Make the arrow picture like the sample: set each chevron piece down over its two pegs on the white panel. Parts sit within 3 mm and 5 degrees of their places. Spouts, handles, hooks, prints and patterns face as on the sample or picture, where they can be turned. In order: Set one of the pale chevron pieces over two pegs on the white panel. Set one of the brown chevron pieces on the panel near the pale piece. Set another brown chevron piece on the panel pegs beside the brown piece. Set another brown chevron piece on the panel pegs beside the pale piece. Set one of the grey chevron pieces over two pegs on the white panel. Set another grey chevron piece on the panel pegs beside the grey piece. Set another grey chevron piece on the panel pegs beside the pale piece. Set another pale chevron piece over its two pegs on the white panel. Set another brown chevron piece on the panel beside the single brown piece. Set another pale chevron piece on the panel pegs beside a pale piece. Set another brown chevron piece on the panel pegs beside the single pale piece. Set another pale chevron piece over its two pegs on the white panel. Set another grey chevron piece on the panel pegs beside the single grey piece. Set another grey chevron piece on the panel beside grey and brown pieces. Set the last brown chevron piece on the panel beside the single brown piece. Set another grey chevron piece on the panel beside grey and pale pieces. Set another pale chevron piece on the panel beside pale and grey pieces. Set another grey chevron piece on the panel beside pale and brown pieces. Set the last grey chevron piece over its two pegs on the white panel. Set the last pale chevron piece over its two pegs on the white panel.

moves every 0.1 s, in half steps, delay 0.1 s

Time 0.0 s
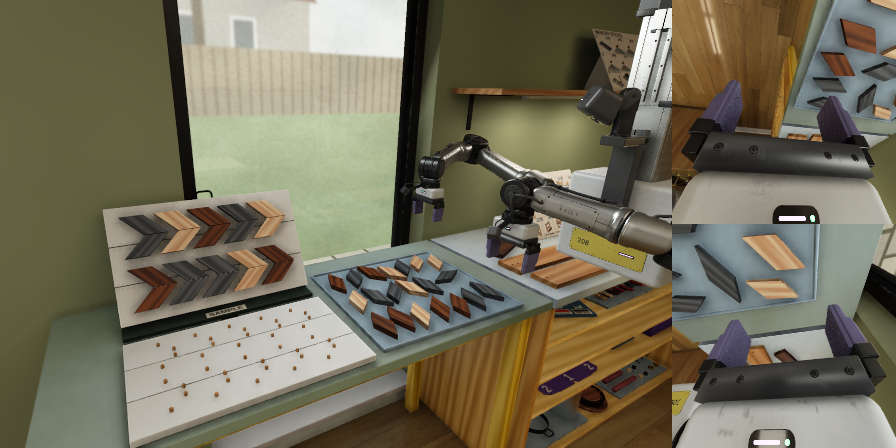C518 R586604597500600500452500588094e640550658 L611596479500600500452500588094e668561421

hold
R516494510497496503500e525482507
R541486525494490506500e565466519
R565478538490486509500e604456530
R577476545487484511500e625458529
R582474547485482513500
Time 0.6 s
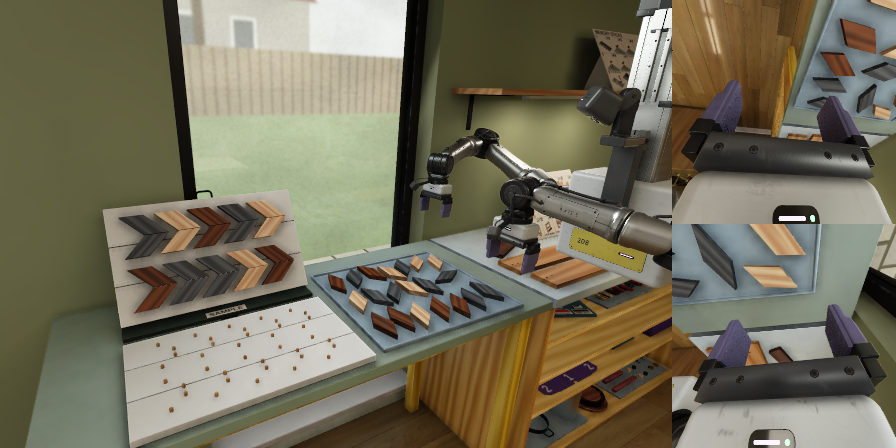C518 R595601603495600495446502584094e651544661 L611596479500600500452500588094e668561421

R585472549485482513500
R584472547487482512500
R582472547487482511500
R577474545488482510500e631544511
R572476540488484510500e614578516
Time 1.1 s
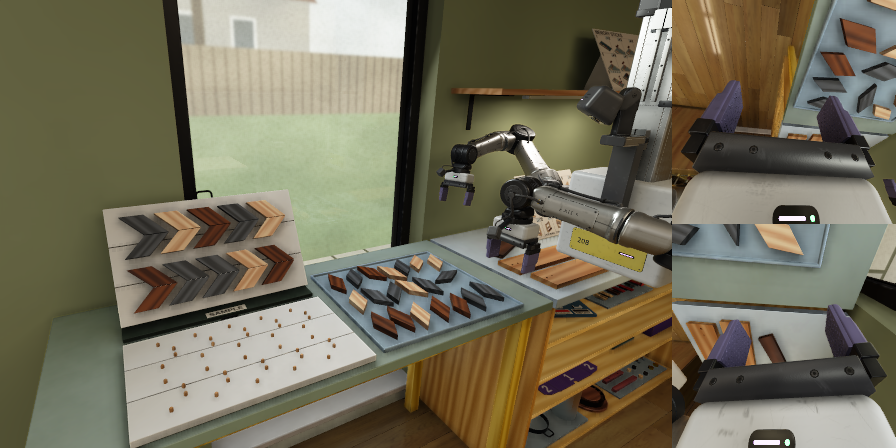C518 R614595613486597482434504575094e688541666 L611596479500600500452500588094e668561421

R551484528492488507500e576574514
R525492513e532540507
Re503510503
hold
hold
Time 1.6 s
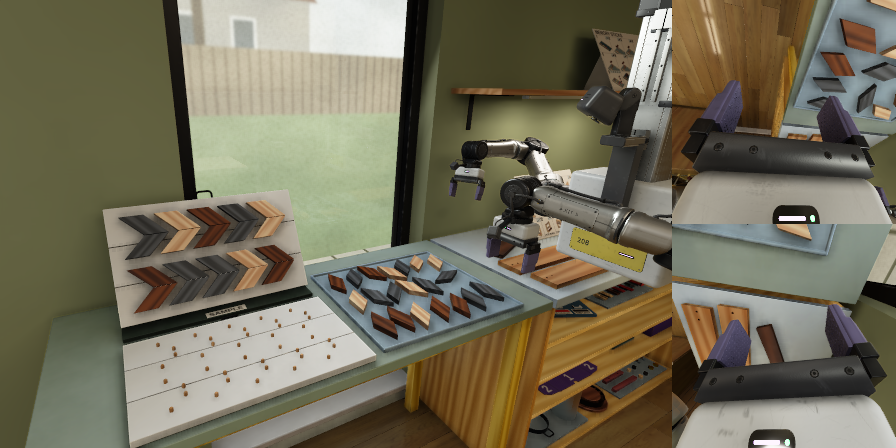C518 R625591619483595475427505569094e705553668 L611596479500600500452500588094e668561421

B501500498
B505500492
B510500484
B515500476
B520501468
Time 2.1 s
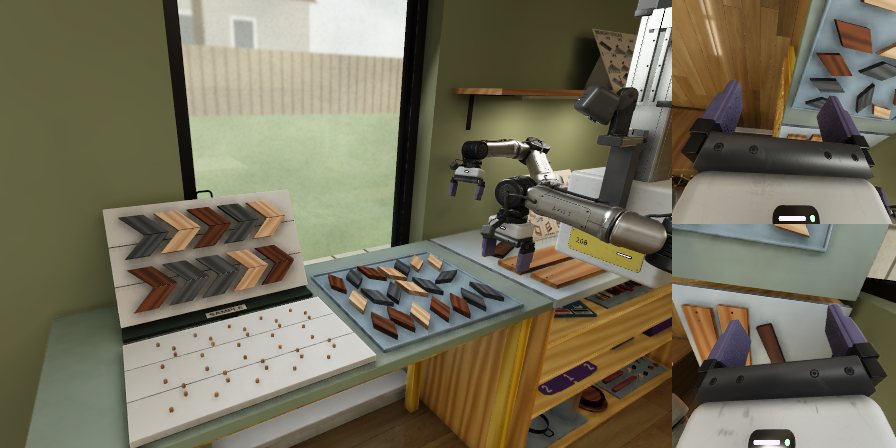C518 R625591621483595476430505571094e706553668 L608596481500600500455500589094e664561421

B525501460
B531502452
B536504445
B541506439
B545508434
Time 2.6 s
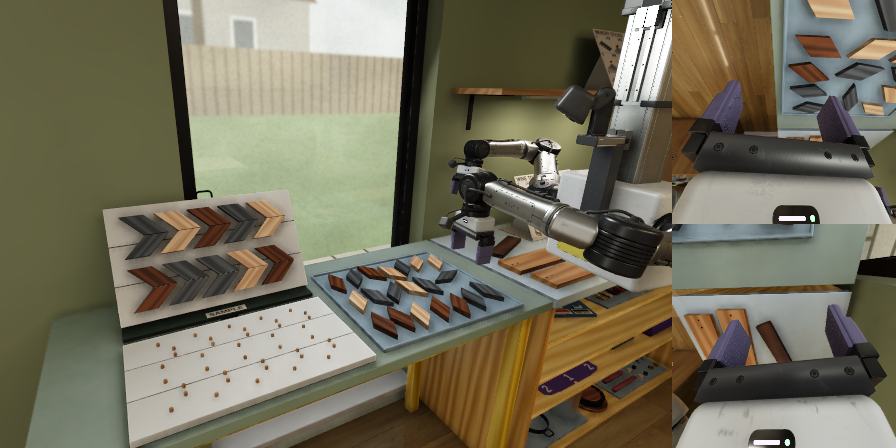C518 R627591627479595478440505580094e714553661 L590596491500600500468500595094e636561424

R498500501 B550511428
B554515423
B556519420
B558523416
B559527414
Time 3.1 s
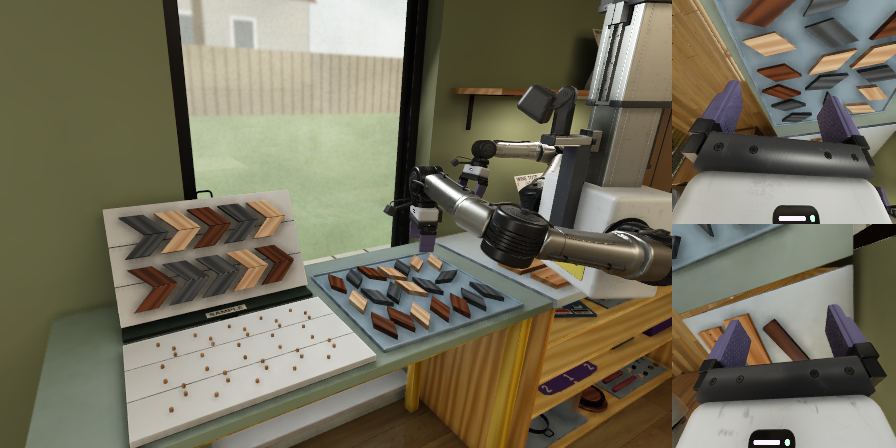C518 R633591631474595485465505594094e726553642 L559596511500600500496500600094e589561433

B559532413
B558536412
B555540412
B552543412
B548545414
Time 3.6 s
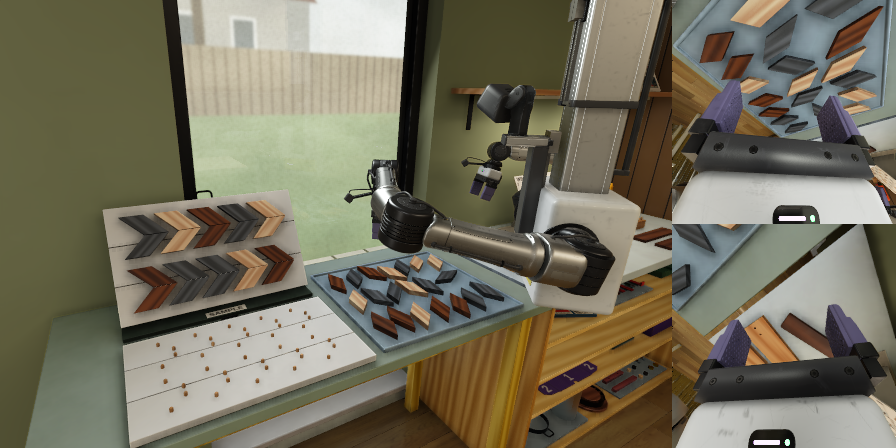C518 R641591625471595493493505600094e733553607 L536596531500600500524500597094e539561449

B544546416
B539546419
B534546422
B529544427
B524541433
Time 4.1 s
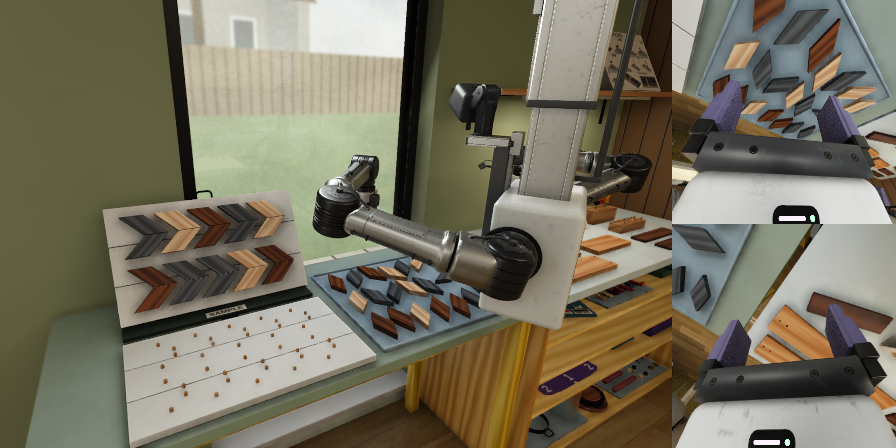C518 R652591605470595503525505597094e734553563 L523596549500600500554500584094e502561470

B519538439
B515534445
B512530451
B509525459
B507521466
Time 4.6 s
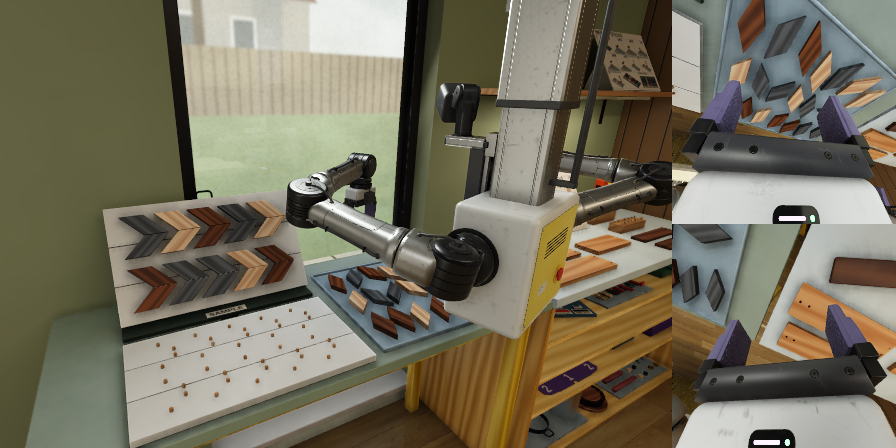C518 R659591587471595509544505590094e730553528 L522596558500600500569500572094e484561486

B505515474
B503511482
B501505491
hold
hold
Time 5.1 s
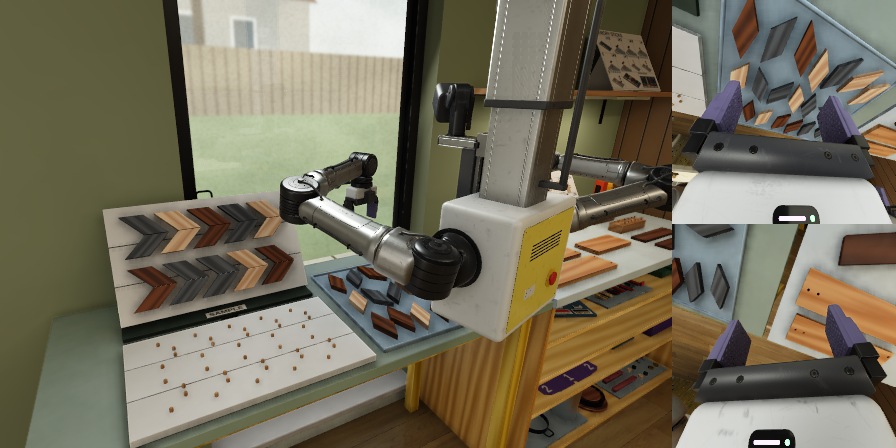C518 R662591580472595510550505586094e728553514 L523596561500600500574500567094e479561493

hold
hold
hold
R500498500 L500498500
R500490500e500490500 L500490500e500490500
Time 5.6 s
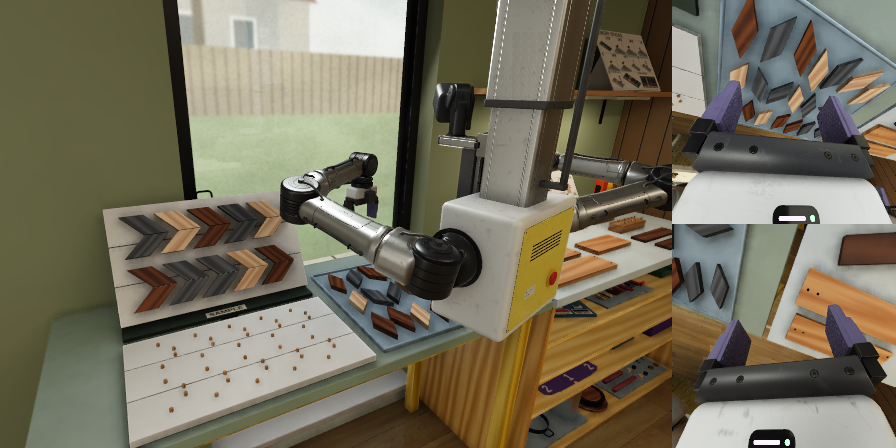C518 R662591581472595510550505586094e728553514 L523596561500600500574500567094e479561493

R500480500e500478500 L500478500e500478500
R500468500e500466500 L500468500e500468500
R500460500e500460500 L500462500e500460500
R500452500e500456500 L500452500e500454500
R500444500e500452500 L500444500e502450499
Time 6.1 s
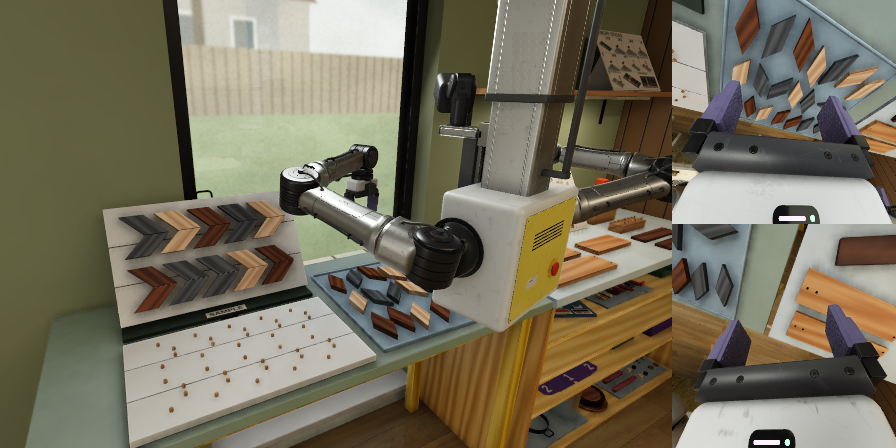C518 R662584581472595510550505586094e728547514 L523588561500600500574500567094e479554493

R500446500e500452500 L500444500e503450501
R500452500e500454500 L500452500e500452500
R500456500e500456500 L500458500e500456500
R500456500e500456500 L500456500e500456500
R500454500e500456500 L500454500e500454500
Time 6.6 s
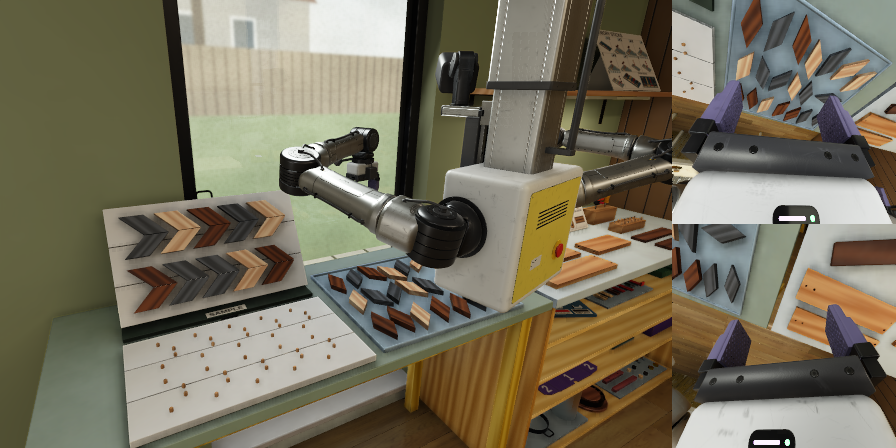C518 R662571581472595510550505586094e728535514 L523576561500600500574500567094e479542493

R500458500e500456500 L500456500e500456500
R500456500e500456500 L500458500e500458500
R500458500e500456500 L500458500e500458500
R500456500e500456500 L500456500e500456500
R500458500e500456500 L500458500e500456500
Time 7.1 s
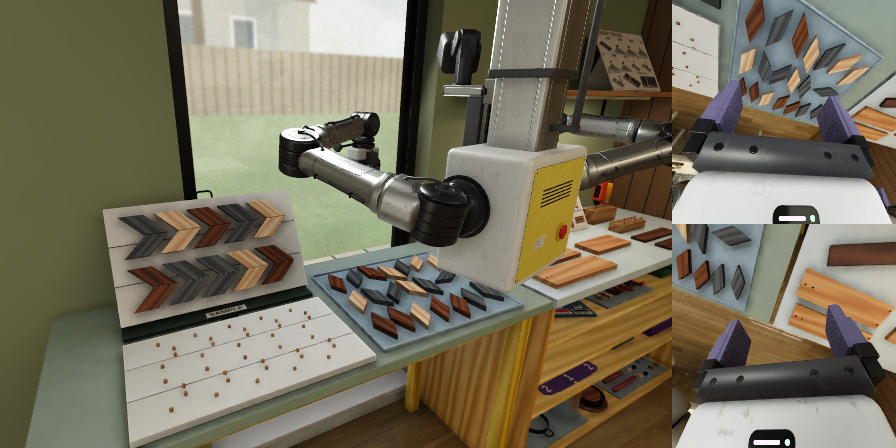C518 R662559581472595510550505586094e728524514 L523564561500600500574500567094e479531493

R500458500e500456500 L500456500e500456500
R500456500e500456500 L500456500e500456500
R500456500e500456500 L500456500e500456500
R500454500e500456500 L500456500e500456500
R500458500e500458500 L500458500e500458500
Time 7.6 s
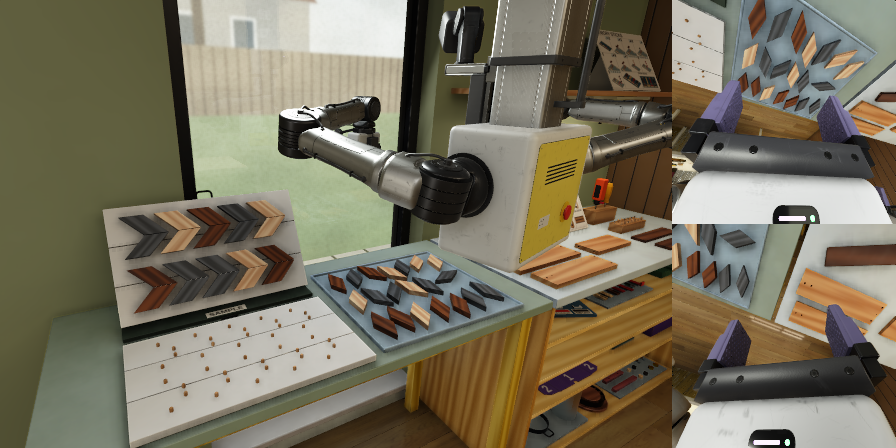C518 R662548581472595510550505586094e728513514 L523553561500600500574500567094e479519493

R500458500e500458500 L500458500e500458500
R500458500e500458500 L500458500e500458500
R500458500e500458500 L500458500e500458500
R500462500e500458500 L500460500e500460500
R500466500e500460500 L500466500e500462500
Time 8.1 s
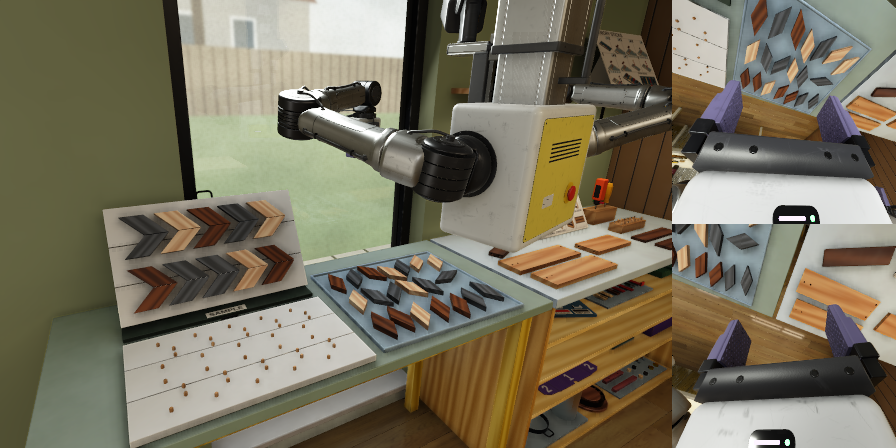C518 R662538581472595510550505586094e728502514 L523543561500600500574500567094e479509493

R500474500e502464499 L500474500e498466501
R500484500e502478499 L500486500
L500494500
hold
hold
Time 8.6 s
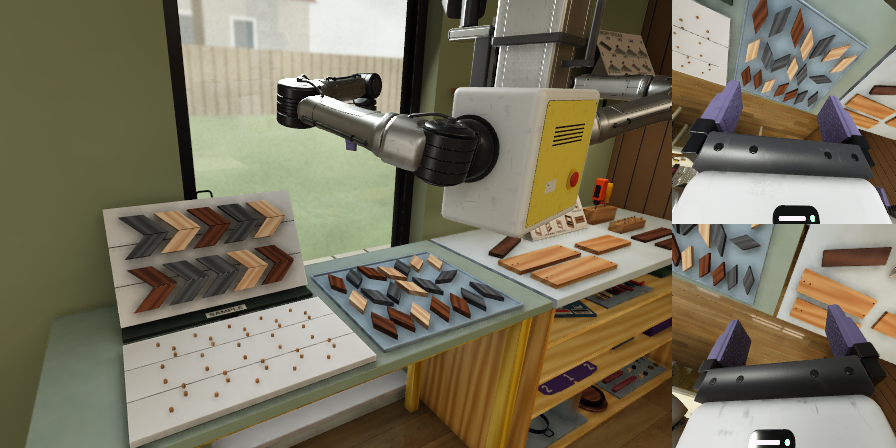C518 R662533581472595510550505586094e728495514 L523538561500600500574500567094e479502493

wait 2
L500500500
L498506501
L495516497500502500500
L492530496500504500500e491532497
L489546493499504498500e486548494
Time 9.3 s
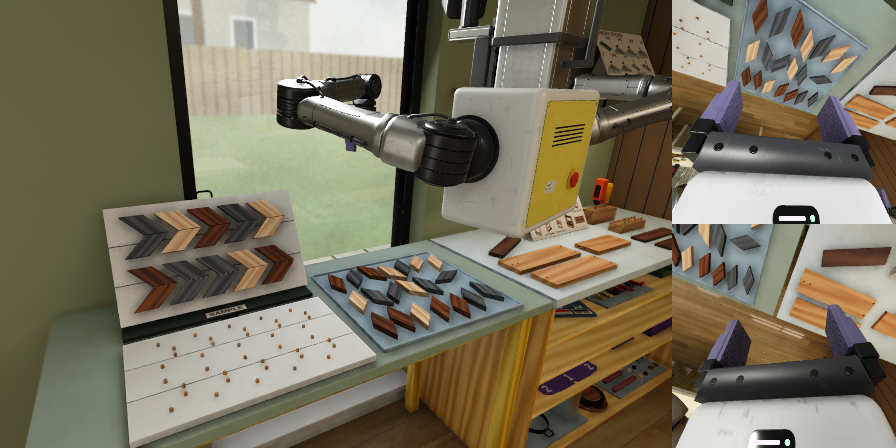C518 R662533581472595510550505586094e728495514 L522539561500600500575500567094e479503492

L487560492499506498500e482564491
L485572486499508498500e481572485
L486584481499508498500e482582485
L486594477499508498500e485590480
L487600473500508500500e487598473
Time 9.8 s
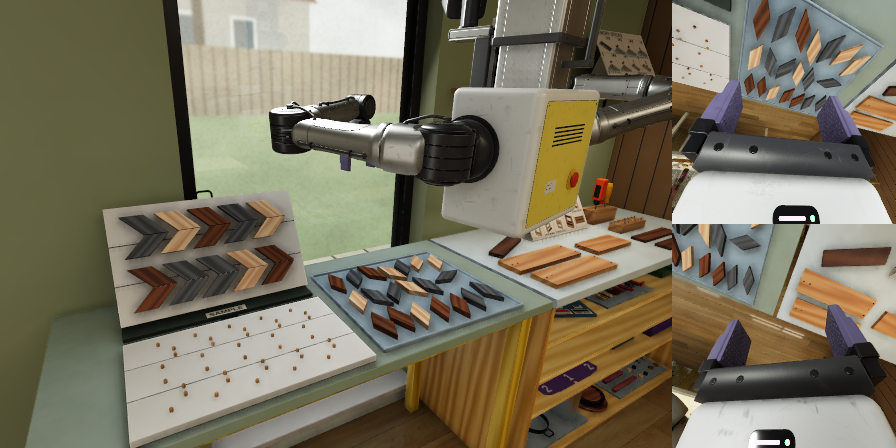C518 R662533581472595510550505586094e728495514 L519555558502600500578499562094e475519490

L489606466500508500500e488604462
L491610459502508499500e495610458
L496610453501508497500e498612448
L498608448500508500500e505610444
L501604445500506500500e510602440
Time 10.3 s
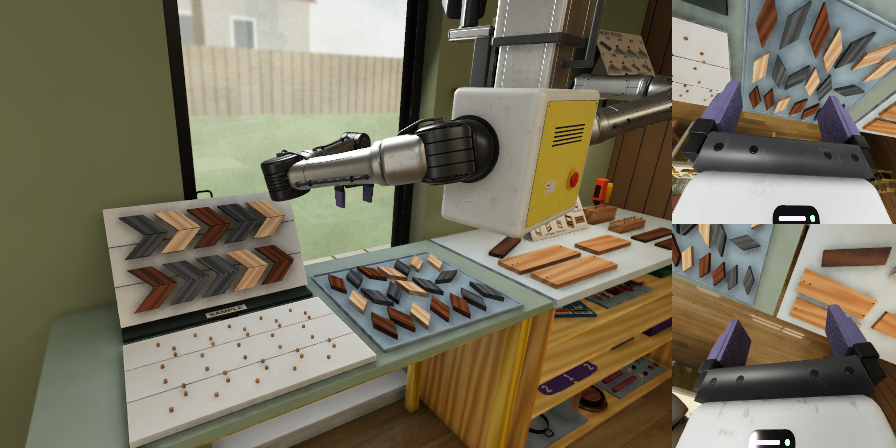C518 R662533581472595510550505586094e728495514 L516582549503600500583498556094e472546480

L505600442500506500500e513594435
L508590439e517586434
L510582438501504502500e519578433
L510572440501504502500e521568434
L510564446501504502500e521558441
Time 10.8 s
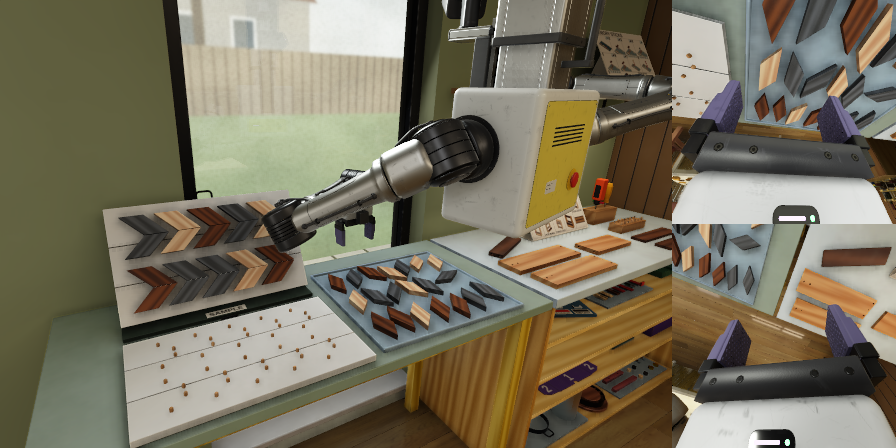C518 R662533581472595510550505586094e728495514 L518606534502600500585498553094e476570463

L510552451501502502500e520548445
L509542457499502503500e519538454
L507532464499502503500e515528462
L505524475e512520473
L503514484e507512483
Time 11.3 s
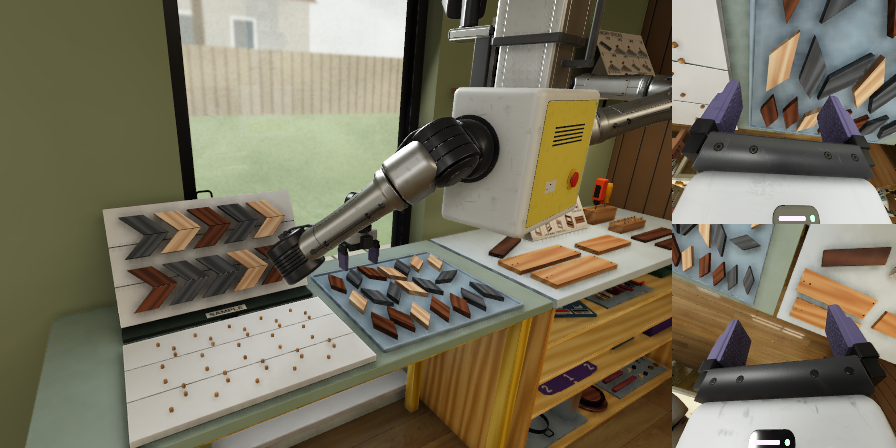C518 R662533581472595510550505586094e728495514 L520619523501600500586499551094e481581450

L501506491e502506493
Le499502498
L500500500
hold
hold
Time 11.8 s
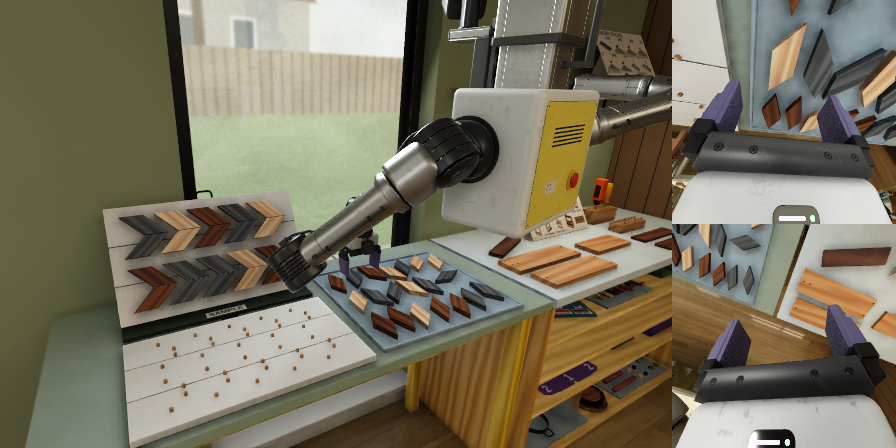C518 R662533581472595510550505586094e728495514 L520621520500600500587500550094e482583448

hold
L499518498500500500460
L499538498501500502460
L501558496500500500460
L501566496500502500460
L501564496
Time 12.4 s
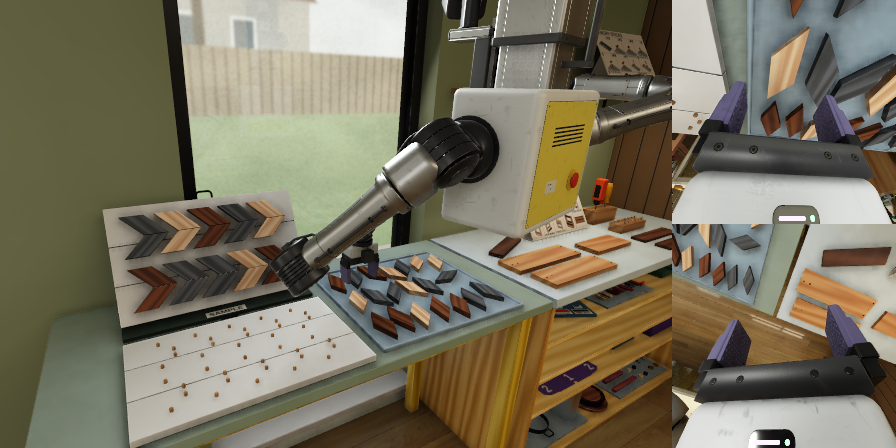C518 R662533581472595510550505586094e728495514 L520628519500600500587500550083e483585447

L501554497
L500538500
L500524500
L500512500
hold
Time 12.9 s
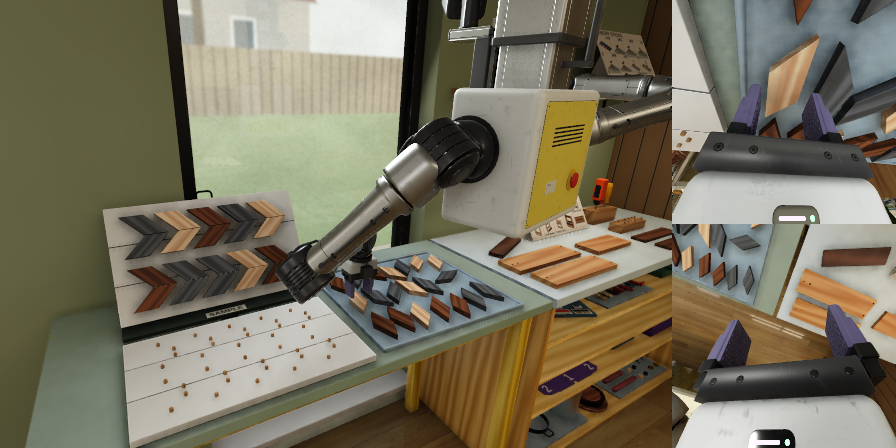C518 R662533581472595510550505586094e728495514 L521641519500600500587500550052e486589445

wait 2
L500502500
L500506500
L500510500
L500512500
L500514500
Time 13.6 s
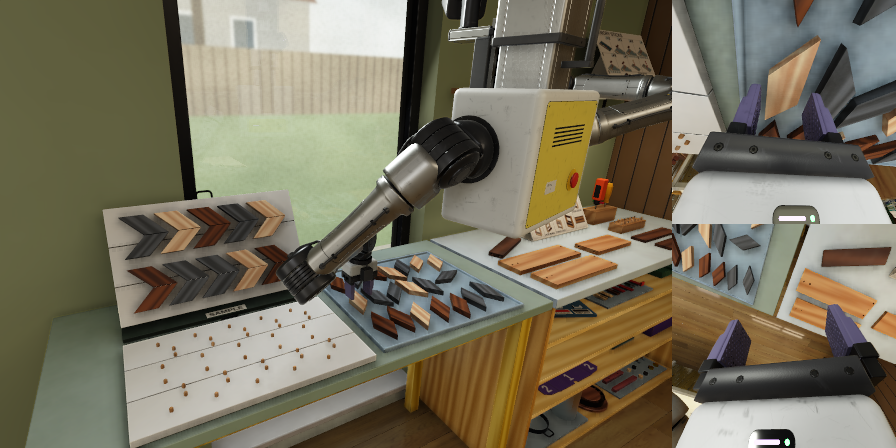C518 R662533581472595510550505586094e728495514 L521642519500600500587500549052e487589445

L500514500500498500500
L502512499
L502512499
L500512500
L500512500
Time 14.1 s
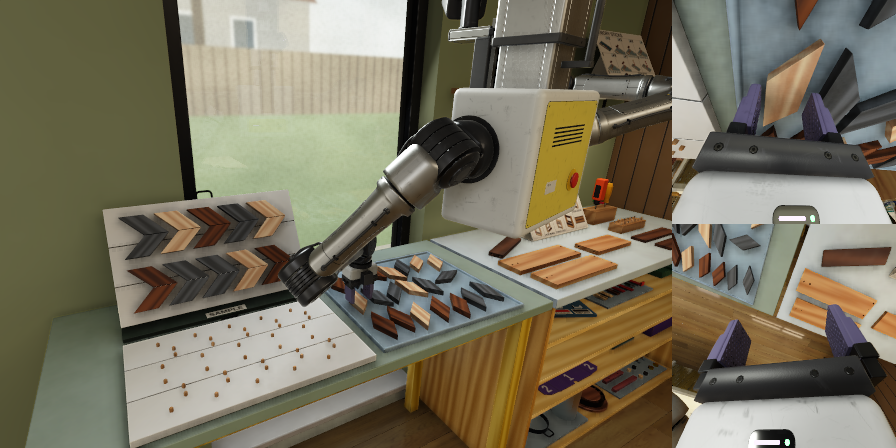C518 R662533581472595510550505586094e728495514 L521645519500600500586500550052e488590444

L500512500
L500512500500500500480
L498508501
L498506501
hold
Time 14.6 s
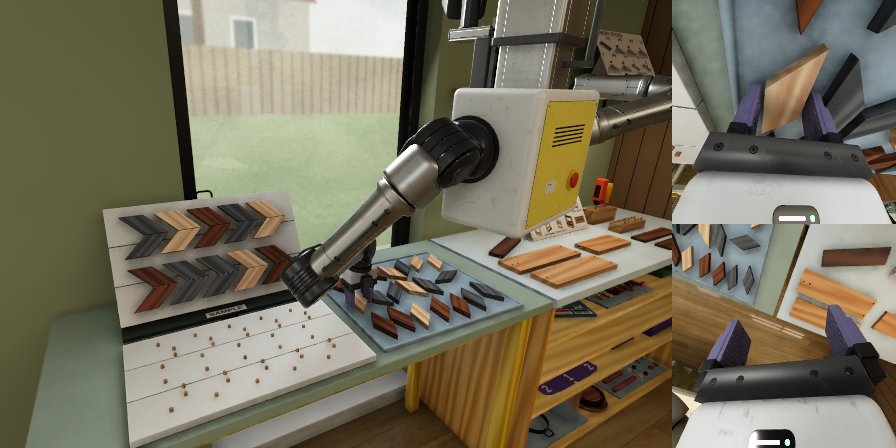C518 R662533581472595510550505586094e728495514 L521648519500600500587500550052e489591444

hold
hold
hold
L500476500
L497446497500502500500
L481420487501508502500e464464493
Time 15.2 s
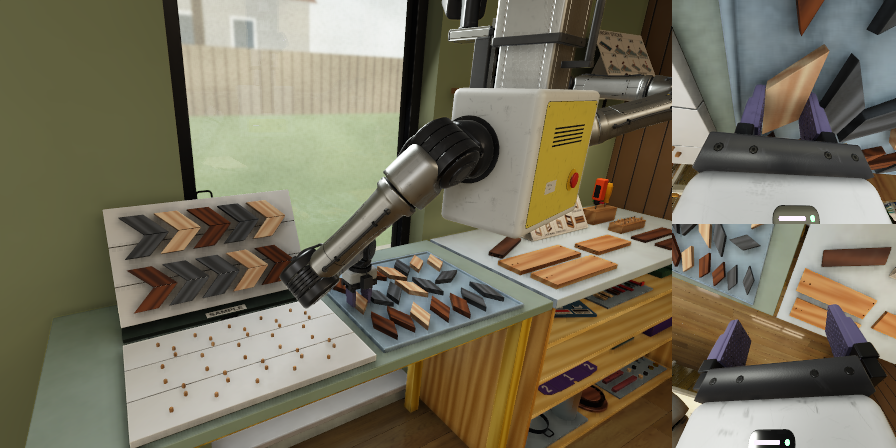C518 R662533581472595510550505586094e728495514 L521647519500600500587500550042e488591444

L460412475500514500500
L434432456498518501500
L417458443498520501500
L405484434500522500500
L401494433500524500500
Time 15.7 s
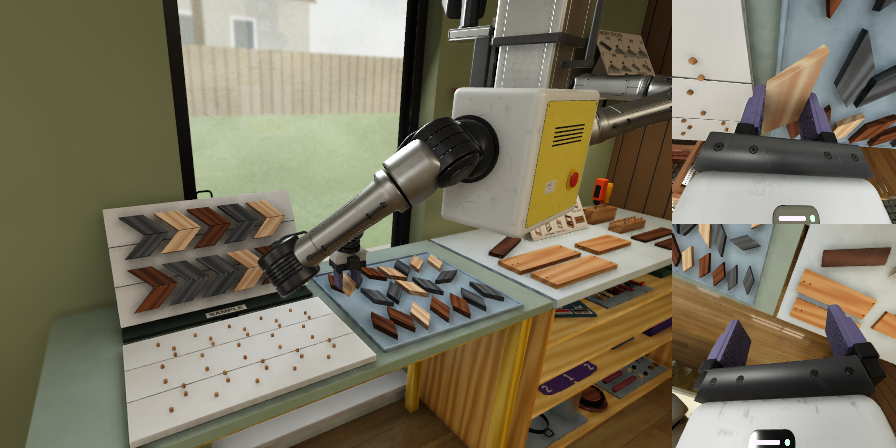C518 R662533581472595510550505586094e728495514 L509630511499600500592501539042e477579435

L401500433500526500500
L401500433498526501500
L400500431498528501500
L401498433500528500500
L401498433500528500500
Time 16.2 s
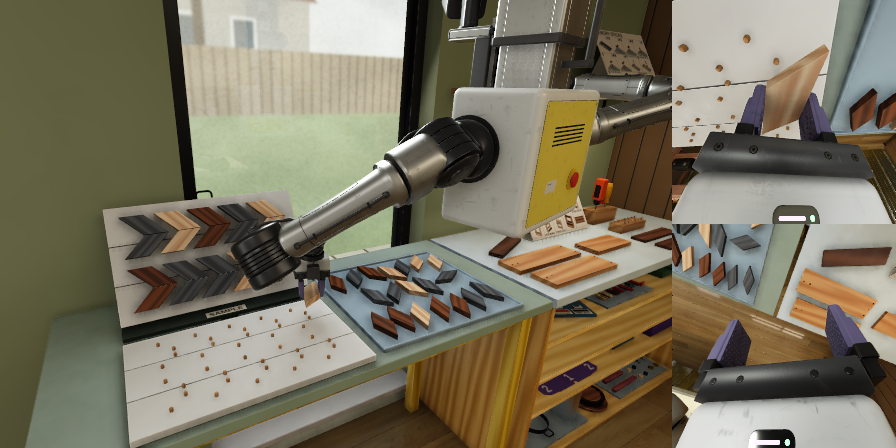C518 R662533581472595510550505586094e728495514 L483629494500600500599501517042e470565415

L401500433500528500500
L401500433500528500500
L403500432500528500500
L403498432501526502500
L401498433501524502500
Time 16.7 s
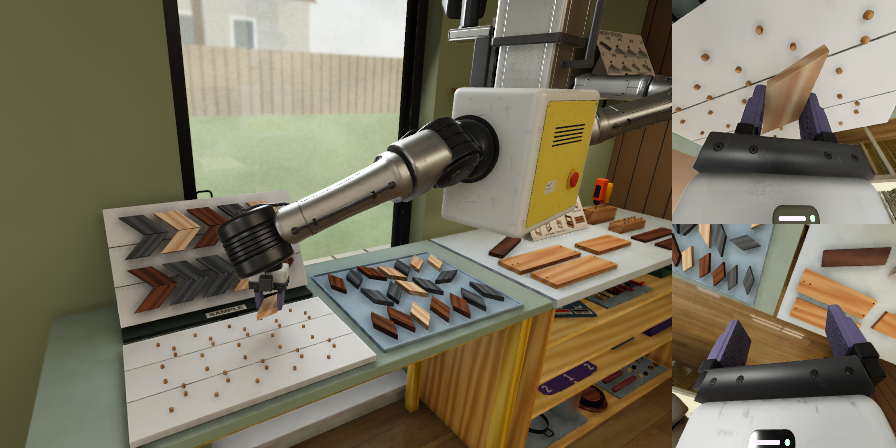C518 R662533581472595510550505586094e728495514 L458629476500600500600500493042e469552401

L402500435498522501500
L404502436498518501500e498476488
L417506443500514500500
L432510452501510502500
L462520472
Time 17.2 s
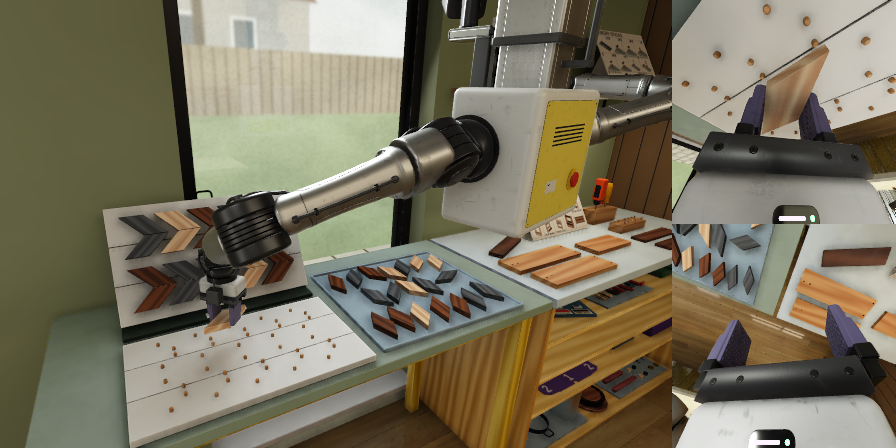C518 R662533581472595510550505586094e728495514 L434629460500600500597500475042e469546396

L487526492500502500500
L500520500
hold
hold
L500500500
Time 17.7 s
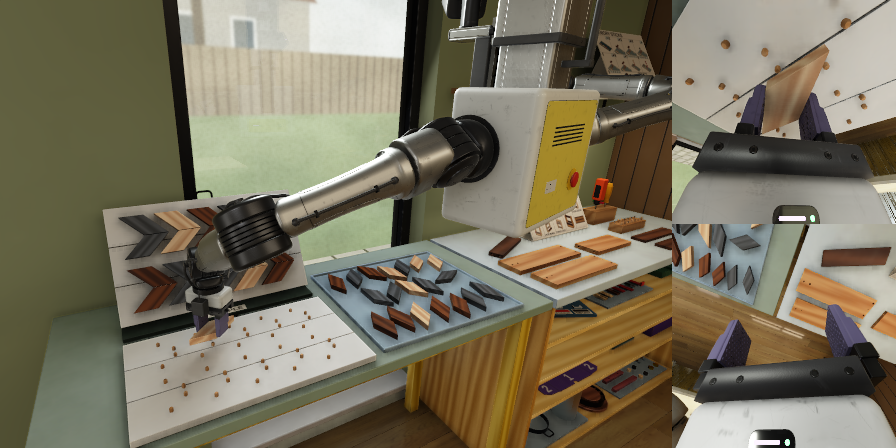C518 R662533581472595510550505586094e728495514 L429633456500600500596500473042e469548397

hold
B501504500
B502510500
B502511500
hold
hold
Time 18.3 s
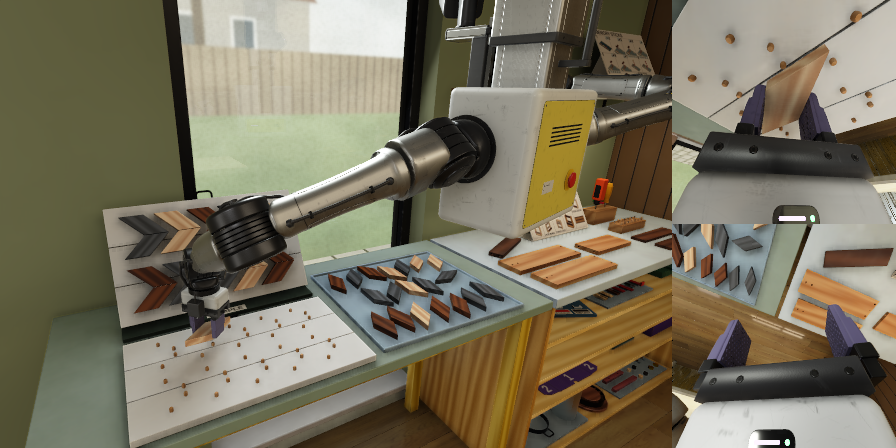C518 R659533579472595510550505586094e726495513 L426633455499600500596501473042e467548396

hold
hold
hold
hold
L500514500
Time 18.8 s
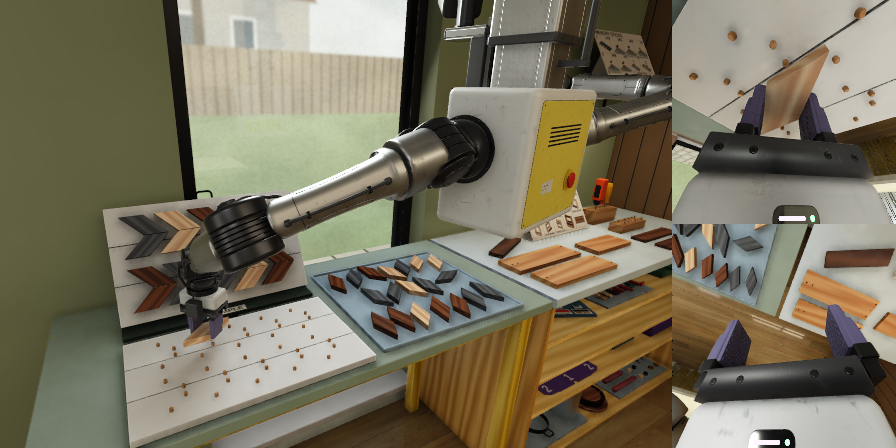C518 R659533579472595510550505586094e725495512 L426633455500600500596500473042e467548395

L498528501
L500532500
L501524502500502500500
hold
hold
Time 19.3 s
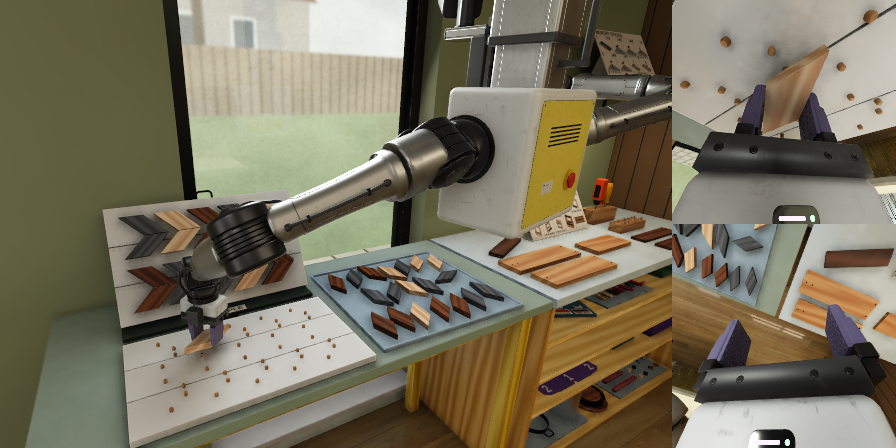C518 R659533579472595510550505586094e725495512 L426639455500600500596500472042e467551397

L500500500
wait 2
L498504501500498500500
L497508499
L496512499
L497512499
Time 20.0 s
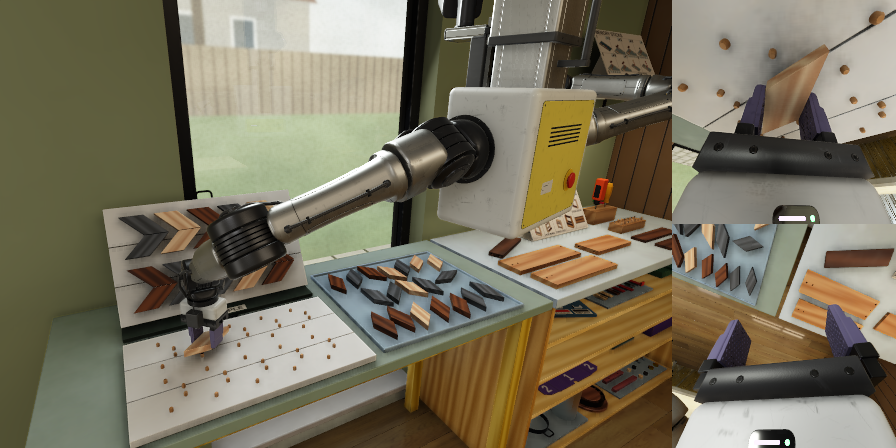C518 R659533579472595510550505586094e725495512 L426640455500600500596500473042e467552398

L498512501
L499512498
L499512498
L500512500
L501512502
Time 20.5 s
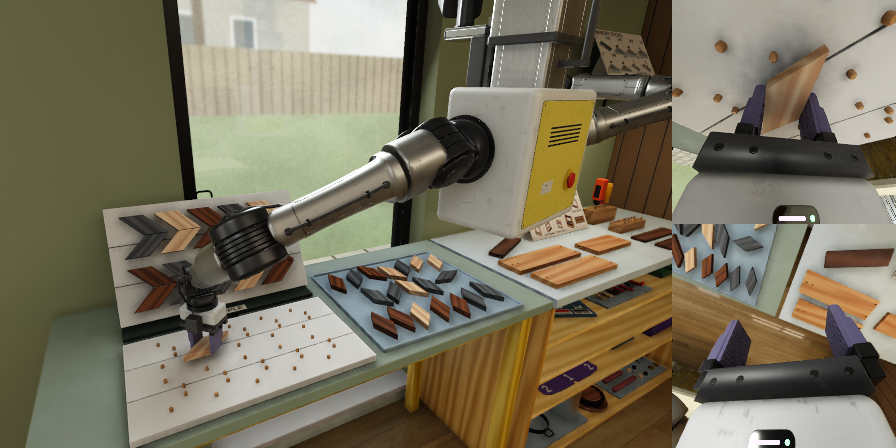C518 R659533579472595510550505586094e725495512 L425644455500600500596500473042e467553399

L501512502
L500508500
hold
hold
L500500500
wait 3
L500500500500500500510
hold
hold
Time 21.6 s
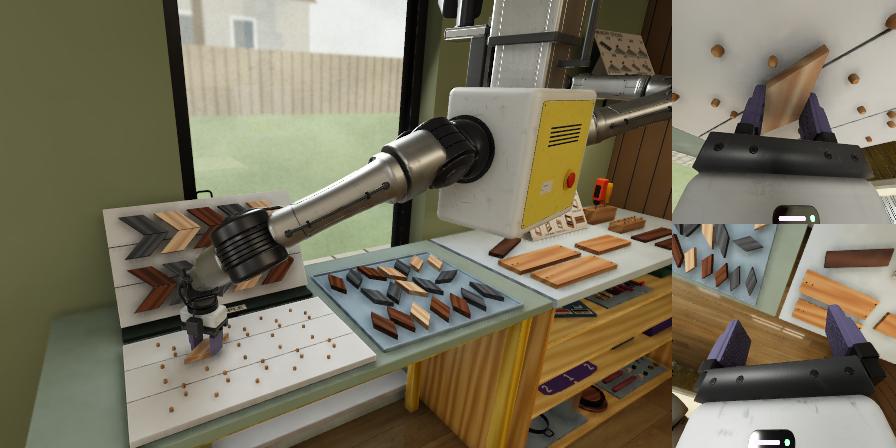C518 R659533579472595510550505586094e725495512 L425645455500600500596500473042e467555400

hold
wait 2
L500496500
L500476500
L506454505500498500500
L531448526500496500500
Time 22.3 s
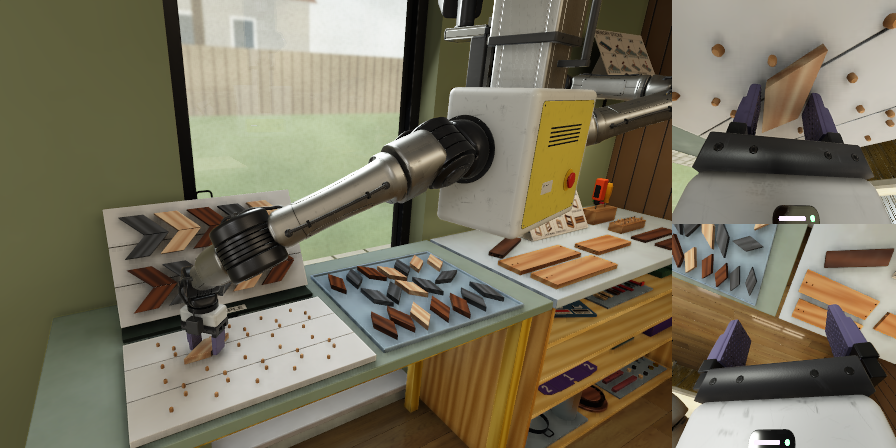C518 R659533579472595510550505586094e725495512 L425644455500600500596500473052e467554399

L560458550500494500500
L581476571500492500500
L586488578500490500500
L584498580499490498500
L583500583501490497500
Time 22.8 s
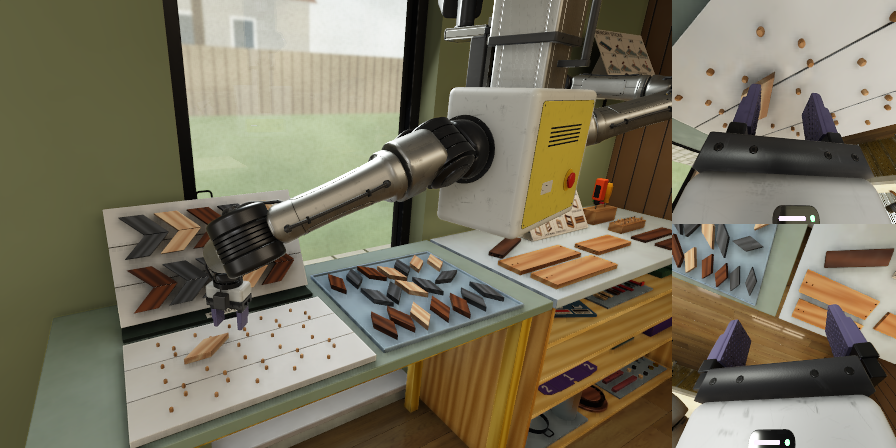C518 R659533579472595510550505586094e725495512 L440634467499600500598501479052e467552399

L583500583502488499500
L582500581500488500500e498534553
L584502580500486500500e499536561
L584502580500486500500
L586500580500486500500
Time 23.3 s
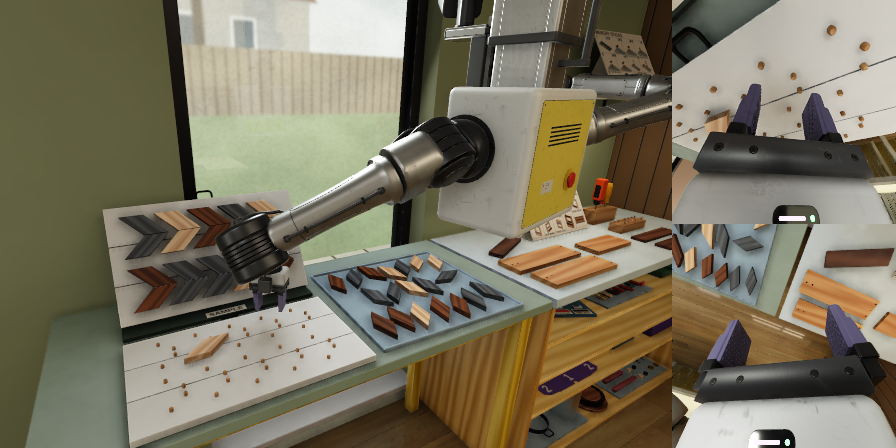C518 R659533579472595510550505586094e725495512 L461634488500600500599500489052e466561411

L584500580499488498500
L583500583499488498500
L583500583500486500500
L581500583500486500500
L578500586500488500500
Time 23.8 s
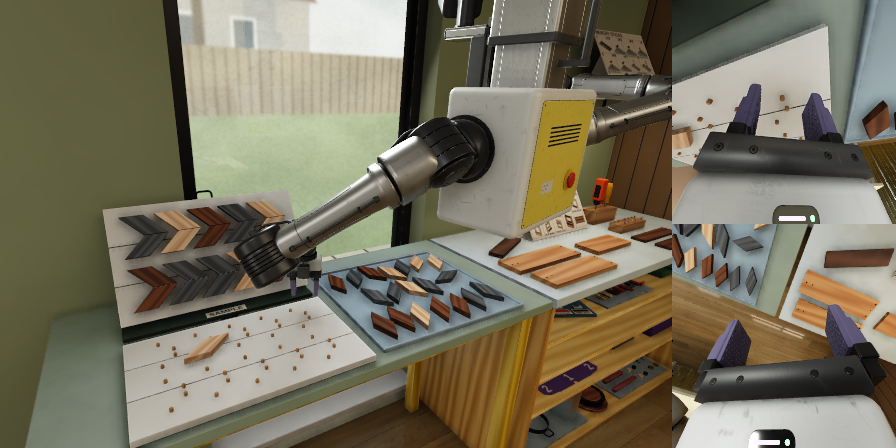C518 R659533579472595510550505586094e725495512 L483634509500600500600500501052e470572430

L570500593500488500500
L563500598500490500500e534522600
L551502601502490499500e537516602
L541506602502492499500e540510599
L527516590500494500500
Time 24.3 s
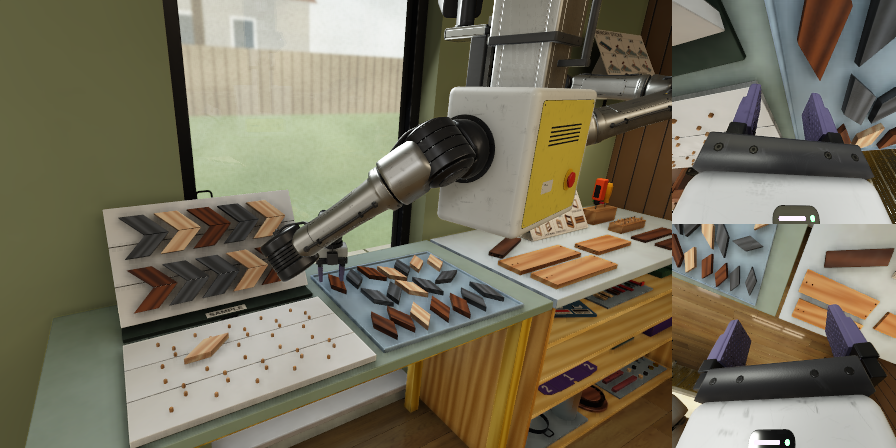C518 R659533579472595510550505586094e725494512 L500634533500600500599500511052e478580454

L517524572500496500500
L505528541
L500528513
L497518499
hold
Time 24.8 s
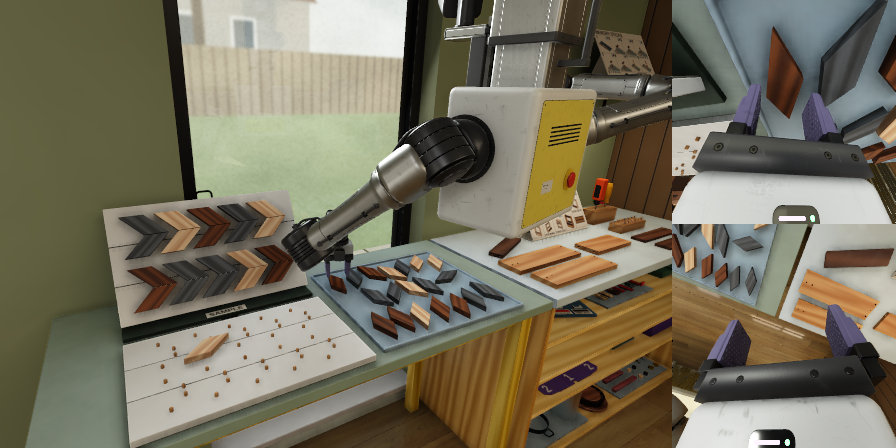C518 R659533579472595510550505586094e725495512 L504640548500600500599500515052e486582469

L501500502
hold
L499504498
L502518499
L502534499
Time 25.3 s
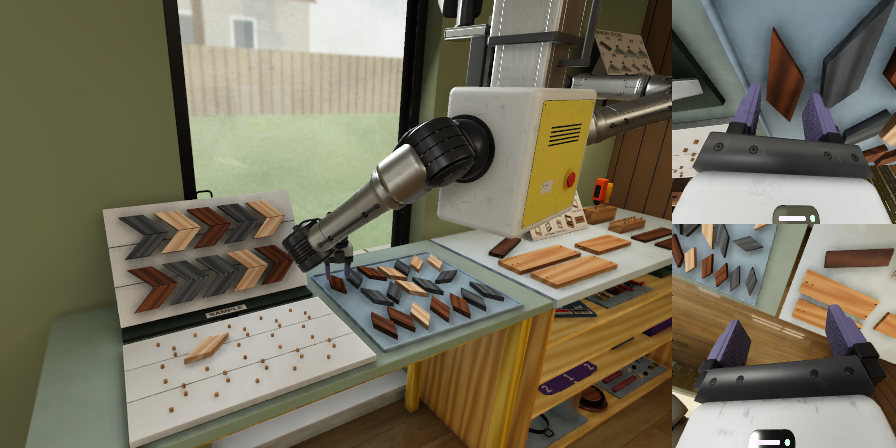C518 R659533579472595510550505586094e725495512 L504641548500600500599500515052e487582469

L502538499
L499530498500500500480
L499518498
L500508500
hold
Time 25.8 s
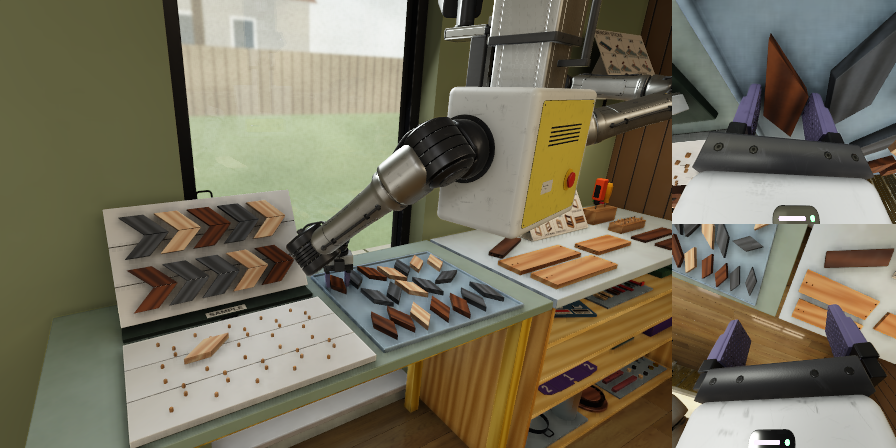C518 R659533579472595510550505586094e725495512 L504648548500600500599500515052e489584469

hold
L500500500
hold
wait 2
L500476500
L500450494500498500500
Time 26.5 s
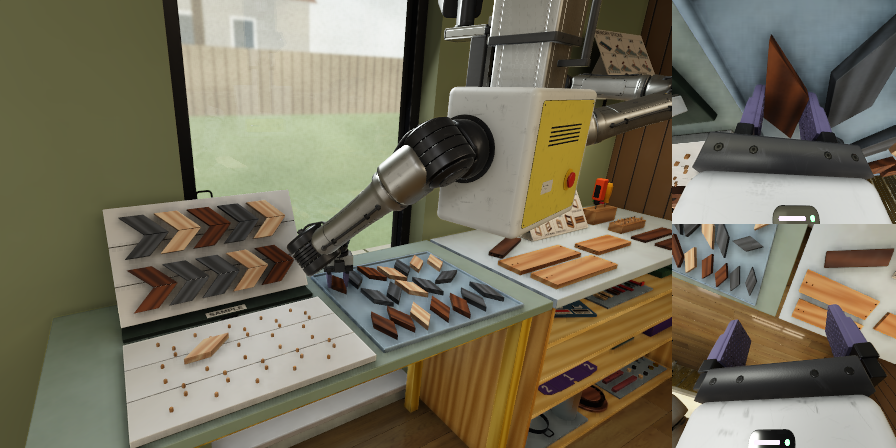C518 R659533579472595510550505586094e725495512 L504649548500600500599500515042e489585469

L496434468500494500500
L494438435500488500500
L487458407500484500500
L479478395498482501500e458492402
L467492391497480499500
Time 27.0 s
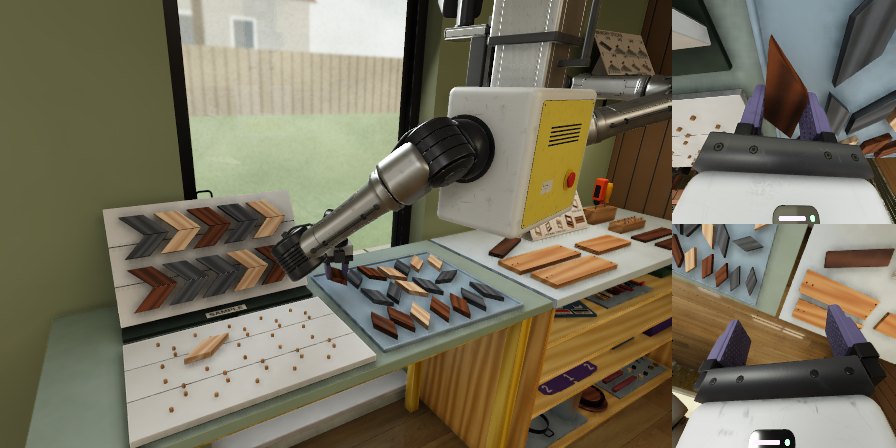C518 R659533579472595510550505586094e725495512 L503635537500600501598500522042e482582458

L457498392499478498500
L449500399500476500500
L444500402500474500500
L437500407500474500500
L431500409500472500500
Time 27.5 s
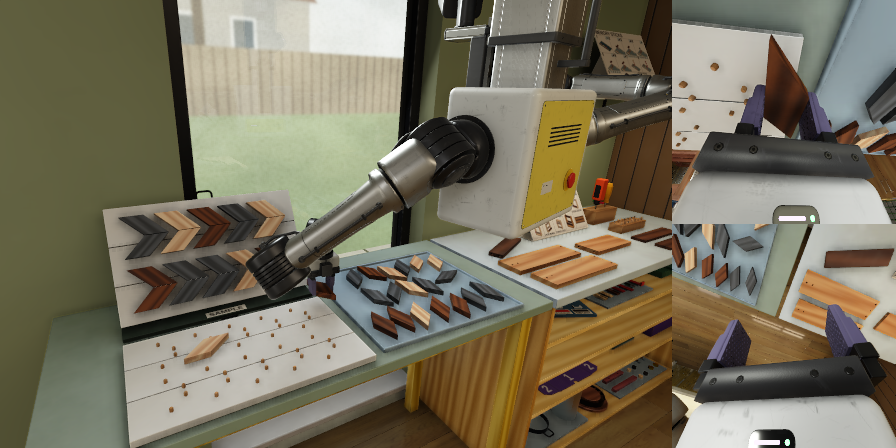C518 R659533579472595510550505586094e725495512 L491634508500600500590500543042e474578431

L428500412498472501500
L426500414498472501500
L425500415500472500500e490448423
L425502415500470500500
L423500417500470500500
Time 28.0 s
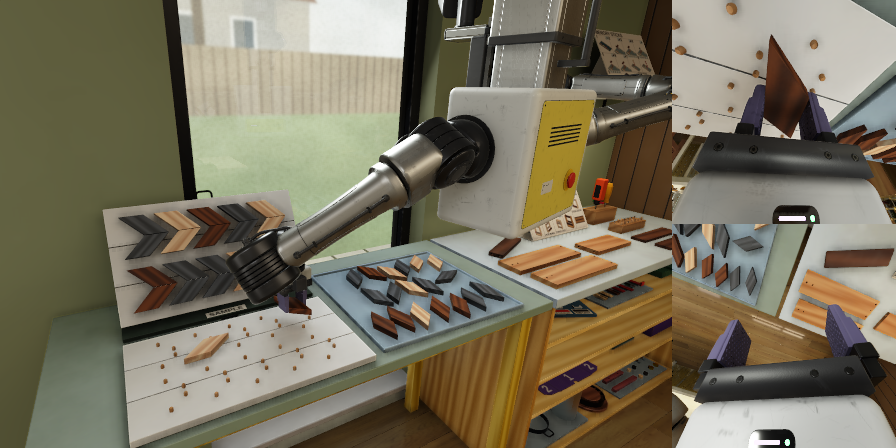C518 R659533579472595510550505586094e725495512 L474634487500600500579500562042e471568408

L425500415500470500500
L425498415500472500500
L425500415500472500500
L425500415500472500500
L425500415500474500500
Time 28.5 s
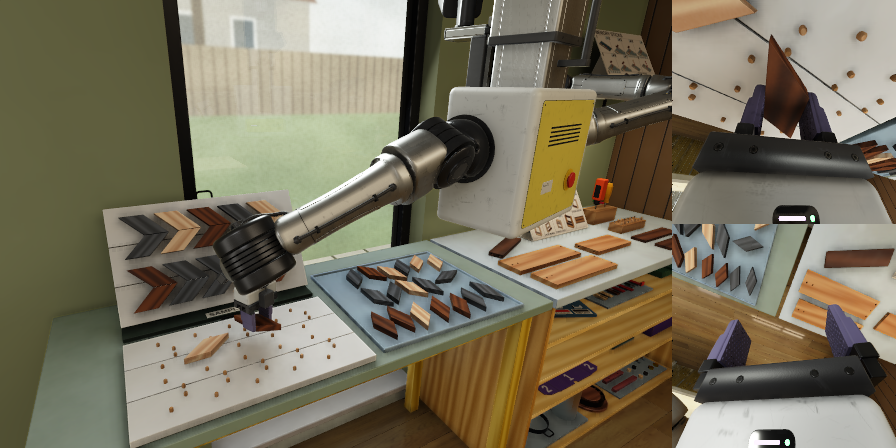C518 R659533579472595510550505586094e725495512 L452634464500600500558500582042e471555393

L426500414499476503500
L426500414499476503500
L426500414500476500500
L423498415500478500500
L423500417500482500500
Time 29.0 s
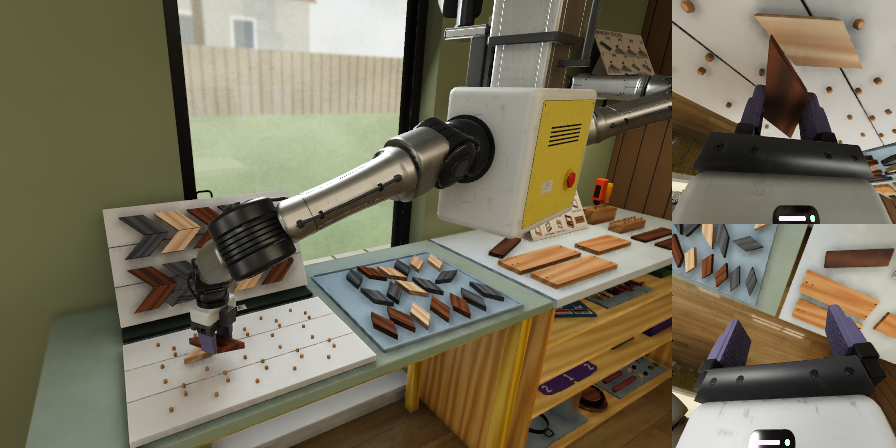C518 R659533579472595510550505586094e725495512 L433634442500600500539500592042e472546385

L426502421500484500500
L435508435500488500500
L448516449499492503500
L471524474
L489526491500498500500
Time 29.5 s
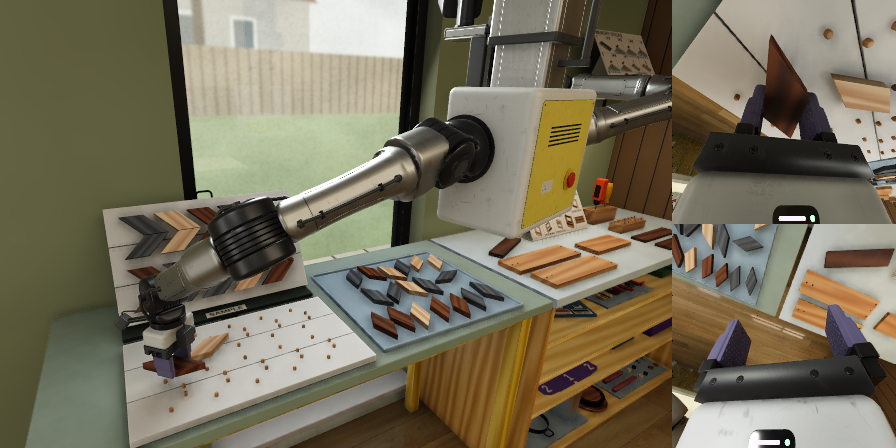C518 R659533579472595510550505586094e725495512 L417637425500600500528500596042e472545384

L500518500
hold
hold
L500500500
L501502502
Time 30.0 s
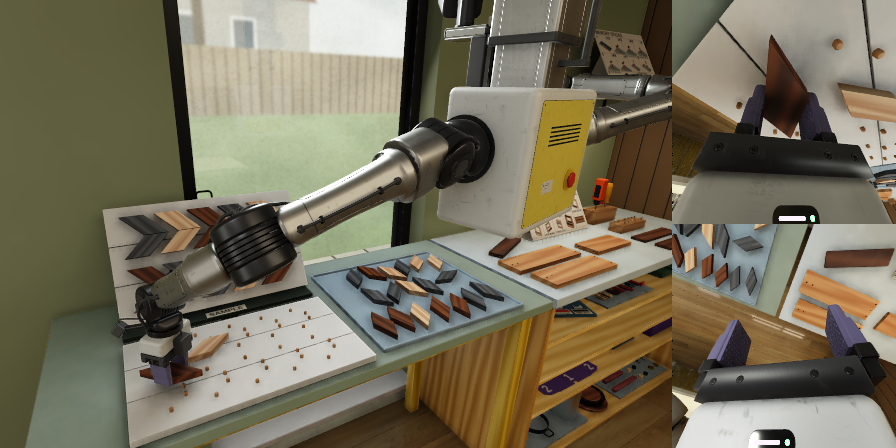C518 R659533579472595510550505586094e725495512 L416640425500600500528500596042e472548386

L501506502
L503508501
L503510501
L503512501
L501514502
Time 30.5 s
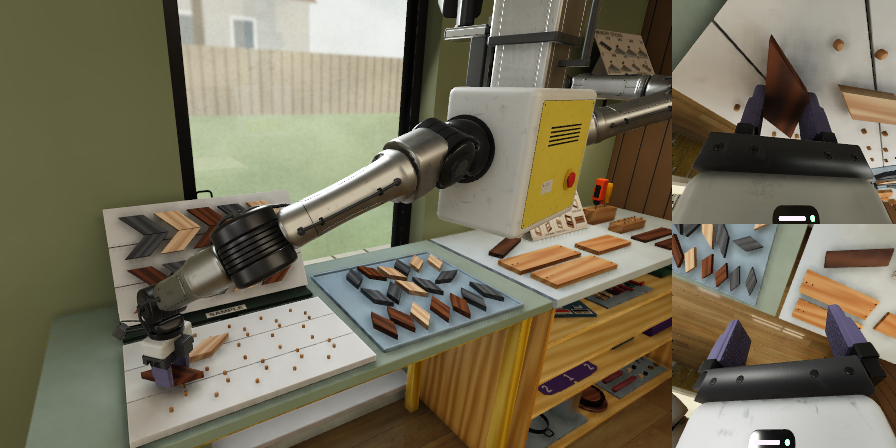C518 R659533579472595510550505586094e725495512 L417641425500600500528500596042e472549386

L500512500
L500512500
L499512498
L500512500
L499512498e497502505
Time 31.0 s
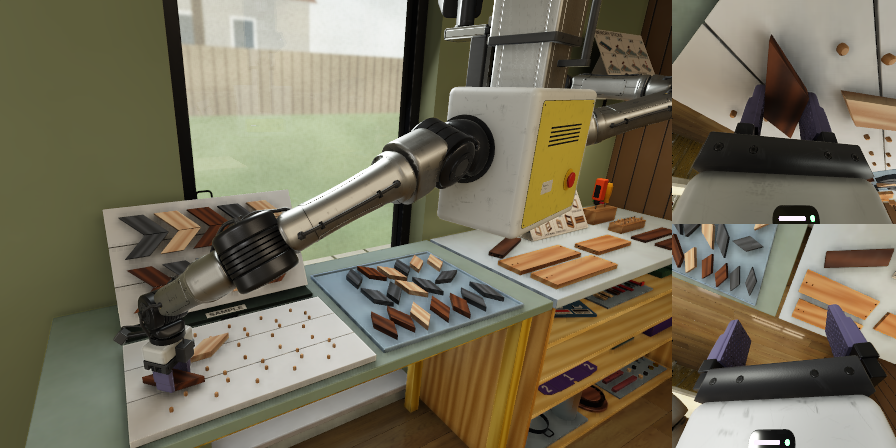C518 R659533579472595510550505586094e725495512 L417644425500600500528500596042e473552387

L500510500
hold
L499504498
hold
hold
L500500500
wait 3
L500500500500500500510
hold
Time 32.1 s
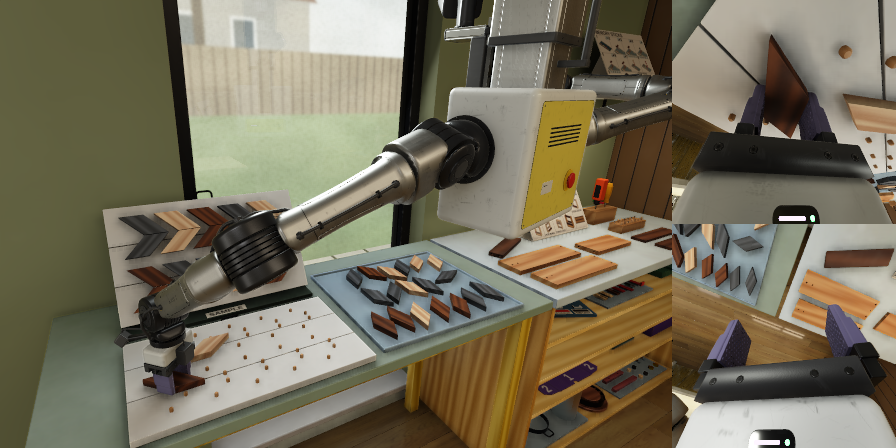C518 R659533579472595510550505586094e725495512 L417646425500600500527500596042e472552388

hold
hold
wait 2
L500496500
L500476500
L507454502
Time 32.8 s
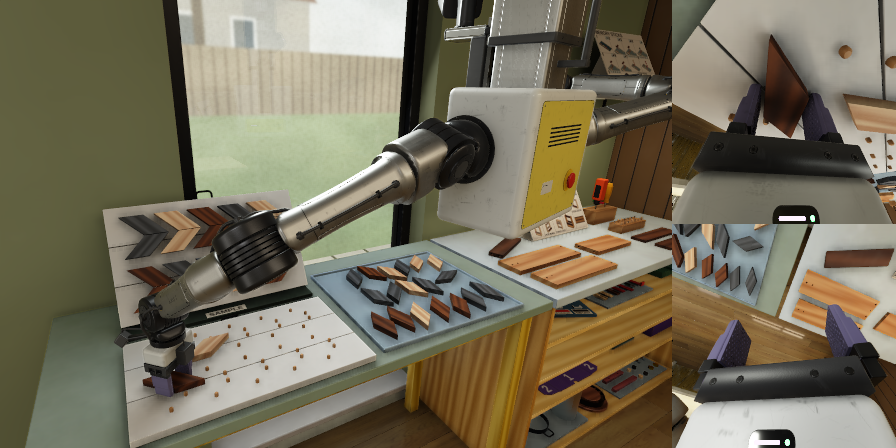C518 R659533579472595510550505586094e725495512 L417646425500600500528500596052e472552388

L533446517500502500500
L565452534500506500497
L590472547500508500500
L601486552500510500500
L606498555499510498500
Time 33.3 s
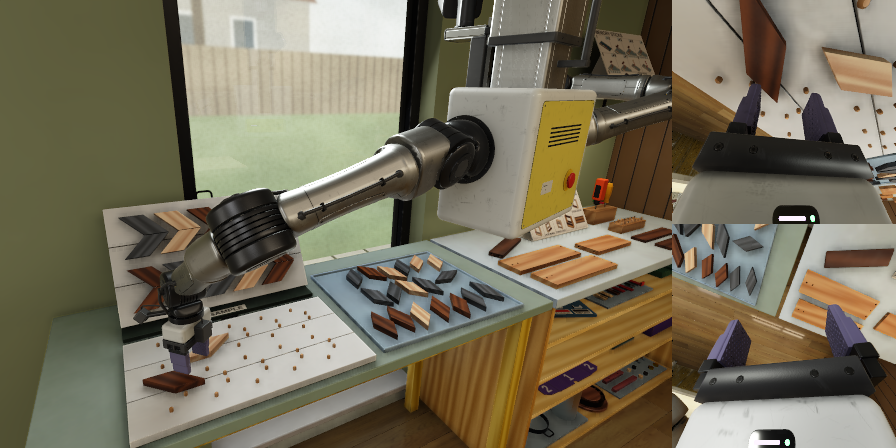C518 R659533579472595510550505586094e725495512 L428635431499600500531500595052e473541381

L606500555501510497500
L606502555501512497500
L603502553500514500500
L602500556500514500500
L604500555500512500500
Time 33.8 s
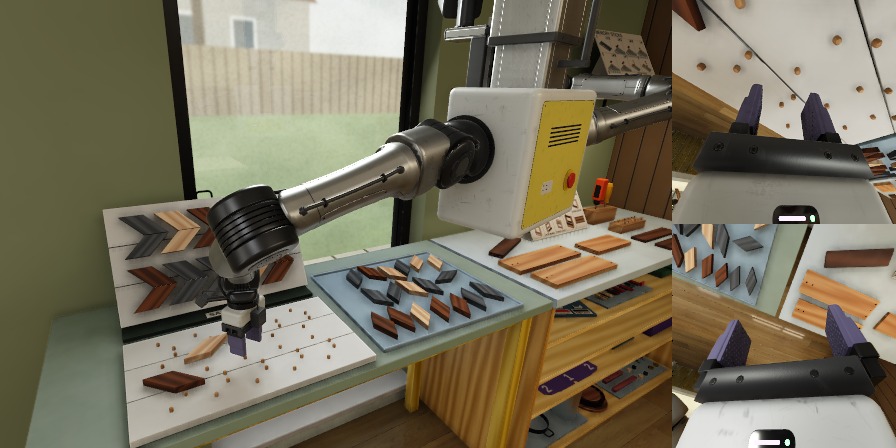C518 R659533579472595510550505586094e725495512 L455634444500600500540500592049e474541380

L605500553500514500500
L603502553499514498500
L603502553499514498500
L604502555502514499500e503560535
L603500553500514500500
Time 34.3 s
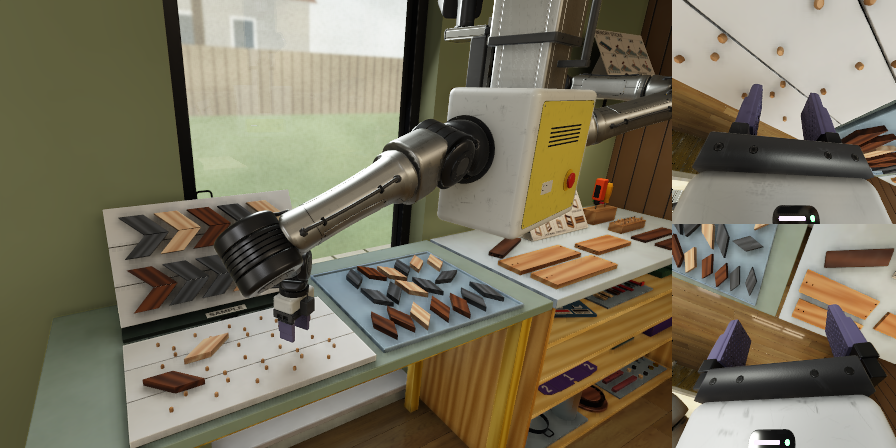C518 R659533579472595510550505586094e725495512 L481634458500600500551500586049e474553385

L603500553500514500500
L604500555500512500500
L605500553499512498500
L603500553499512498500
L601502554500512500500
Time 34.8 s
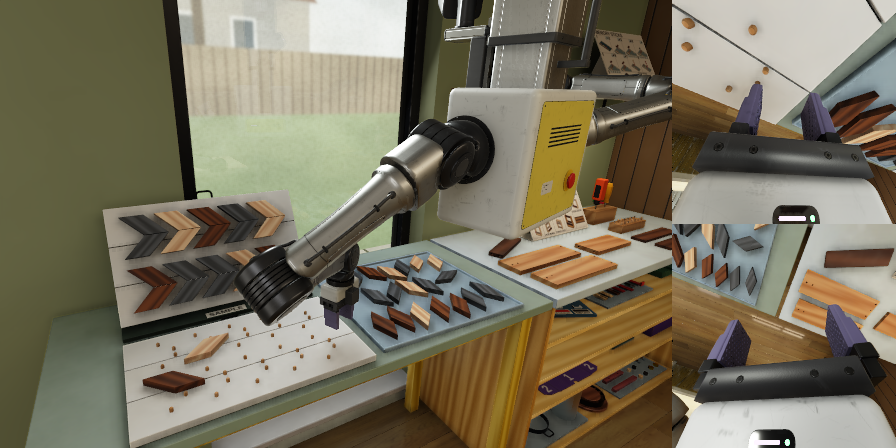C518 R659533579472595510550505586094e725495512 L505634471500600500560500580049e478572398

L604502555500510500500
L601506552500508500500e544572578
L585514544500506500500
L563524532500504500500
L537530518
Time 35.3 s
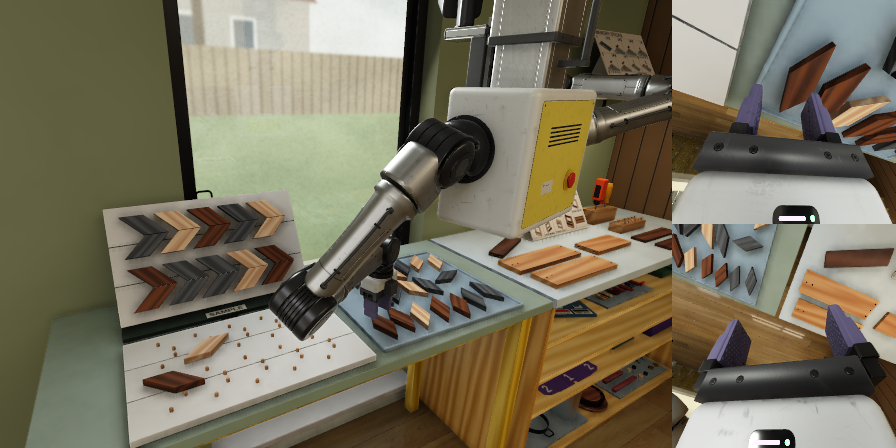C518 R659533579472595510550505586094e725495512 L533636485500600500567500574049e489591416

L513530506
L500520500
hold
hold
hold
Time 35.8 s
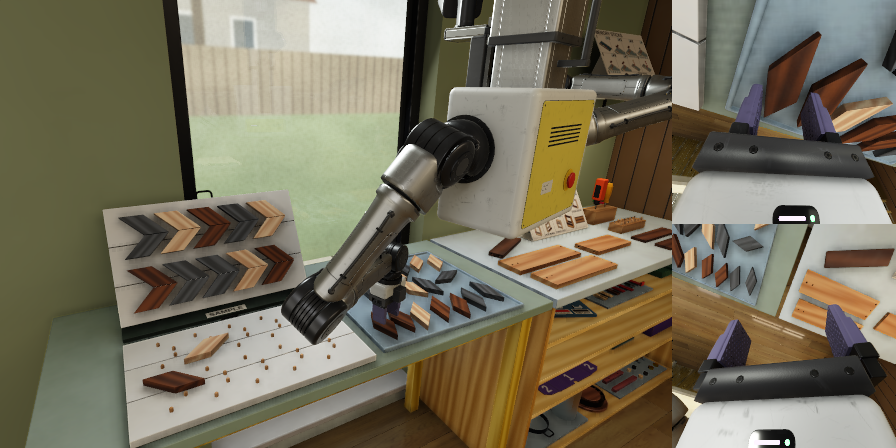C518 R659533579472595510550505586094e725495512 L538641487500600500568500574049e493595419

L500502500
L500506500
L500510500
L499512498
L499512498
L499512498
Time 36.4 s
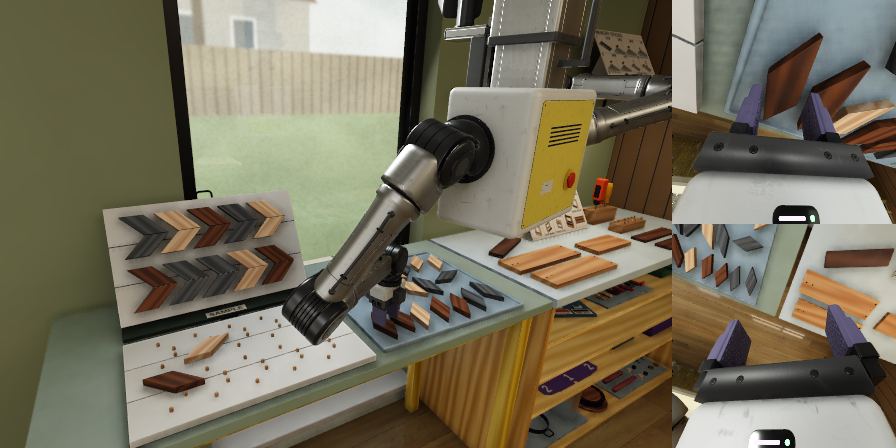C518 R659533579472595510550505586094e725495512 L538643487500600500568500574049e493595419

L500512500
L500512500
L500512500
L500512500
L500512500
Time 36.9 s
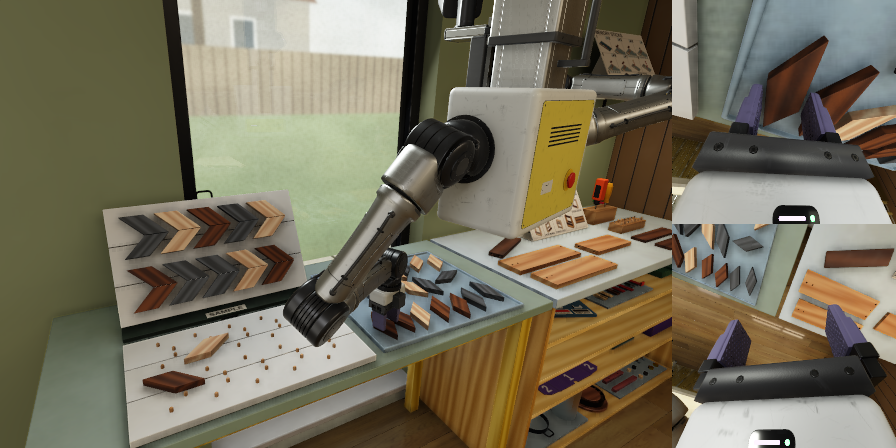C518 R659533579472595510550505586094e725495512 L538646487500600500568500574049e494596418

L500512500500502500483
L500510500
L500506500500500500500
hold
hold
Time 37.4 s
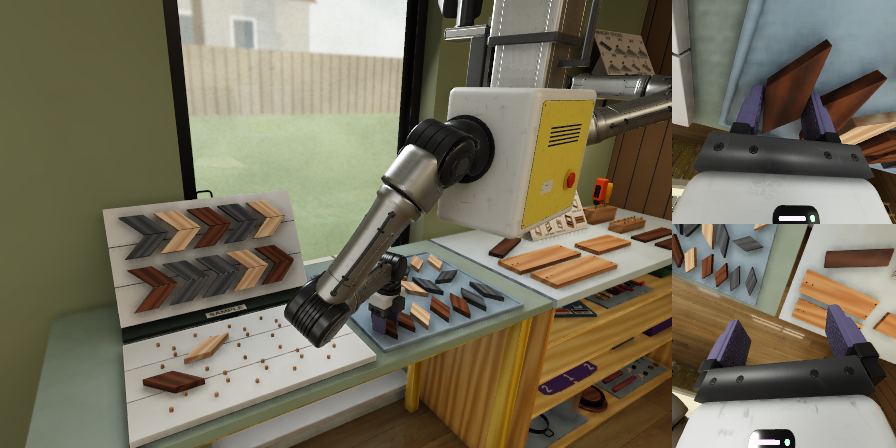C518 R659533579472595510550505586094e725495512 L538649487500600500568500573044e494596418

hold
hold
hold
L500474500
L495448497500502500500
L469432483500508500500
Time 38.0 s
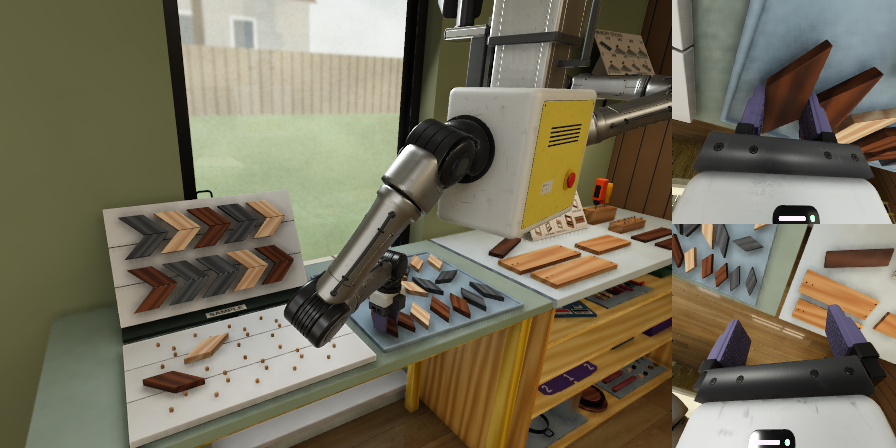C518 R659533579472595510550505586094e725495512 L538645487500600500568500573042e494596418

L442436462500514500500e442442464
L417456445500518500500
L407478437500522500500
L403494434500524500500
L403498434500526500500
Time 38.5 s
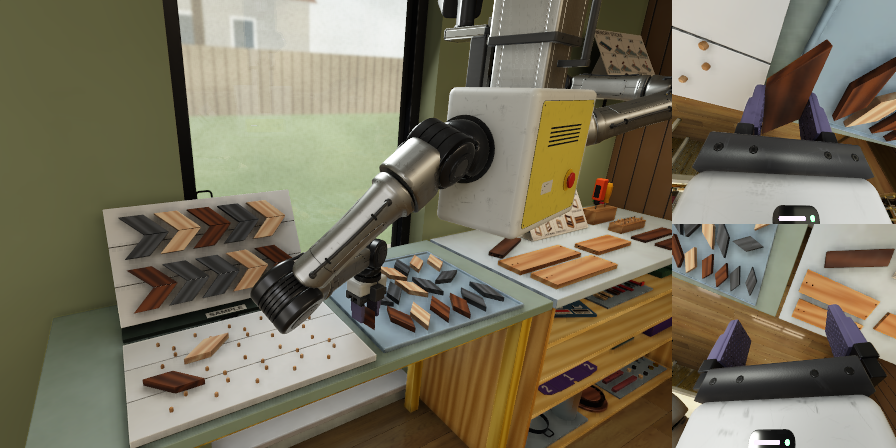C518 R659533579472595510550505586094e725495512 L523634477500600500577500564042e481581407

L402500435500528500500
L402500435500530500500
L403500434500530500500
L403500434500532500500
L402500435500532500500
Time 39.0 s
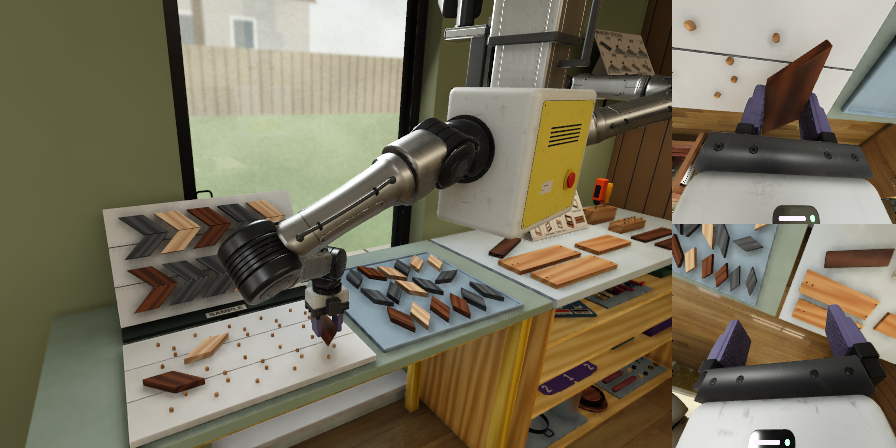C518 R659533579472595510550505586094e725495512 L495634459500600500591500541042e474556389

L402500435498532501500
L402500435498532501500
L403500434501534502500
L403500432501532502500
L403500432500532500500
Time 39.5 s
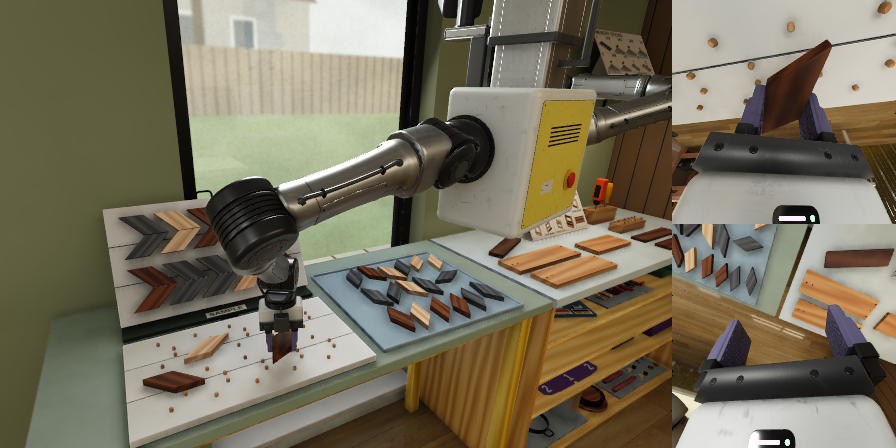C518 R659533579472595510550505586094e725495512 L470634442500600500599500513042e474538379

L402500435500530500500
L402498435500530500500
L403498434500528500500
L403500434500526500500
L403502434499524503500
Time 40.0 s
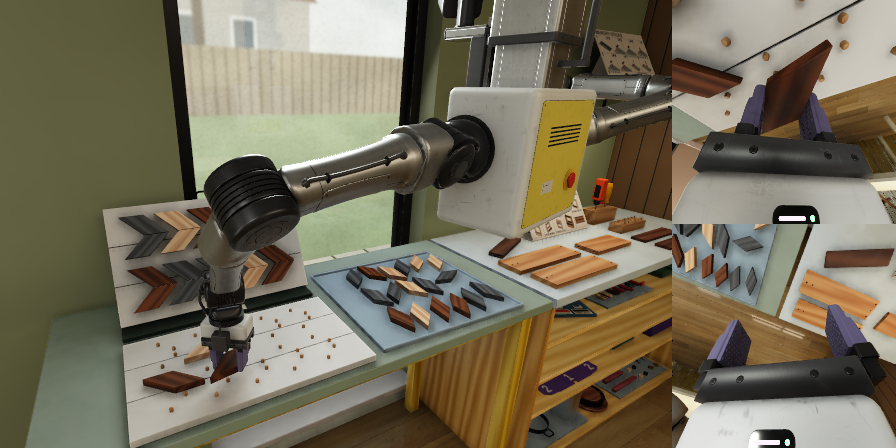C518 R659533579472595510550505586094e725495512 L445634425501600500599499487042e475530376

L407502437499522503500
L418506446500516500500
L434514456500512500500
L462524474
L489528491
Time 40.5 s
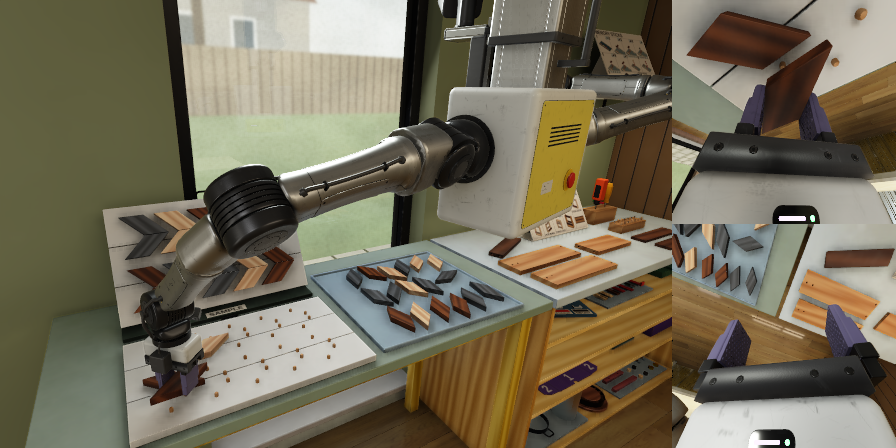C518 R659533579472595510550505586094e725495512 L424636411500600500596500473042e474533378

L500520500
hold
L500500500
hold
hold
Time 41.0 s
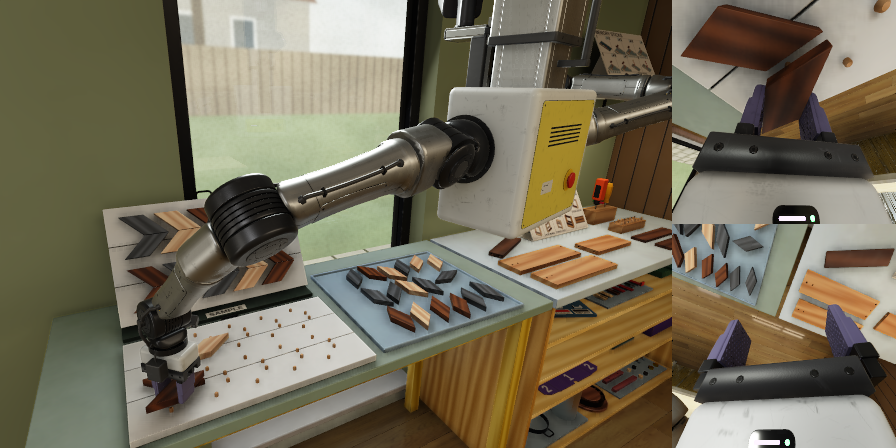C518 R659533579472595510550505586094e725495512 L424640411500600500596500473042e473537379

L500504500
L500510500
L501514502
L501512502
L500510500
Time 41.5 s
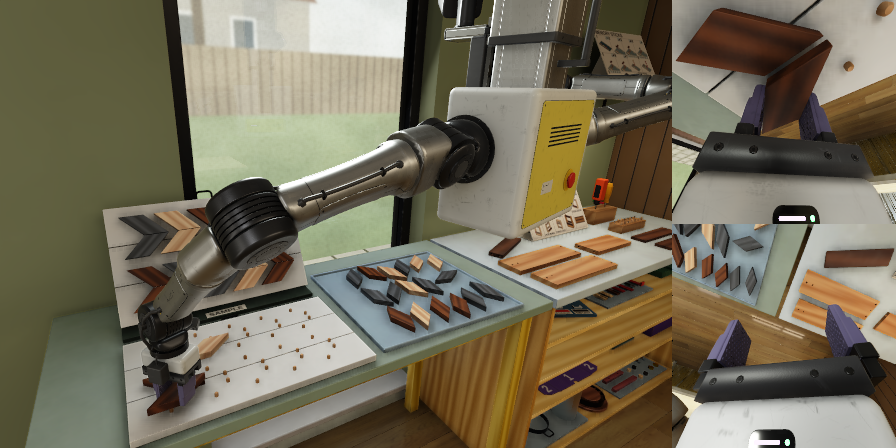C518 R659533579472595510550505586094e725495512 L424642411500600500596500473042e473538380

L498512501
L501512502
L501512502
L500512500
L500514500
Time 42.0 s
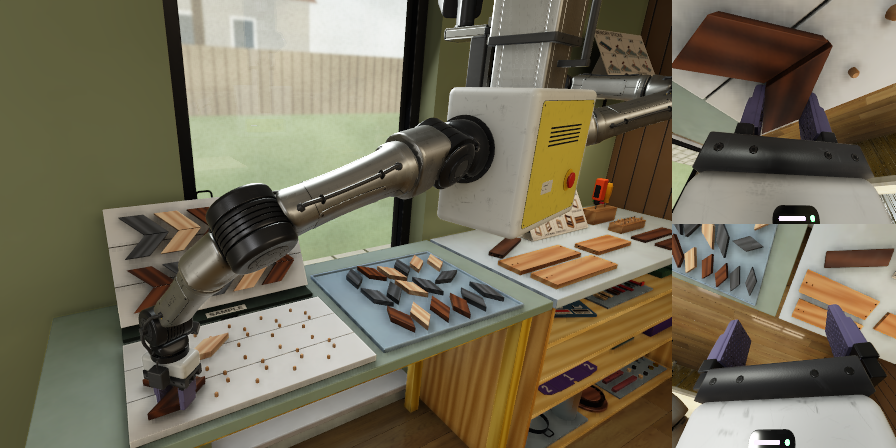C518 R659533579472595510550505586094e725495512 L423644411500600500596500473042e473540381

L500510500
hold
hold
L500500500
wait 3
L500500500500500500510
hold
hold
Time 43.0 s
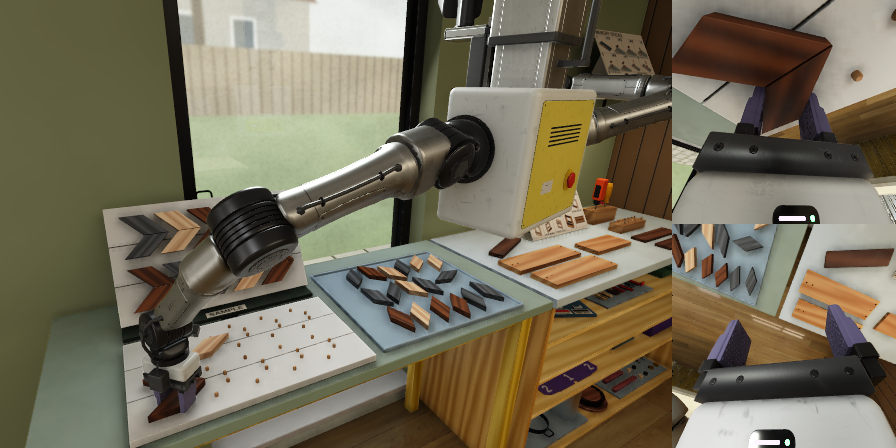C518 R659533579472595510550505586094e725495512 L423646411500600500596500473042e473542381

hold
L500494500
L503474501500498500500
L508452506500496500500
L535446524500492500500
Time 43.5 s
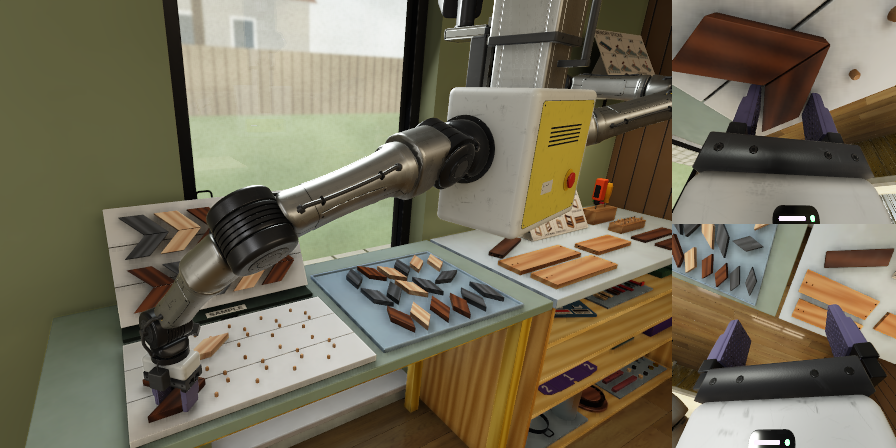C518 R659533579472595510550505586094e725495512 L424644411500600500596500473052e473540380

L568456548500488500500
L590474564500484500500
L595490568500480500500
L598498570499478498500
L600500569501476497500
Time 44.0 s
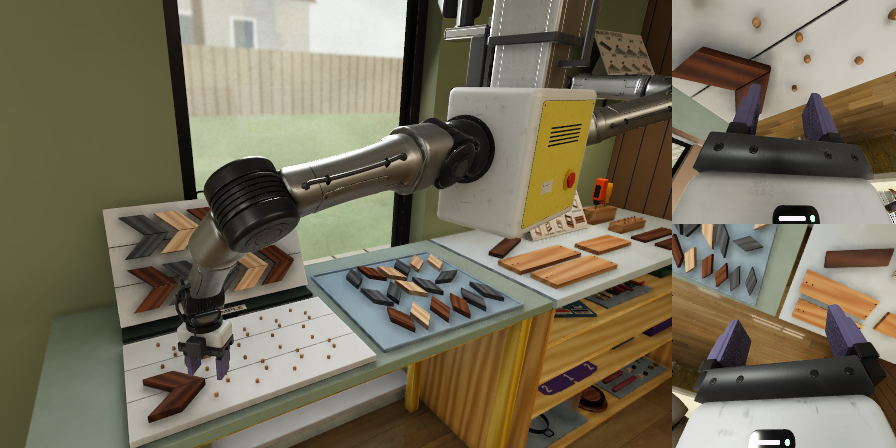C518 R659533579472595510550505586094e725495512 L440634423499600500599501484052e474530376

L598500570502474499500
L597502568500472500500
L596502570500470500500
L596502570499470498500
L598500570501470497500
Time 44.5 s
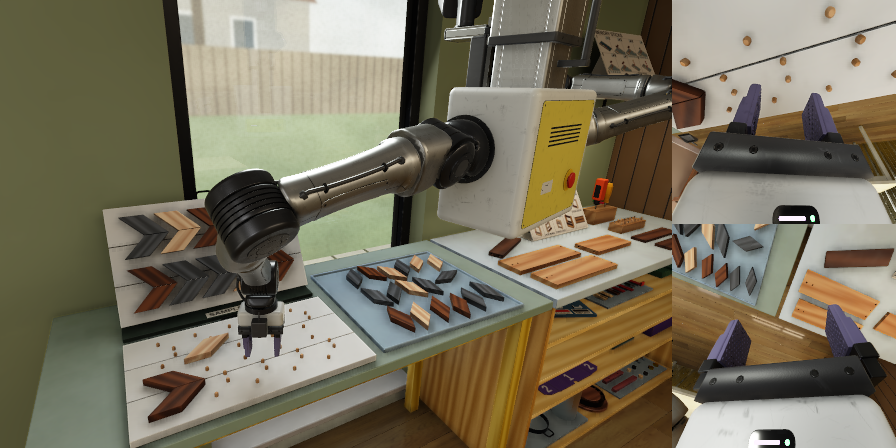C518 R659533579472595510550505586094e725495512 L463634439500600500600501505052e474536378

L597500568502470499500
L597500568500468500500
L596502570500468500500e500578546
L596502570500468500500
L598500570500470500500
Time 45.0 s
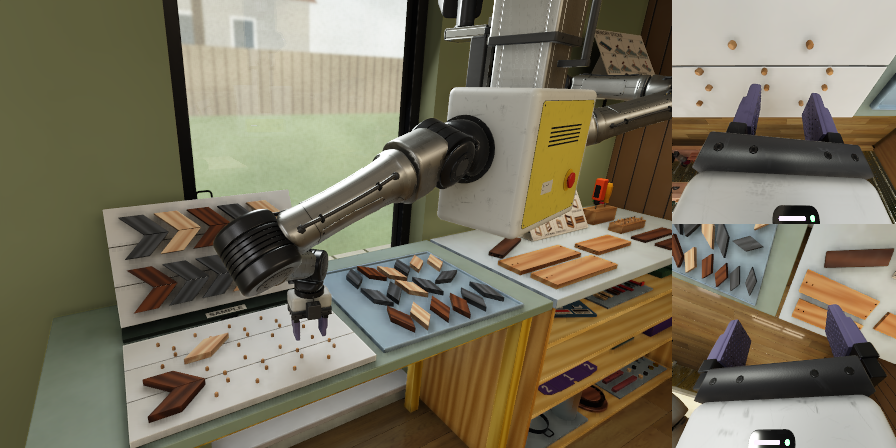C518 R659533579472595510550505586094e725495512 L490634458500600500594500534052e474553386

L599500567499470498500
L597500568500472500500
L595500568500472500500
L598500570500474500500
L598500570500476500500
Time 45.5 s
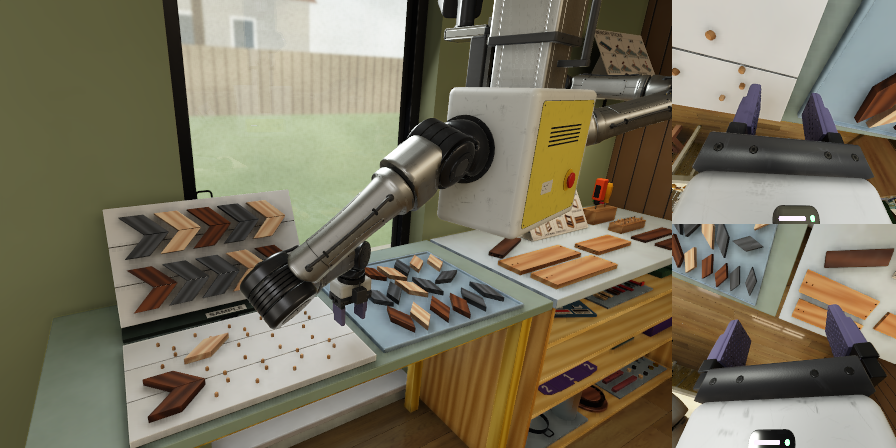C518 R659533579472595510550505586094e725495512 L512634474500600500584500555052e480577403

L598502570500478500500e558582589
L597502568500480500500e562574589
L592506565500482500500e565564584
L578516555502486499500
L560526542500490500500
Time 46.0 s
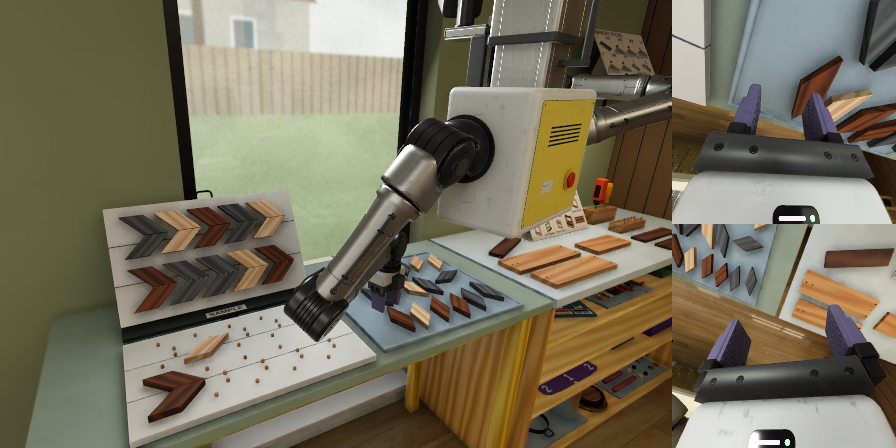C518 R659533579472595510550505586094e725495512 L537635491500600500571500571052e495598425

L532530521
L511528507
L497518499
L497506499
hold
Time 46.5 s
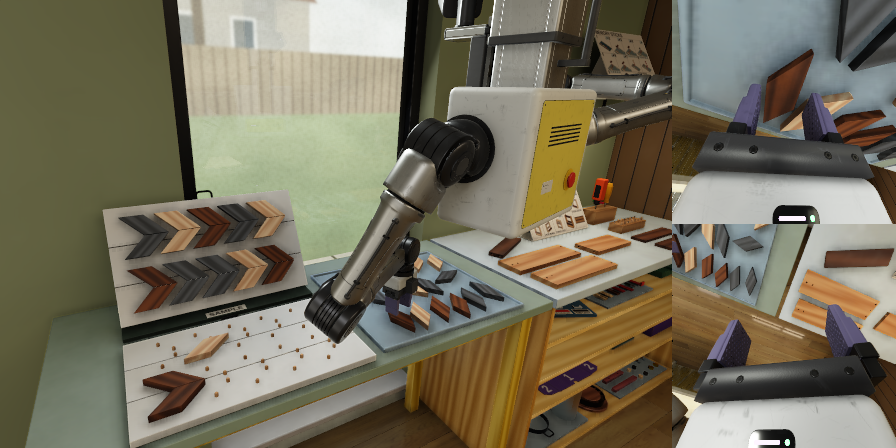C518 R659533579472595510550505586094e725495512 L548641498500600499566501575052e503603431

hold
L500518500
L498536501
L499540498
L500530500502500499480
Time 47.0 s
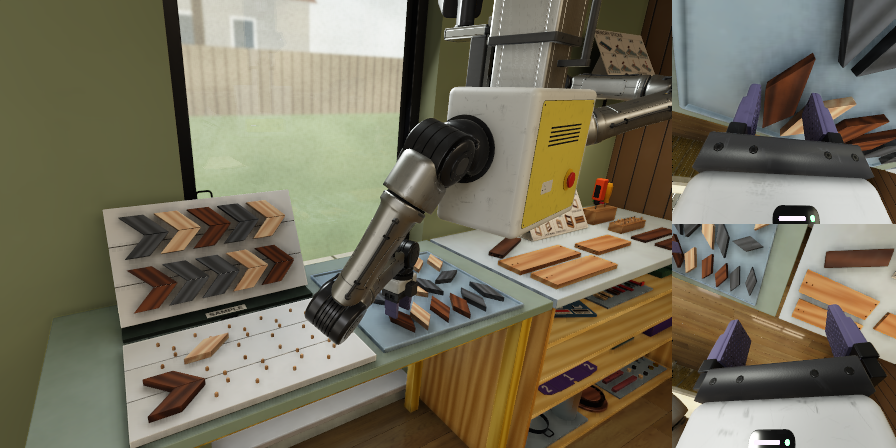C518 R659533579472595510550505586094e725495512 L547643499500600499566500575052e503603430

L500518500
hold
hold
hold
hold
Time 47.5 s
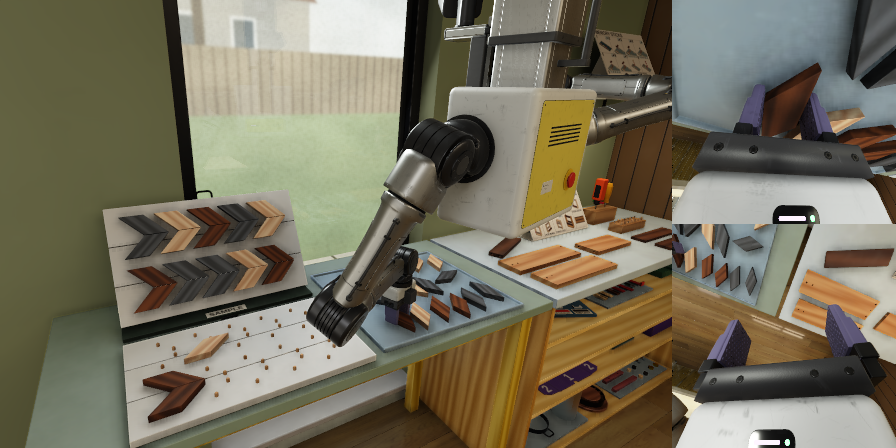C518 R659533579472595510550505586094e725495512 L547649498500600500566500575044e504603429

hold
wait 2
L500476500500502500500
L495450497500504500500
L470434491500510500500e461478502
L440436483498518501500
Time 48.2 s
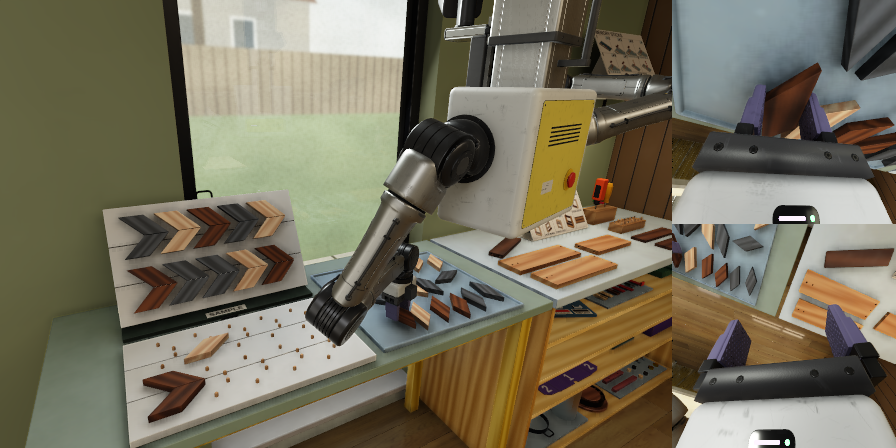C518 R659533579472595510550505586094e725495512 L547644498500600500567499574043e503603429

L410454474498524501500
L398476470500528500500
L391494468500532500500
L391500468500536500500
L390500470500536500500
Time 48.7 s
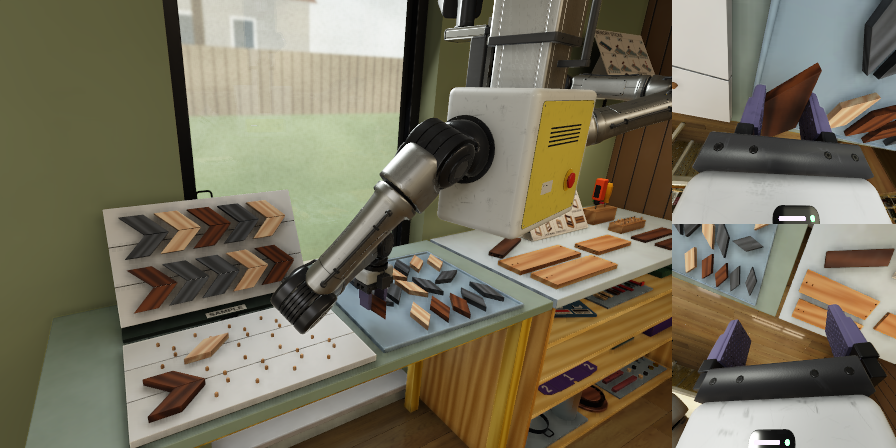C518 R659533579472595510550505586094e725495512 L526634492500600500582500558043e486590421

L393500467500538500500
L395500468500538500500
L398500470500538500500
L399500471500538500500
L396500470501538502500
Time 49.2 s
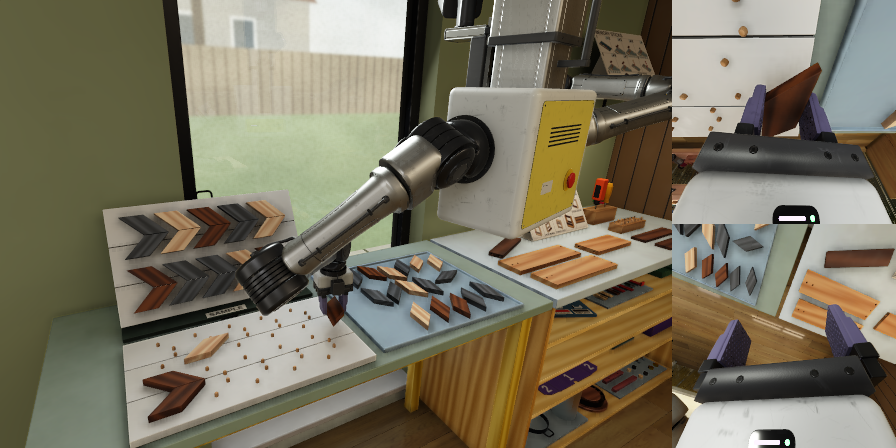C518 R659533579472595510550505586094e725495512 L499635484501600500596499528043e474572408

L394500469501538502500
L393500467500538500500
L391500468500538500500
L391500468500534500500
L393500467499530503500e488462489
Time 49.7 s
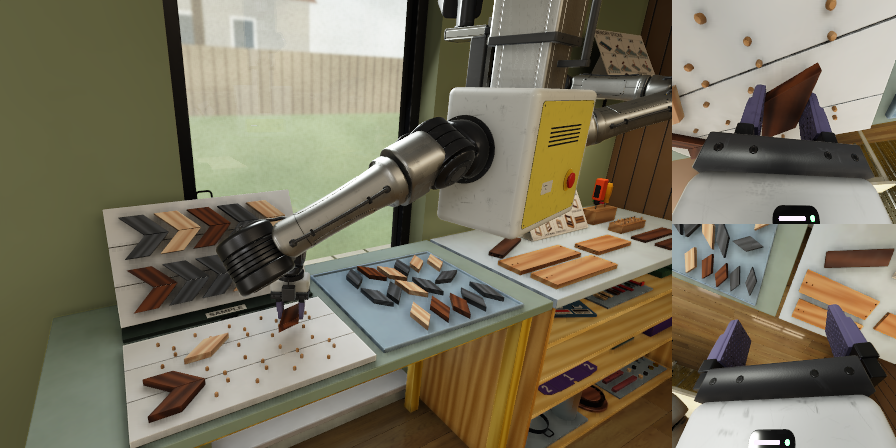C518 R659533579472595510550505586094e725495512 L471635476501600500600499495043e469559400

L398502470499528503500e490472495
L410508474500522500500
L430516478500514500500
L460522487
L486524496
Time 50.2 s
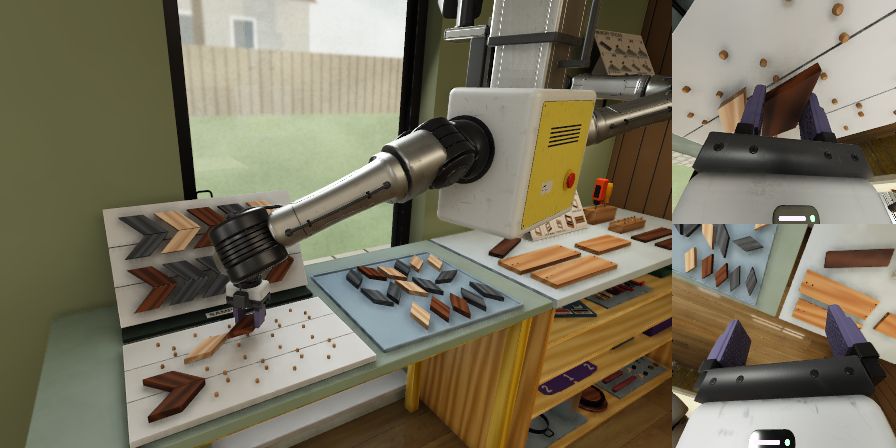C518 R659533579472595510550505586094e725495512 L447636469500600500597500474043e467554399

L501518502
hold
hold
hold
hold
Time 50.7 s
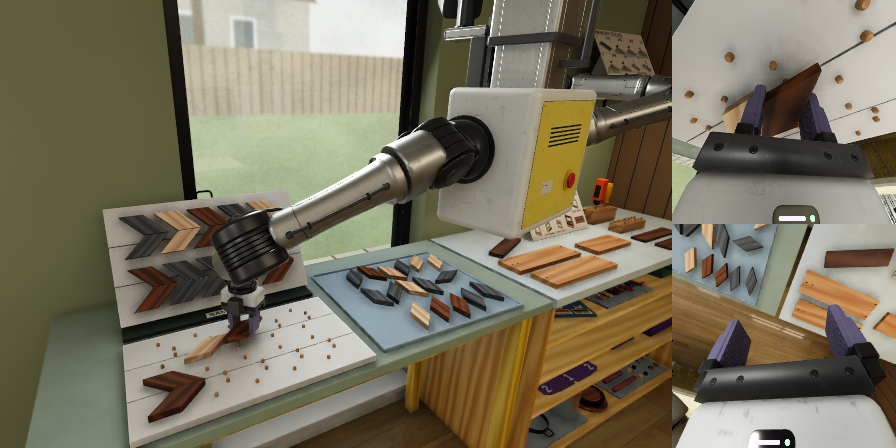C518 R659533579472595510550505586094e725495512 L445640469500600500596500473043e468555400

L500506500
L500510500500502500500
L502512499
L500512500
L500512500
L500512500
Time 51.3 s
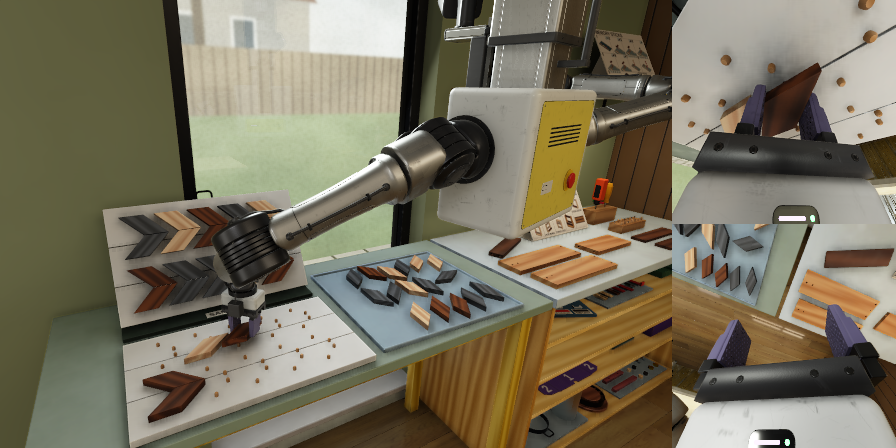C518 R659533579472595510550505586094e725495512 L445642469500600500596500472043e468556400

L500512500
L500512500
L501510502
L500510500
L500510500
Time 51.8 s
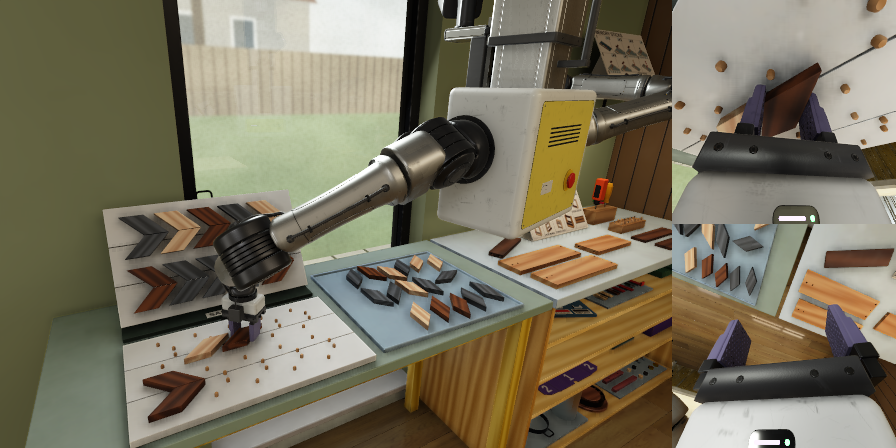C518 R659533579472595510550505586094e725495512 L446645469500600500596500472043e468558401

hold
L500506500
hold
hold
L500500500500500500500
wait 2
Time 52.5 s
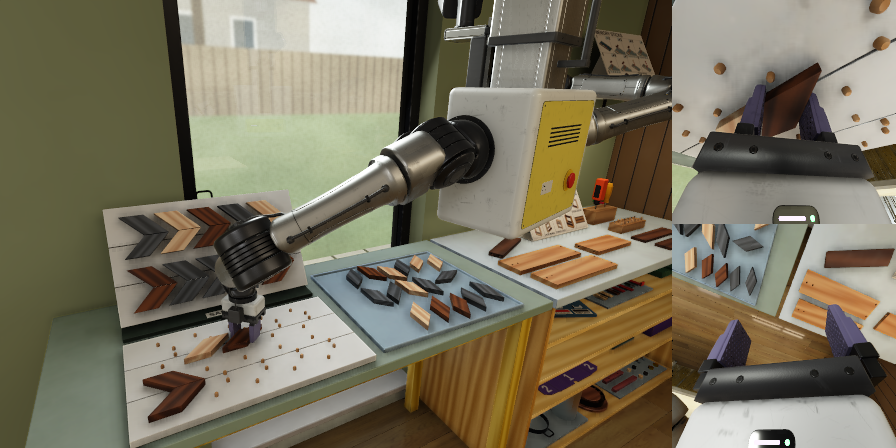C518 R659533579472595510550505586094e725495512 L445646469500600500596500472043e468559402

hold
L500500500500500500510
hold
hold
hold
L500498500
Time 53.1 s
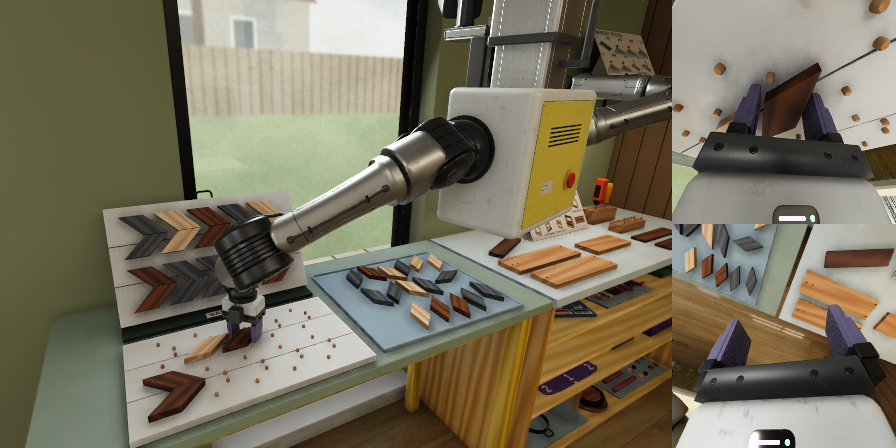C518 R659533579472595510550505586094e725495512 L445646469500600500596500472053e468559402

L500480500
L503460501500498500500
L524448517500494500500
L556450537500490500497
L582466554500484500500
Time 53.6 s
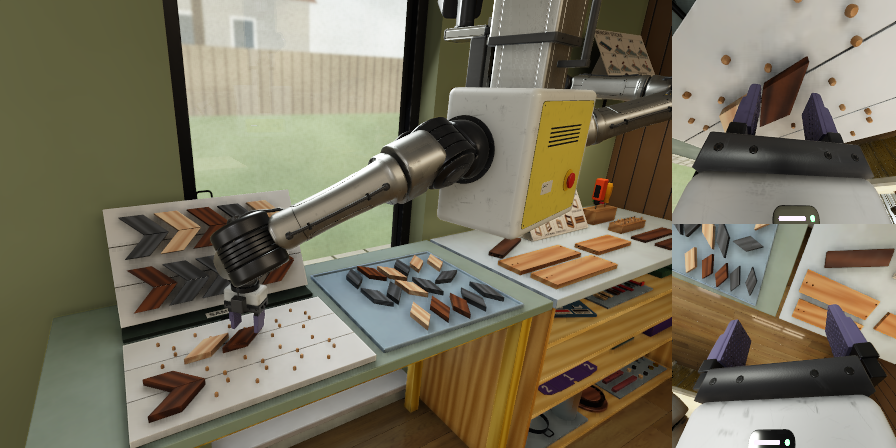C518 R659533579472595510550505586094e725495512 L447639470500600500597500474053e468556400

L590484559500480500500
L593496563499478498500
L595500562499478498500
L595502562500476500500
L595502562500474500500
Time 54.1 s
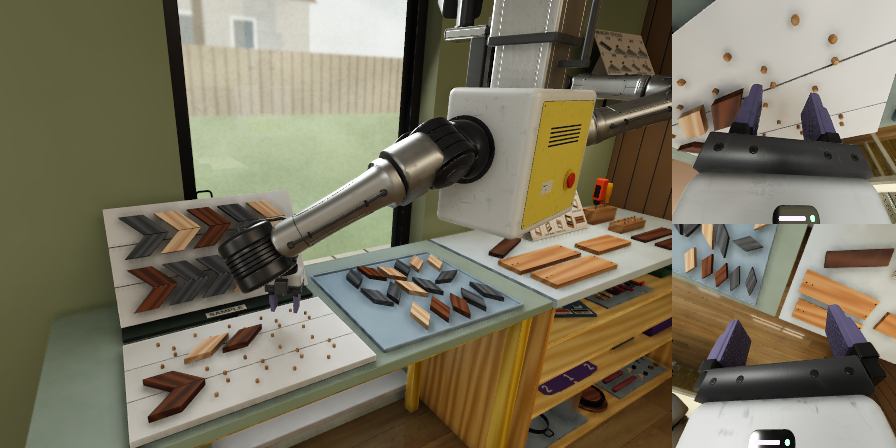C518 R659533579472595510550505586094e725495512 L472634486500600500600500493050e468562407

L595500562500472500500e513548559
L593500561500472500500
L593500563500472500500
L595502562499474498500
L595500562502474499500
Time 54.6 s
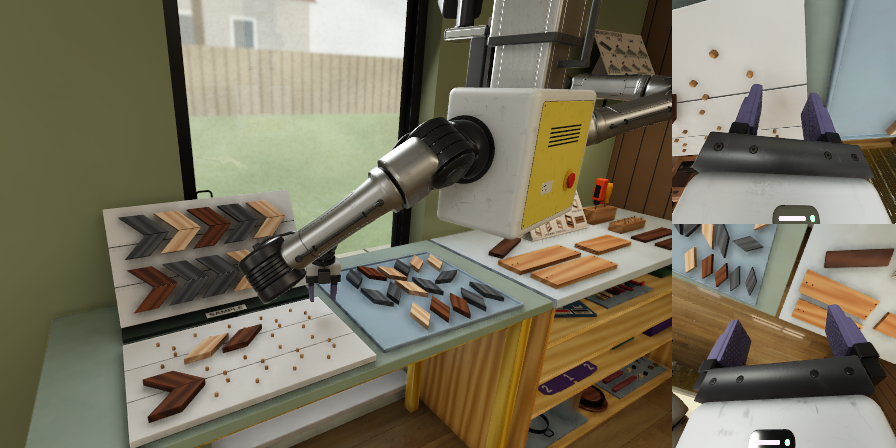C518 R659533579472595510550505586094e725495512 L496634502500600500599500517050e472575422

L593500561502474499500
L595500560500476500500
L595500562500478500500
L593502563500480500500e553540582
L590506559500482500500e554534577
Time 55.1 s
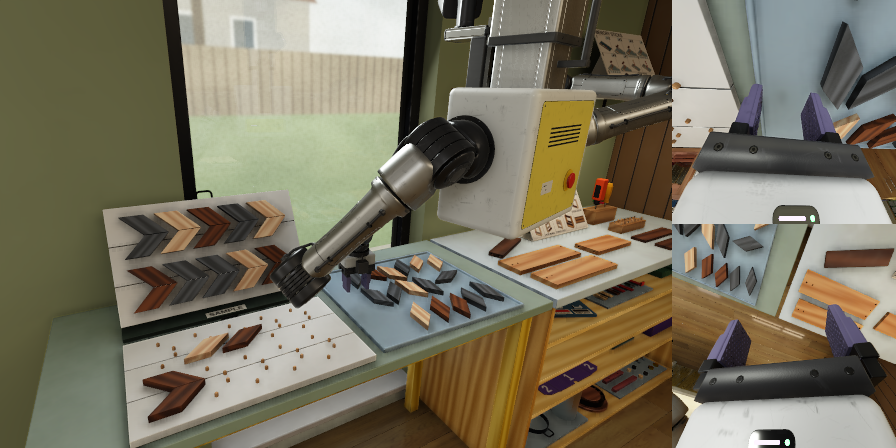C518 R659533579472595510550505586094e725495512 L518634516500600500593500536050e484589441

L575514550500486500500
L558524538500490500500
L532530521
L513528506
L499518498
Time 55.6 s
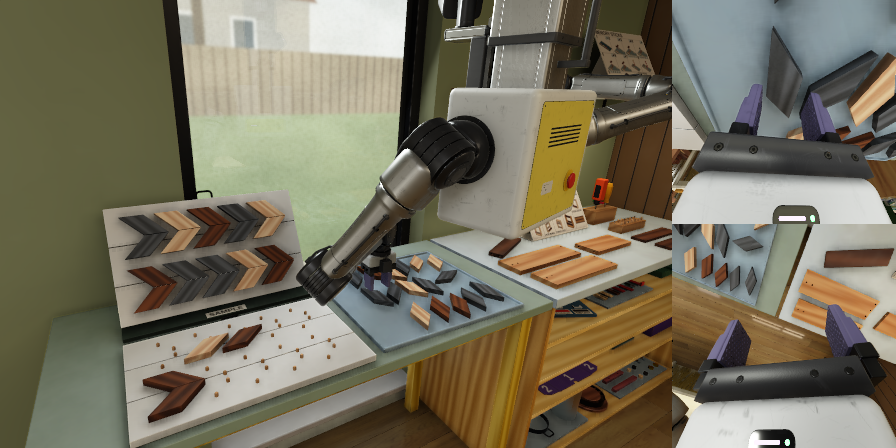C518 R659533579472595510550505586094e725495512 L535639527500600500589500546050e496596456

L499508498
hold
hold
L497518499
L497536499
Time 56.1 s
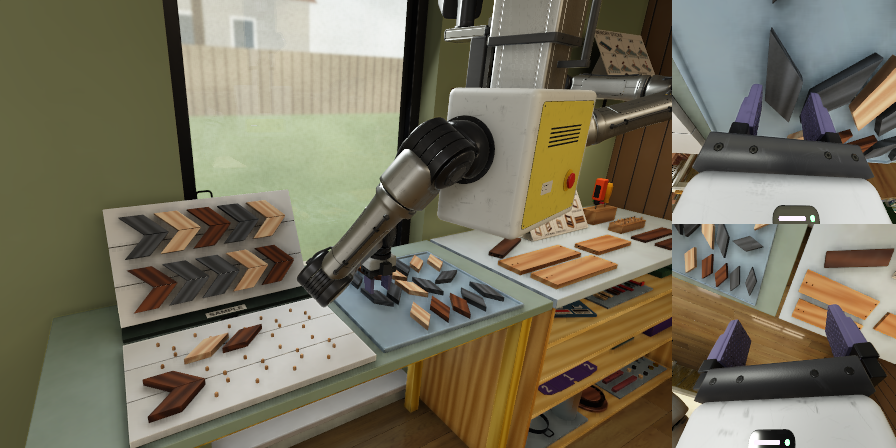C518 R659533579472595510550505586094e725495512 L536641527500600500589500546050e497597455

L499540498
L503528501500500500483
L501516502
L500508500
hold
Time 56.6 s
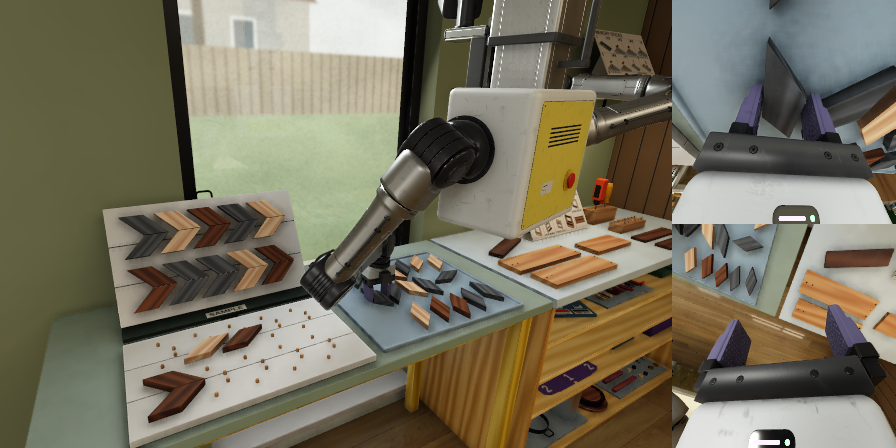C518 R659533579472595510550505586094e725495512 L535649527500600500589500546050e498598454

hold
L500500500
hold
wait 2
L500476500
L495450497
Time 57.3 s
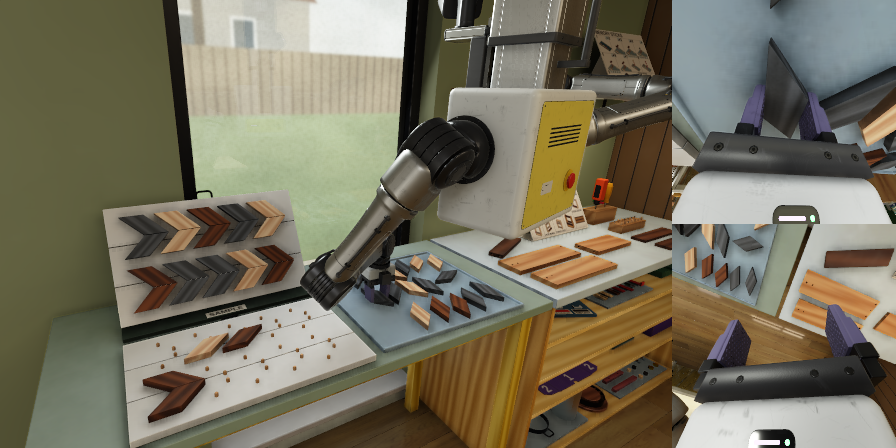C518 R659533579472595510550505586094e725495512 L535649527500600500589500546042e498598454

L471434488502496499500
L443436474500492500500
L420454458500488500500e446468448
L407476452500486500500e446466435
L401492447500486500500
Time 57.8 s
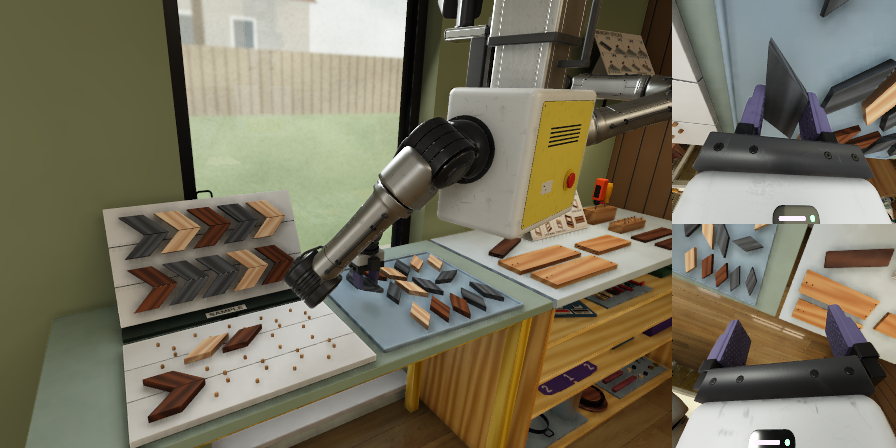C518 R659533579472595510550505586094e725495512 L526635522500600500586500550042e490593449

L401500446498484501500
L399502448500482500500
L398500449500482500500
L398500449500482500500
L399500448500480500500
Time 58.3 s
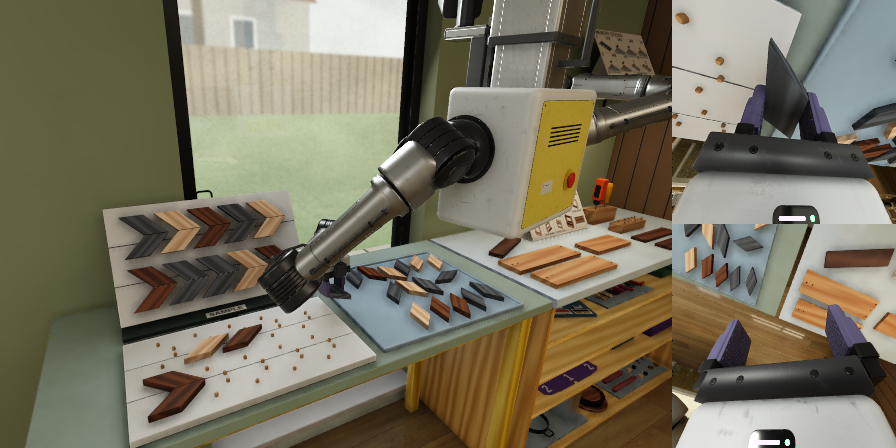C518 R659533579472595510550505586094e725495512 L500634509500600500578500562042e480585430

L399500448500480500500
L399500448500480500500
L399500448498480501500e478458452
L401500447498478501500
L399498448501478502500
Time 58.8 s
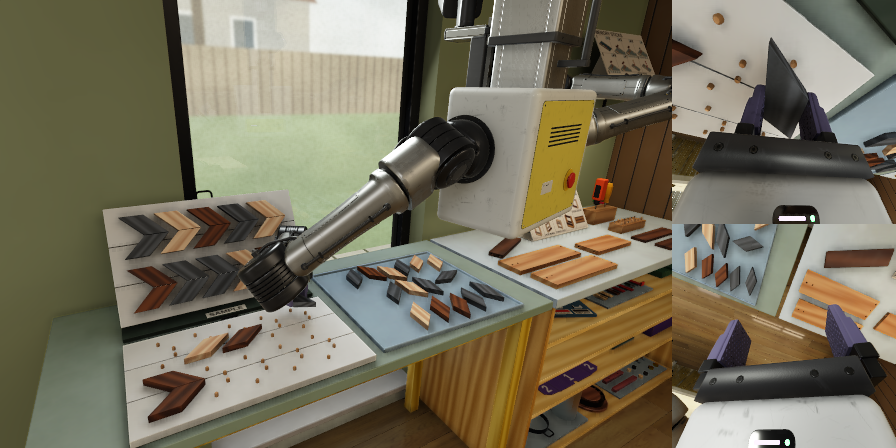C518 R659533579472595510550505586094e725495512 L472635494500600500565500576042e474575415

L399500448501480502500
L399500448500480500500
L399500448500480500500
L399500448500480500500
L401500447500482500500
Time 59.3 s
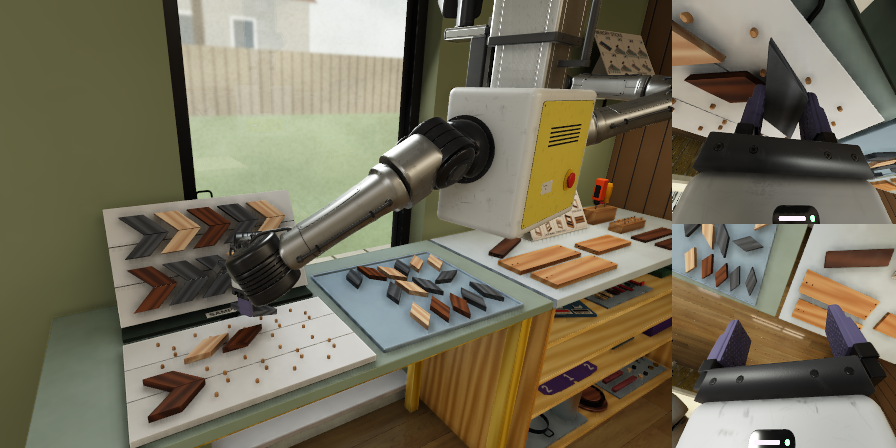C518 R659533579472595510550505586094e725495512 L446634481500600500549500587042e471568407

L399500448501482502500
L399500448501482502500
L399498448501484502500
L400498450498486501500
L402500449498486501500
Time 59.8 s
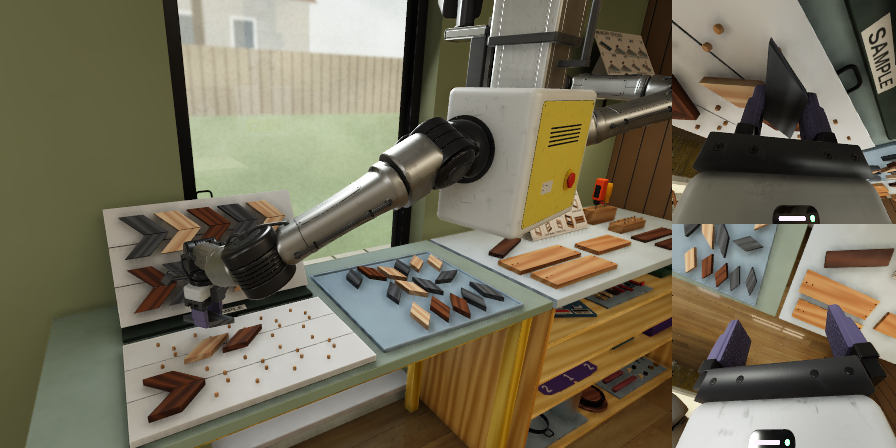C518 R659533579472595510550505586094e725495512 L420634468500600501536499593042e469564406

L405504453500488500500
L417510457501492502500
L435516468499494503500
L465522482
L488524495
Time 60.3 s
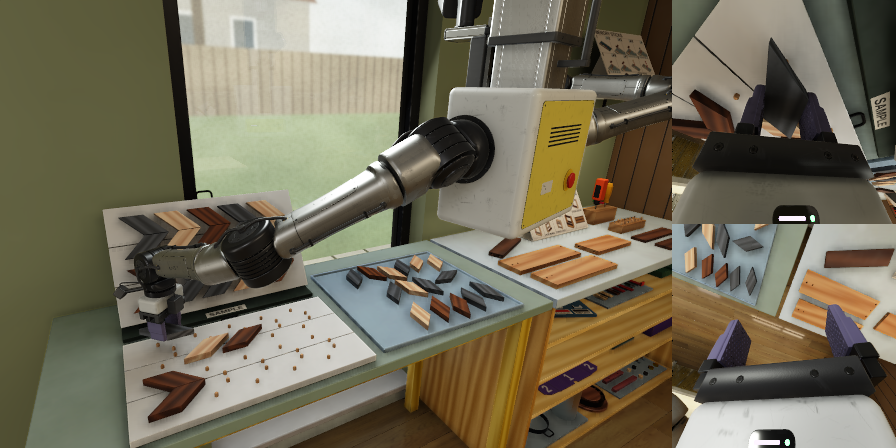C518 R659533579472595510550505586094e725495512 L399637457500600500527500596042e467564417

L501518502
L501508502500500500500
hold
hold
hold
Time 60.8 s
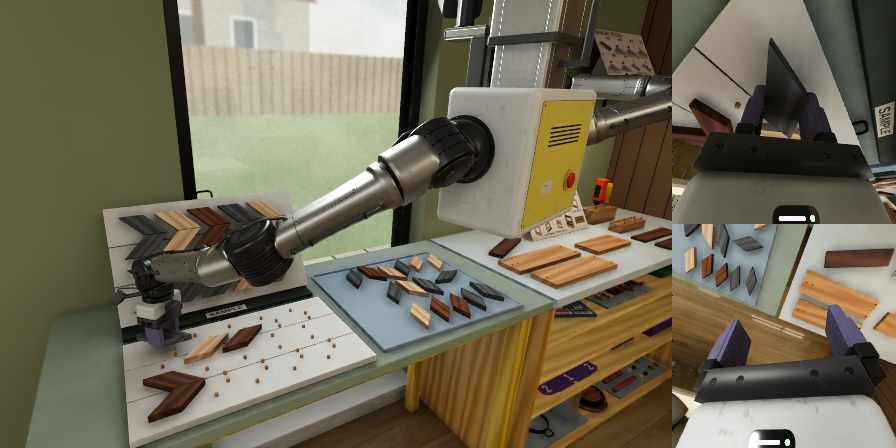C518 R659533579472595510550505586094e725495512 L399640457500600500527500596042e467566421

L501506502
L500510500
L500512500
L498512501
L498512501
L500512500
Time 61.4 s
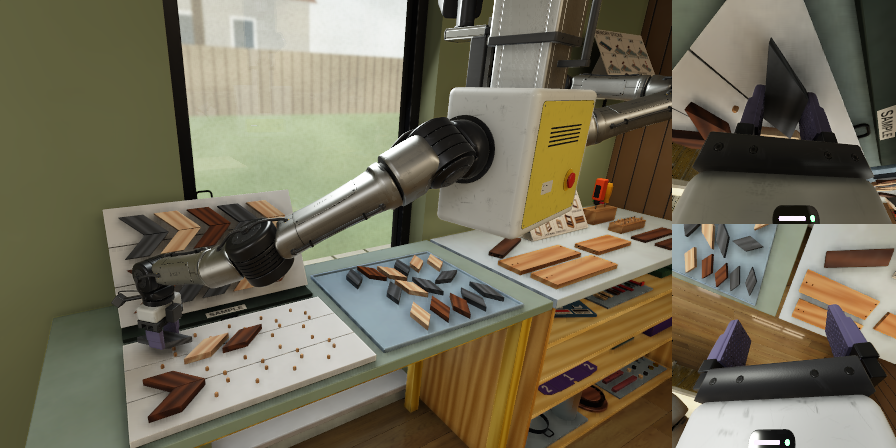C518 R659533579472595510550505586094e725495512 L399642457500600500527500596042e467567422

L500510500
L500512500
L498512501
L500512500
L500510500
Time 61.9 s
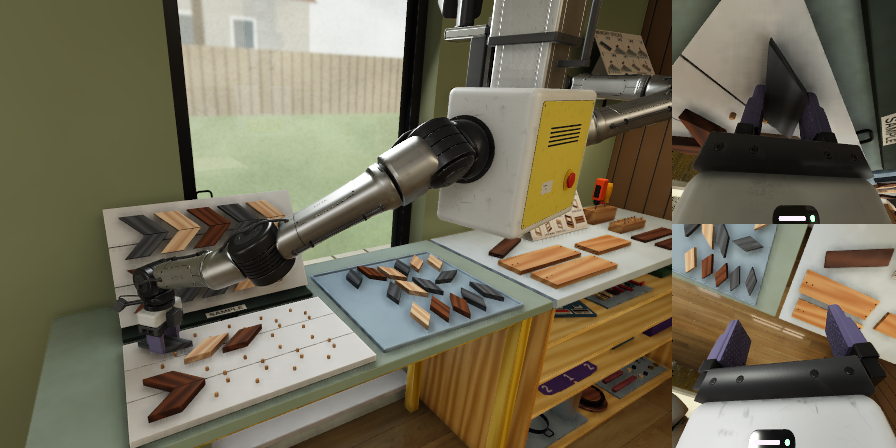C518 R659533579472595510550505586094e725495512 L399645457500600500527500596042e467568425

hold
hold
L500500500500500500500
hold
hold
hold
L500500500500500500510
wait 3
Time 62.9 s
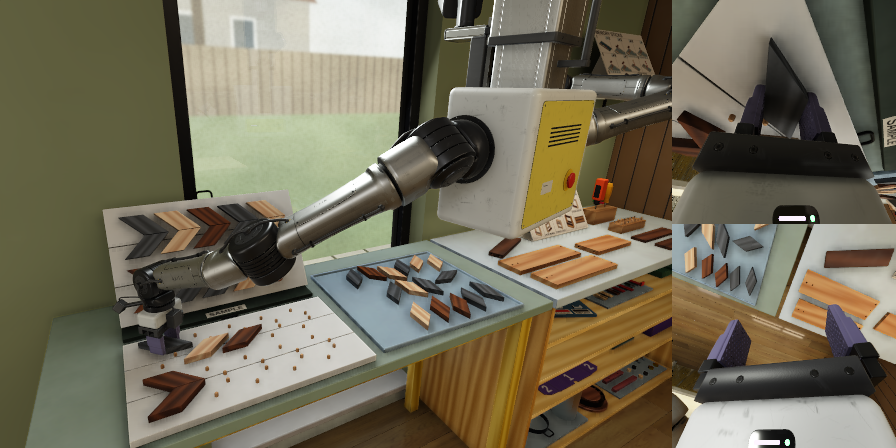C518 R659533579472595510550505586094e725495512 L399646457500600500527500596042e467568426

hold
hold
L500498500
L500480500
L503458503
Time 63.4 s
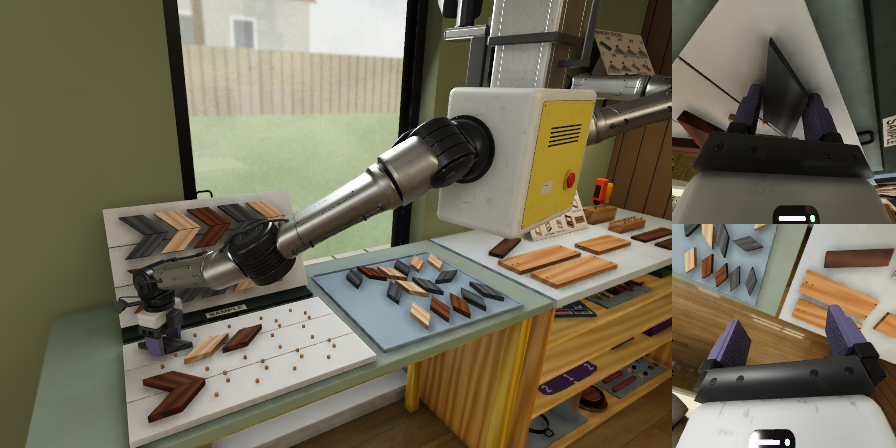C518 R659533579472595510550505586094e725495512 L399645457500600500527500596052e467568426

L528446516500504500500
L563450534500508500500
L591470549500512500500
L599488559500514500500
L600498565501514497500
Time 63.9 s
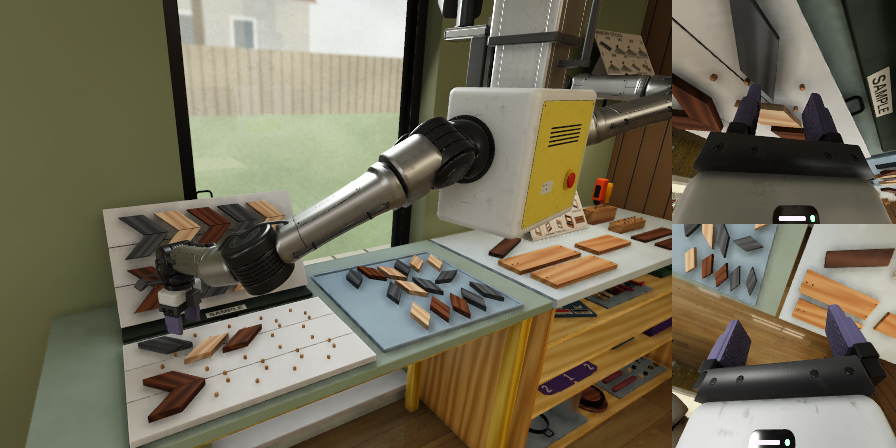C518 R659533579472595510550505586094e725495512 L409635463499600499532501595052e468565411

L599500567501516497500
L598500565499516498500e506510500
L597502568500518500500e505512509
L595502568502518499500
L597502568501520497500
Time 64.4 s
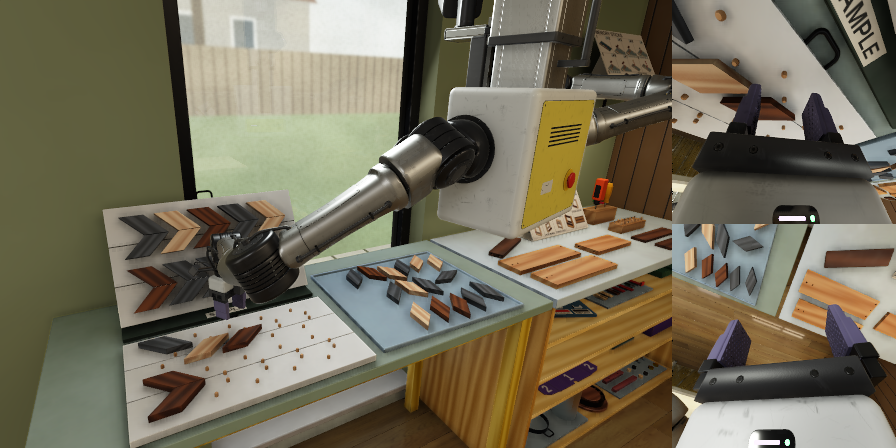C518 R659533579472595510550505586094e725495512 L437634481499600500546501589052e470568409

L598502565499520498500
L597500566500520500500
L598500565500520500500
L598500563500520500500
L598500565499522498500
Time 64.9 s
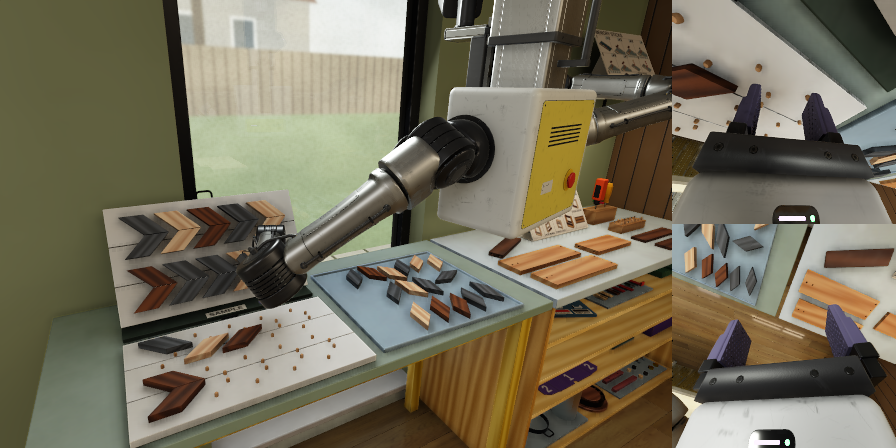C518 R659533579472595510550505586094e725495512 L462634498500600500561501579052e473575417

L596500564501522497500
L595500566502520499500
L597500566500520500500e519528567
L596500570500520500500e522526575
L592500571500518500500e525524578
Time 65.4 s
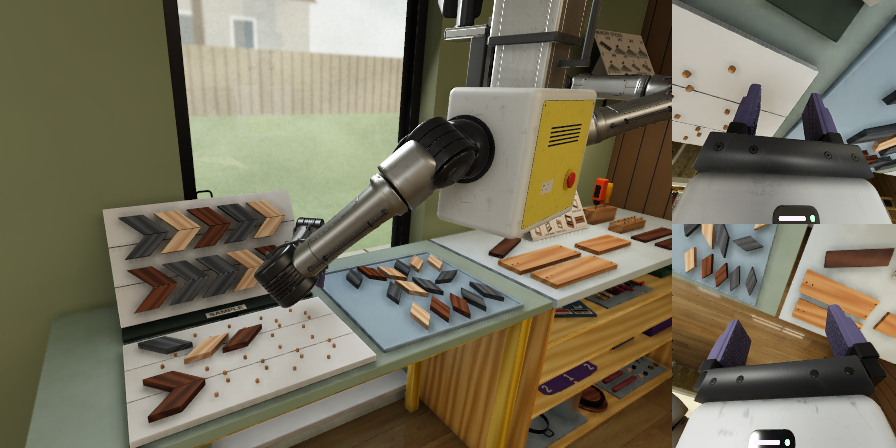C518 R659533579472595510550505586094e725495512 L487634515500600500575500566052e478583431

L587500575500518500500
L584500580500518500500
L578500586500516500500
L571500591499514498500
L562502596500514500500
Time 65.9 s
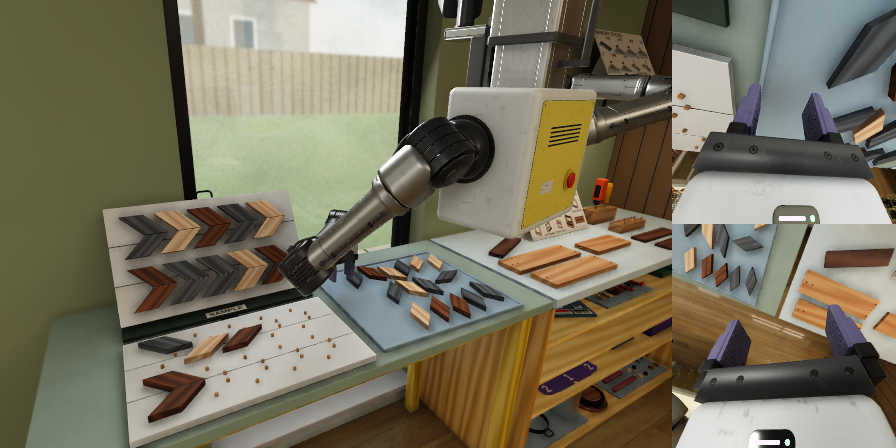C518 R659533579472595510550505586094e725495512 L508635535500600500584500554052e486589453

L554504598500512500500
L541514590502510499500
L527522571502506499500
L511530541500504500500
L503530516
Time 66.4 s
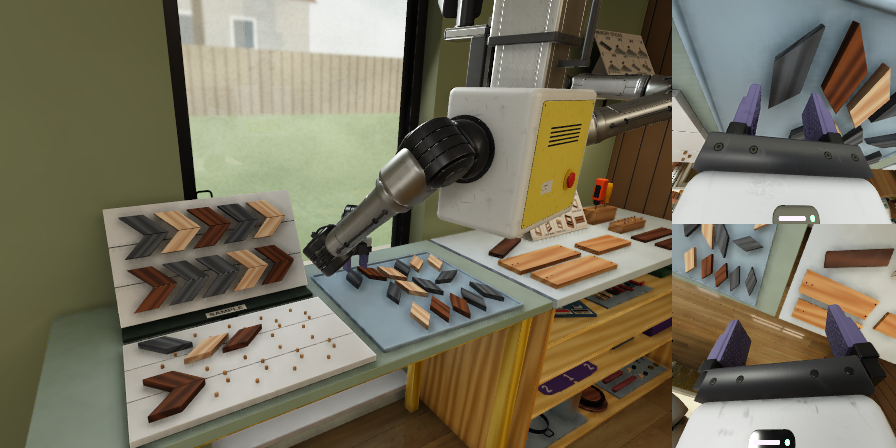C518 R659533579472595510550505586094e725495512 L519637555500600500588500547052e498588476

L498520501
L499508498
hold
hold
L499518498
L499536496
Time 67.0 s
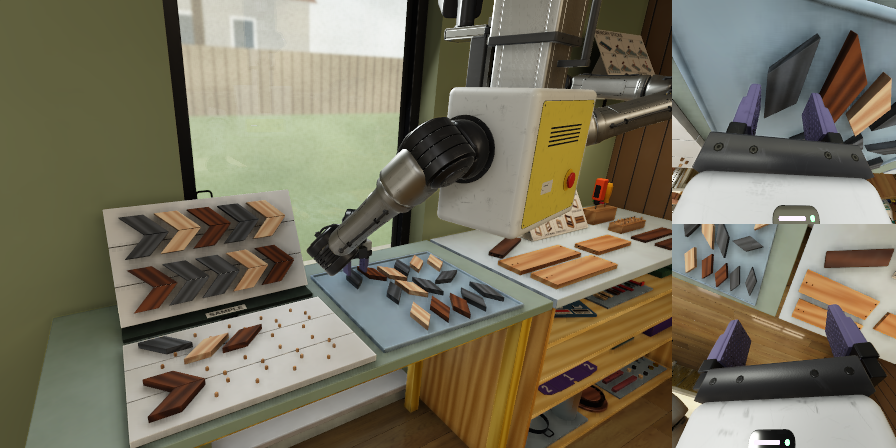C518 R659533579472595510550505586094e725495512 L520641558500600500589500546052e500588478

L501540496
L502530499502500499480
L500516500
L498508501
hold
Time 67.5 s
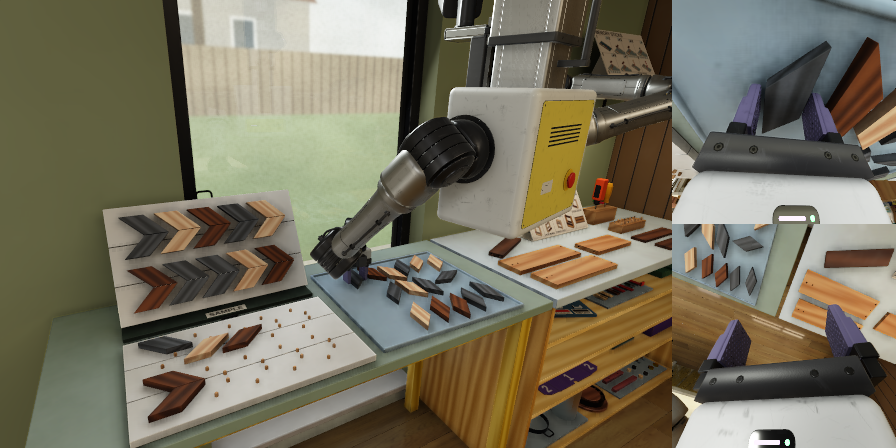C518 R659533579472595510550505586094e725495512 L520649557501600500589499546052e503590478

hold
hold
hold
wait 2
L499472498e485490500
L499446492500502500500
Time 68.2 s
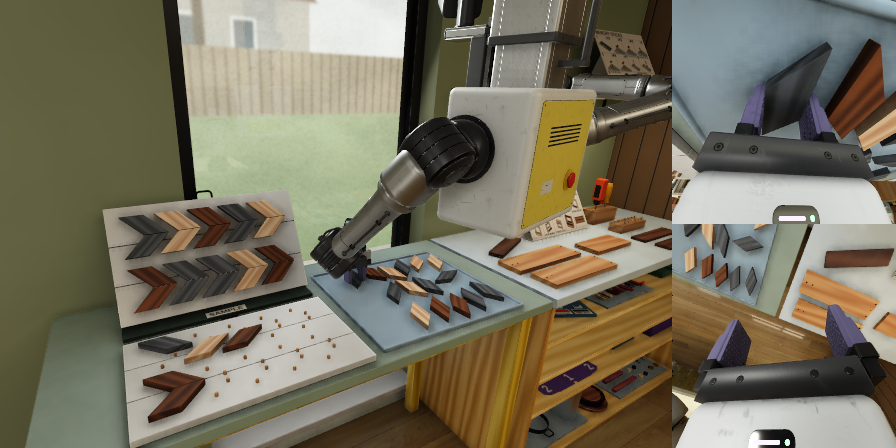C518 R659533579472595510550505586094e725495512 L519649557501600500589499546042e503590478

L491432465500506500500
L482440430498508501500
L468460401498510501500
L457478392498512501500
L447494393499514498500
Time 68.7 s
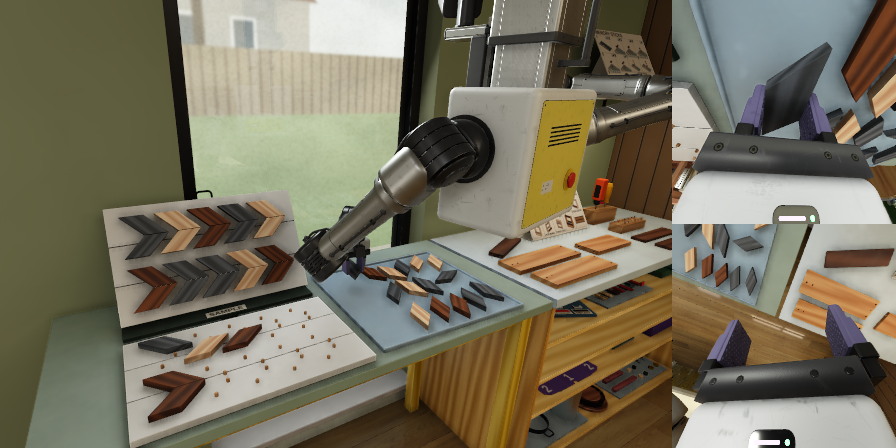C518 R659533579472595510550505586094e725495512 L517636548500600501590500543042e492588467

L439500395499514498500
L429502401500516500500e446472397
L422500407498516501500e448462403
L416500414498516501500
L415500418500518500500
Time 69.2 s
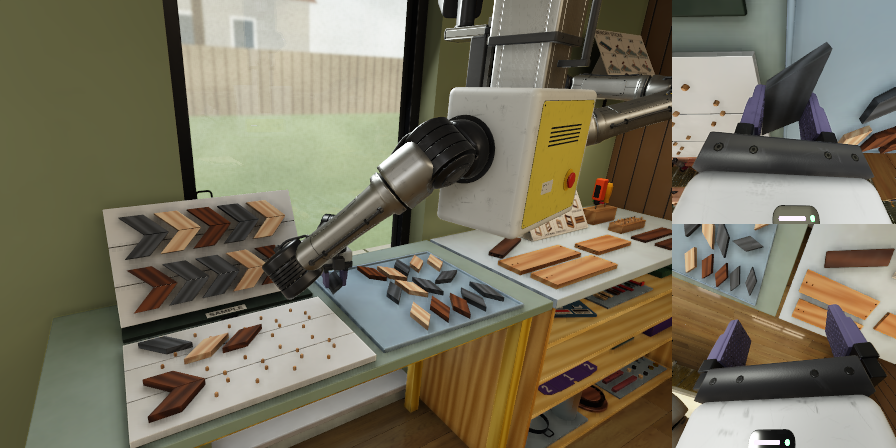C518 R659533579472595510550505586094e725495512 L500634519500600500596500529042e478583440

L411500419500518500500
L408500422500518500500
L407500425500518500500
L409500424500520500500
L407500425498520501500
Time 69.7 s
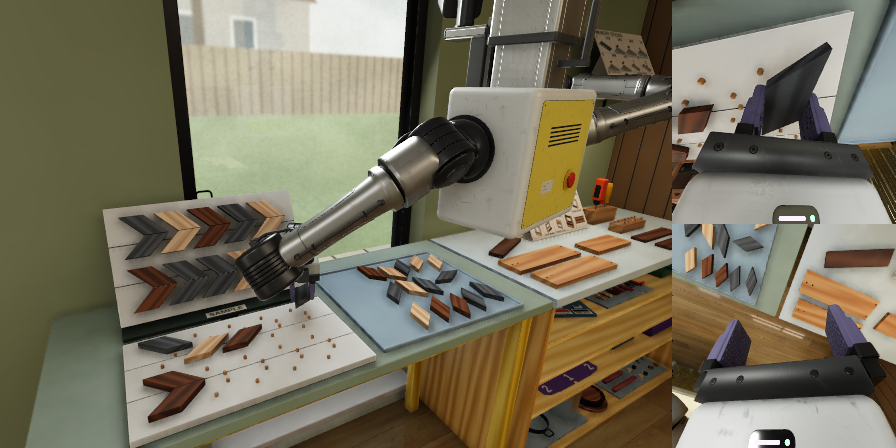C518 R659533579472595510550505586094e725495512 L479634501500600500599500515042e471572419

L405500425498518501500
L407500425500518500500
L407500425500518500500
L408500422501518502500
L409500424501518502500
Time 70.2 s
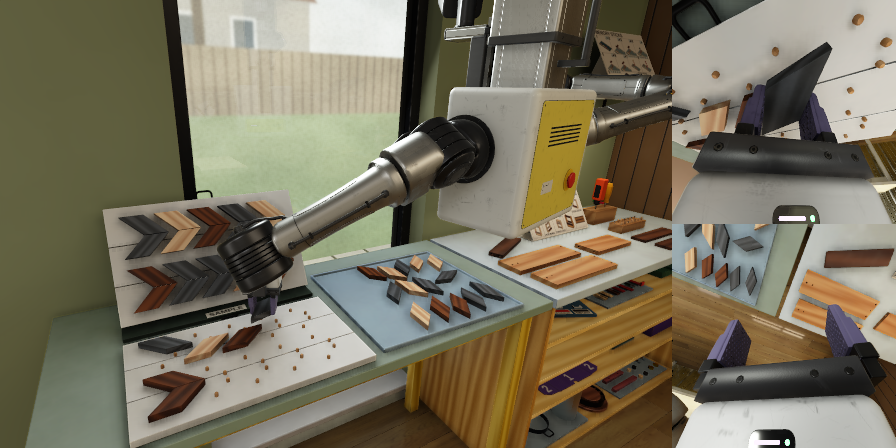C518 R659533579472595510550505586094e725495512 L453635480501600500600499497042e468560404

L410500422500518500500
L409500424500516500500
L407500425500514500500
L407500425498514501500e496480493
L407500425499514503500
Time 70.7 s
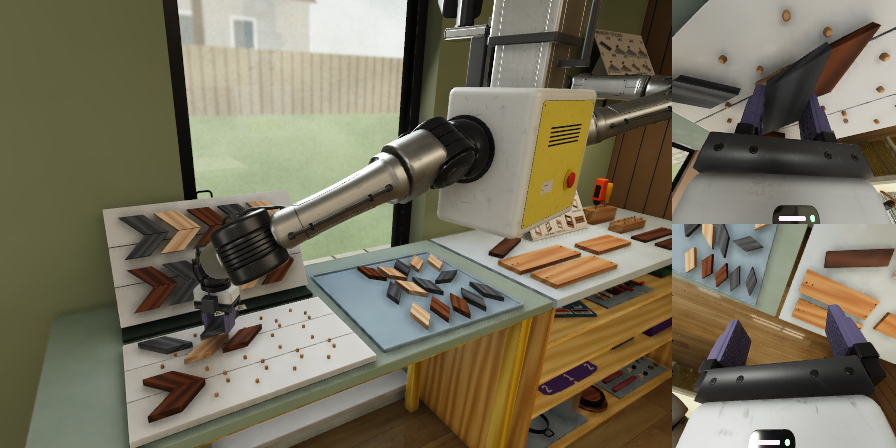C518 R659533579472595510550505586094e725495512 L432635462500600500599500483042e468553397

L409500430501512502500
L420508439500508500500
L433514454500506500500
L460522475
L485526492
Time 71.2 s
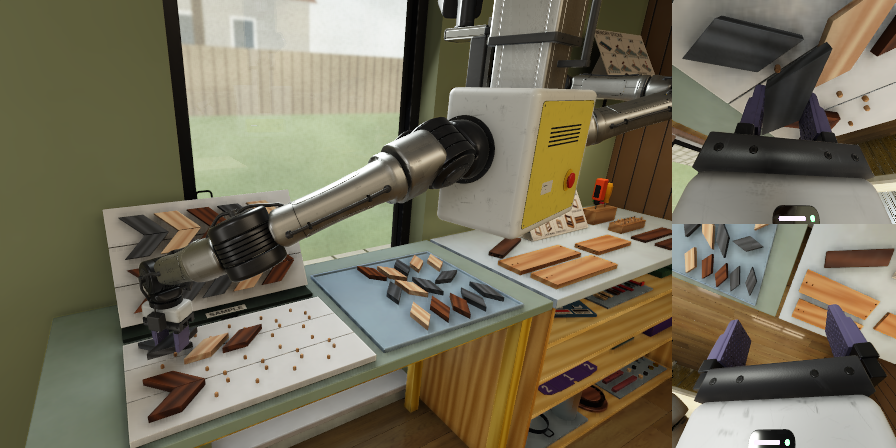C518 R659533579472595510550505586094e725495512 L408636444501600500596499474042e467554400

L501520502
hold
L500500500
hold
L500502500
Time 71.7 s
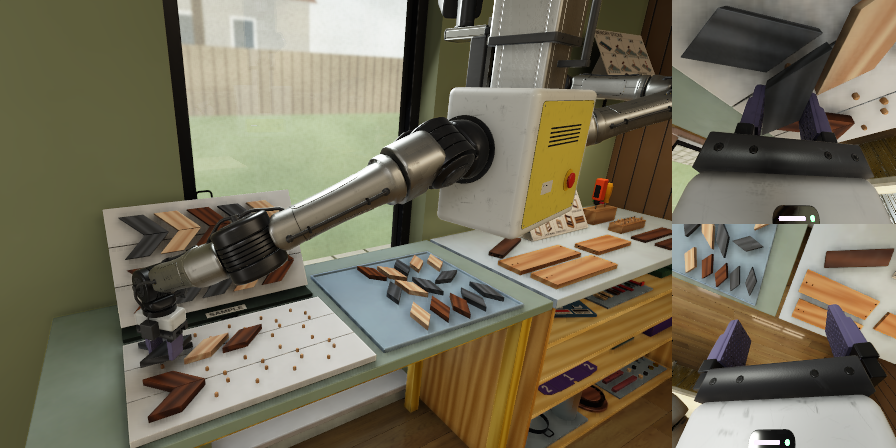C518 R659533579472595510550505586094e725495512 L406640443500600500596500473042e467556403

L501506502
L501508502
L501512502
L501512502
L501512504
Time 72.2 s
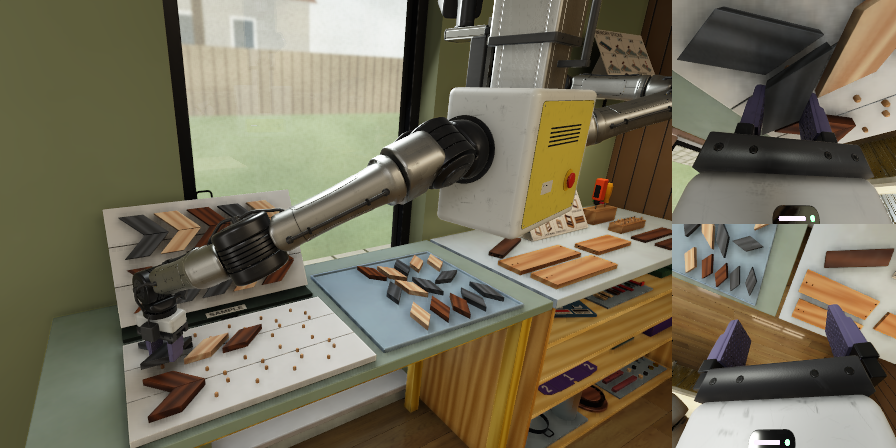C518 R659533579472595510550505586094e725495512 L406641443500600500596500473042e467557404

L499512503
L498512501
L500512500
L500512500
L500512500
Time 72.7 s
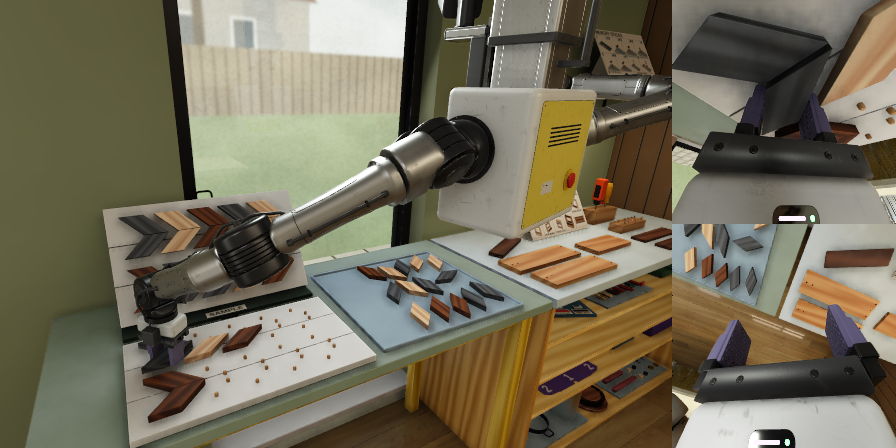C518 R659533579472595510550505586094e725495512 L406644443500600500596500473042e467559406

L501510502
L500508500
hold
hold
L500500500
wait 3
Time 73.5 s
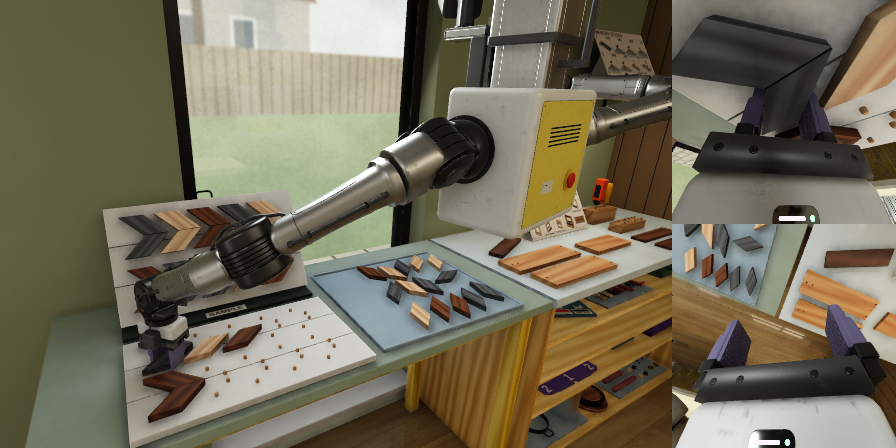C518 R659533579472595510550505586094e725495512 L406646443500600500596500473042e467560407

L500500500500500500510
hold
hold
hold
L500496500
L500476500
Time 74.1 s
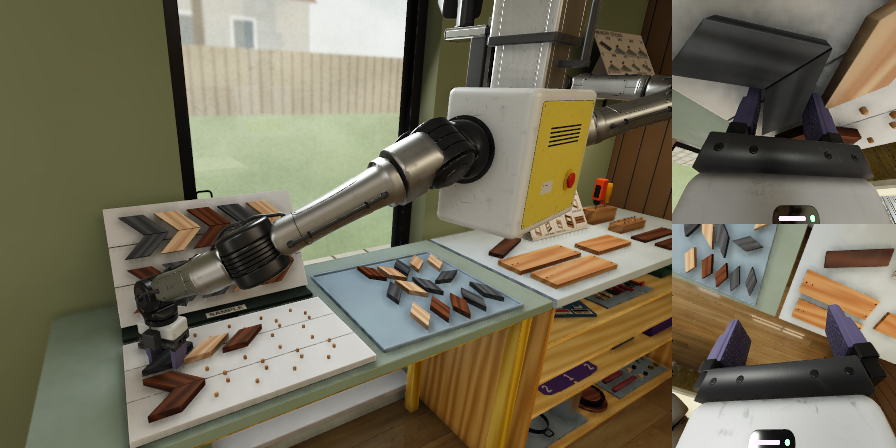C518 R659533579472595510550505586094e725495512 L406646443500600500596500473052e467560407

L508454504
L534444523
L566452542
L589472556
L597488559
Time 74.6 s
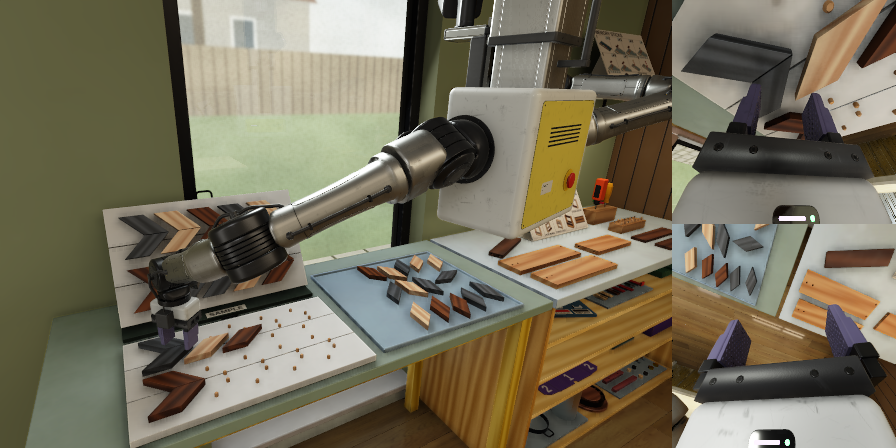C518 R659533579472595510550505586094e725495512 L412636448500600500596500473052e467553399

L598498563
L600502565
L600502565
L600500563
L597500561e500518519
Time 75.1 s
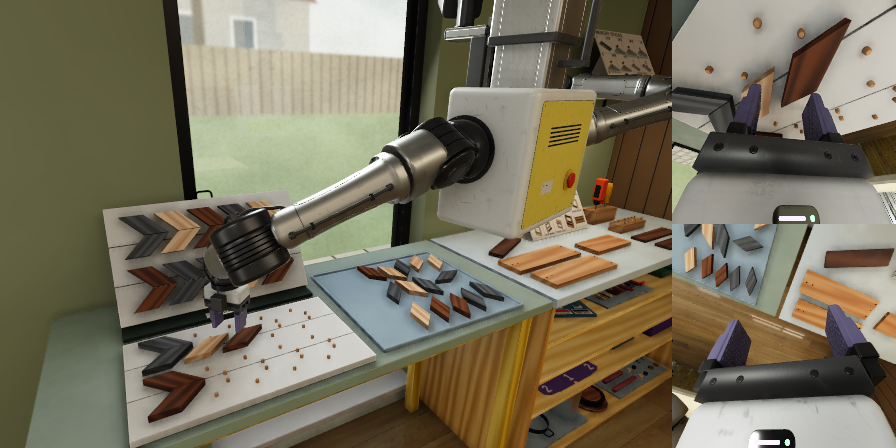C518 R659533579472595510550505586094e725495512 L440634465500600500596500473052e468553396

L597502561e498522526
L598500563
L598500563
L598500563
L598502563
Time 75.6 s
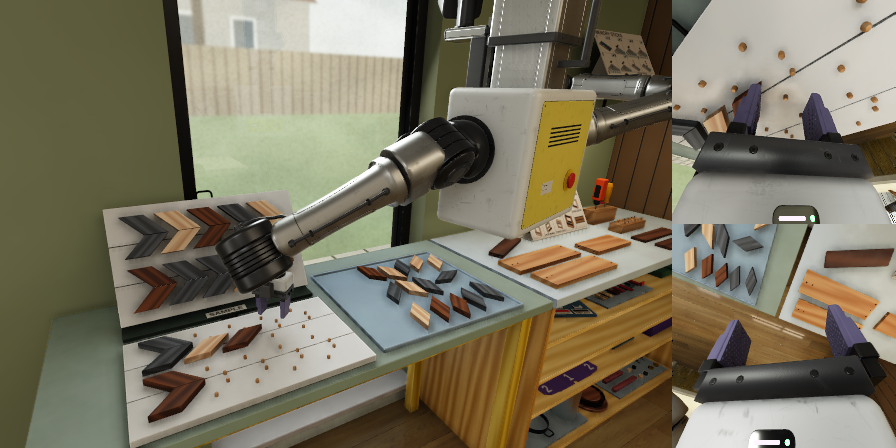C518 R659533579472595510550505586094e725495512 L462634479500600500596500473052e469560402

L598500563500498500500
L598500563
L595500562
L597500561
L598500563
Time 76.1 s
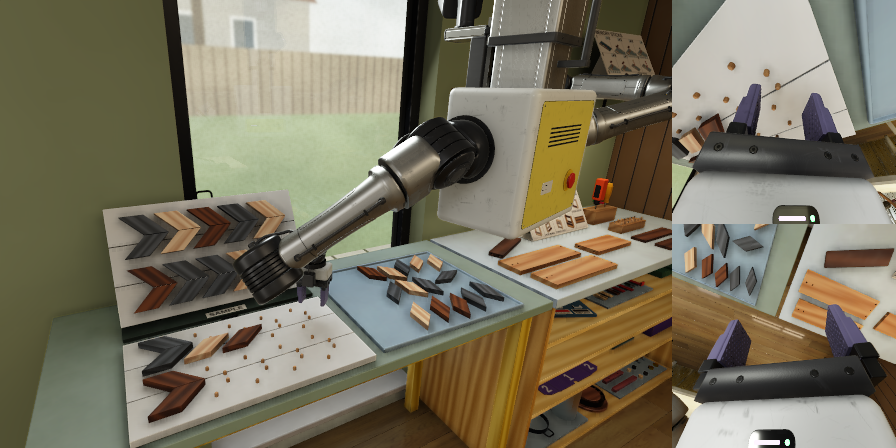C518 R659533579472595510550505586094e725495512 L487634495500600500597500474052e472572416

L598500563
L598500563
L597500561e535540583
L598500563
L597500561
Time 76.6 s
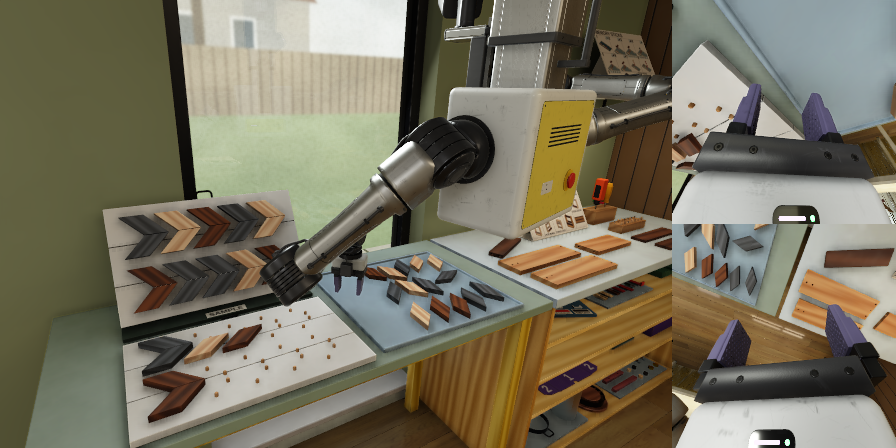C518 R659533579472595510550505586094e725495512 L515634512500600500597500474052e480585436

L599500561
L597500561
L596502564
L592506559
L578516548
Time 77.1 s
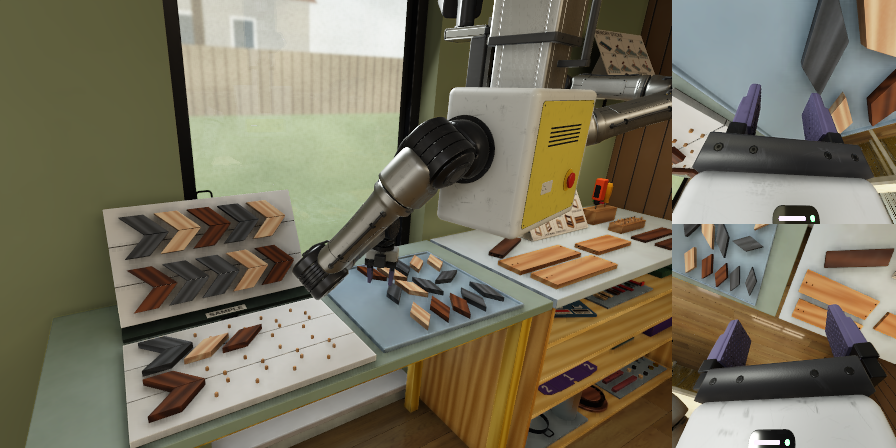C518 R659533579472595510550505586094e725495512 L537634527500600500597500474052e494593458

L558524536
L531530519
L511528507
L499518498
hold
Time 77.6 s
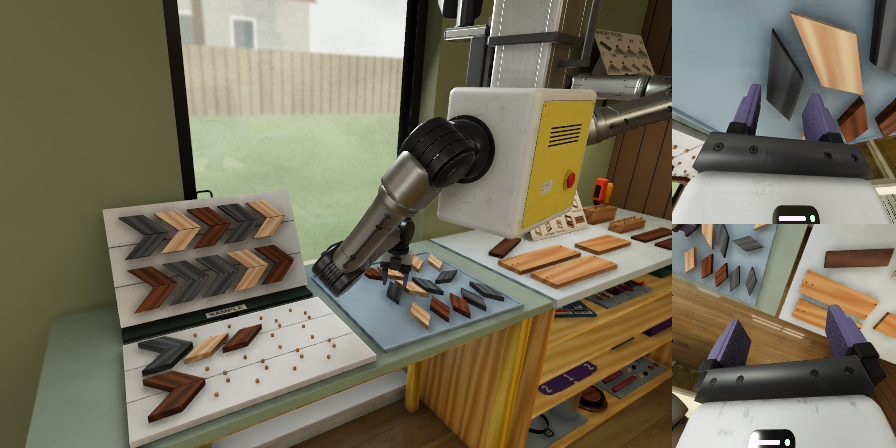C518 R659533579472595510550505586094e725495512 L550641535500600500597500474052e504597467

hold
L500502500
L500518500
L500534500
L500538500
L498530501500498500480
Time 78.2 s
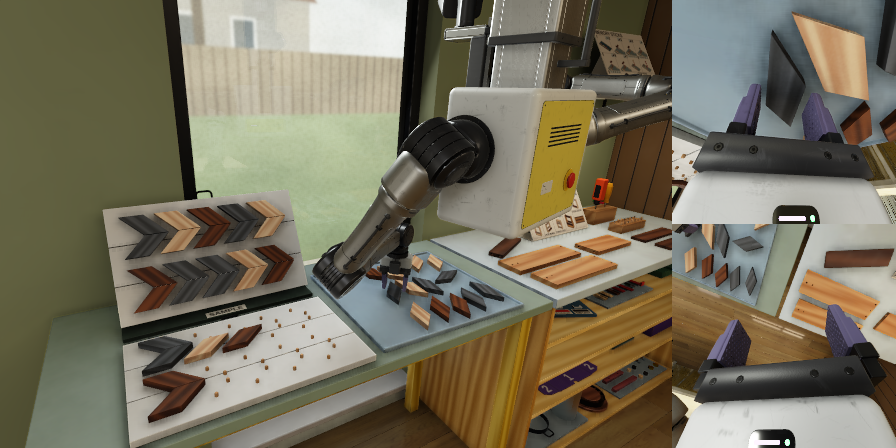C518 R659533579472595510550505586094e725495512 L550644535500600500597500474052e505598466

L498516501
L500508500
hold
hold
hold
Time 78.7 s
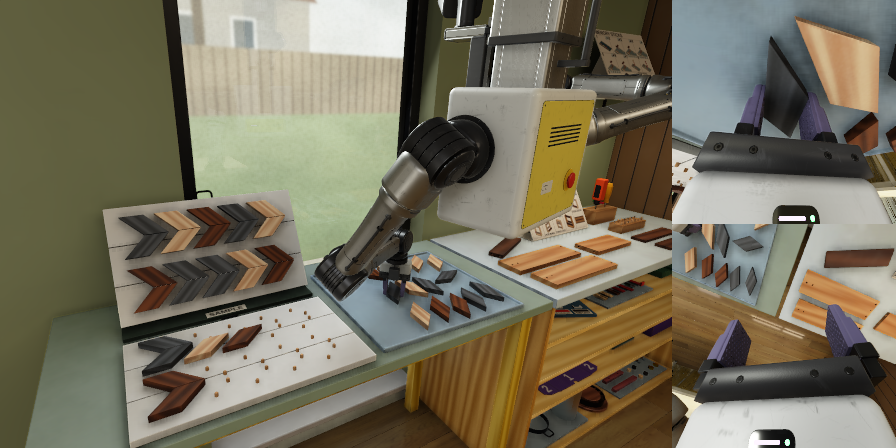C518 R659533579472595510550505586094e725495512 L550648535500600500597500475042e506598466

hold
L499476498
L494448494500498500500
L472430477500490500500e461484483
L446434454500482500500
L424458434500476500500
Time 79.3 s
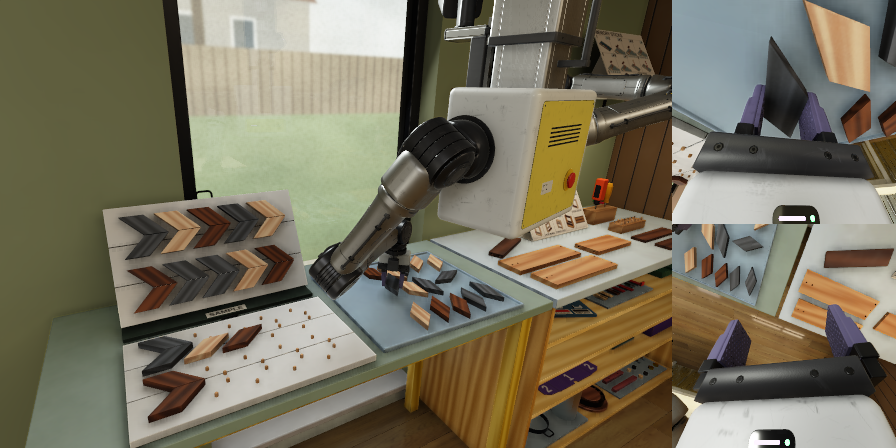C518 R659533579472595510550505586094e725495512 L547638532500600500598500479042e503597465

L414480422500472500500
L409496420498468501500
L407500420498466501500
L408502422500464500500
L410502422500462500500
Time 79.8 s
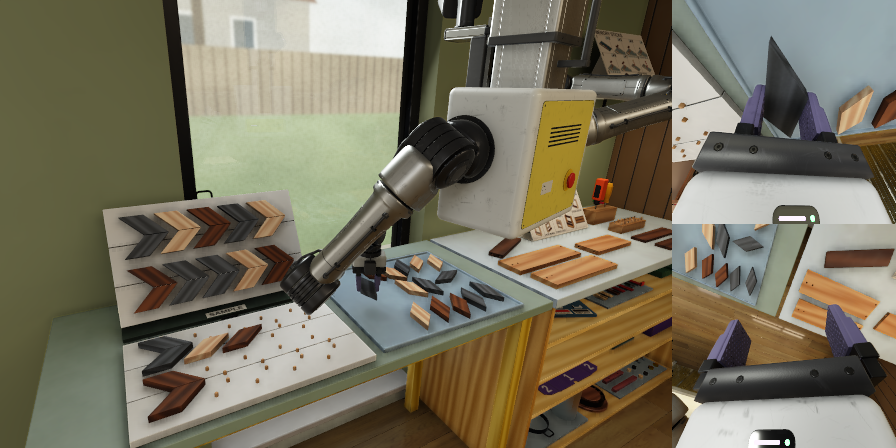C518 R659533579472595510550505586094e725495512 L524634513500600500600500506042e489593442

L410500422500460500500
L410500422500460500500
L411500424500460500500e472452406
L413500425500460500500e476448413
L414500427500460500500e480446418
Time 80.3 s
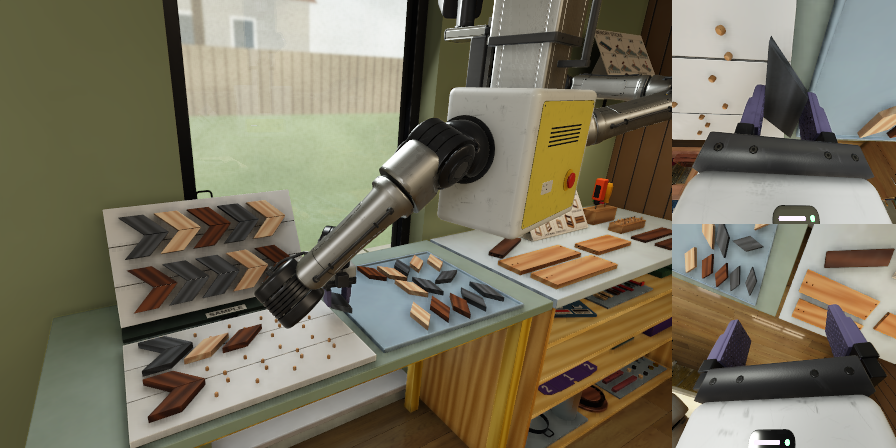C518 R659533579472595510550505586094e725495512 L501634493500600500592500540042e481584416

L416500426498460501500e485444421
L415500424498460501500
L412500423500460500500
L410502422500460500500
L410500422500460500500
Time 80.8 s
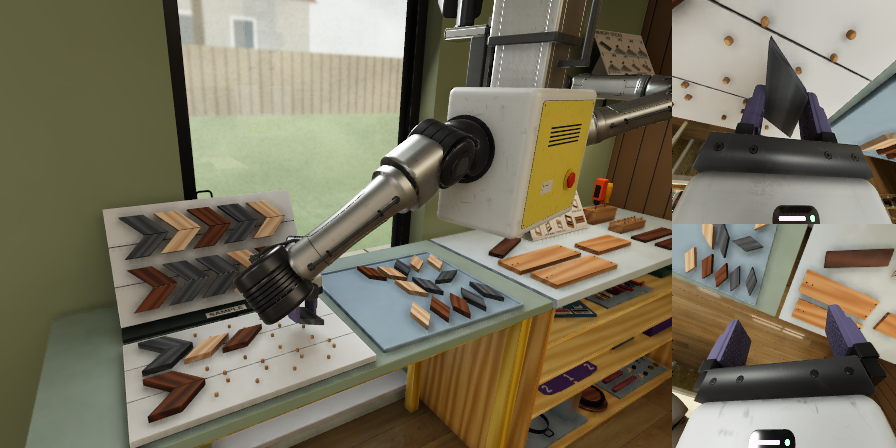C518 R659533579472595510550505586094e725495512 L479634473500600500572500569042e477569396

L411500424500460500500
L410500422501462502500
L410500422499466503500
L410500422500468500500
L408500422500472500500
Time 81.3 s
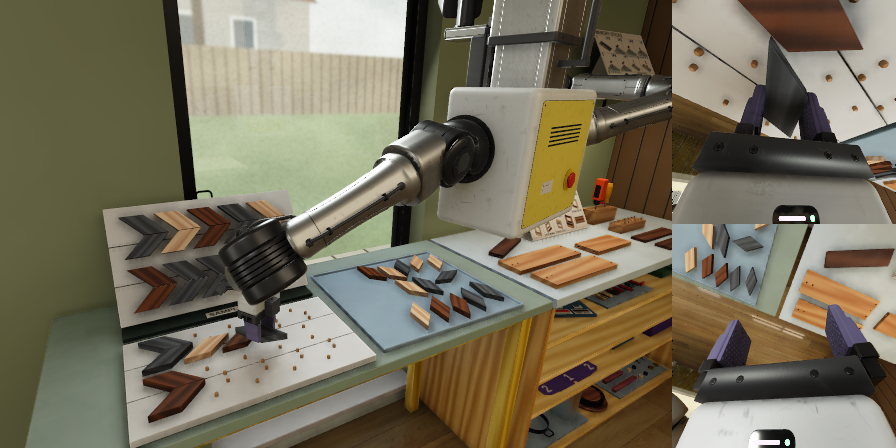C518 R659533579472595510550505586094e725495512 L458634455500600500548500588042e476554383

L411502424500474500500
L422504433500480500500
L438510444500486500500
L464520467
L488528487
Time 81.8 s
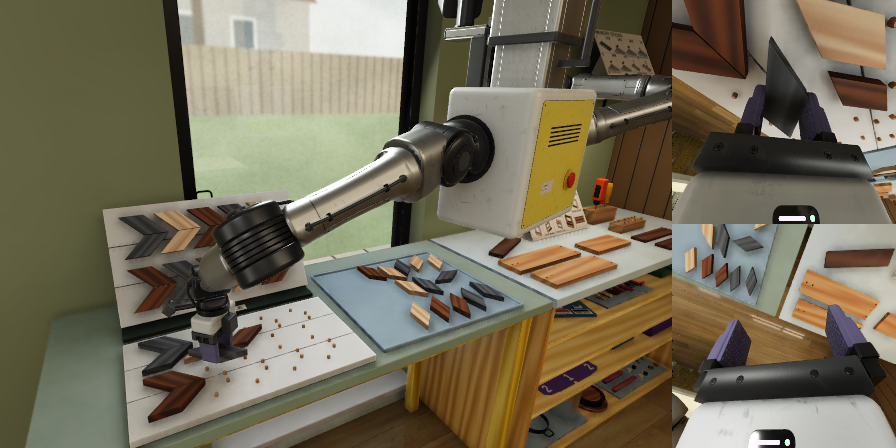C518 R659533579472595510550505586094e725495512 L436636437501600500528499596042e475546380

L500522500498500501500
hold
hold
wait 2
L500504500
L500508500500498500500
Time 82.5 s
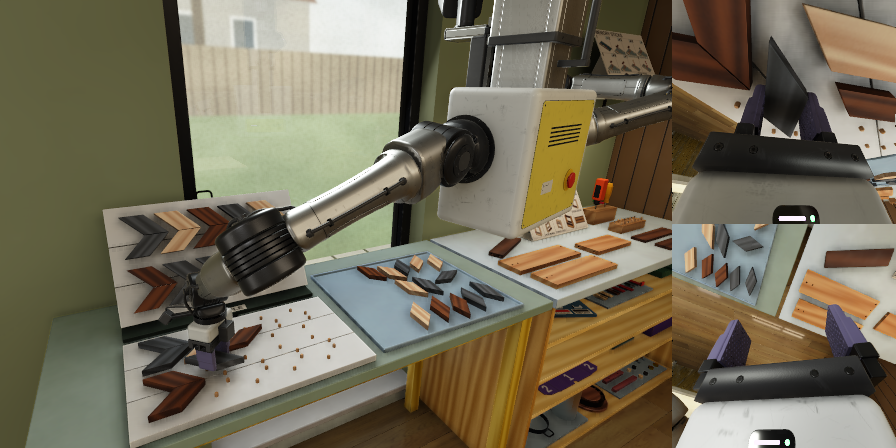C518 R659533579472595510550505586094e725495512 L436639436500600500528500596042e476548381

L500512500
L500512500
L500512500
L500512500
L500512500
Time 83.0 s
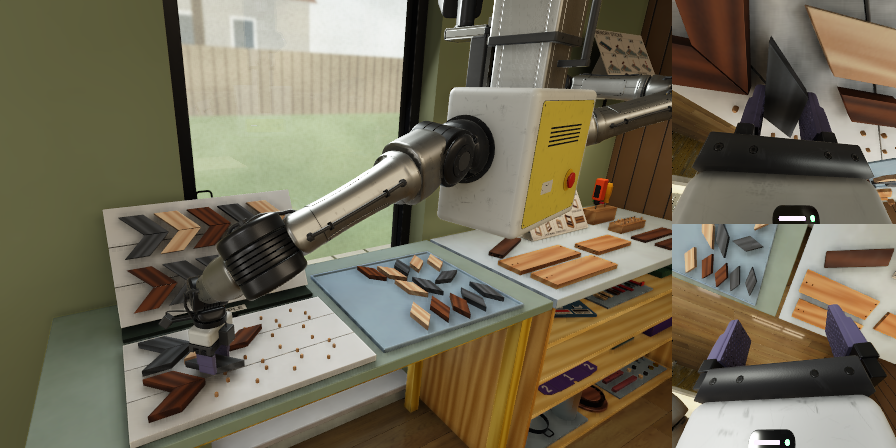C518 R659533579472595510550505586094e725495512 L436642436500600500527500596042e476551381

L500512500
L500512500
L500512500
L500510500
hold
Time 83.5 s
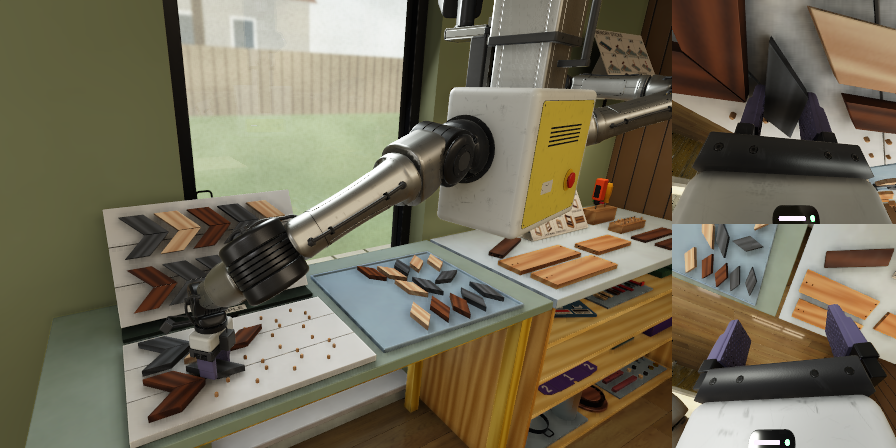C518 R659533579472595510550505586094e725495512 L436645436500600500527500596042e477553382

hold
L500500500
hold
hold
hold
L500500500500500500510
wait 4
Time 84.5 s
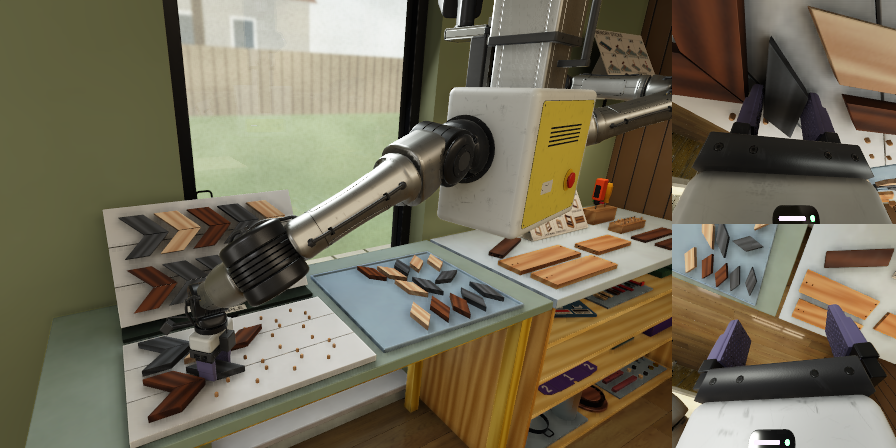C518 R659533579472595510550505586094e725495512 L436645436500600500527500596048e477553382

hold
L500494500
L501472502
L510454505500502500500
L538448519500506500500
L572458536500510500500
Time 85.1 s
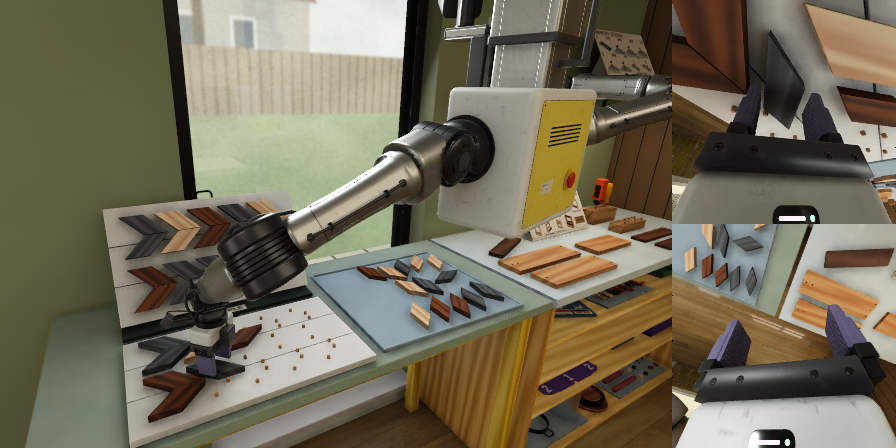C518 R659533579472595510550505586094e725495512 L436640436500600500528500596052e476549381

L595476547500512500500
L600492550500514500500
L601500554501516497500
L603500553501518497500
L602500551500520500500
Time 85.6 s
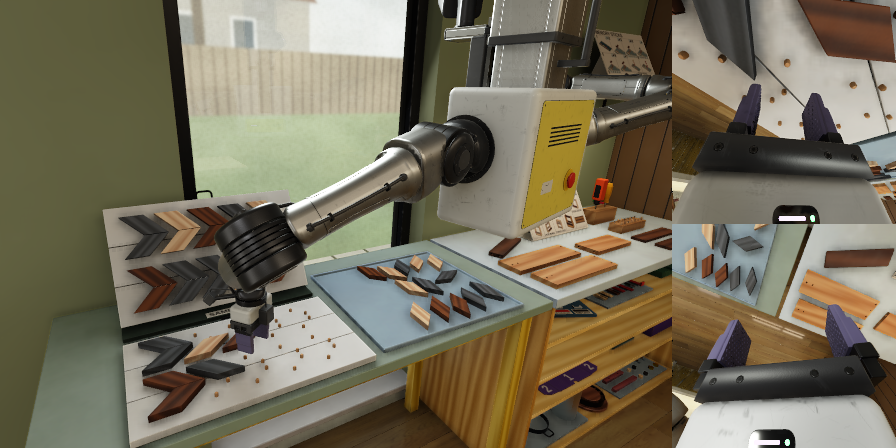C518 R659533579472595510550505586094e725495512 L458635448500600500538500593052e476547379

L602500551500520500500
L601500552500522500500
L601500552499522498500
L601500552499522498500
L601502554500522500500
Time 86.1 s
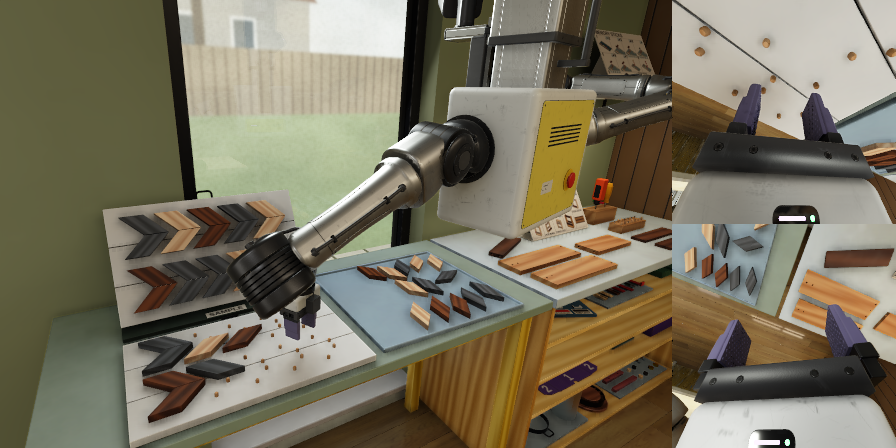C518 R659533579472595510550505586094e725495512 L484634461500600500554500584052e479561384

L603502553500522500500
L602500551500522500500
L600500550500524500500
L601500552500524500500
L601500554499522498500e536570573
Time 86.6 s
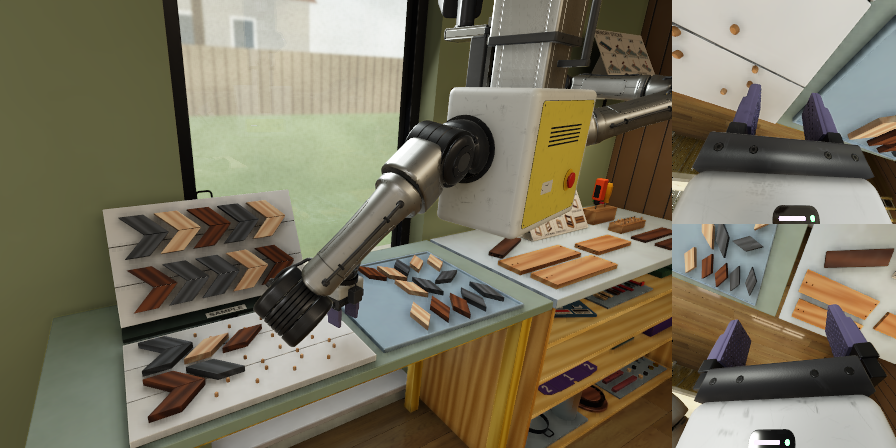C518 R659533579472595510550505586094e725495512 L510634474500600500570500571052e486581396

L603500553501520497500e539566578
L601500552500520500500
L602500549500520500500
L601500552500518500500
L600502550500516500500
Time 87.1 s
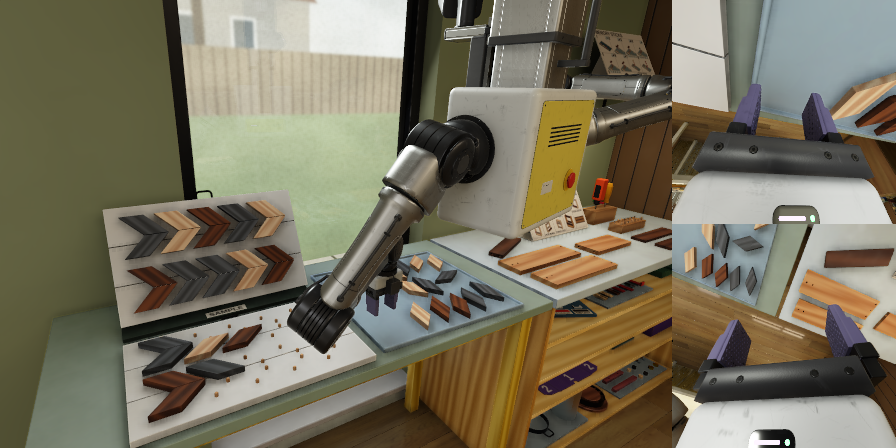C518 R659533579472595510550505586094e725495512 L537634487500600500582500557052e497598416

L600502550500514500500
L595506547500512500500e560532575
L578516540499510498500e549522560
L555526529
L527530512
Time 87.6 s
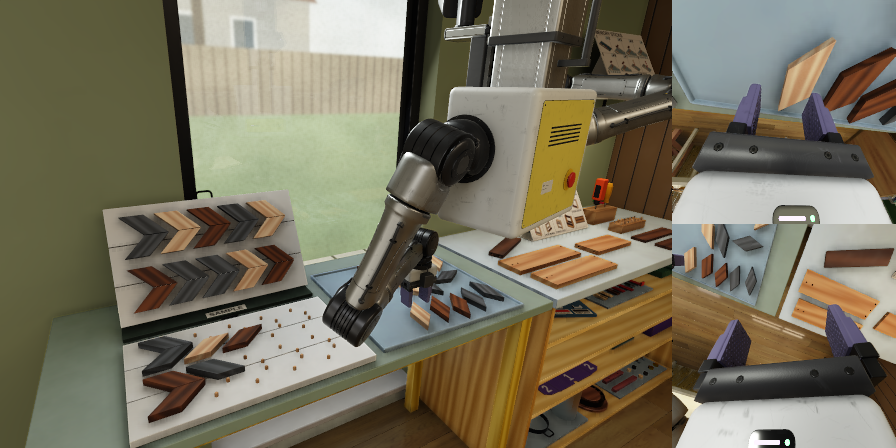C518 R659533579472595510550505586094e725495512 L561636499500600500588500547052e513608436

L509528503502502499500
hold
L499506498500500500500
L500500500
hold
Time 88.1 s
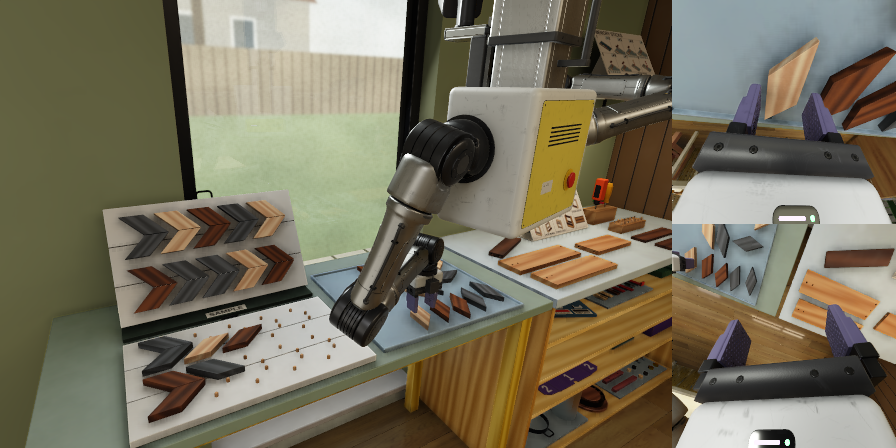C518 R659533579472595510550505586094e725495512 L564641501500600500589500545052e516609437

L498504501
L500522500
L499536498
L501536497
L499526498500500500480
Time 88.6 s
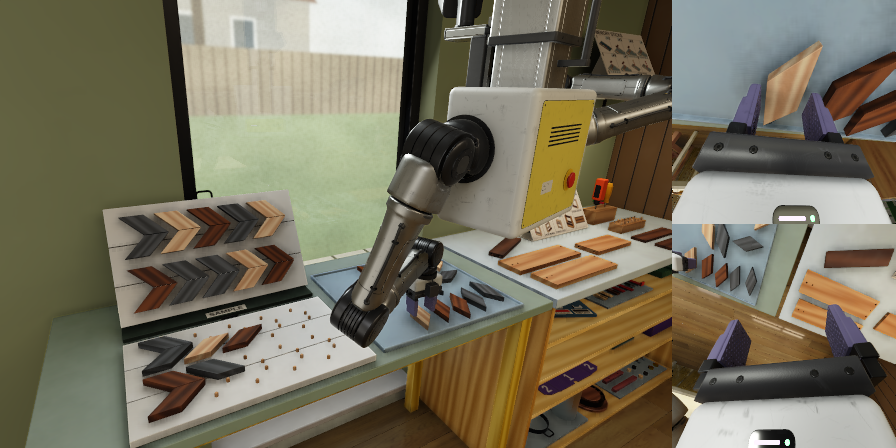C518 R659533579472595510550505586094e725495512 L564645501500600500589500546052e516609436

L500516500
hold
hold
hold
hold
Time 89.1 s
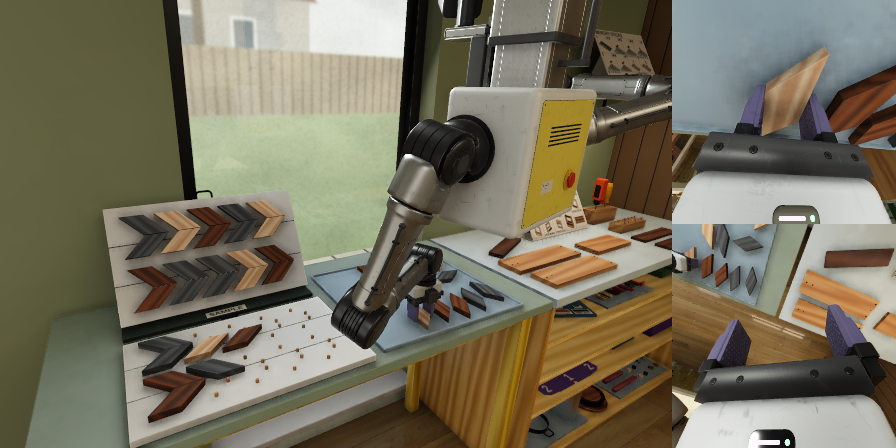C518 R659533579472595510550505586094e725495512 L564649501500600500589500546043e516609435

hold
L500474500
L495448497500502500500
L471432482500508500500
L444438463500514500500e438474476
L417456445500518500500
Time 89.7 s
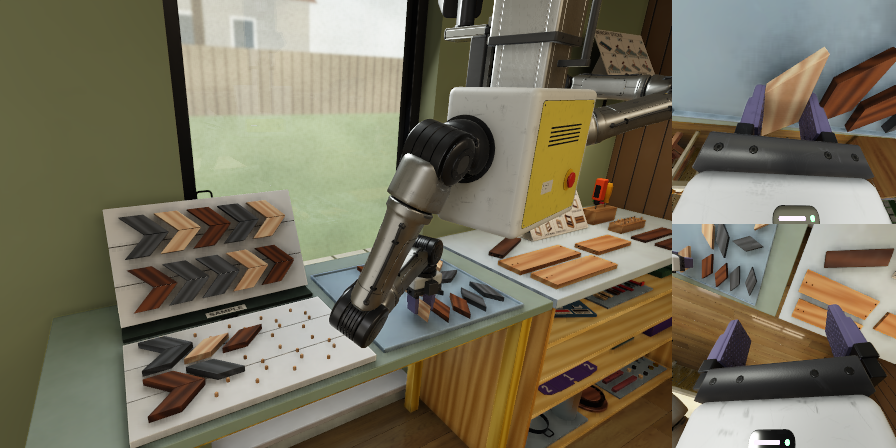C518 R659533579472595510550505586094e725495512 L563640500500600500590500544042e514608435

L407478437500522500500
L403494434500524500500
L403500434500528500500
L403500434500528500500
L403500434498528501500
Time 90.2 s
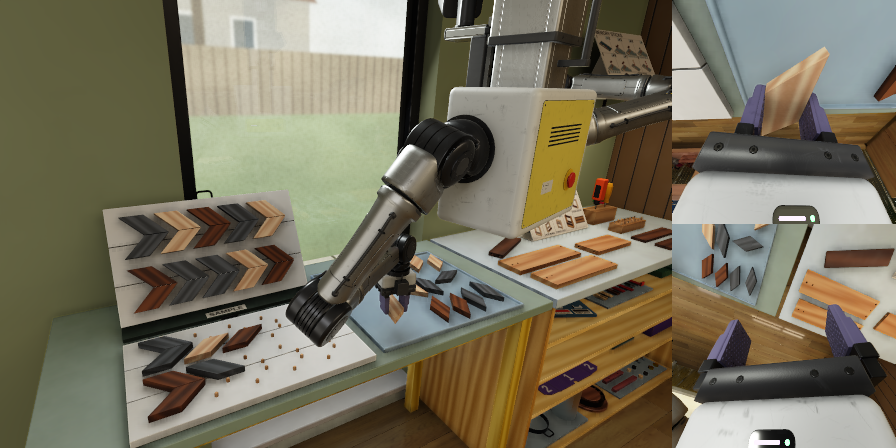C518 R659533579472595510550505586094e725495512 L540634484501600500597499525042e493595417

L403500434498530501500
L403500434500530500500
L403500432500530500500
L403500432500528500500
L402500435501526502500
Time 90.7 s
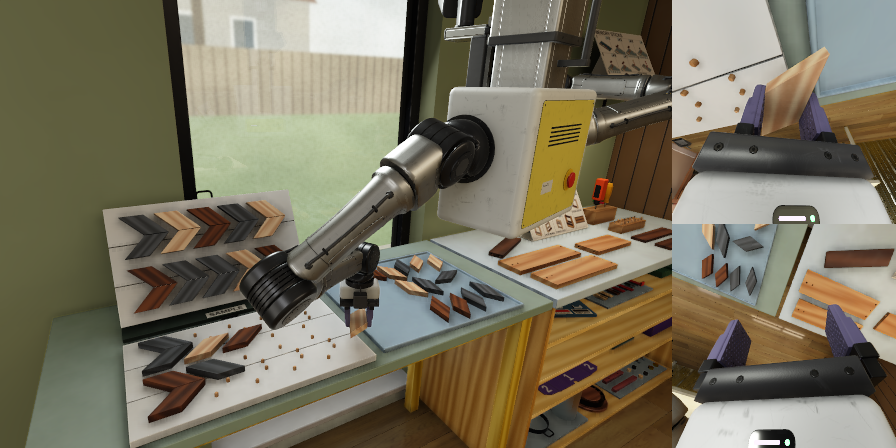C518 R659533579472595510550505586094e725495512 L515634467500600500600500499042e478571397

L402500435501526502500
L403500434500524500500
L408502437500520500500
L419508444500514500500
L435516456500510500500
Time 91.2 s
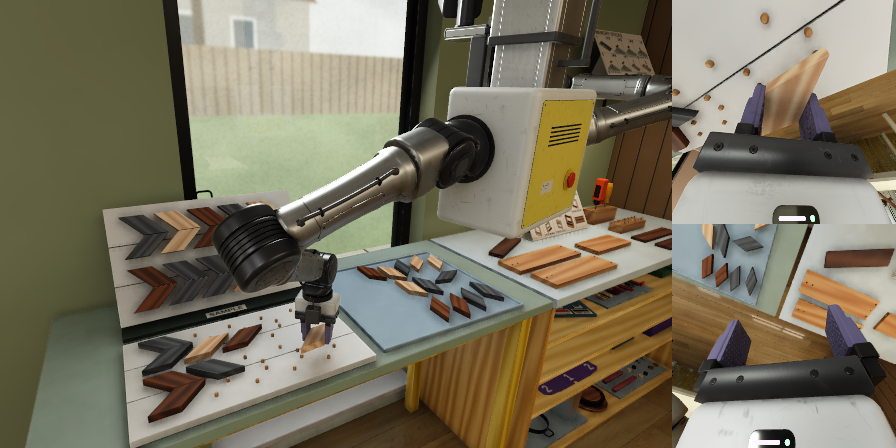C518 R659533579472595510550505586094e725495512 L490635451500600500597500477042e474546382

L463524476500506500500
L487526492
L500518500
hold
hold
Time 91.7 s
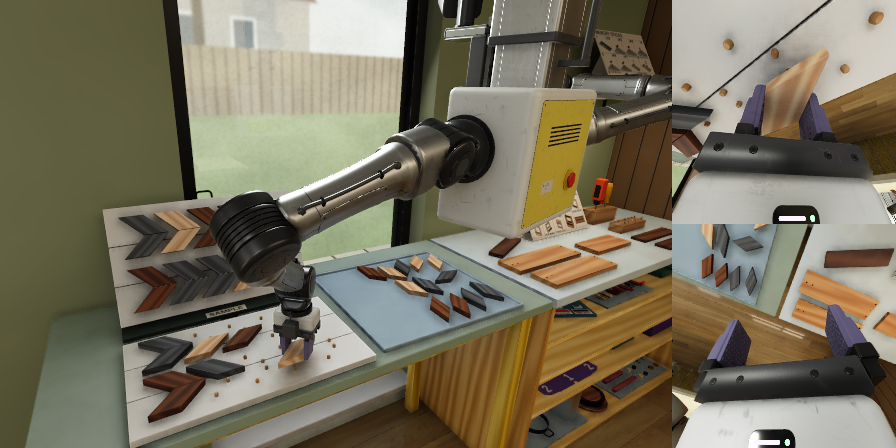C518 R659533579472595510550505586094e725495512 L481640445500600500596500473042e474543380

hold
L502502499
L502506499
L501510497
L499510498
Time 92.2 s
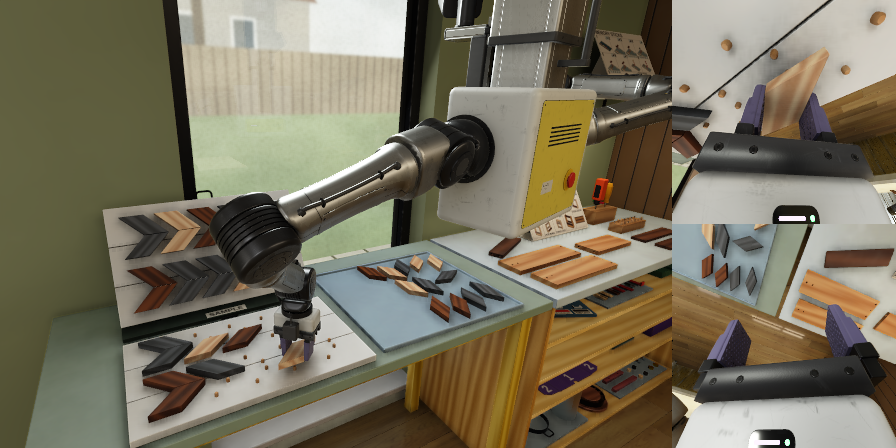C518 R659533579472595510550505586094e725495512 L481640445500600500596500473042e474544380

L499510498
L500512500
L500512500
L500512500
L500512500
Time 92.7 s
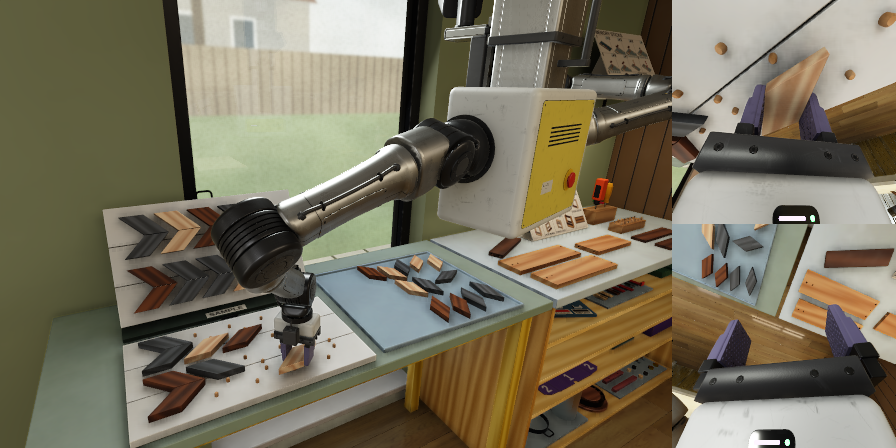C518 R659533579472595510550505586094e725495512 L481643444500600500596500473042e474545381

L500512500
L500512500
L500510500
L500506500
hold
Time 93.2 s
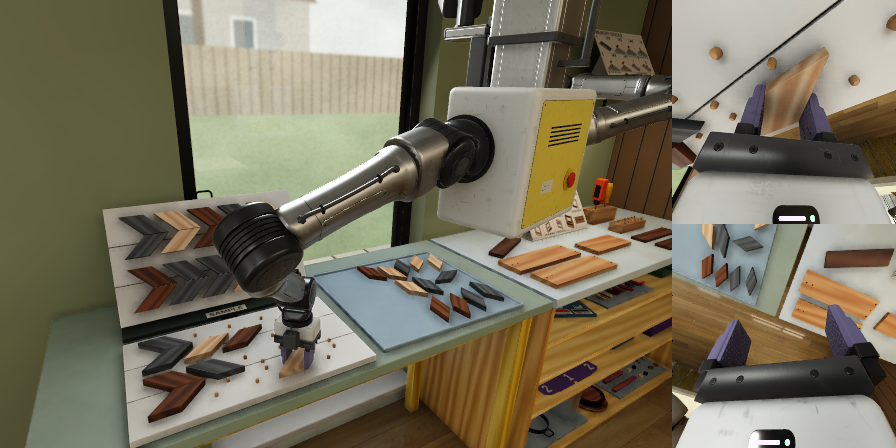C518 R659533579472595510550505586094e725495512 L482646445500600500596500473042e475547382

hold
L500500500
hold
hold
hold
L500500500500500500510
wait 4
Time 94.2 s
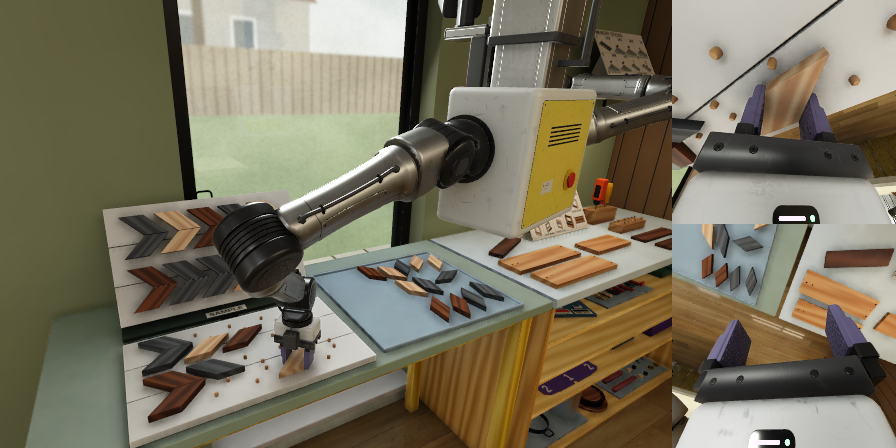C518 R659533579472595510550505586094e725495512 L482646444500600500596500473043e475547382

hold
L500494500
L501474502
L503454510500498500500
L515448539500494500500
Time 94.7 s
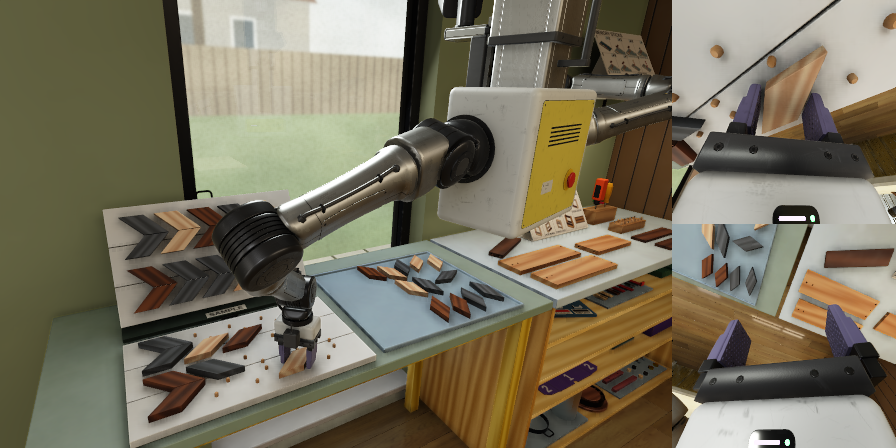C518 R659533579472595510550505586094e725495512 L482644445500600500596500473052e474546381

L529454572500490500500
L542472598500486500500
L544488606500484500500
L545498609500482500500
L545500607500482500500
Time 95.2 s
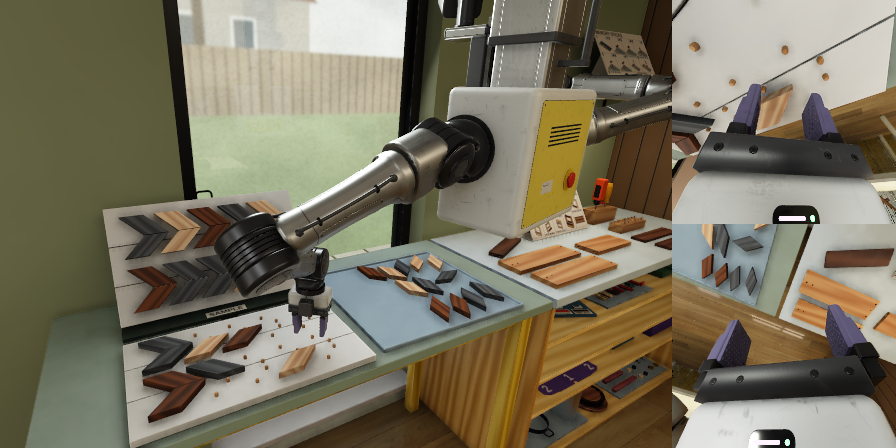C518 R659533579472595510550505586094e725495512 L489634462500600500598500482052e473555389

L545502607500480500500
L545500607500480500500
L545500607500478500500e514568603
L545500607502478499500
L545500607500478500500
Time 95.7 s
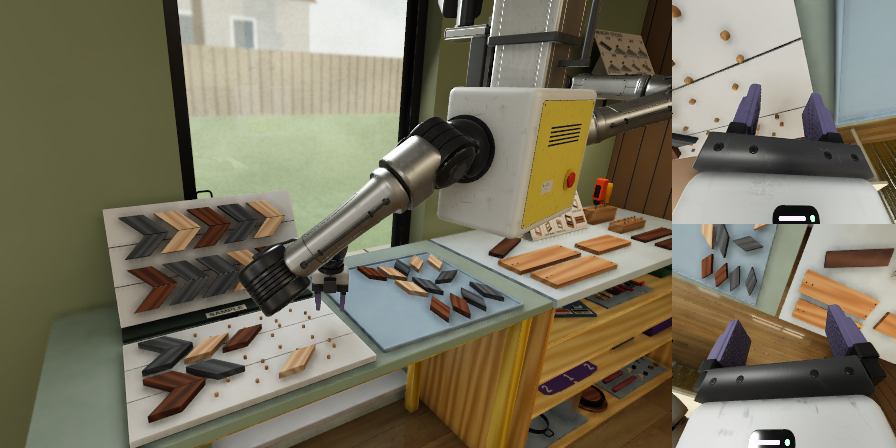C518 R659533579472595510550505586094e725495512 L499634487500600500600500497052e475577413

L546500605500478500500
L545500607500478500500
L545500607500476500500
L545500609500476500500
L545500607502478499500
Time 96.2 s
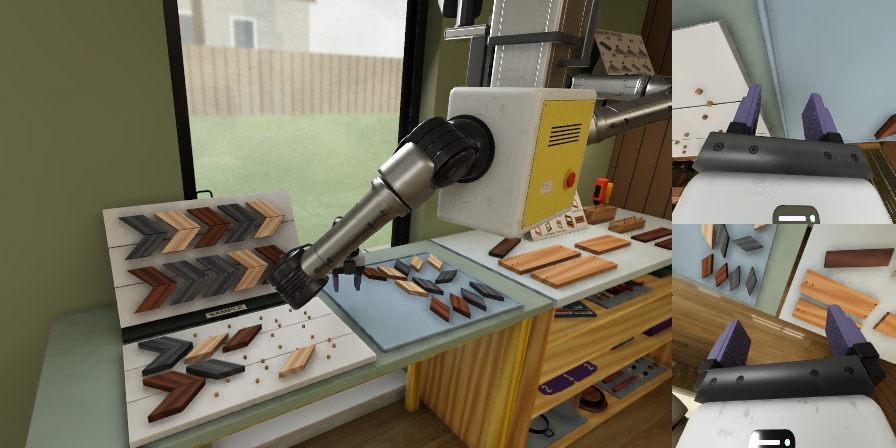C518 R659533579472595510550505586094e725495512 L512634518500600499598500520052e484589441

L542500606503480501500
L544500606501480502500
L545498607500482500500
L545500607500484500500
L542502606502484499500e557480599
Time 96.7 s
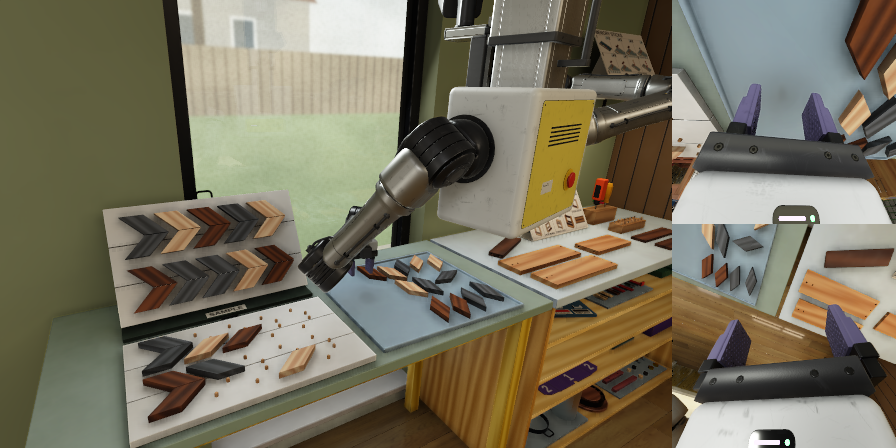C518 R659533579472595510550505586094e725495512 L524634545500600499593500538052e498592468

L543506602502486499500
L536514585503490501500
L526524563501494502500
L514532531
L504528511
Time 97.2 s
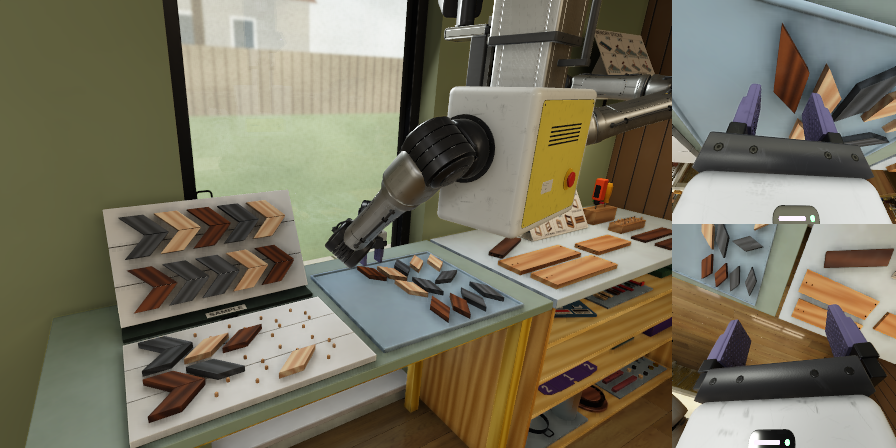C518 R659533579472595510550505586094e725494512 L534637568500600500588500547052e513587489

L498518501502500499500
hold
hold
L499500498
L499504498
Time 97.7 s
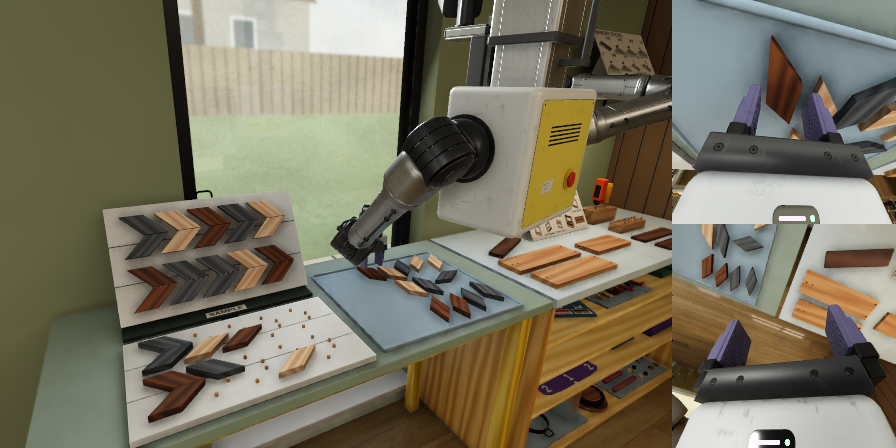C518 R659533579472595510550505586094e725494512 L534641570500600500588500548052e515587491

L500520500
L502536499500498500500
L502538499
L500530500500500500480
L498516501500500500500
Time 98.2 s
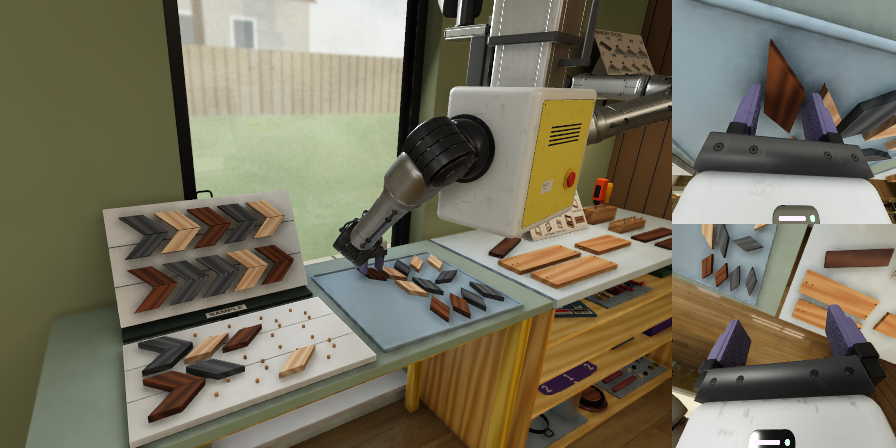C518 R659533579472595510550505586094e725494512 L534647570500600500588500548052e517588491

L500506500
hold
hold
hold
hold
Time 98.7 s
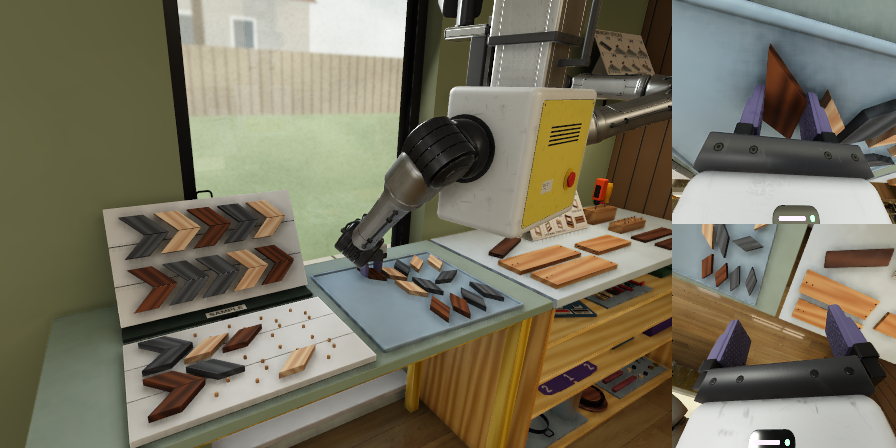C518 R659533579472595510550505586094e725494512 L534649570500600500588500548043e518588491

hold
hold
L500474500
L496448495500498500500
L482432470500494500500
L468438439498490501500e438512444
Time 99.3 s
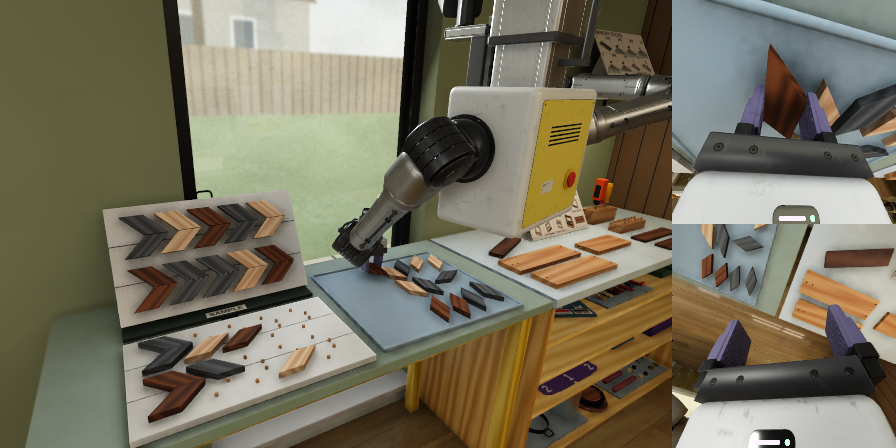C518 R659533579472595510550505586094e725494512 L534642569500600501587500549042e516588490

L455458411498486501500
L446480402498484501500
L440496397499482498500
L436500399499482498500
L431502402498480501500
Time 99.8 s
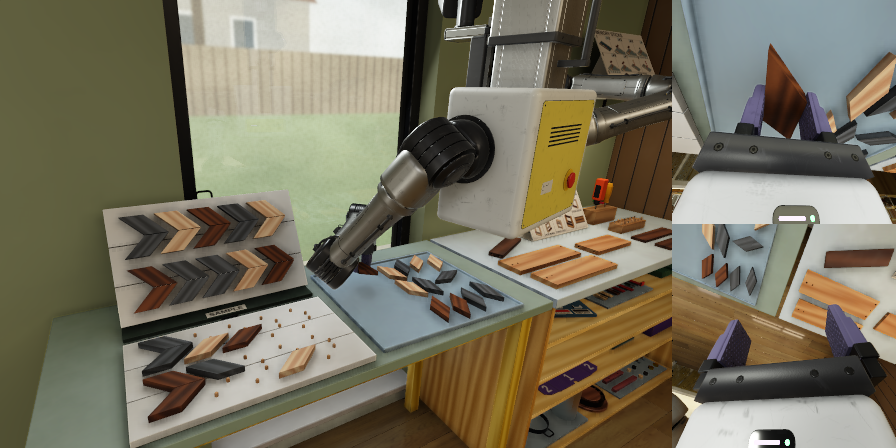C518 R659533579472595510550505586094e725495512 L521634547500600501580499560042e501593470

L430502405498478501500
L427502408500478500500e458494402
L423500409500478500500e458486402
L418500415500478500500e462482407
L419502417500476500500
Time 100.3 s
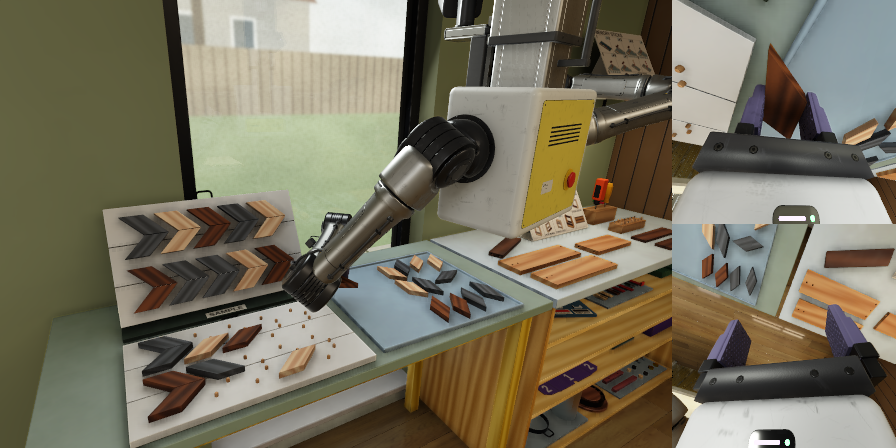C518 R659533579472595510550505586094e725495512 L502634523500600500567500574042e490593444

L416502420498476501500
L412500423498478501500
L408500429500478500500
L406500429500478500500
L403500432500478500500
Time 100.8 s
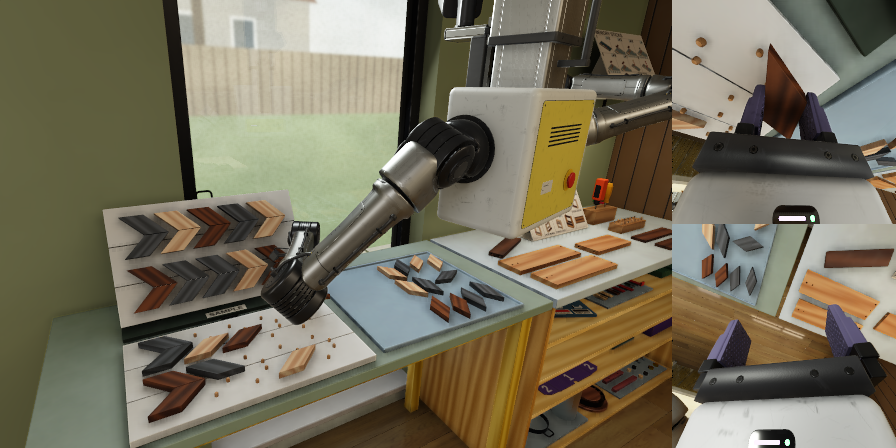C518 R659533579472595510550505586094e725495512 L479634503500600500550500586042e482587423

L402500437500478500500
L399500440500480500500
L398500442500482500500
L395500447501484502500
L398502451499486503500
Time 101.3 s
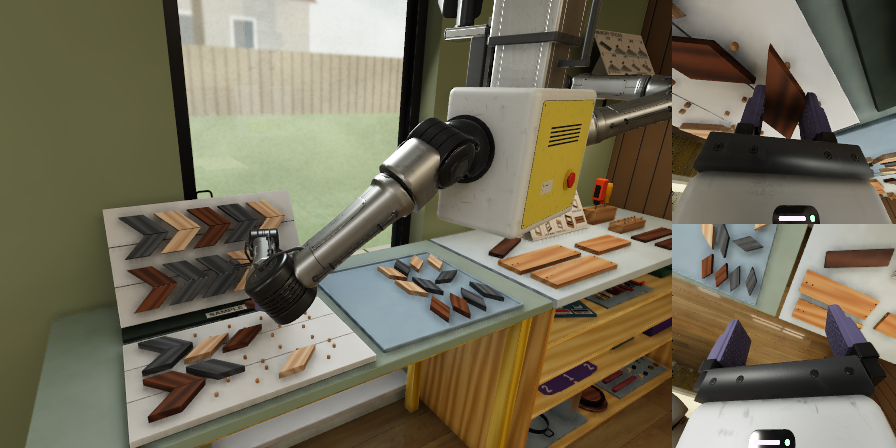C518 R659533579472595510550505586094e725495512 L454635487501600500534499594042e478579410

L409508460498490501500
L428514471500492500500
L457522484
L486526494
L500520500
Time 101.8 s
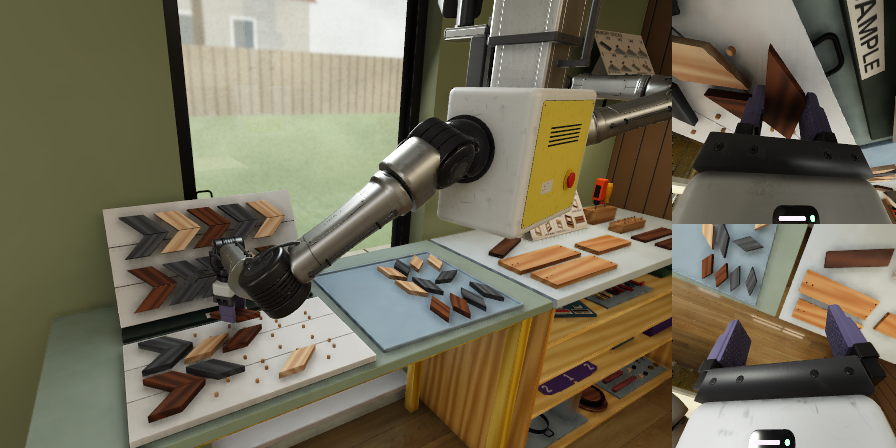C518 R659533579472595510550505586094e725495512 L436638479500600500527500596042e476575410

hold
hold
hold
hold
L502504499
L502508499e498496501
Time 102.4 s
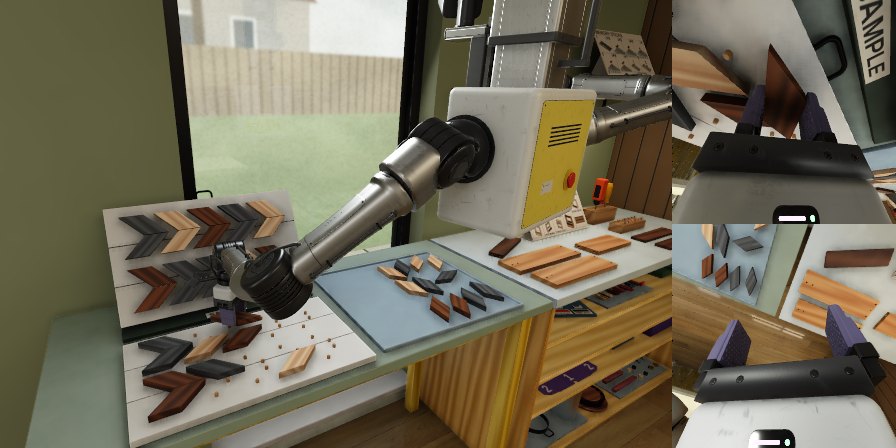C518 R659533579472595510550505586094e725495512 L436640479500600500528500596042e476576410

L501512497
L499512498
L501512497
L502512499
L500512500
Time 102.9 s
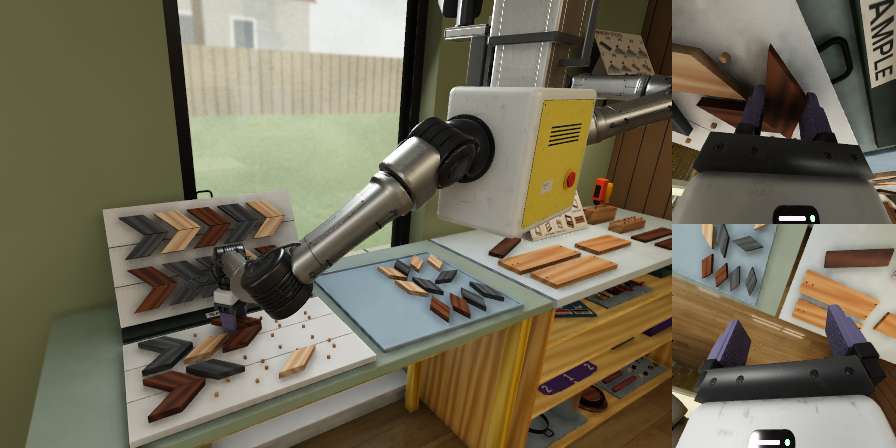C518 R659533579472595510550505586094e725494512 L436643479500600500527500596042e476576411

L500512500
L499512498
L500514500
L500510500
hold
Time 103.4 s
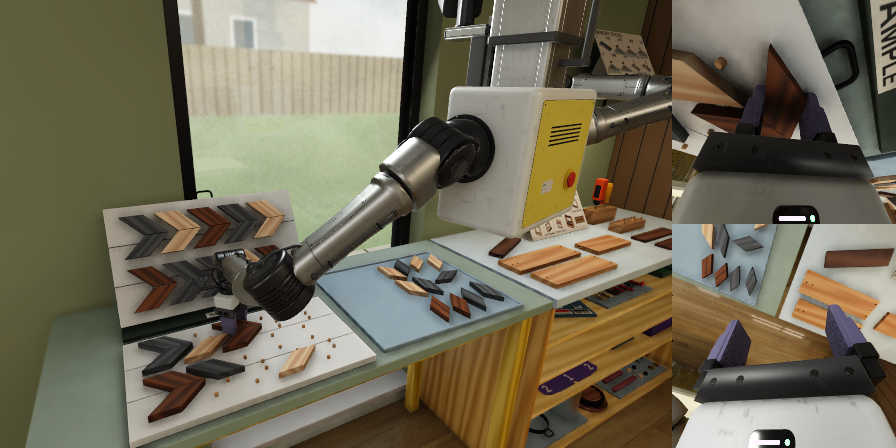C518 R659533579472595510550505586094e725494512 L436646479500600500527500596042e477578411

hold
L500500500
hold
hold
hold
L500500500500500500510
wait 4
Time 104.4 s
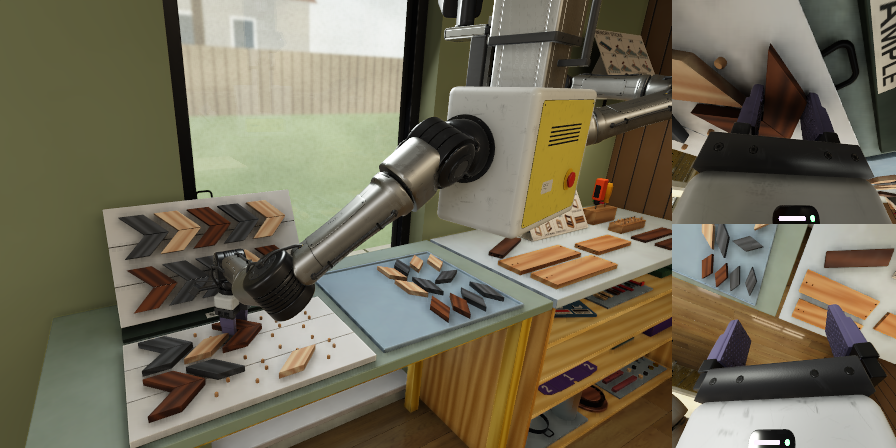C518 R659533579472595510550505586094e725494512 L436646479500600500528500596051e477578411

hold
L501494502
L501474502
L508454506
L535446518500504500500
L570456534500510500497
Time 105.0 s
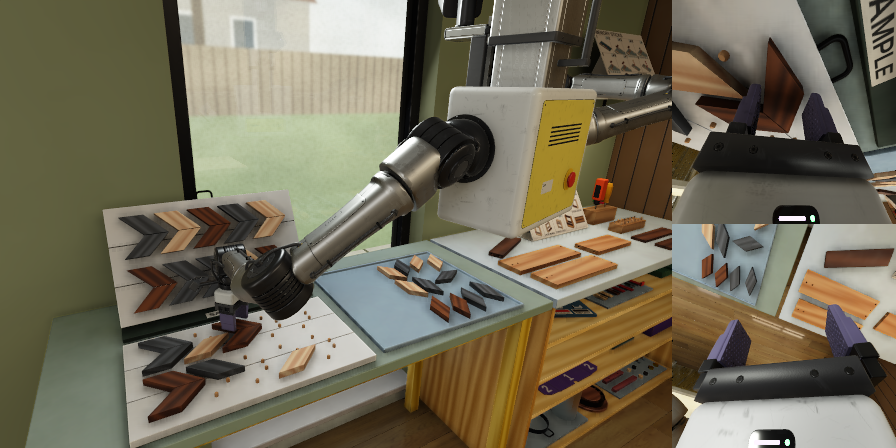C518 R659533579472595510550505586094e725494512 L437641479500600500527500596052e476576410

L592474546500514500500
L600490550499516498500
L601498552499516498500
L603500553499518498500
L602500551500520500500
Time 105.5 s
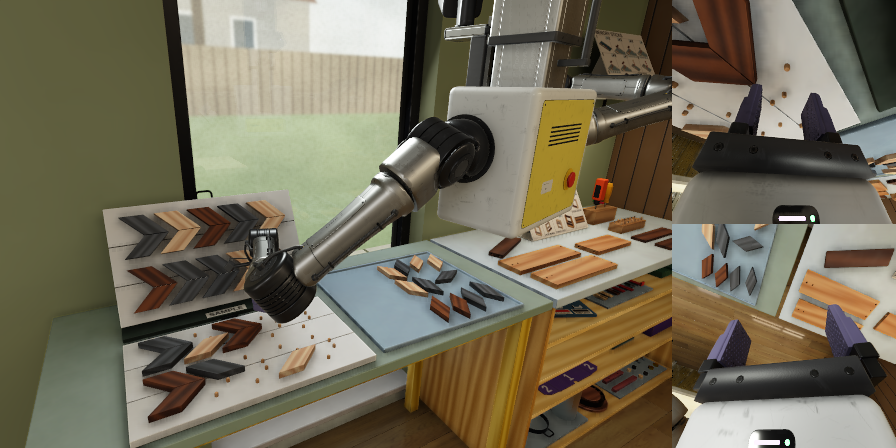C518 R659533579472595510550505586094e725494512 L458634490500600500538500592049e478579411

L601500552500520500500
L601502552500520500500
L601500552500522500500
L602500551500522500500
L602500551499524498500e522526556
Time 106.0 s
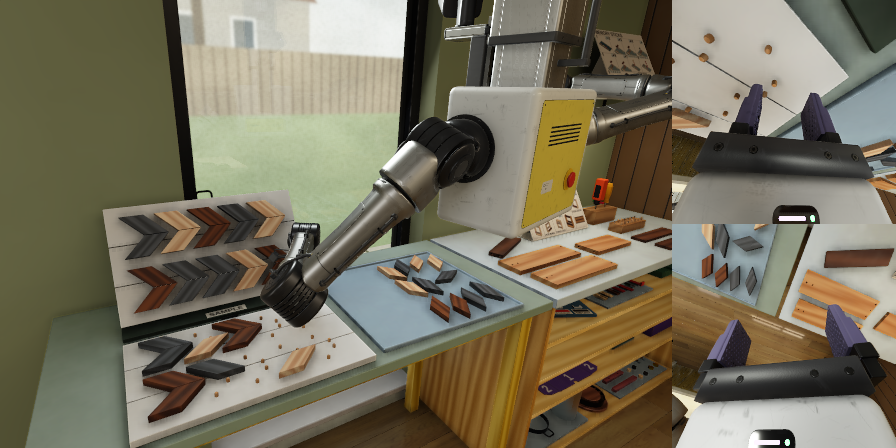C518 R659533579472595510550505586094e725494512 L482635502500600500553500585049e483588422

L601500552499524498500
L598500551500522500500
L602500551502522499500
L602500549502522499500
L601500552500522500500
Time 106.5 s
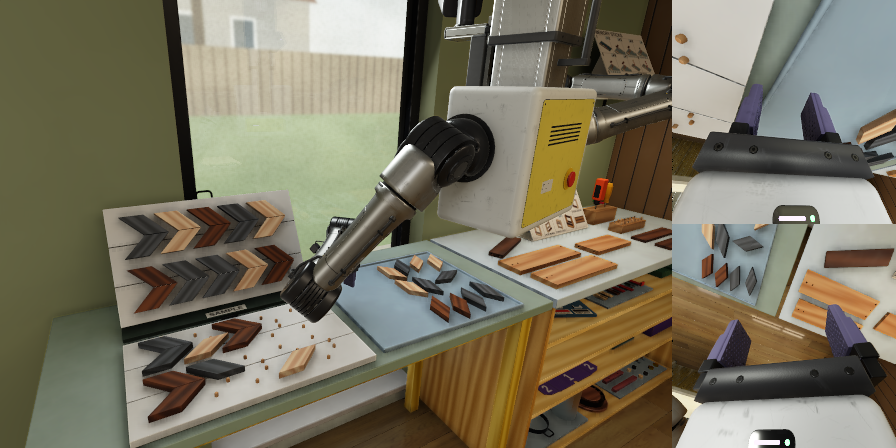C518 R659533579472595510550505586094e725494512 L511634516500600500570500571049e491595437

L601500552500522500500
L602500551499520498500
L602500549499520498500e547512575
L600500550500518500500
L599500553500516500500
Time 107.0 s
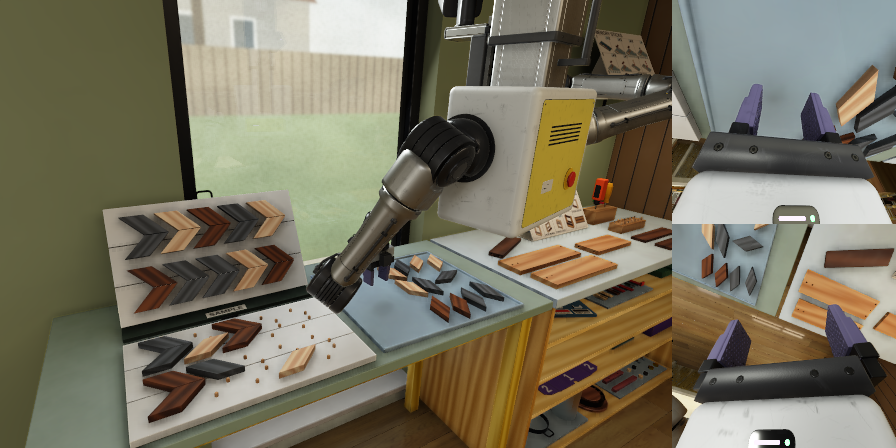C518 R659533579472595510550505586094e725494512 L537634529500600500582500557049e503600456

L600502550500514500500
L595508547500512500500
L577516538502510499500
L555526527
L527530512500504500500
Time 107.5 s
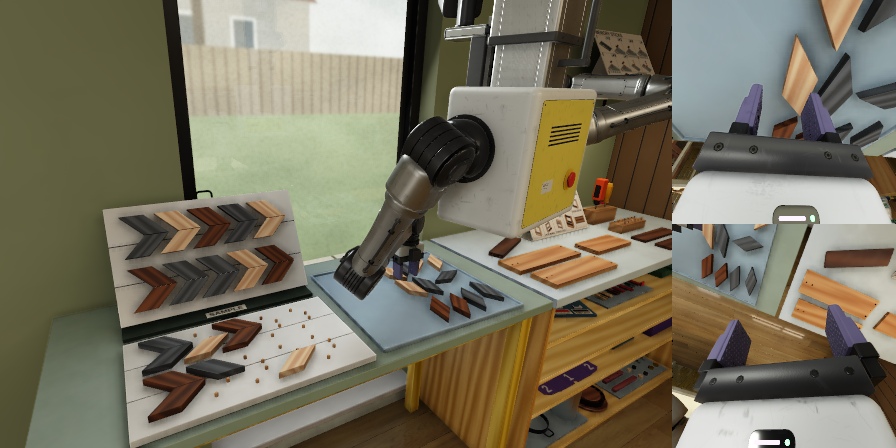C518 R659533579472595510550505586094e725494512 L561636542500600500589500546049e518601472

L509526503
L500516500
hold
hold
hold
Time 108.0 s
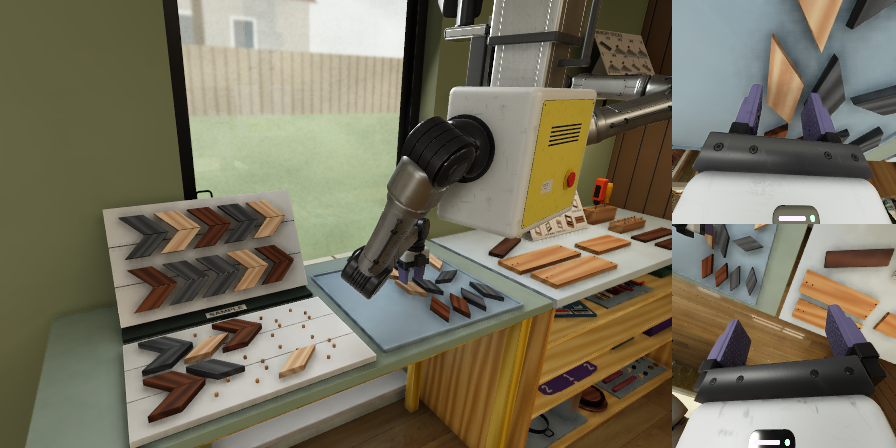C518 R659533579472595510550505586094e725494512 L564641543500600500589500545049e522601474

L500518500
L500534500
L500538500
L500528500500500500483
L500518500
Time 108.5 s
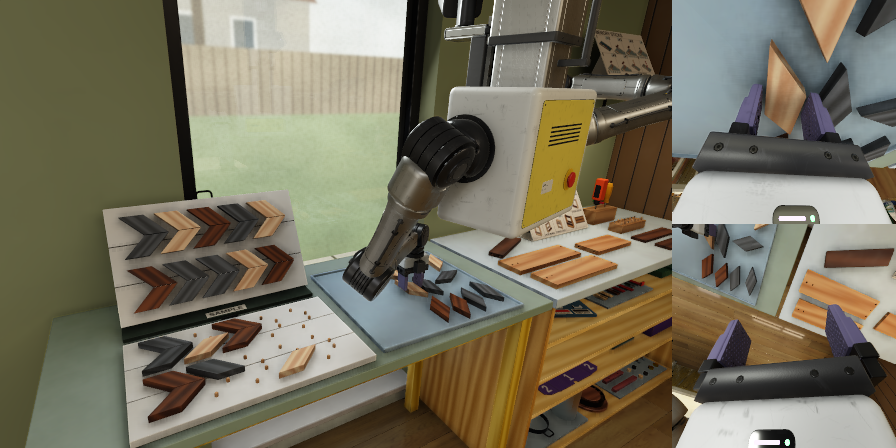C518 R659533579472595510550505586094e725495512 L564647543500600500589500545049e523602473

hold
hold
hold
L500500500
hold
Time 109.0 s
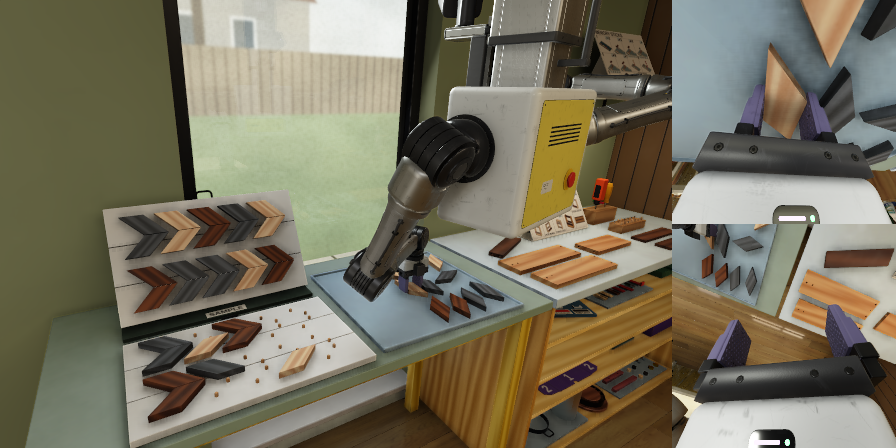C518 R659533579472595510550505586094e725494512 L564649543500600500589500545042e523602472

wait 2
L500474500500498500500e489494506
L493446498
L466430486502496499500
L435436468500492500500
L409460451498488501500
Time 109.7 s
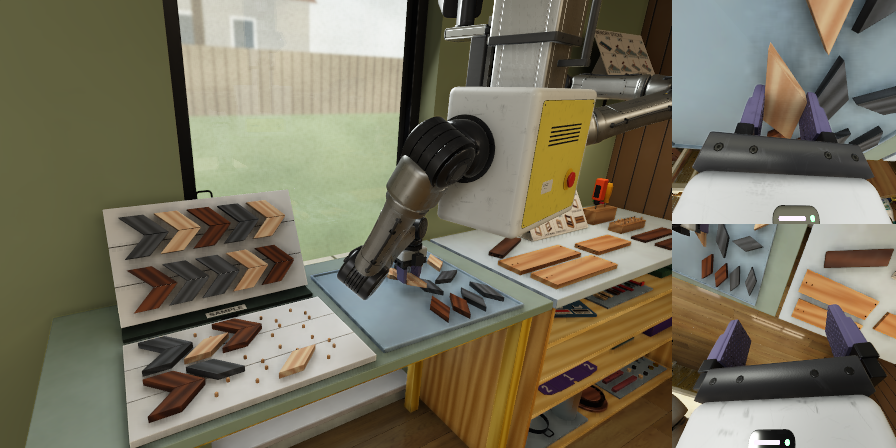C518 R659533579472595510550505586094e725495512 L560638541500600501588499547042e519601472

L398482449498486501500
L393496446500484500500
L392500444500484500500e433488423
L392500444500484500500e436482424
L391500447500482500500
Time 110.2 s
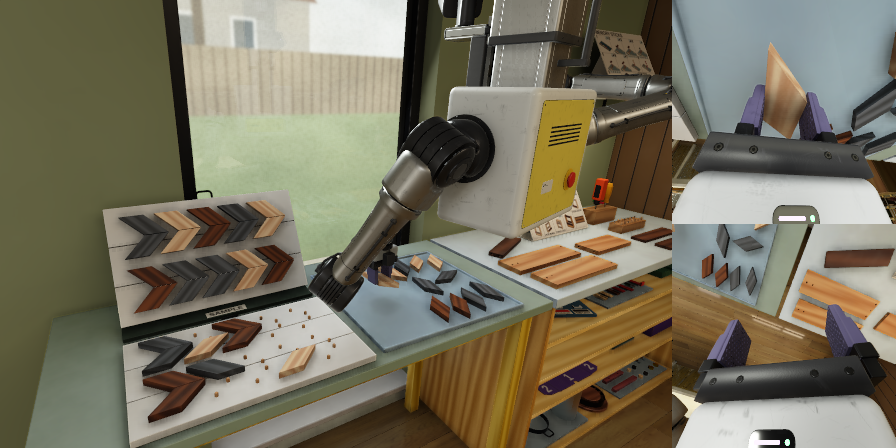C518 R659533579472595510550505586094e725495512 L534634528500600500581500558042e503600456

L393500446498482501500
L392502444498480501500
L394502445500480500500
L392500444500480500500
L393500446500480500500
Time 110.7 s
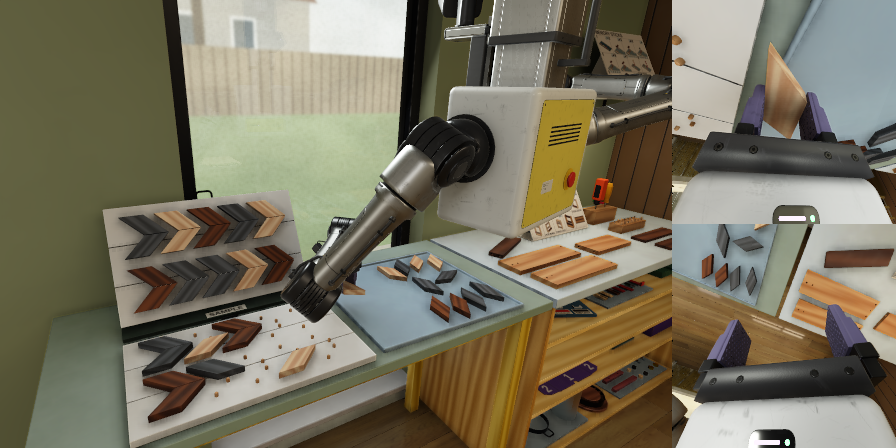C518 R659533579472595510550505586094e725494512 L506634514501600500570500571042e490594436

L393500446500478500500
L394500445501478502500e466462439
L393500446501480502500
L391500447500480500500
L393500446500480500500
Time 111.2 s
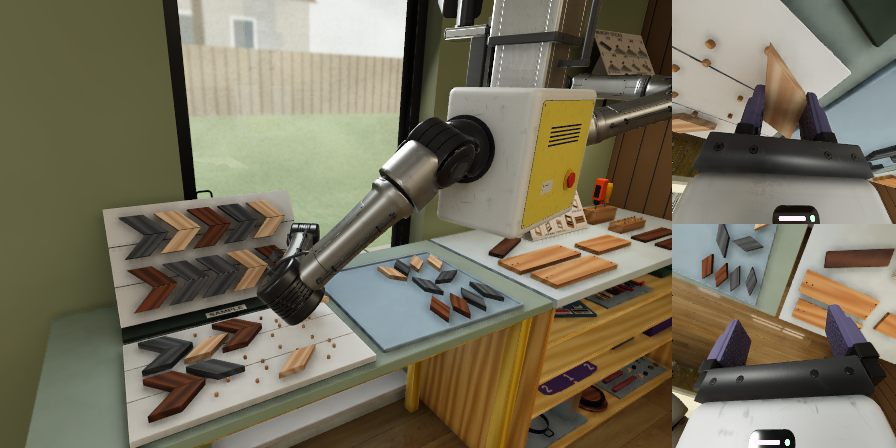C518 R659533579472595510550505586094e725495512 L479634500500600500556500583042e481585420

L394500445498480501500
L394500444498482501500
L393500446500482500500
L393500446501482502500
L393500446501484502500
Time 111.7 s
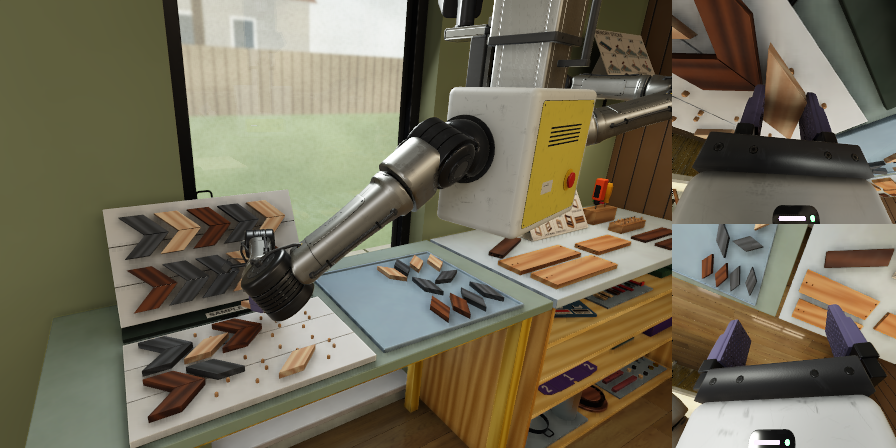C518 R659533579472595510550505586094e725495512 L454635488501600500543500590042e477577410

L393498446501486502500
L394500445500486500500
L397502447500486500500
L410508453500490500500
L425512463499494503500
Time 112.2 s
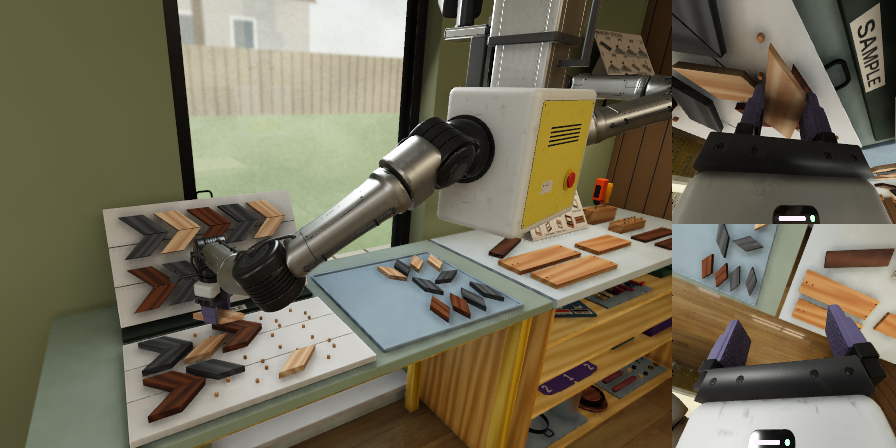C518 R659533579472595510550505586094e725495512 L424635473501600500529499596042e473572409

L457522478
L485528492
L501522502500500500500
hold
hold
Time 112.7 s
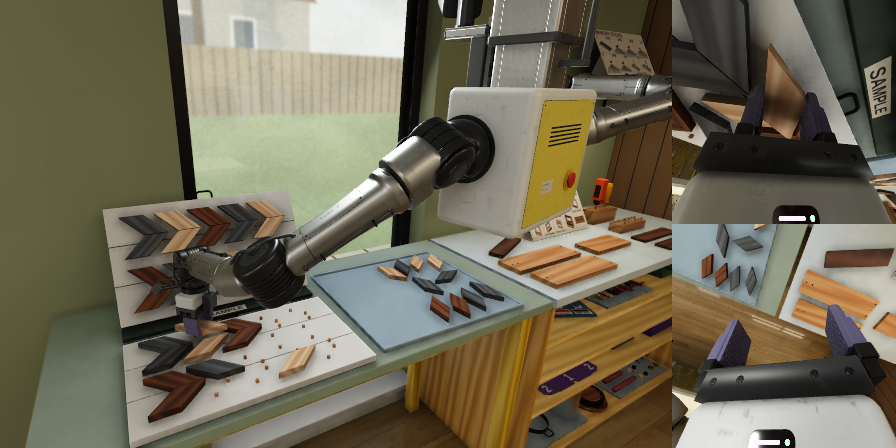C518 R659533579472595510550505586094e725495512 L417640469500600500527500596042e472572413

hold
L502500499
L502504499
L501510497
L501512497
L501512497
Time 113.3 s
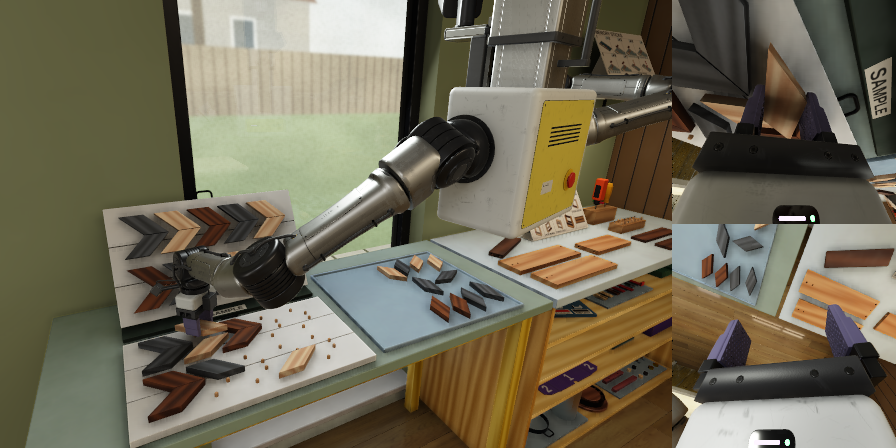C518 R659533579472595510550505586094e725495512 L417641468500600500527500596042e473573413

L502512499
L502512499
L502512499
L500512500
L500512500
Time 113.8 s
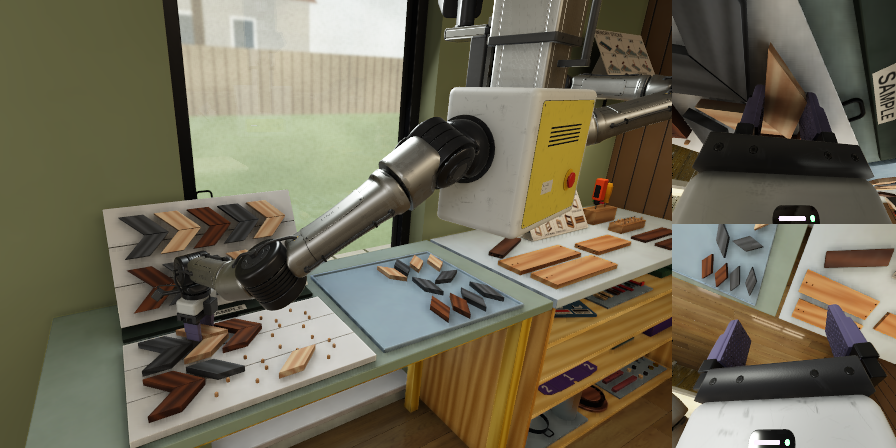C518 R659533579472595510550505586094e725495512 L417644468500600500527500596042e473574414

L500512500
hold
L500504500
hold
hold
L500500500
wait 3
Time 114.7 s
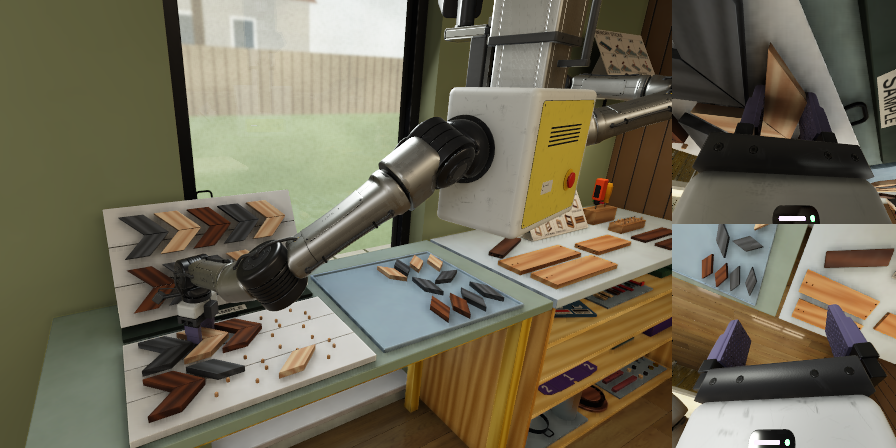C518 R659533579472595510550505586094e725495512 L417646468500600500527500596042e474575414

L500500500500500500510
hold
hold
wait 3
L500496500
L500476500
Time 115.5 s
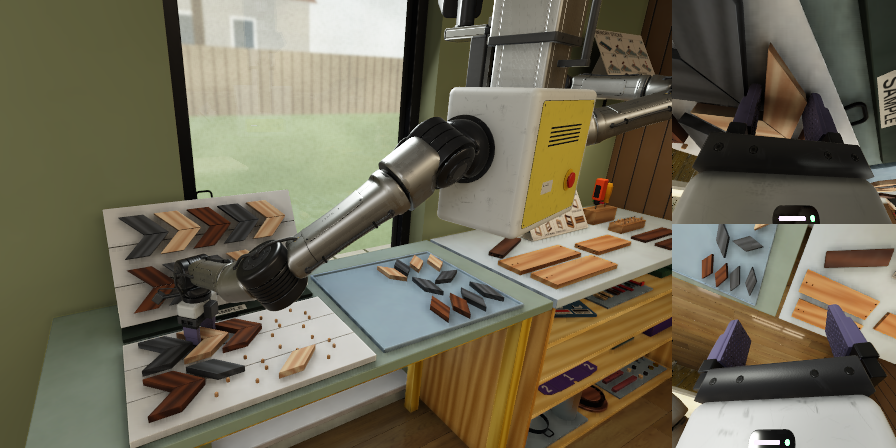C518 R659533579472595510550505586094e725495512 L417646468500600500527500596052e474575415

L506456500
L534446508500504500500
L571454519500508500500
L601472527500510500500
L610490528500512500500
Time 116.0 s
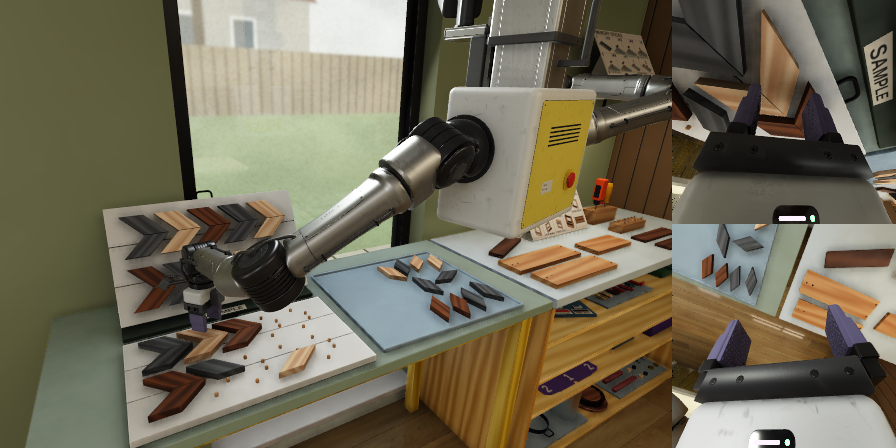C518 R659533579472595510550505586094e725495512 L424636470500600500530500595052e474571407

L614498529499514498500
L613502531499514498500
L613502531499514498500
L613502531501516497500
L612500529502518499500
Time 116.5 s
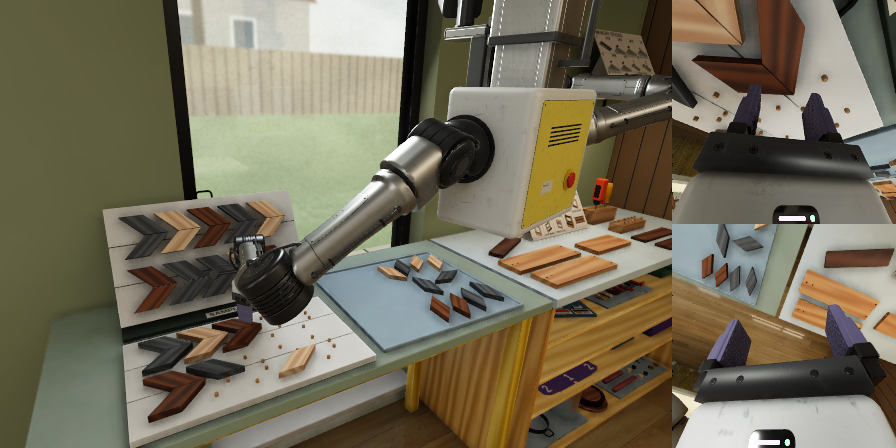C518 R659533579472595510550505586094e725495512 L452634477500600500541500591052e478574401

L612500529500518500500
L613500531500518500500
L610502530499518498500
L612502529499520498500
L610500530499520498500e520534531
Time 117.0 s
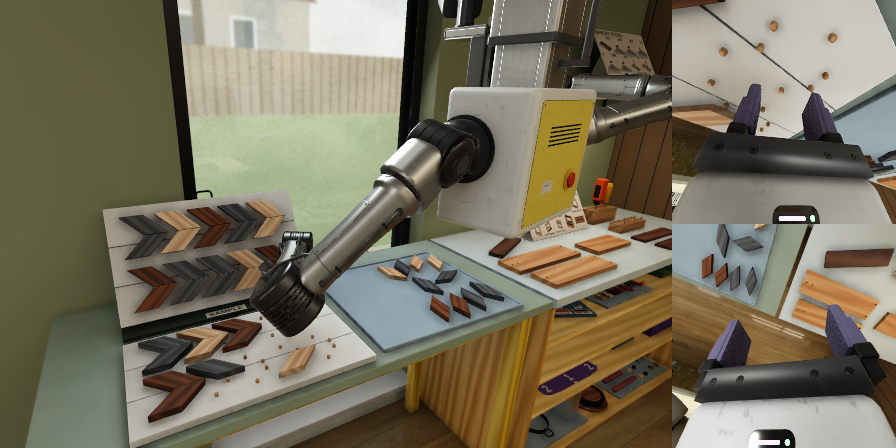C518 R659533579472595510550505586094e725495512 L478634484499600500553500585052e482581403

L613500531500520500500e522538537
L610500530500518500500
L612500529500518500500
L610500530499520498500
L610500530499520498500
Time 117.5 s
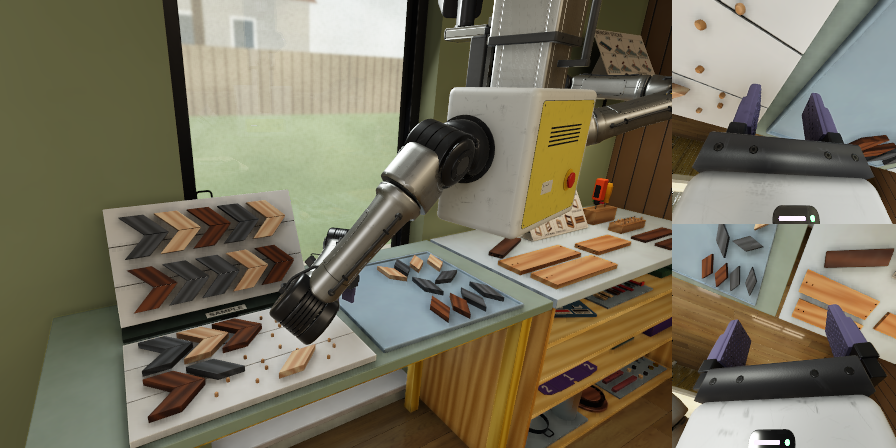C518 R659533579472595510550505586094e725495512 L509634492500600500568500573052e489591413

L610500530500518500500
L612500529500518500500
L610500530500518500500
L610500530500516500500
L610500530500514500500e559530565
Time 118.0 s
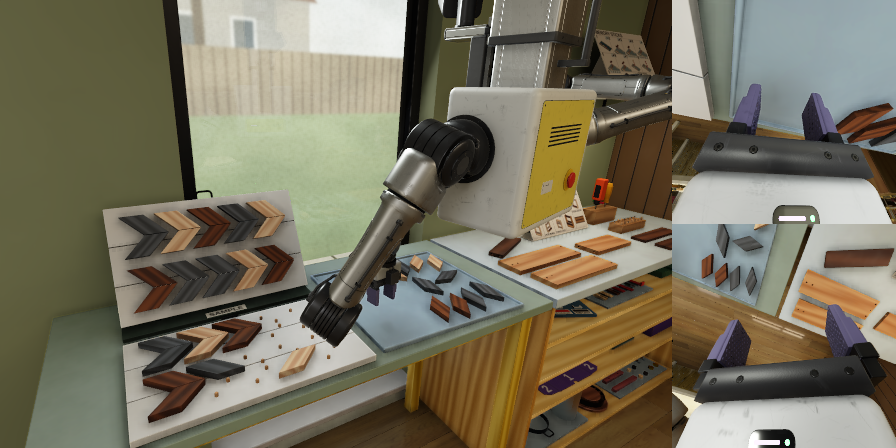C518 R659533579472595510550505586094e725495512 L538634500500600500579500561052e502602428

L612500529499514498500
L610500530500514500500
L610502528500512500500
L605506527500512500500
L590514524501510497500
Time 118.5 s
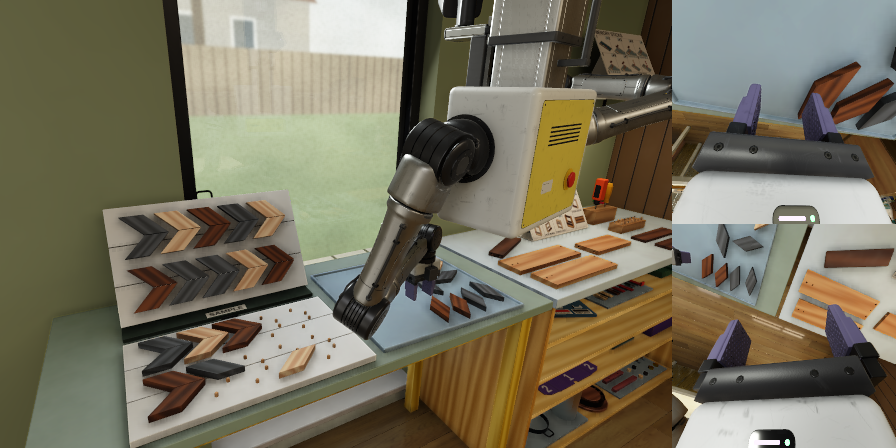C518 R659533579472595510550505586094e725494512 L566635507499600500586501551052e519609444

L569524518
L538530509500502500500
L513528502
L498518501
hold
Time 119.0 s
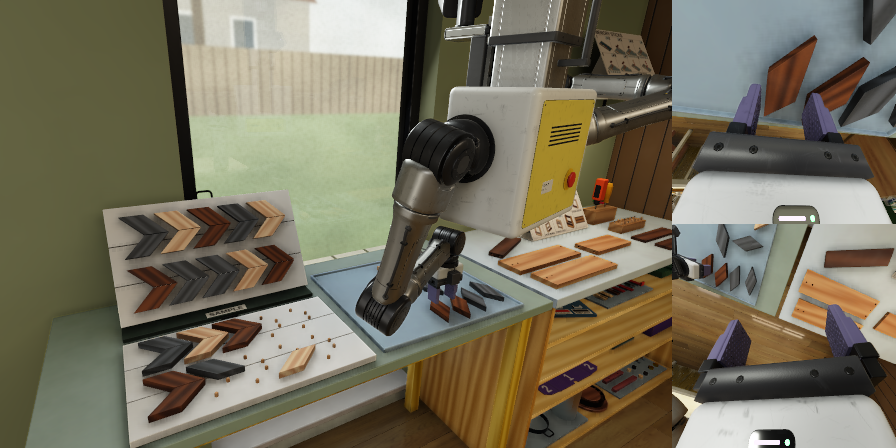C518 R659533579472595510550505586094e725494512 L581640511500600500588500547052e530611450

hold
hold
L499518498e491500499
L497536499
L497540499
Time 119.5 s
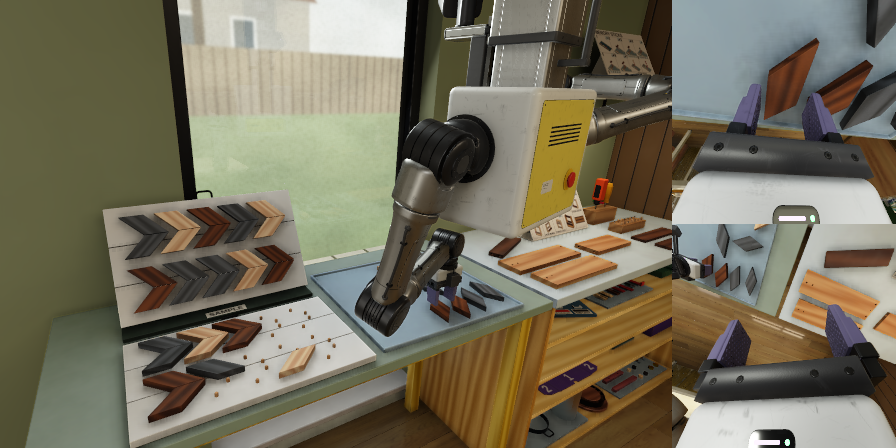C518 R659533579472595510550505586094e725495512 L581641511500600500588500547052e529611450

L500530500499502498480
L502516499
L500508500
L500502500
hold
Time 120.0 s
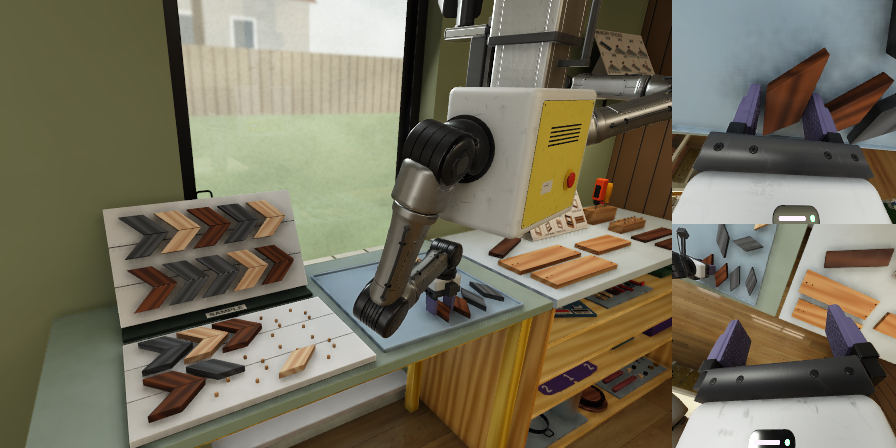C518 R659533579472595510550505586094e725495512 L581649511500600500589500546052e529611448

hold
hold
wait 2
L500474500
L495448497500502500500
L474434483500506500500
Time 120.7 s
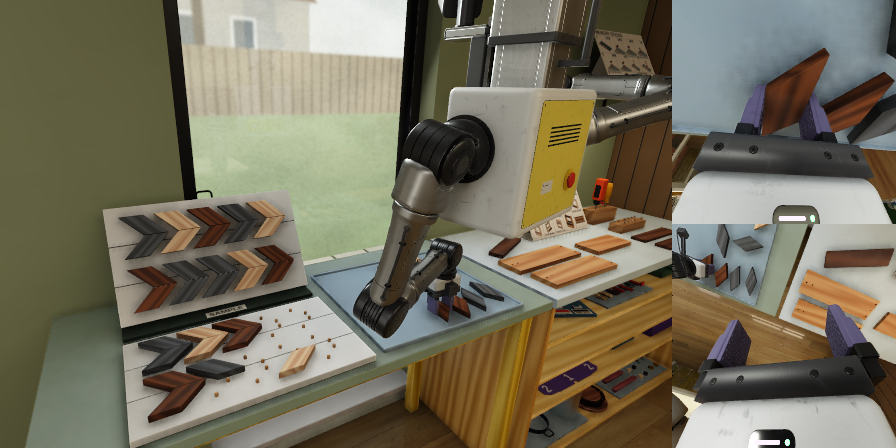C518 R659533579472595510550505586094e725495512 L581649511500600500589500546042e529611449

L449436464500514500500
L424456445500518500500
L411478438500522500500e406474444
L405494434499524503500
L403498434499528503500
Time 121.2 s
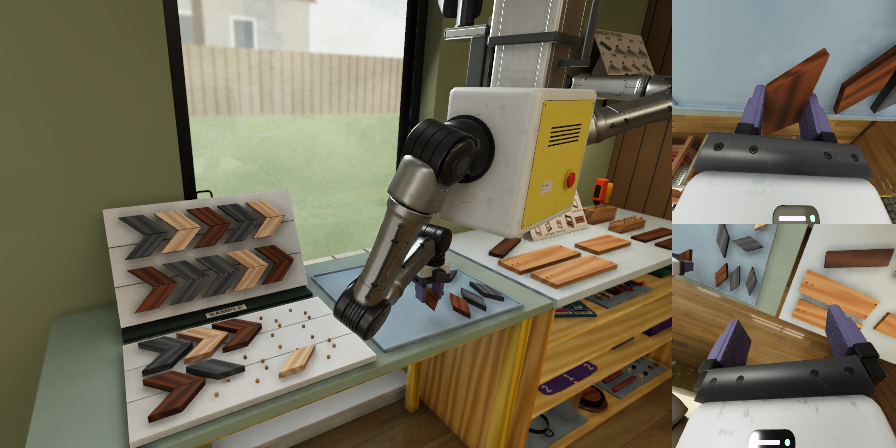C518 R659533579472595510550505586094e725495512 L567634501501600501594499535042e515608441

L405502434500530500500
L405502434500530500500
L405500434500530500500
L406500436500530500500
L405500434498530501500
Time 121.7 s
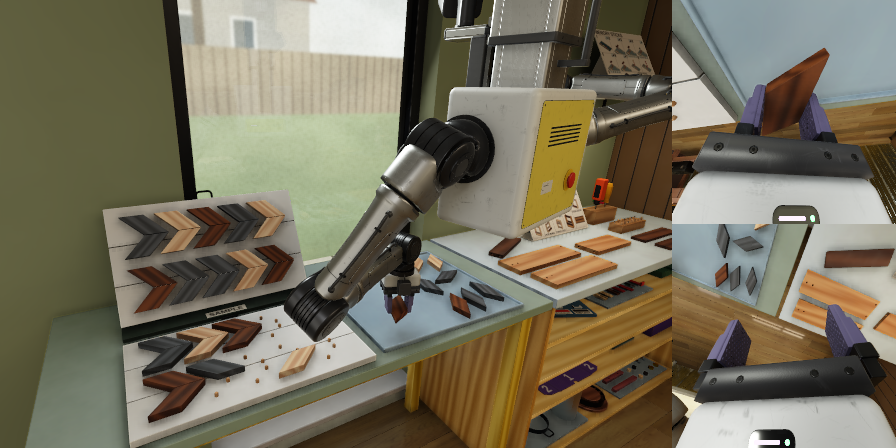C518 R659533579472595510550505586094e725495512 L543634485500600501600500510042e491594421

L405500434498528501500e435406420
L406500436500526500500
L406500436500526500500
L405502434500524500500
L408504437500520500500
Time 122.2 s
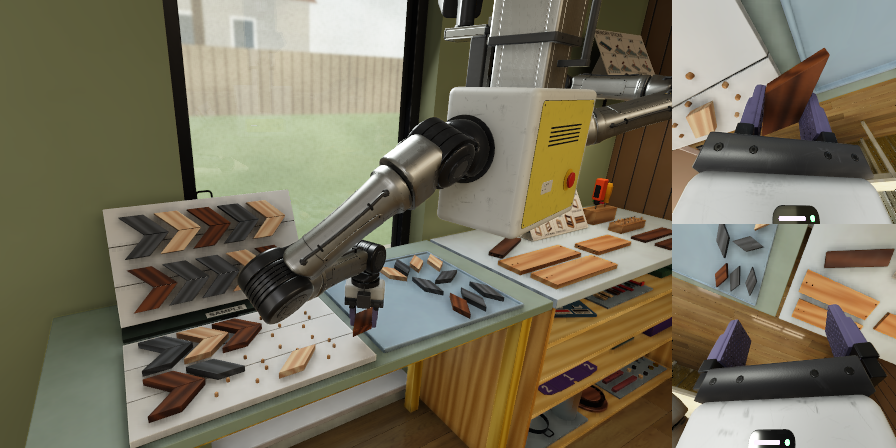C518 R659533579472595510550505586094e725495512 L521634470500600500599500487042e476571400

L422508445500514500500
L440514456500510500500
L467522475
L489526491
L500520500
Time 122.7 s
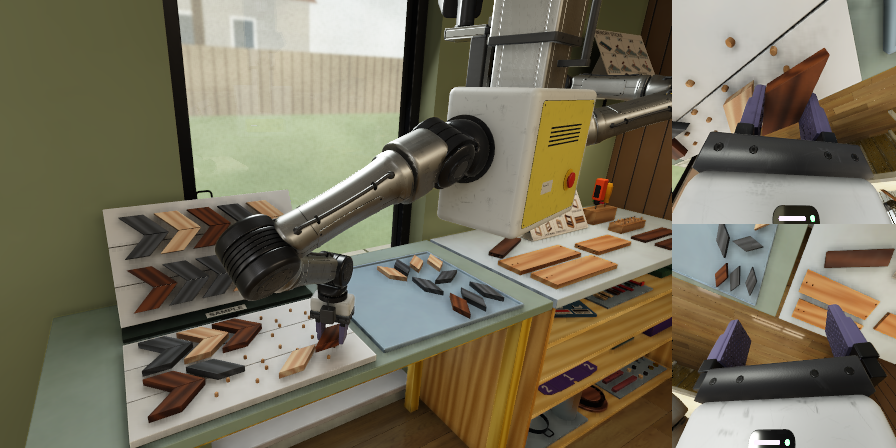C518 R659533579472595510550505586094e725495512 L501637456500600500596500473042e473554388

hold
hold
hold
hold
L500504500498500501500
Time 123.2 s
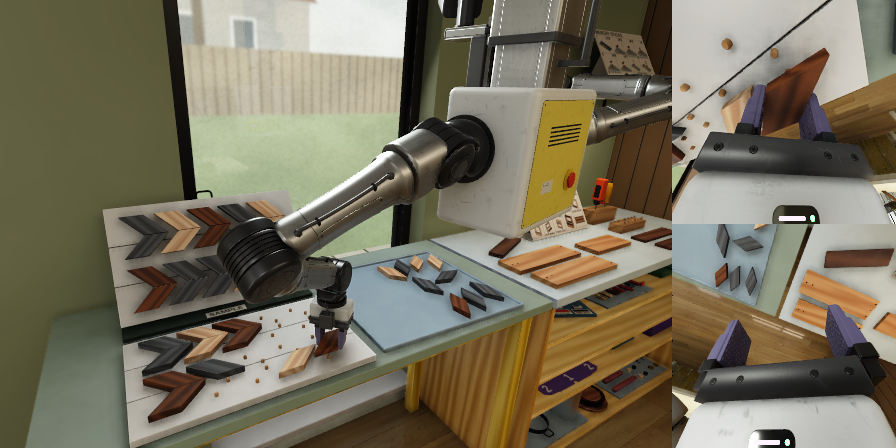C518 R659533579472595510550505586094e725495512 L501640455500600500596500473042e474555388

L500508500496500501500
L501512502
L501512502496498501500
L500512500
L499512498
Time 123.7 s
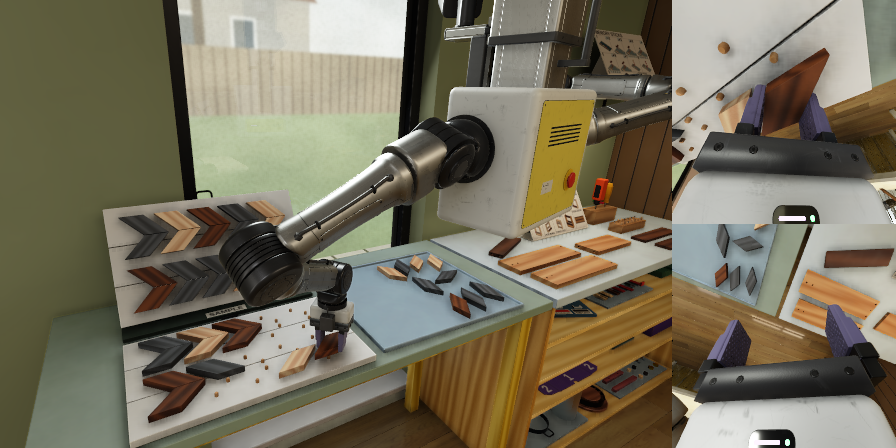C518 R659533579472595510550505586094e725495512 L501642456500600498596500473042e474557389

L499512498
L500512500
L501512502
L500512500
L500508500
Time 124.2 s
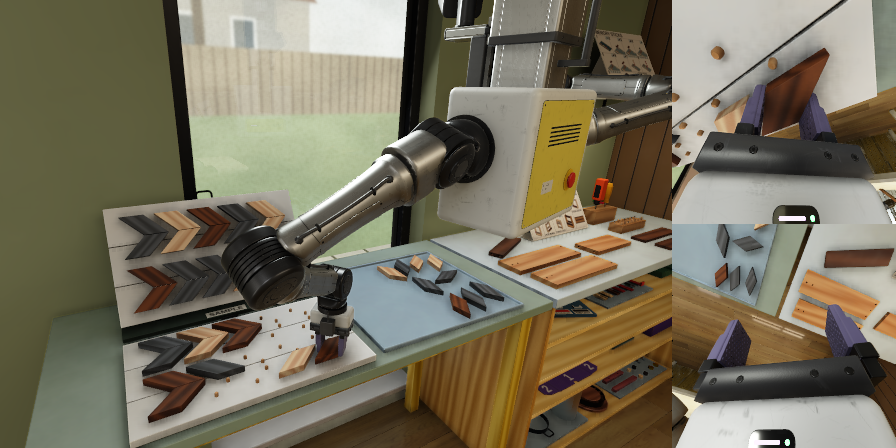C518 R659533579472595510550505586094e725495512 L501645455499600497596500474042e474559390

hold
L500504500
hold
hold
L500500500500500500500
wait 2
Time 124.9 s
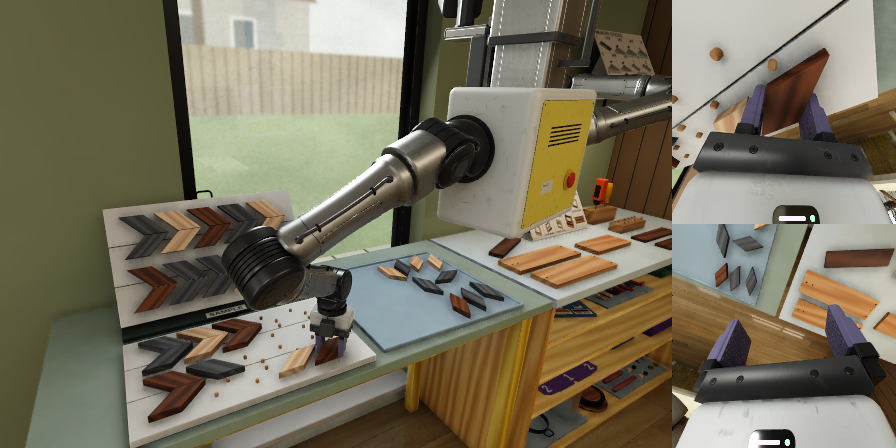C518 R659533579472595510550505586094e725495512 L501646455500600498596499474042e474559390

hold
L500500500500500500510
hold
hold
hold
L500494500
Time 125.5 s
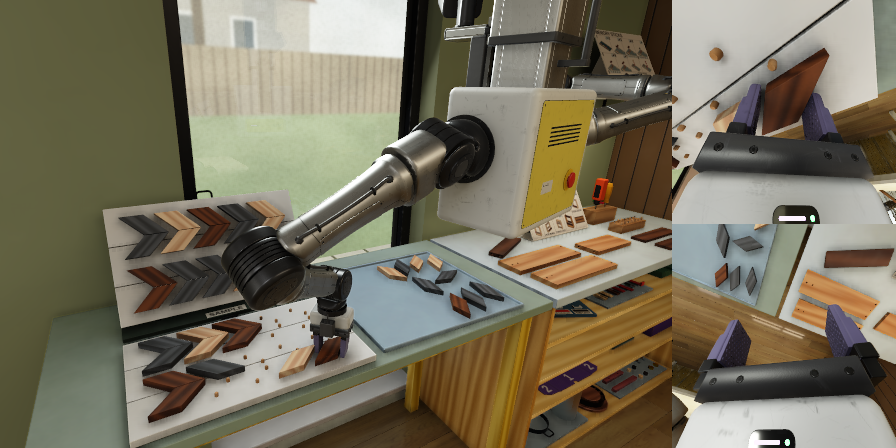C518 R659533579472595510550505586094e725495512 L501646456500600498596499473052e474559390

L500482500499500503500
L498468501
L500458500
L499456498
L500462500
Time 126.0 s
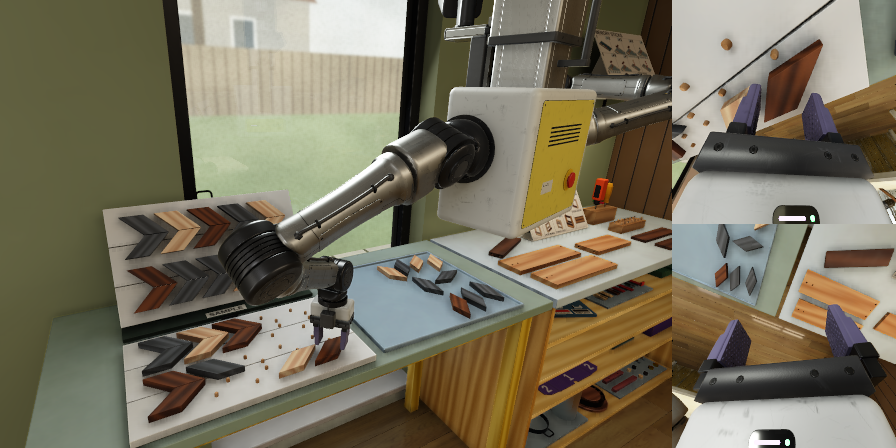C518 R659533579472595510550505586094e725495512 L501639455499600498596501473052e474557389

L500474500
L500486500
hold
hold
hold
B500498500
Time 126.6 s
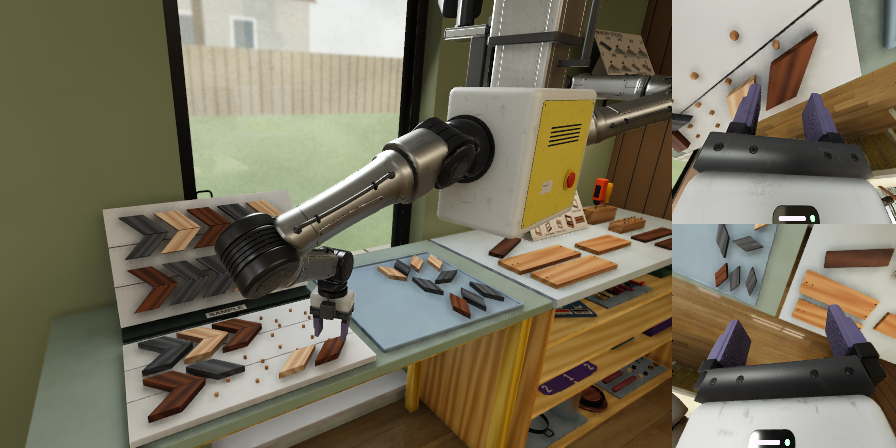C518 R659533579472595510550505586094e725495512 L501634455499600498596500474052e473553388

B498489500
B494474500
B490459500
B488447500
L503502503 B487441500
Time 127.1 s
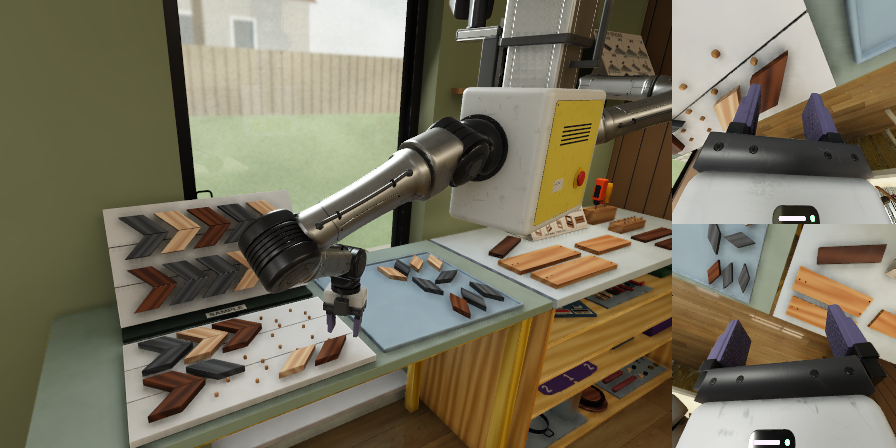C518 R670533585472595510550505586094e733495517 L511634461499600498596500473052e481553392

B486439500
B487443500
B489451500
B492464500
B495479500
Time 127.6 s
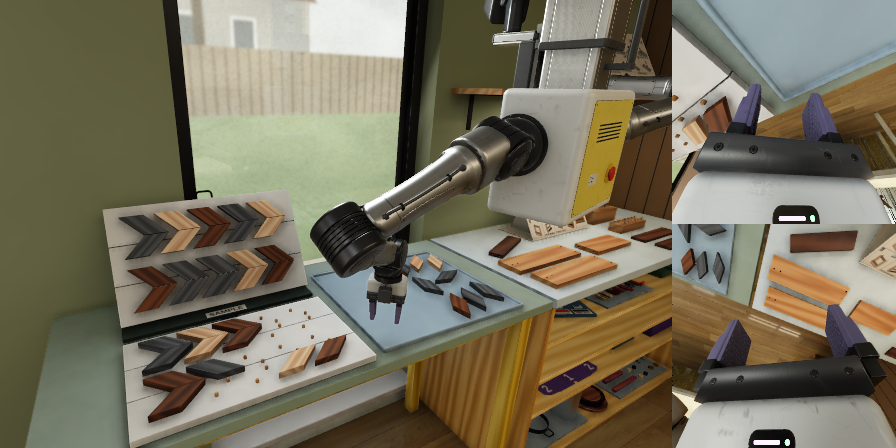C518 R695532599472595511550505586094e759495532 L537634476499600498596500473052e507554407

hold
hold
hold
hold
hold
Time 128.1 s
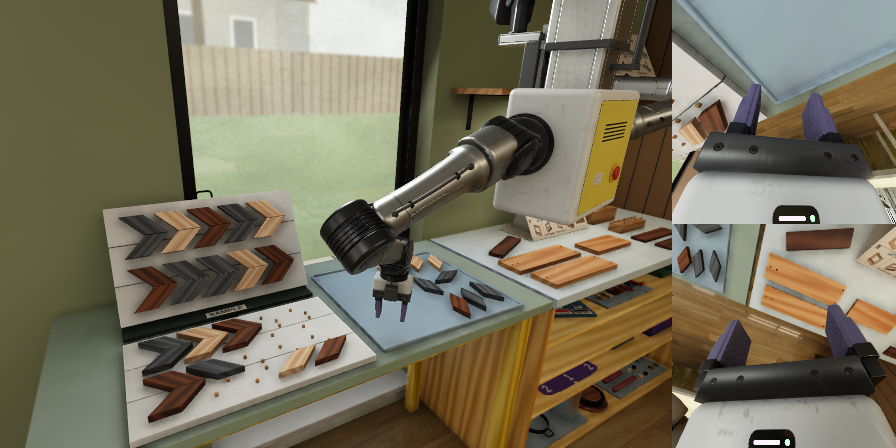C518 R698533601472595510550505586094e764495534 L539634477499600498596500473052e512553410

hold
L503500524500496500497
L508500552500492500500
L512500584500488500500
L513500599500482500500
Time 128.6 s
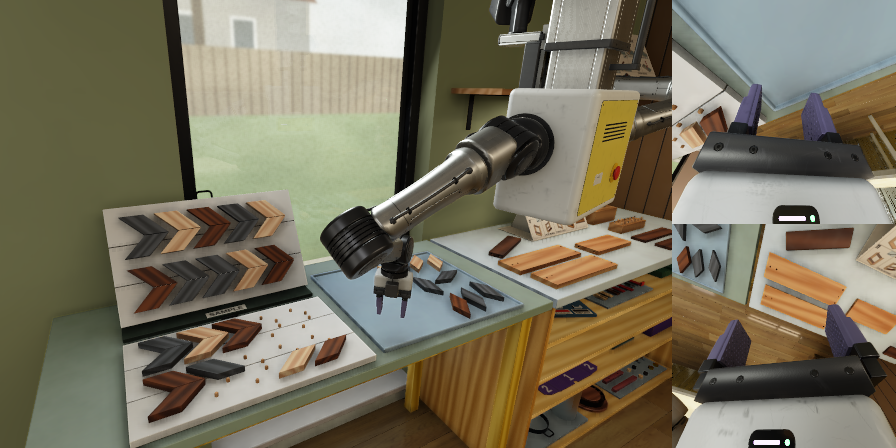C518 R698533601472595510550505586094e764495534 L540634484499600497597500477049e511557413

L514500609502476499500
L515500613502474499500
L517500612502472499500
L517500614503470501500
L515500613503468501500
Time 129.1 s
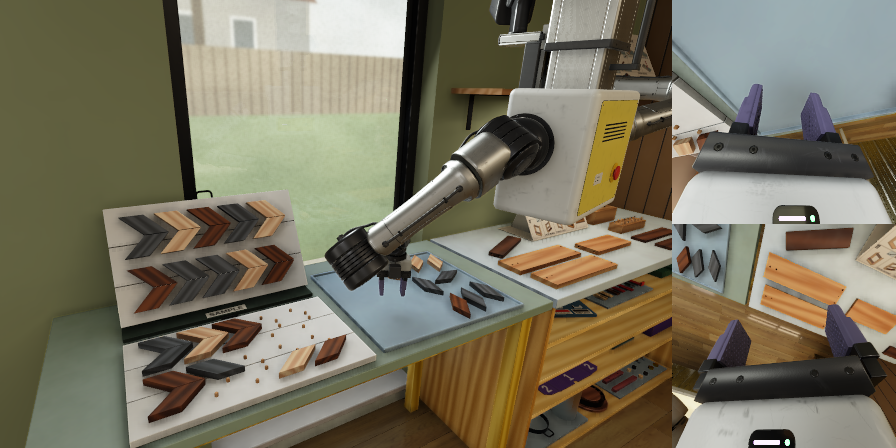C518 R698533601472595510550505586094e764495534 L544634512500600498600500499049e513575435

L514500611500468500500
L514500611500468500500
L517500612503470501500e528528602
L517500612503470501500e530520602
L514500611502472499500
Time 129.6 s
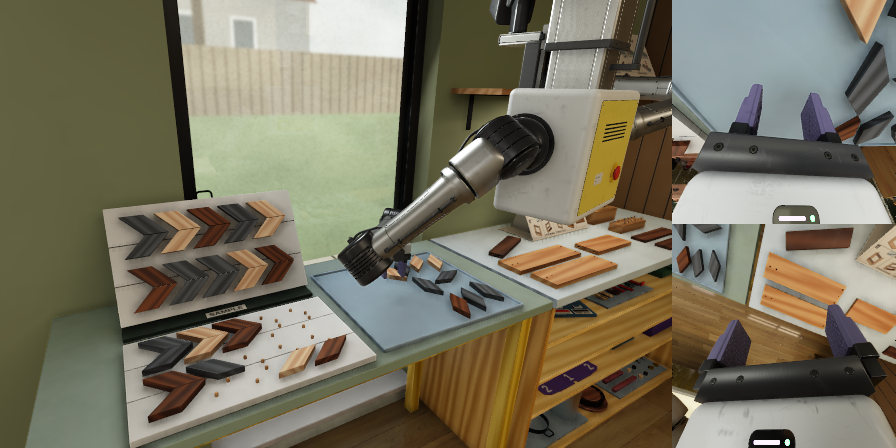C518 R698533601472595510550505586094e764495534 L548634541500600499596500527049e520586461

L514502611502476499500
L515506606503480501500
L513516588501484502500
L509526567501488502500
L503530535
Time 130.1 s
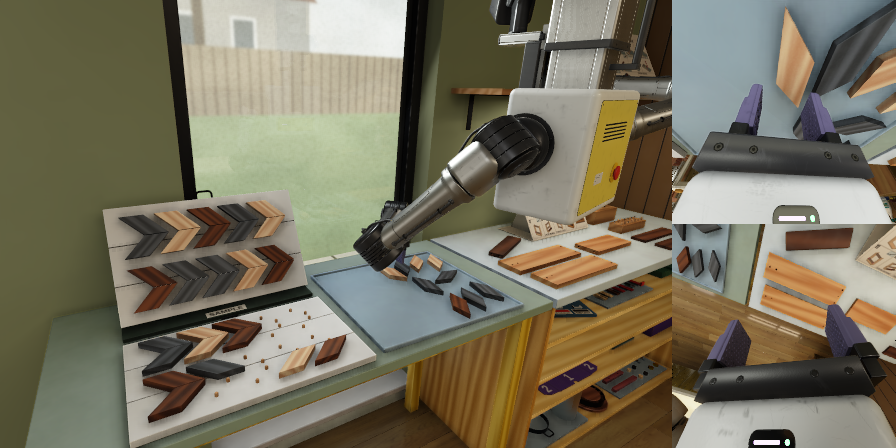C518 R698533601472595510550505586094e764495534 L552636566500600499589500545049e530588486

L501528510
L499518498
hold
hold
hold
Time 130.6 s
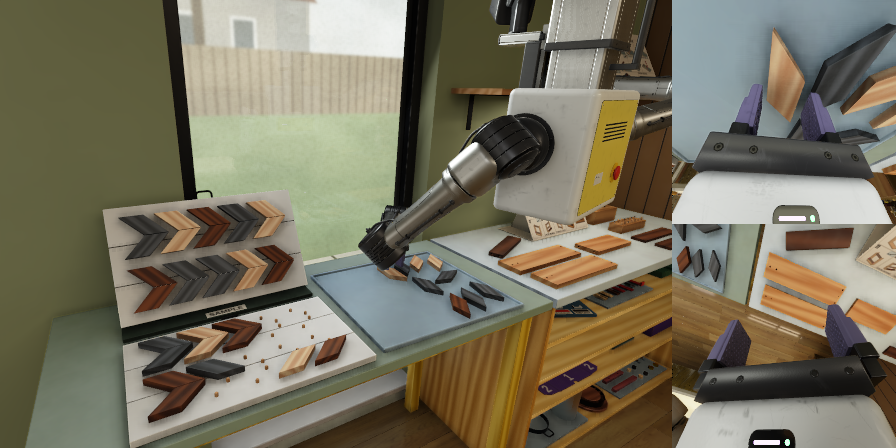C518 R698533601472595510550505586094e764495534 L552641569500600500589501546049e533589490

hold
L500520500
L500538500
L502542499
L500530500500500500483
L498516501
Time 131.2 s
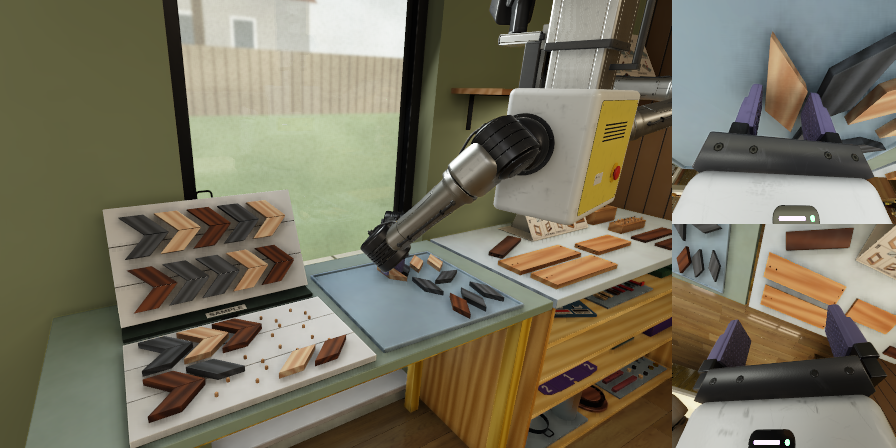C518 R698533601472595510550505586094e764495534 L553647569500600500589500546049e535591490

L498508501
hold
hold
hold
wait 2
L500474500
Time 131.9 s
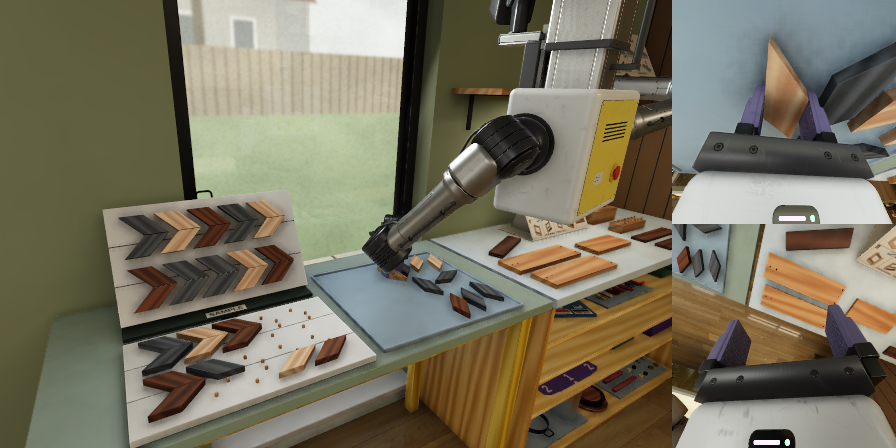C518 R698533601472595510550505586094e764495534 L552649569500600500589501546042e536591490

L496446495502496499500
L472430477502490499500
L447436452499486498500e449480451
L426458431497480499500e445480432
L415480424498476501500
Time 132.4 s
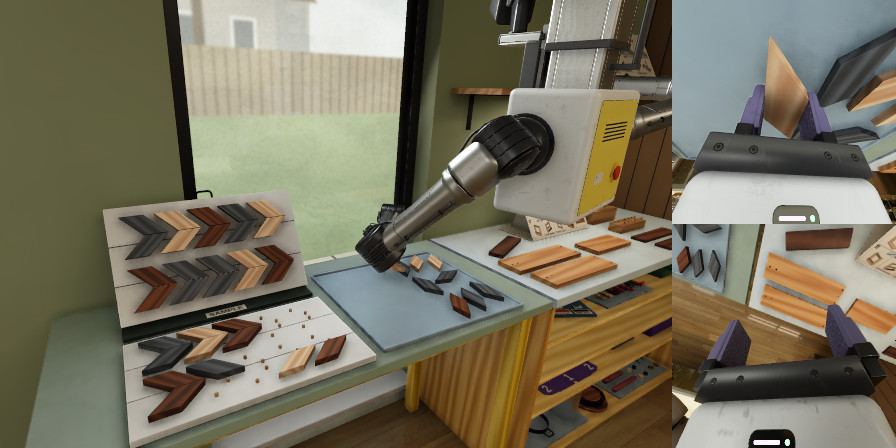C518 R698533601472595510550505586094e764495534 L547637565500600500586500551042e529589485

L411496419500472500500
L411500419500472500500
L411502417500470500500
L411500419500470500500
L413500419500468500500
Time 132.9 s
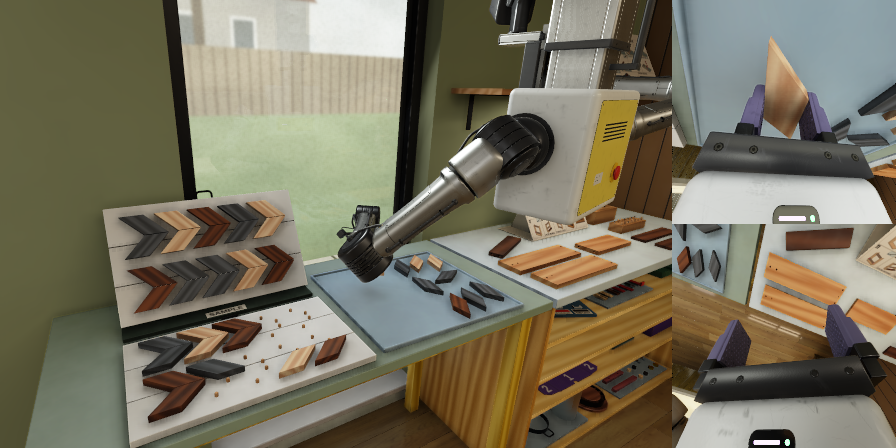C518 R698533601472595510550505586094e764495534 L525635545500600500572500570042e519585463

L411500419498468501500
L412500421498468501500
L412500421500468500500e481468433
L411500419500470500500
L409500418500472500500
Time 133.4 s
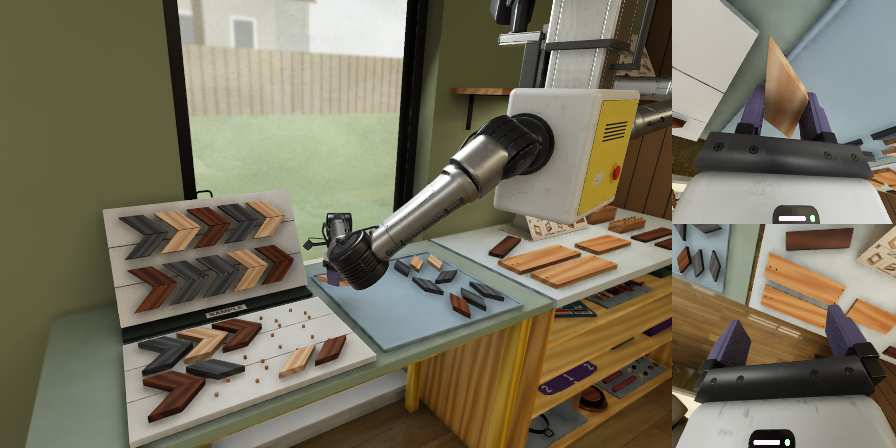C518 R698533601472595510550505586094e764495534 L503635524500600500549500587042e514579444

L412500421500476500500
L414502422501478502500
L423508430499484503500
L438514444498488501500
L467524469500494500500
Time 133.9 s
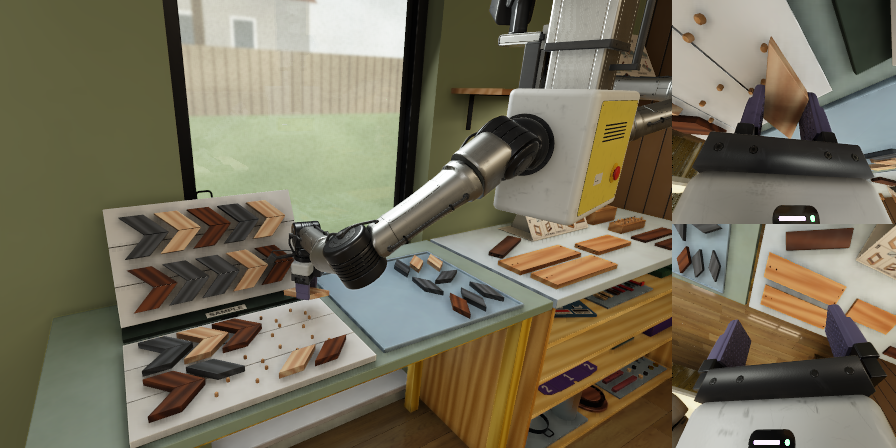C518 R698533601472595510550505586094e764495534 L482635506500600500531500595042e512571431

L488526489
L500520500
hold
hold
hold
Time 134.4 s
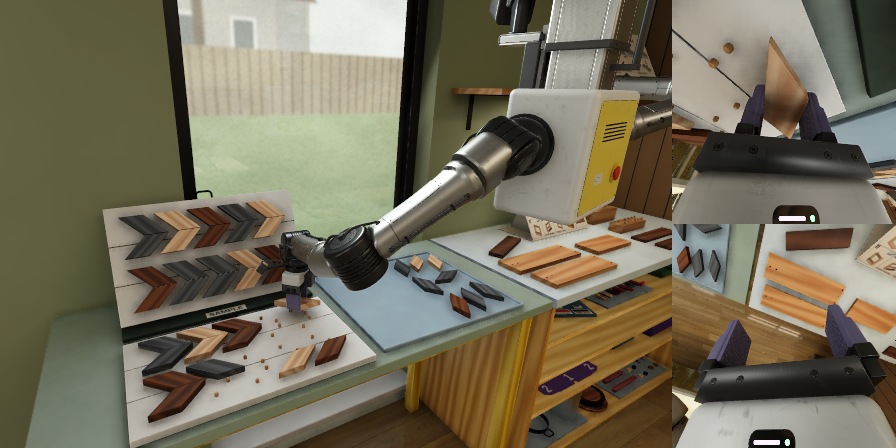C518 R698533601472595510550505586094e764495534 L476640500500600500527500596042e512572430

L500502500499500498500
L502506499
L502510499499500496500
L502512499
L500512500
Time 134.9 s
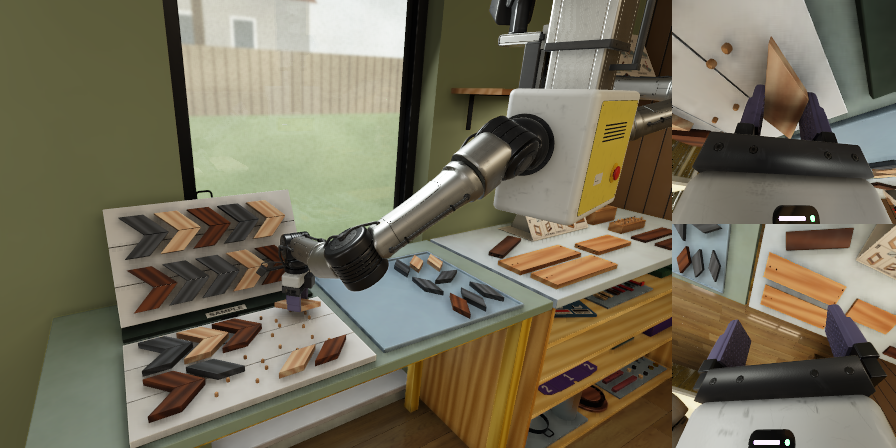C518 R698533601472595510550505586094e764495534 L476641500502600499527500596042e512573431

L500512500
L500514500
L500512500
L500512500
L500512500497500499500
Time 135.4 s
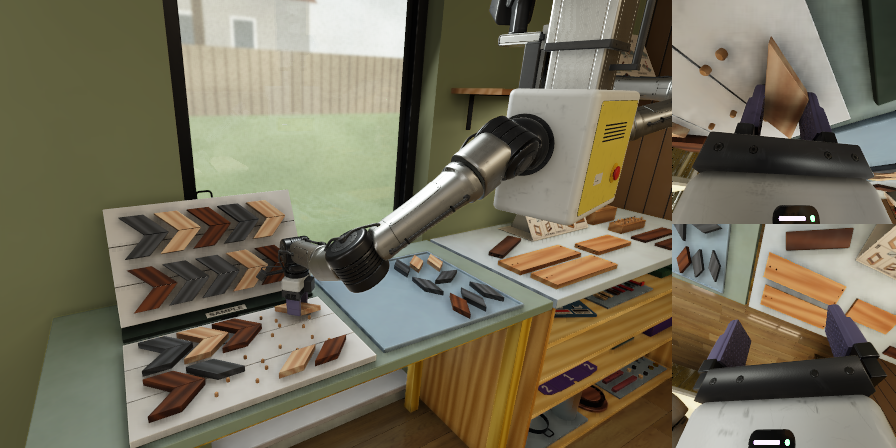C518 R698533601472595510550505586094e764495534 L476644500502600499527500596042e513574432

L500510500
L500504500500500500500
hold
hold
L500500500500500500500
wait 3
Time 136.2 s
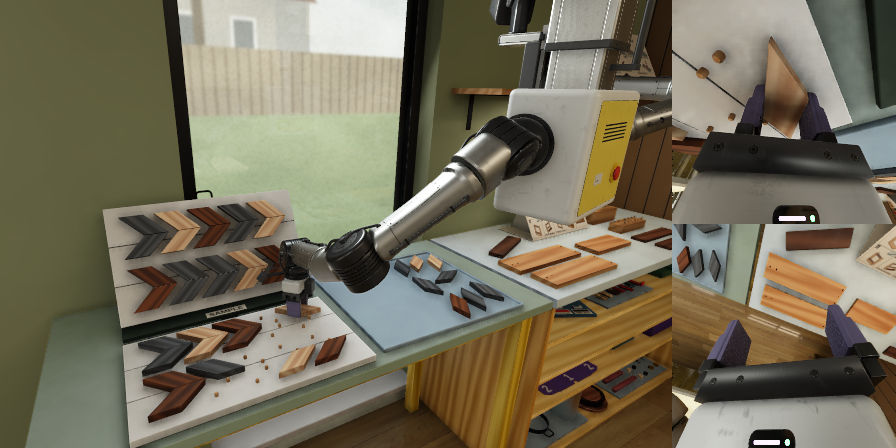C518 R698533601472595510550505586094e764495534 L476646500501600499527501596042e513575432

L500500500500500500510
hold
hold
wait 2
L500482500499500498500
L503458501
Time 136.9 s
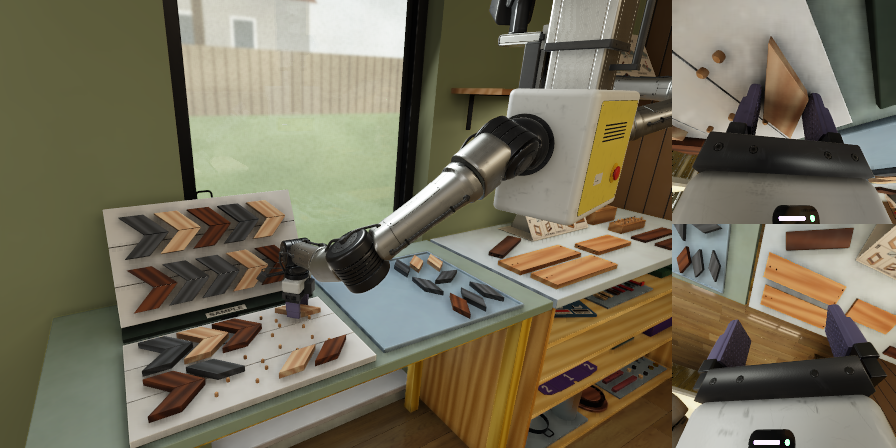C518 R698533601472595510550505586094e764495534 L476646500501600499527501596052e513575432

L525446511500506500500
L561450527500514500500
L591468540500520500500
L603484547500522500500
L609498547502526499500
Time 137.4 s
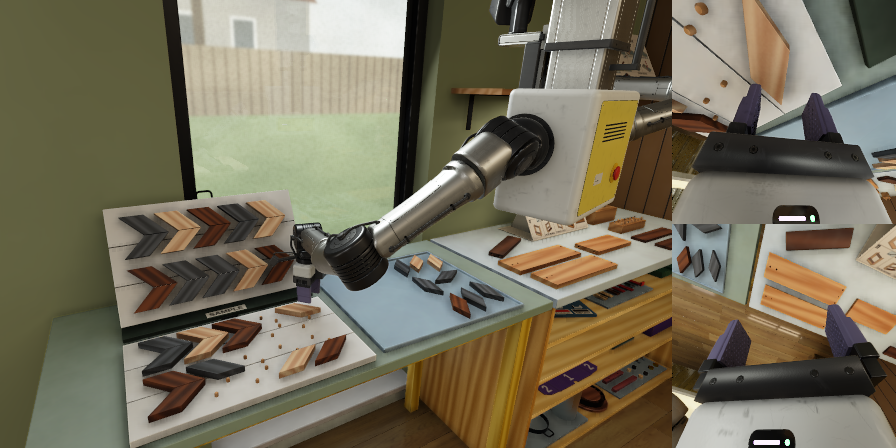C518 R698533601472595510550505586094e764495534 L486635505501600498535501594052e512572430

L609500547501528497500
L608500548500530500500
L606500548500532500500
L608500548500532500500
L607500546500534500500
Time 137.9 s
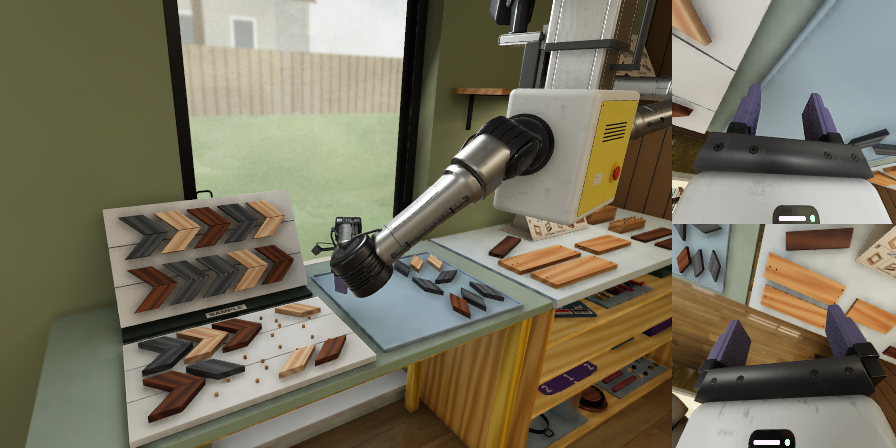C518 R698533601472595510550505586094e764495534 L514634517501600499557501582052e516579436

L608500548502534499500e517530553
L608502548502534499500
L608500548500532500500
L608500548500532500500
L608500548502530499500
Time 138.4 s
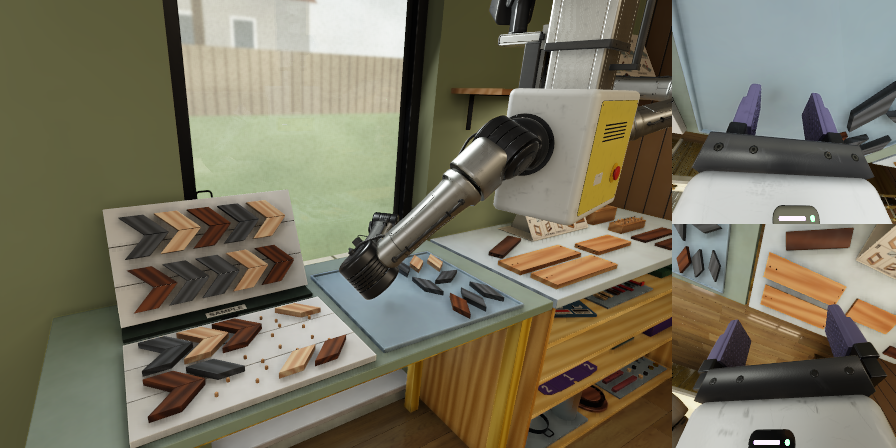C518 R698533601472595510550505586094e764495534 L539634527500600499577500564052e521588450

L605500546502528499500
L607502546500526500500
L605504546500524500500
L595512541500518500500e544520566
L575522533500514500500
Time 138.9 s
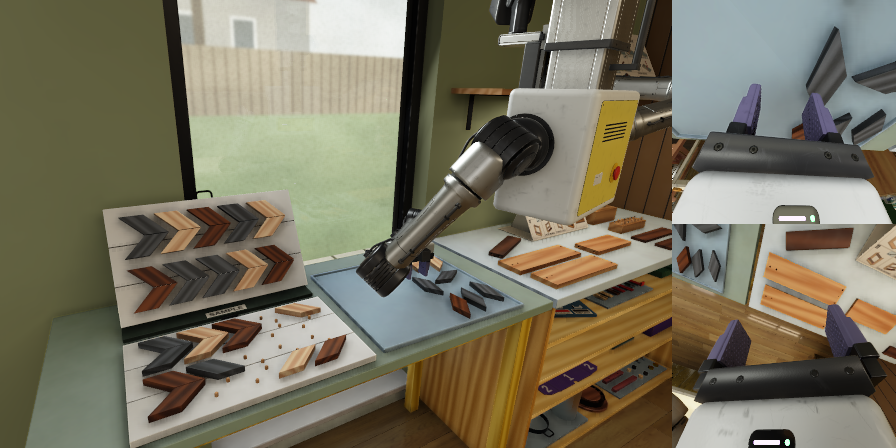C518 R698533601472595510550505586094e764495534 L569635540500600500591500540052e532596468

L545528521
L519530508
L503522501
hold
hold
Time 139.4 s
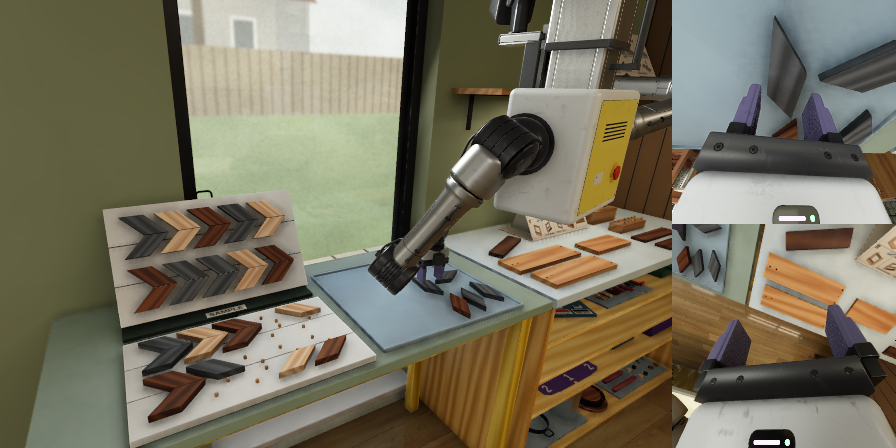C518 R698533601472595510550505586094e764495534 L580641545500600499594501535052e539599475

hold
L499518498
L501536497
L501540497
L502530499500500500480
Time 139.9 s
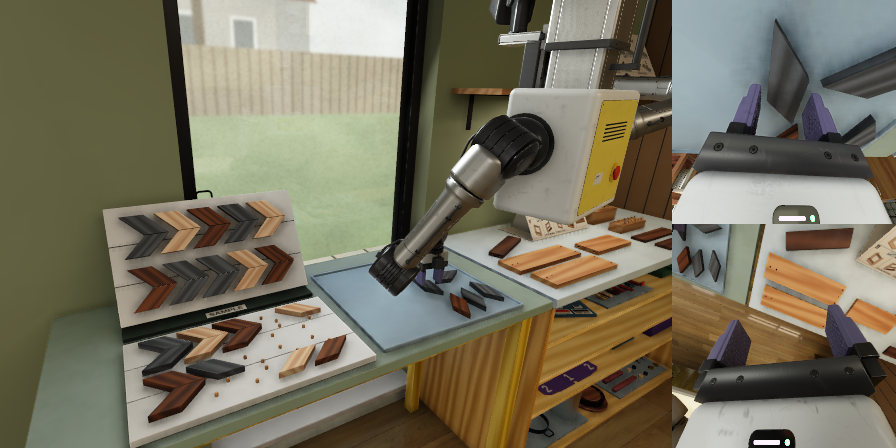C518 R698533601472595510550505586094e764495534 L580643545500600500594500535052e539600474

L501516502
L500508500
L500502500
hold
hold
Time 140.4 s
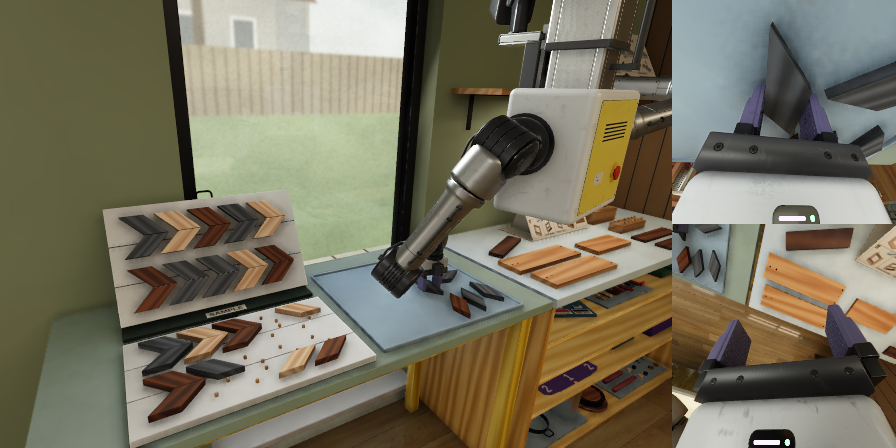C518 R698533601472595510550505586094e764495534 L580649545500600500594500535043e541600474

hold
hold
L500474500
L495448497
L473432481502494499500
L449436459500490500500
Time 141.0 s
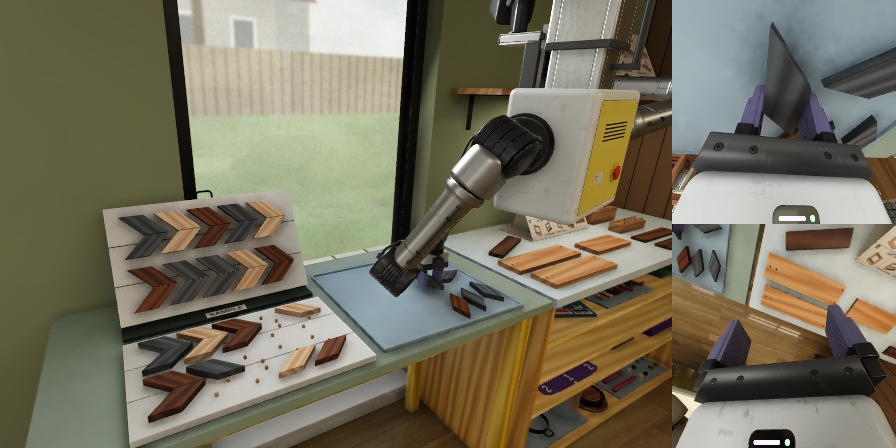C518 R698533601472595510550505586094e764495534 L580644545500600500594500535042e539600474

L426458440500486500500
L415480432499486498500e444470417
L410494428499484498500e446466408
L409498426498482501500e453462406
L411500425498480501500e461458405
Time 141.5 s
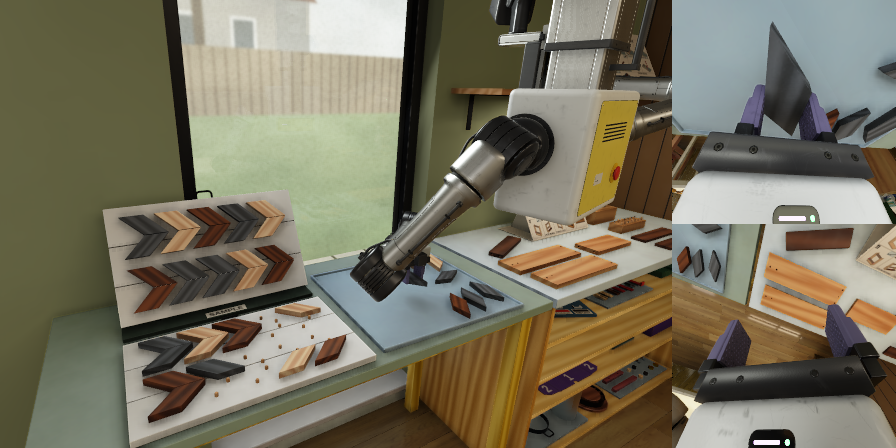C518 R698533601472595510550505586094e764495534 L559634529501600500588499547042e527593457

L411500425500478500500e466452406
L410500428500478500500
L410500428501478502500
L410500428501478502500
L409500426500478500500
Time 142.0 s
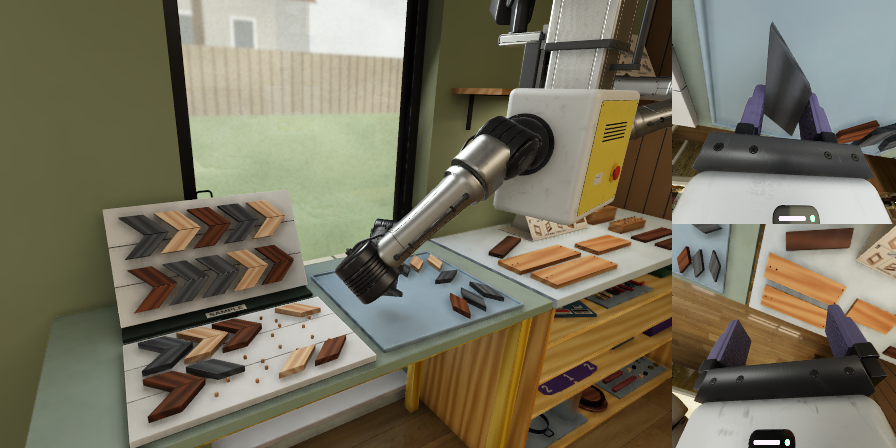C518 R698533601472595510550505586094e764495534 L537634510500600500578500563042e518581433

L409500426498476501500
L410500428498476501500
L410500428500476500500
L409500426500476500500
L409500426501476502500
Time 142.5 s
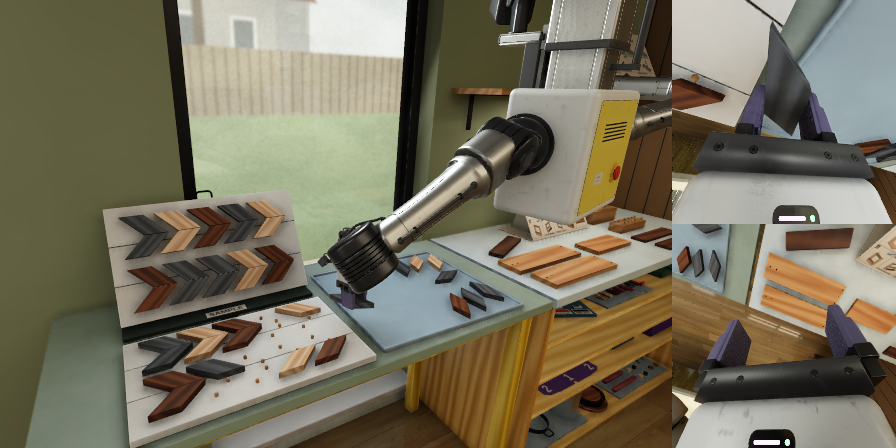C518 R698533601472595510550505586094e764495534 L516635493500600500565500576042e515565415

L410500428501478502500
L410500428500478500500
L410498428500478500500
L412500427500478500500
L410500428500480500500
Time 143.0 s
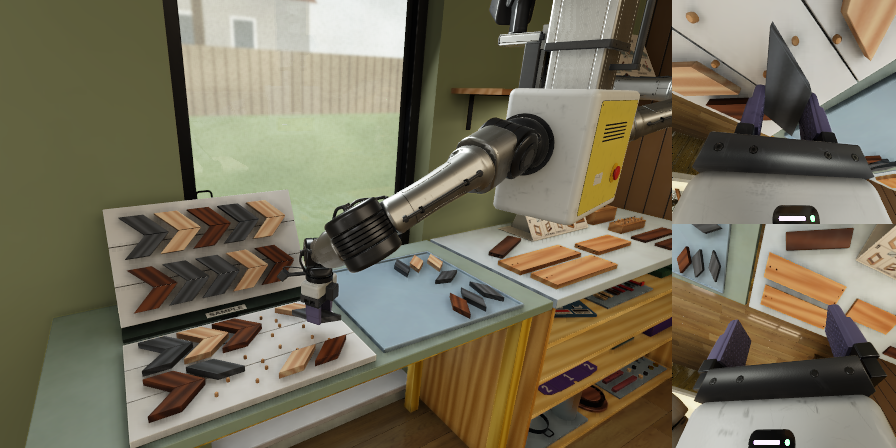C518 R698533601472595510550505586094e764495534 L490635473500600500546500589042e513551405

L410500428500482500500
L410498428498482501500
L412500427499484503500
L415502431501486502500
L426508438500490500500
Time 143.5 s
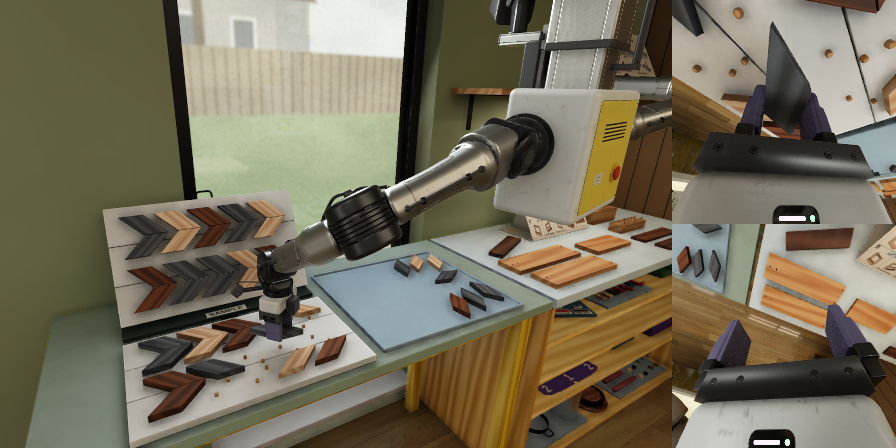C518 R698533601472595510550505586094e764495534 L467635455500600500532500595042e513545403

L441514452500492500500
L466524473
L489528491
hold
L501506502
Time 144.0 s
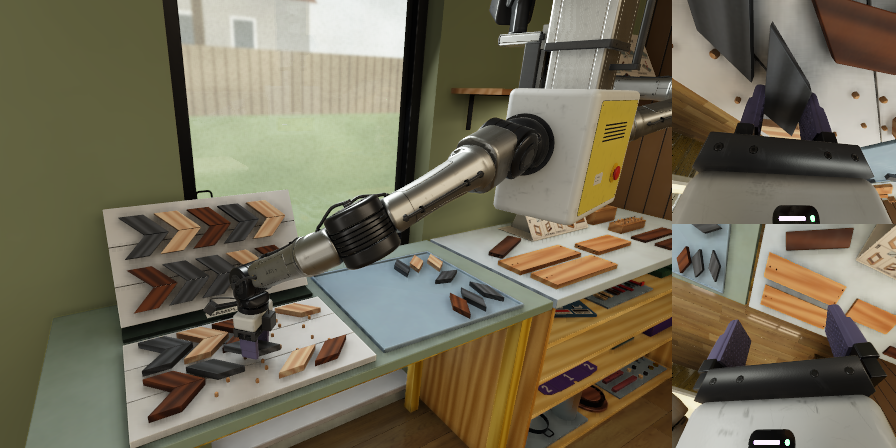C518 R698533601472595510550505586094e764495534 L457639446500600500527500596042e513549405

L500500500
hold
hold
hold
L500502500
L500506500
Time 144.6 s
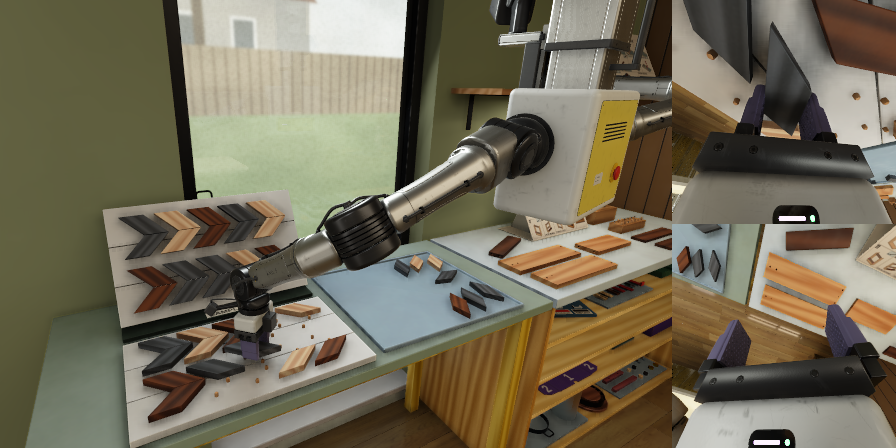C518 R698533601472595510550505586094e764495534 L457640446500600500527500596042e513550405

L503512501
L503512501
L502512499e497502505
L499512498
L498510501
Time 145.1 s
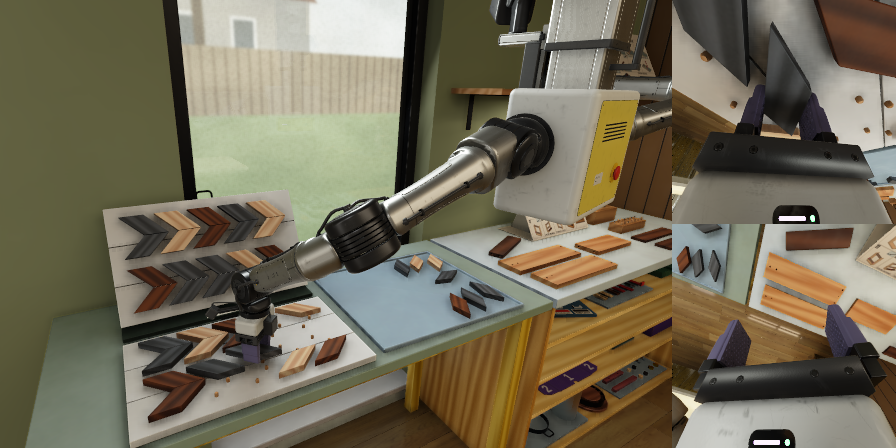C518 R698533601472595510550505586094e764495534 L457642446500600500527500596042e513551406

L501512502
L500512500
L500512500
L500512500
L500508500
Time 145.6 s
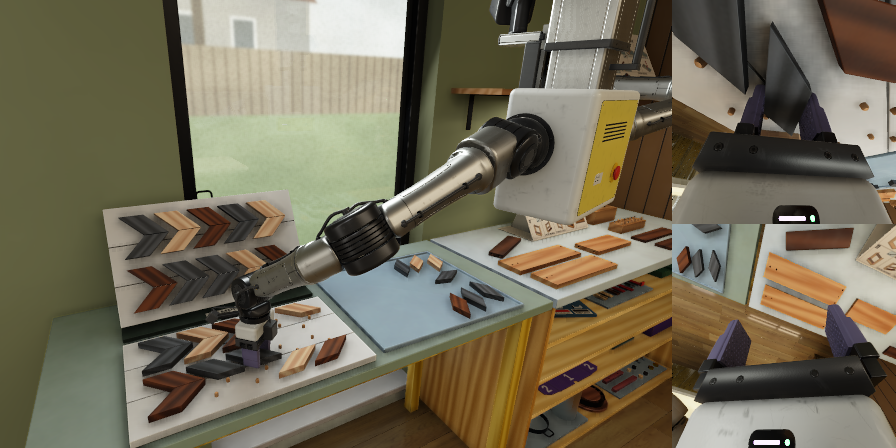C518 R698533601472595510550505586094e764495534 L457645446500600500527500596042e513553407

hold
hold
L500500500500500500500
hold
hold
hold
L500500500500500500510
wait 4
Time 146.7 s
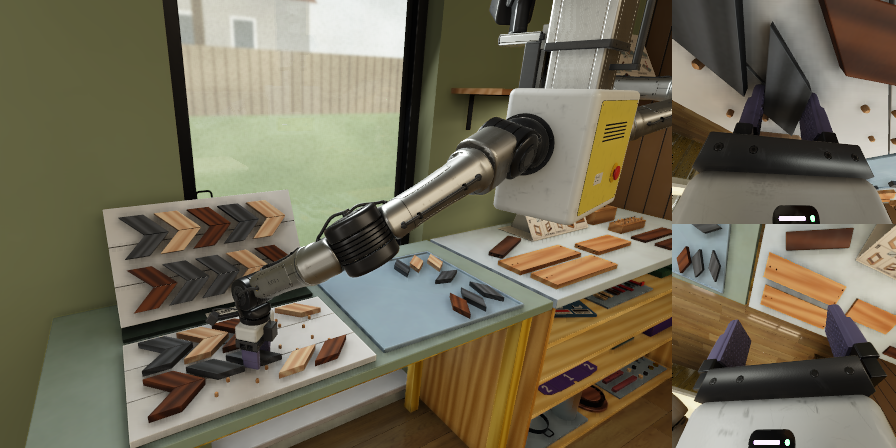C518 R698533601472595510550505586094e764495534 L457646446500600500527500596049e513554408

hold
L500496500
L500476500
L504454505500502500500
L522446529500504500500
L546452559500508500500
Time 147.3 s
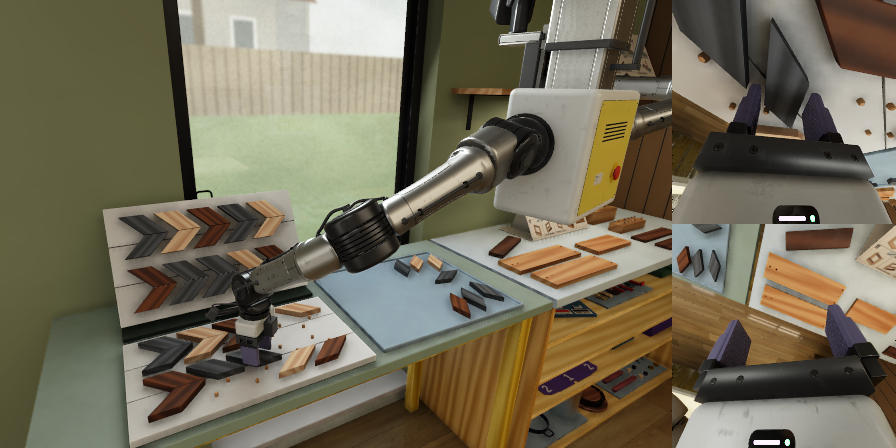C518 R698533601472595510550505586094e764495534 L458643446500600500527500596052e513550406

L566472582500510500500
L570488589500512500500
L572498593502512499500
L572500593502514499500
L573500590499516498500
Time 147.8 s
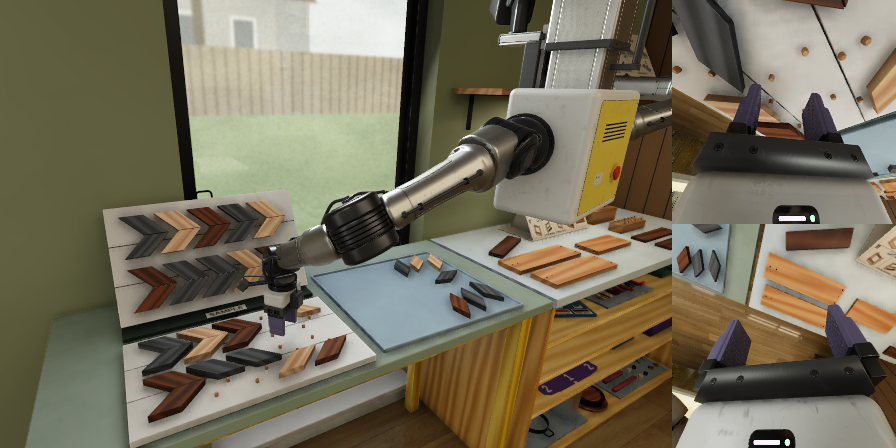C518 R698533601472595510550505586094e764495534 L473634466500600500536500593052e512549406

L573502592499516498500
L573502592500516500500
L573500592500518500500
L571500591500520500500
L571500591502518499500
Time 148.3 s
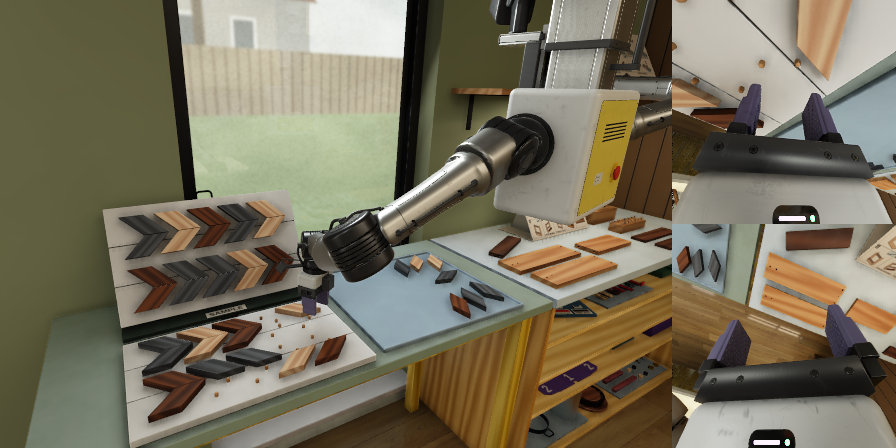C518 R698533601472595510550505586094e764495534 L492634489500600500549500587052e512561415

L571502591502518499500e500548565
L573500590500520500500
L572500593500520500500
L573500592499520498500
L571500591499518498500
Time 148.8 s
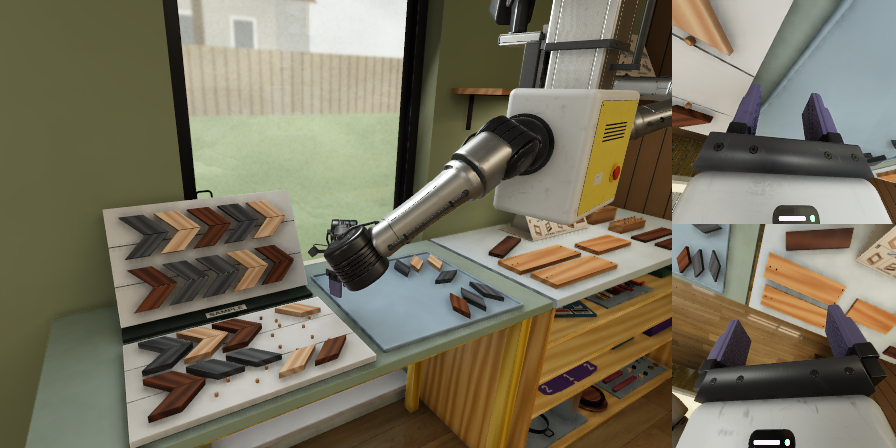C518 R698533601472595510550505586094e764495534 L510634512500600500563500577052e513574432

L571500591500518500500
L573500590500518500500
L573500590500518500500
L571500591500518500500
L571500591500518500500
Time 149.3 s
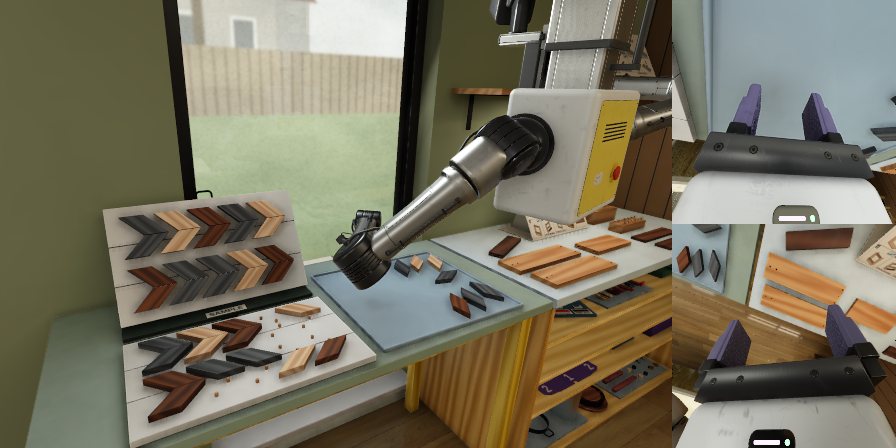C518 R698533601472595510550505586094e764495534 L528634536500600500575500566052e518584455

L571500591502518499500e529514598
L571500591502516499500e533508598
L571500591500514500500
L573500590500512500500
L573502590500512500500
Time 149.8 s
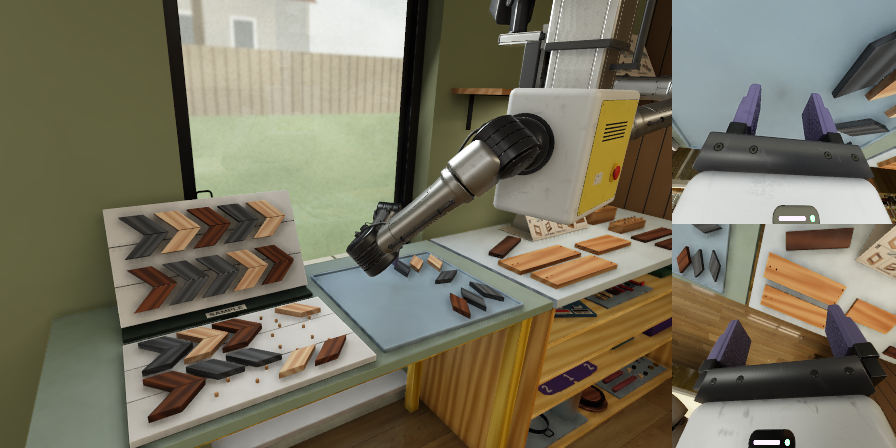C518 R698533601472595510550505586094e764494534 L547634559500600500584500554052e526588480

L570504587500512500500
L557514574502508499500
L545524557502506499500
L524530530
L507528510
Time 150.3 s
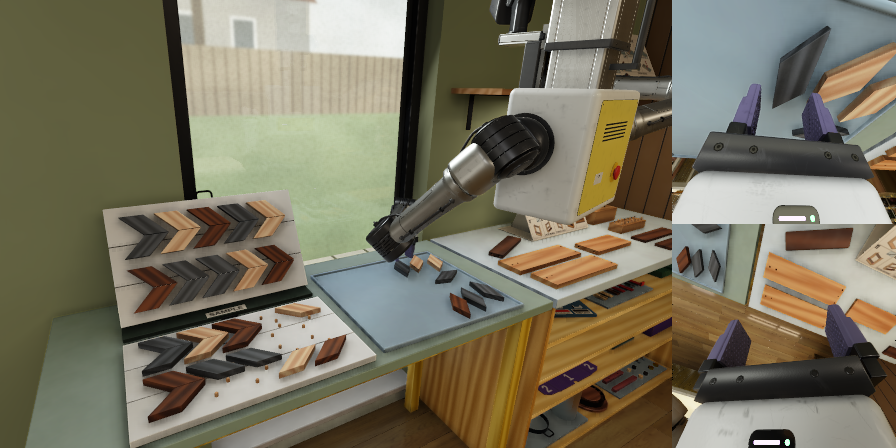C518 R698533601472595510550505586094e764494534 L563637579500600500588500547052e540588500

L497520499
hold
hold
hold
L500518500
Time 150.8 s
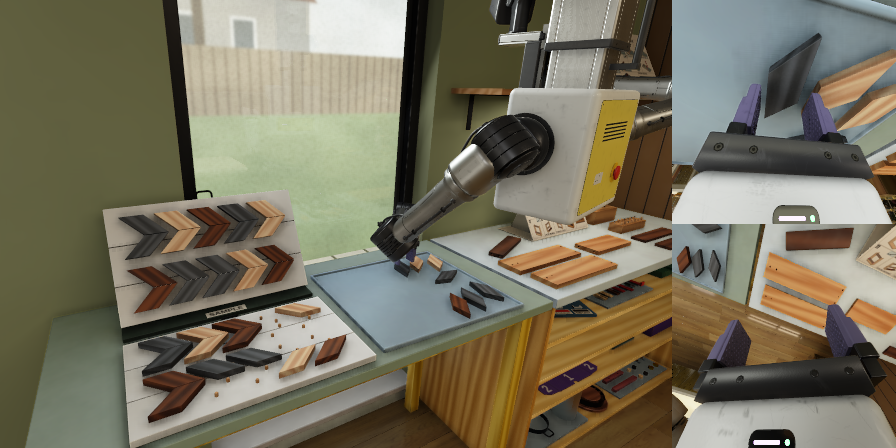C518 R698533601472595510550505586094e764494534 L564641580500600500589500546052e542589502

L500536500
L501540497500502500500
L502528499500502500480
L500516500
L501508502
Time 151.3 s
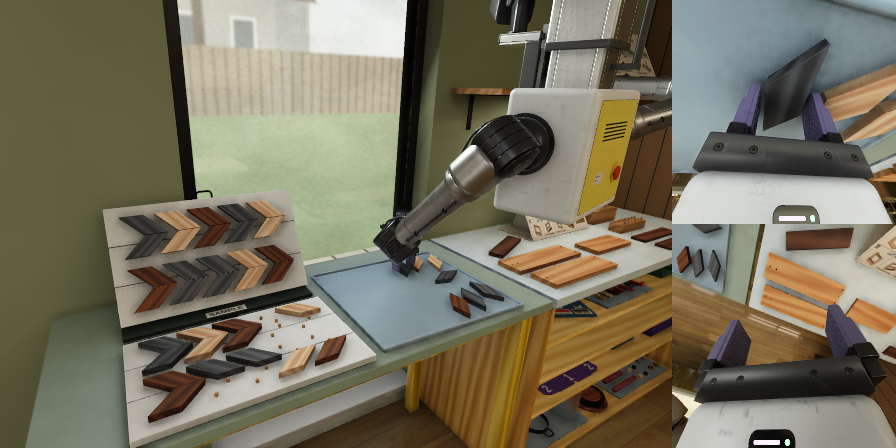C518 R698533601472595510550505586094e764494534 L564647580500600500589500546052e544590502

hold
hold
hold
hold
hold
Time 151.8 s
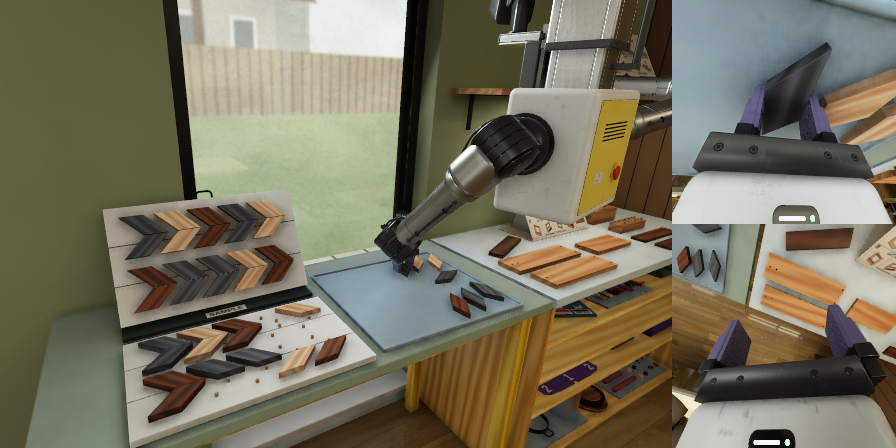C518 R698533601472595510550505586094e764494534 L564649580500600500589500546043e544590502

hold
L497474499e483492499
L494446494e471486495
L477430474500504500500
L460436446500506500500
L441458420500508500500
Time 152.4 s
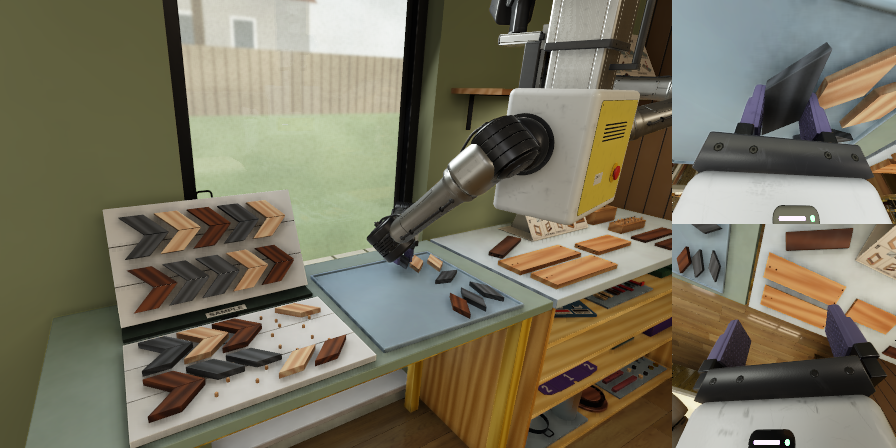C518 R698533601472595510550505586094e764495534 L561639577500600500590500544042e539588500

L431480409498510501500
L430496405498510501500
L430500405500510500500
L427500404500512500500
L427500404497514499500e449472401
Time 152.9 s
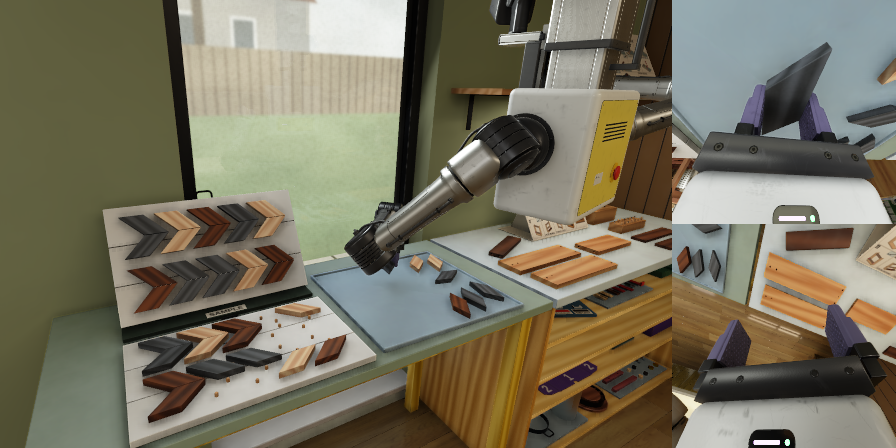C518 R698533601472595510550505586094e764495534 L544634554500600501593500537042e524587477

L426500406500514500500e453464404
L426500406500514500500
L428502405500514500500
L430500405500514500500
L428500405500514500500
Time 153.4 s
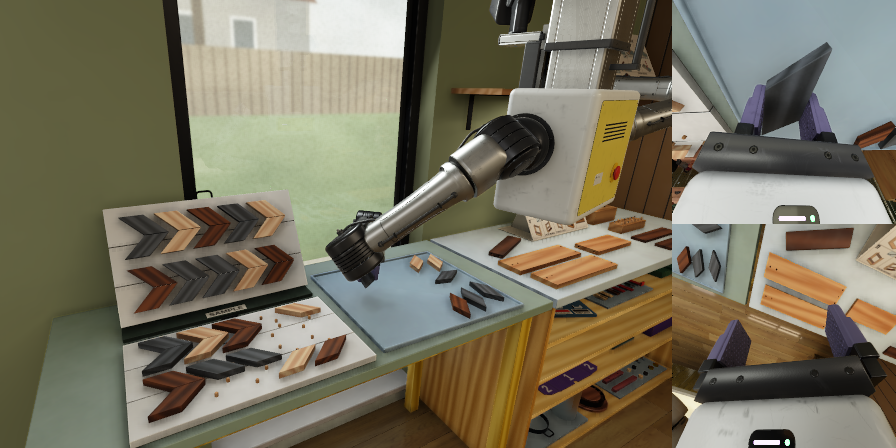C518 R698533601472595510550505586094e764495534 L525634530500600501597500525042e513578452

L428500405498514501500
L428500405498516501500
L428500405500516500500
L428500405500516500500
L428500405500514500500
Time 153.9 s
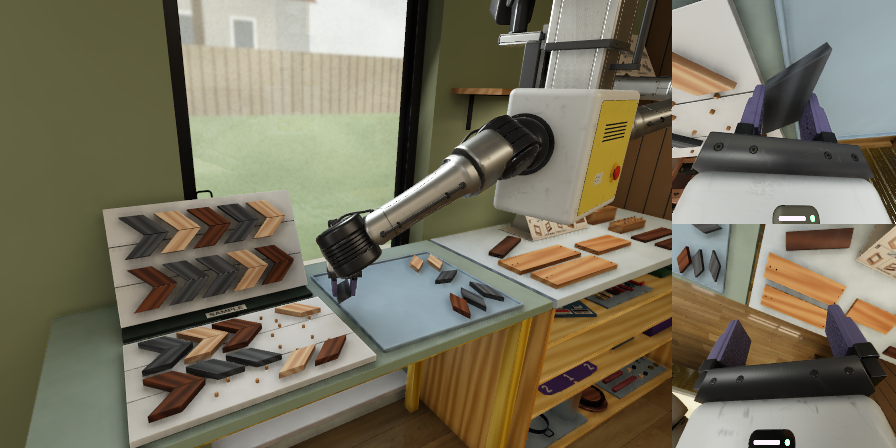C518 R698533601472595510550505586094e764495534 L507634505500600500599500511042e508565429

L428500405500514500500
L428500405500516500500
L427500404500516500500
L428498405500516500500
L428500405498514501500
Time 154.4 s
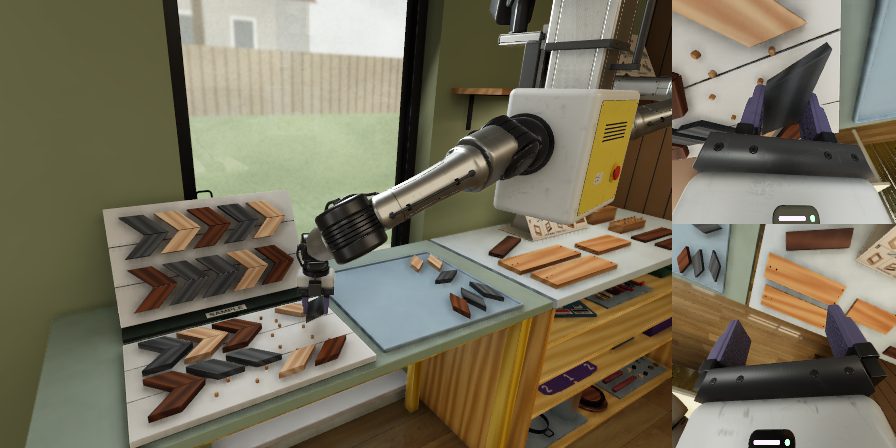C518 R698533601472595510550505586094e764495534 L488635481500600500600500497042e509551413

L428500407498514501500
L428500405500514500500
L428498405500514500500
L428498405500512500500
L428500407500512500500
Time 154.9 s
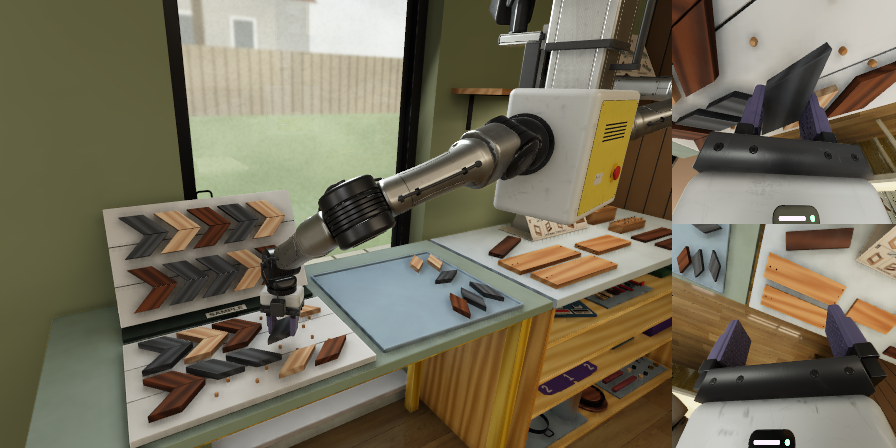C518 R698533601472595510550505586094e764495534 L471634459500600500599500486042e510541405

L428500405501512502500
L428500405499512503500
L430500405498510501500
L433502408500508500500
L438508419500508500500
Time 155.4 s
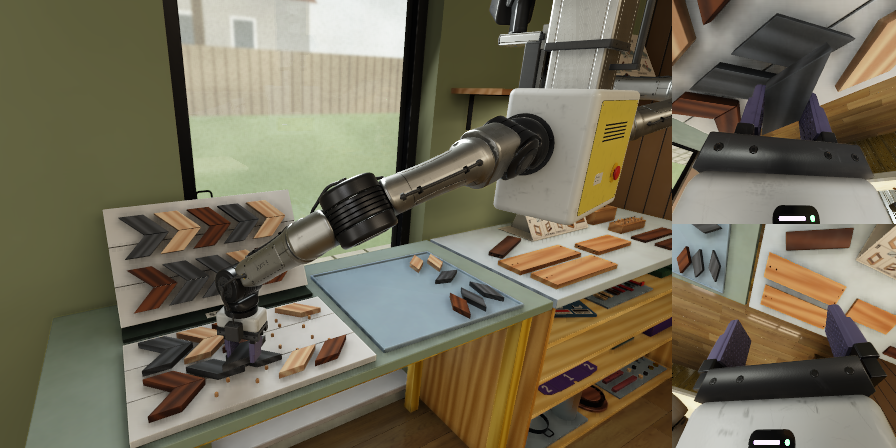C518 R698533601472595510550505586094e764495534 L451635433500600500597500476042e511540404

L450516436e492532528
L473524467
L490526488
L500520500
hold
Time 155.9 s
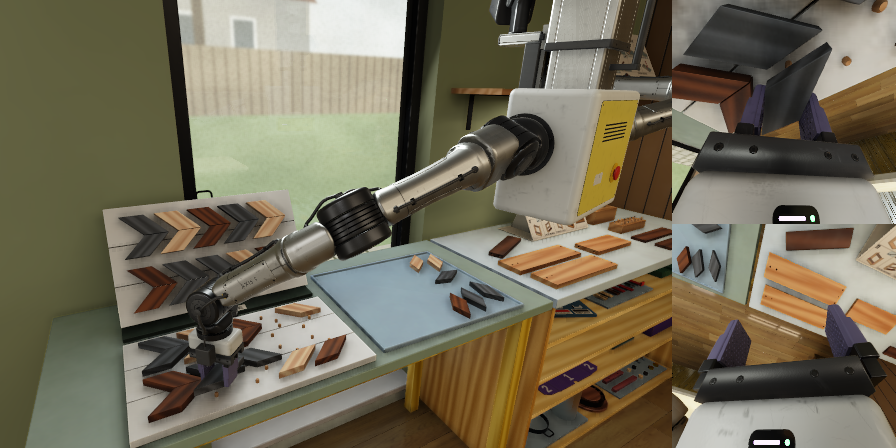C518 R698533601472595510550505586094e764495534 L443639421500600500596500473042e510547409

hold
hold
hold
L501506502
L501510502
L501512504
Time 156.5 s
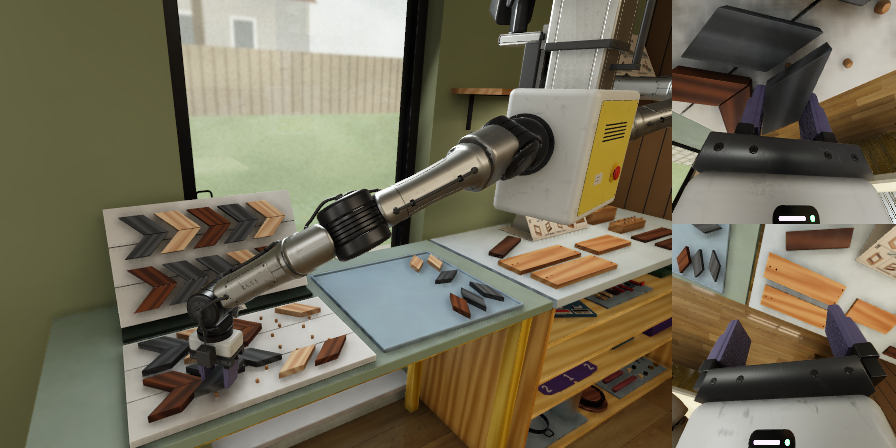C518 R698533601472595510550505586094e764495534 L443640422500600500596500473042e510548410

L501512502
L500512500
L501512502
L501512502
L499512503
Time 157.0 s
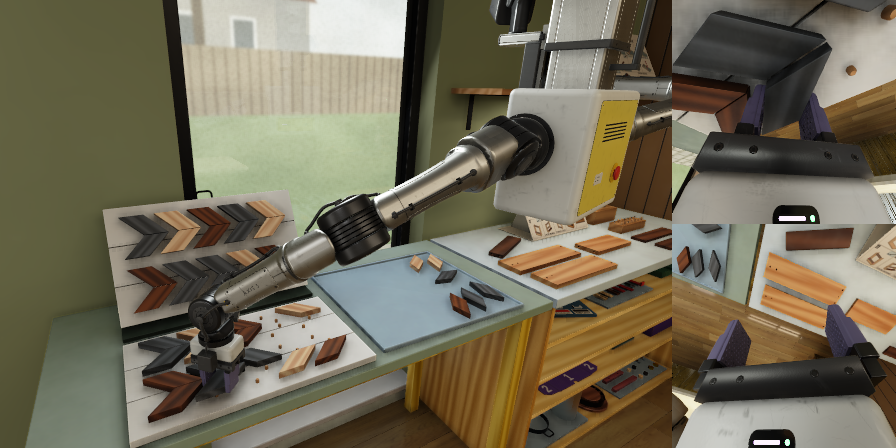C518 R698533601472595510550505586094e764495534 L443643422500600500596500473042e510551411

L498512501
L500510500
L500510500
L500508500
hold
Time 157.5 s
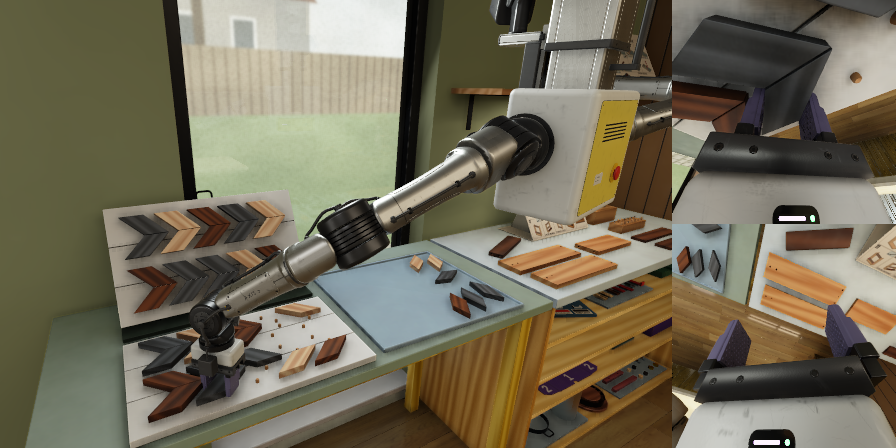C518 R698533601472595510550505586094e764495534 L443646422500600500596500473042e510554413

hold
L500500500
hold
hold
hold
L500500500500500500510
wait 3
L500498500
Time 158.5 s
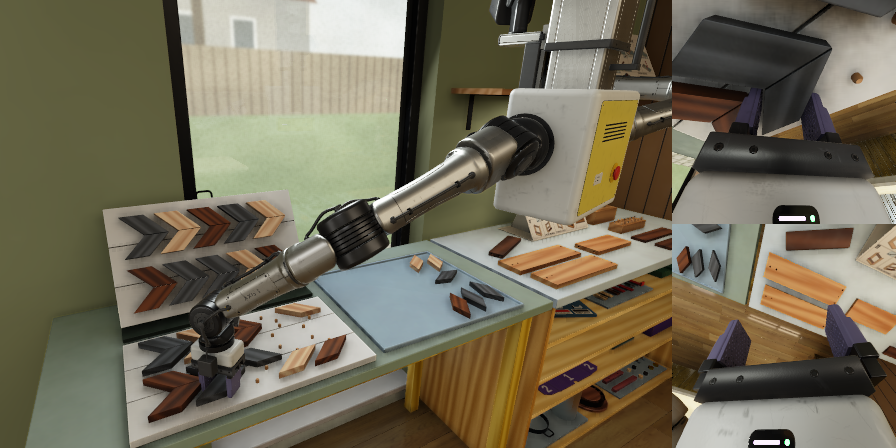C518 R698533601472595510550505586094e764495534 L443646422500600500596500473052e510554413

L500480500
L501458504
L513446527
L531450559500500500497
L546468586
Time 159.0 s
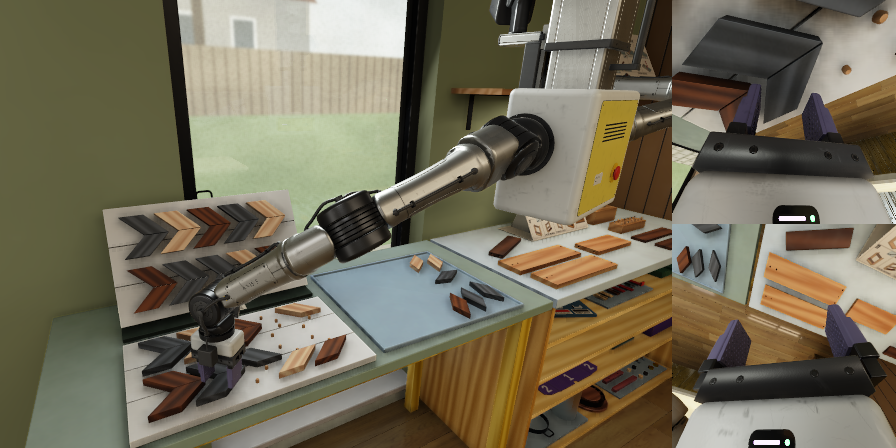C518 R698533601472595510550505586094e764495534 L443639424500600500596500473052e510547409

L554484598502498499500
L559496601
L563498600
L565500597499498498500
L568500594
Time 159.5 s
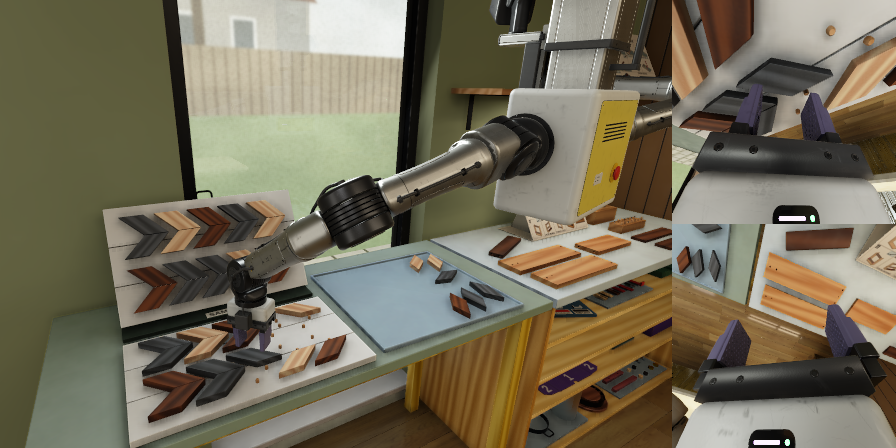C518 R698533601472595510550505586094e764495534 L457634448500600500597500474049e510541406

L571502591500496500500
L574502588
L576502587502498499500
L579500584502498499500e493520523
L584500580500496500500
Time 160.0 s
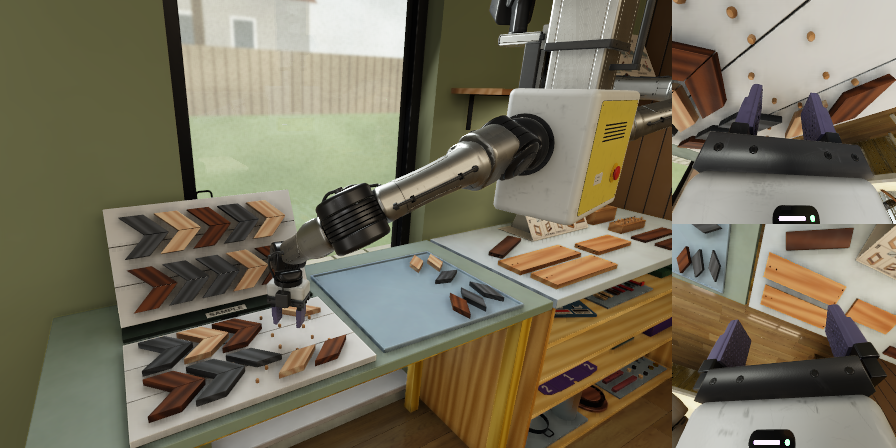C518 R698533601472595510550505586094e764495534 L474634469500600499597500476049e509546409

L586500578
L590502572499498498500
L591500570501498497500
L594500564502496499500
L597500561500496500500
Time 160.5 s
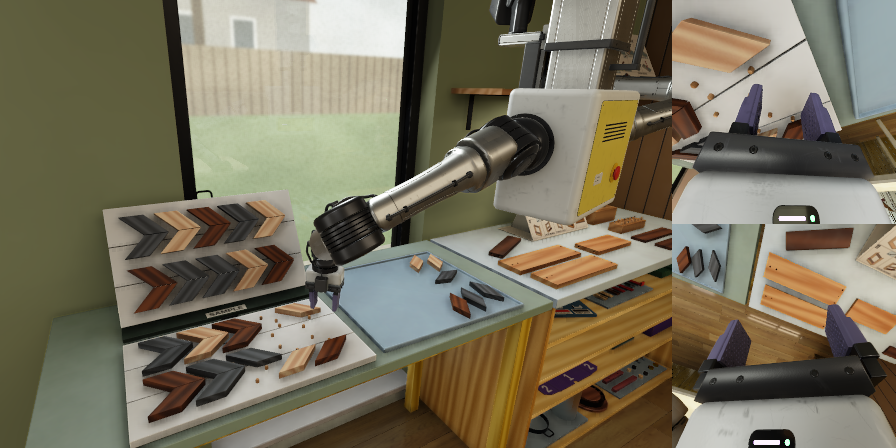C518 R698533601472595510550505586094e764495534 L498634490500600500598500479049e508554417

L602502556
L603502553499498498500
L604502549
L604500544500496500500
L608500541
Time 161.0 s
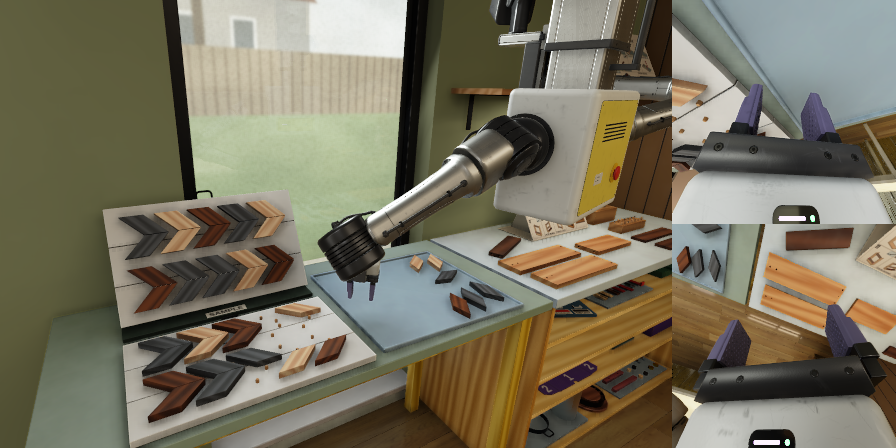C518 R698533601472595510550505586094e764495534 L524635504500600500598500481049e510567427

L610500536500498500500e521552552
L609500532500498500500
L610500528
L613500525499498498500
L615500520
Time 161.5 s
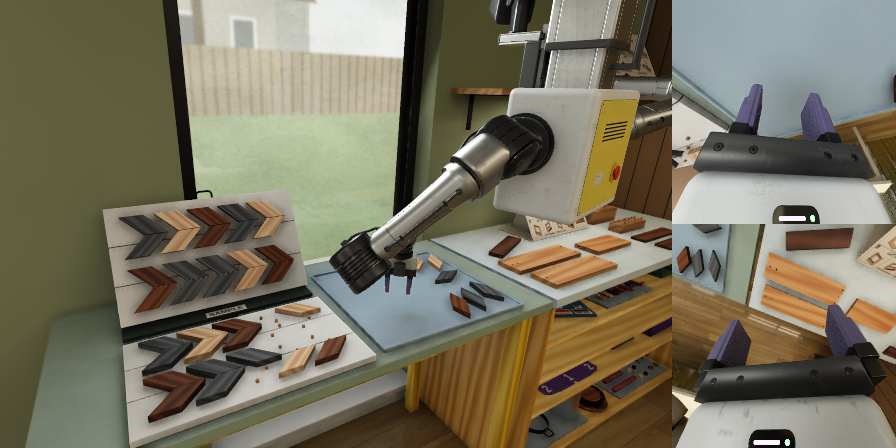C518 R698533601472595510550505586094e764494534 L549634513500600500599500483049e516581440

L614500516500498500500
L616500514
L614502510500498500500
L611506507
L597514503500498500500
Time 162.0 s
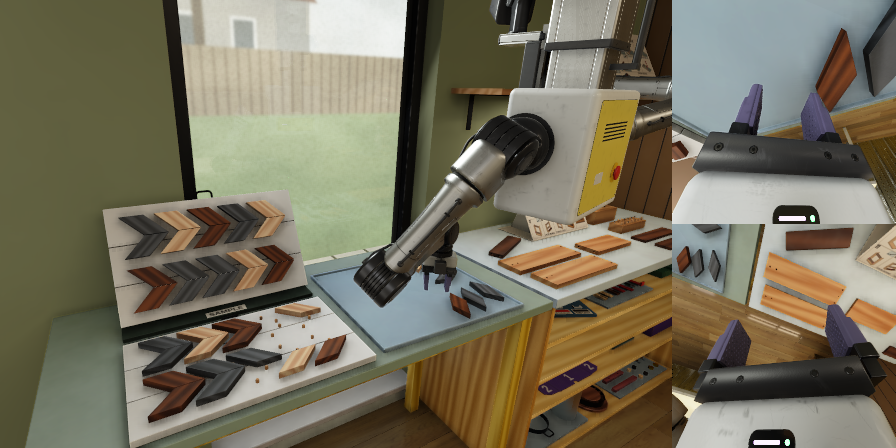C518 R698533601472595510550505586094e764494534 L578634517500600500599500485049e531596454

L578522500
L544528501e527518512
L516530499
L500520500
hold
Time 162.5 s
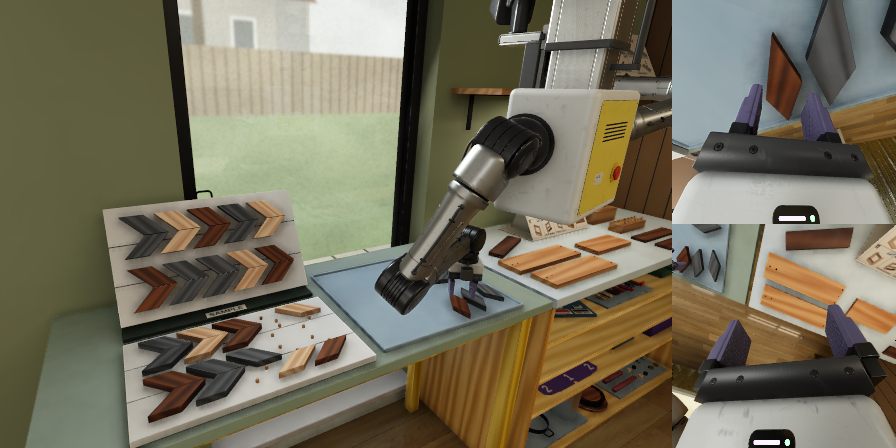C518 R698533601472595510550505586094e764495534 L598640518500600500599500486049e541603459

L500502500
hold
hold
L500514500
L500532500
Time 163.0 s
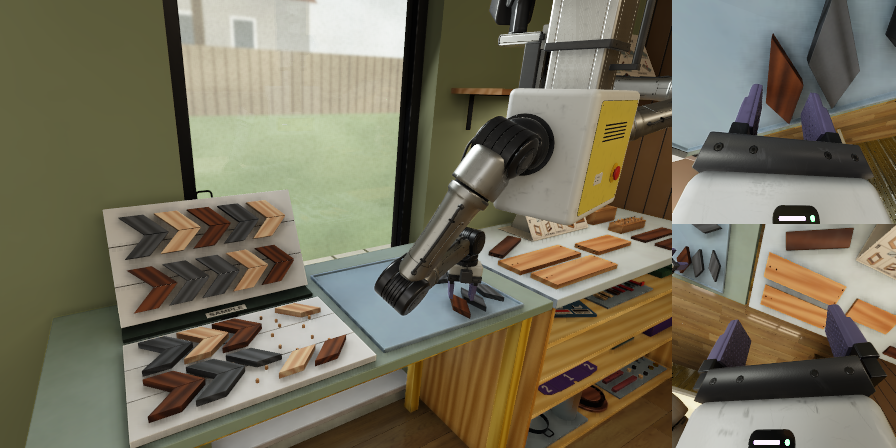C518 R698533601472595510550505586094e764495534 L598641518500600500599500486049e542603459

L500538500
L500532500500500500483
L500520500
hold
L500504500
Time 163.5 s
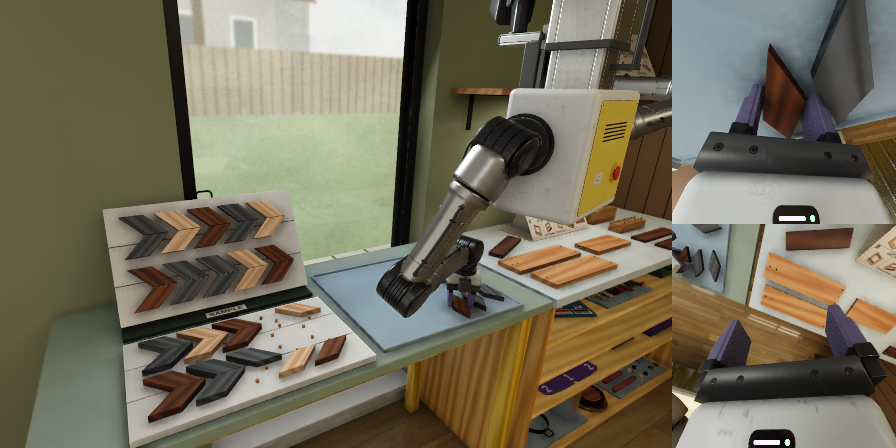C518 R698533601472595510550505586094e764495534 L598649518500600500599500486046e543604458

L500502500
hold
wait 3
L499474498500498500500
L492448496500496500500
L466432486500488500500
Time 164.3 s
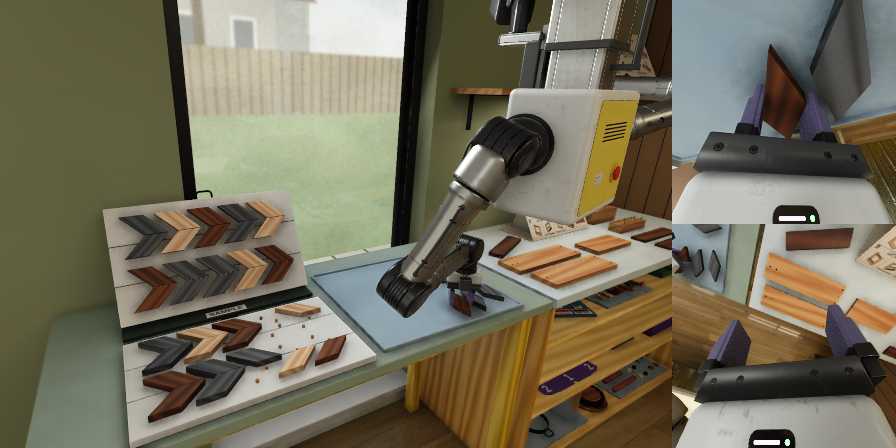C518 R698533601472595510550505586094e764495534 L598646518500600500599500487042e542604457

L436436470500478500500
L409456458500468500500
L396480451500464500500e440450416
L394496452500460500500
L397498453500460500500
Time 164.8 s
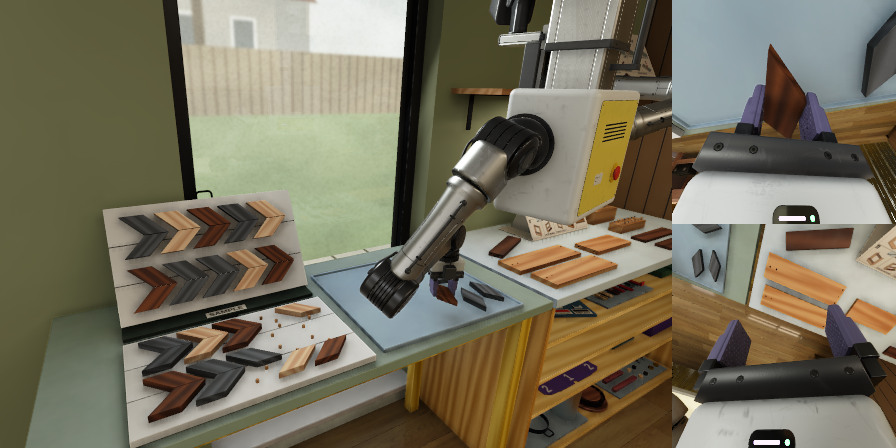C518 R698533601472595510550505586094e764495534 L578634509500600500599500510042e532596445

L404500455500460500500
L408500456500460500500
L411502459500460500500
L411500459499458503500
L412500461501458502500
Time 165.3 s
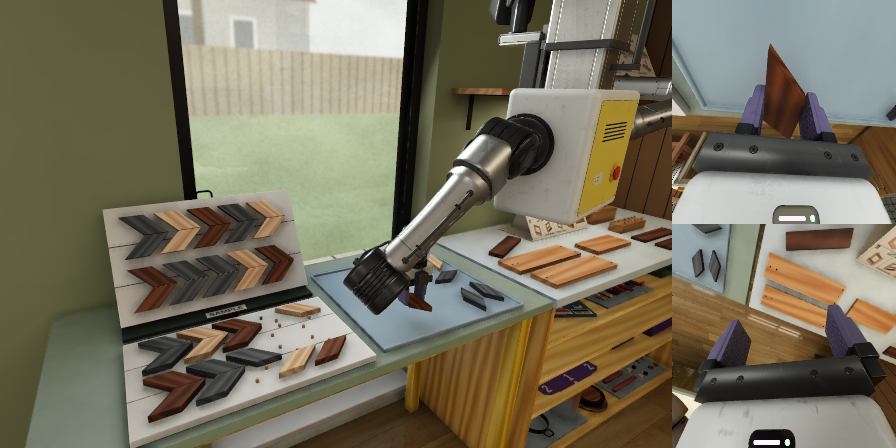C518 R698533601472595510550505586094e764495534 L556634499501600500591499542042e522582424

L414500460500460500500
L411500459500460500500
L411500459500460500500
L408500456500458500500
L406500454500460500500
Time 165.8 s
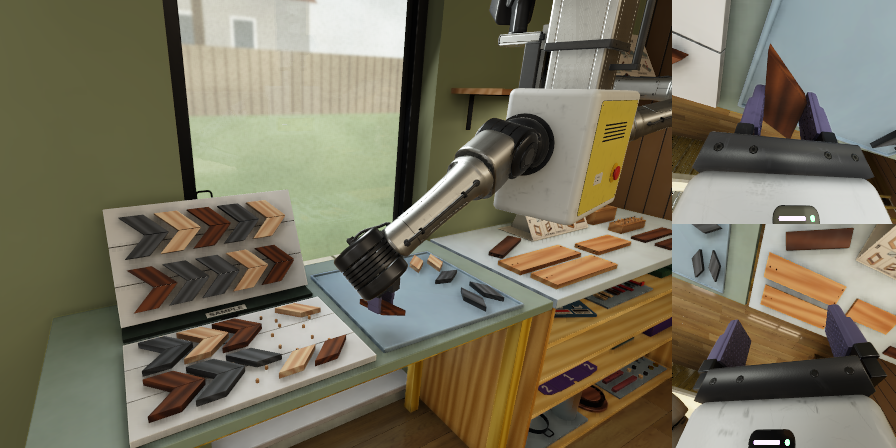C518 R698533601472595510550505586094e764495534 L534634488500600500570500571042e518566411

L399498454500460500500
L397500453500460500500
L394500450501462502500
L396502451501468502500
L406506456500476500500
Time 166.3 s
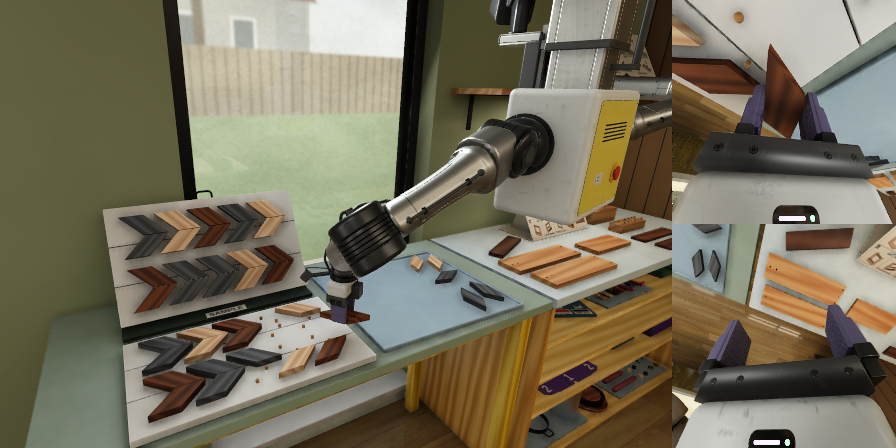C518 R698533601472595510550505586094e764495534 L505635475500600500538500593042e515552403

L424514465500482500500
L456522480
L485528492
L502522499498500501500
hold
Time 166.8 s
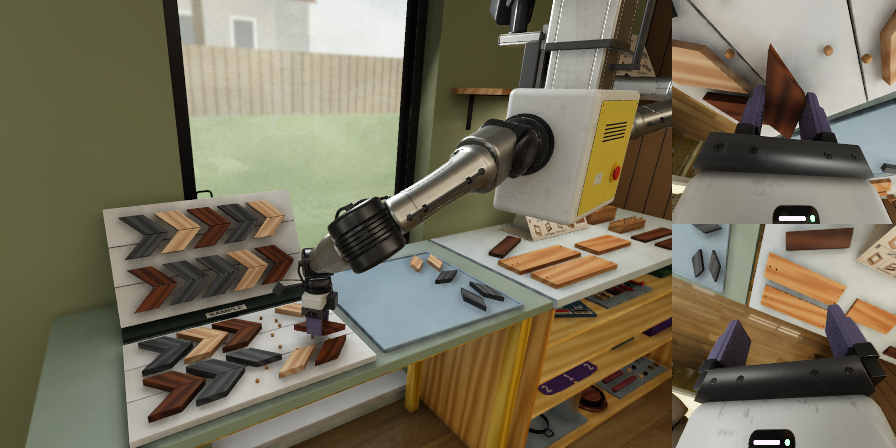C518 R698533601472595510550505586094e764495534 L492639469500600500528500596042e515550403

hold
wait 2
L500504500
L500508500
L501512497e497502505
L501512497
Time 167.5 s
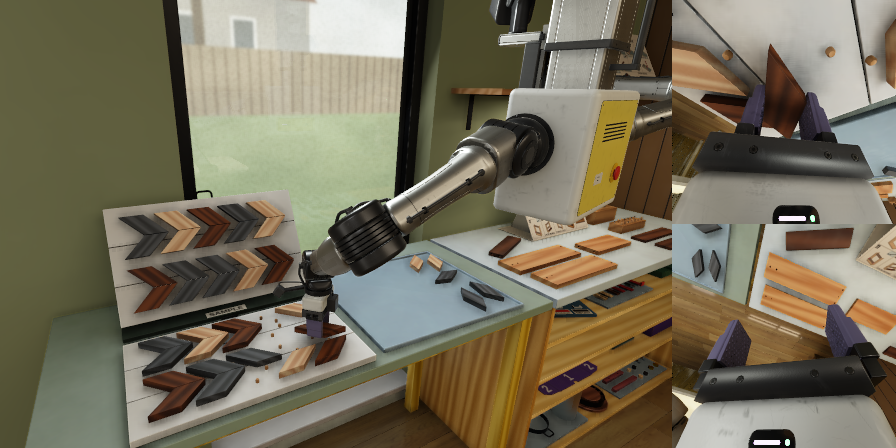C518 R698533601472595510550505586094e764495534 L492641469500600500528500596042e515551403

L499512498500498500500
L500512500
L502512499
L499512498
L499512498
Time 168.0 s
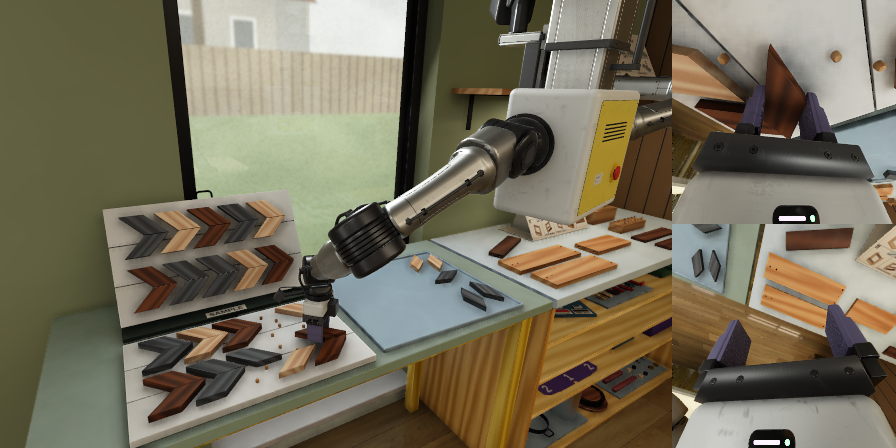C518 R698533601472595510550505586094e764495534 L492644469500600500527500596042e515553404

L500512500
L500508500
hold
hold
L500500500
hold
hold
hold
L500500500500500500510
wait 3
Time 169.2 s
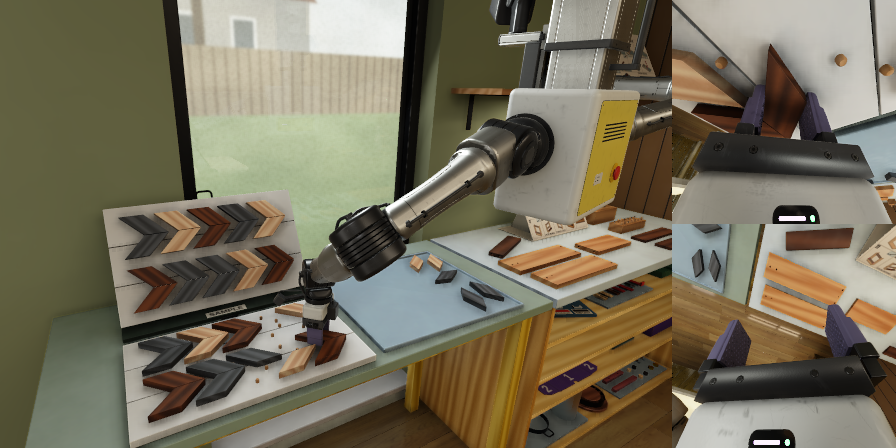C518 R698533601472595510550505586094e764495534 L492646469500600500527500596042e515554404

hold
hold
L500496500
L500476500
L506456505500502500500
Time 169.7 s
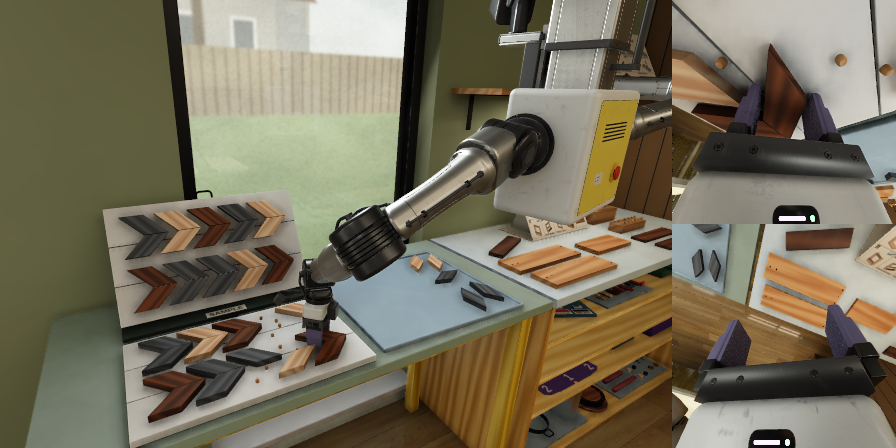C518 R698533601472595510550505586094e764495534 L492645469500600500527500596052e515554404

L533448517500504500500
L565454532500508500500
L591470542500512500500
L599486548500514500500
L602498549500514500500
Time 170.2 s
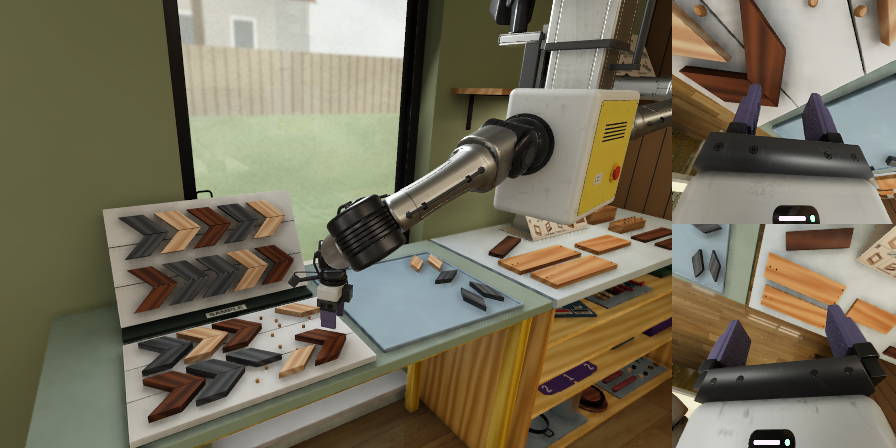C518 R698533601472595510550505586094e764495534 L504635474500600500532500595052e514550403

L602502551500514500500
L602502549500516500500
L602500549499518498500
L604500549499518498500
L604500549502520499500
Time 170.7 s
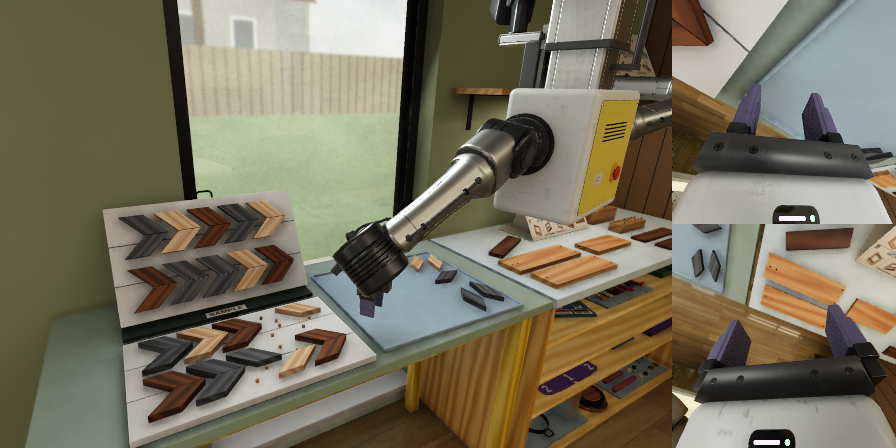C518 R698533601472595510550505586094e764495534 L530634486500600500545501589052e518565409

L604502549502520499500
L602502549500520500500e528574562
L602500551500520500500
L602500551500520500500
L604500549499518498500
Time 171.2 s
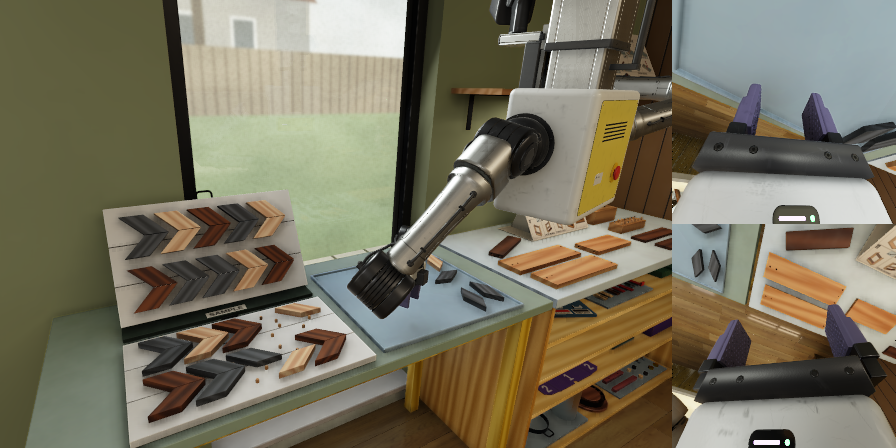C518 R698533601472595510550505586094e764495534 L556634499499600500560500580052e525584423

L602500549499518498500
L602500549500518500500
L602500549500518500500e556554585
L604500549500516500500e558546584
L602500549500514500500e565540584
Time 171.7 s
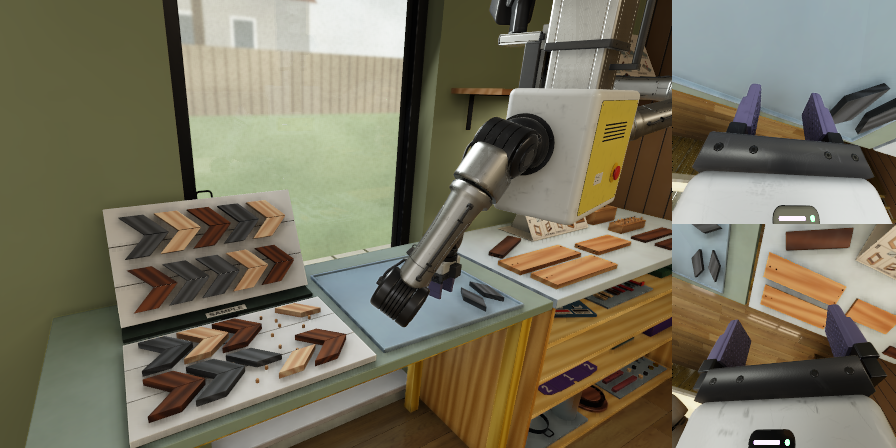C518 R698533601472595510550505586094e764495534 L582634512500600500572500570052e539601444

L601502548500514500500e569536579
L597506547499512498500e568530575
L582516539499508498500
L562524529500506500500
L534530514
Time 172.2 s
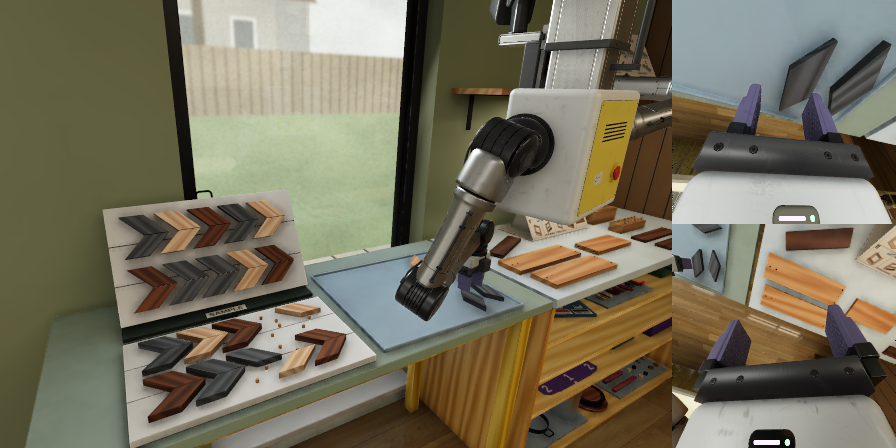C518 R698533601472595511550505586094e764495534 L607636524500600500579500561052e556609463

L512528505
L500518500
hold
hold
hold
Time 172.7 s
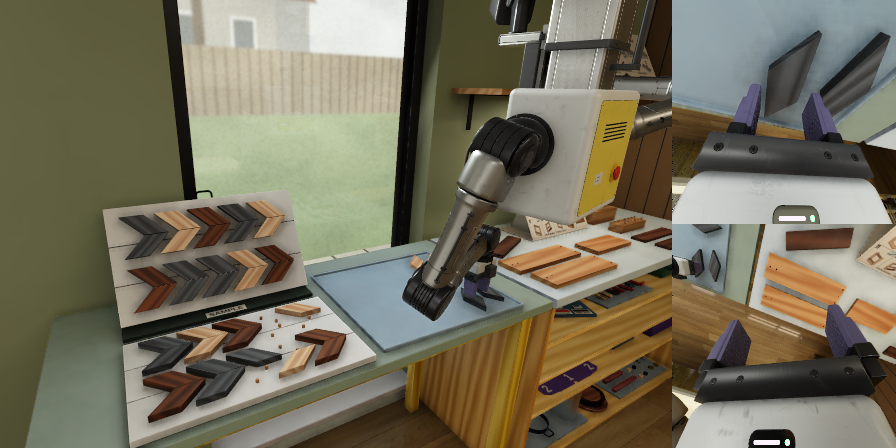C518 R698533601472595510550505586094e764495534 L612641525500600500580500560052e559610465

L497518499
L498536501
L498540501
L500528500500500500480
L500516500
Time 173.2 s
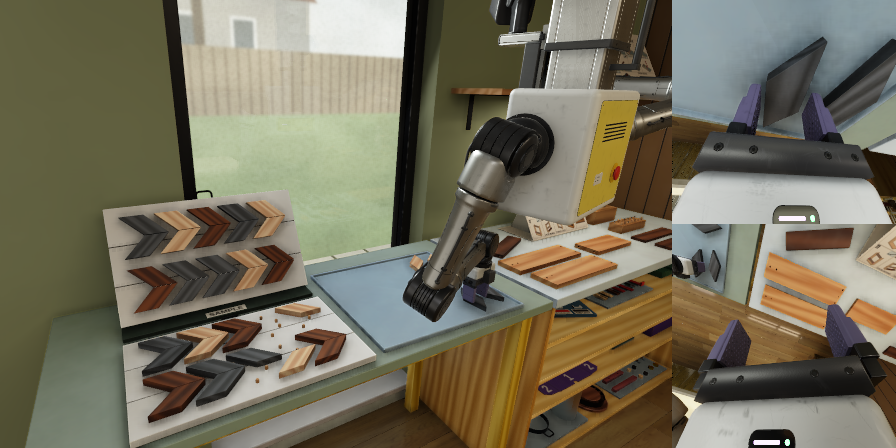C518 R698533601472595510550505586094e764495534 L611647526500600500580500560052e559610463

L500508500
hold
hold
hold
hold
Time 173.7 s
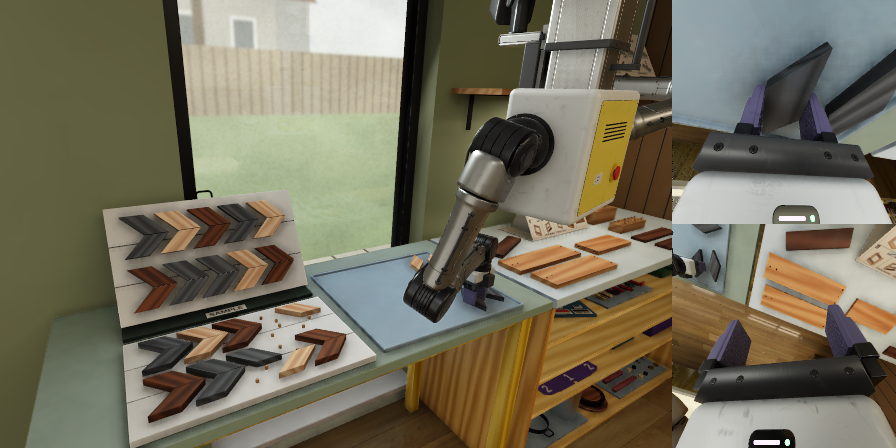C518 R698533601472595510550505586094e764495534 L611649526500600500580500560043e559610463

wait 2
L500474500
L493446498e486494509
L467432488500504500500
L433436473500510500500
L406458461500512500500
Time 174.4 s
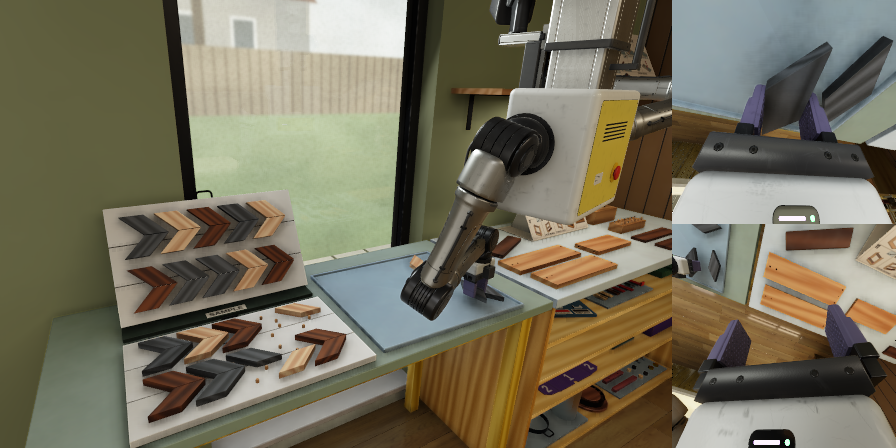C518 R698533601472595510550505586094e764494534 L609640525500600500581500559042e556609464

L393480454500514500500
L390496451498516501500
L390498451500516500500e410442428
L390500451500516500500e413434425
L391500449500518500500e421426422
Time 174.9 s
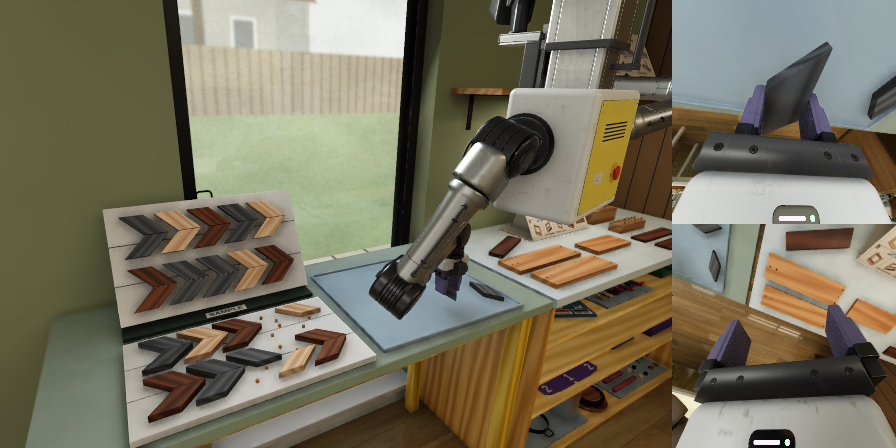C518 R698533601472595510550505586094e764495534 L583634514500600500588500548042e535599448

L393500446498520501500
L394500445500520500500
L394500444500520500500
L393500442501520502500
L395500441501520502500
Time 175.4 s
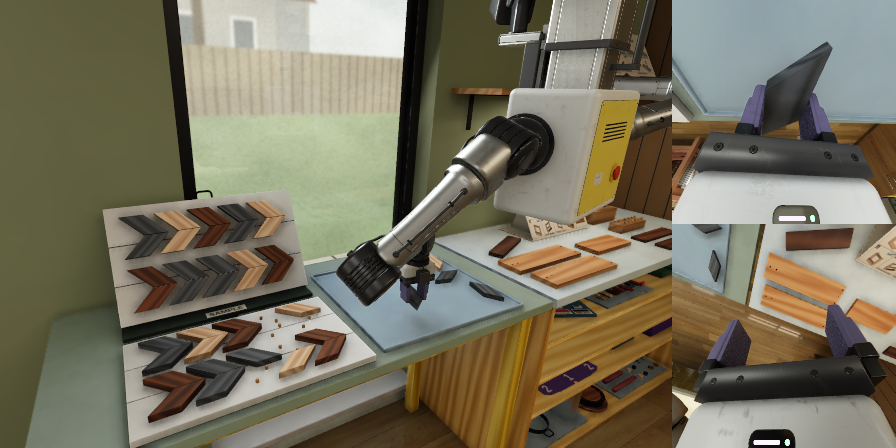C518 R698533601472595510550505586094e764495534 L558634502500600500594500534042e518578428

L396500439500522500500
L398500438500522500500
L398500436500522500500
L398500436500522500500
L399500434500520500500
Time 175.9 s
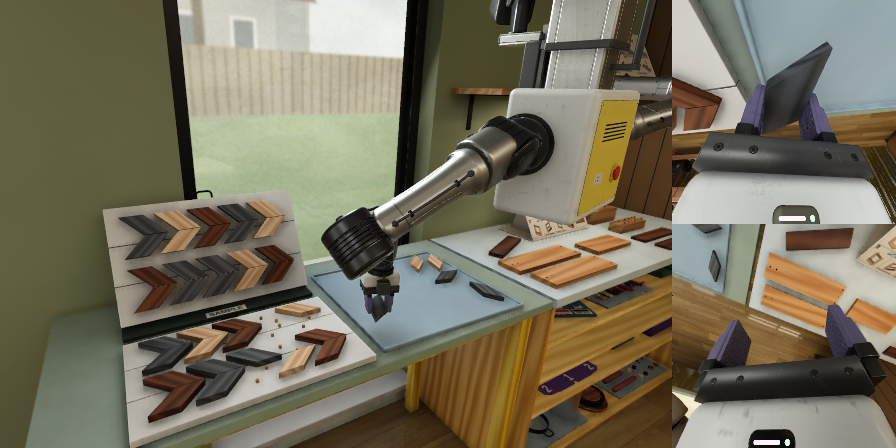C518 R698533601472595510550505586094e764495534 L532634486500600500599500516042e512556411

L401500433500520500500
L402500430501520502500
L402498430501520502500
L404498428498520501500
L405500427498520501500
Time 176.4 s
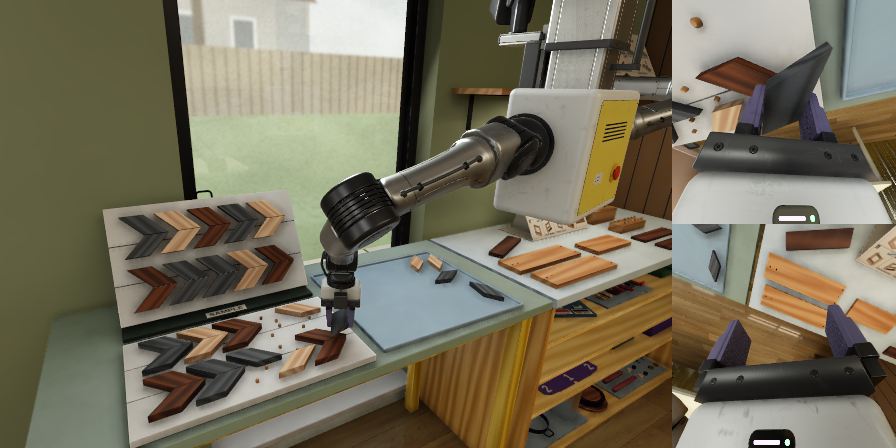C518 R698533601472595510550505586094e764495534 L503635467500600501600500496042e512539402

L407500425500518500500
L408500422500518500500
L408500422500516500500
L408500422501514502500
L412502423499514503500
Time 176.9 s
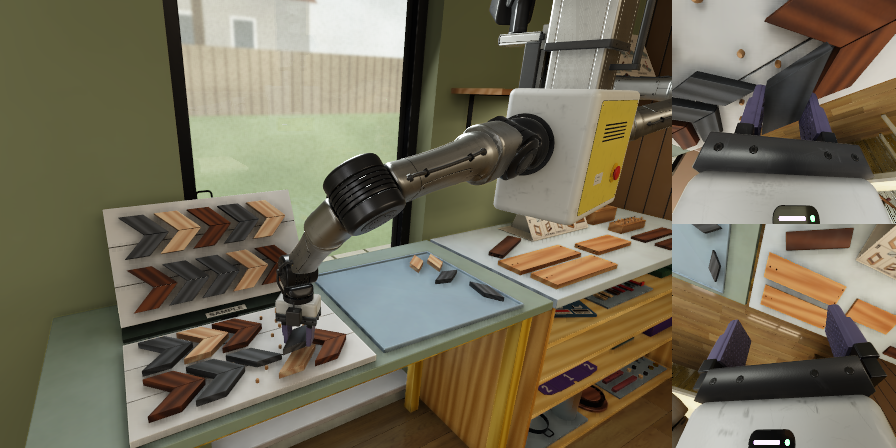C518 R698533601472595510550505586094e764495534 L482635450500600500598500482042e513532399

L424508432498512501500
L441514445500508500500
L466522467500504500500
L488528487
L501522502
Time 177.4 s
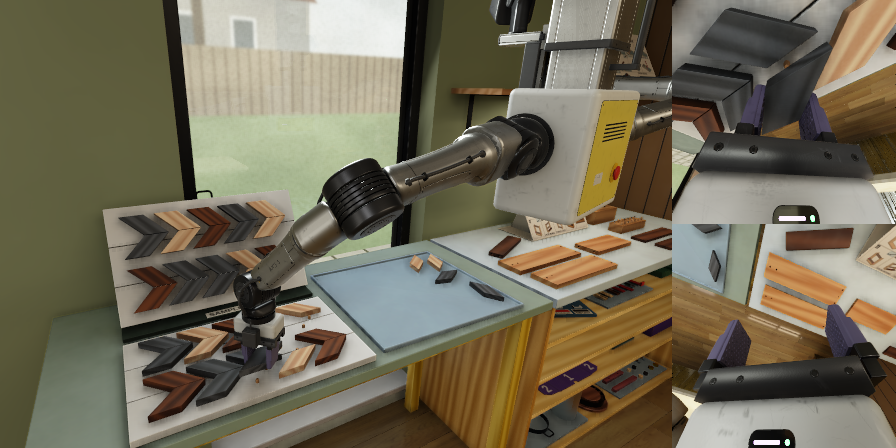C518 R698533601472595510550505586094e764495534 L462636433500600501596500473042e512535400

hold
hold
L500500500
L503504501498500501500
L503510501
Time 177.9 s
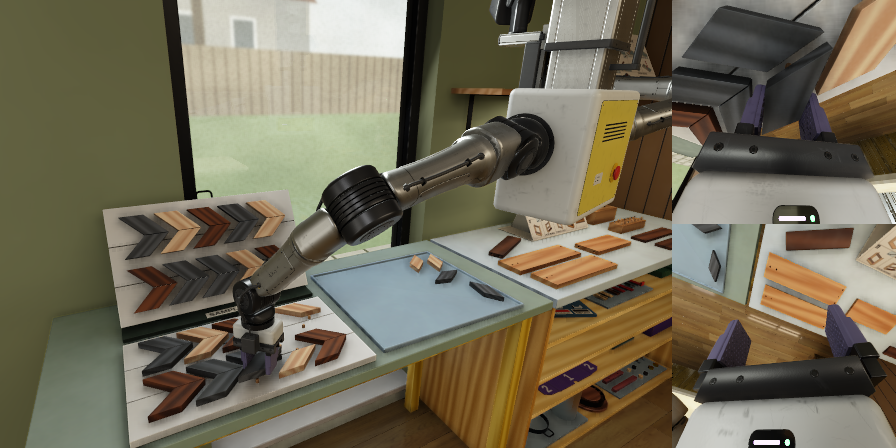C518 R698533601472595510550505586094e764495534 L462640432500600500596500473042e512537401

L501512502496498501500
L498512501
L498510501
L500512500
L501512502
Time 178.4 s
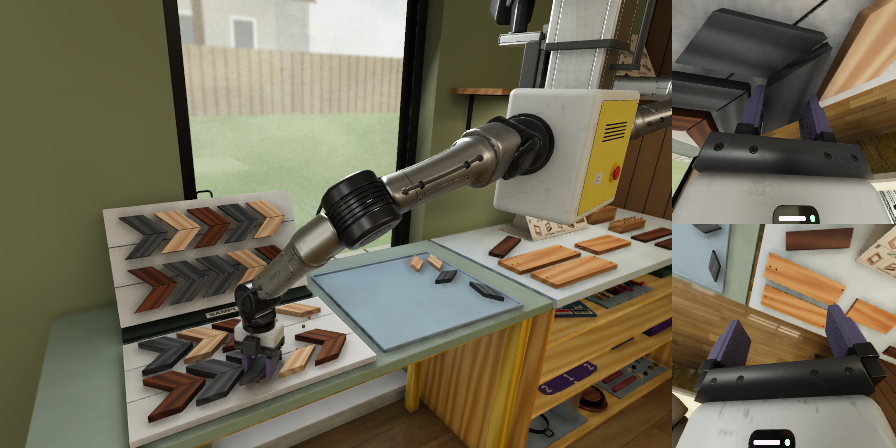C518 R698533601472595510550505586094e764495534 L462642433499600498596500473042e512539402

L501512502
L498512501
L499512498
L500508500
L500504500
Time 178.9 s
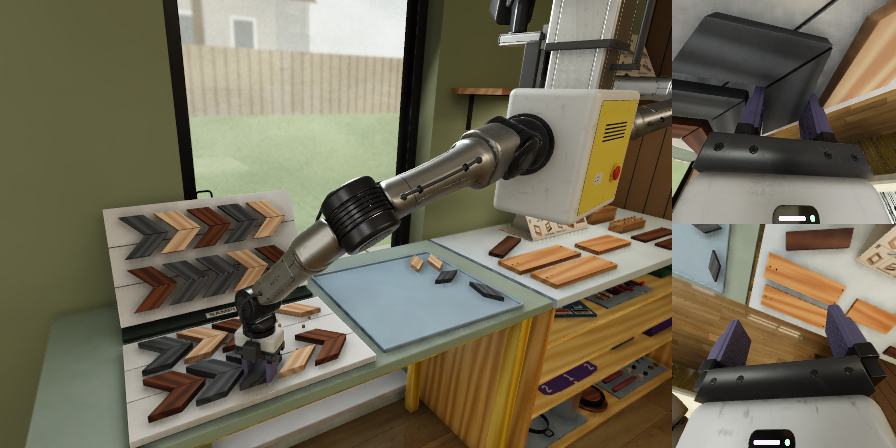C518 R698533601472595510550505586094e764495534 L462646433499600498596500473042e512542403

hold
hold
L500500500500500500500
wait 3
L500500500500500500510
hold
hold
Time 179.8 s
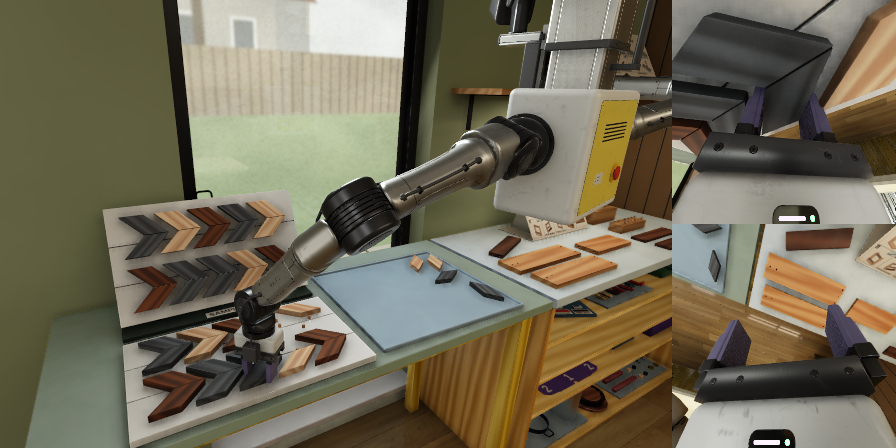C518 R698533601472595510550505586094e764495534 L462646433500600499596500473042e512542403

hold
L500496500
L500476500498500501500
L504454507
L523444533
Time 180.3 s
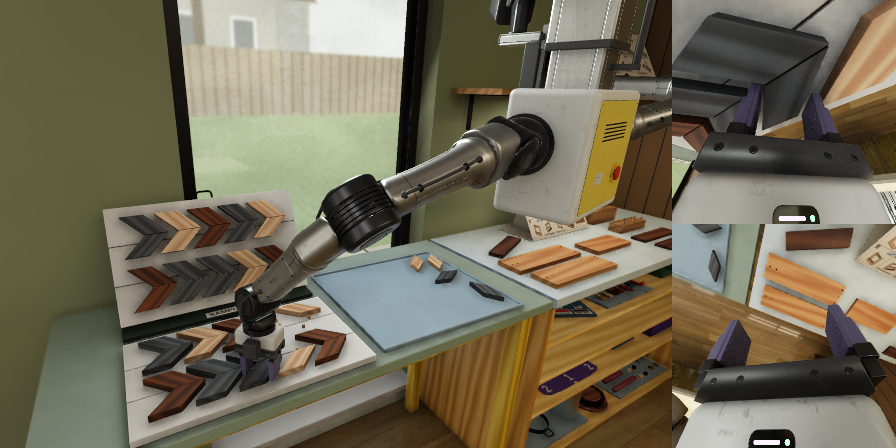C518 R698533601472595510550505586094e764495534 L462643433499600498596500473052e512541402

L545454563
L563472585500502500500
L569488591
L570498595502502499500
L568502596502502499500
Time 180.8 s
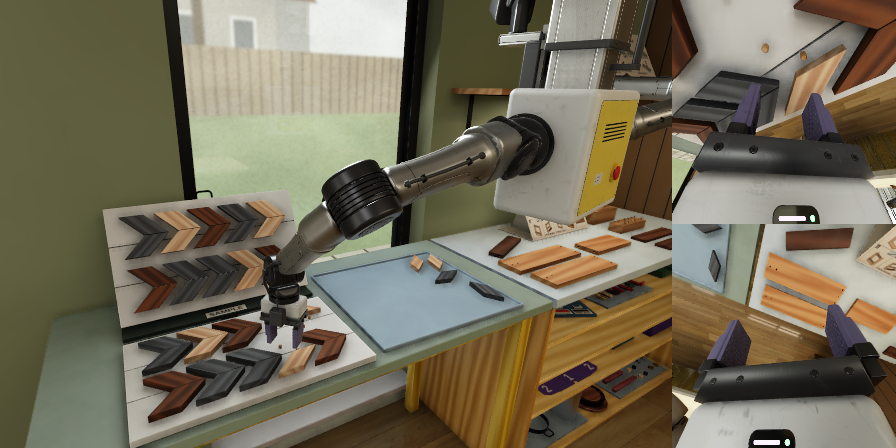C518 R698533601472595510550505586094e764495534 L473634448499600497596500472052e512535400

L568502596
L570502595500502500500
L570500595
L568500596501504497500
L568500596
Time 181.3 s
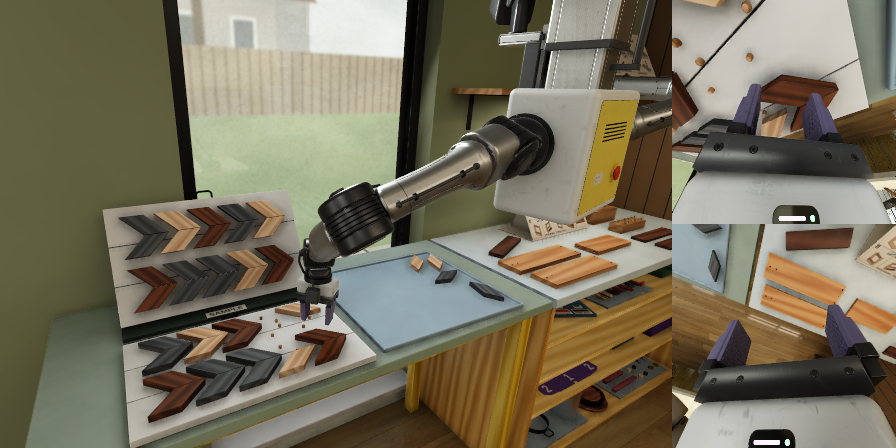C518 R698533601472595510550505586094e764495534 L493634475499600498596501471052e510545407

L570500595e492558555
L570500595500502500500e492556561
L570502593500504500500
L570502593
L570500595502502499500
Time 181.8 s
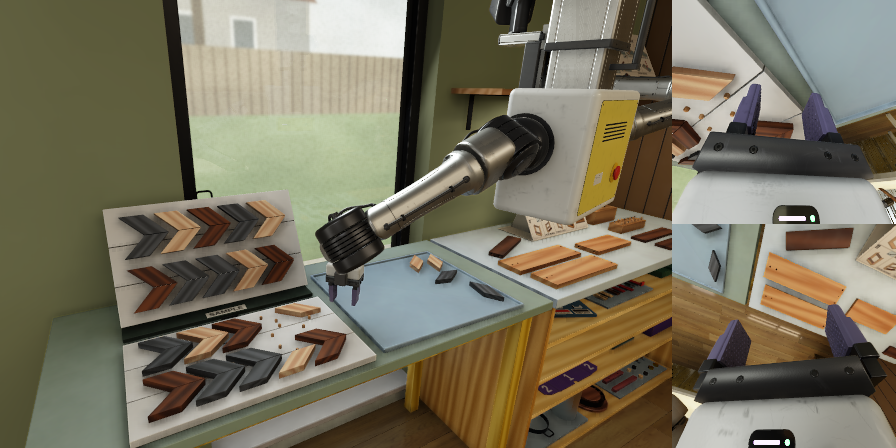C518 R698533601472595510550505586094e764495534 L509634497499600498595500469052e509560421

L568500596502504499500
L568500596
L570500595
L570500595500502500500
L570500595500504500500
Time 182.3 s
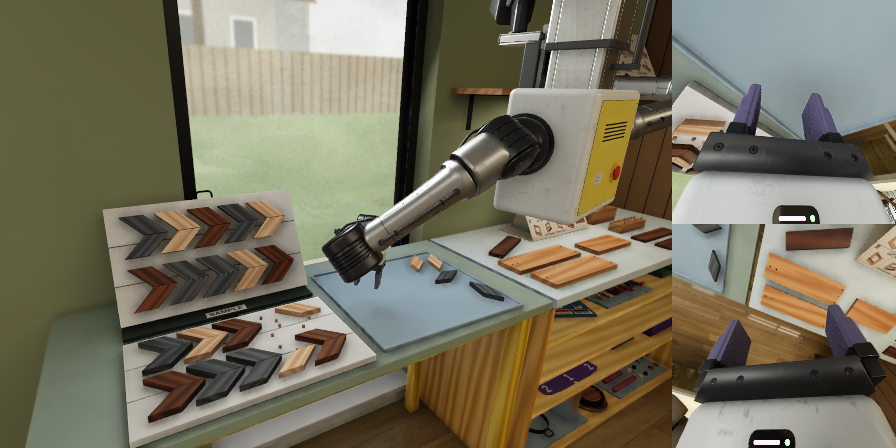C518 R698533601472595510550505586094e764495534 L529634524500600499594500466052e511575442

L568500596
L568500594502502499500
L570500593502502499500
L570500593500504500500
L570500595e542512604
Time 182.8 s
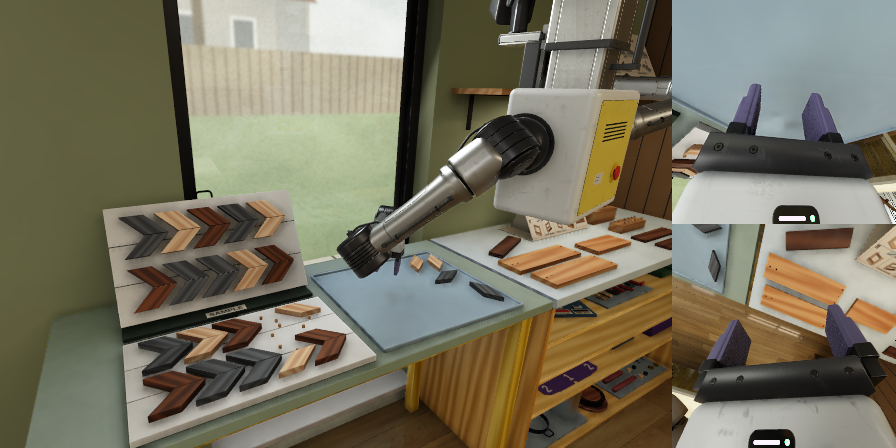C518 R698533601472595510550505586094e764495534 L545634545500600500593500464052e519584468

L568500596502502499500
L568500594502502499500
L570500593
L570500595500502500500
L568500594
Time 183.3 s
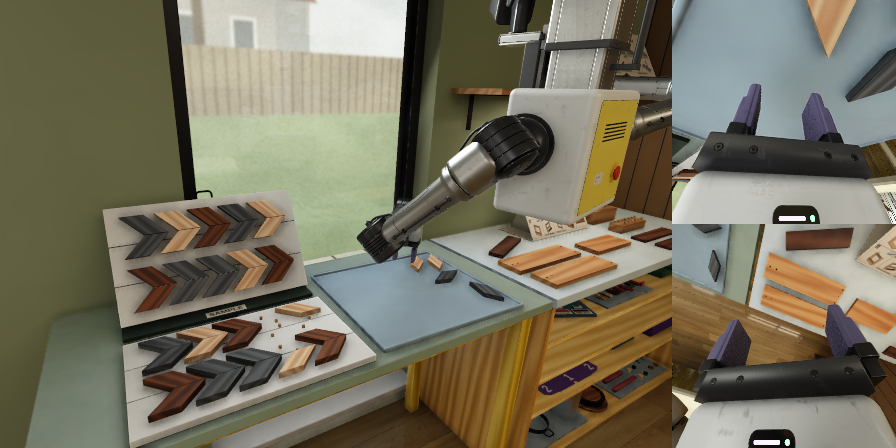C518 R698533601472595510550505586094e764495534 L564635572500600500593500462052e532587494

L566504590502502499500
L557514579
L545524561
L523530533
L507528510
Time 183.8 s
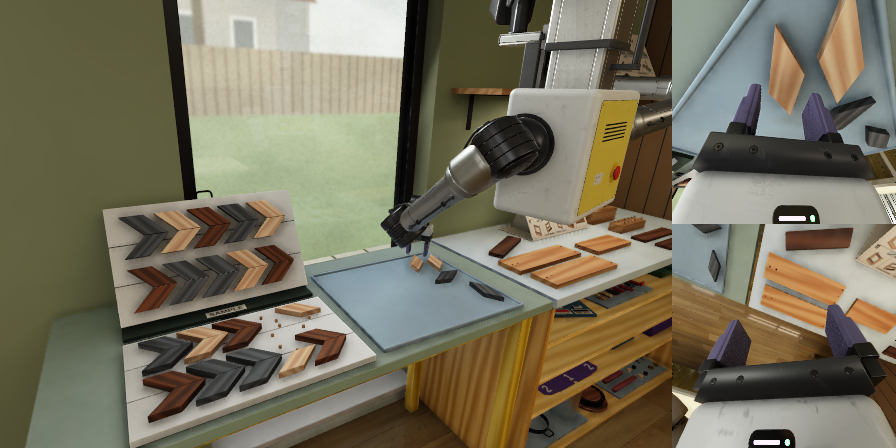C518 R698533601472595510550505586094e764495534 L579638592500600500592500461052e550584514

L499520498
hold
hold
hold
L500518500500502500500
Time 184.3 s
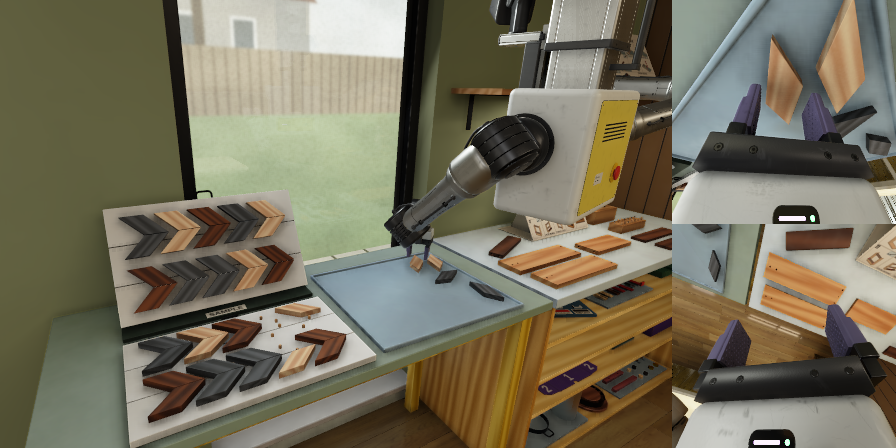C518 R698533601472595510550505586094e764495534 L579641592500600500592500461052e552584515

L500536500
L501540497
L502530499500500500480
L500516500
L501508502
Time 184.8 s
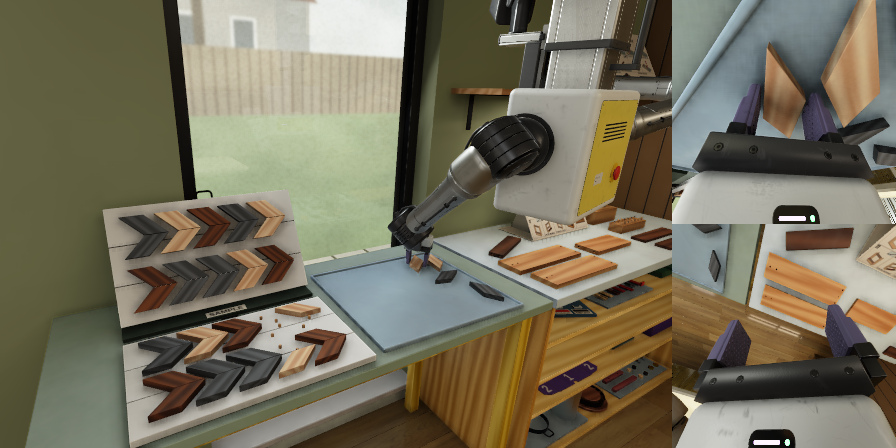C518 R698533601472595510550505586094e764495534 L579648592500600500592500460052e555586515

hold
hold
hold
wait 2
L497476499
L494450494500496500500
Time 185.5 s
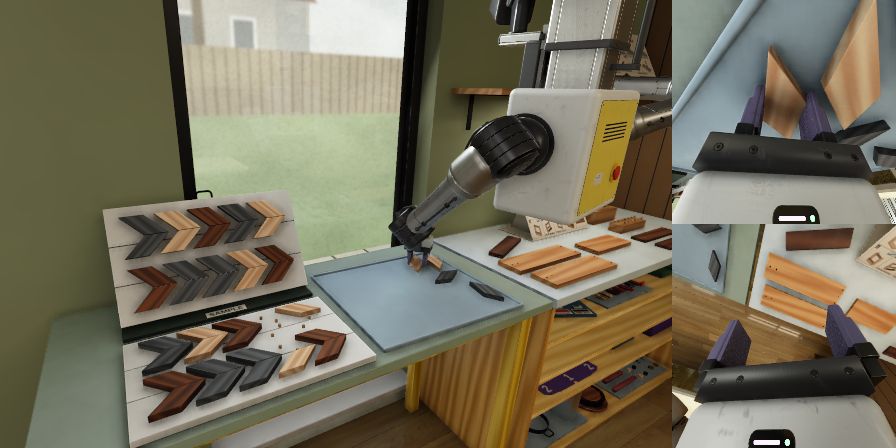C518 R698533601472595510550505586094e764495534 L579649592500600500592500460042e556586516

L477432474500490500500e448494475
L458436448500484500500e430500453
L440456425498478501500
L432478412498476501500
L428494407498472501500
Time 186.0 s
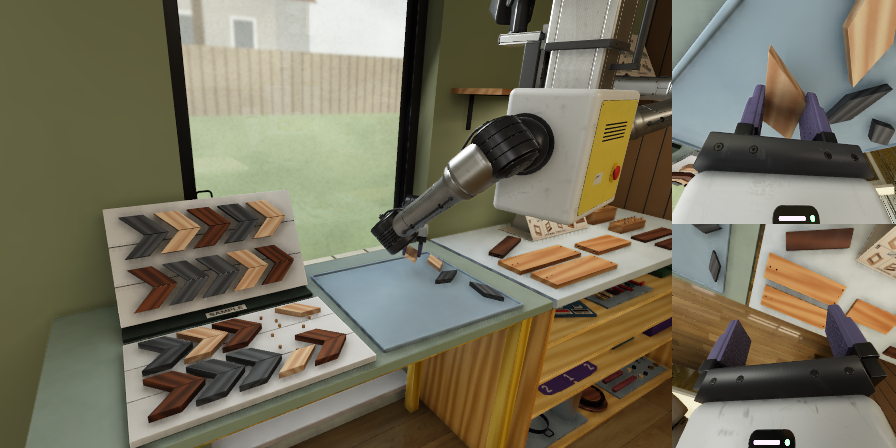C518 R698533601472595510550505586094e764495534 L570635581500600500596500472042e542586507

L426500406500470500500
L427502408499468498500
L428502407499466498500
L428502407498464501500
L427502408498464501500
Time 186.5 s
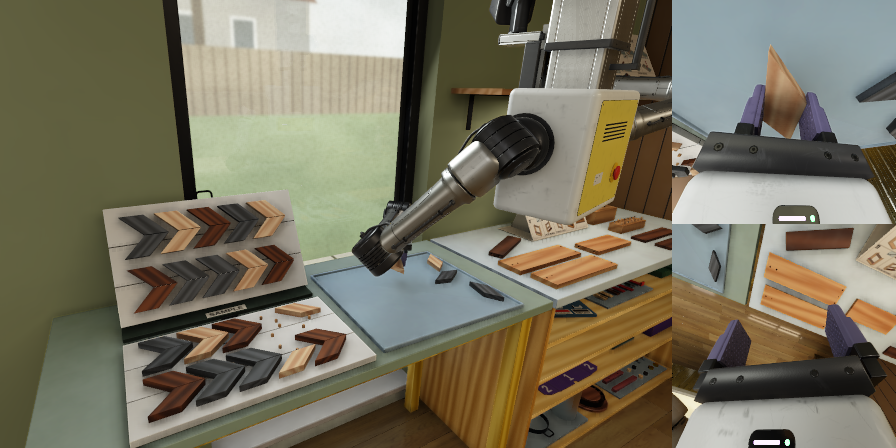C518 R698533601472595510550505586094e764495534 L553634560501600500600499497042e529590481

L427500410500462500500e465488402
L427500410500462500500
L429500409500460500500
L430500411500460500500
L430500411500460500500
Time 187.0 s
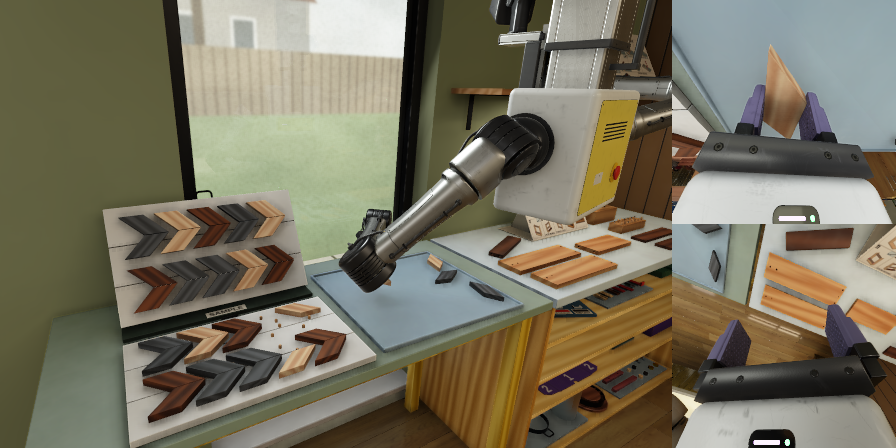C518 R698533601472595510550505586094e764495534 L533634534500600500594500534042e520587456

L428500412500462500500
L429500409498462501500
L429500409498460501500
L427500410500460500500
L427500410500462500500
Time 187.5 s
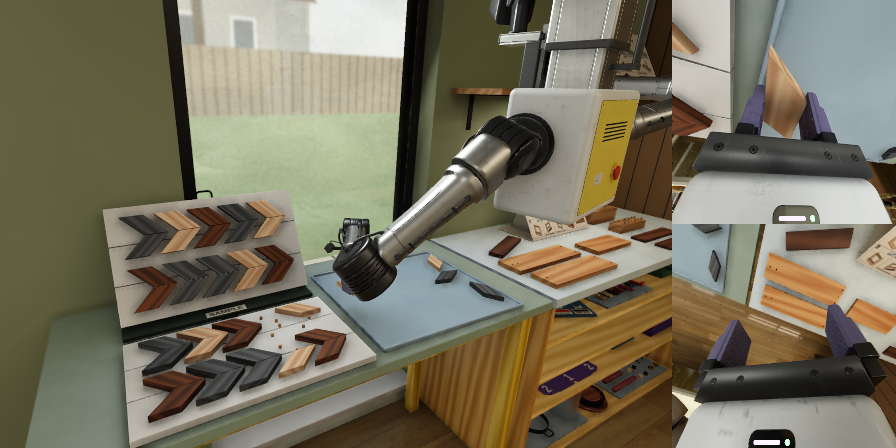C518 R698533601472595510550505586094e764495534 L517634513500600500579500561042e517579432

L427500408500464500500
L428500407500464500500
L428500407500466500500
L427500408498466501500
L427500408498470501500
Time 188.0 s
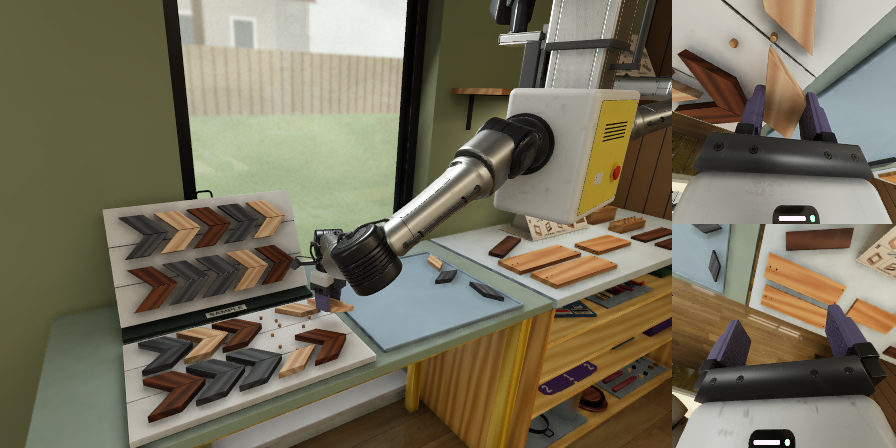C518 R698533601472595510550505586094e764495534 L496634488500600500553500585042e516565413

L427500410501472502500
L429500409501474502500e495440464
L430502411500476500500
L438508423500482500500
L451514440500488500500
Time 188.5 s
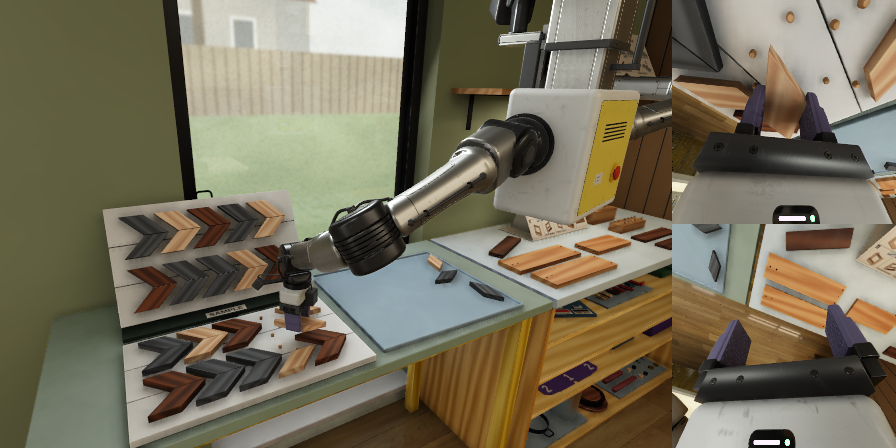C518 R698533601472595510550505586094e764495534 L478635465500600500531500595042e515551403

L475524466
L489526487498498501500
L500520500
hold
L500500500
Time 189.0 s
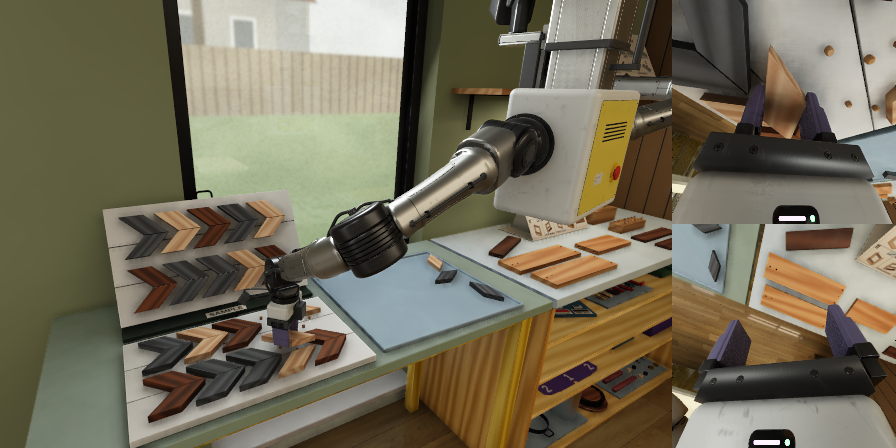C518 R698533601472595510550505586094e764495534 L473640459500600500528500596042e516552403

hold
hold
L499504498
L499508498
L499512498500498500500
L499512498
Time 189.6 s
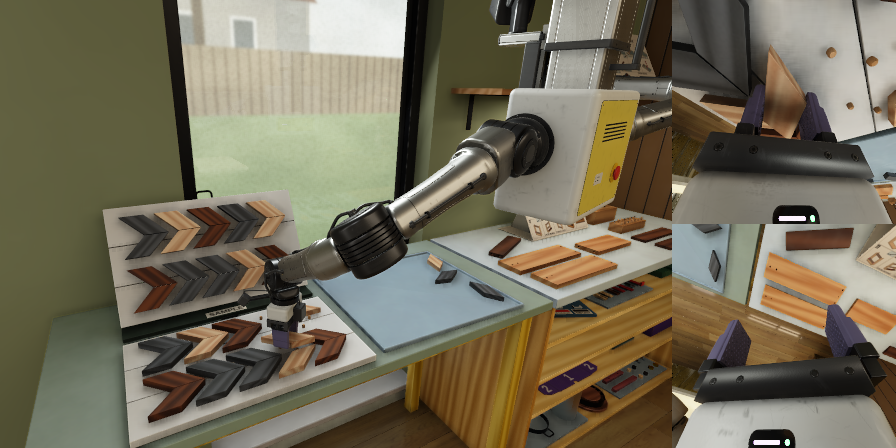C518 R698533601472595510550505586094e764495534 L473641458500600500528500596042e516552403

L501512497
L501512497
L502512499
L500512500
L500512500
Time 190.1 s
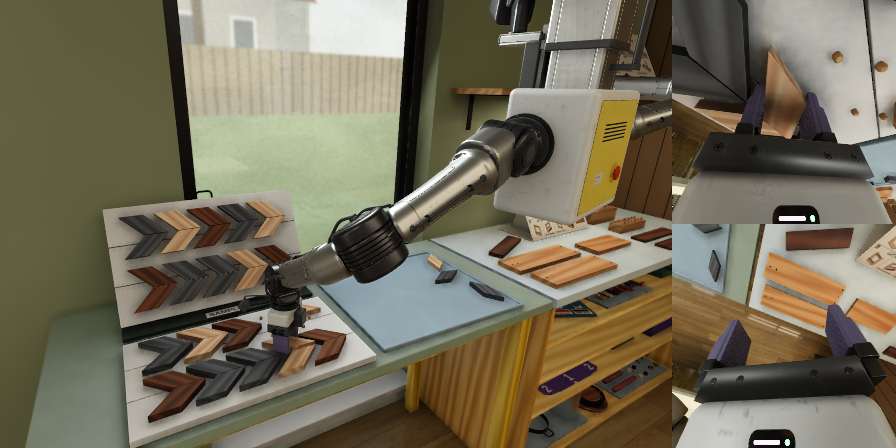C518 R698533601472595510550505586094e764495534 L473644458500600500527500596042e516555403

L500512500
L500508500
L500504500
hold
hold
L500500500
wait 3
L500500500500500500510
hold
hold
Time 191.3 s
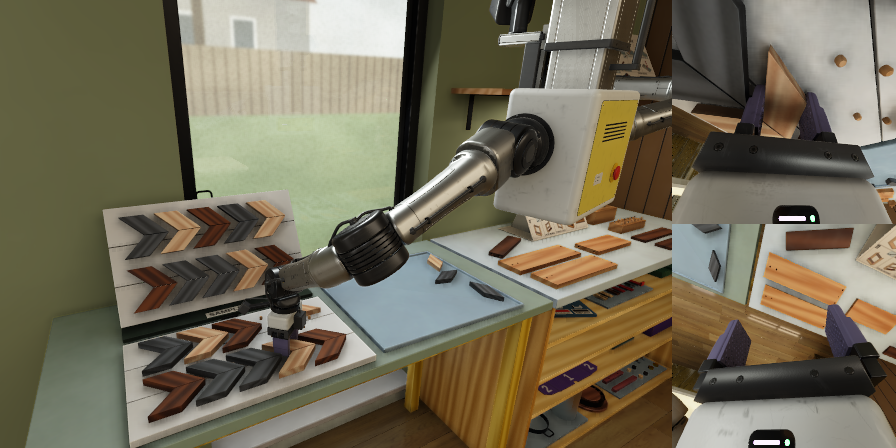C518 R698533601472595510550505586094e764495534 L473646458500600500527500596042e517556404

hold
hold
hold
L500498500
L501478502
L503456503500502500500
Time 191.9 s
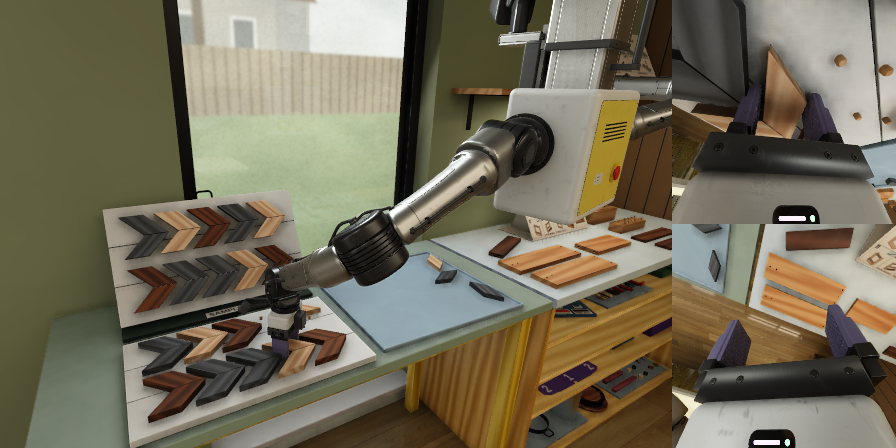C518 R698533601472595510550505586094e764495534 L473645458500600500527500596052e517556404

L526446523500510500500
L557452547500518500500
L580470567500524500500
L586488573499526498500
L589498576501530497500
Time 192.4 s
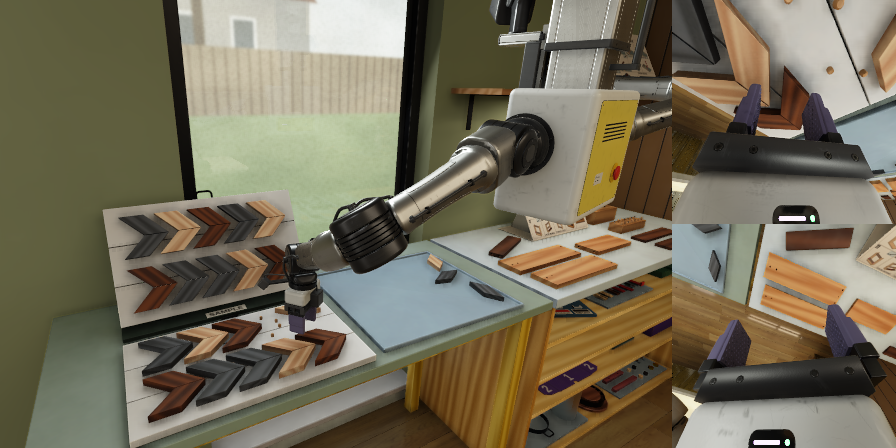C518 R698533601472595510550505586094e764495534 L485635468499600499539501592052e515550402

L590500578502534499500
L589500576500536500500
L589500575500538500500
L589500575500538500500
L586500571500538500500
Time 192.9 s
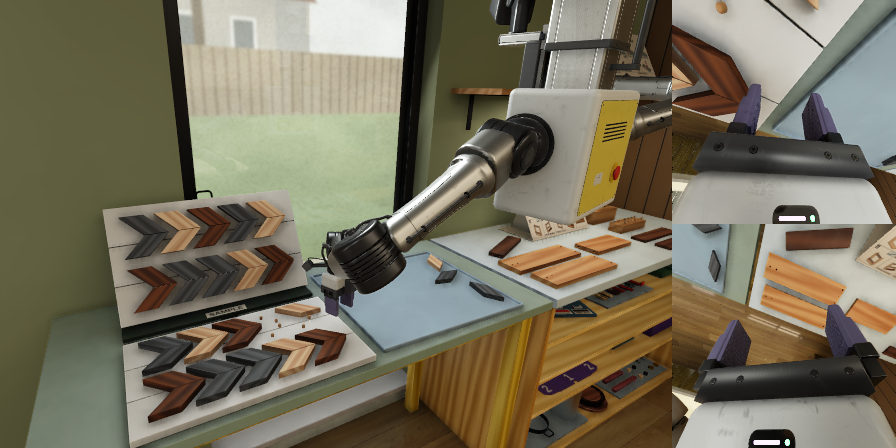C518 R698533601472595510550505586094e764495534 L508634487500600500566500575052e517562409

L583502570499540498500
L581502569499540498500
L581500569500540500500
L579500569500540500500
L578500567500540500500
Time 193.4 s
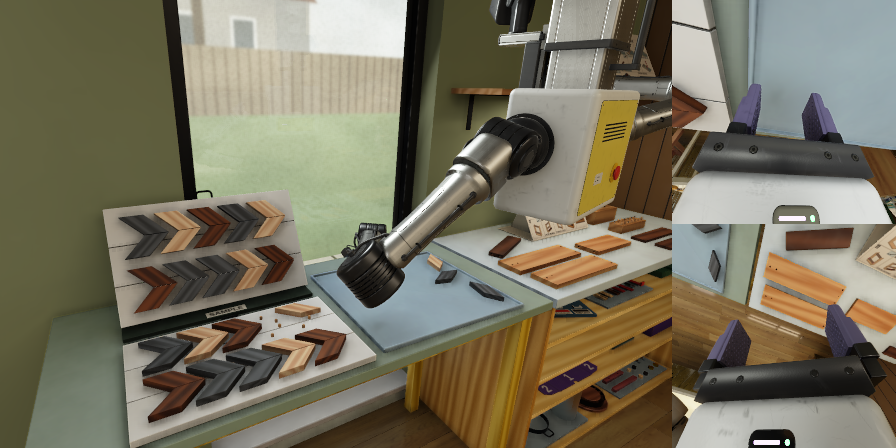C518 R698533601472595510550505586094e764495534 L529634505500600500588501548052e519577423

L578500567500540500500
L579500565502540499500
L580500567501538497500
L580500567499538498500
L581500571500540500500
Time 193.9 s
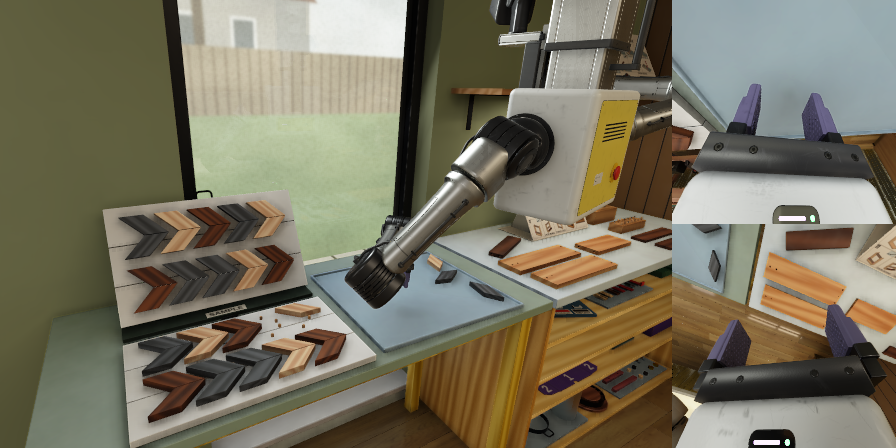C518 R698533601472595510550505586094e764495534 L549634522500600500599500515052e523589442

L584500572500540500500e525524597
L586500573500540500500
L587500575500538500500
L589500575500536500500
L589500575500534500500
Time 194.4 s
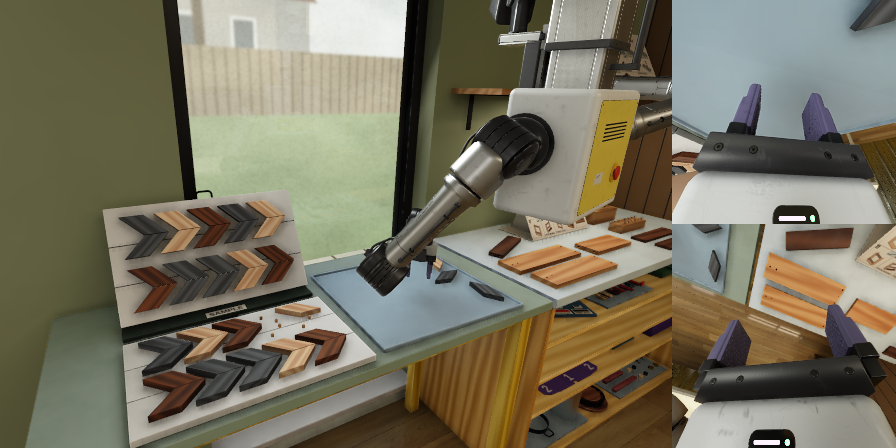C518 R698533601472595510550505586094e764495534 L571635541500600500598500480052e531595467

L589500575500532500500
L589502575501530497500
L588504573501526497500
L574512562500520500500
L558522549500514500500
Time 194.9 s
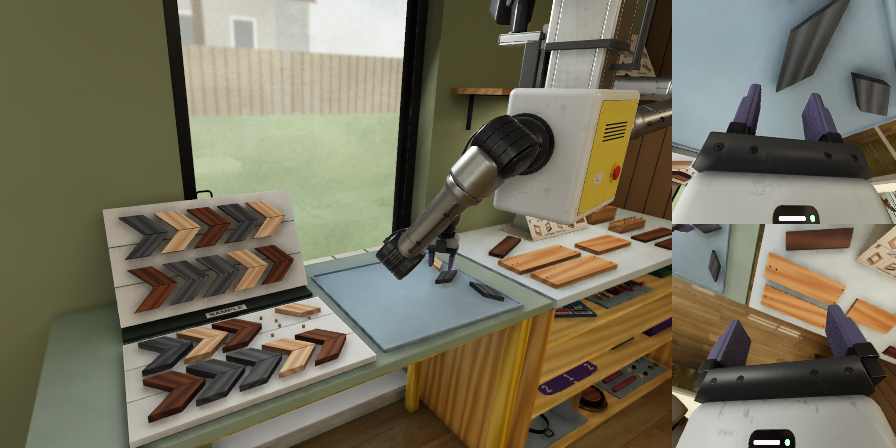C518 R698533601472595510550505586094e764495534 L592635558500600500590500457052e545597491

L532530528500508500500
L512530511
L500520500
L499508498
hold
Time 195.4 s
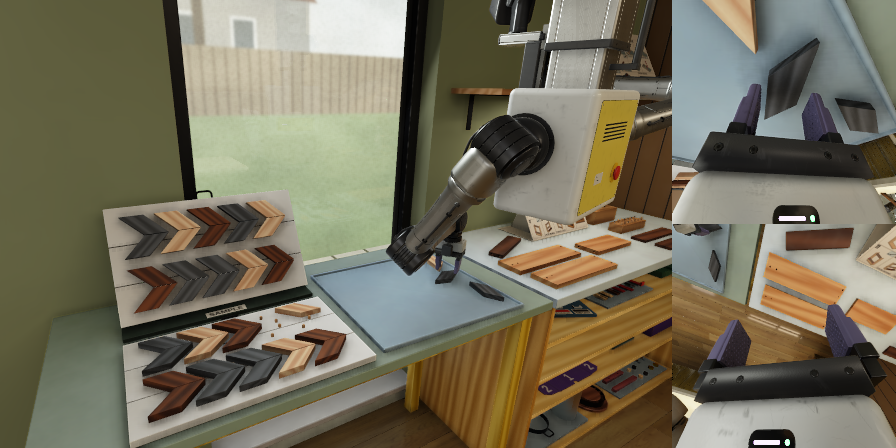C518 R698533601472595510550505586094e764495534 L600641565500600500587500451052e553597498

hold
L499518498
L499536498
L499540498
L500530500500500500480
L498516501
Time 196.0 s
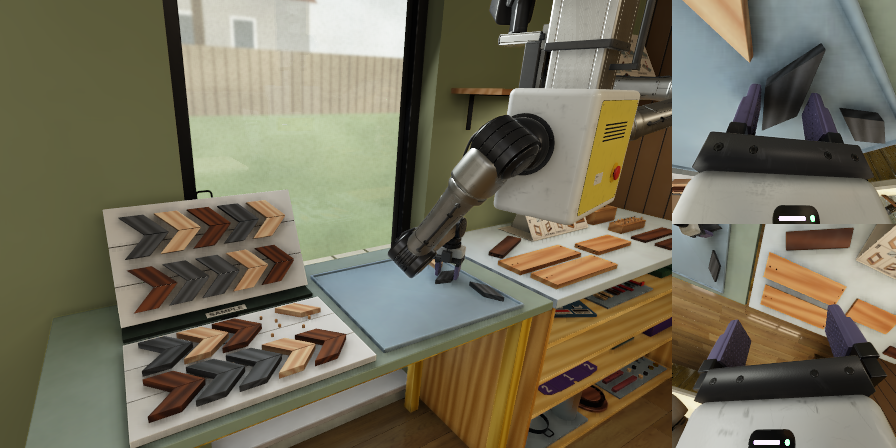C518 R698533601472595510550505586094e764495534 L600647564500600500587500451052e554598497

L500506500
L500502500
hold
hold
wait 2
L498474501
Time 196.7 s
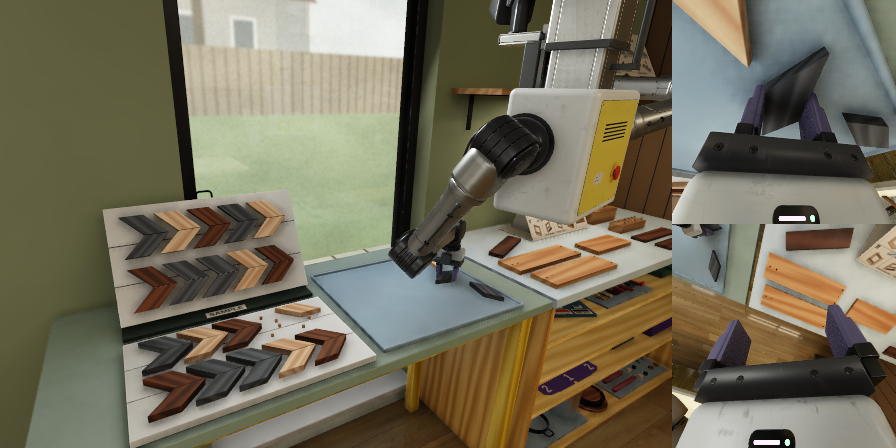C518 R698533601472595510550505586094e764495534 L600649564500600500587500451042e554598497

L494448495
L469432483
L442436464500498500500e438484469
L418456446500496500500e424486447
L407480439500496500500e423486430
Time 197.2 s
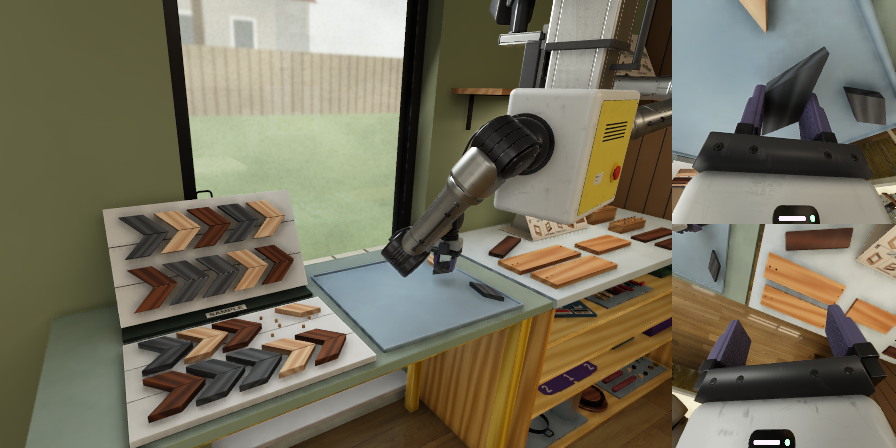C518 R698533601472595510550505586094e764495534 L594637561500600500587500451042e547596494

L402496435500496500500
L402500435500496500500
L400500435498494501500
L402500437498494501500
L402500435500494500500
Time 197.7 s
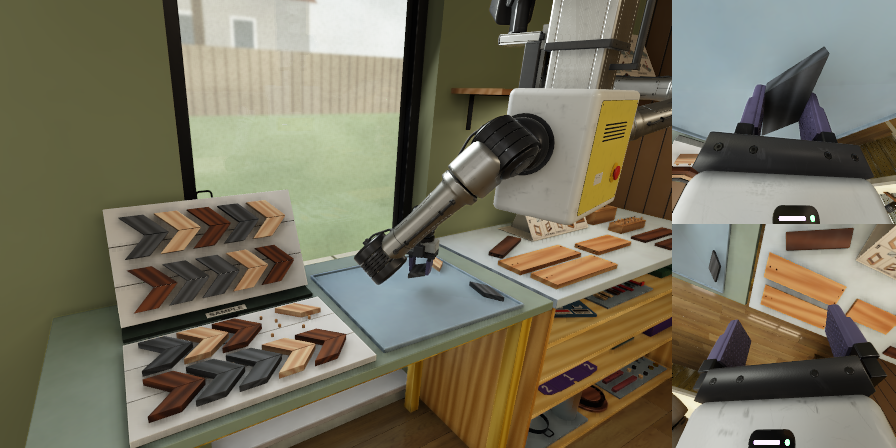C518 R698533601472595510550505586094e764495534 L572634546500600501589500454042e528592474

L402502435500494500500
L400502435500494500500
L400500437500494500500
L402498435500494500500
L402500435498494501500
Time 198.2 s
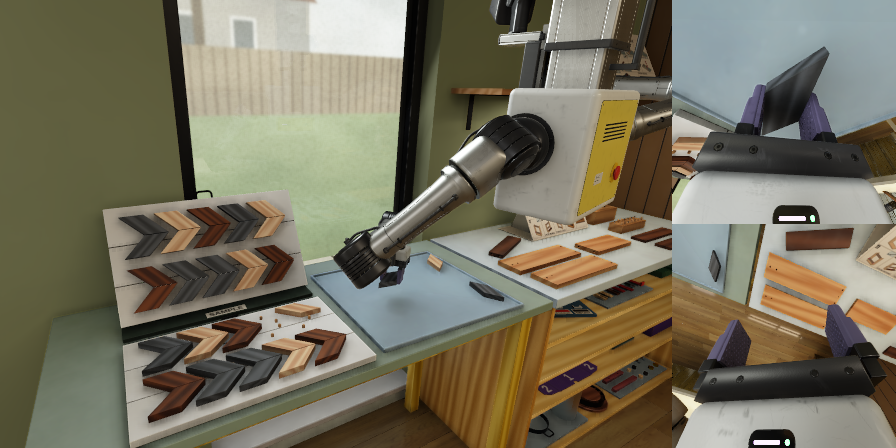C518 R698533601472595510550505586094e764495534 L544634528500600500591500459042e516583451

L402502435498494501500
L400500437500494500500
L400500435500494500500
L400500437500494500500
L402500437500494500500
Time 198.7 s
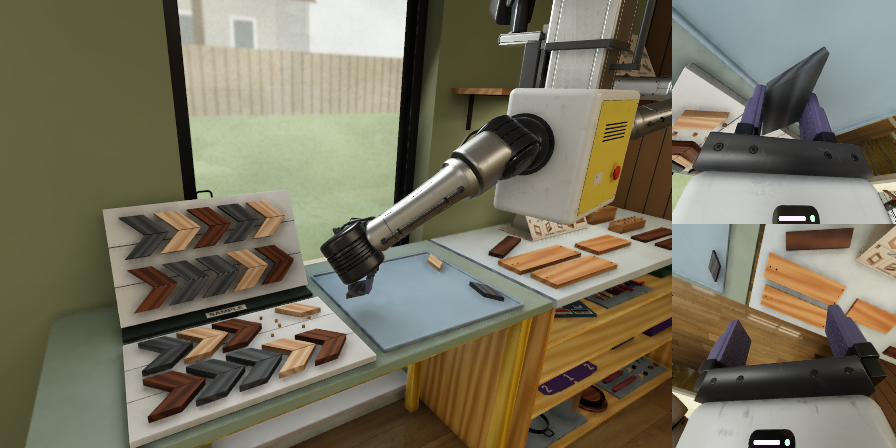C518 R698533601472595510550505586094e764495534 L518634512500600500593500464042e510570433

L402500437501494502500
L401500433501494502500
L402500435500496500500
L402498435500496500500
L400498437500496500500
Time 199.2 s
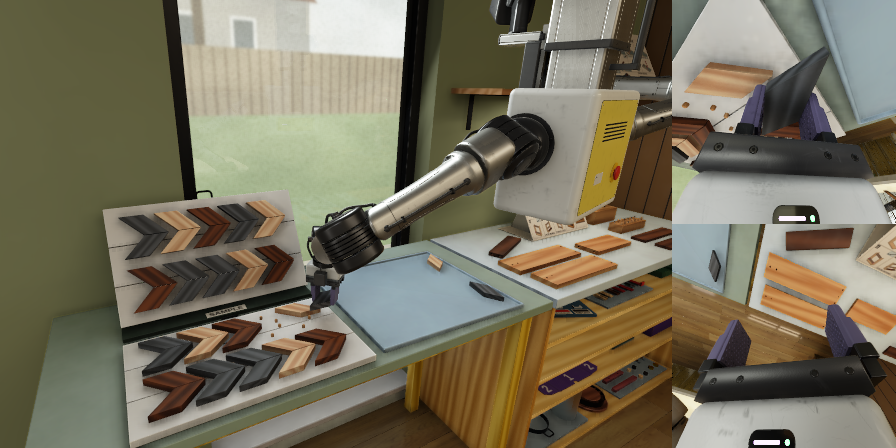C518 R698533601472595510550505586094e764495534 L493635495500600500595500469042e508559421

L402500437500496500500
L405502438500496500500
L415508445499496503500
L432514457
L461524477
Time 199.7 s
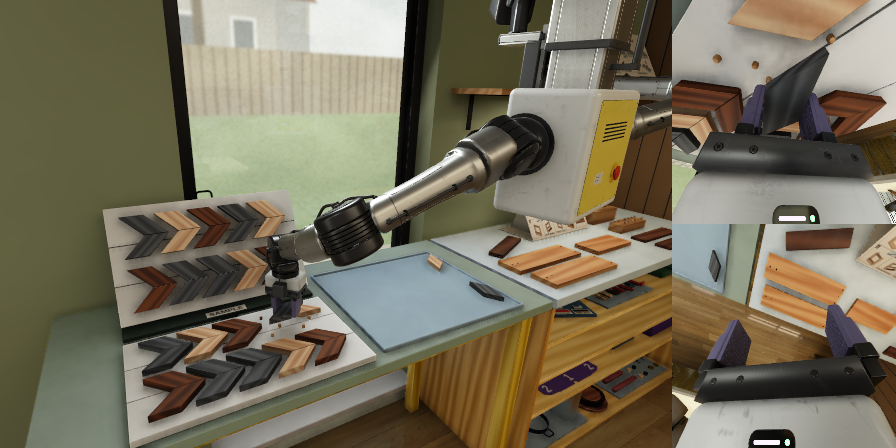C518 R698533601472595510550505586094e764495534 L471635481501600500596499472042e508554417

L487526492500500500500
L502520499e498504507
hold
hold
hold
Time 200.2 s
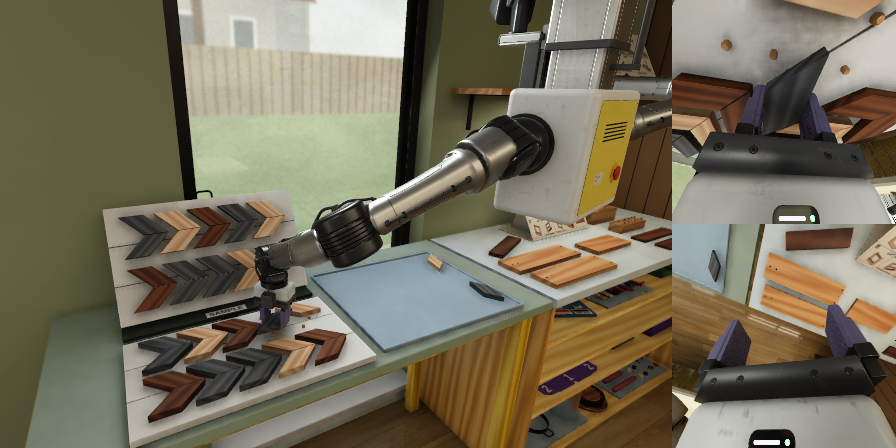C518 R698533601472595510550505586094e764495534 L464640477500600500596500472042e508555419

L500500500
L500504500
L500510500
L502512499
L502512499
L499512498
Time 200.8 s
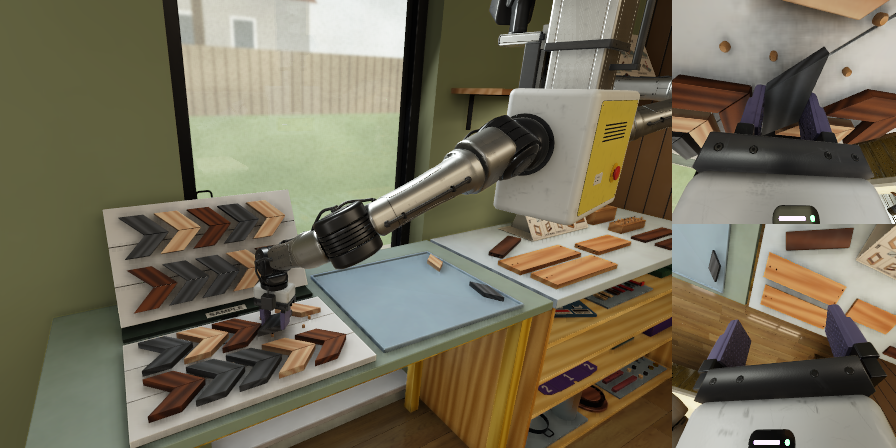C518 R698533601472595510550505586094e764495534 L464641477500600500596500472042e508556419

L500512500
L500512500
L500512500
L500512500
L500512500
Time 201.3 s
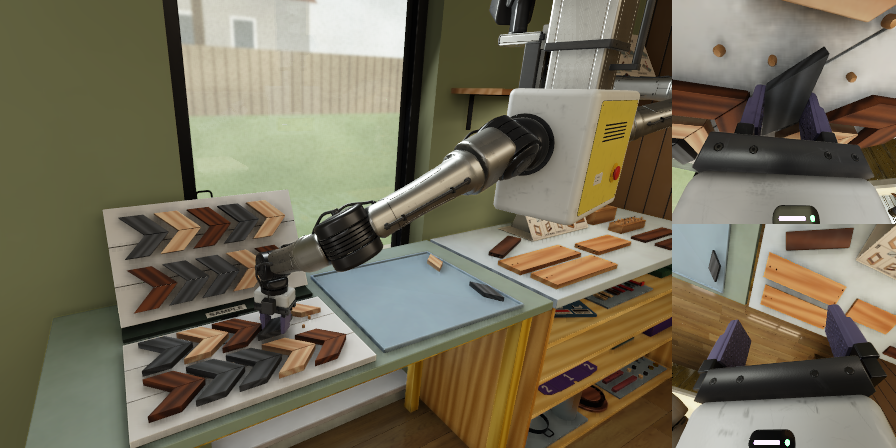C518 R698533601472595510550505586094e764495534 L464644476500600500596500473042e508558420

L500510500
hold
hold
L500500500
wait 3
L500500500500500500510
hold
hold
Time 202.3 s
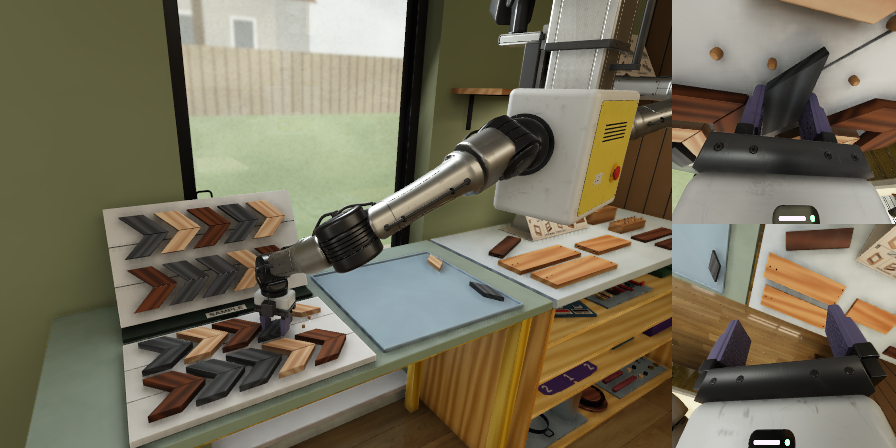C518 R698533601472595510550505586094e764495534 L464646476500600500596500472042e508559421

hold
hold
hold
L500492500
L500470500
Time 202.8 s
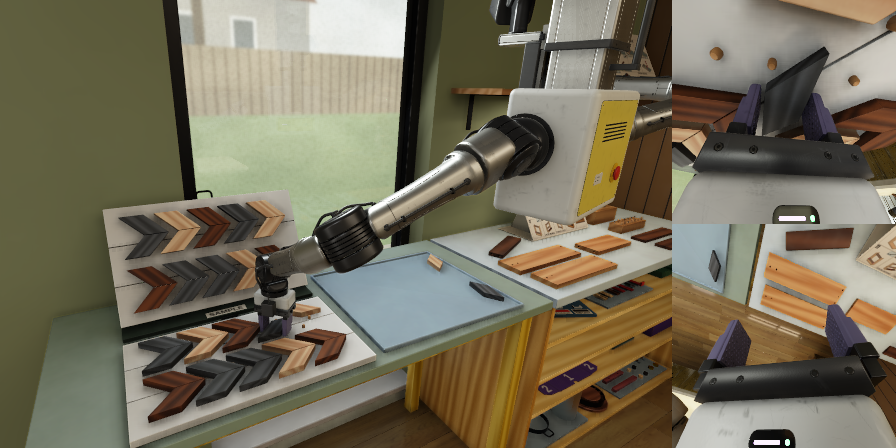C518 R698533601472595510550505586094e764495534 L464646476500600500596500472052e508559421

L513448506500498500500
L543440518500496500500
L577450530500494500500
L600472537500492500500
L608490543500492500500
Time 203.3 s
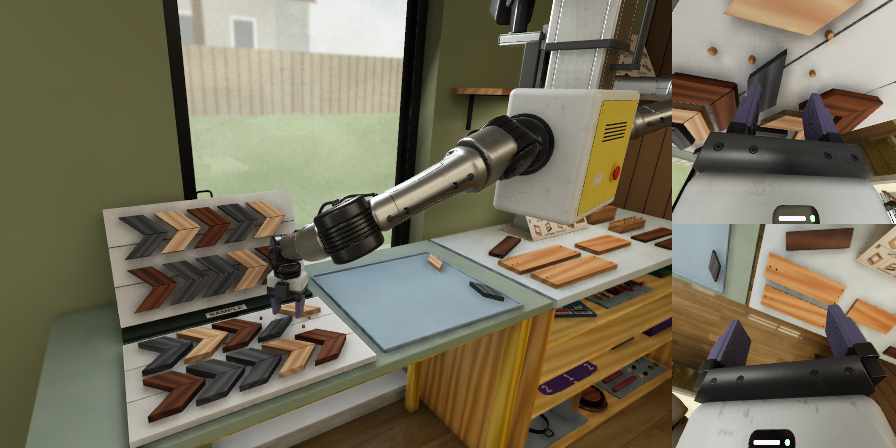C518 R698533601472595510550505586094e764495534 L474634481499600500597501476052e508552415

L611498544499490498500
L611500544501490497500
L609500545502490499500
L611500544500490500500
L611502544499488498500
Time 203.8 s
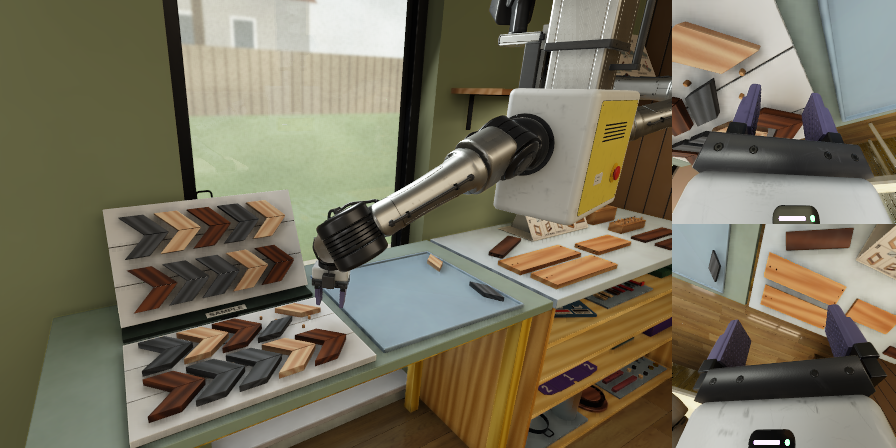C518 R698533601472595510550505586094e764495534 L502633492499600500599501484052e509556415

L611502544499488498500
L609500545500488500500
L609500545500488500500e512554544
L611500544500486500500
L611500544499486498500
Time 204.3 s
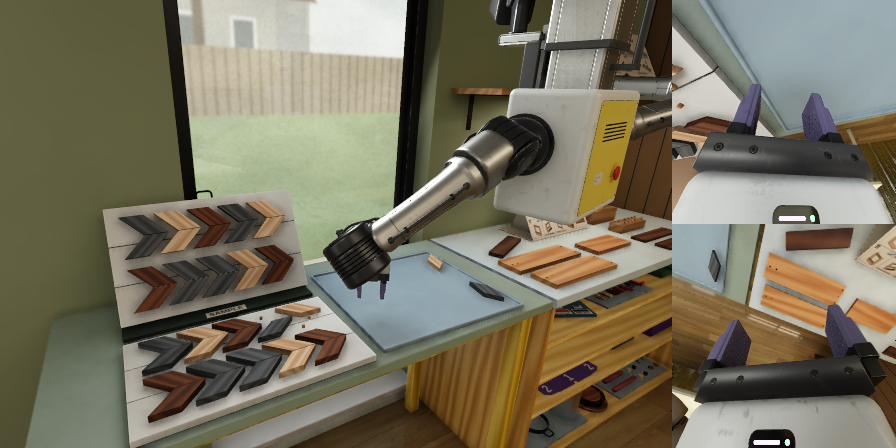C518 R698533601472595510550505586094e764495534 L531633503500600500600500495052e512568424

L611502544499488498500
L608502543500488500500
L608500543500488500500
L610500543500486500500
L611500544502488499500
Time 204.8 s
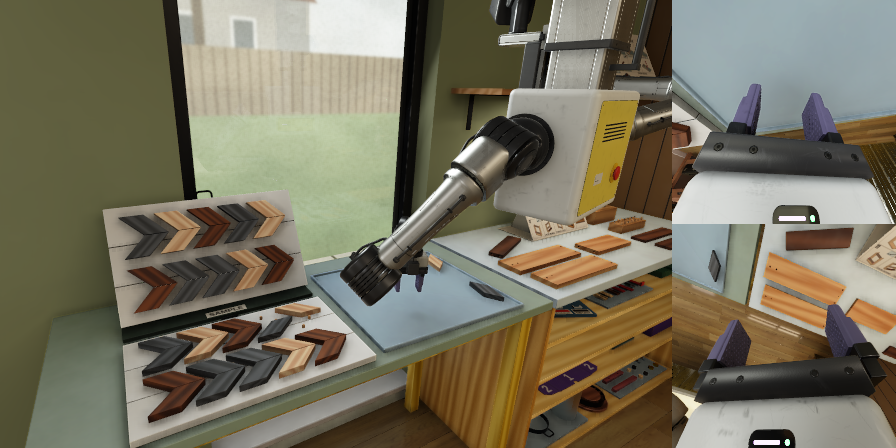C518 R698533601472595510550505586094e764495534 L559633514500600500600500507052e521586439

L611500544500488500500
L609500545500488500500
L609500545500488500500
L610500543499490498500e578542574
L610500543499490498500e579534571
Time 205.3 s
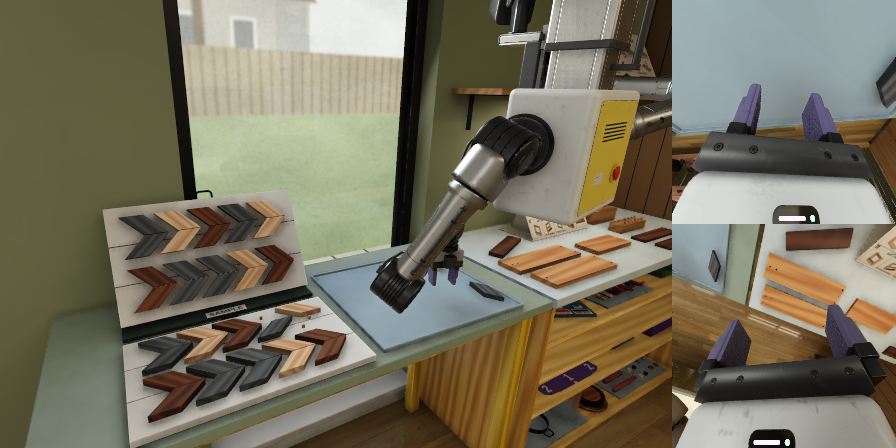C518 R698533601472595510550505586094e764495534 L587633525500600500598500518052e539601458

L609500545500490500500
L608502543502490499500
L608502543502492499500
L601508539500494500500
L584516534500496500500
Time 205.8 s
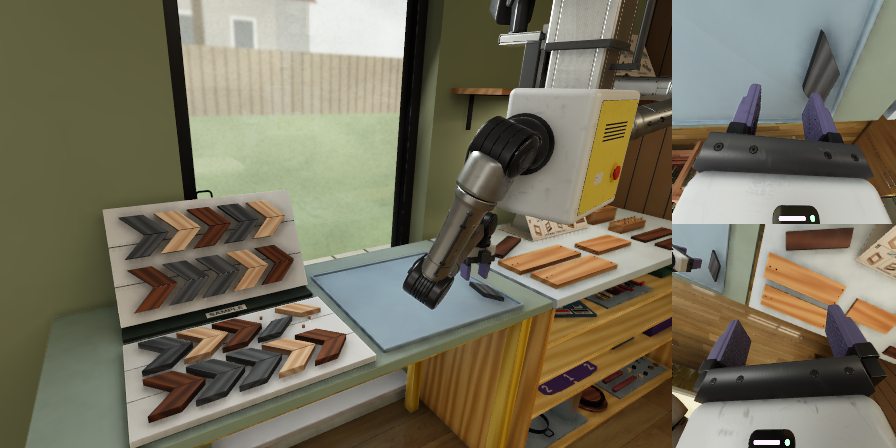C518 R698533601472595510550505586094e764495534 L615633536500600500597500525052e561609475

L560526525500496500500
L531530511
L509526503
L497514499
L497506499
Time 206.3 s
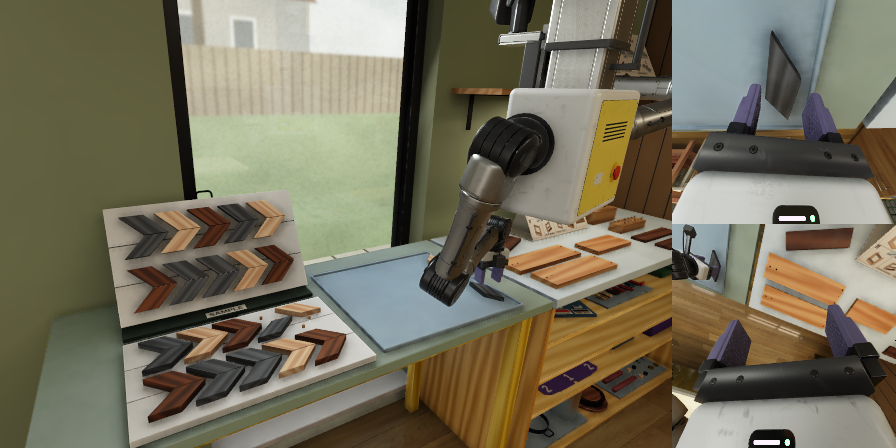C518 R698533601472595510550505586094e764495534 L626639541500600500596500528052e573610481

hold
hold
L498518501
L496534499500502500500e491500497
L497538499
L498530501500502500480
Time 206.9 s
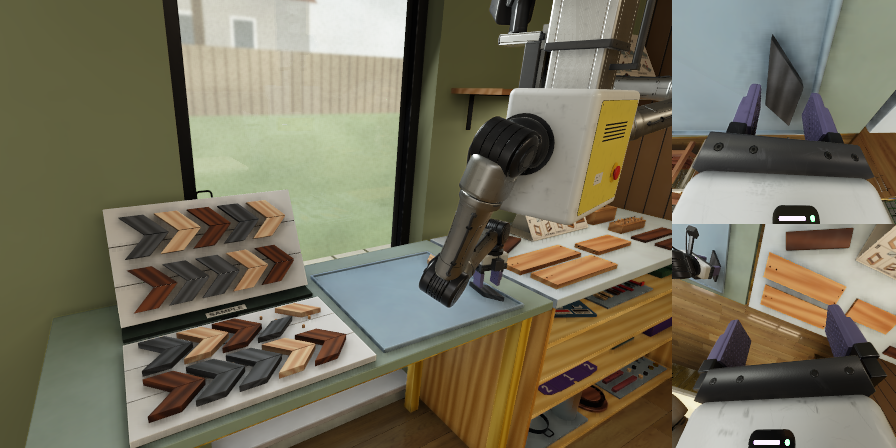C518 R698533601472595510550505586094e764495534 L625643541500600500596500527052e572610480

L501518502
L500508500
hold
hold
hold
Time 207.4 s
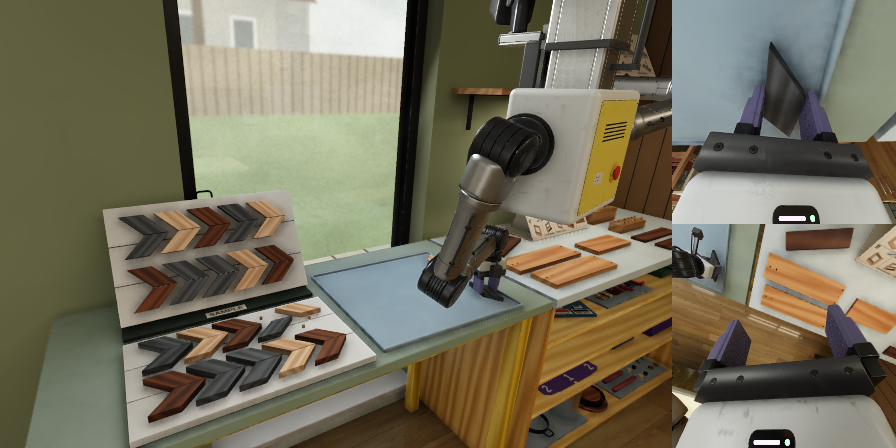C518 R698533601472595510550505586094e764495534 L625647541500600500596500526043e571610480

hold
hold
L500474500500498500500
L495448497
L475434481500494500500
L447438460500490500500
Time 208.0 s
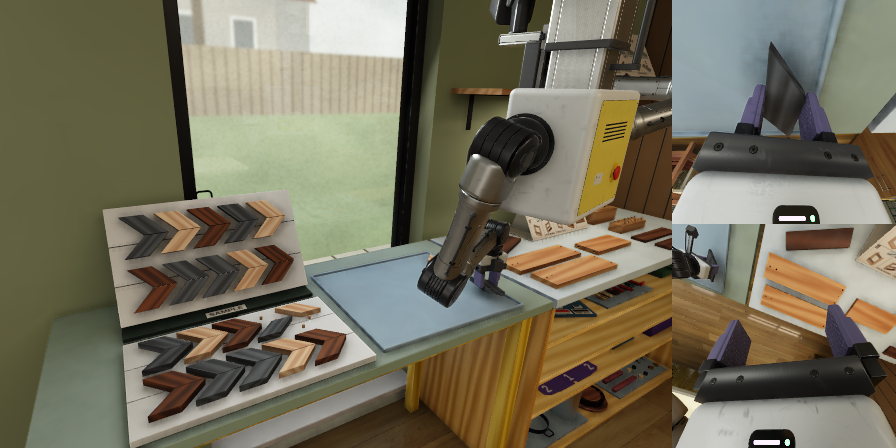C518 R698533601472595510550505586094e764495534 L624641540500600500596500527042e571610480

L423456443500488500500
L410478436500488500500e429496428
L405494434498486501500e424490419
L402500435498484501500e428484414
L401502439498482501500e432476411
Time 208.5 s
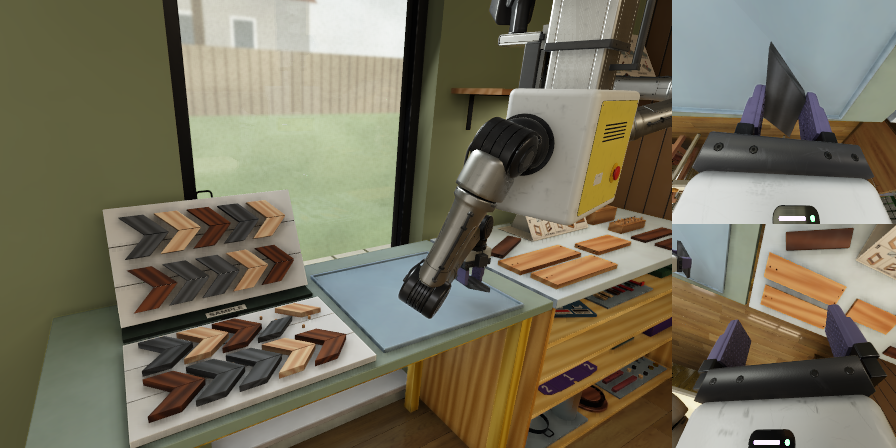C518 R698533601472595510550505586094e764495534 L604633525500600500593500538042e557609466

L400502442500480500500e434470410
L398500444500480500500
L396500445500480500500
L396500449501480502500
L397500453501478502500
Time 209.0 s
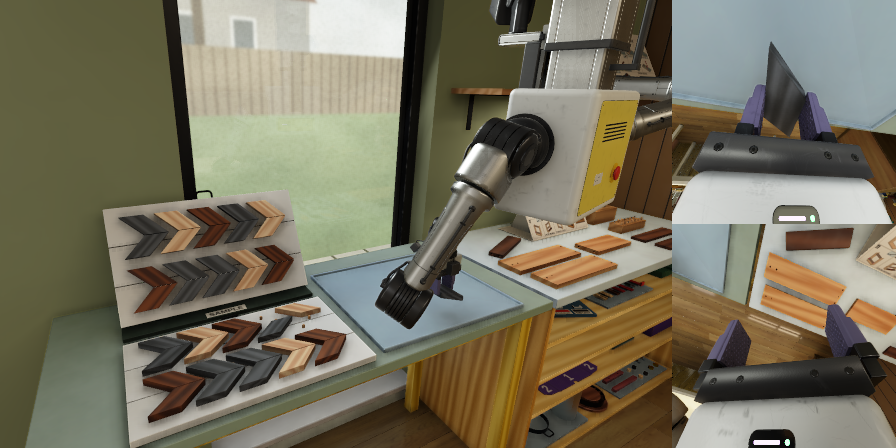C518 R698533601472595510550505586094e764495534 L580633512501600500585499552042e540601442

L396500456500478500500
L392500457498478501500
L389500460498478501500
L390500464501478502500e457432444
L389500468501476502500e461432451
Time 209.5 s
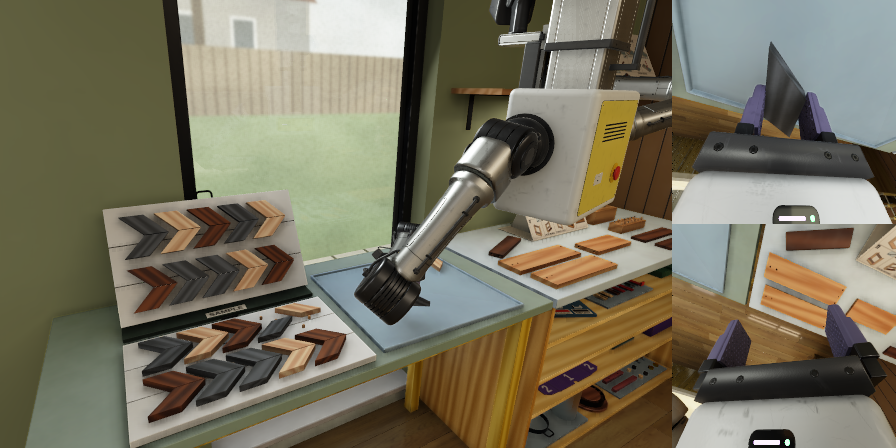C518 R698533601472595510550505586094e764495534 L550633500500600500572500569042e528586423

L390500470500476500500
L388500473500478500500
L387500475500478500500
L386500478500478500500
L387500481500480500500
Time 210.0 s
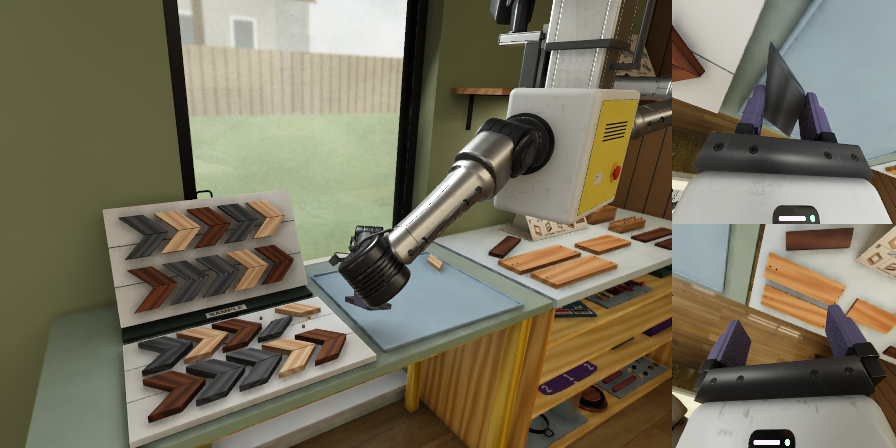C518 R698533601472595510550505586094e764494534 L521633493500600500557500582042e520571413

L386500484501480502500
L385500488501480502500
L384498491501480502500
L384498493500482500500
L386500497500484500500
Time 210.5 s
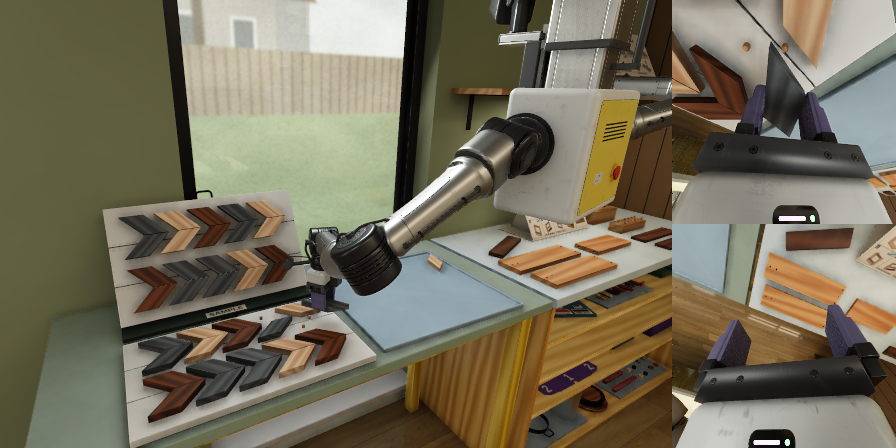C518 R698533601472595510550505586094e764494534 L492633489500600500541500591042e516565413

L384500499499484503500
L387502502499486503500
L390502504501488502500
L405508505500490500500
L424514505
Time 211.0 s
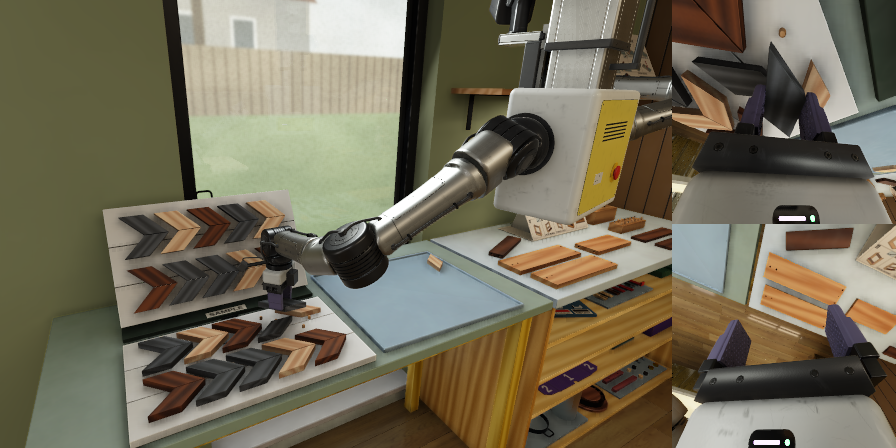C518 R698533601472595510550505586094e764494534 L463633490500600501530499596042e512568425

L458524505
L484528503499500503500
L500520500
hold
hold
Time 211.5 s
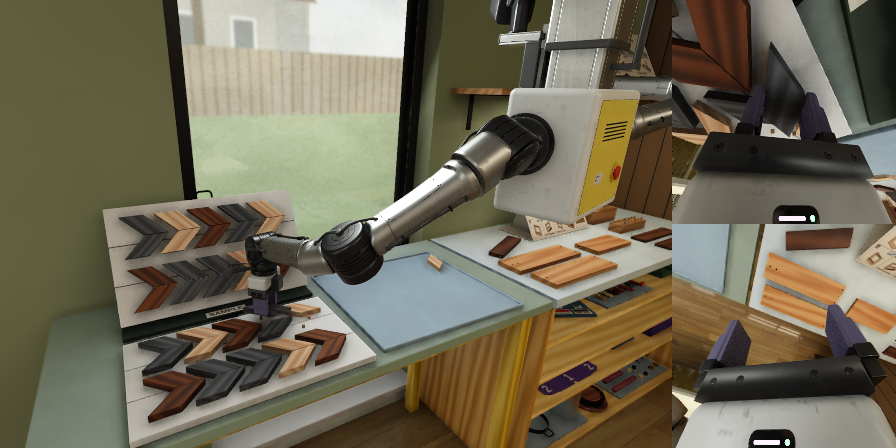C518 R698533601472595510550505586094e764494534 L455638490500600500528500596042e510571434

L502502499
L504506499
L504510499
L502512499
L502512499
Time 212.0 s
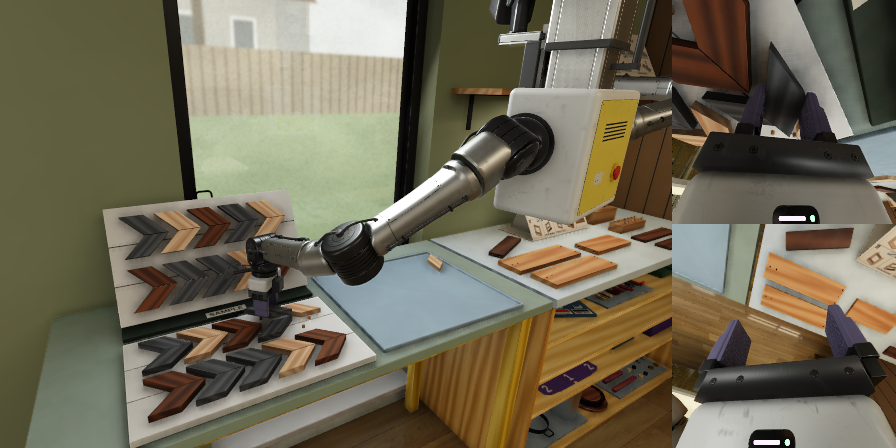C518 R698533601472595510550505586094e764494534 L455640490500600500528500596042e511571434

L501510497500498500500
L501510497
L499512498
L500512500
L500512500
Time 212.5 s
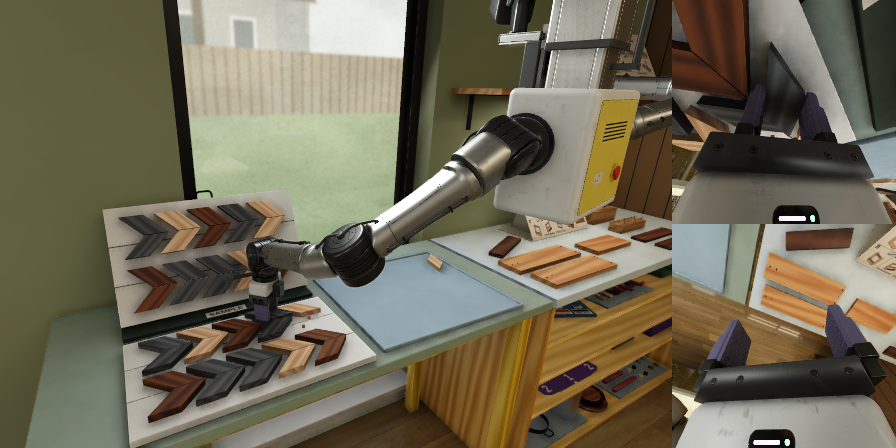C518 R698533601472595510550505586094e764494534 L456643490500600500527500596042e511572434

L500512500
L500510500
hold
hold
L502504499500500500510
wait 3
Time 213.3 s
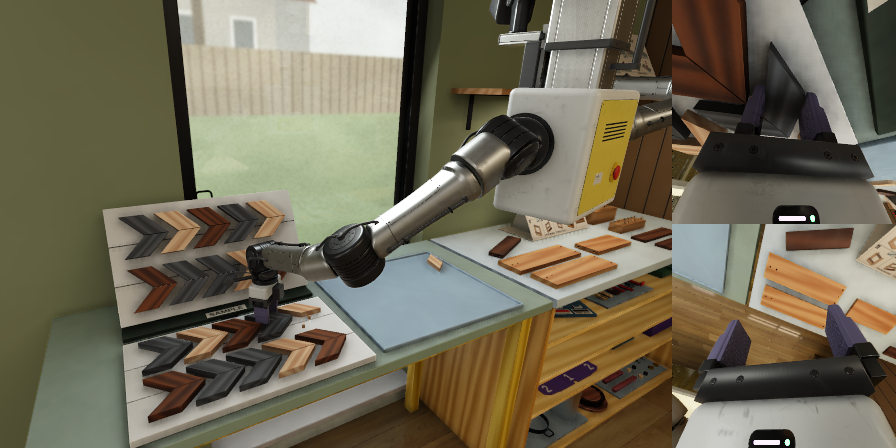C518 R698533601472595510550505586094e764494534 L456644490500600500527500596042e512573436

hold
hold
L498484501
L501460502
L519446515500504500500
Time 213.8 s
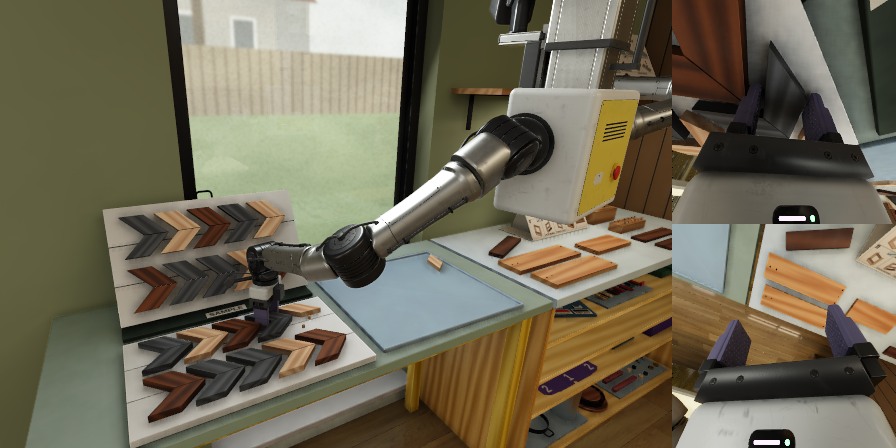C518 R698533601472595510550505586094e764494534 L456644490500600500527500596052e512573435

L552454538500508500500
L580472559500510500497
L593488567500512500500e504510501
L596496570500514500500e506516511
L596500570501516497500
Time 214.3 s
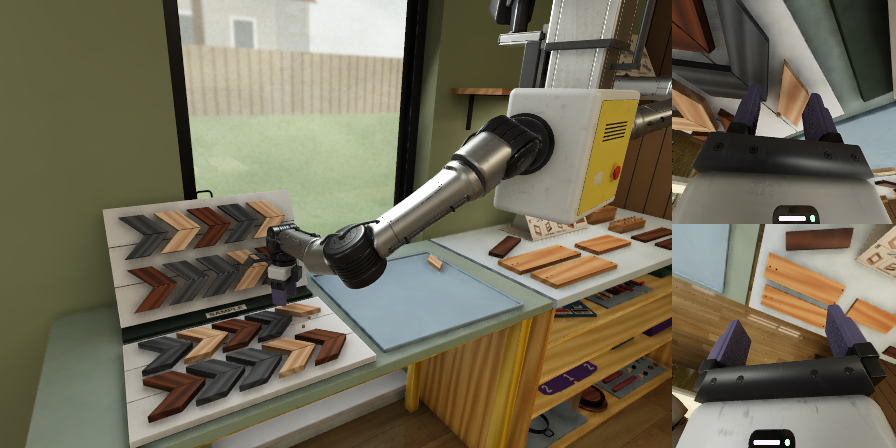C518 R698533601472595510550505586094e764495534 L470635500499600500533501594050e512572432

L596500570501518497500
L596502570500518500500
L594500571500518500500
L596500570500520500500
L595500568499520498500
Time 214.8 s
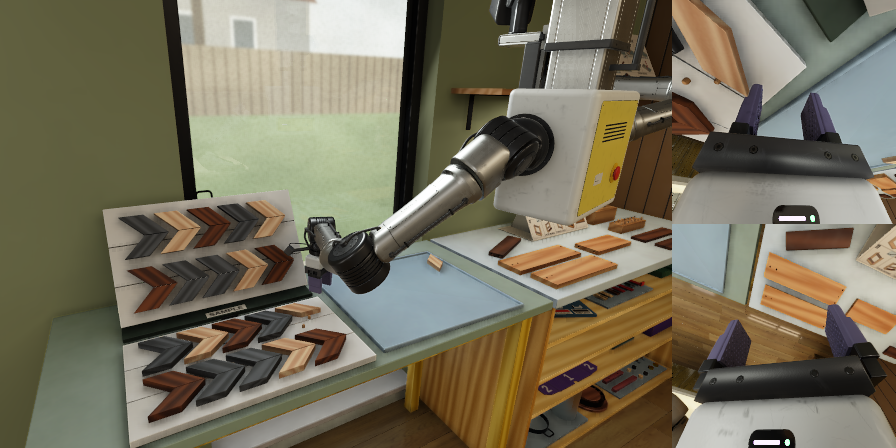C518 R698533601472595510550505586094e764495534 L492635516499600500546501589049e515579439

L595500568499522498500
L594500571500522500500
L594500571500522500500
L596500570502522499500
L593500569502522499500e524520570
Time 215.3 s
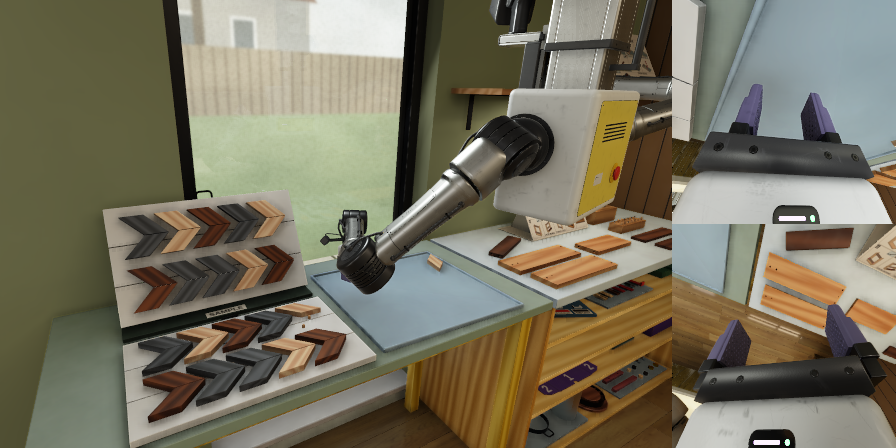C518 R698533601472595510550505586094e764495534 L519634535500600500563501578049e520587454

L593500569500522500500e526516574
L593500569499522498500
L596500570499522498500
L595500568500520500500
L595500568500520500500
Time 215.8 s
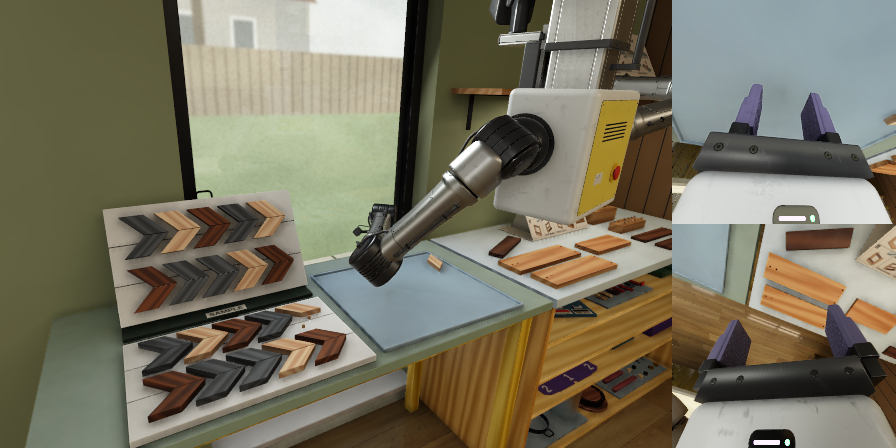C518 R698533601472595510550505586094e764495534 L540634551500600500576500565049e528592473

L595500568500520500500
L593500569500520500500
L594500571502518499500
L596500570502516499500
L595500568500516500500e559488580
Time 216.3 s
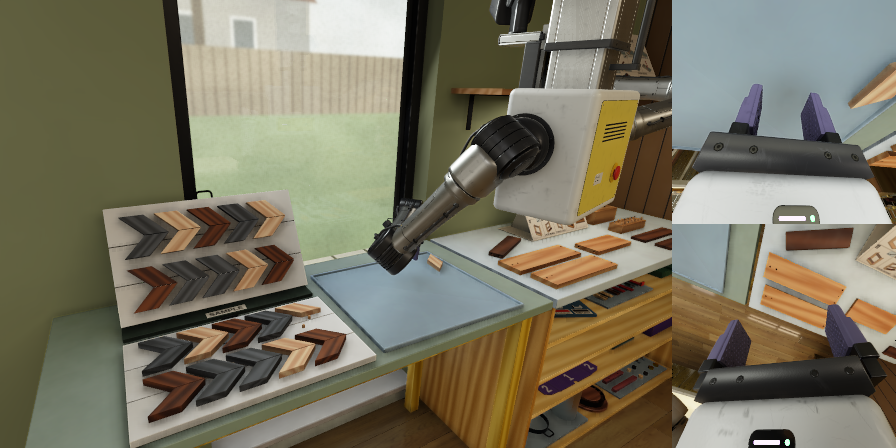C518 R698533601472595510550505586094e764495534 L567634571500600500587500549049e541593493

L593500569500516500500e563482581
L593502569500514500500e570480576
L587508562502510499500e571480565
L571520551502508499500
L544528532500506500500
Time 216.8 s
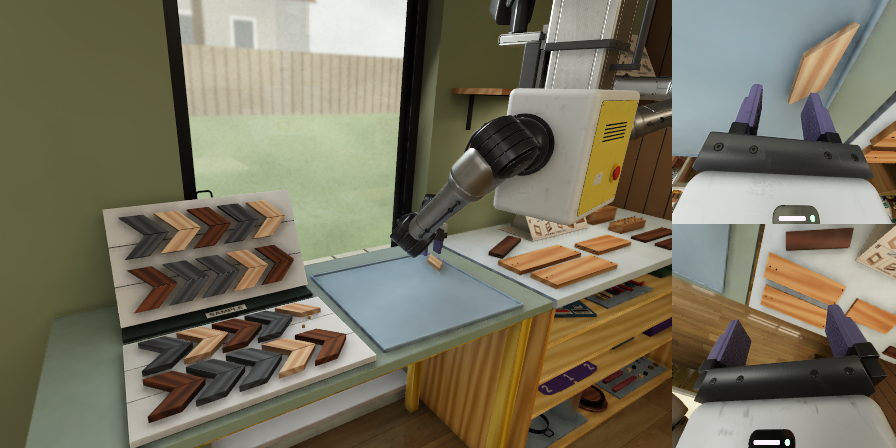C518 R698533601472595510550505586094e764495534 L591635588500600500592500538049e558589513

L521530514
L505524503
hold
L498504501
hold
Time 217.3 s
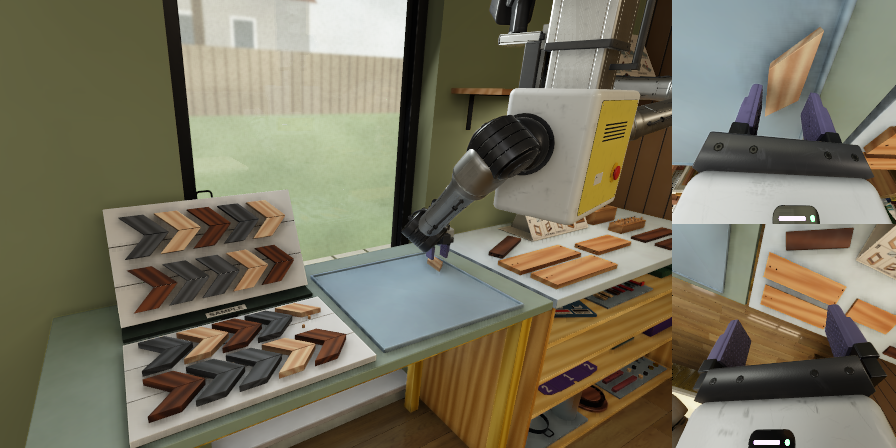C518 R698533601472595510550505586094e764495534 L597641592500600500593500536049e565588517

L500500500
L500508500
L497526503
L497538505
L499536503
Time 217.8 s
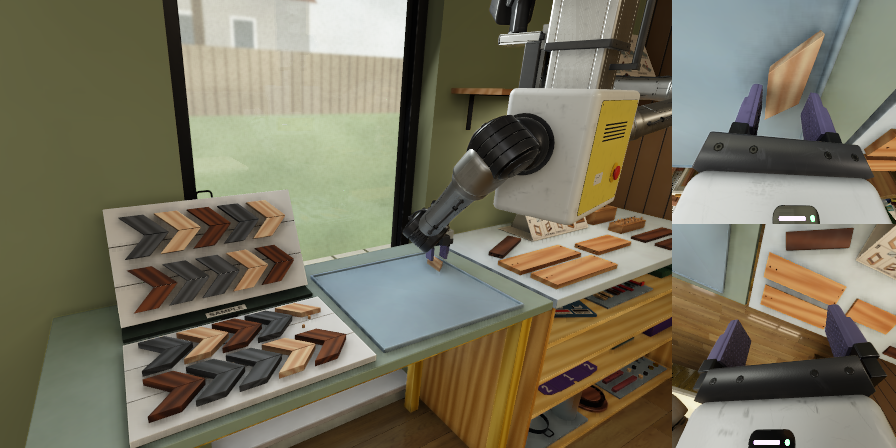C518 R698533601472595510550505586094e764495534 L597643593500600500593500536049e566588517

L500524500500500500483
L500512500
hold
hold
hold
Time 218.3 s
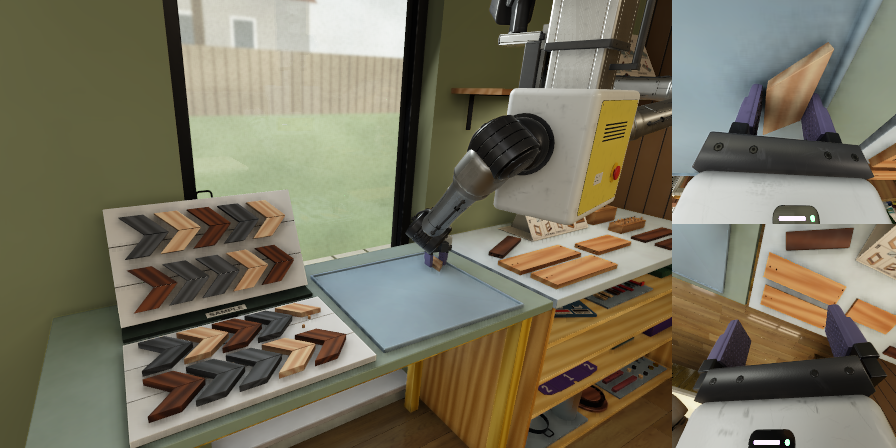C518 R698533601472595510550505586094e764495534 L597649593500600500593500536049e568589518

hold
hold
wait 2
L500474500
L496448495
L476434478500504500500
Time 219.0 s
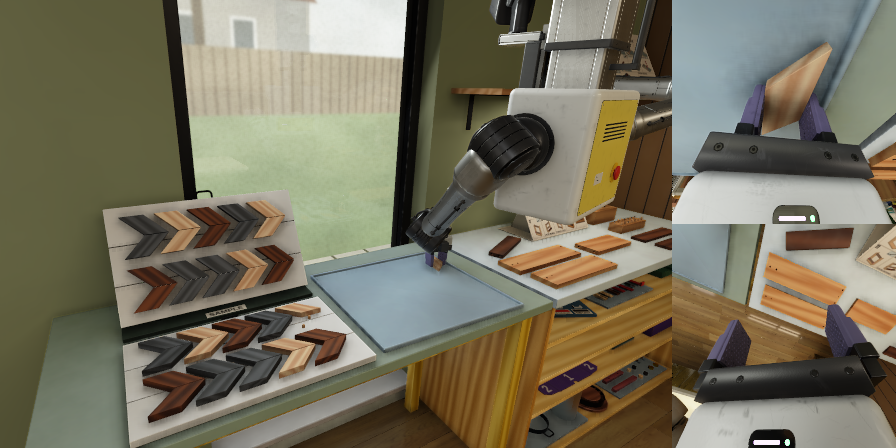C518 R698533601472595510550505586094e764495534 L597647593500600500593500536042e568589518

L453438456500508500500
L431456436500510500500e415512443
L421478424498510501500e411512432
L416494420497510499500
L416500420497512499500
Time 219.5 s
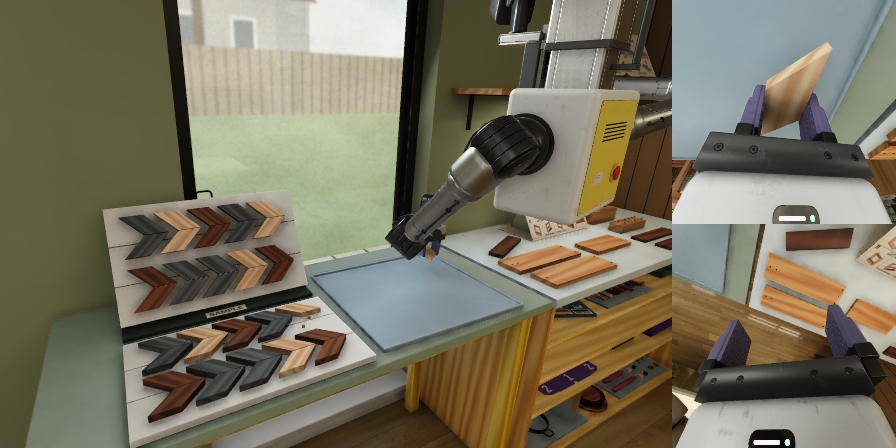C518 R698533601472595510550505586094e764495534 L584634581500600501595500530042e551591507

L416502420500514500500
L416502420500514500500
L416502420500514500500
L416500422498516501500
L418500421498516501500
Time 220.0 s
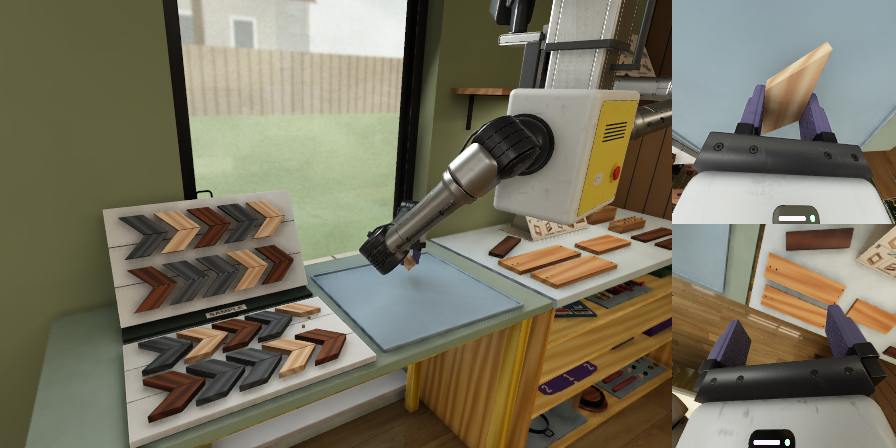C518 R698533601472595510550505586094e764495534 L563634561500600501598500519042e532591485

L418500421500516500500e441470414
L418502421500516500500
L416500422500516500500
L416500422500516500500
L416500422500516500500
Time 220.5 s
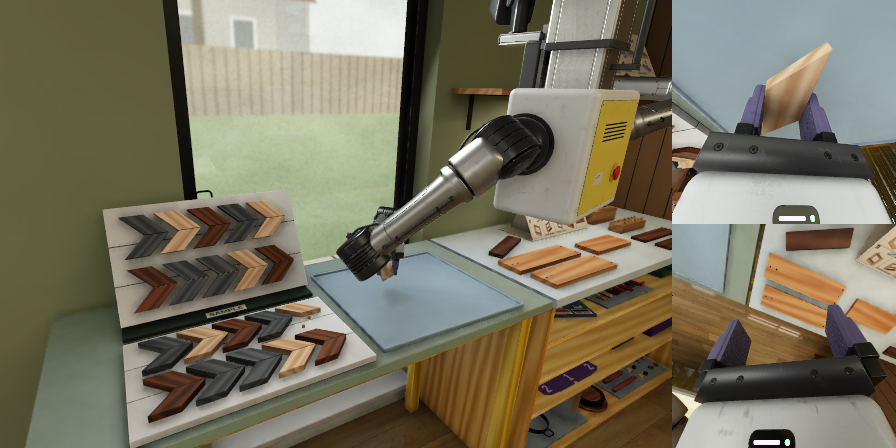C518 R698533601472595510550505586094e764495534 L542634541500600500600500504042e518584463

L416500420498516501500
L418500421498516501500
L416500422500514500500
L416500422500514500500
L416500420500514500500
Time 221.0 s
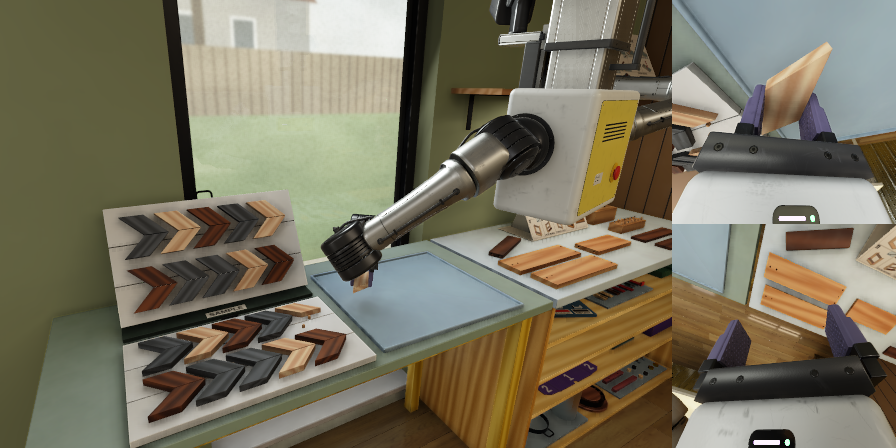C518 R698533601472595510550505586094e764495534 L522634523500600500600500491042e510573441

L416500422500514500500
L416500422500512500500
L416500422500512500500
L418500421500510500500
L421502424500510500500
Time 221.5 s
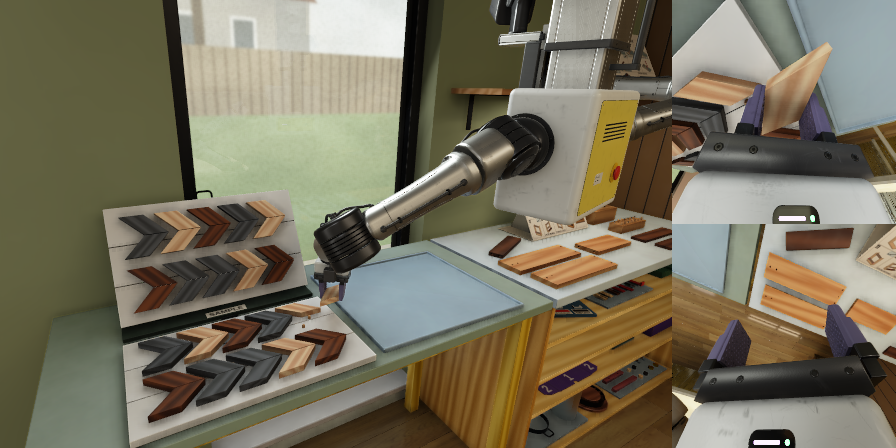C518 R698533601472595510550505586094e764495534 L499635501500600500598500478042e508560424

L431508434
L446516448499504503500
L470522472
L490526488500502500500
L500518500
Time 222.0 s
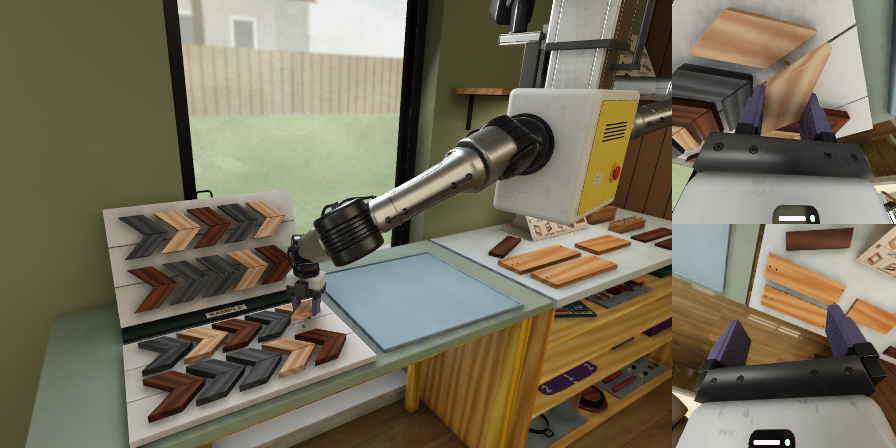C518 R698533601472595510550505586094e764495534 L483637486500600500596500473042e508554417

hold
hold
hold
hold
L500504500
L501510502
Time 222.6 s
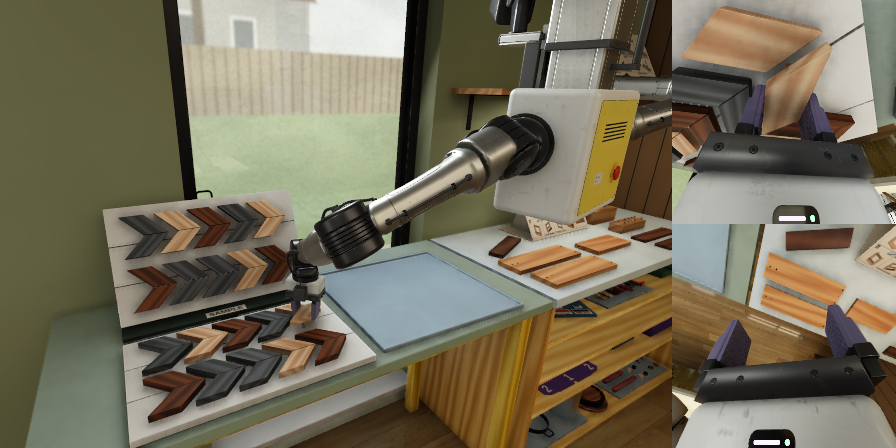C518 R698533601472595510550505586094e764495534 L483640486500600500596500473042e508555418

L503514501e498502507
L503512501
L499510503
L499512503
L499512503
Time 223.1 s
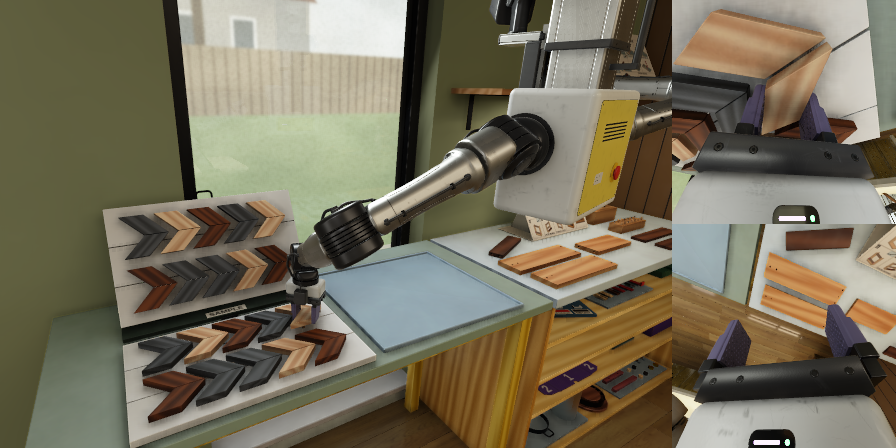C518 R698533601472595510550505586094e764494534 L483643486500600500596500473042e508556419

L500512500
L500512500
L500512500
L500510500
hold
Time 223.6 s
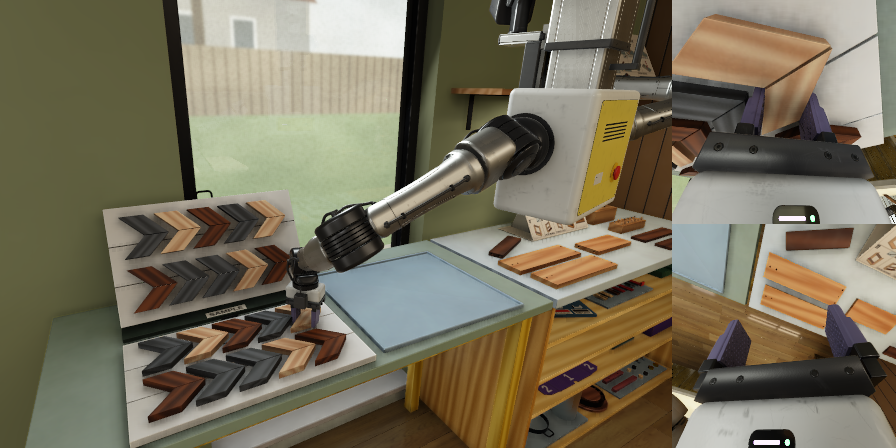C518 R698533601472595510550505586094e764495534 L483646486500600500596500473042e508558420

hold
L500500500
hold
hold
hold
L500500500500500500510
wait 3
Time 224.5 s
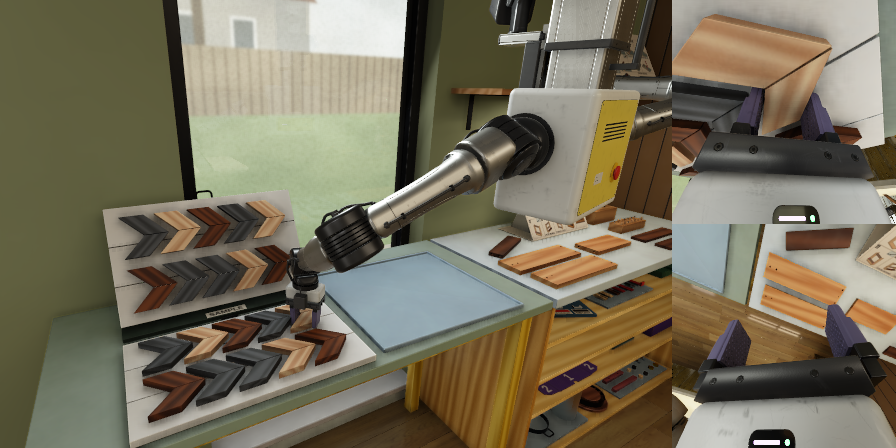C518 R698533601472595510550505586094e764495534 L483646486500600500596500473052e508558420

L500494500
L500474500
L504448499500498500540
L510422493500498500540
L524406484500500500533
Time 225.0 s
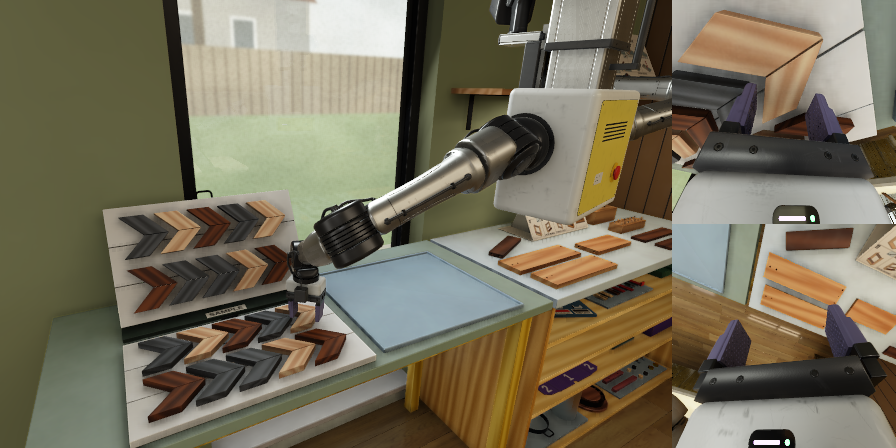C518 R698533601472595510550505586094e764495534 L483641486500600500596500473061e508556418

L547410470
L567422460
L582436453
L583446450
L582454453
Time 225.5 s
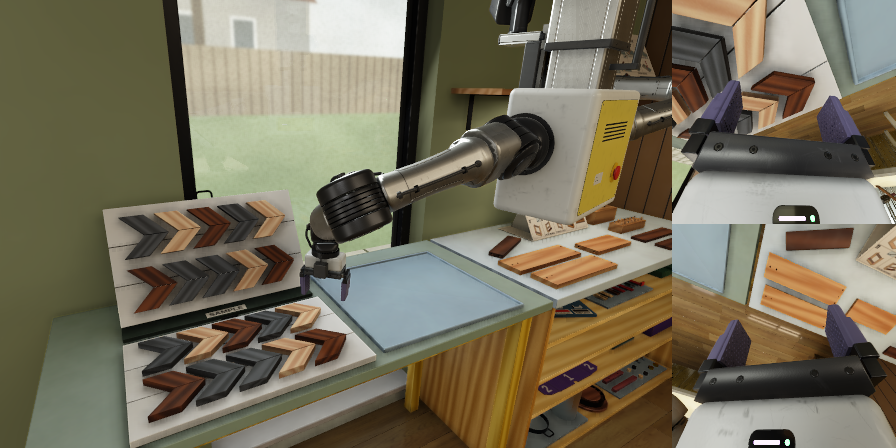C518 R698533601472595510550505586094e764495534 L498618477499600500596501473094e509539405

L571460459
L557468467
L539478477
L521490487
hold
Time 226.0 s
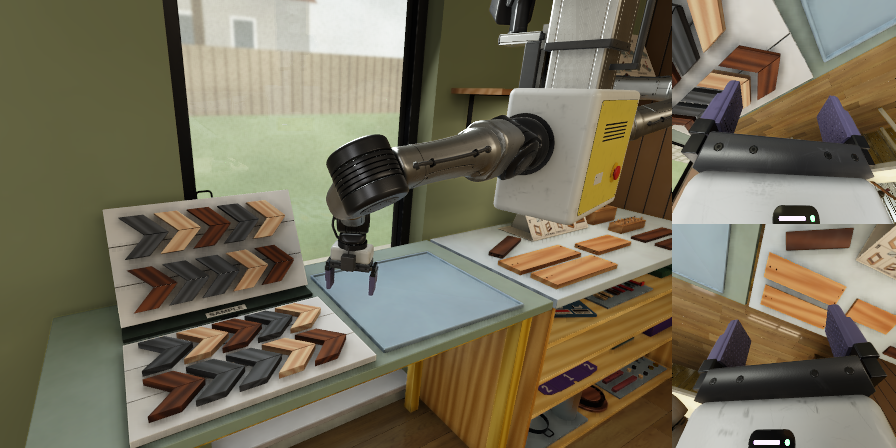C518 R698533601472595510550505586094e764495534 L513610468500600500596500473094e513525397

hold
hold
hold
hold
hold
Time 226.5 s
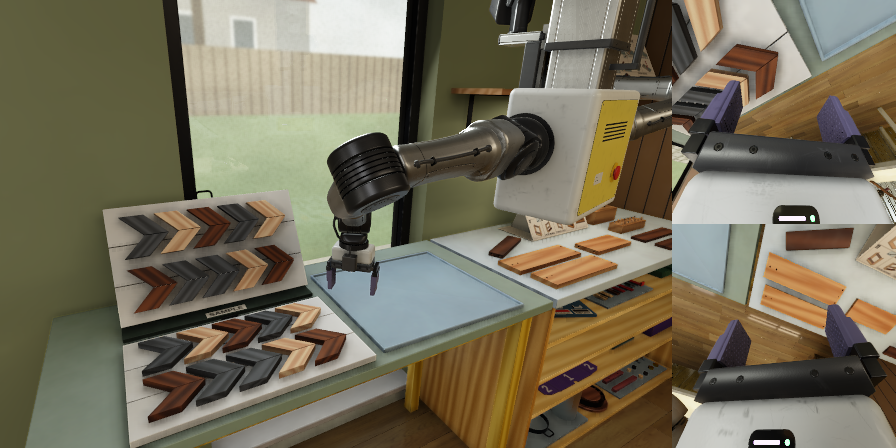C518 R698533601472595510550505586094e764495534 L513610468500600500596500473094e514524397

hold
hold
hold
hold
hold
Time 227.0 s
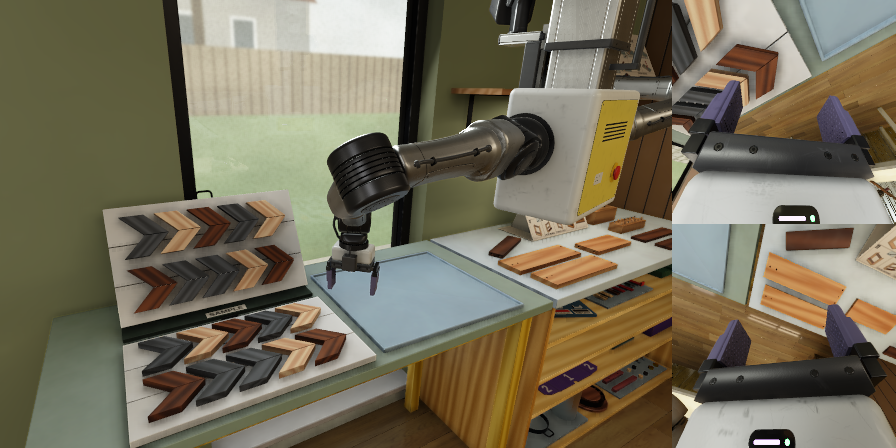C518 R698533601472595510550505586094e764495534 L513610468500600500596500473094e514524397

done
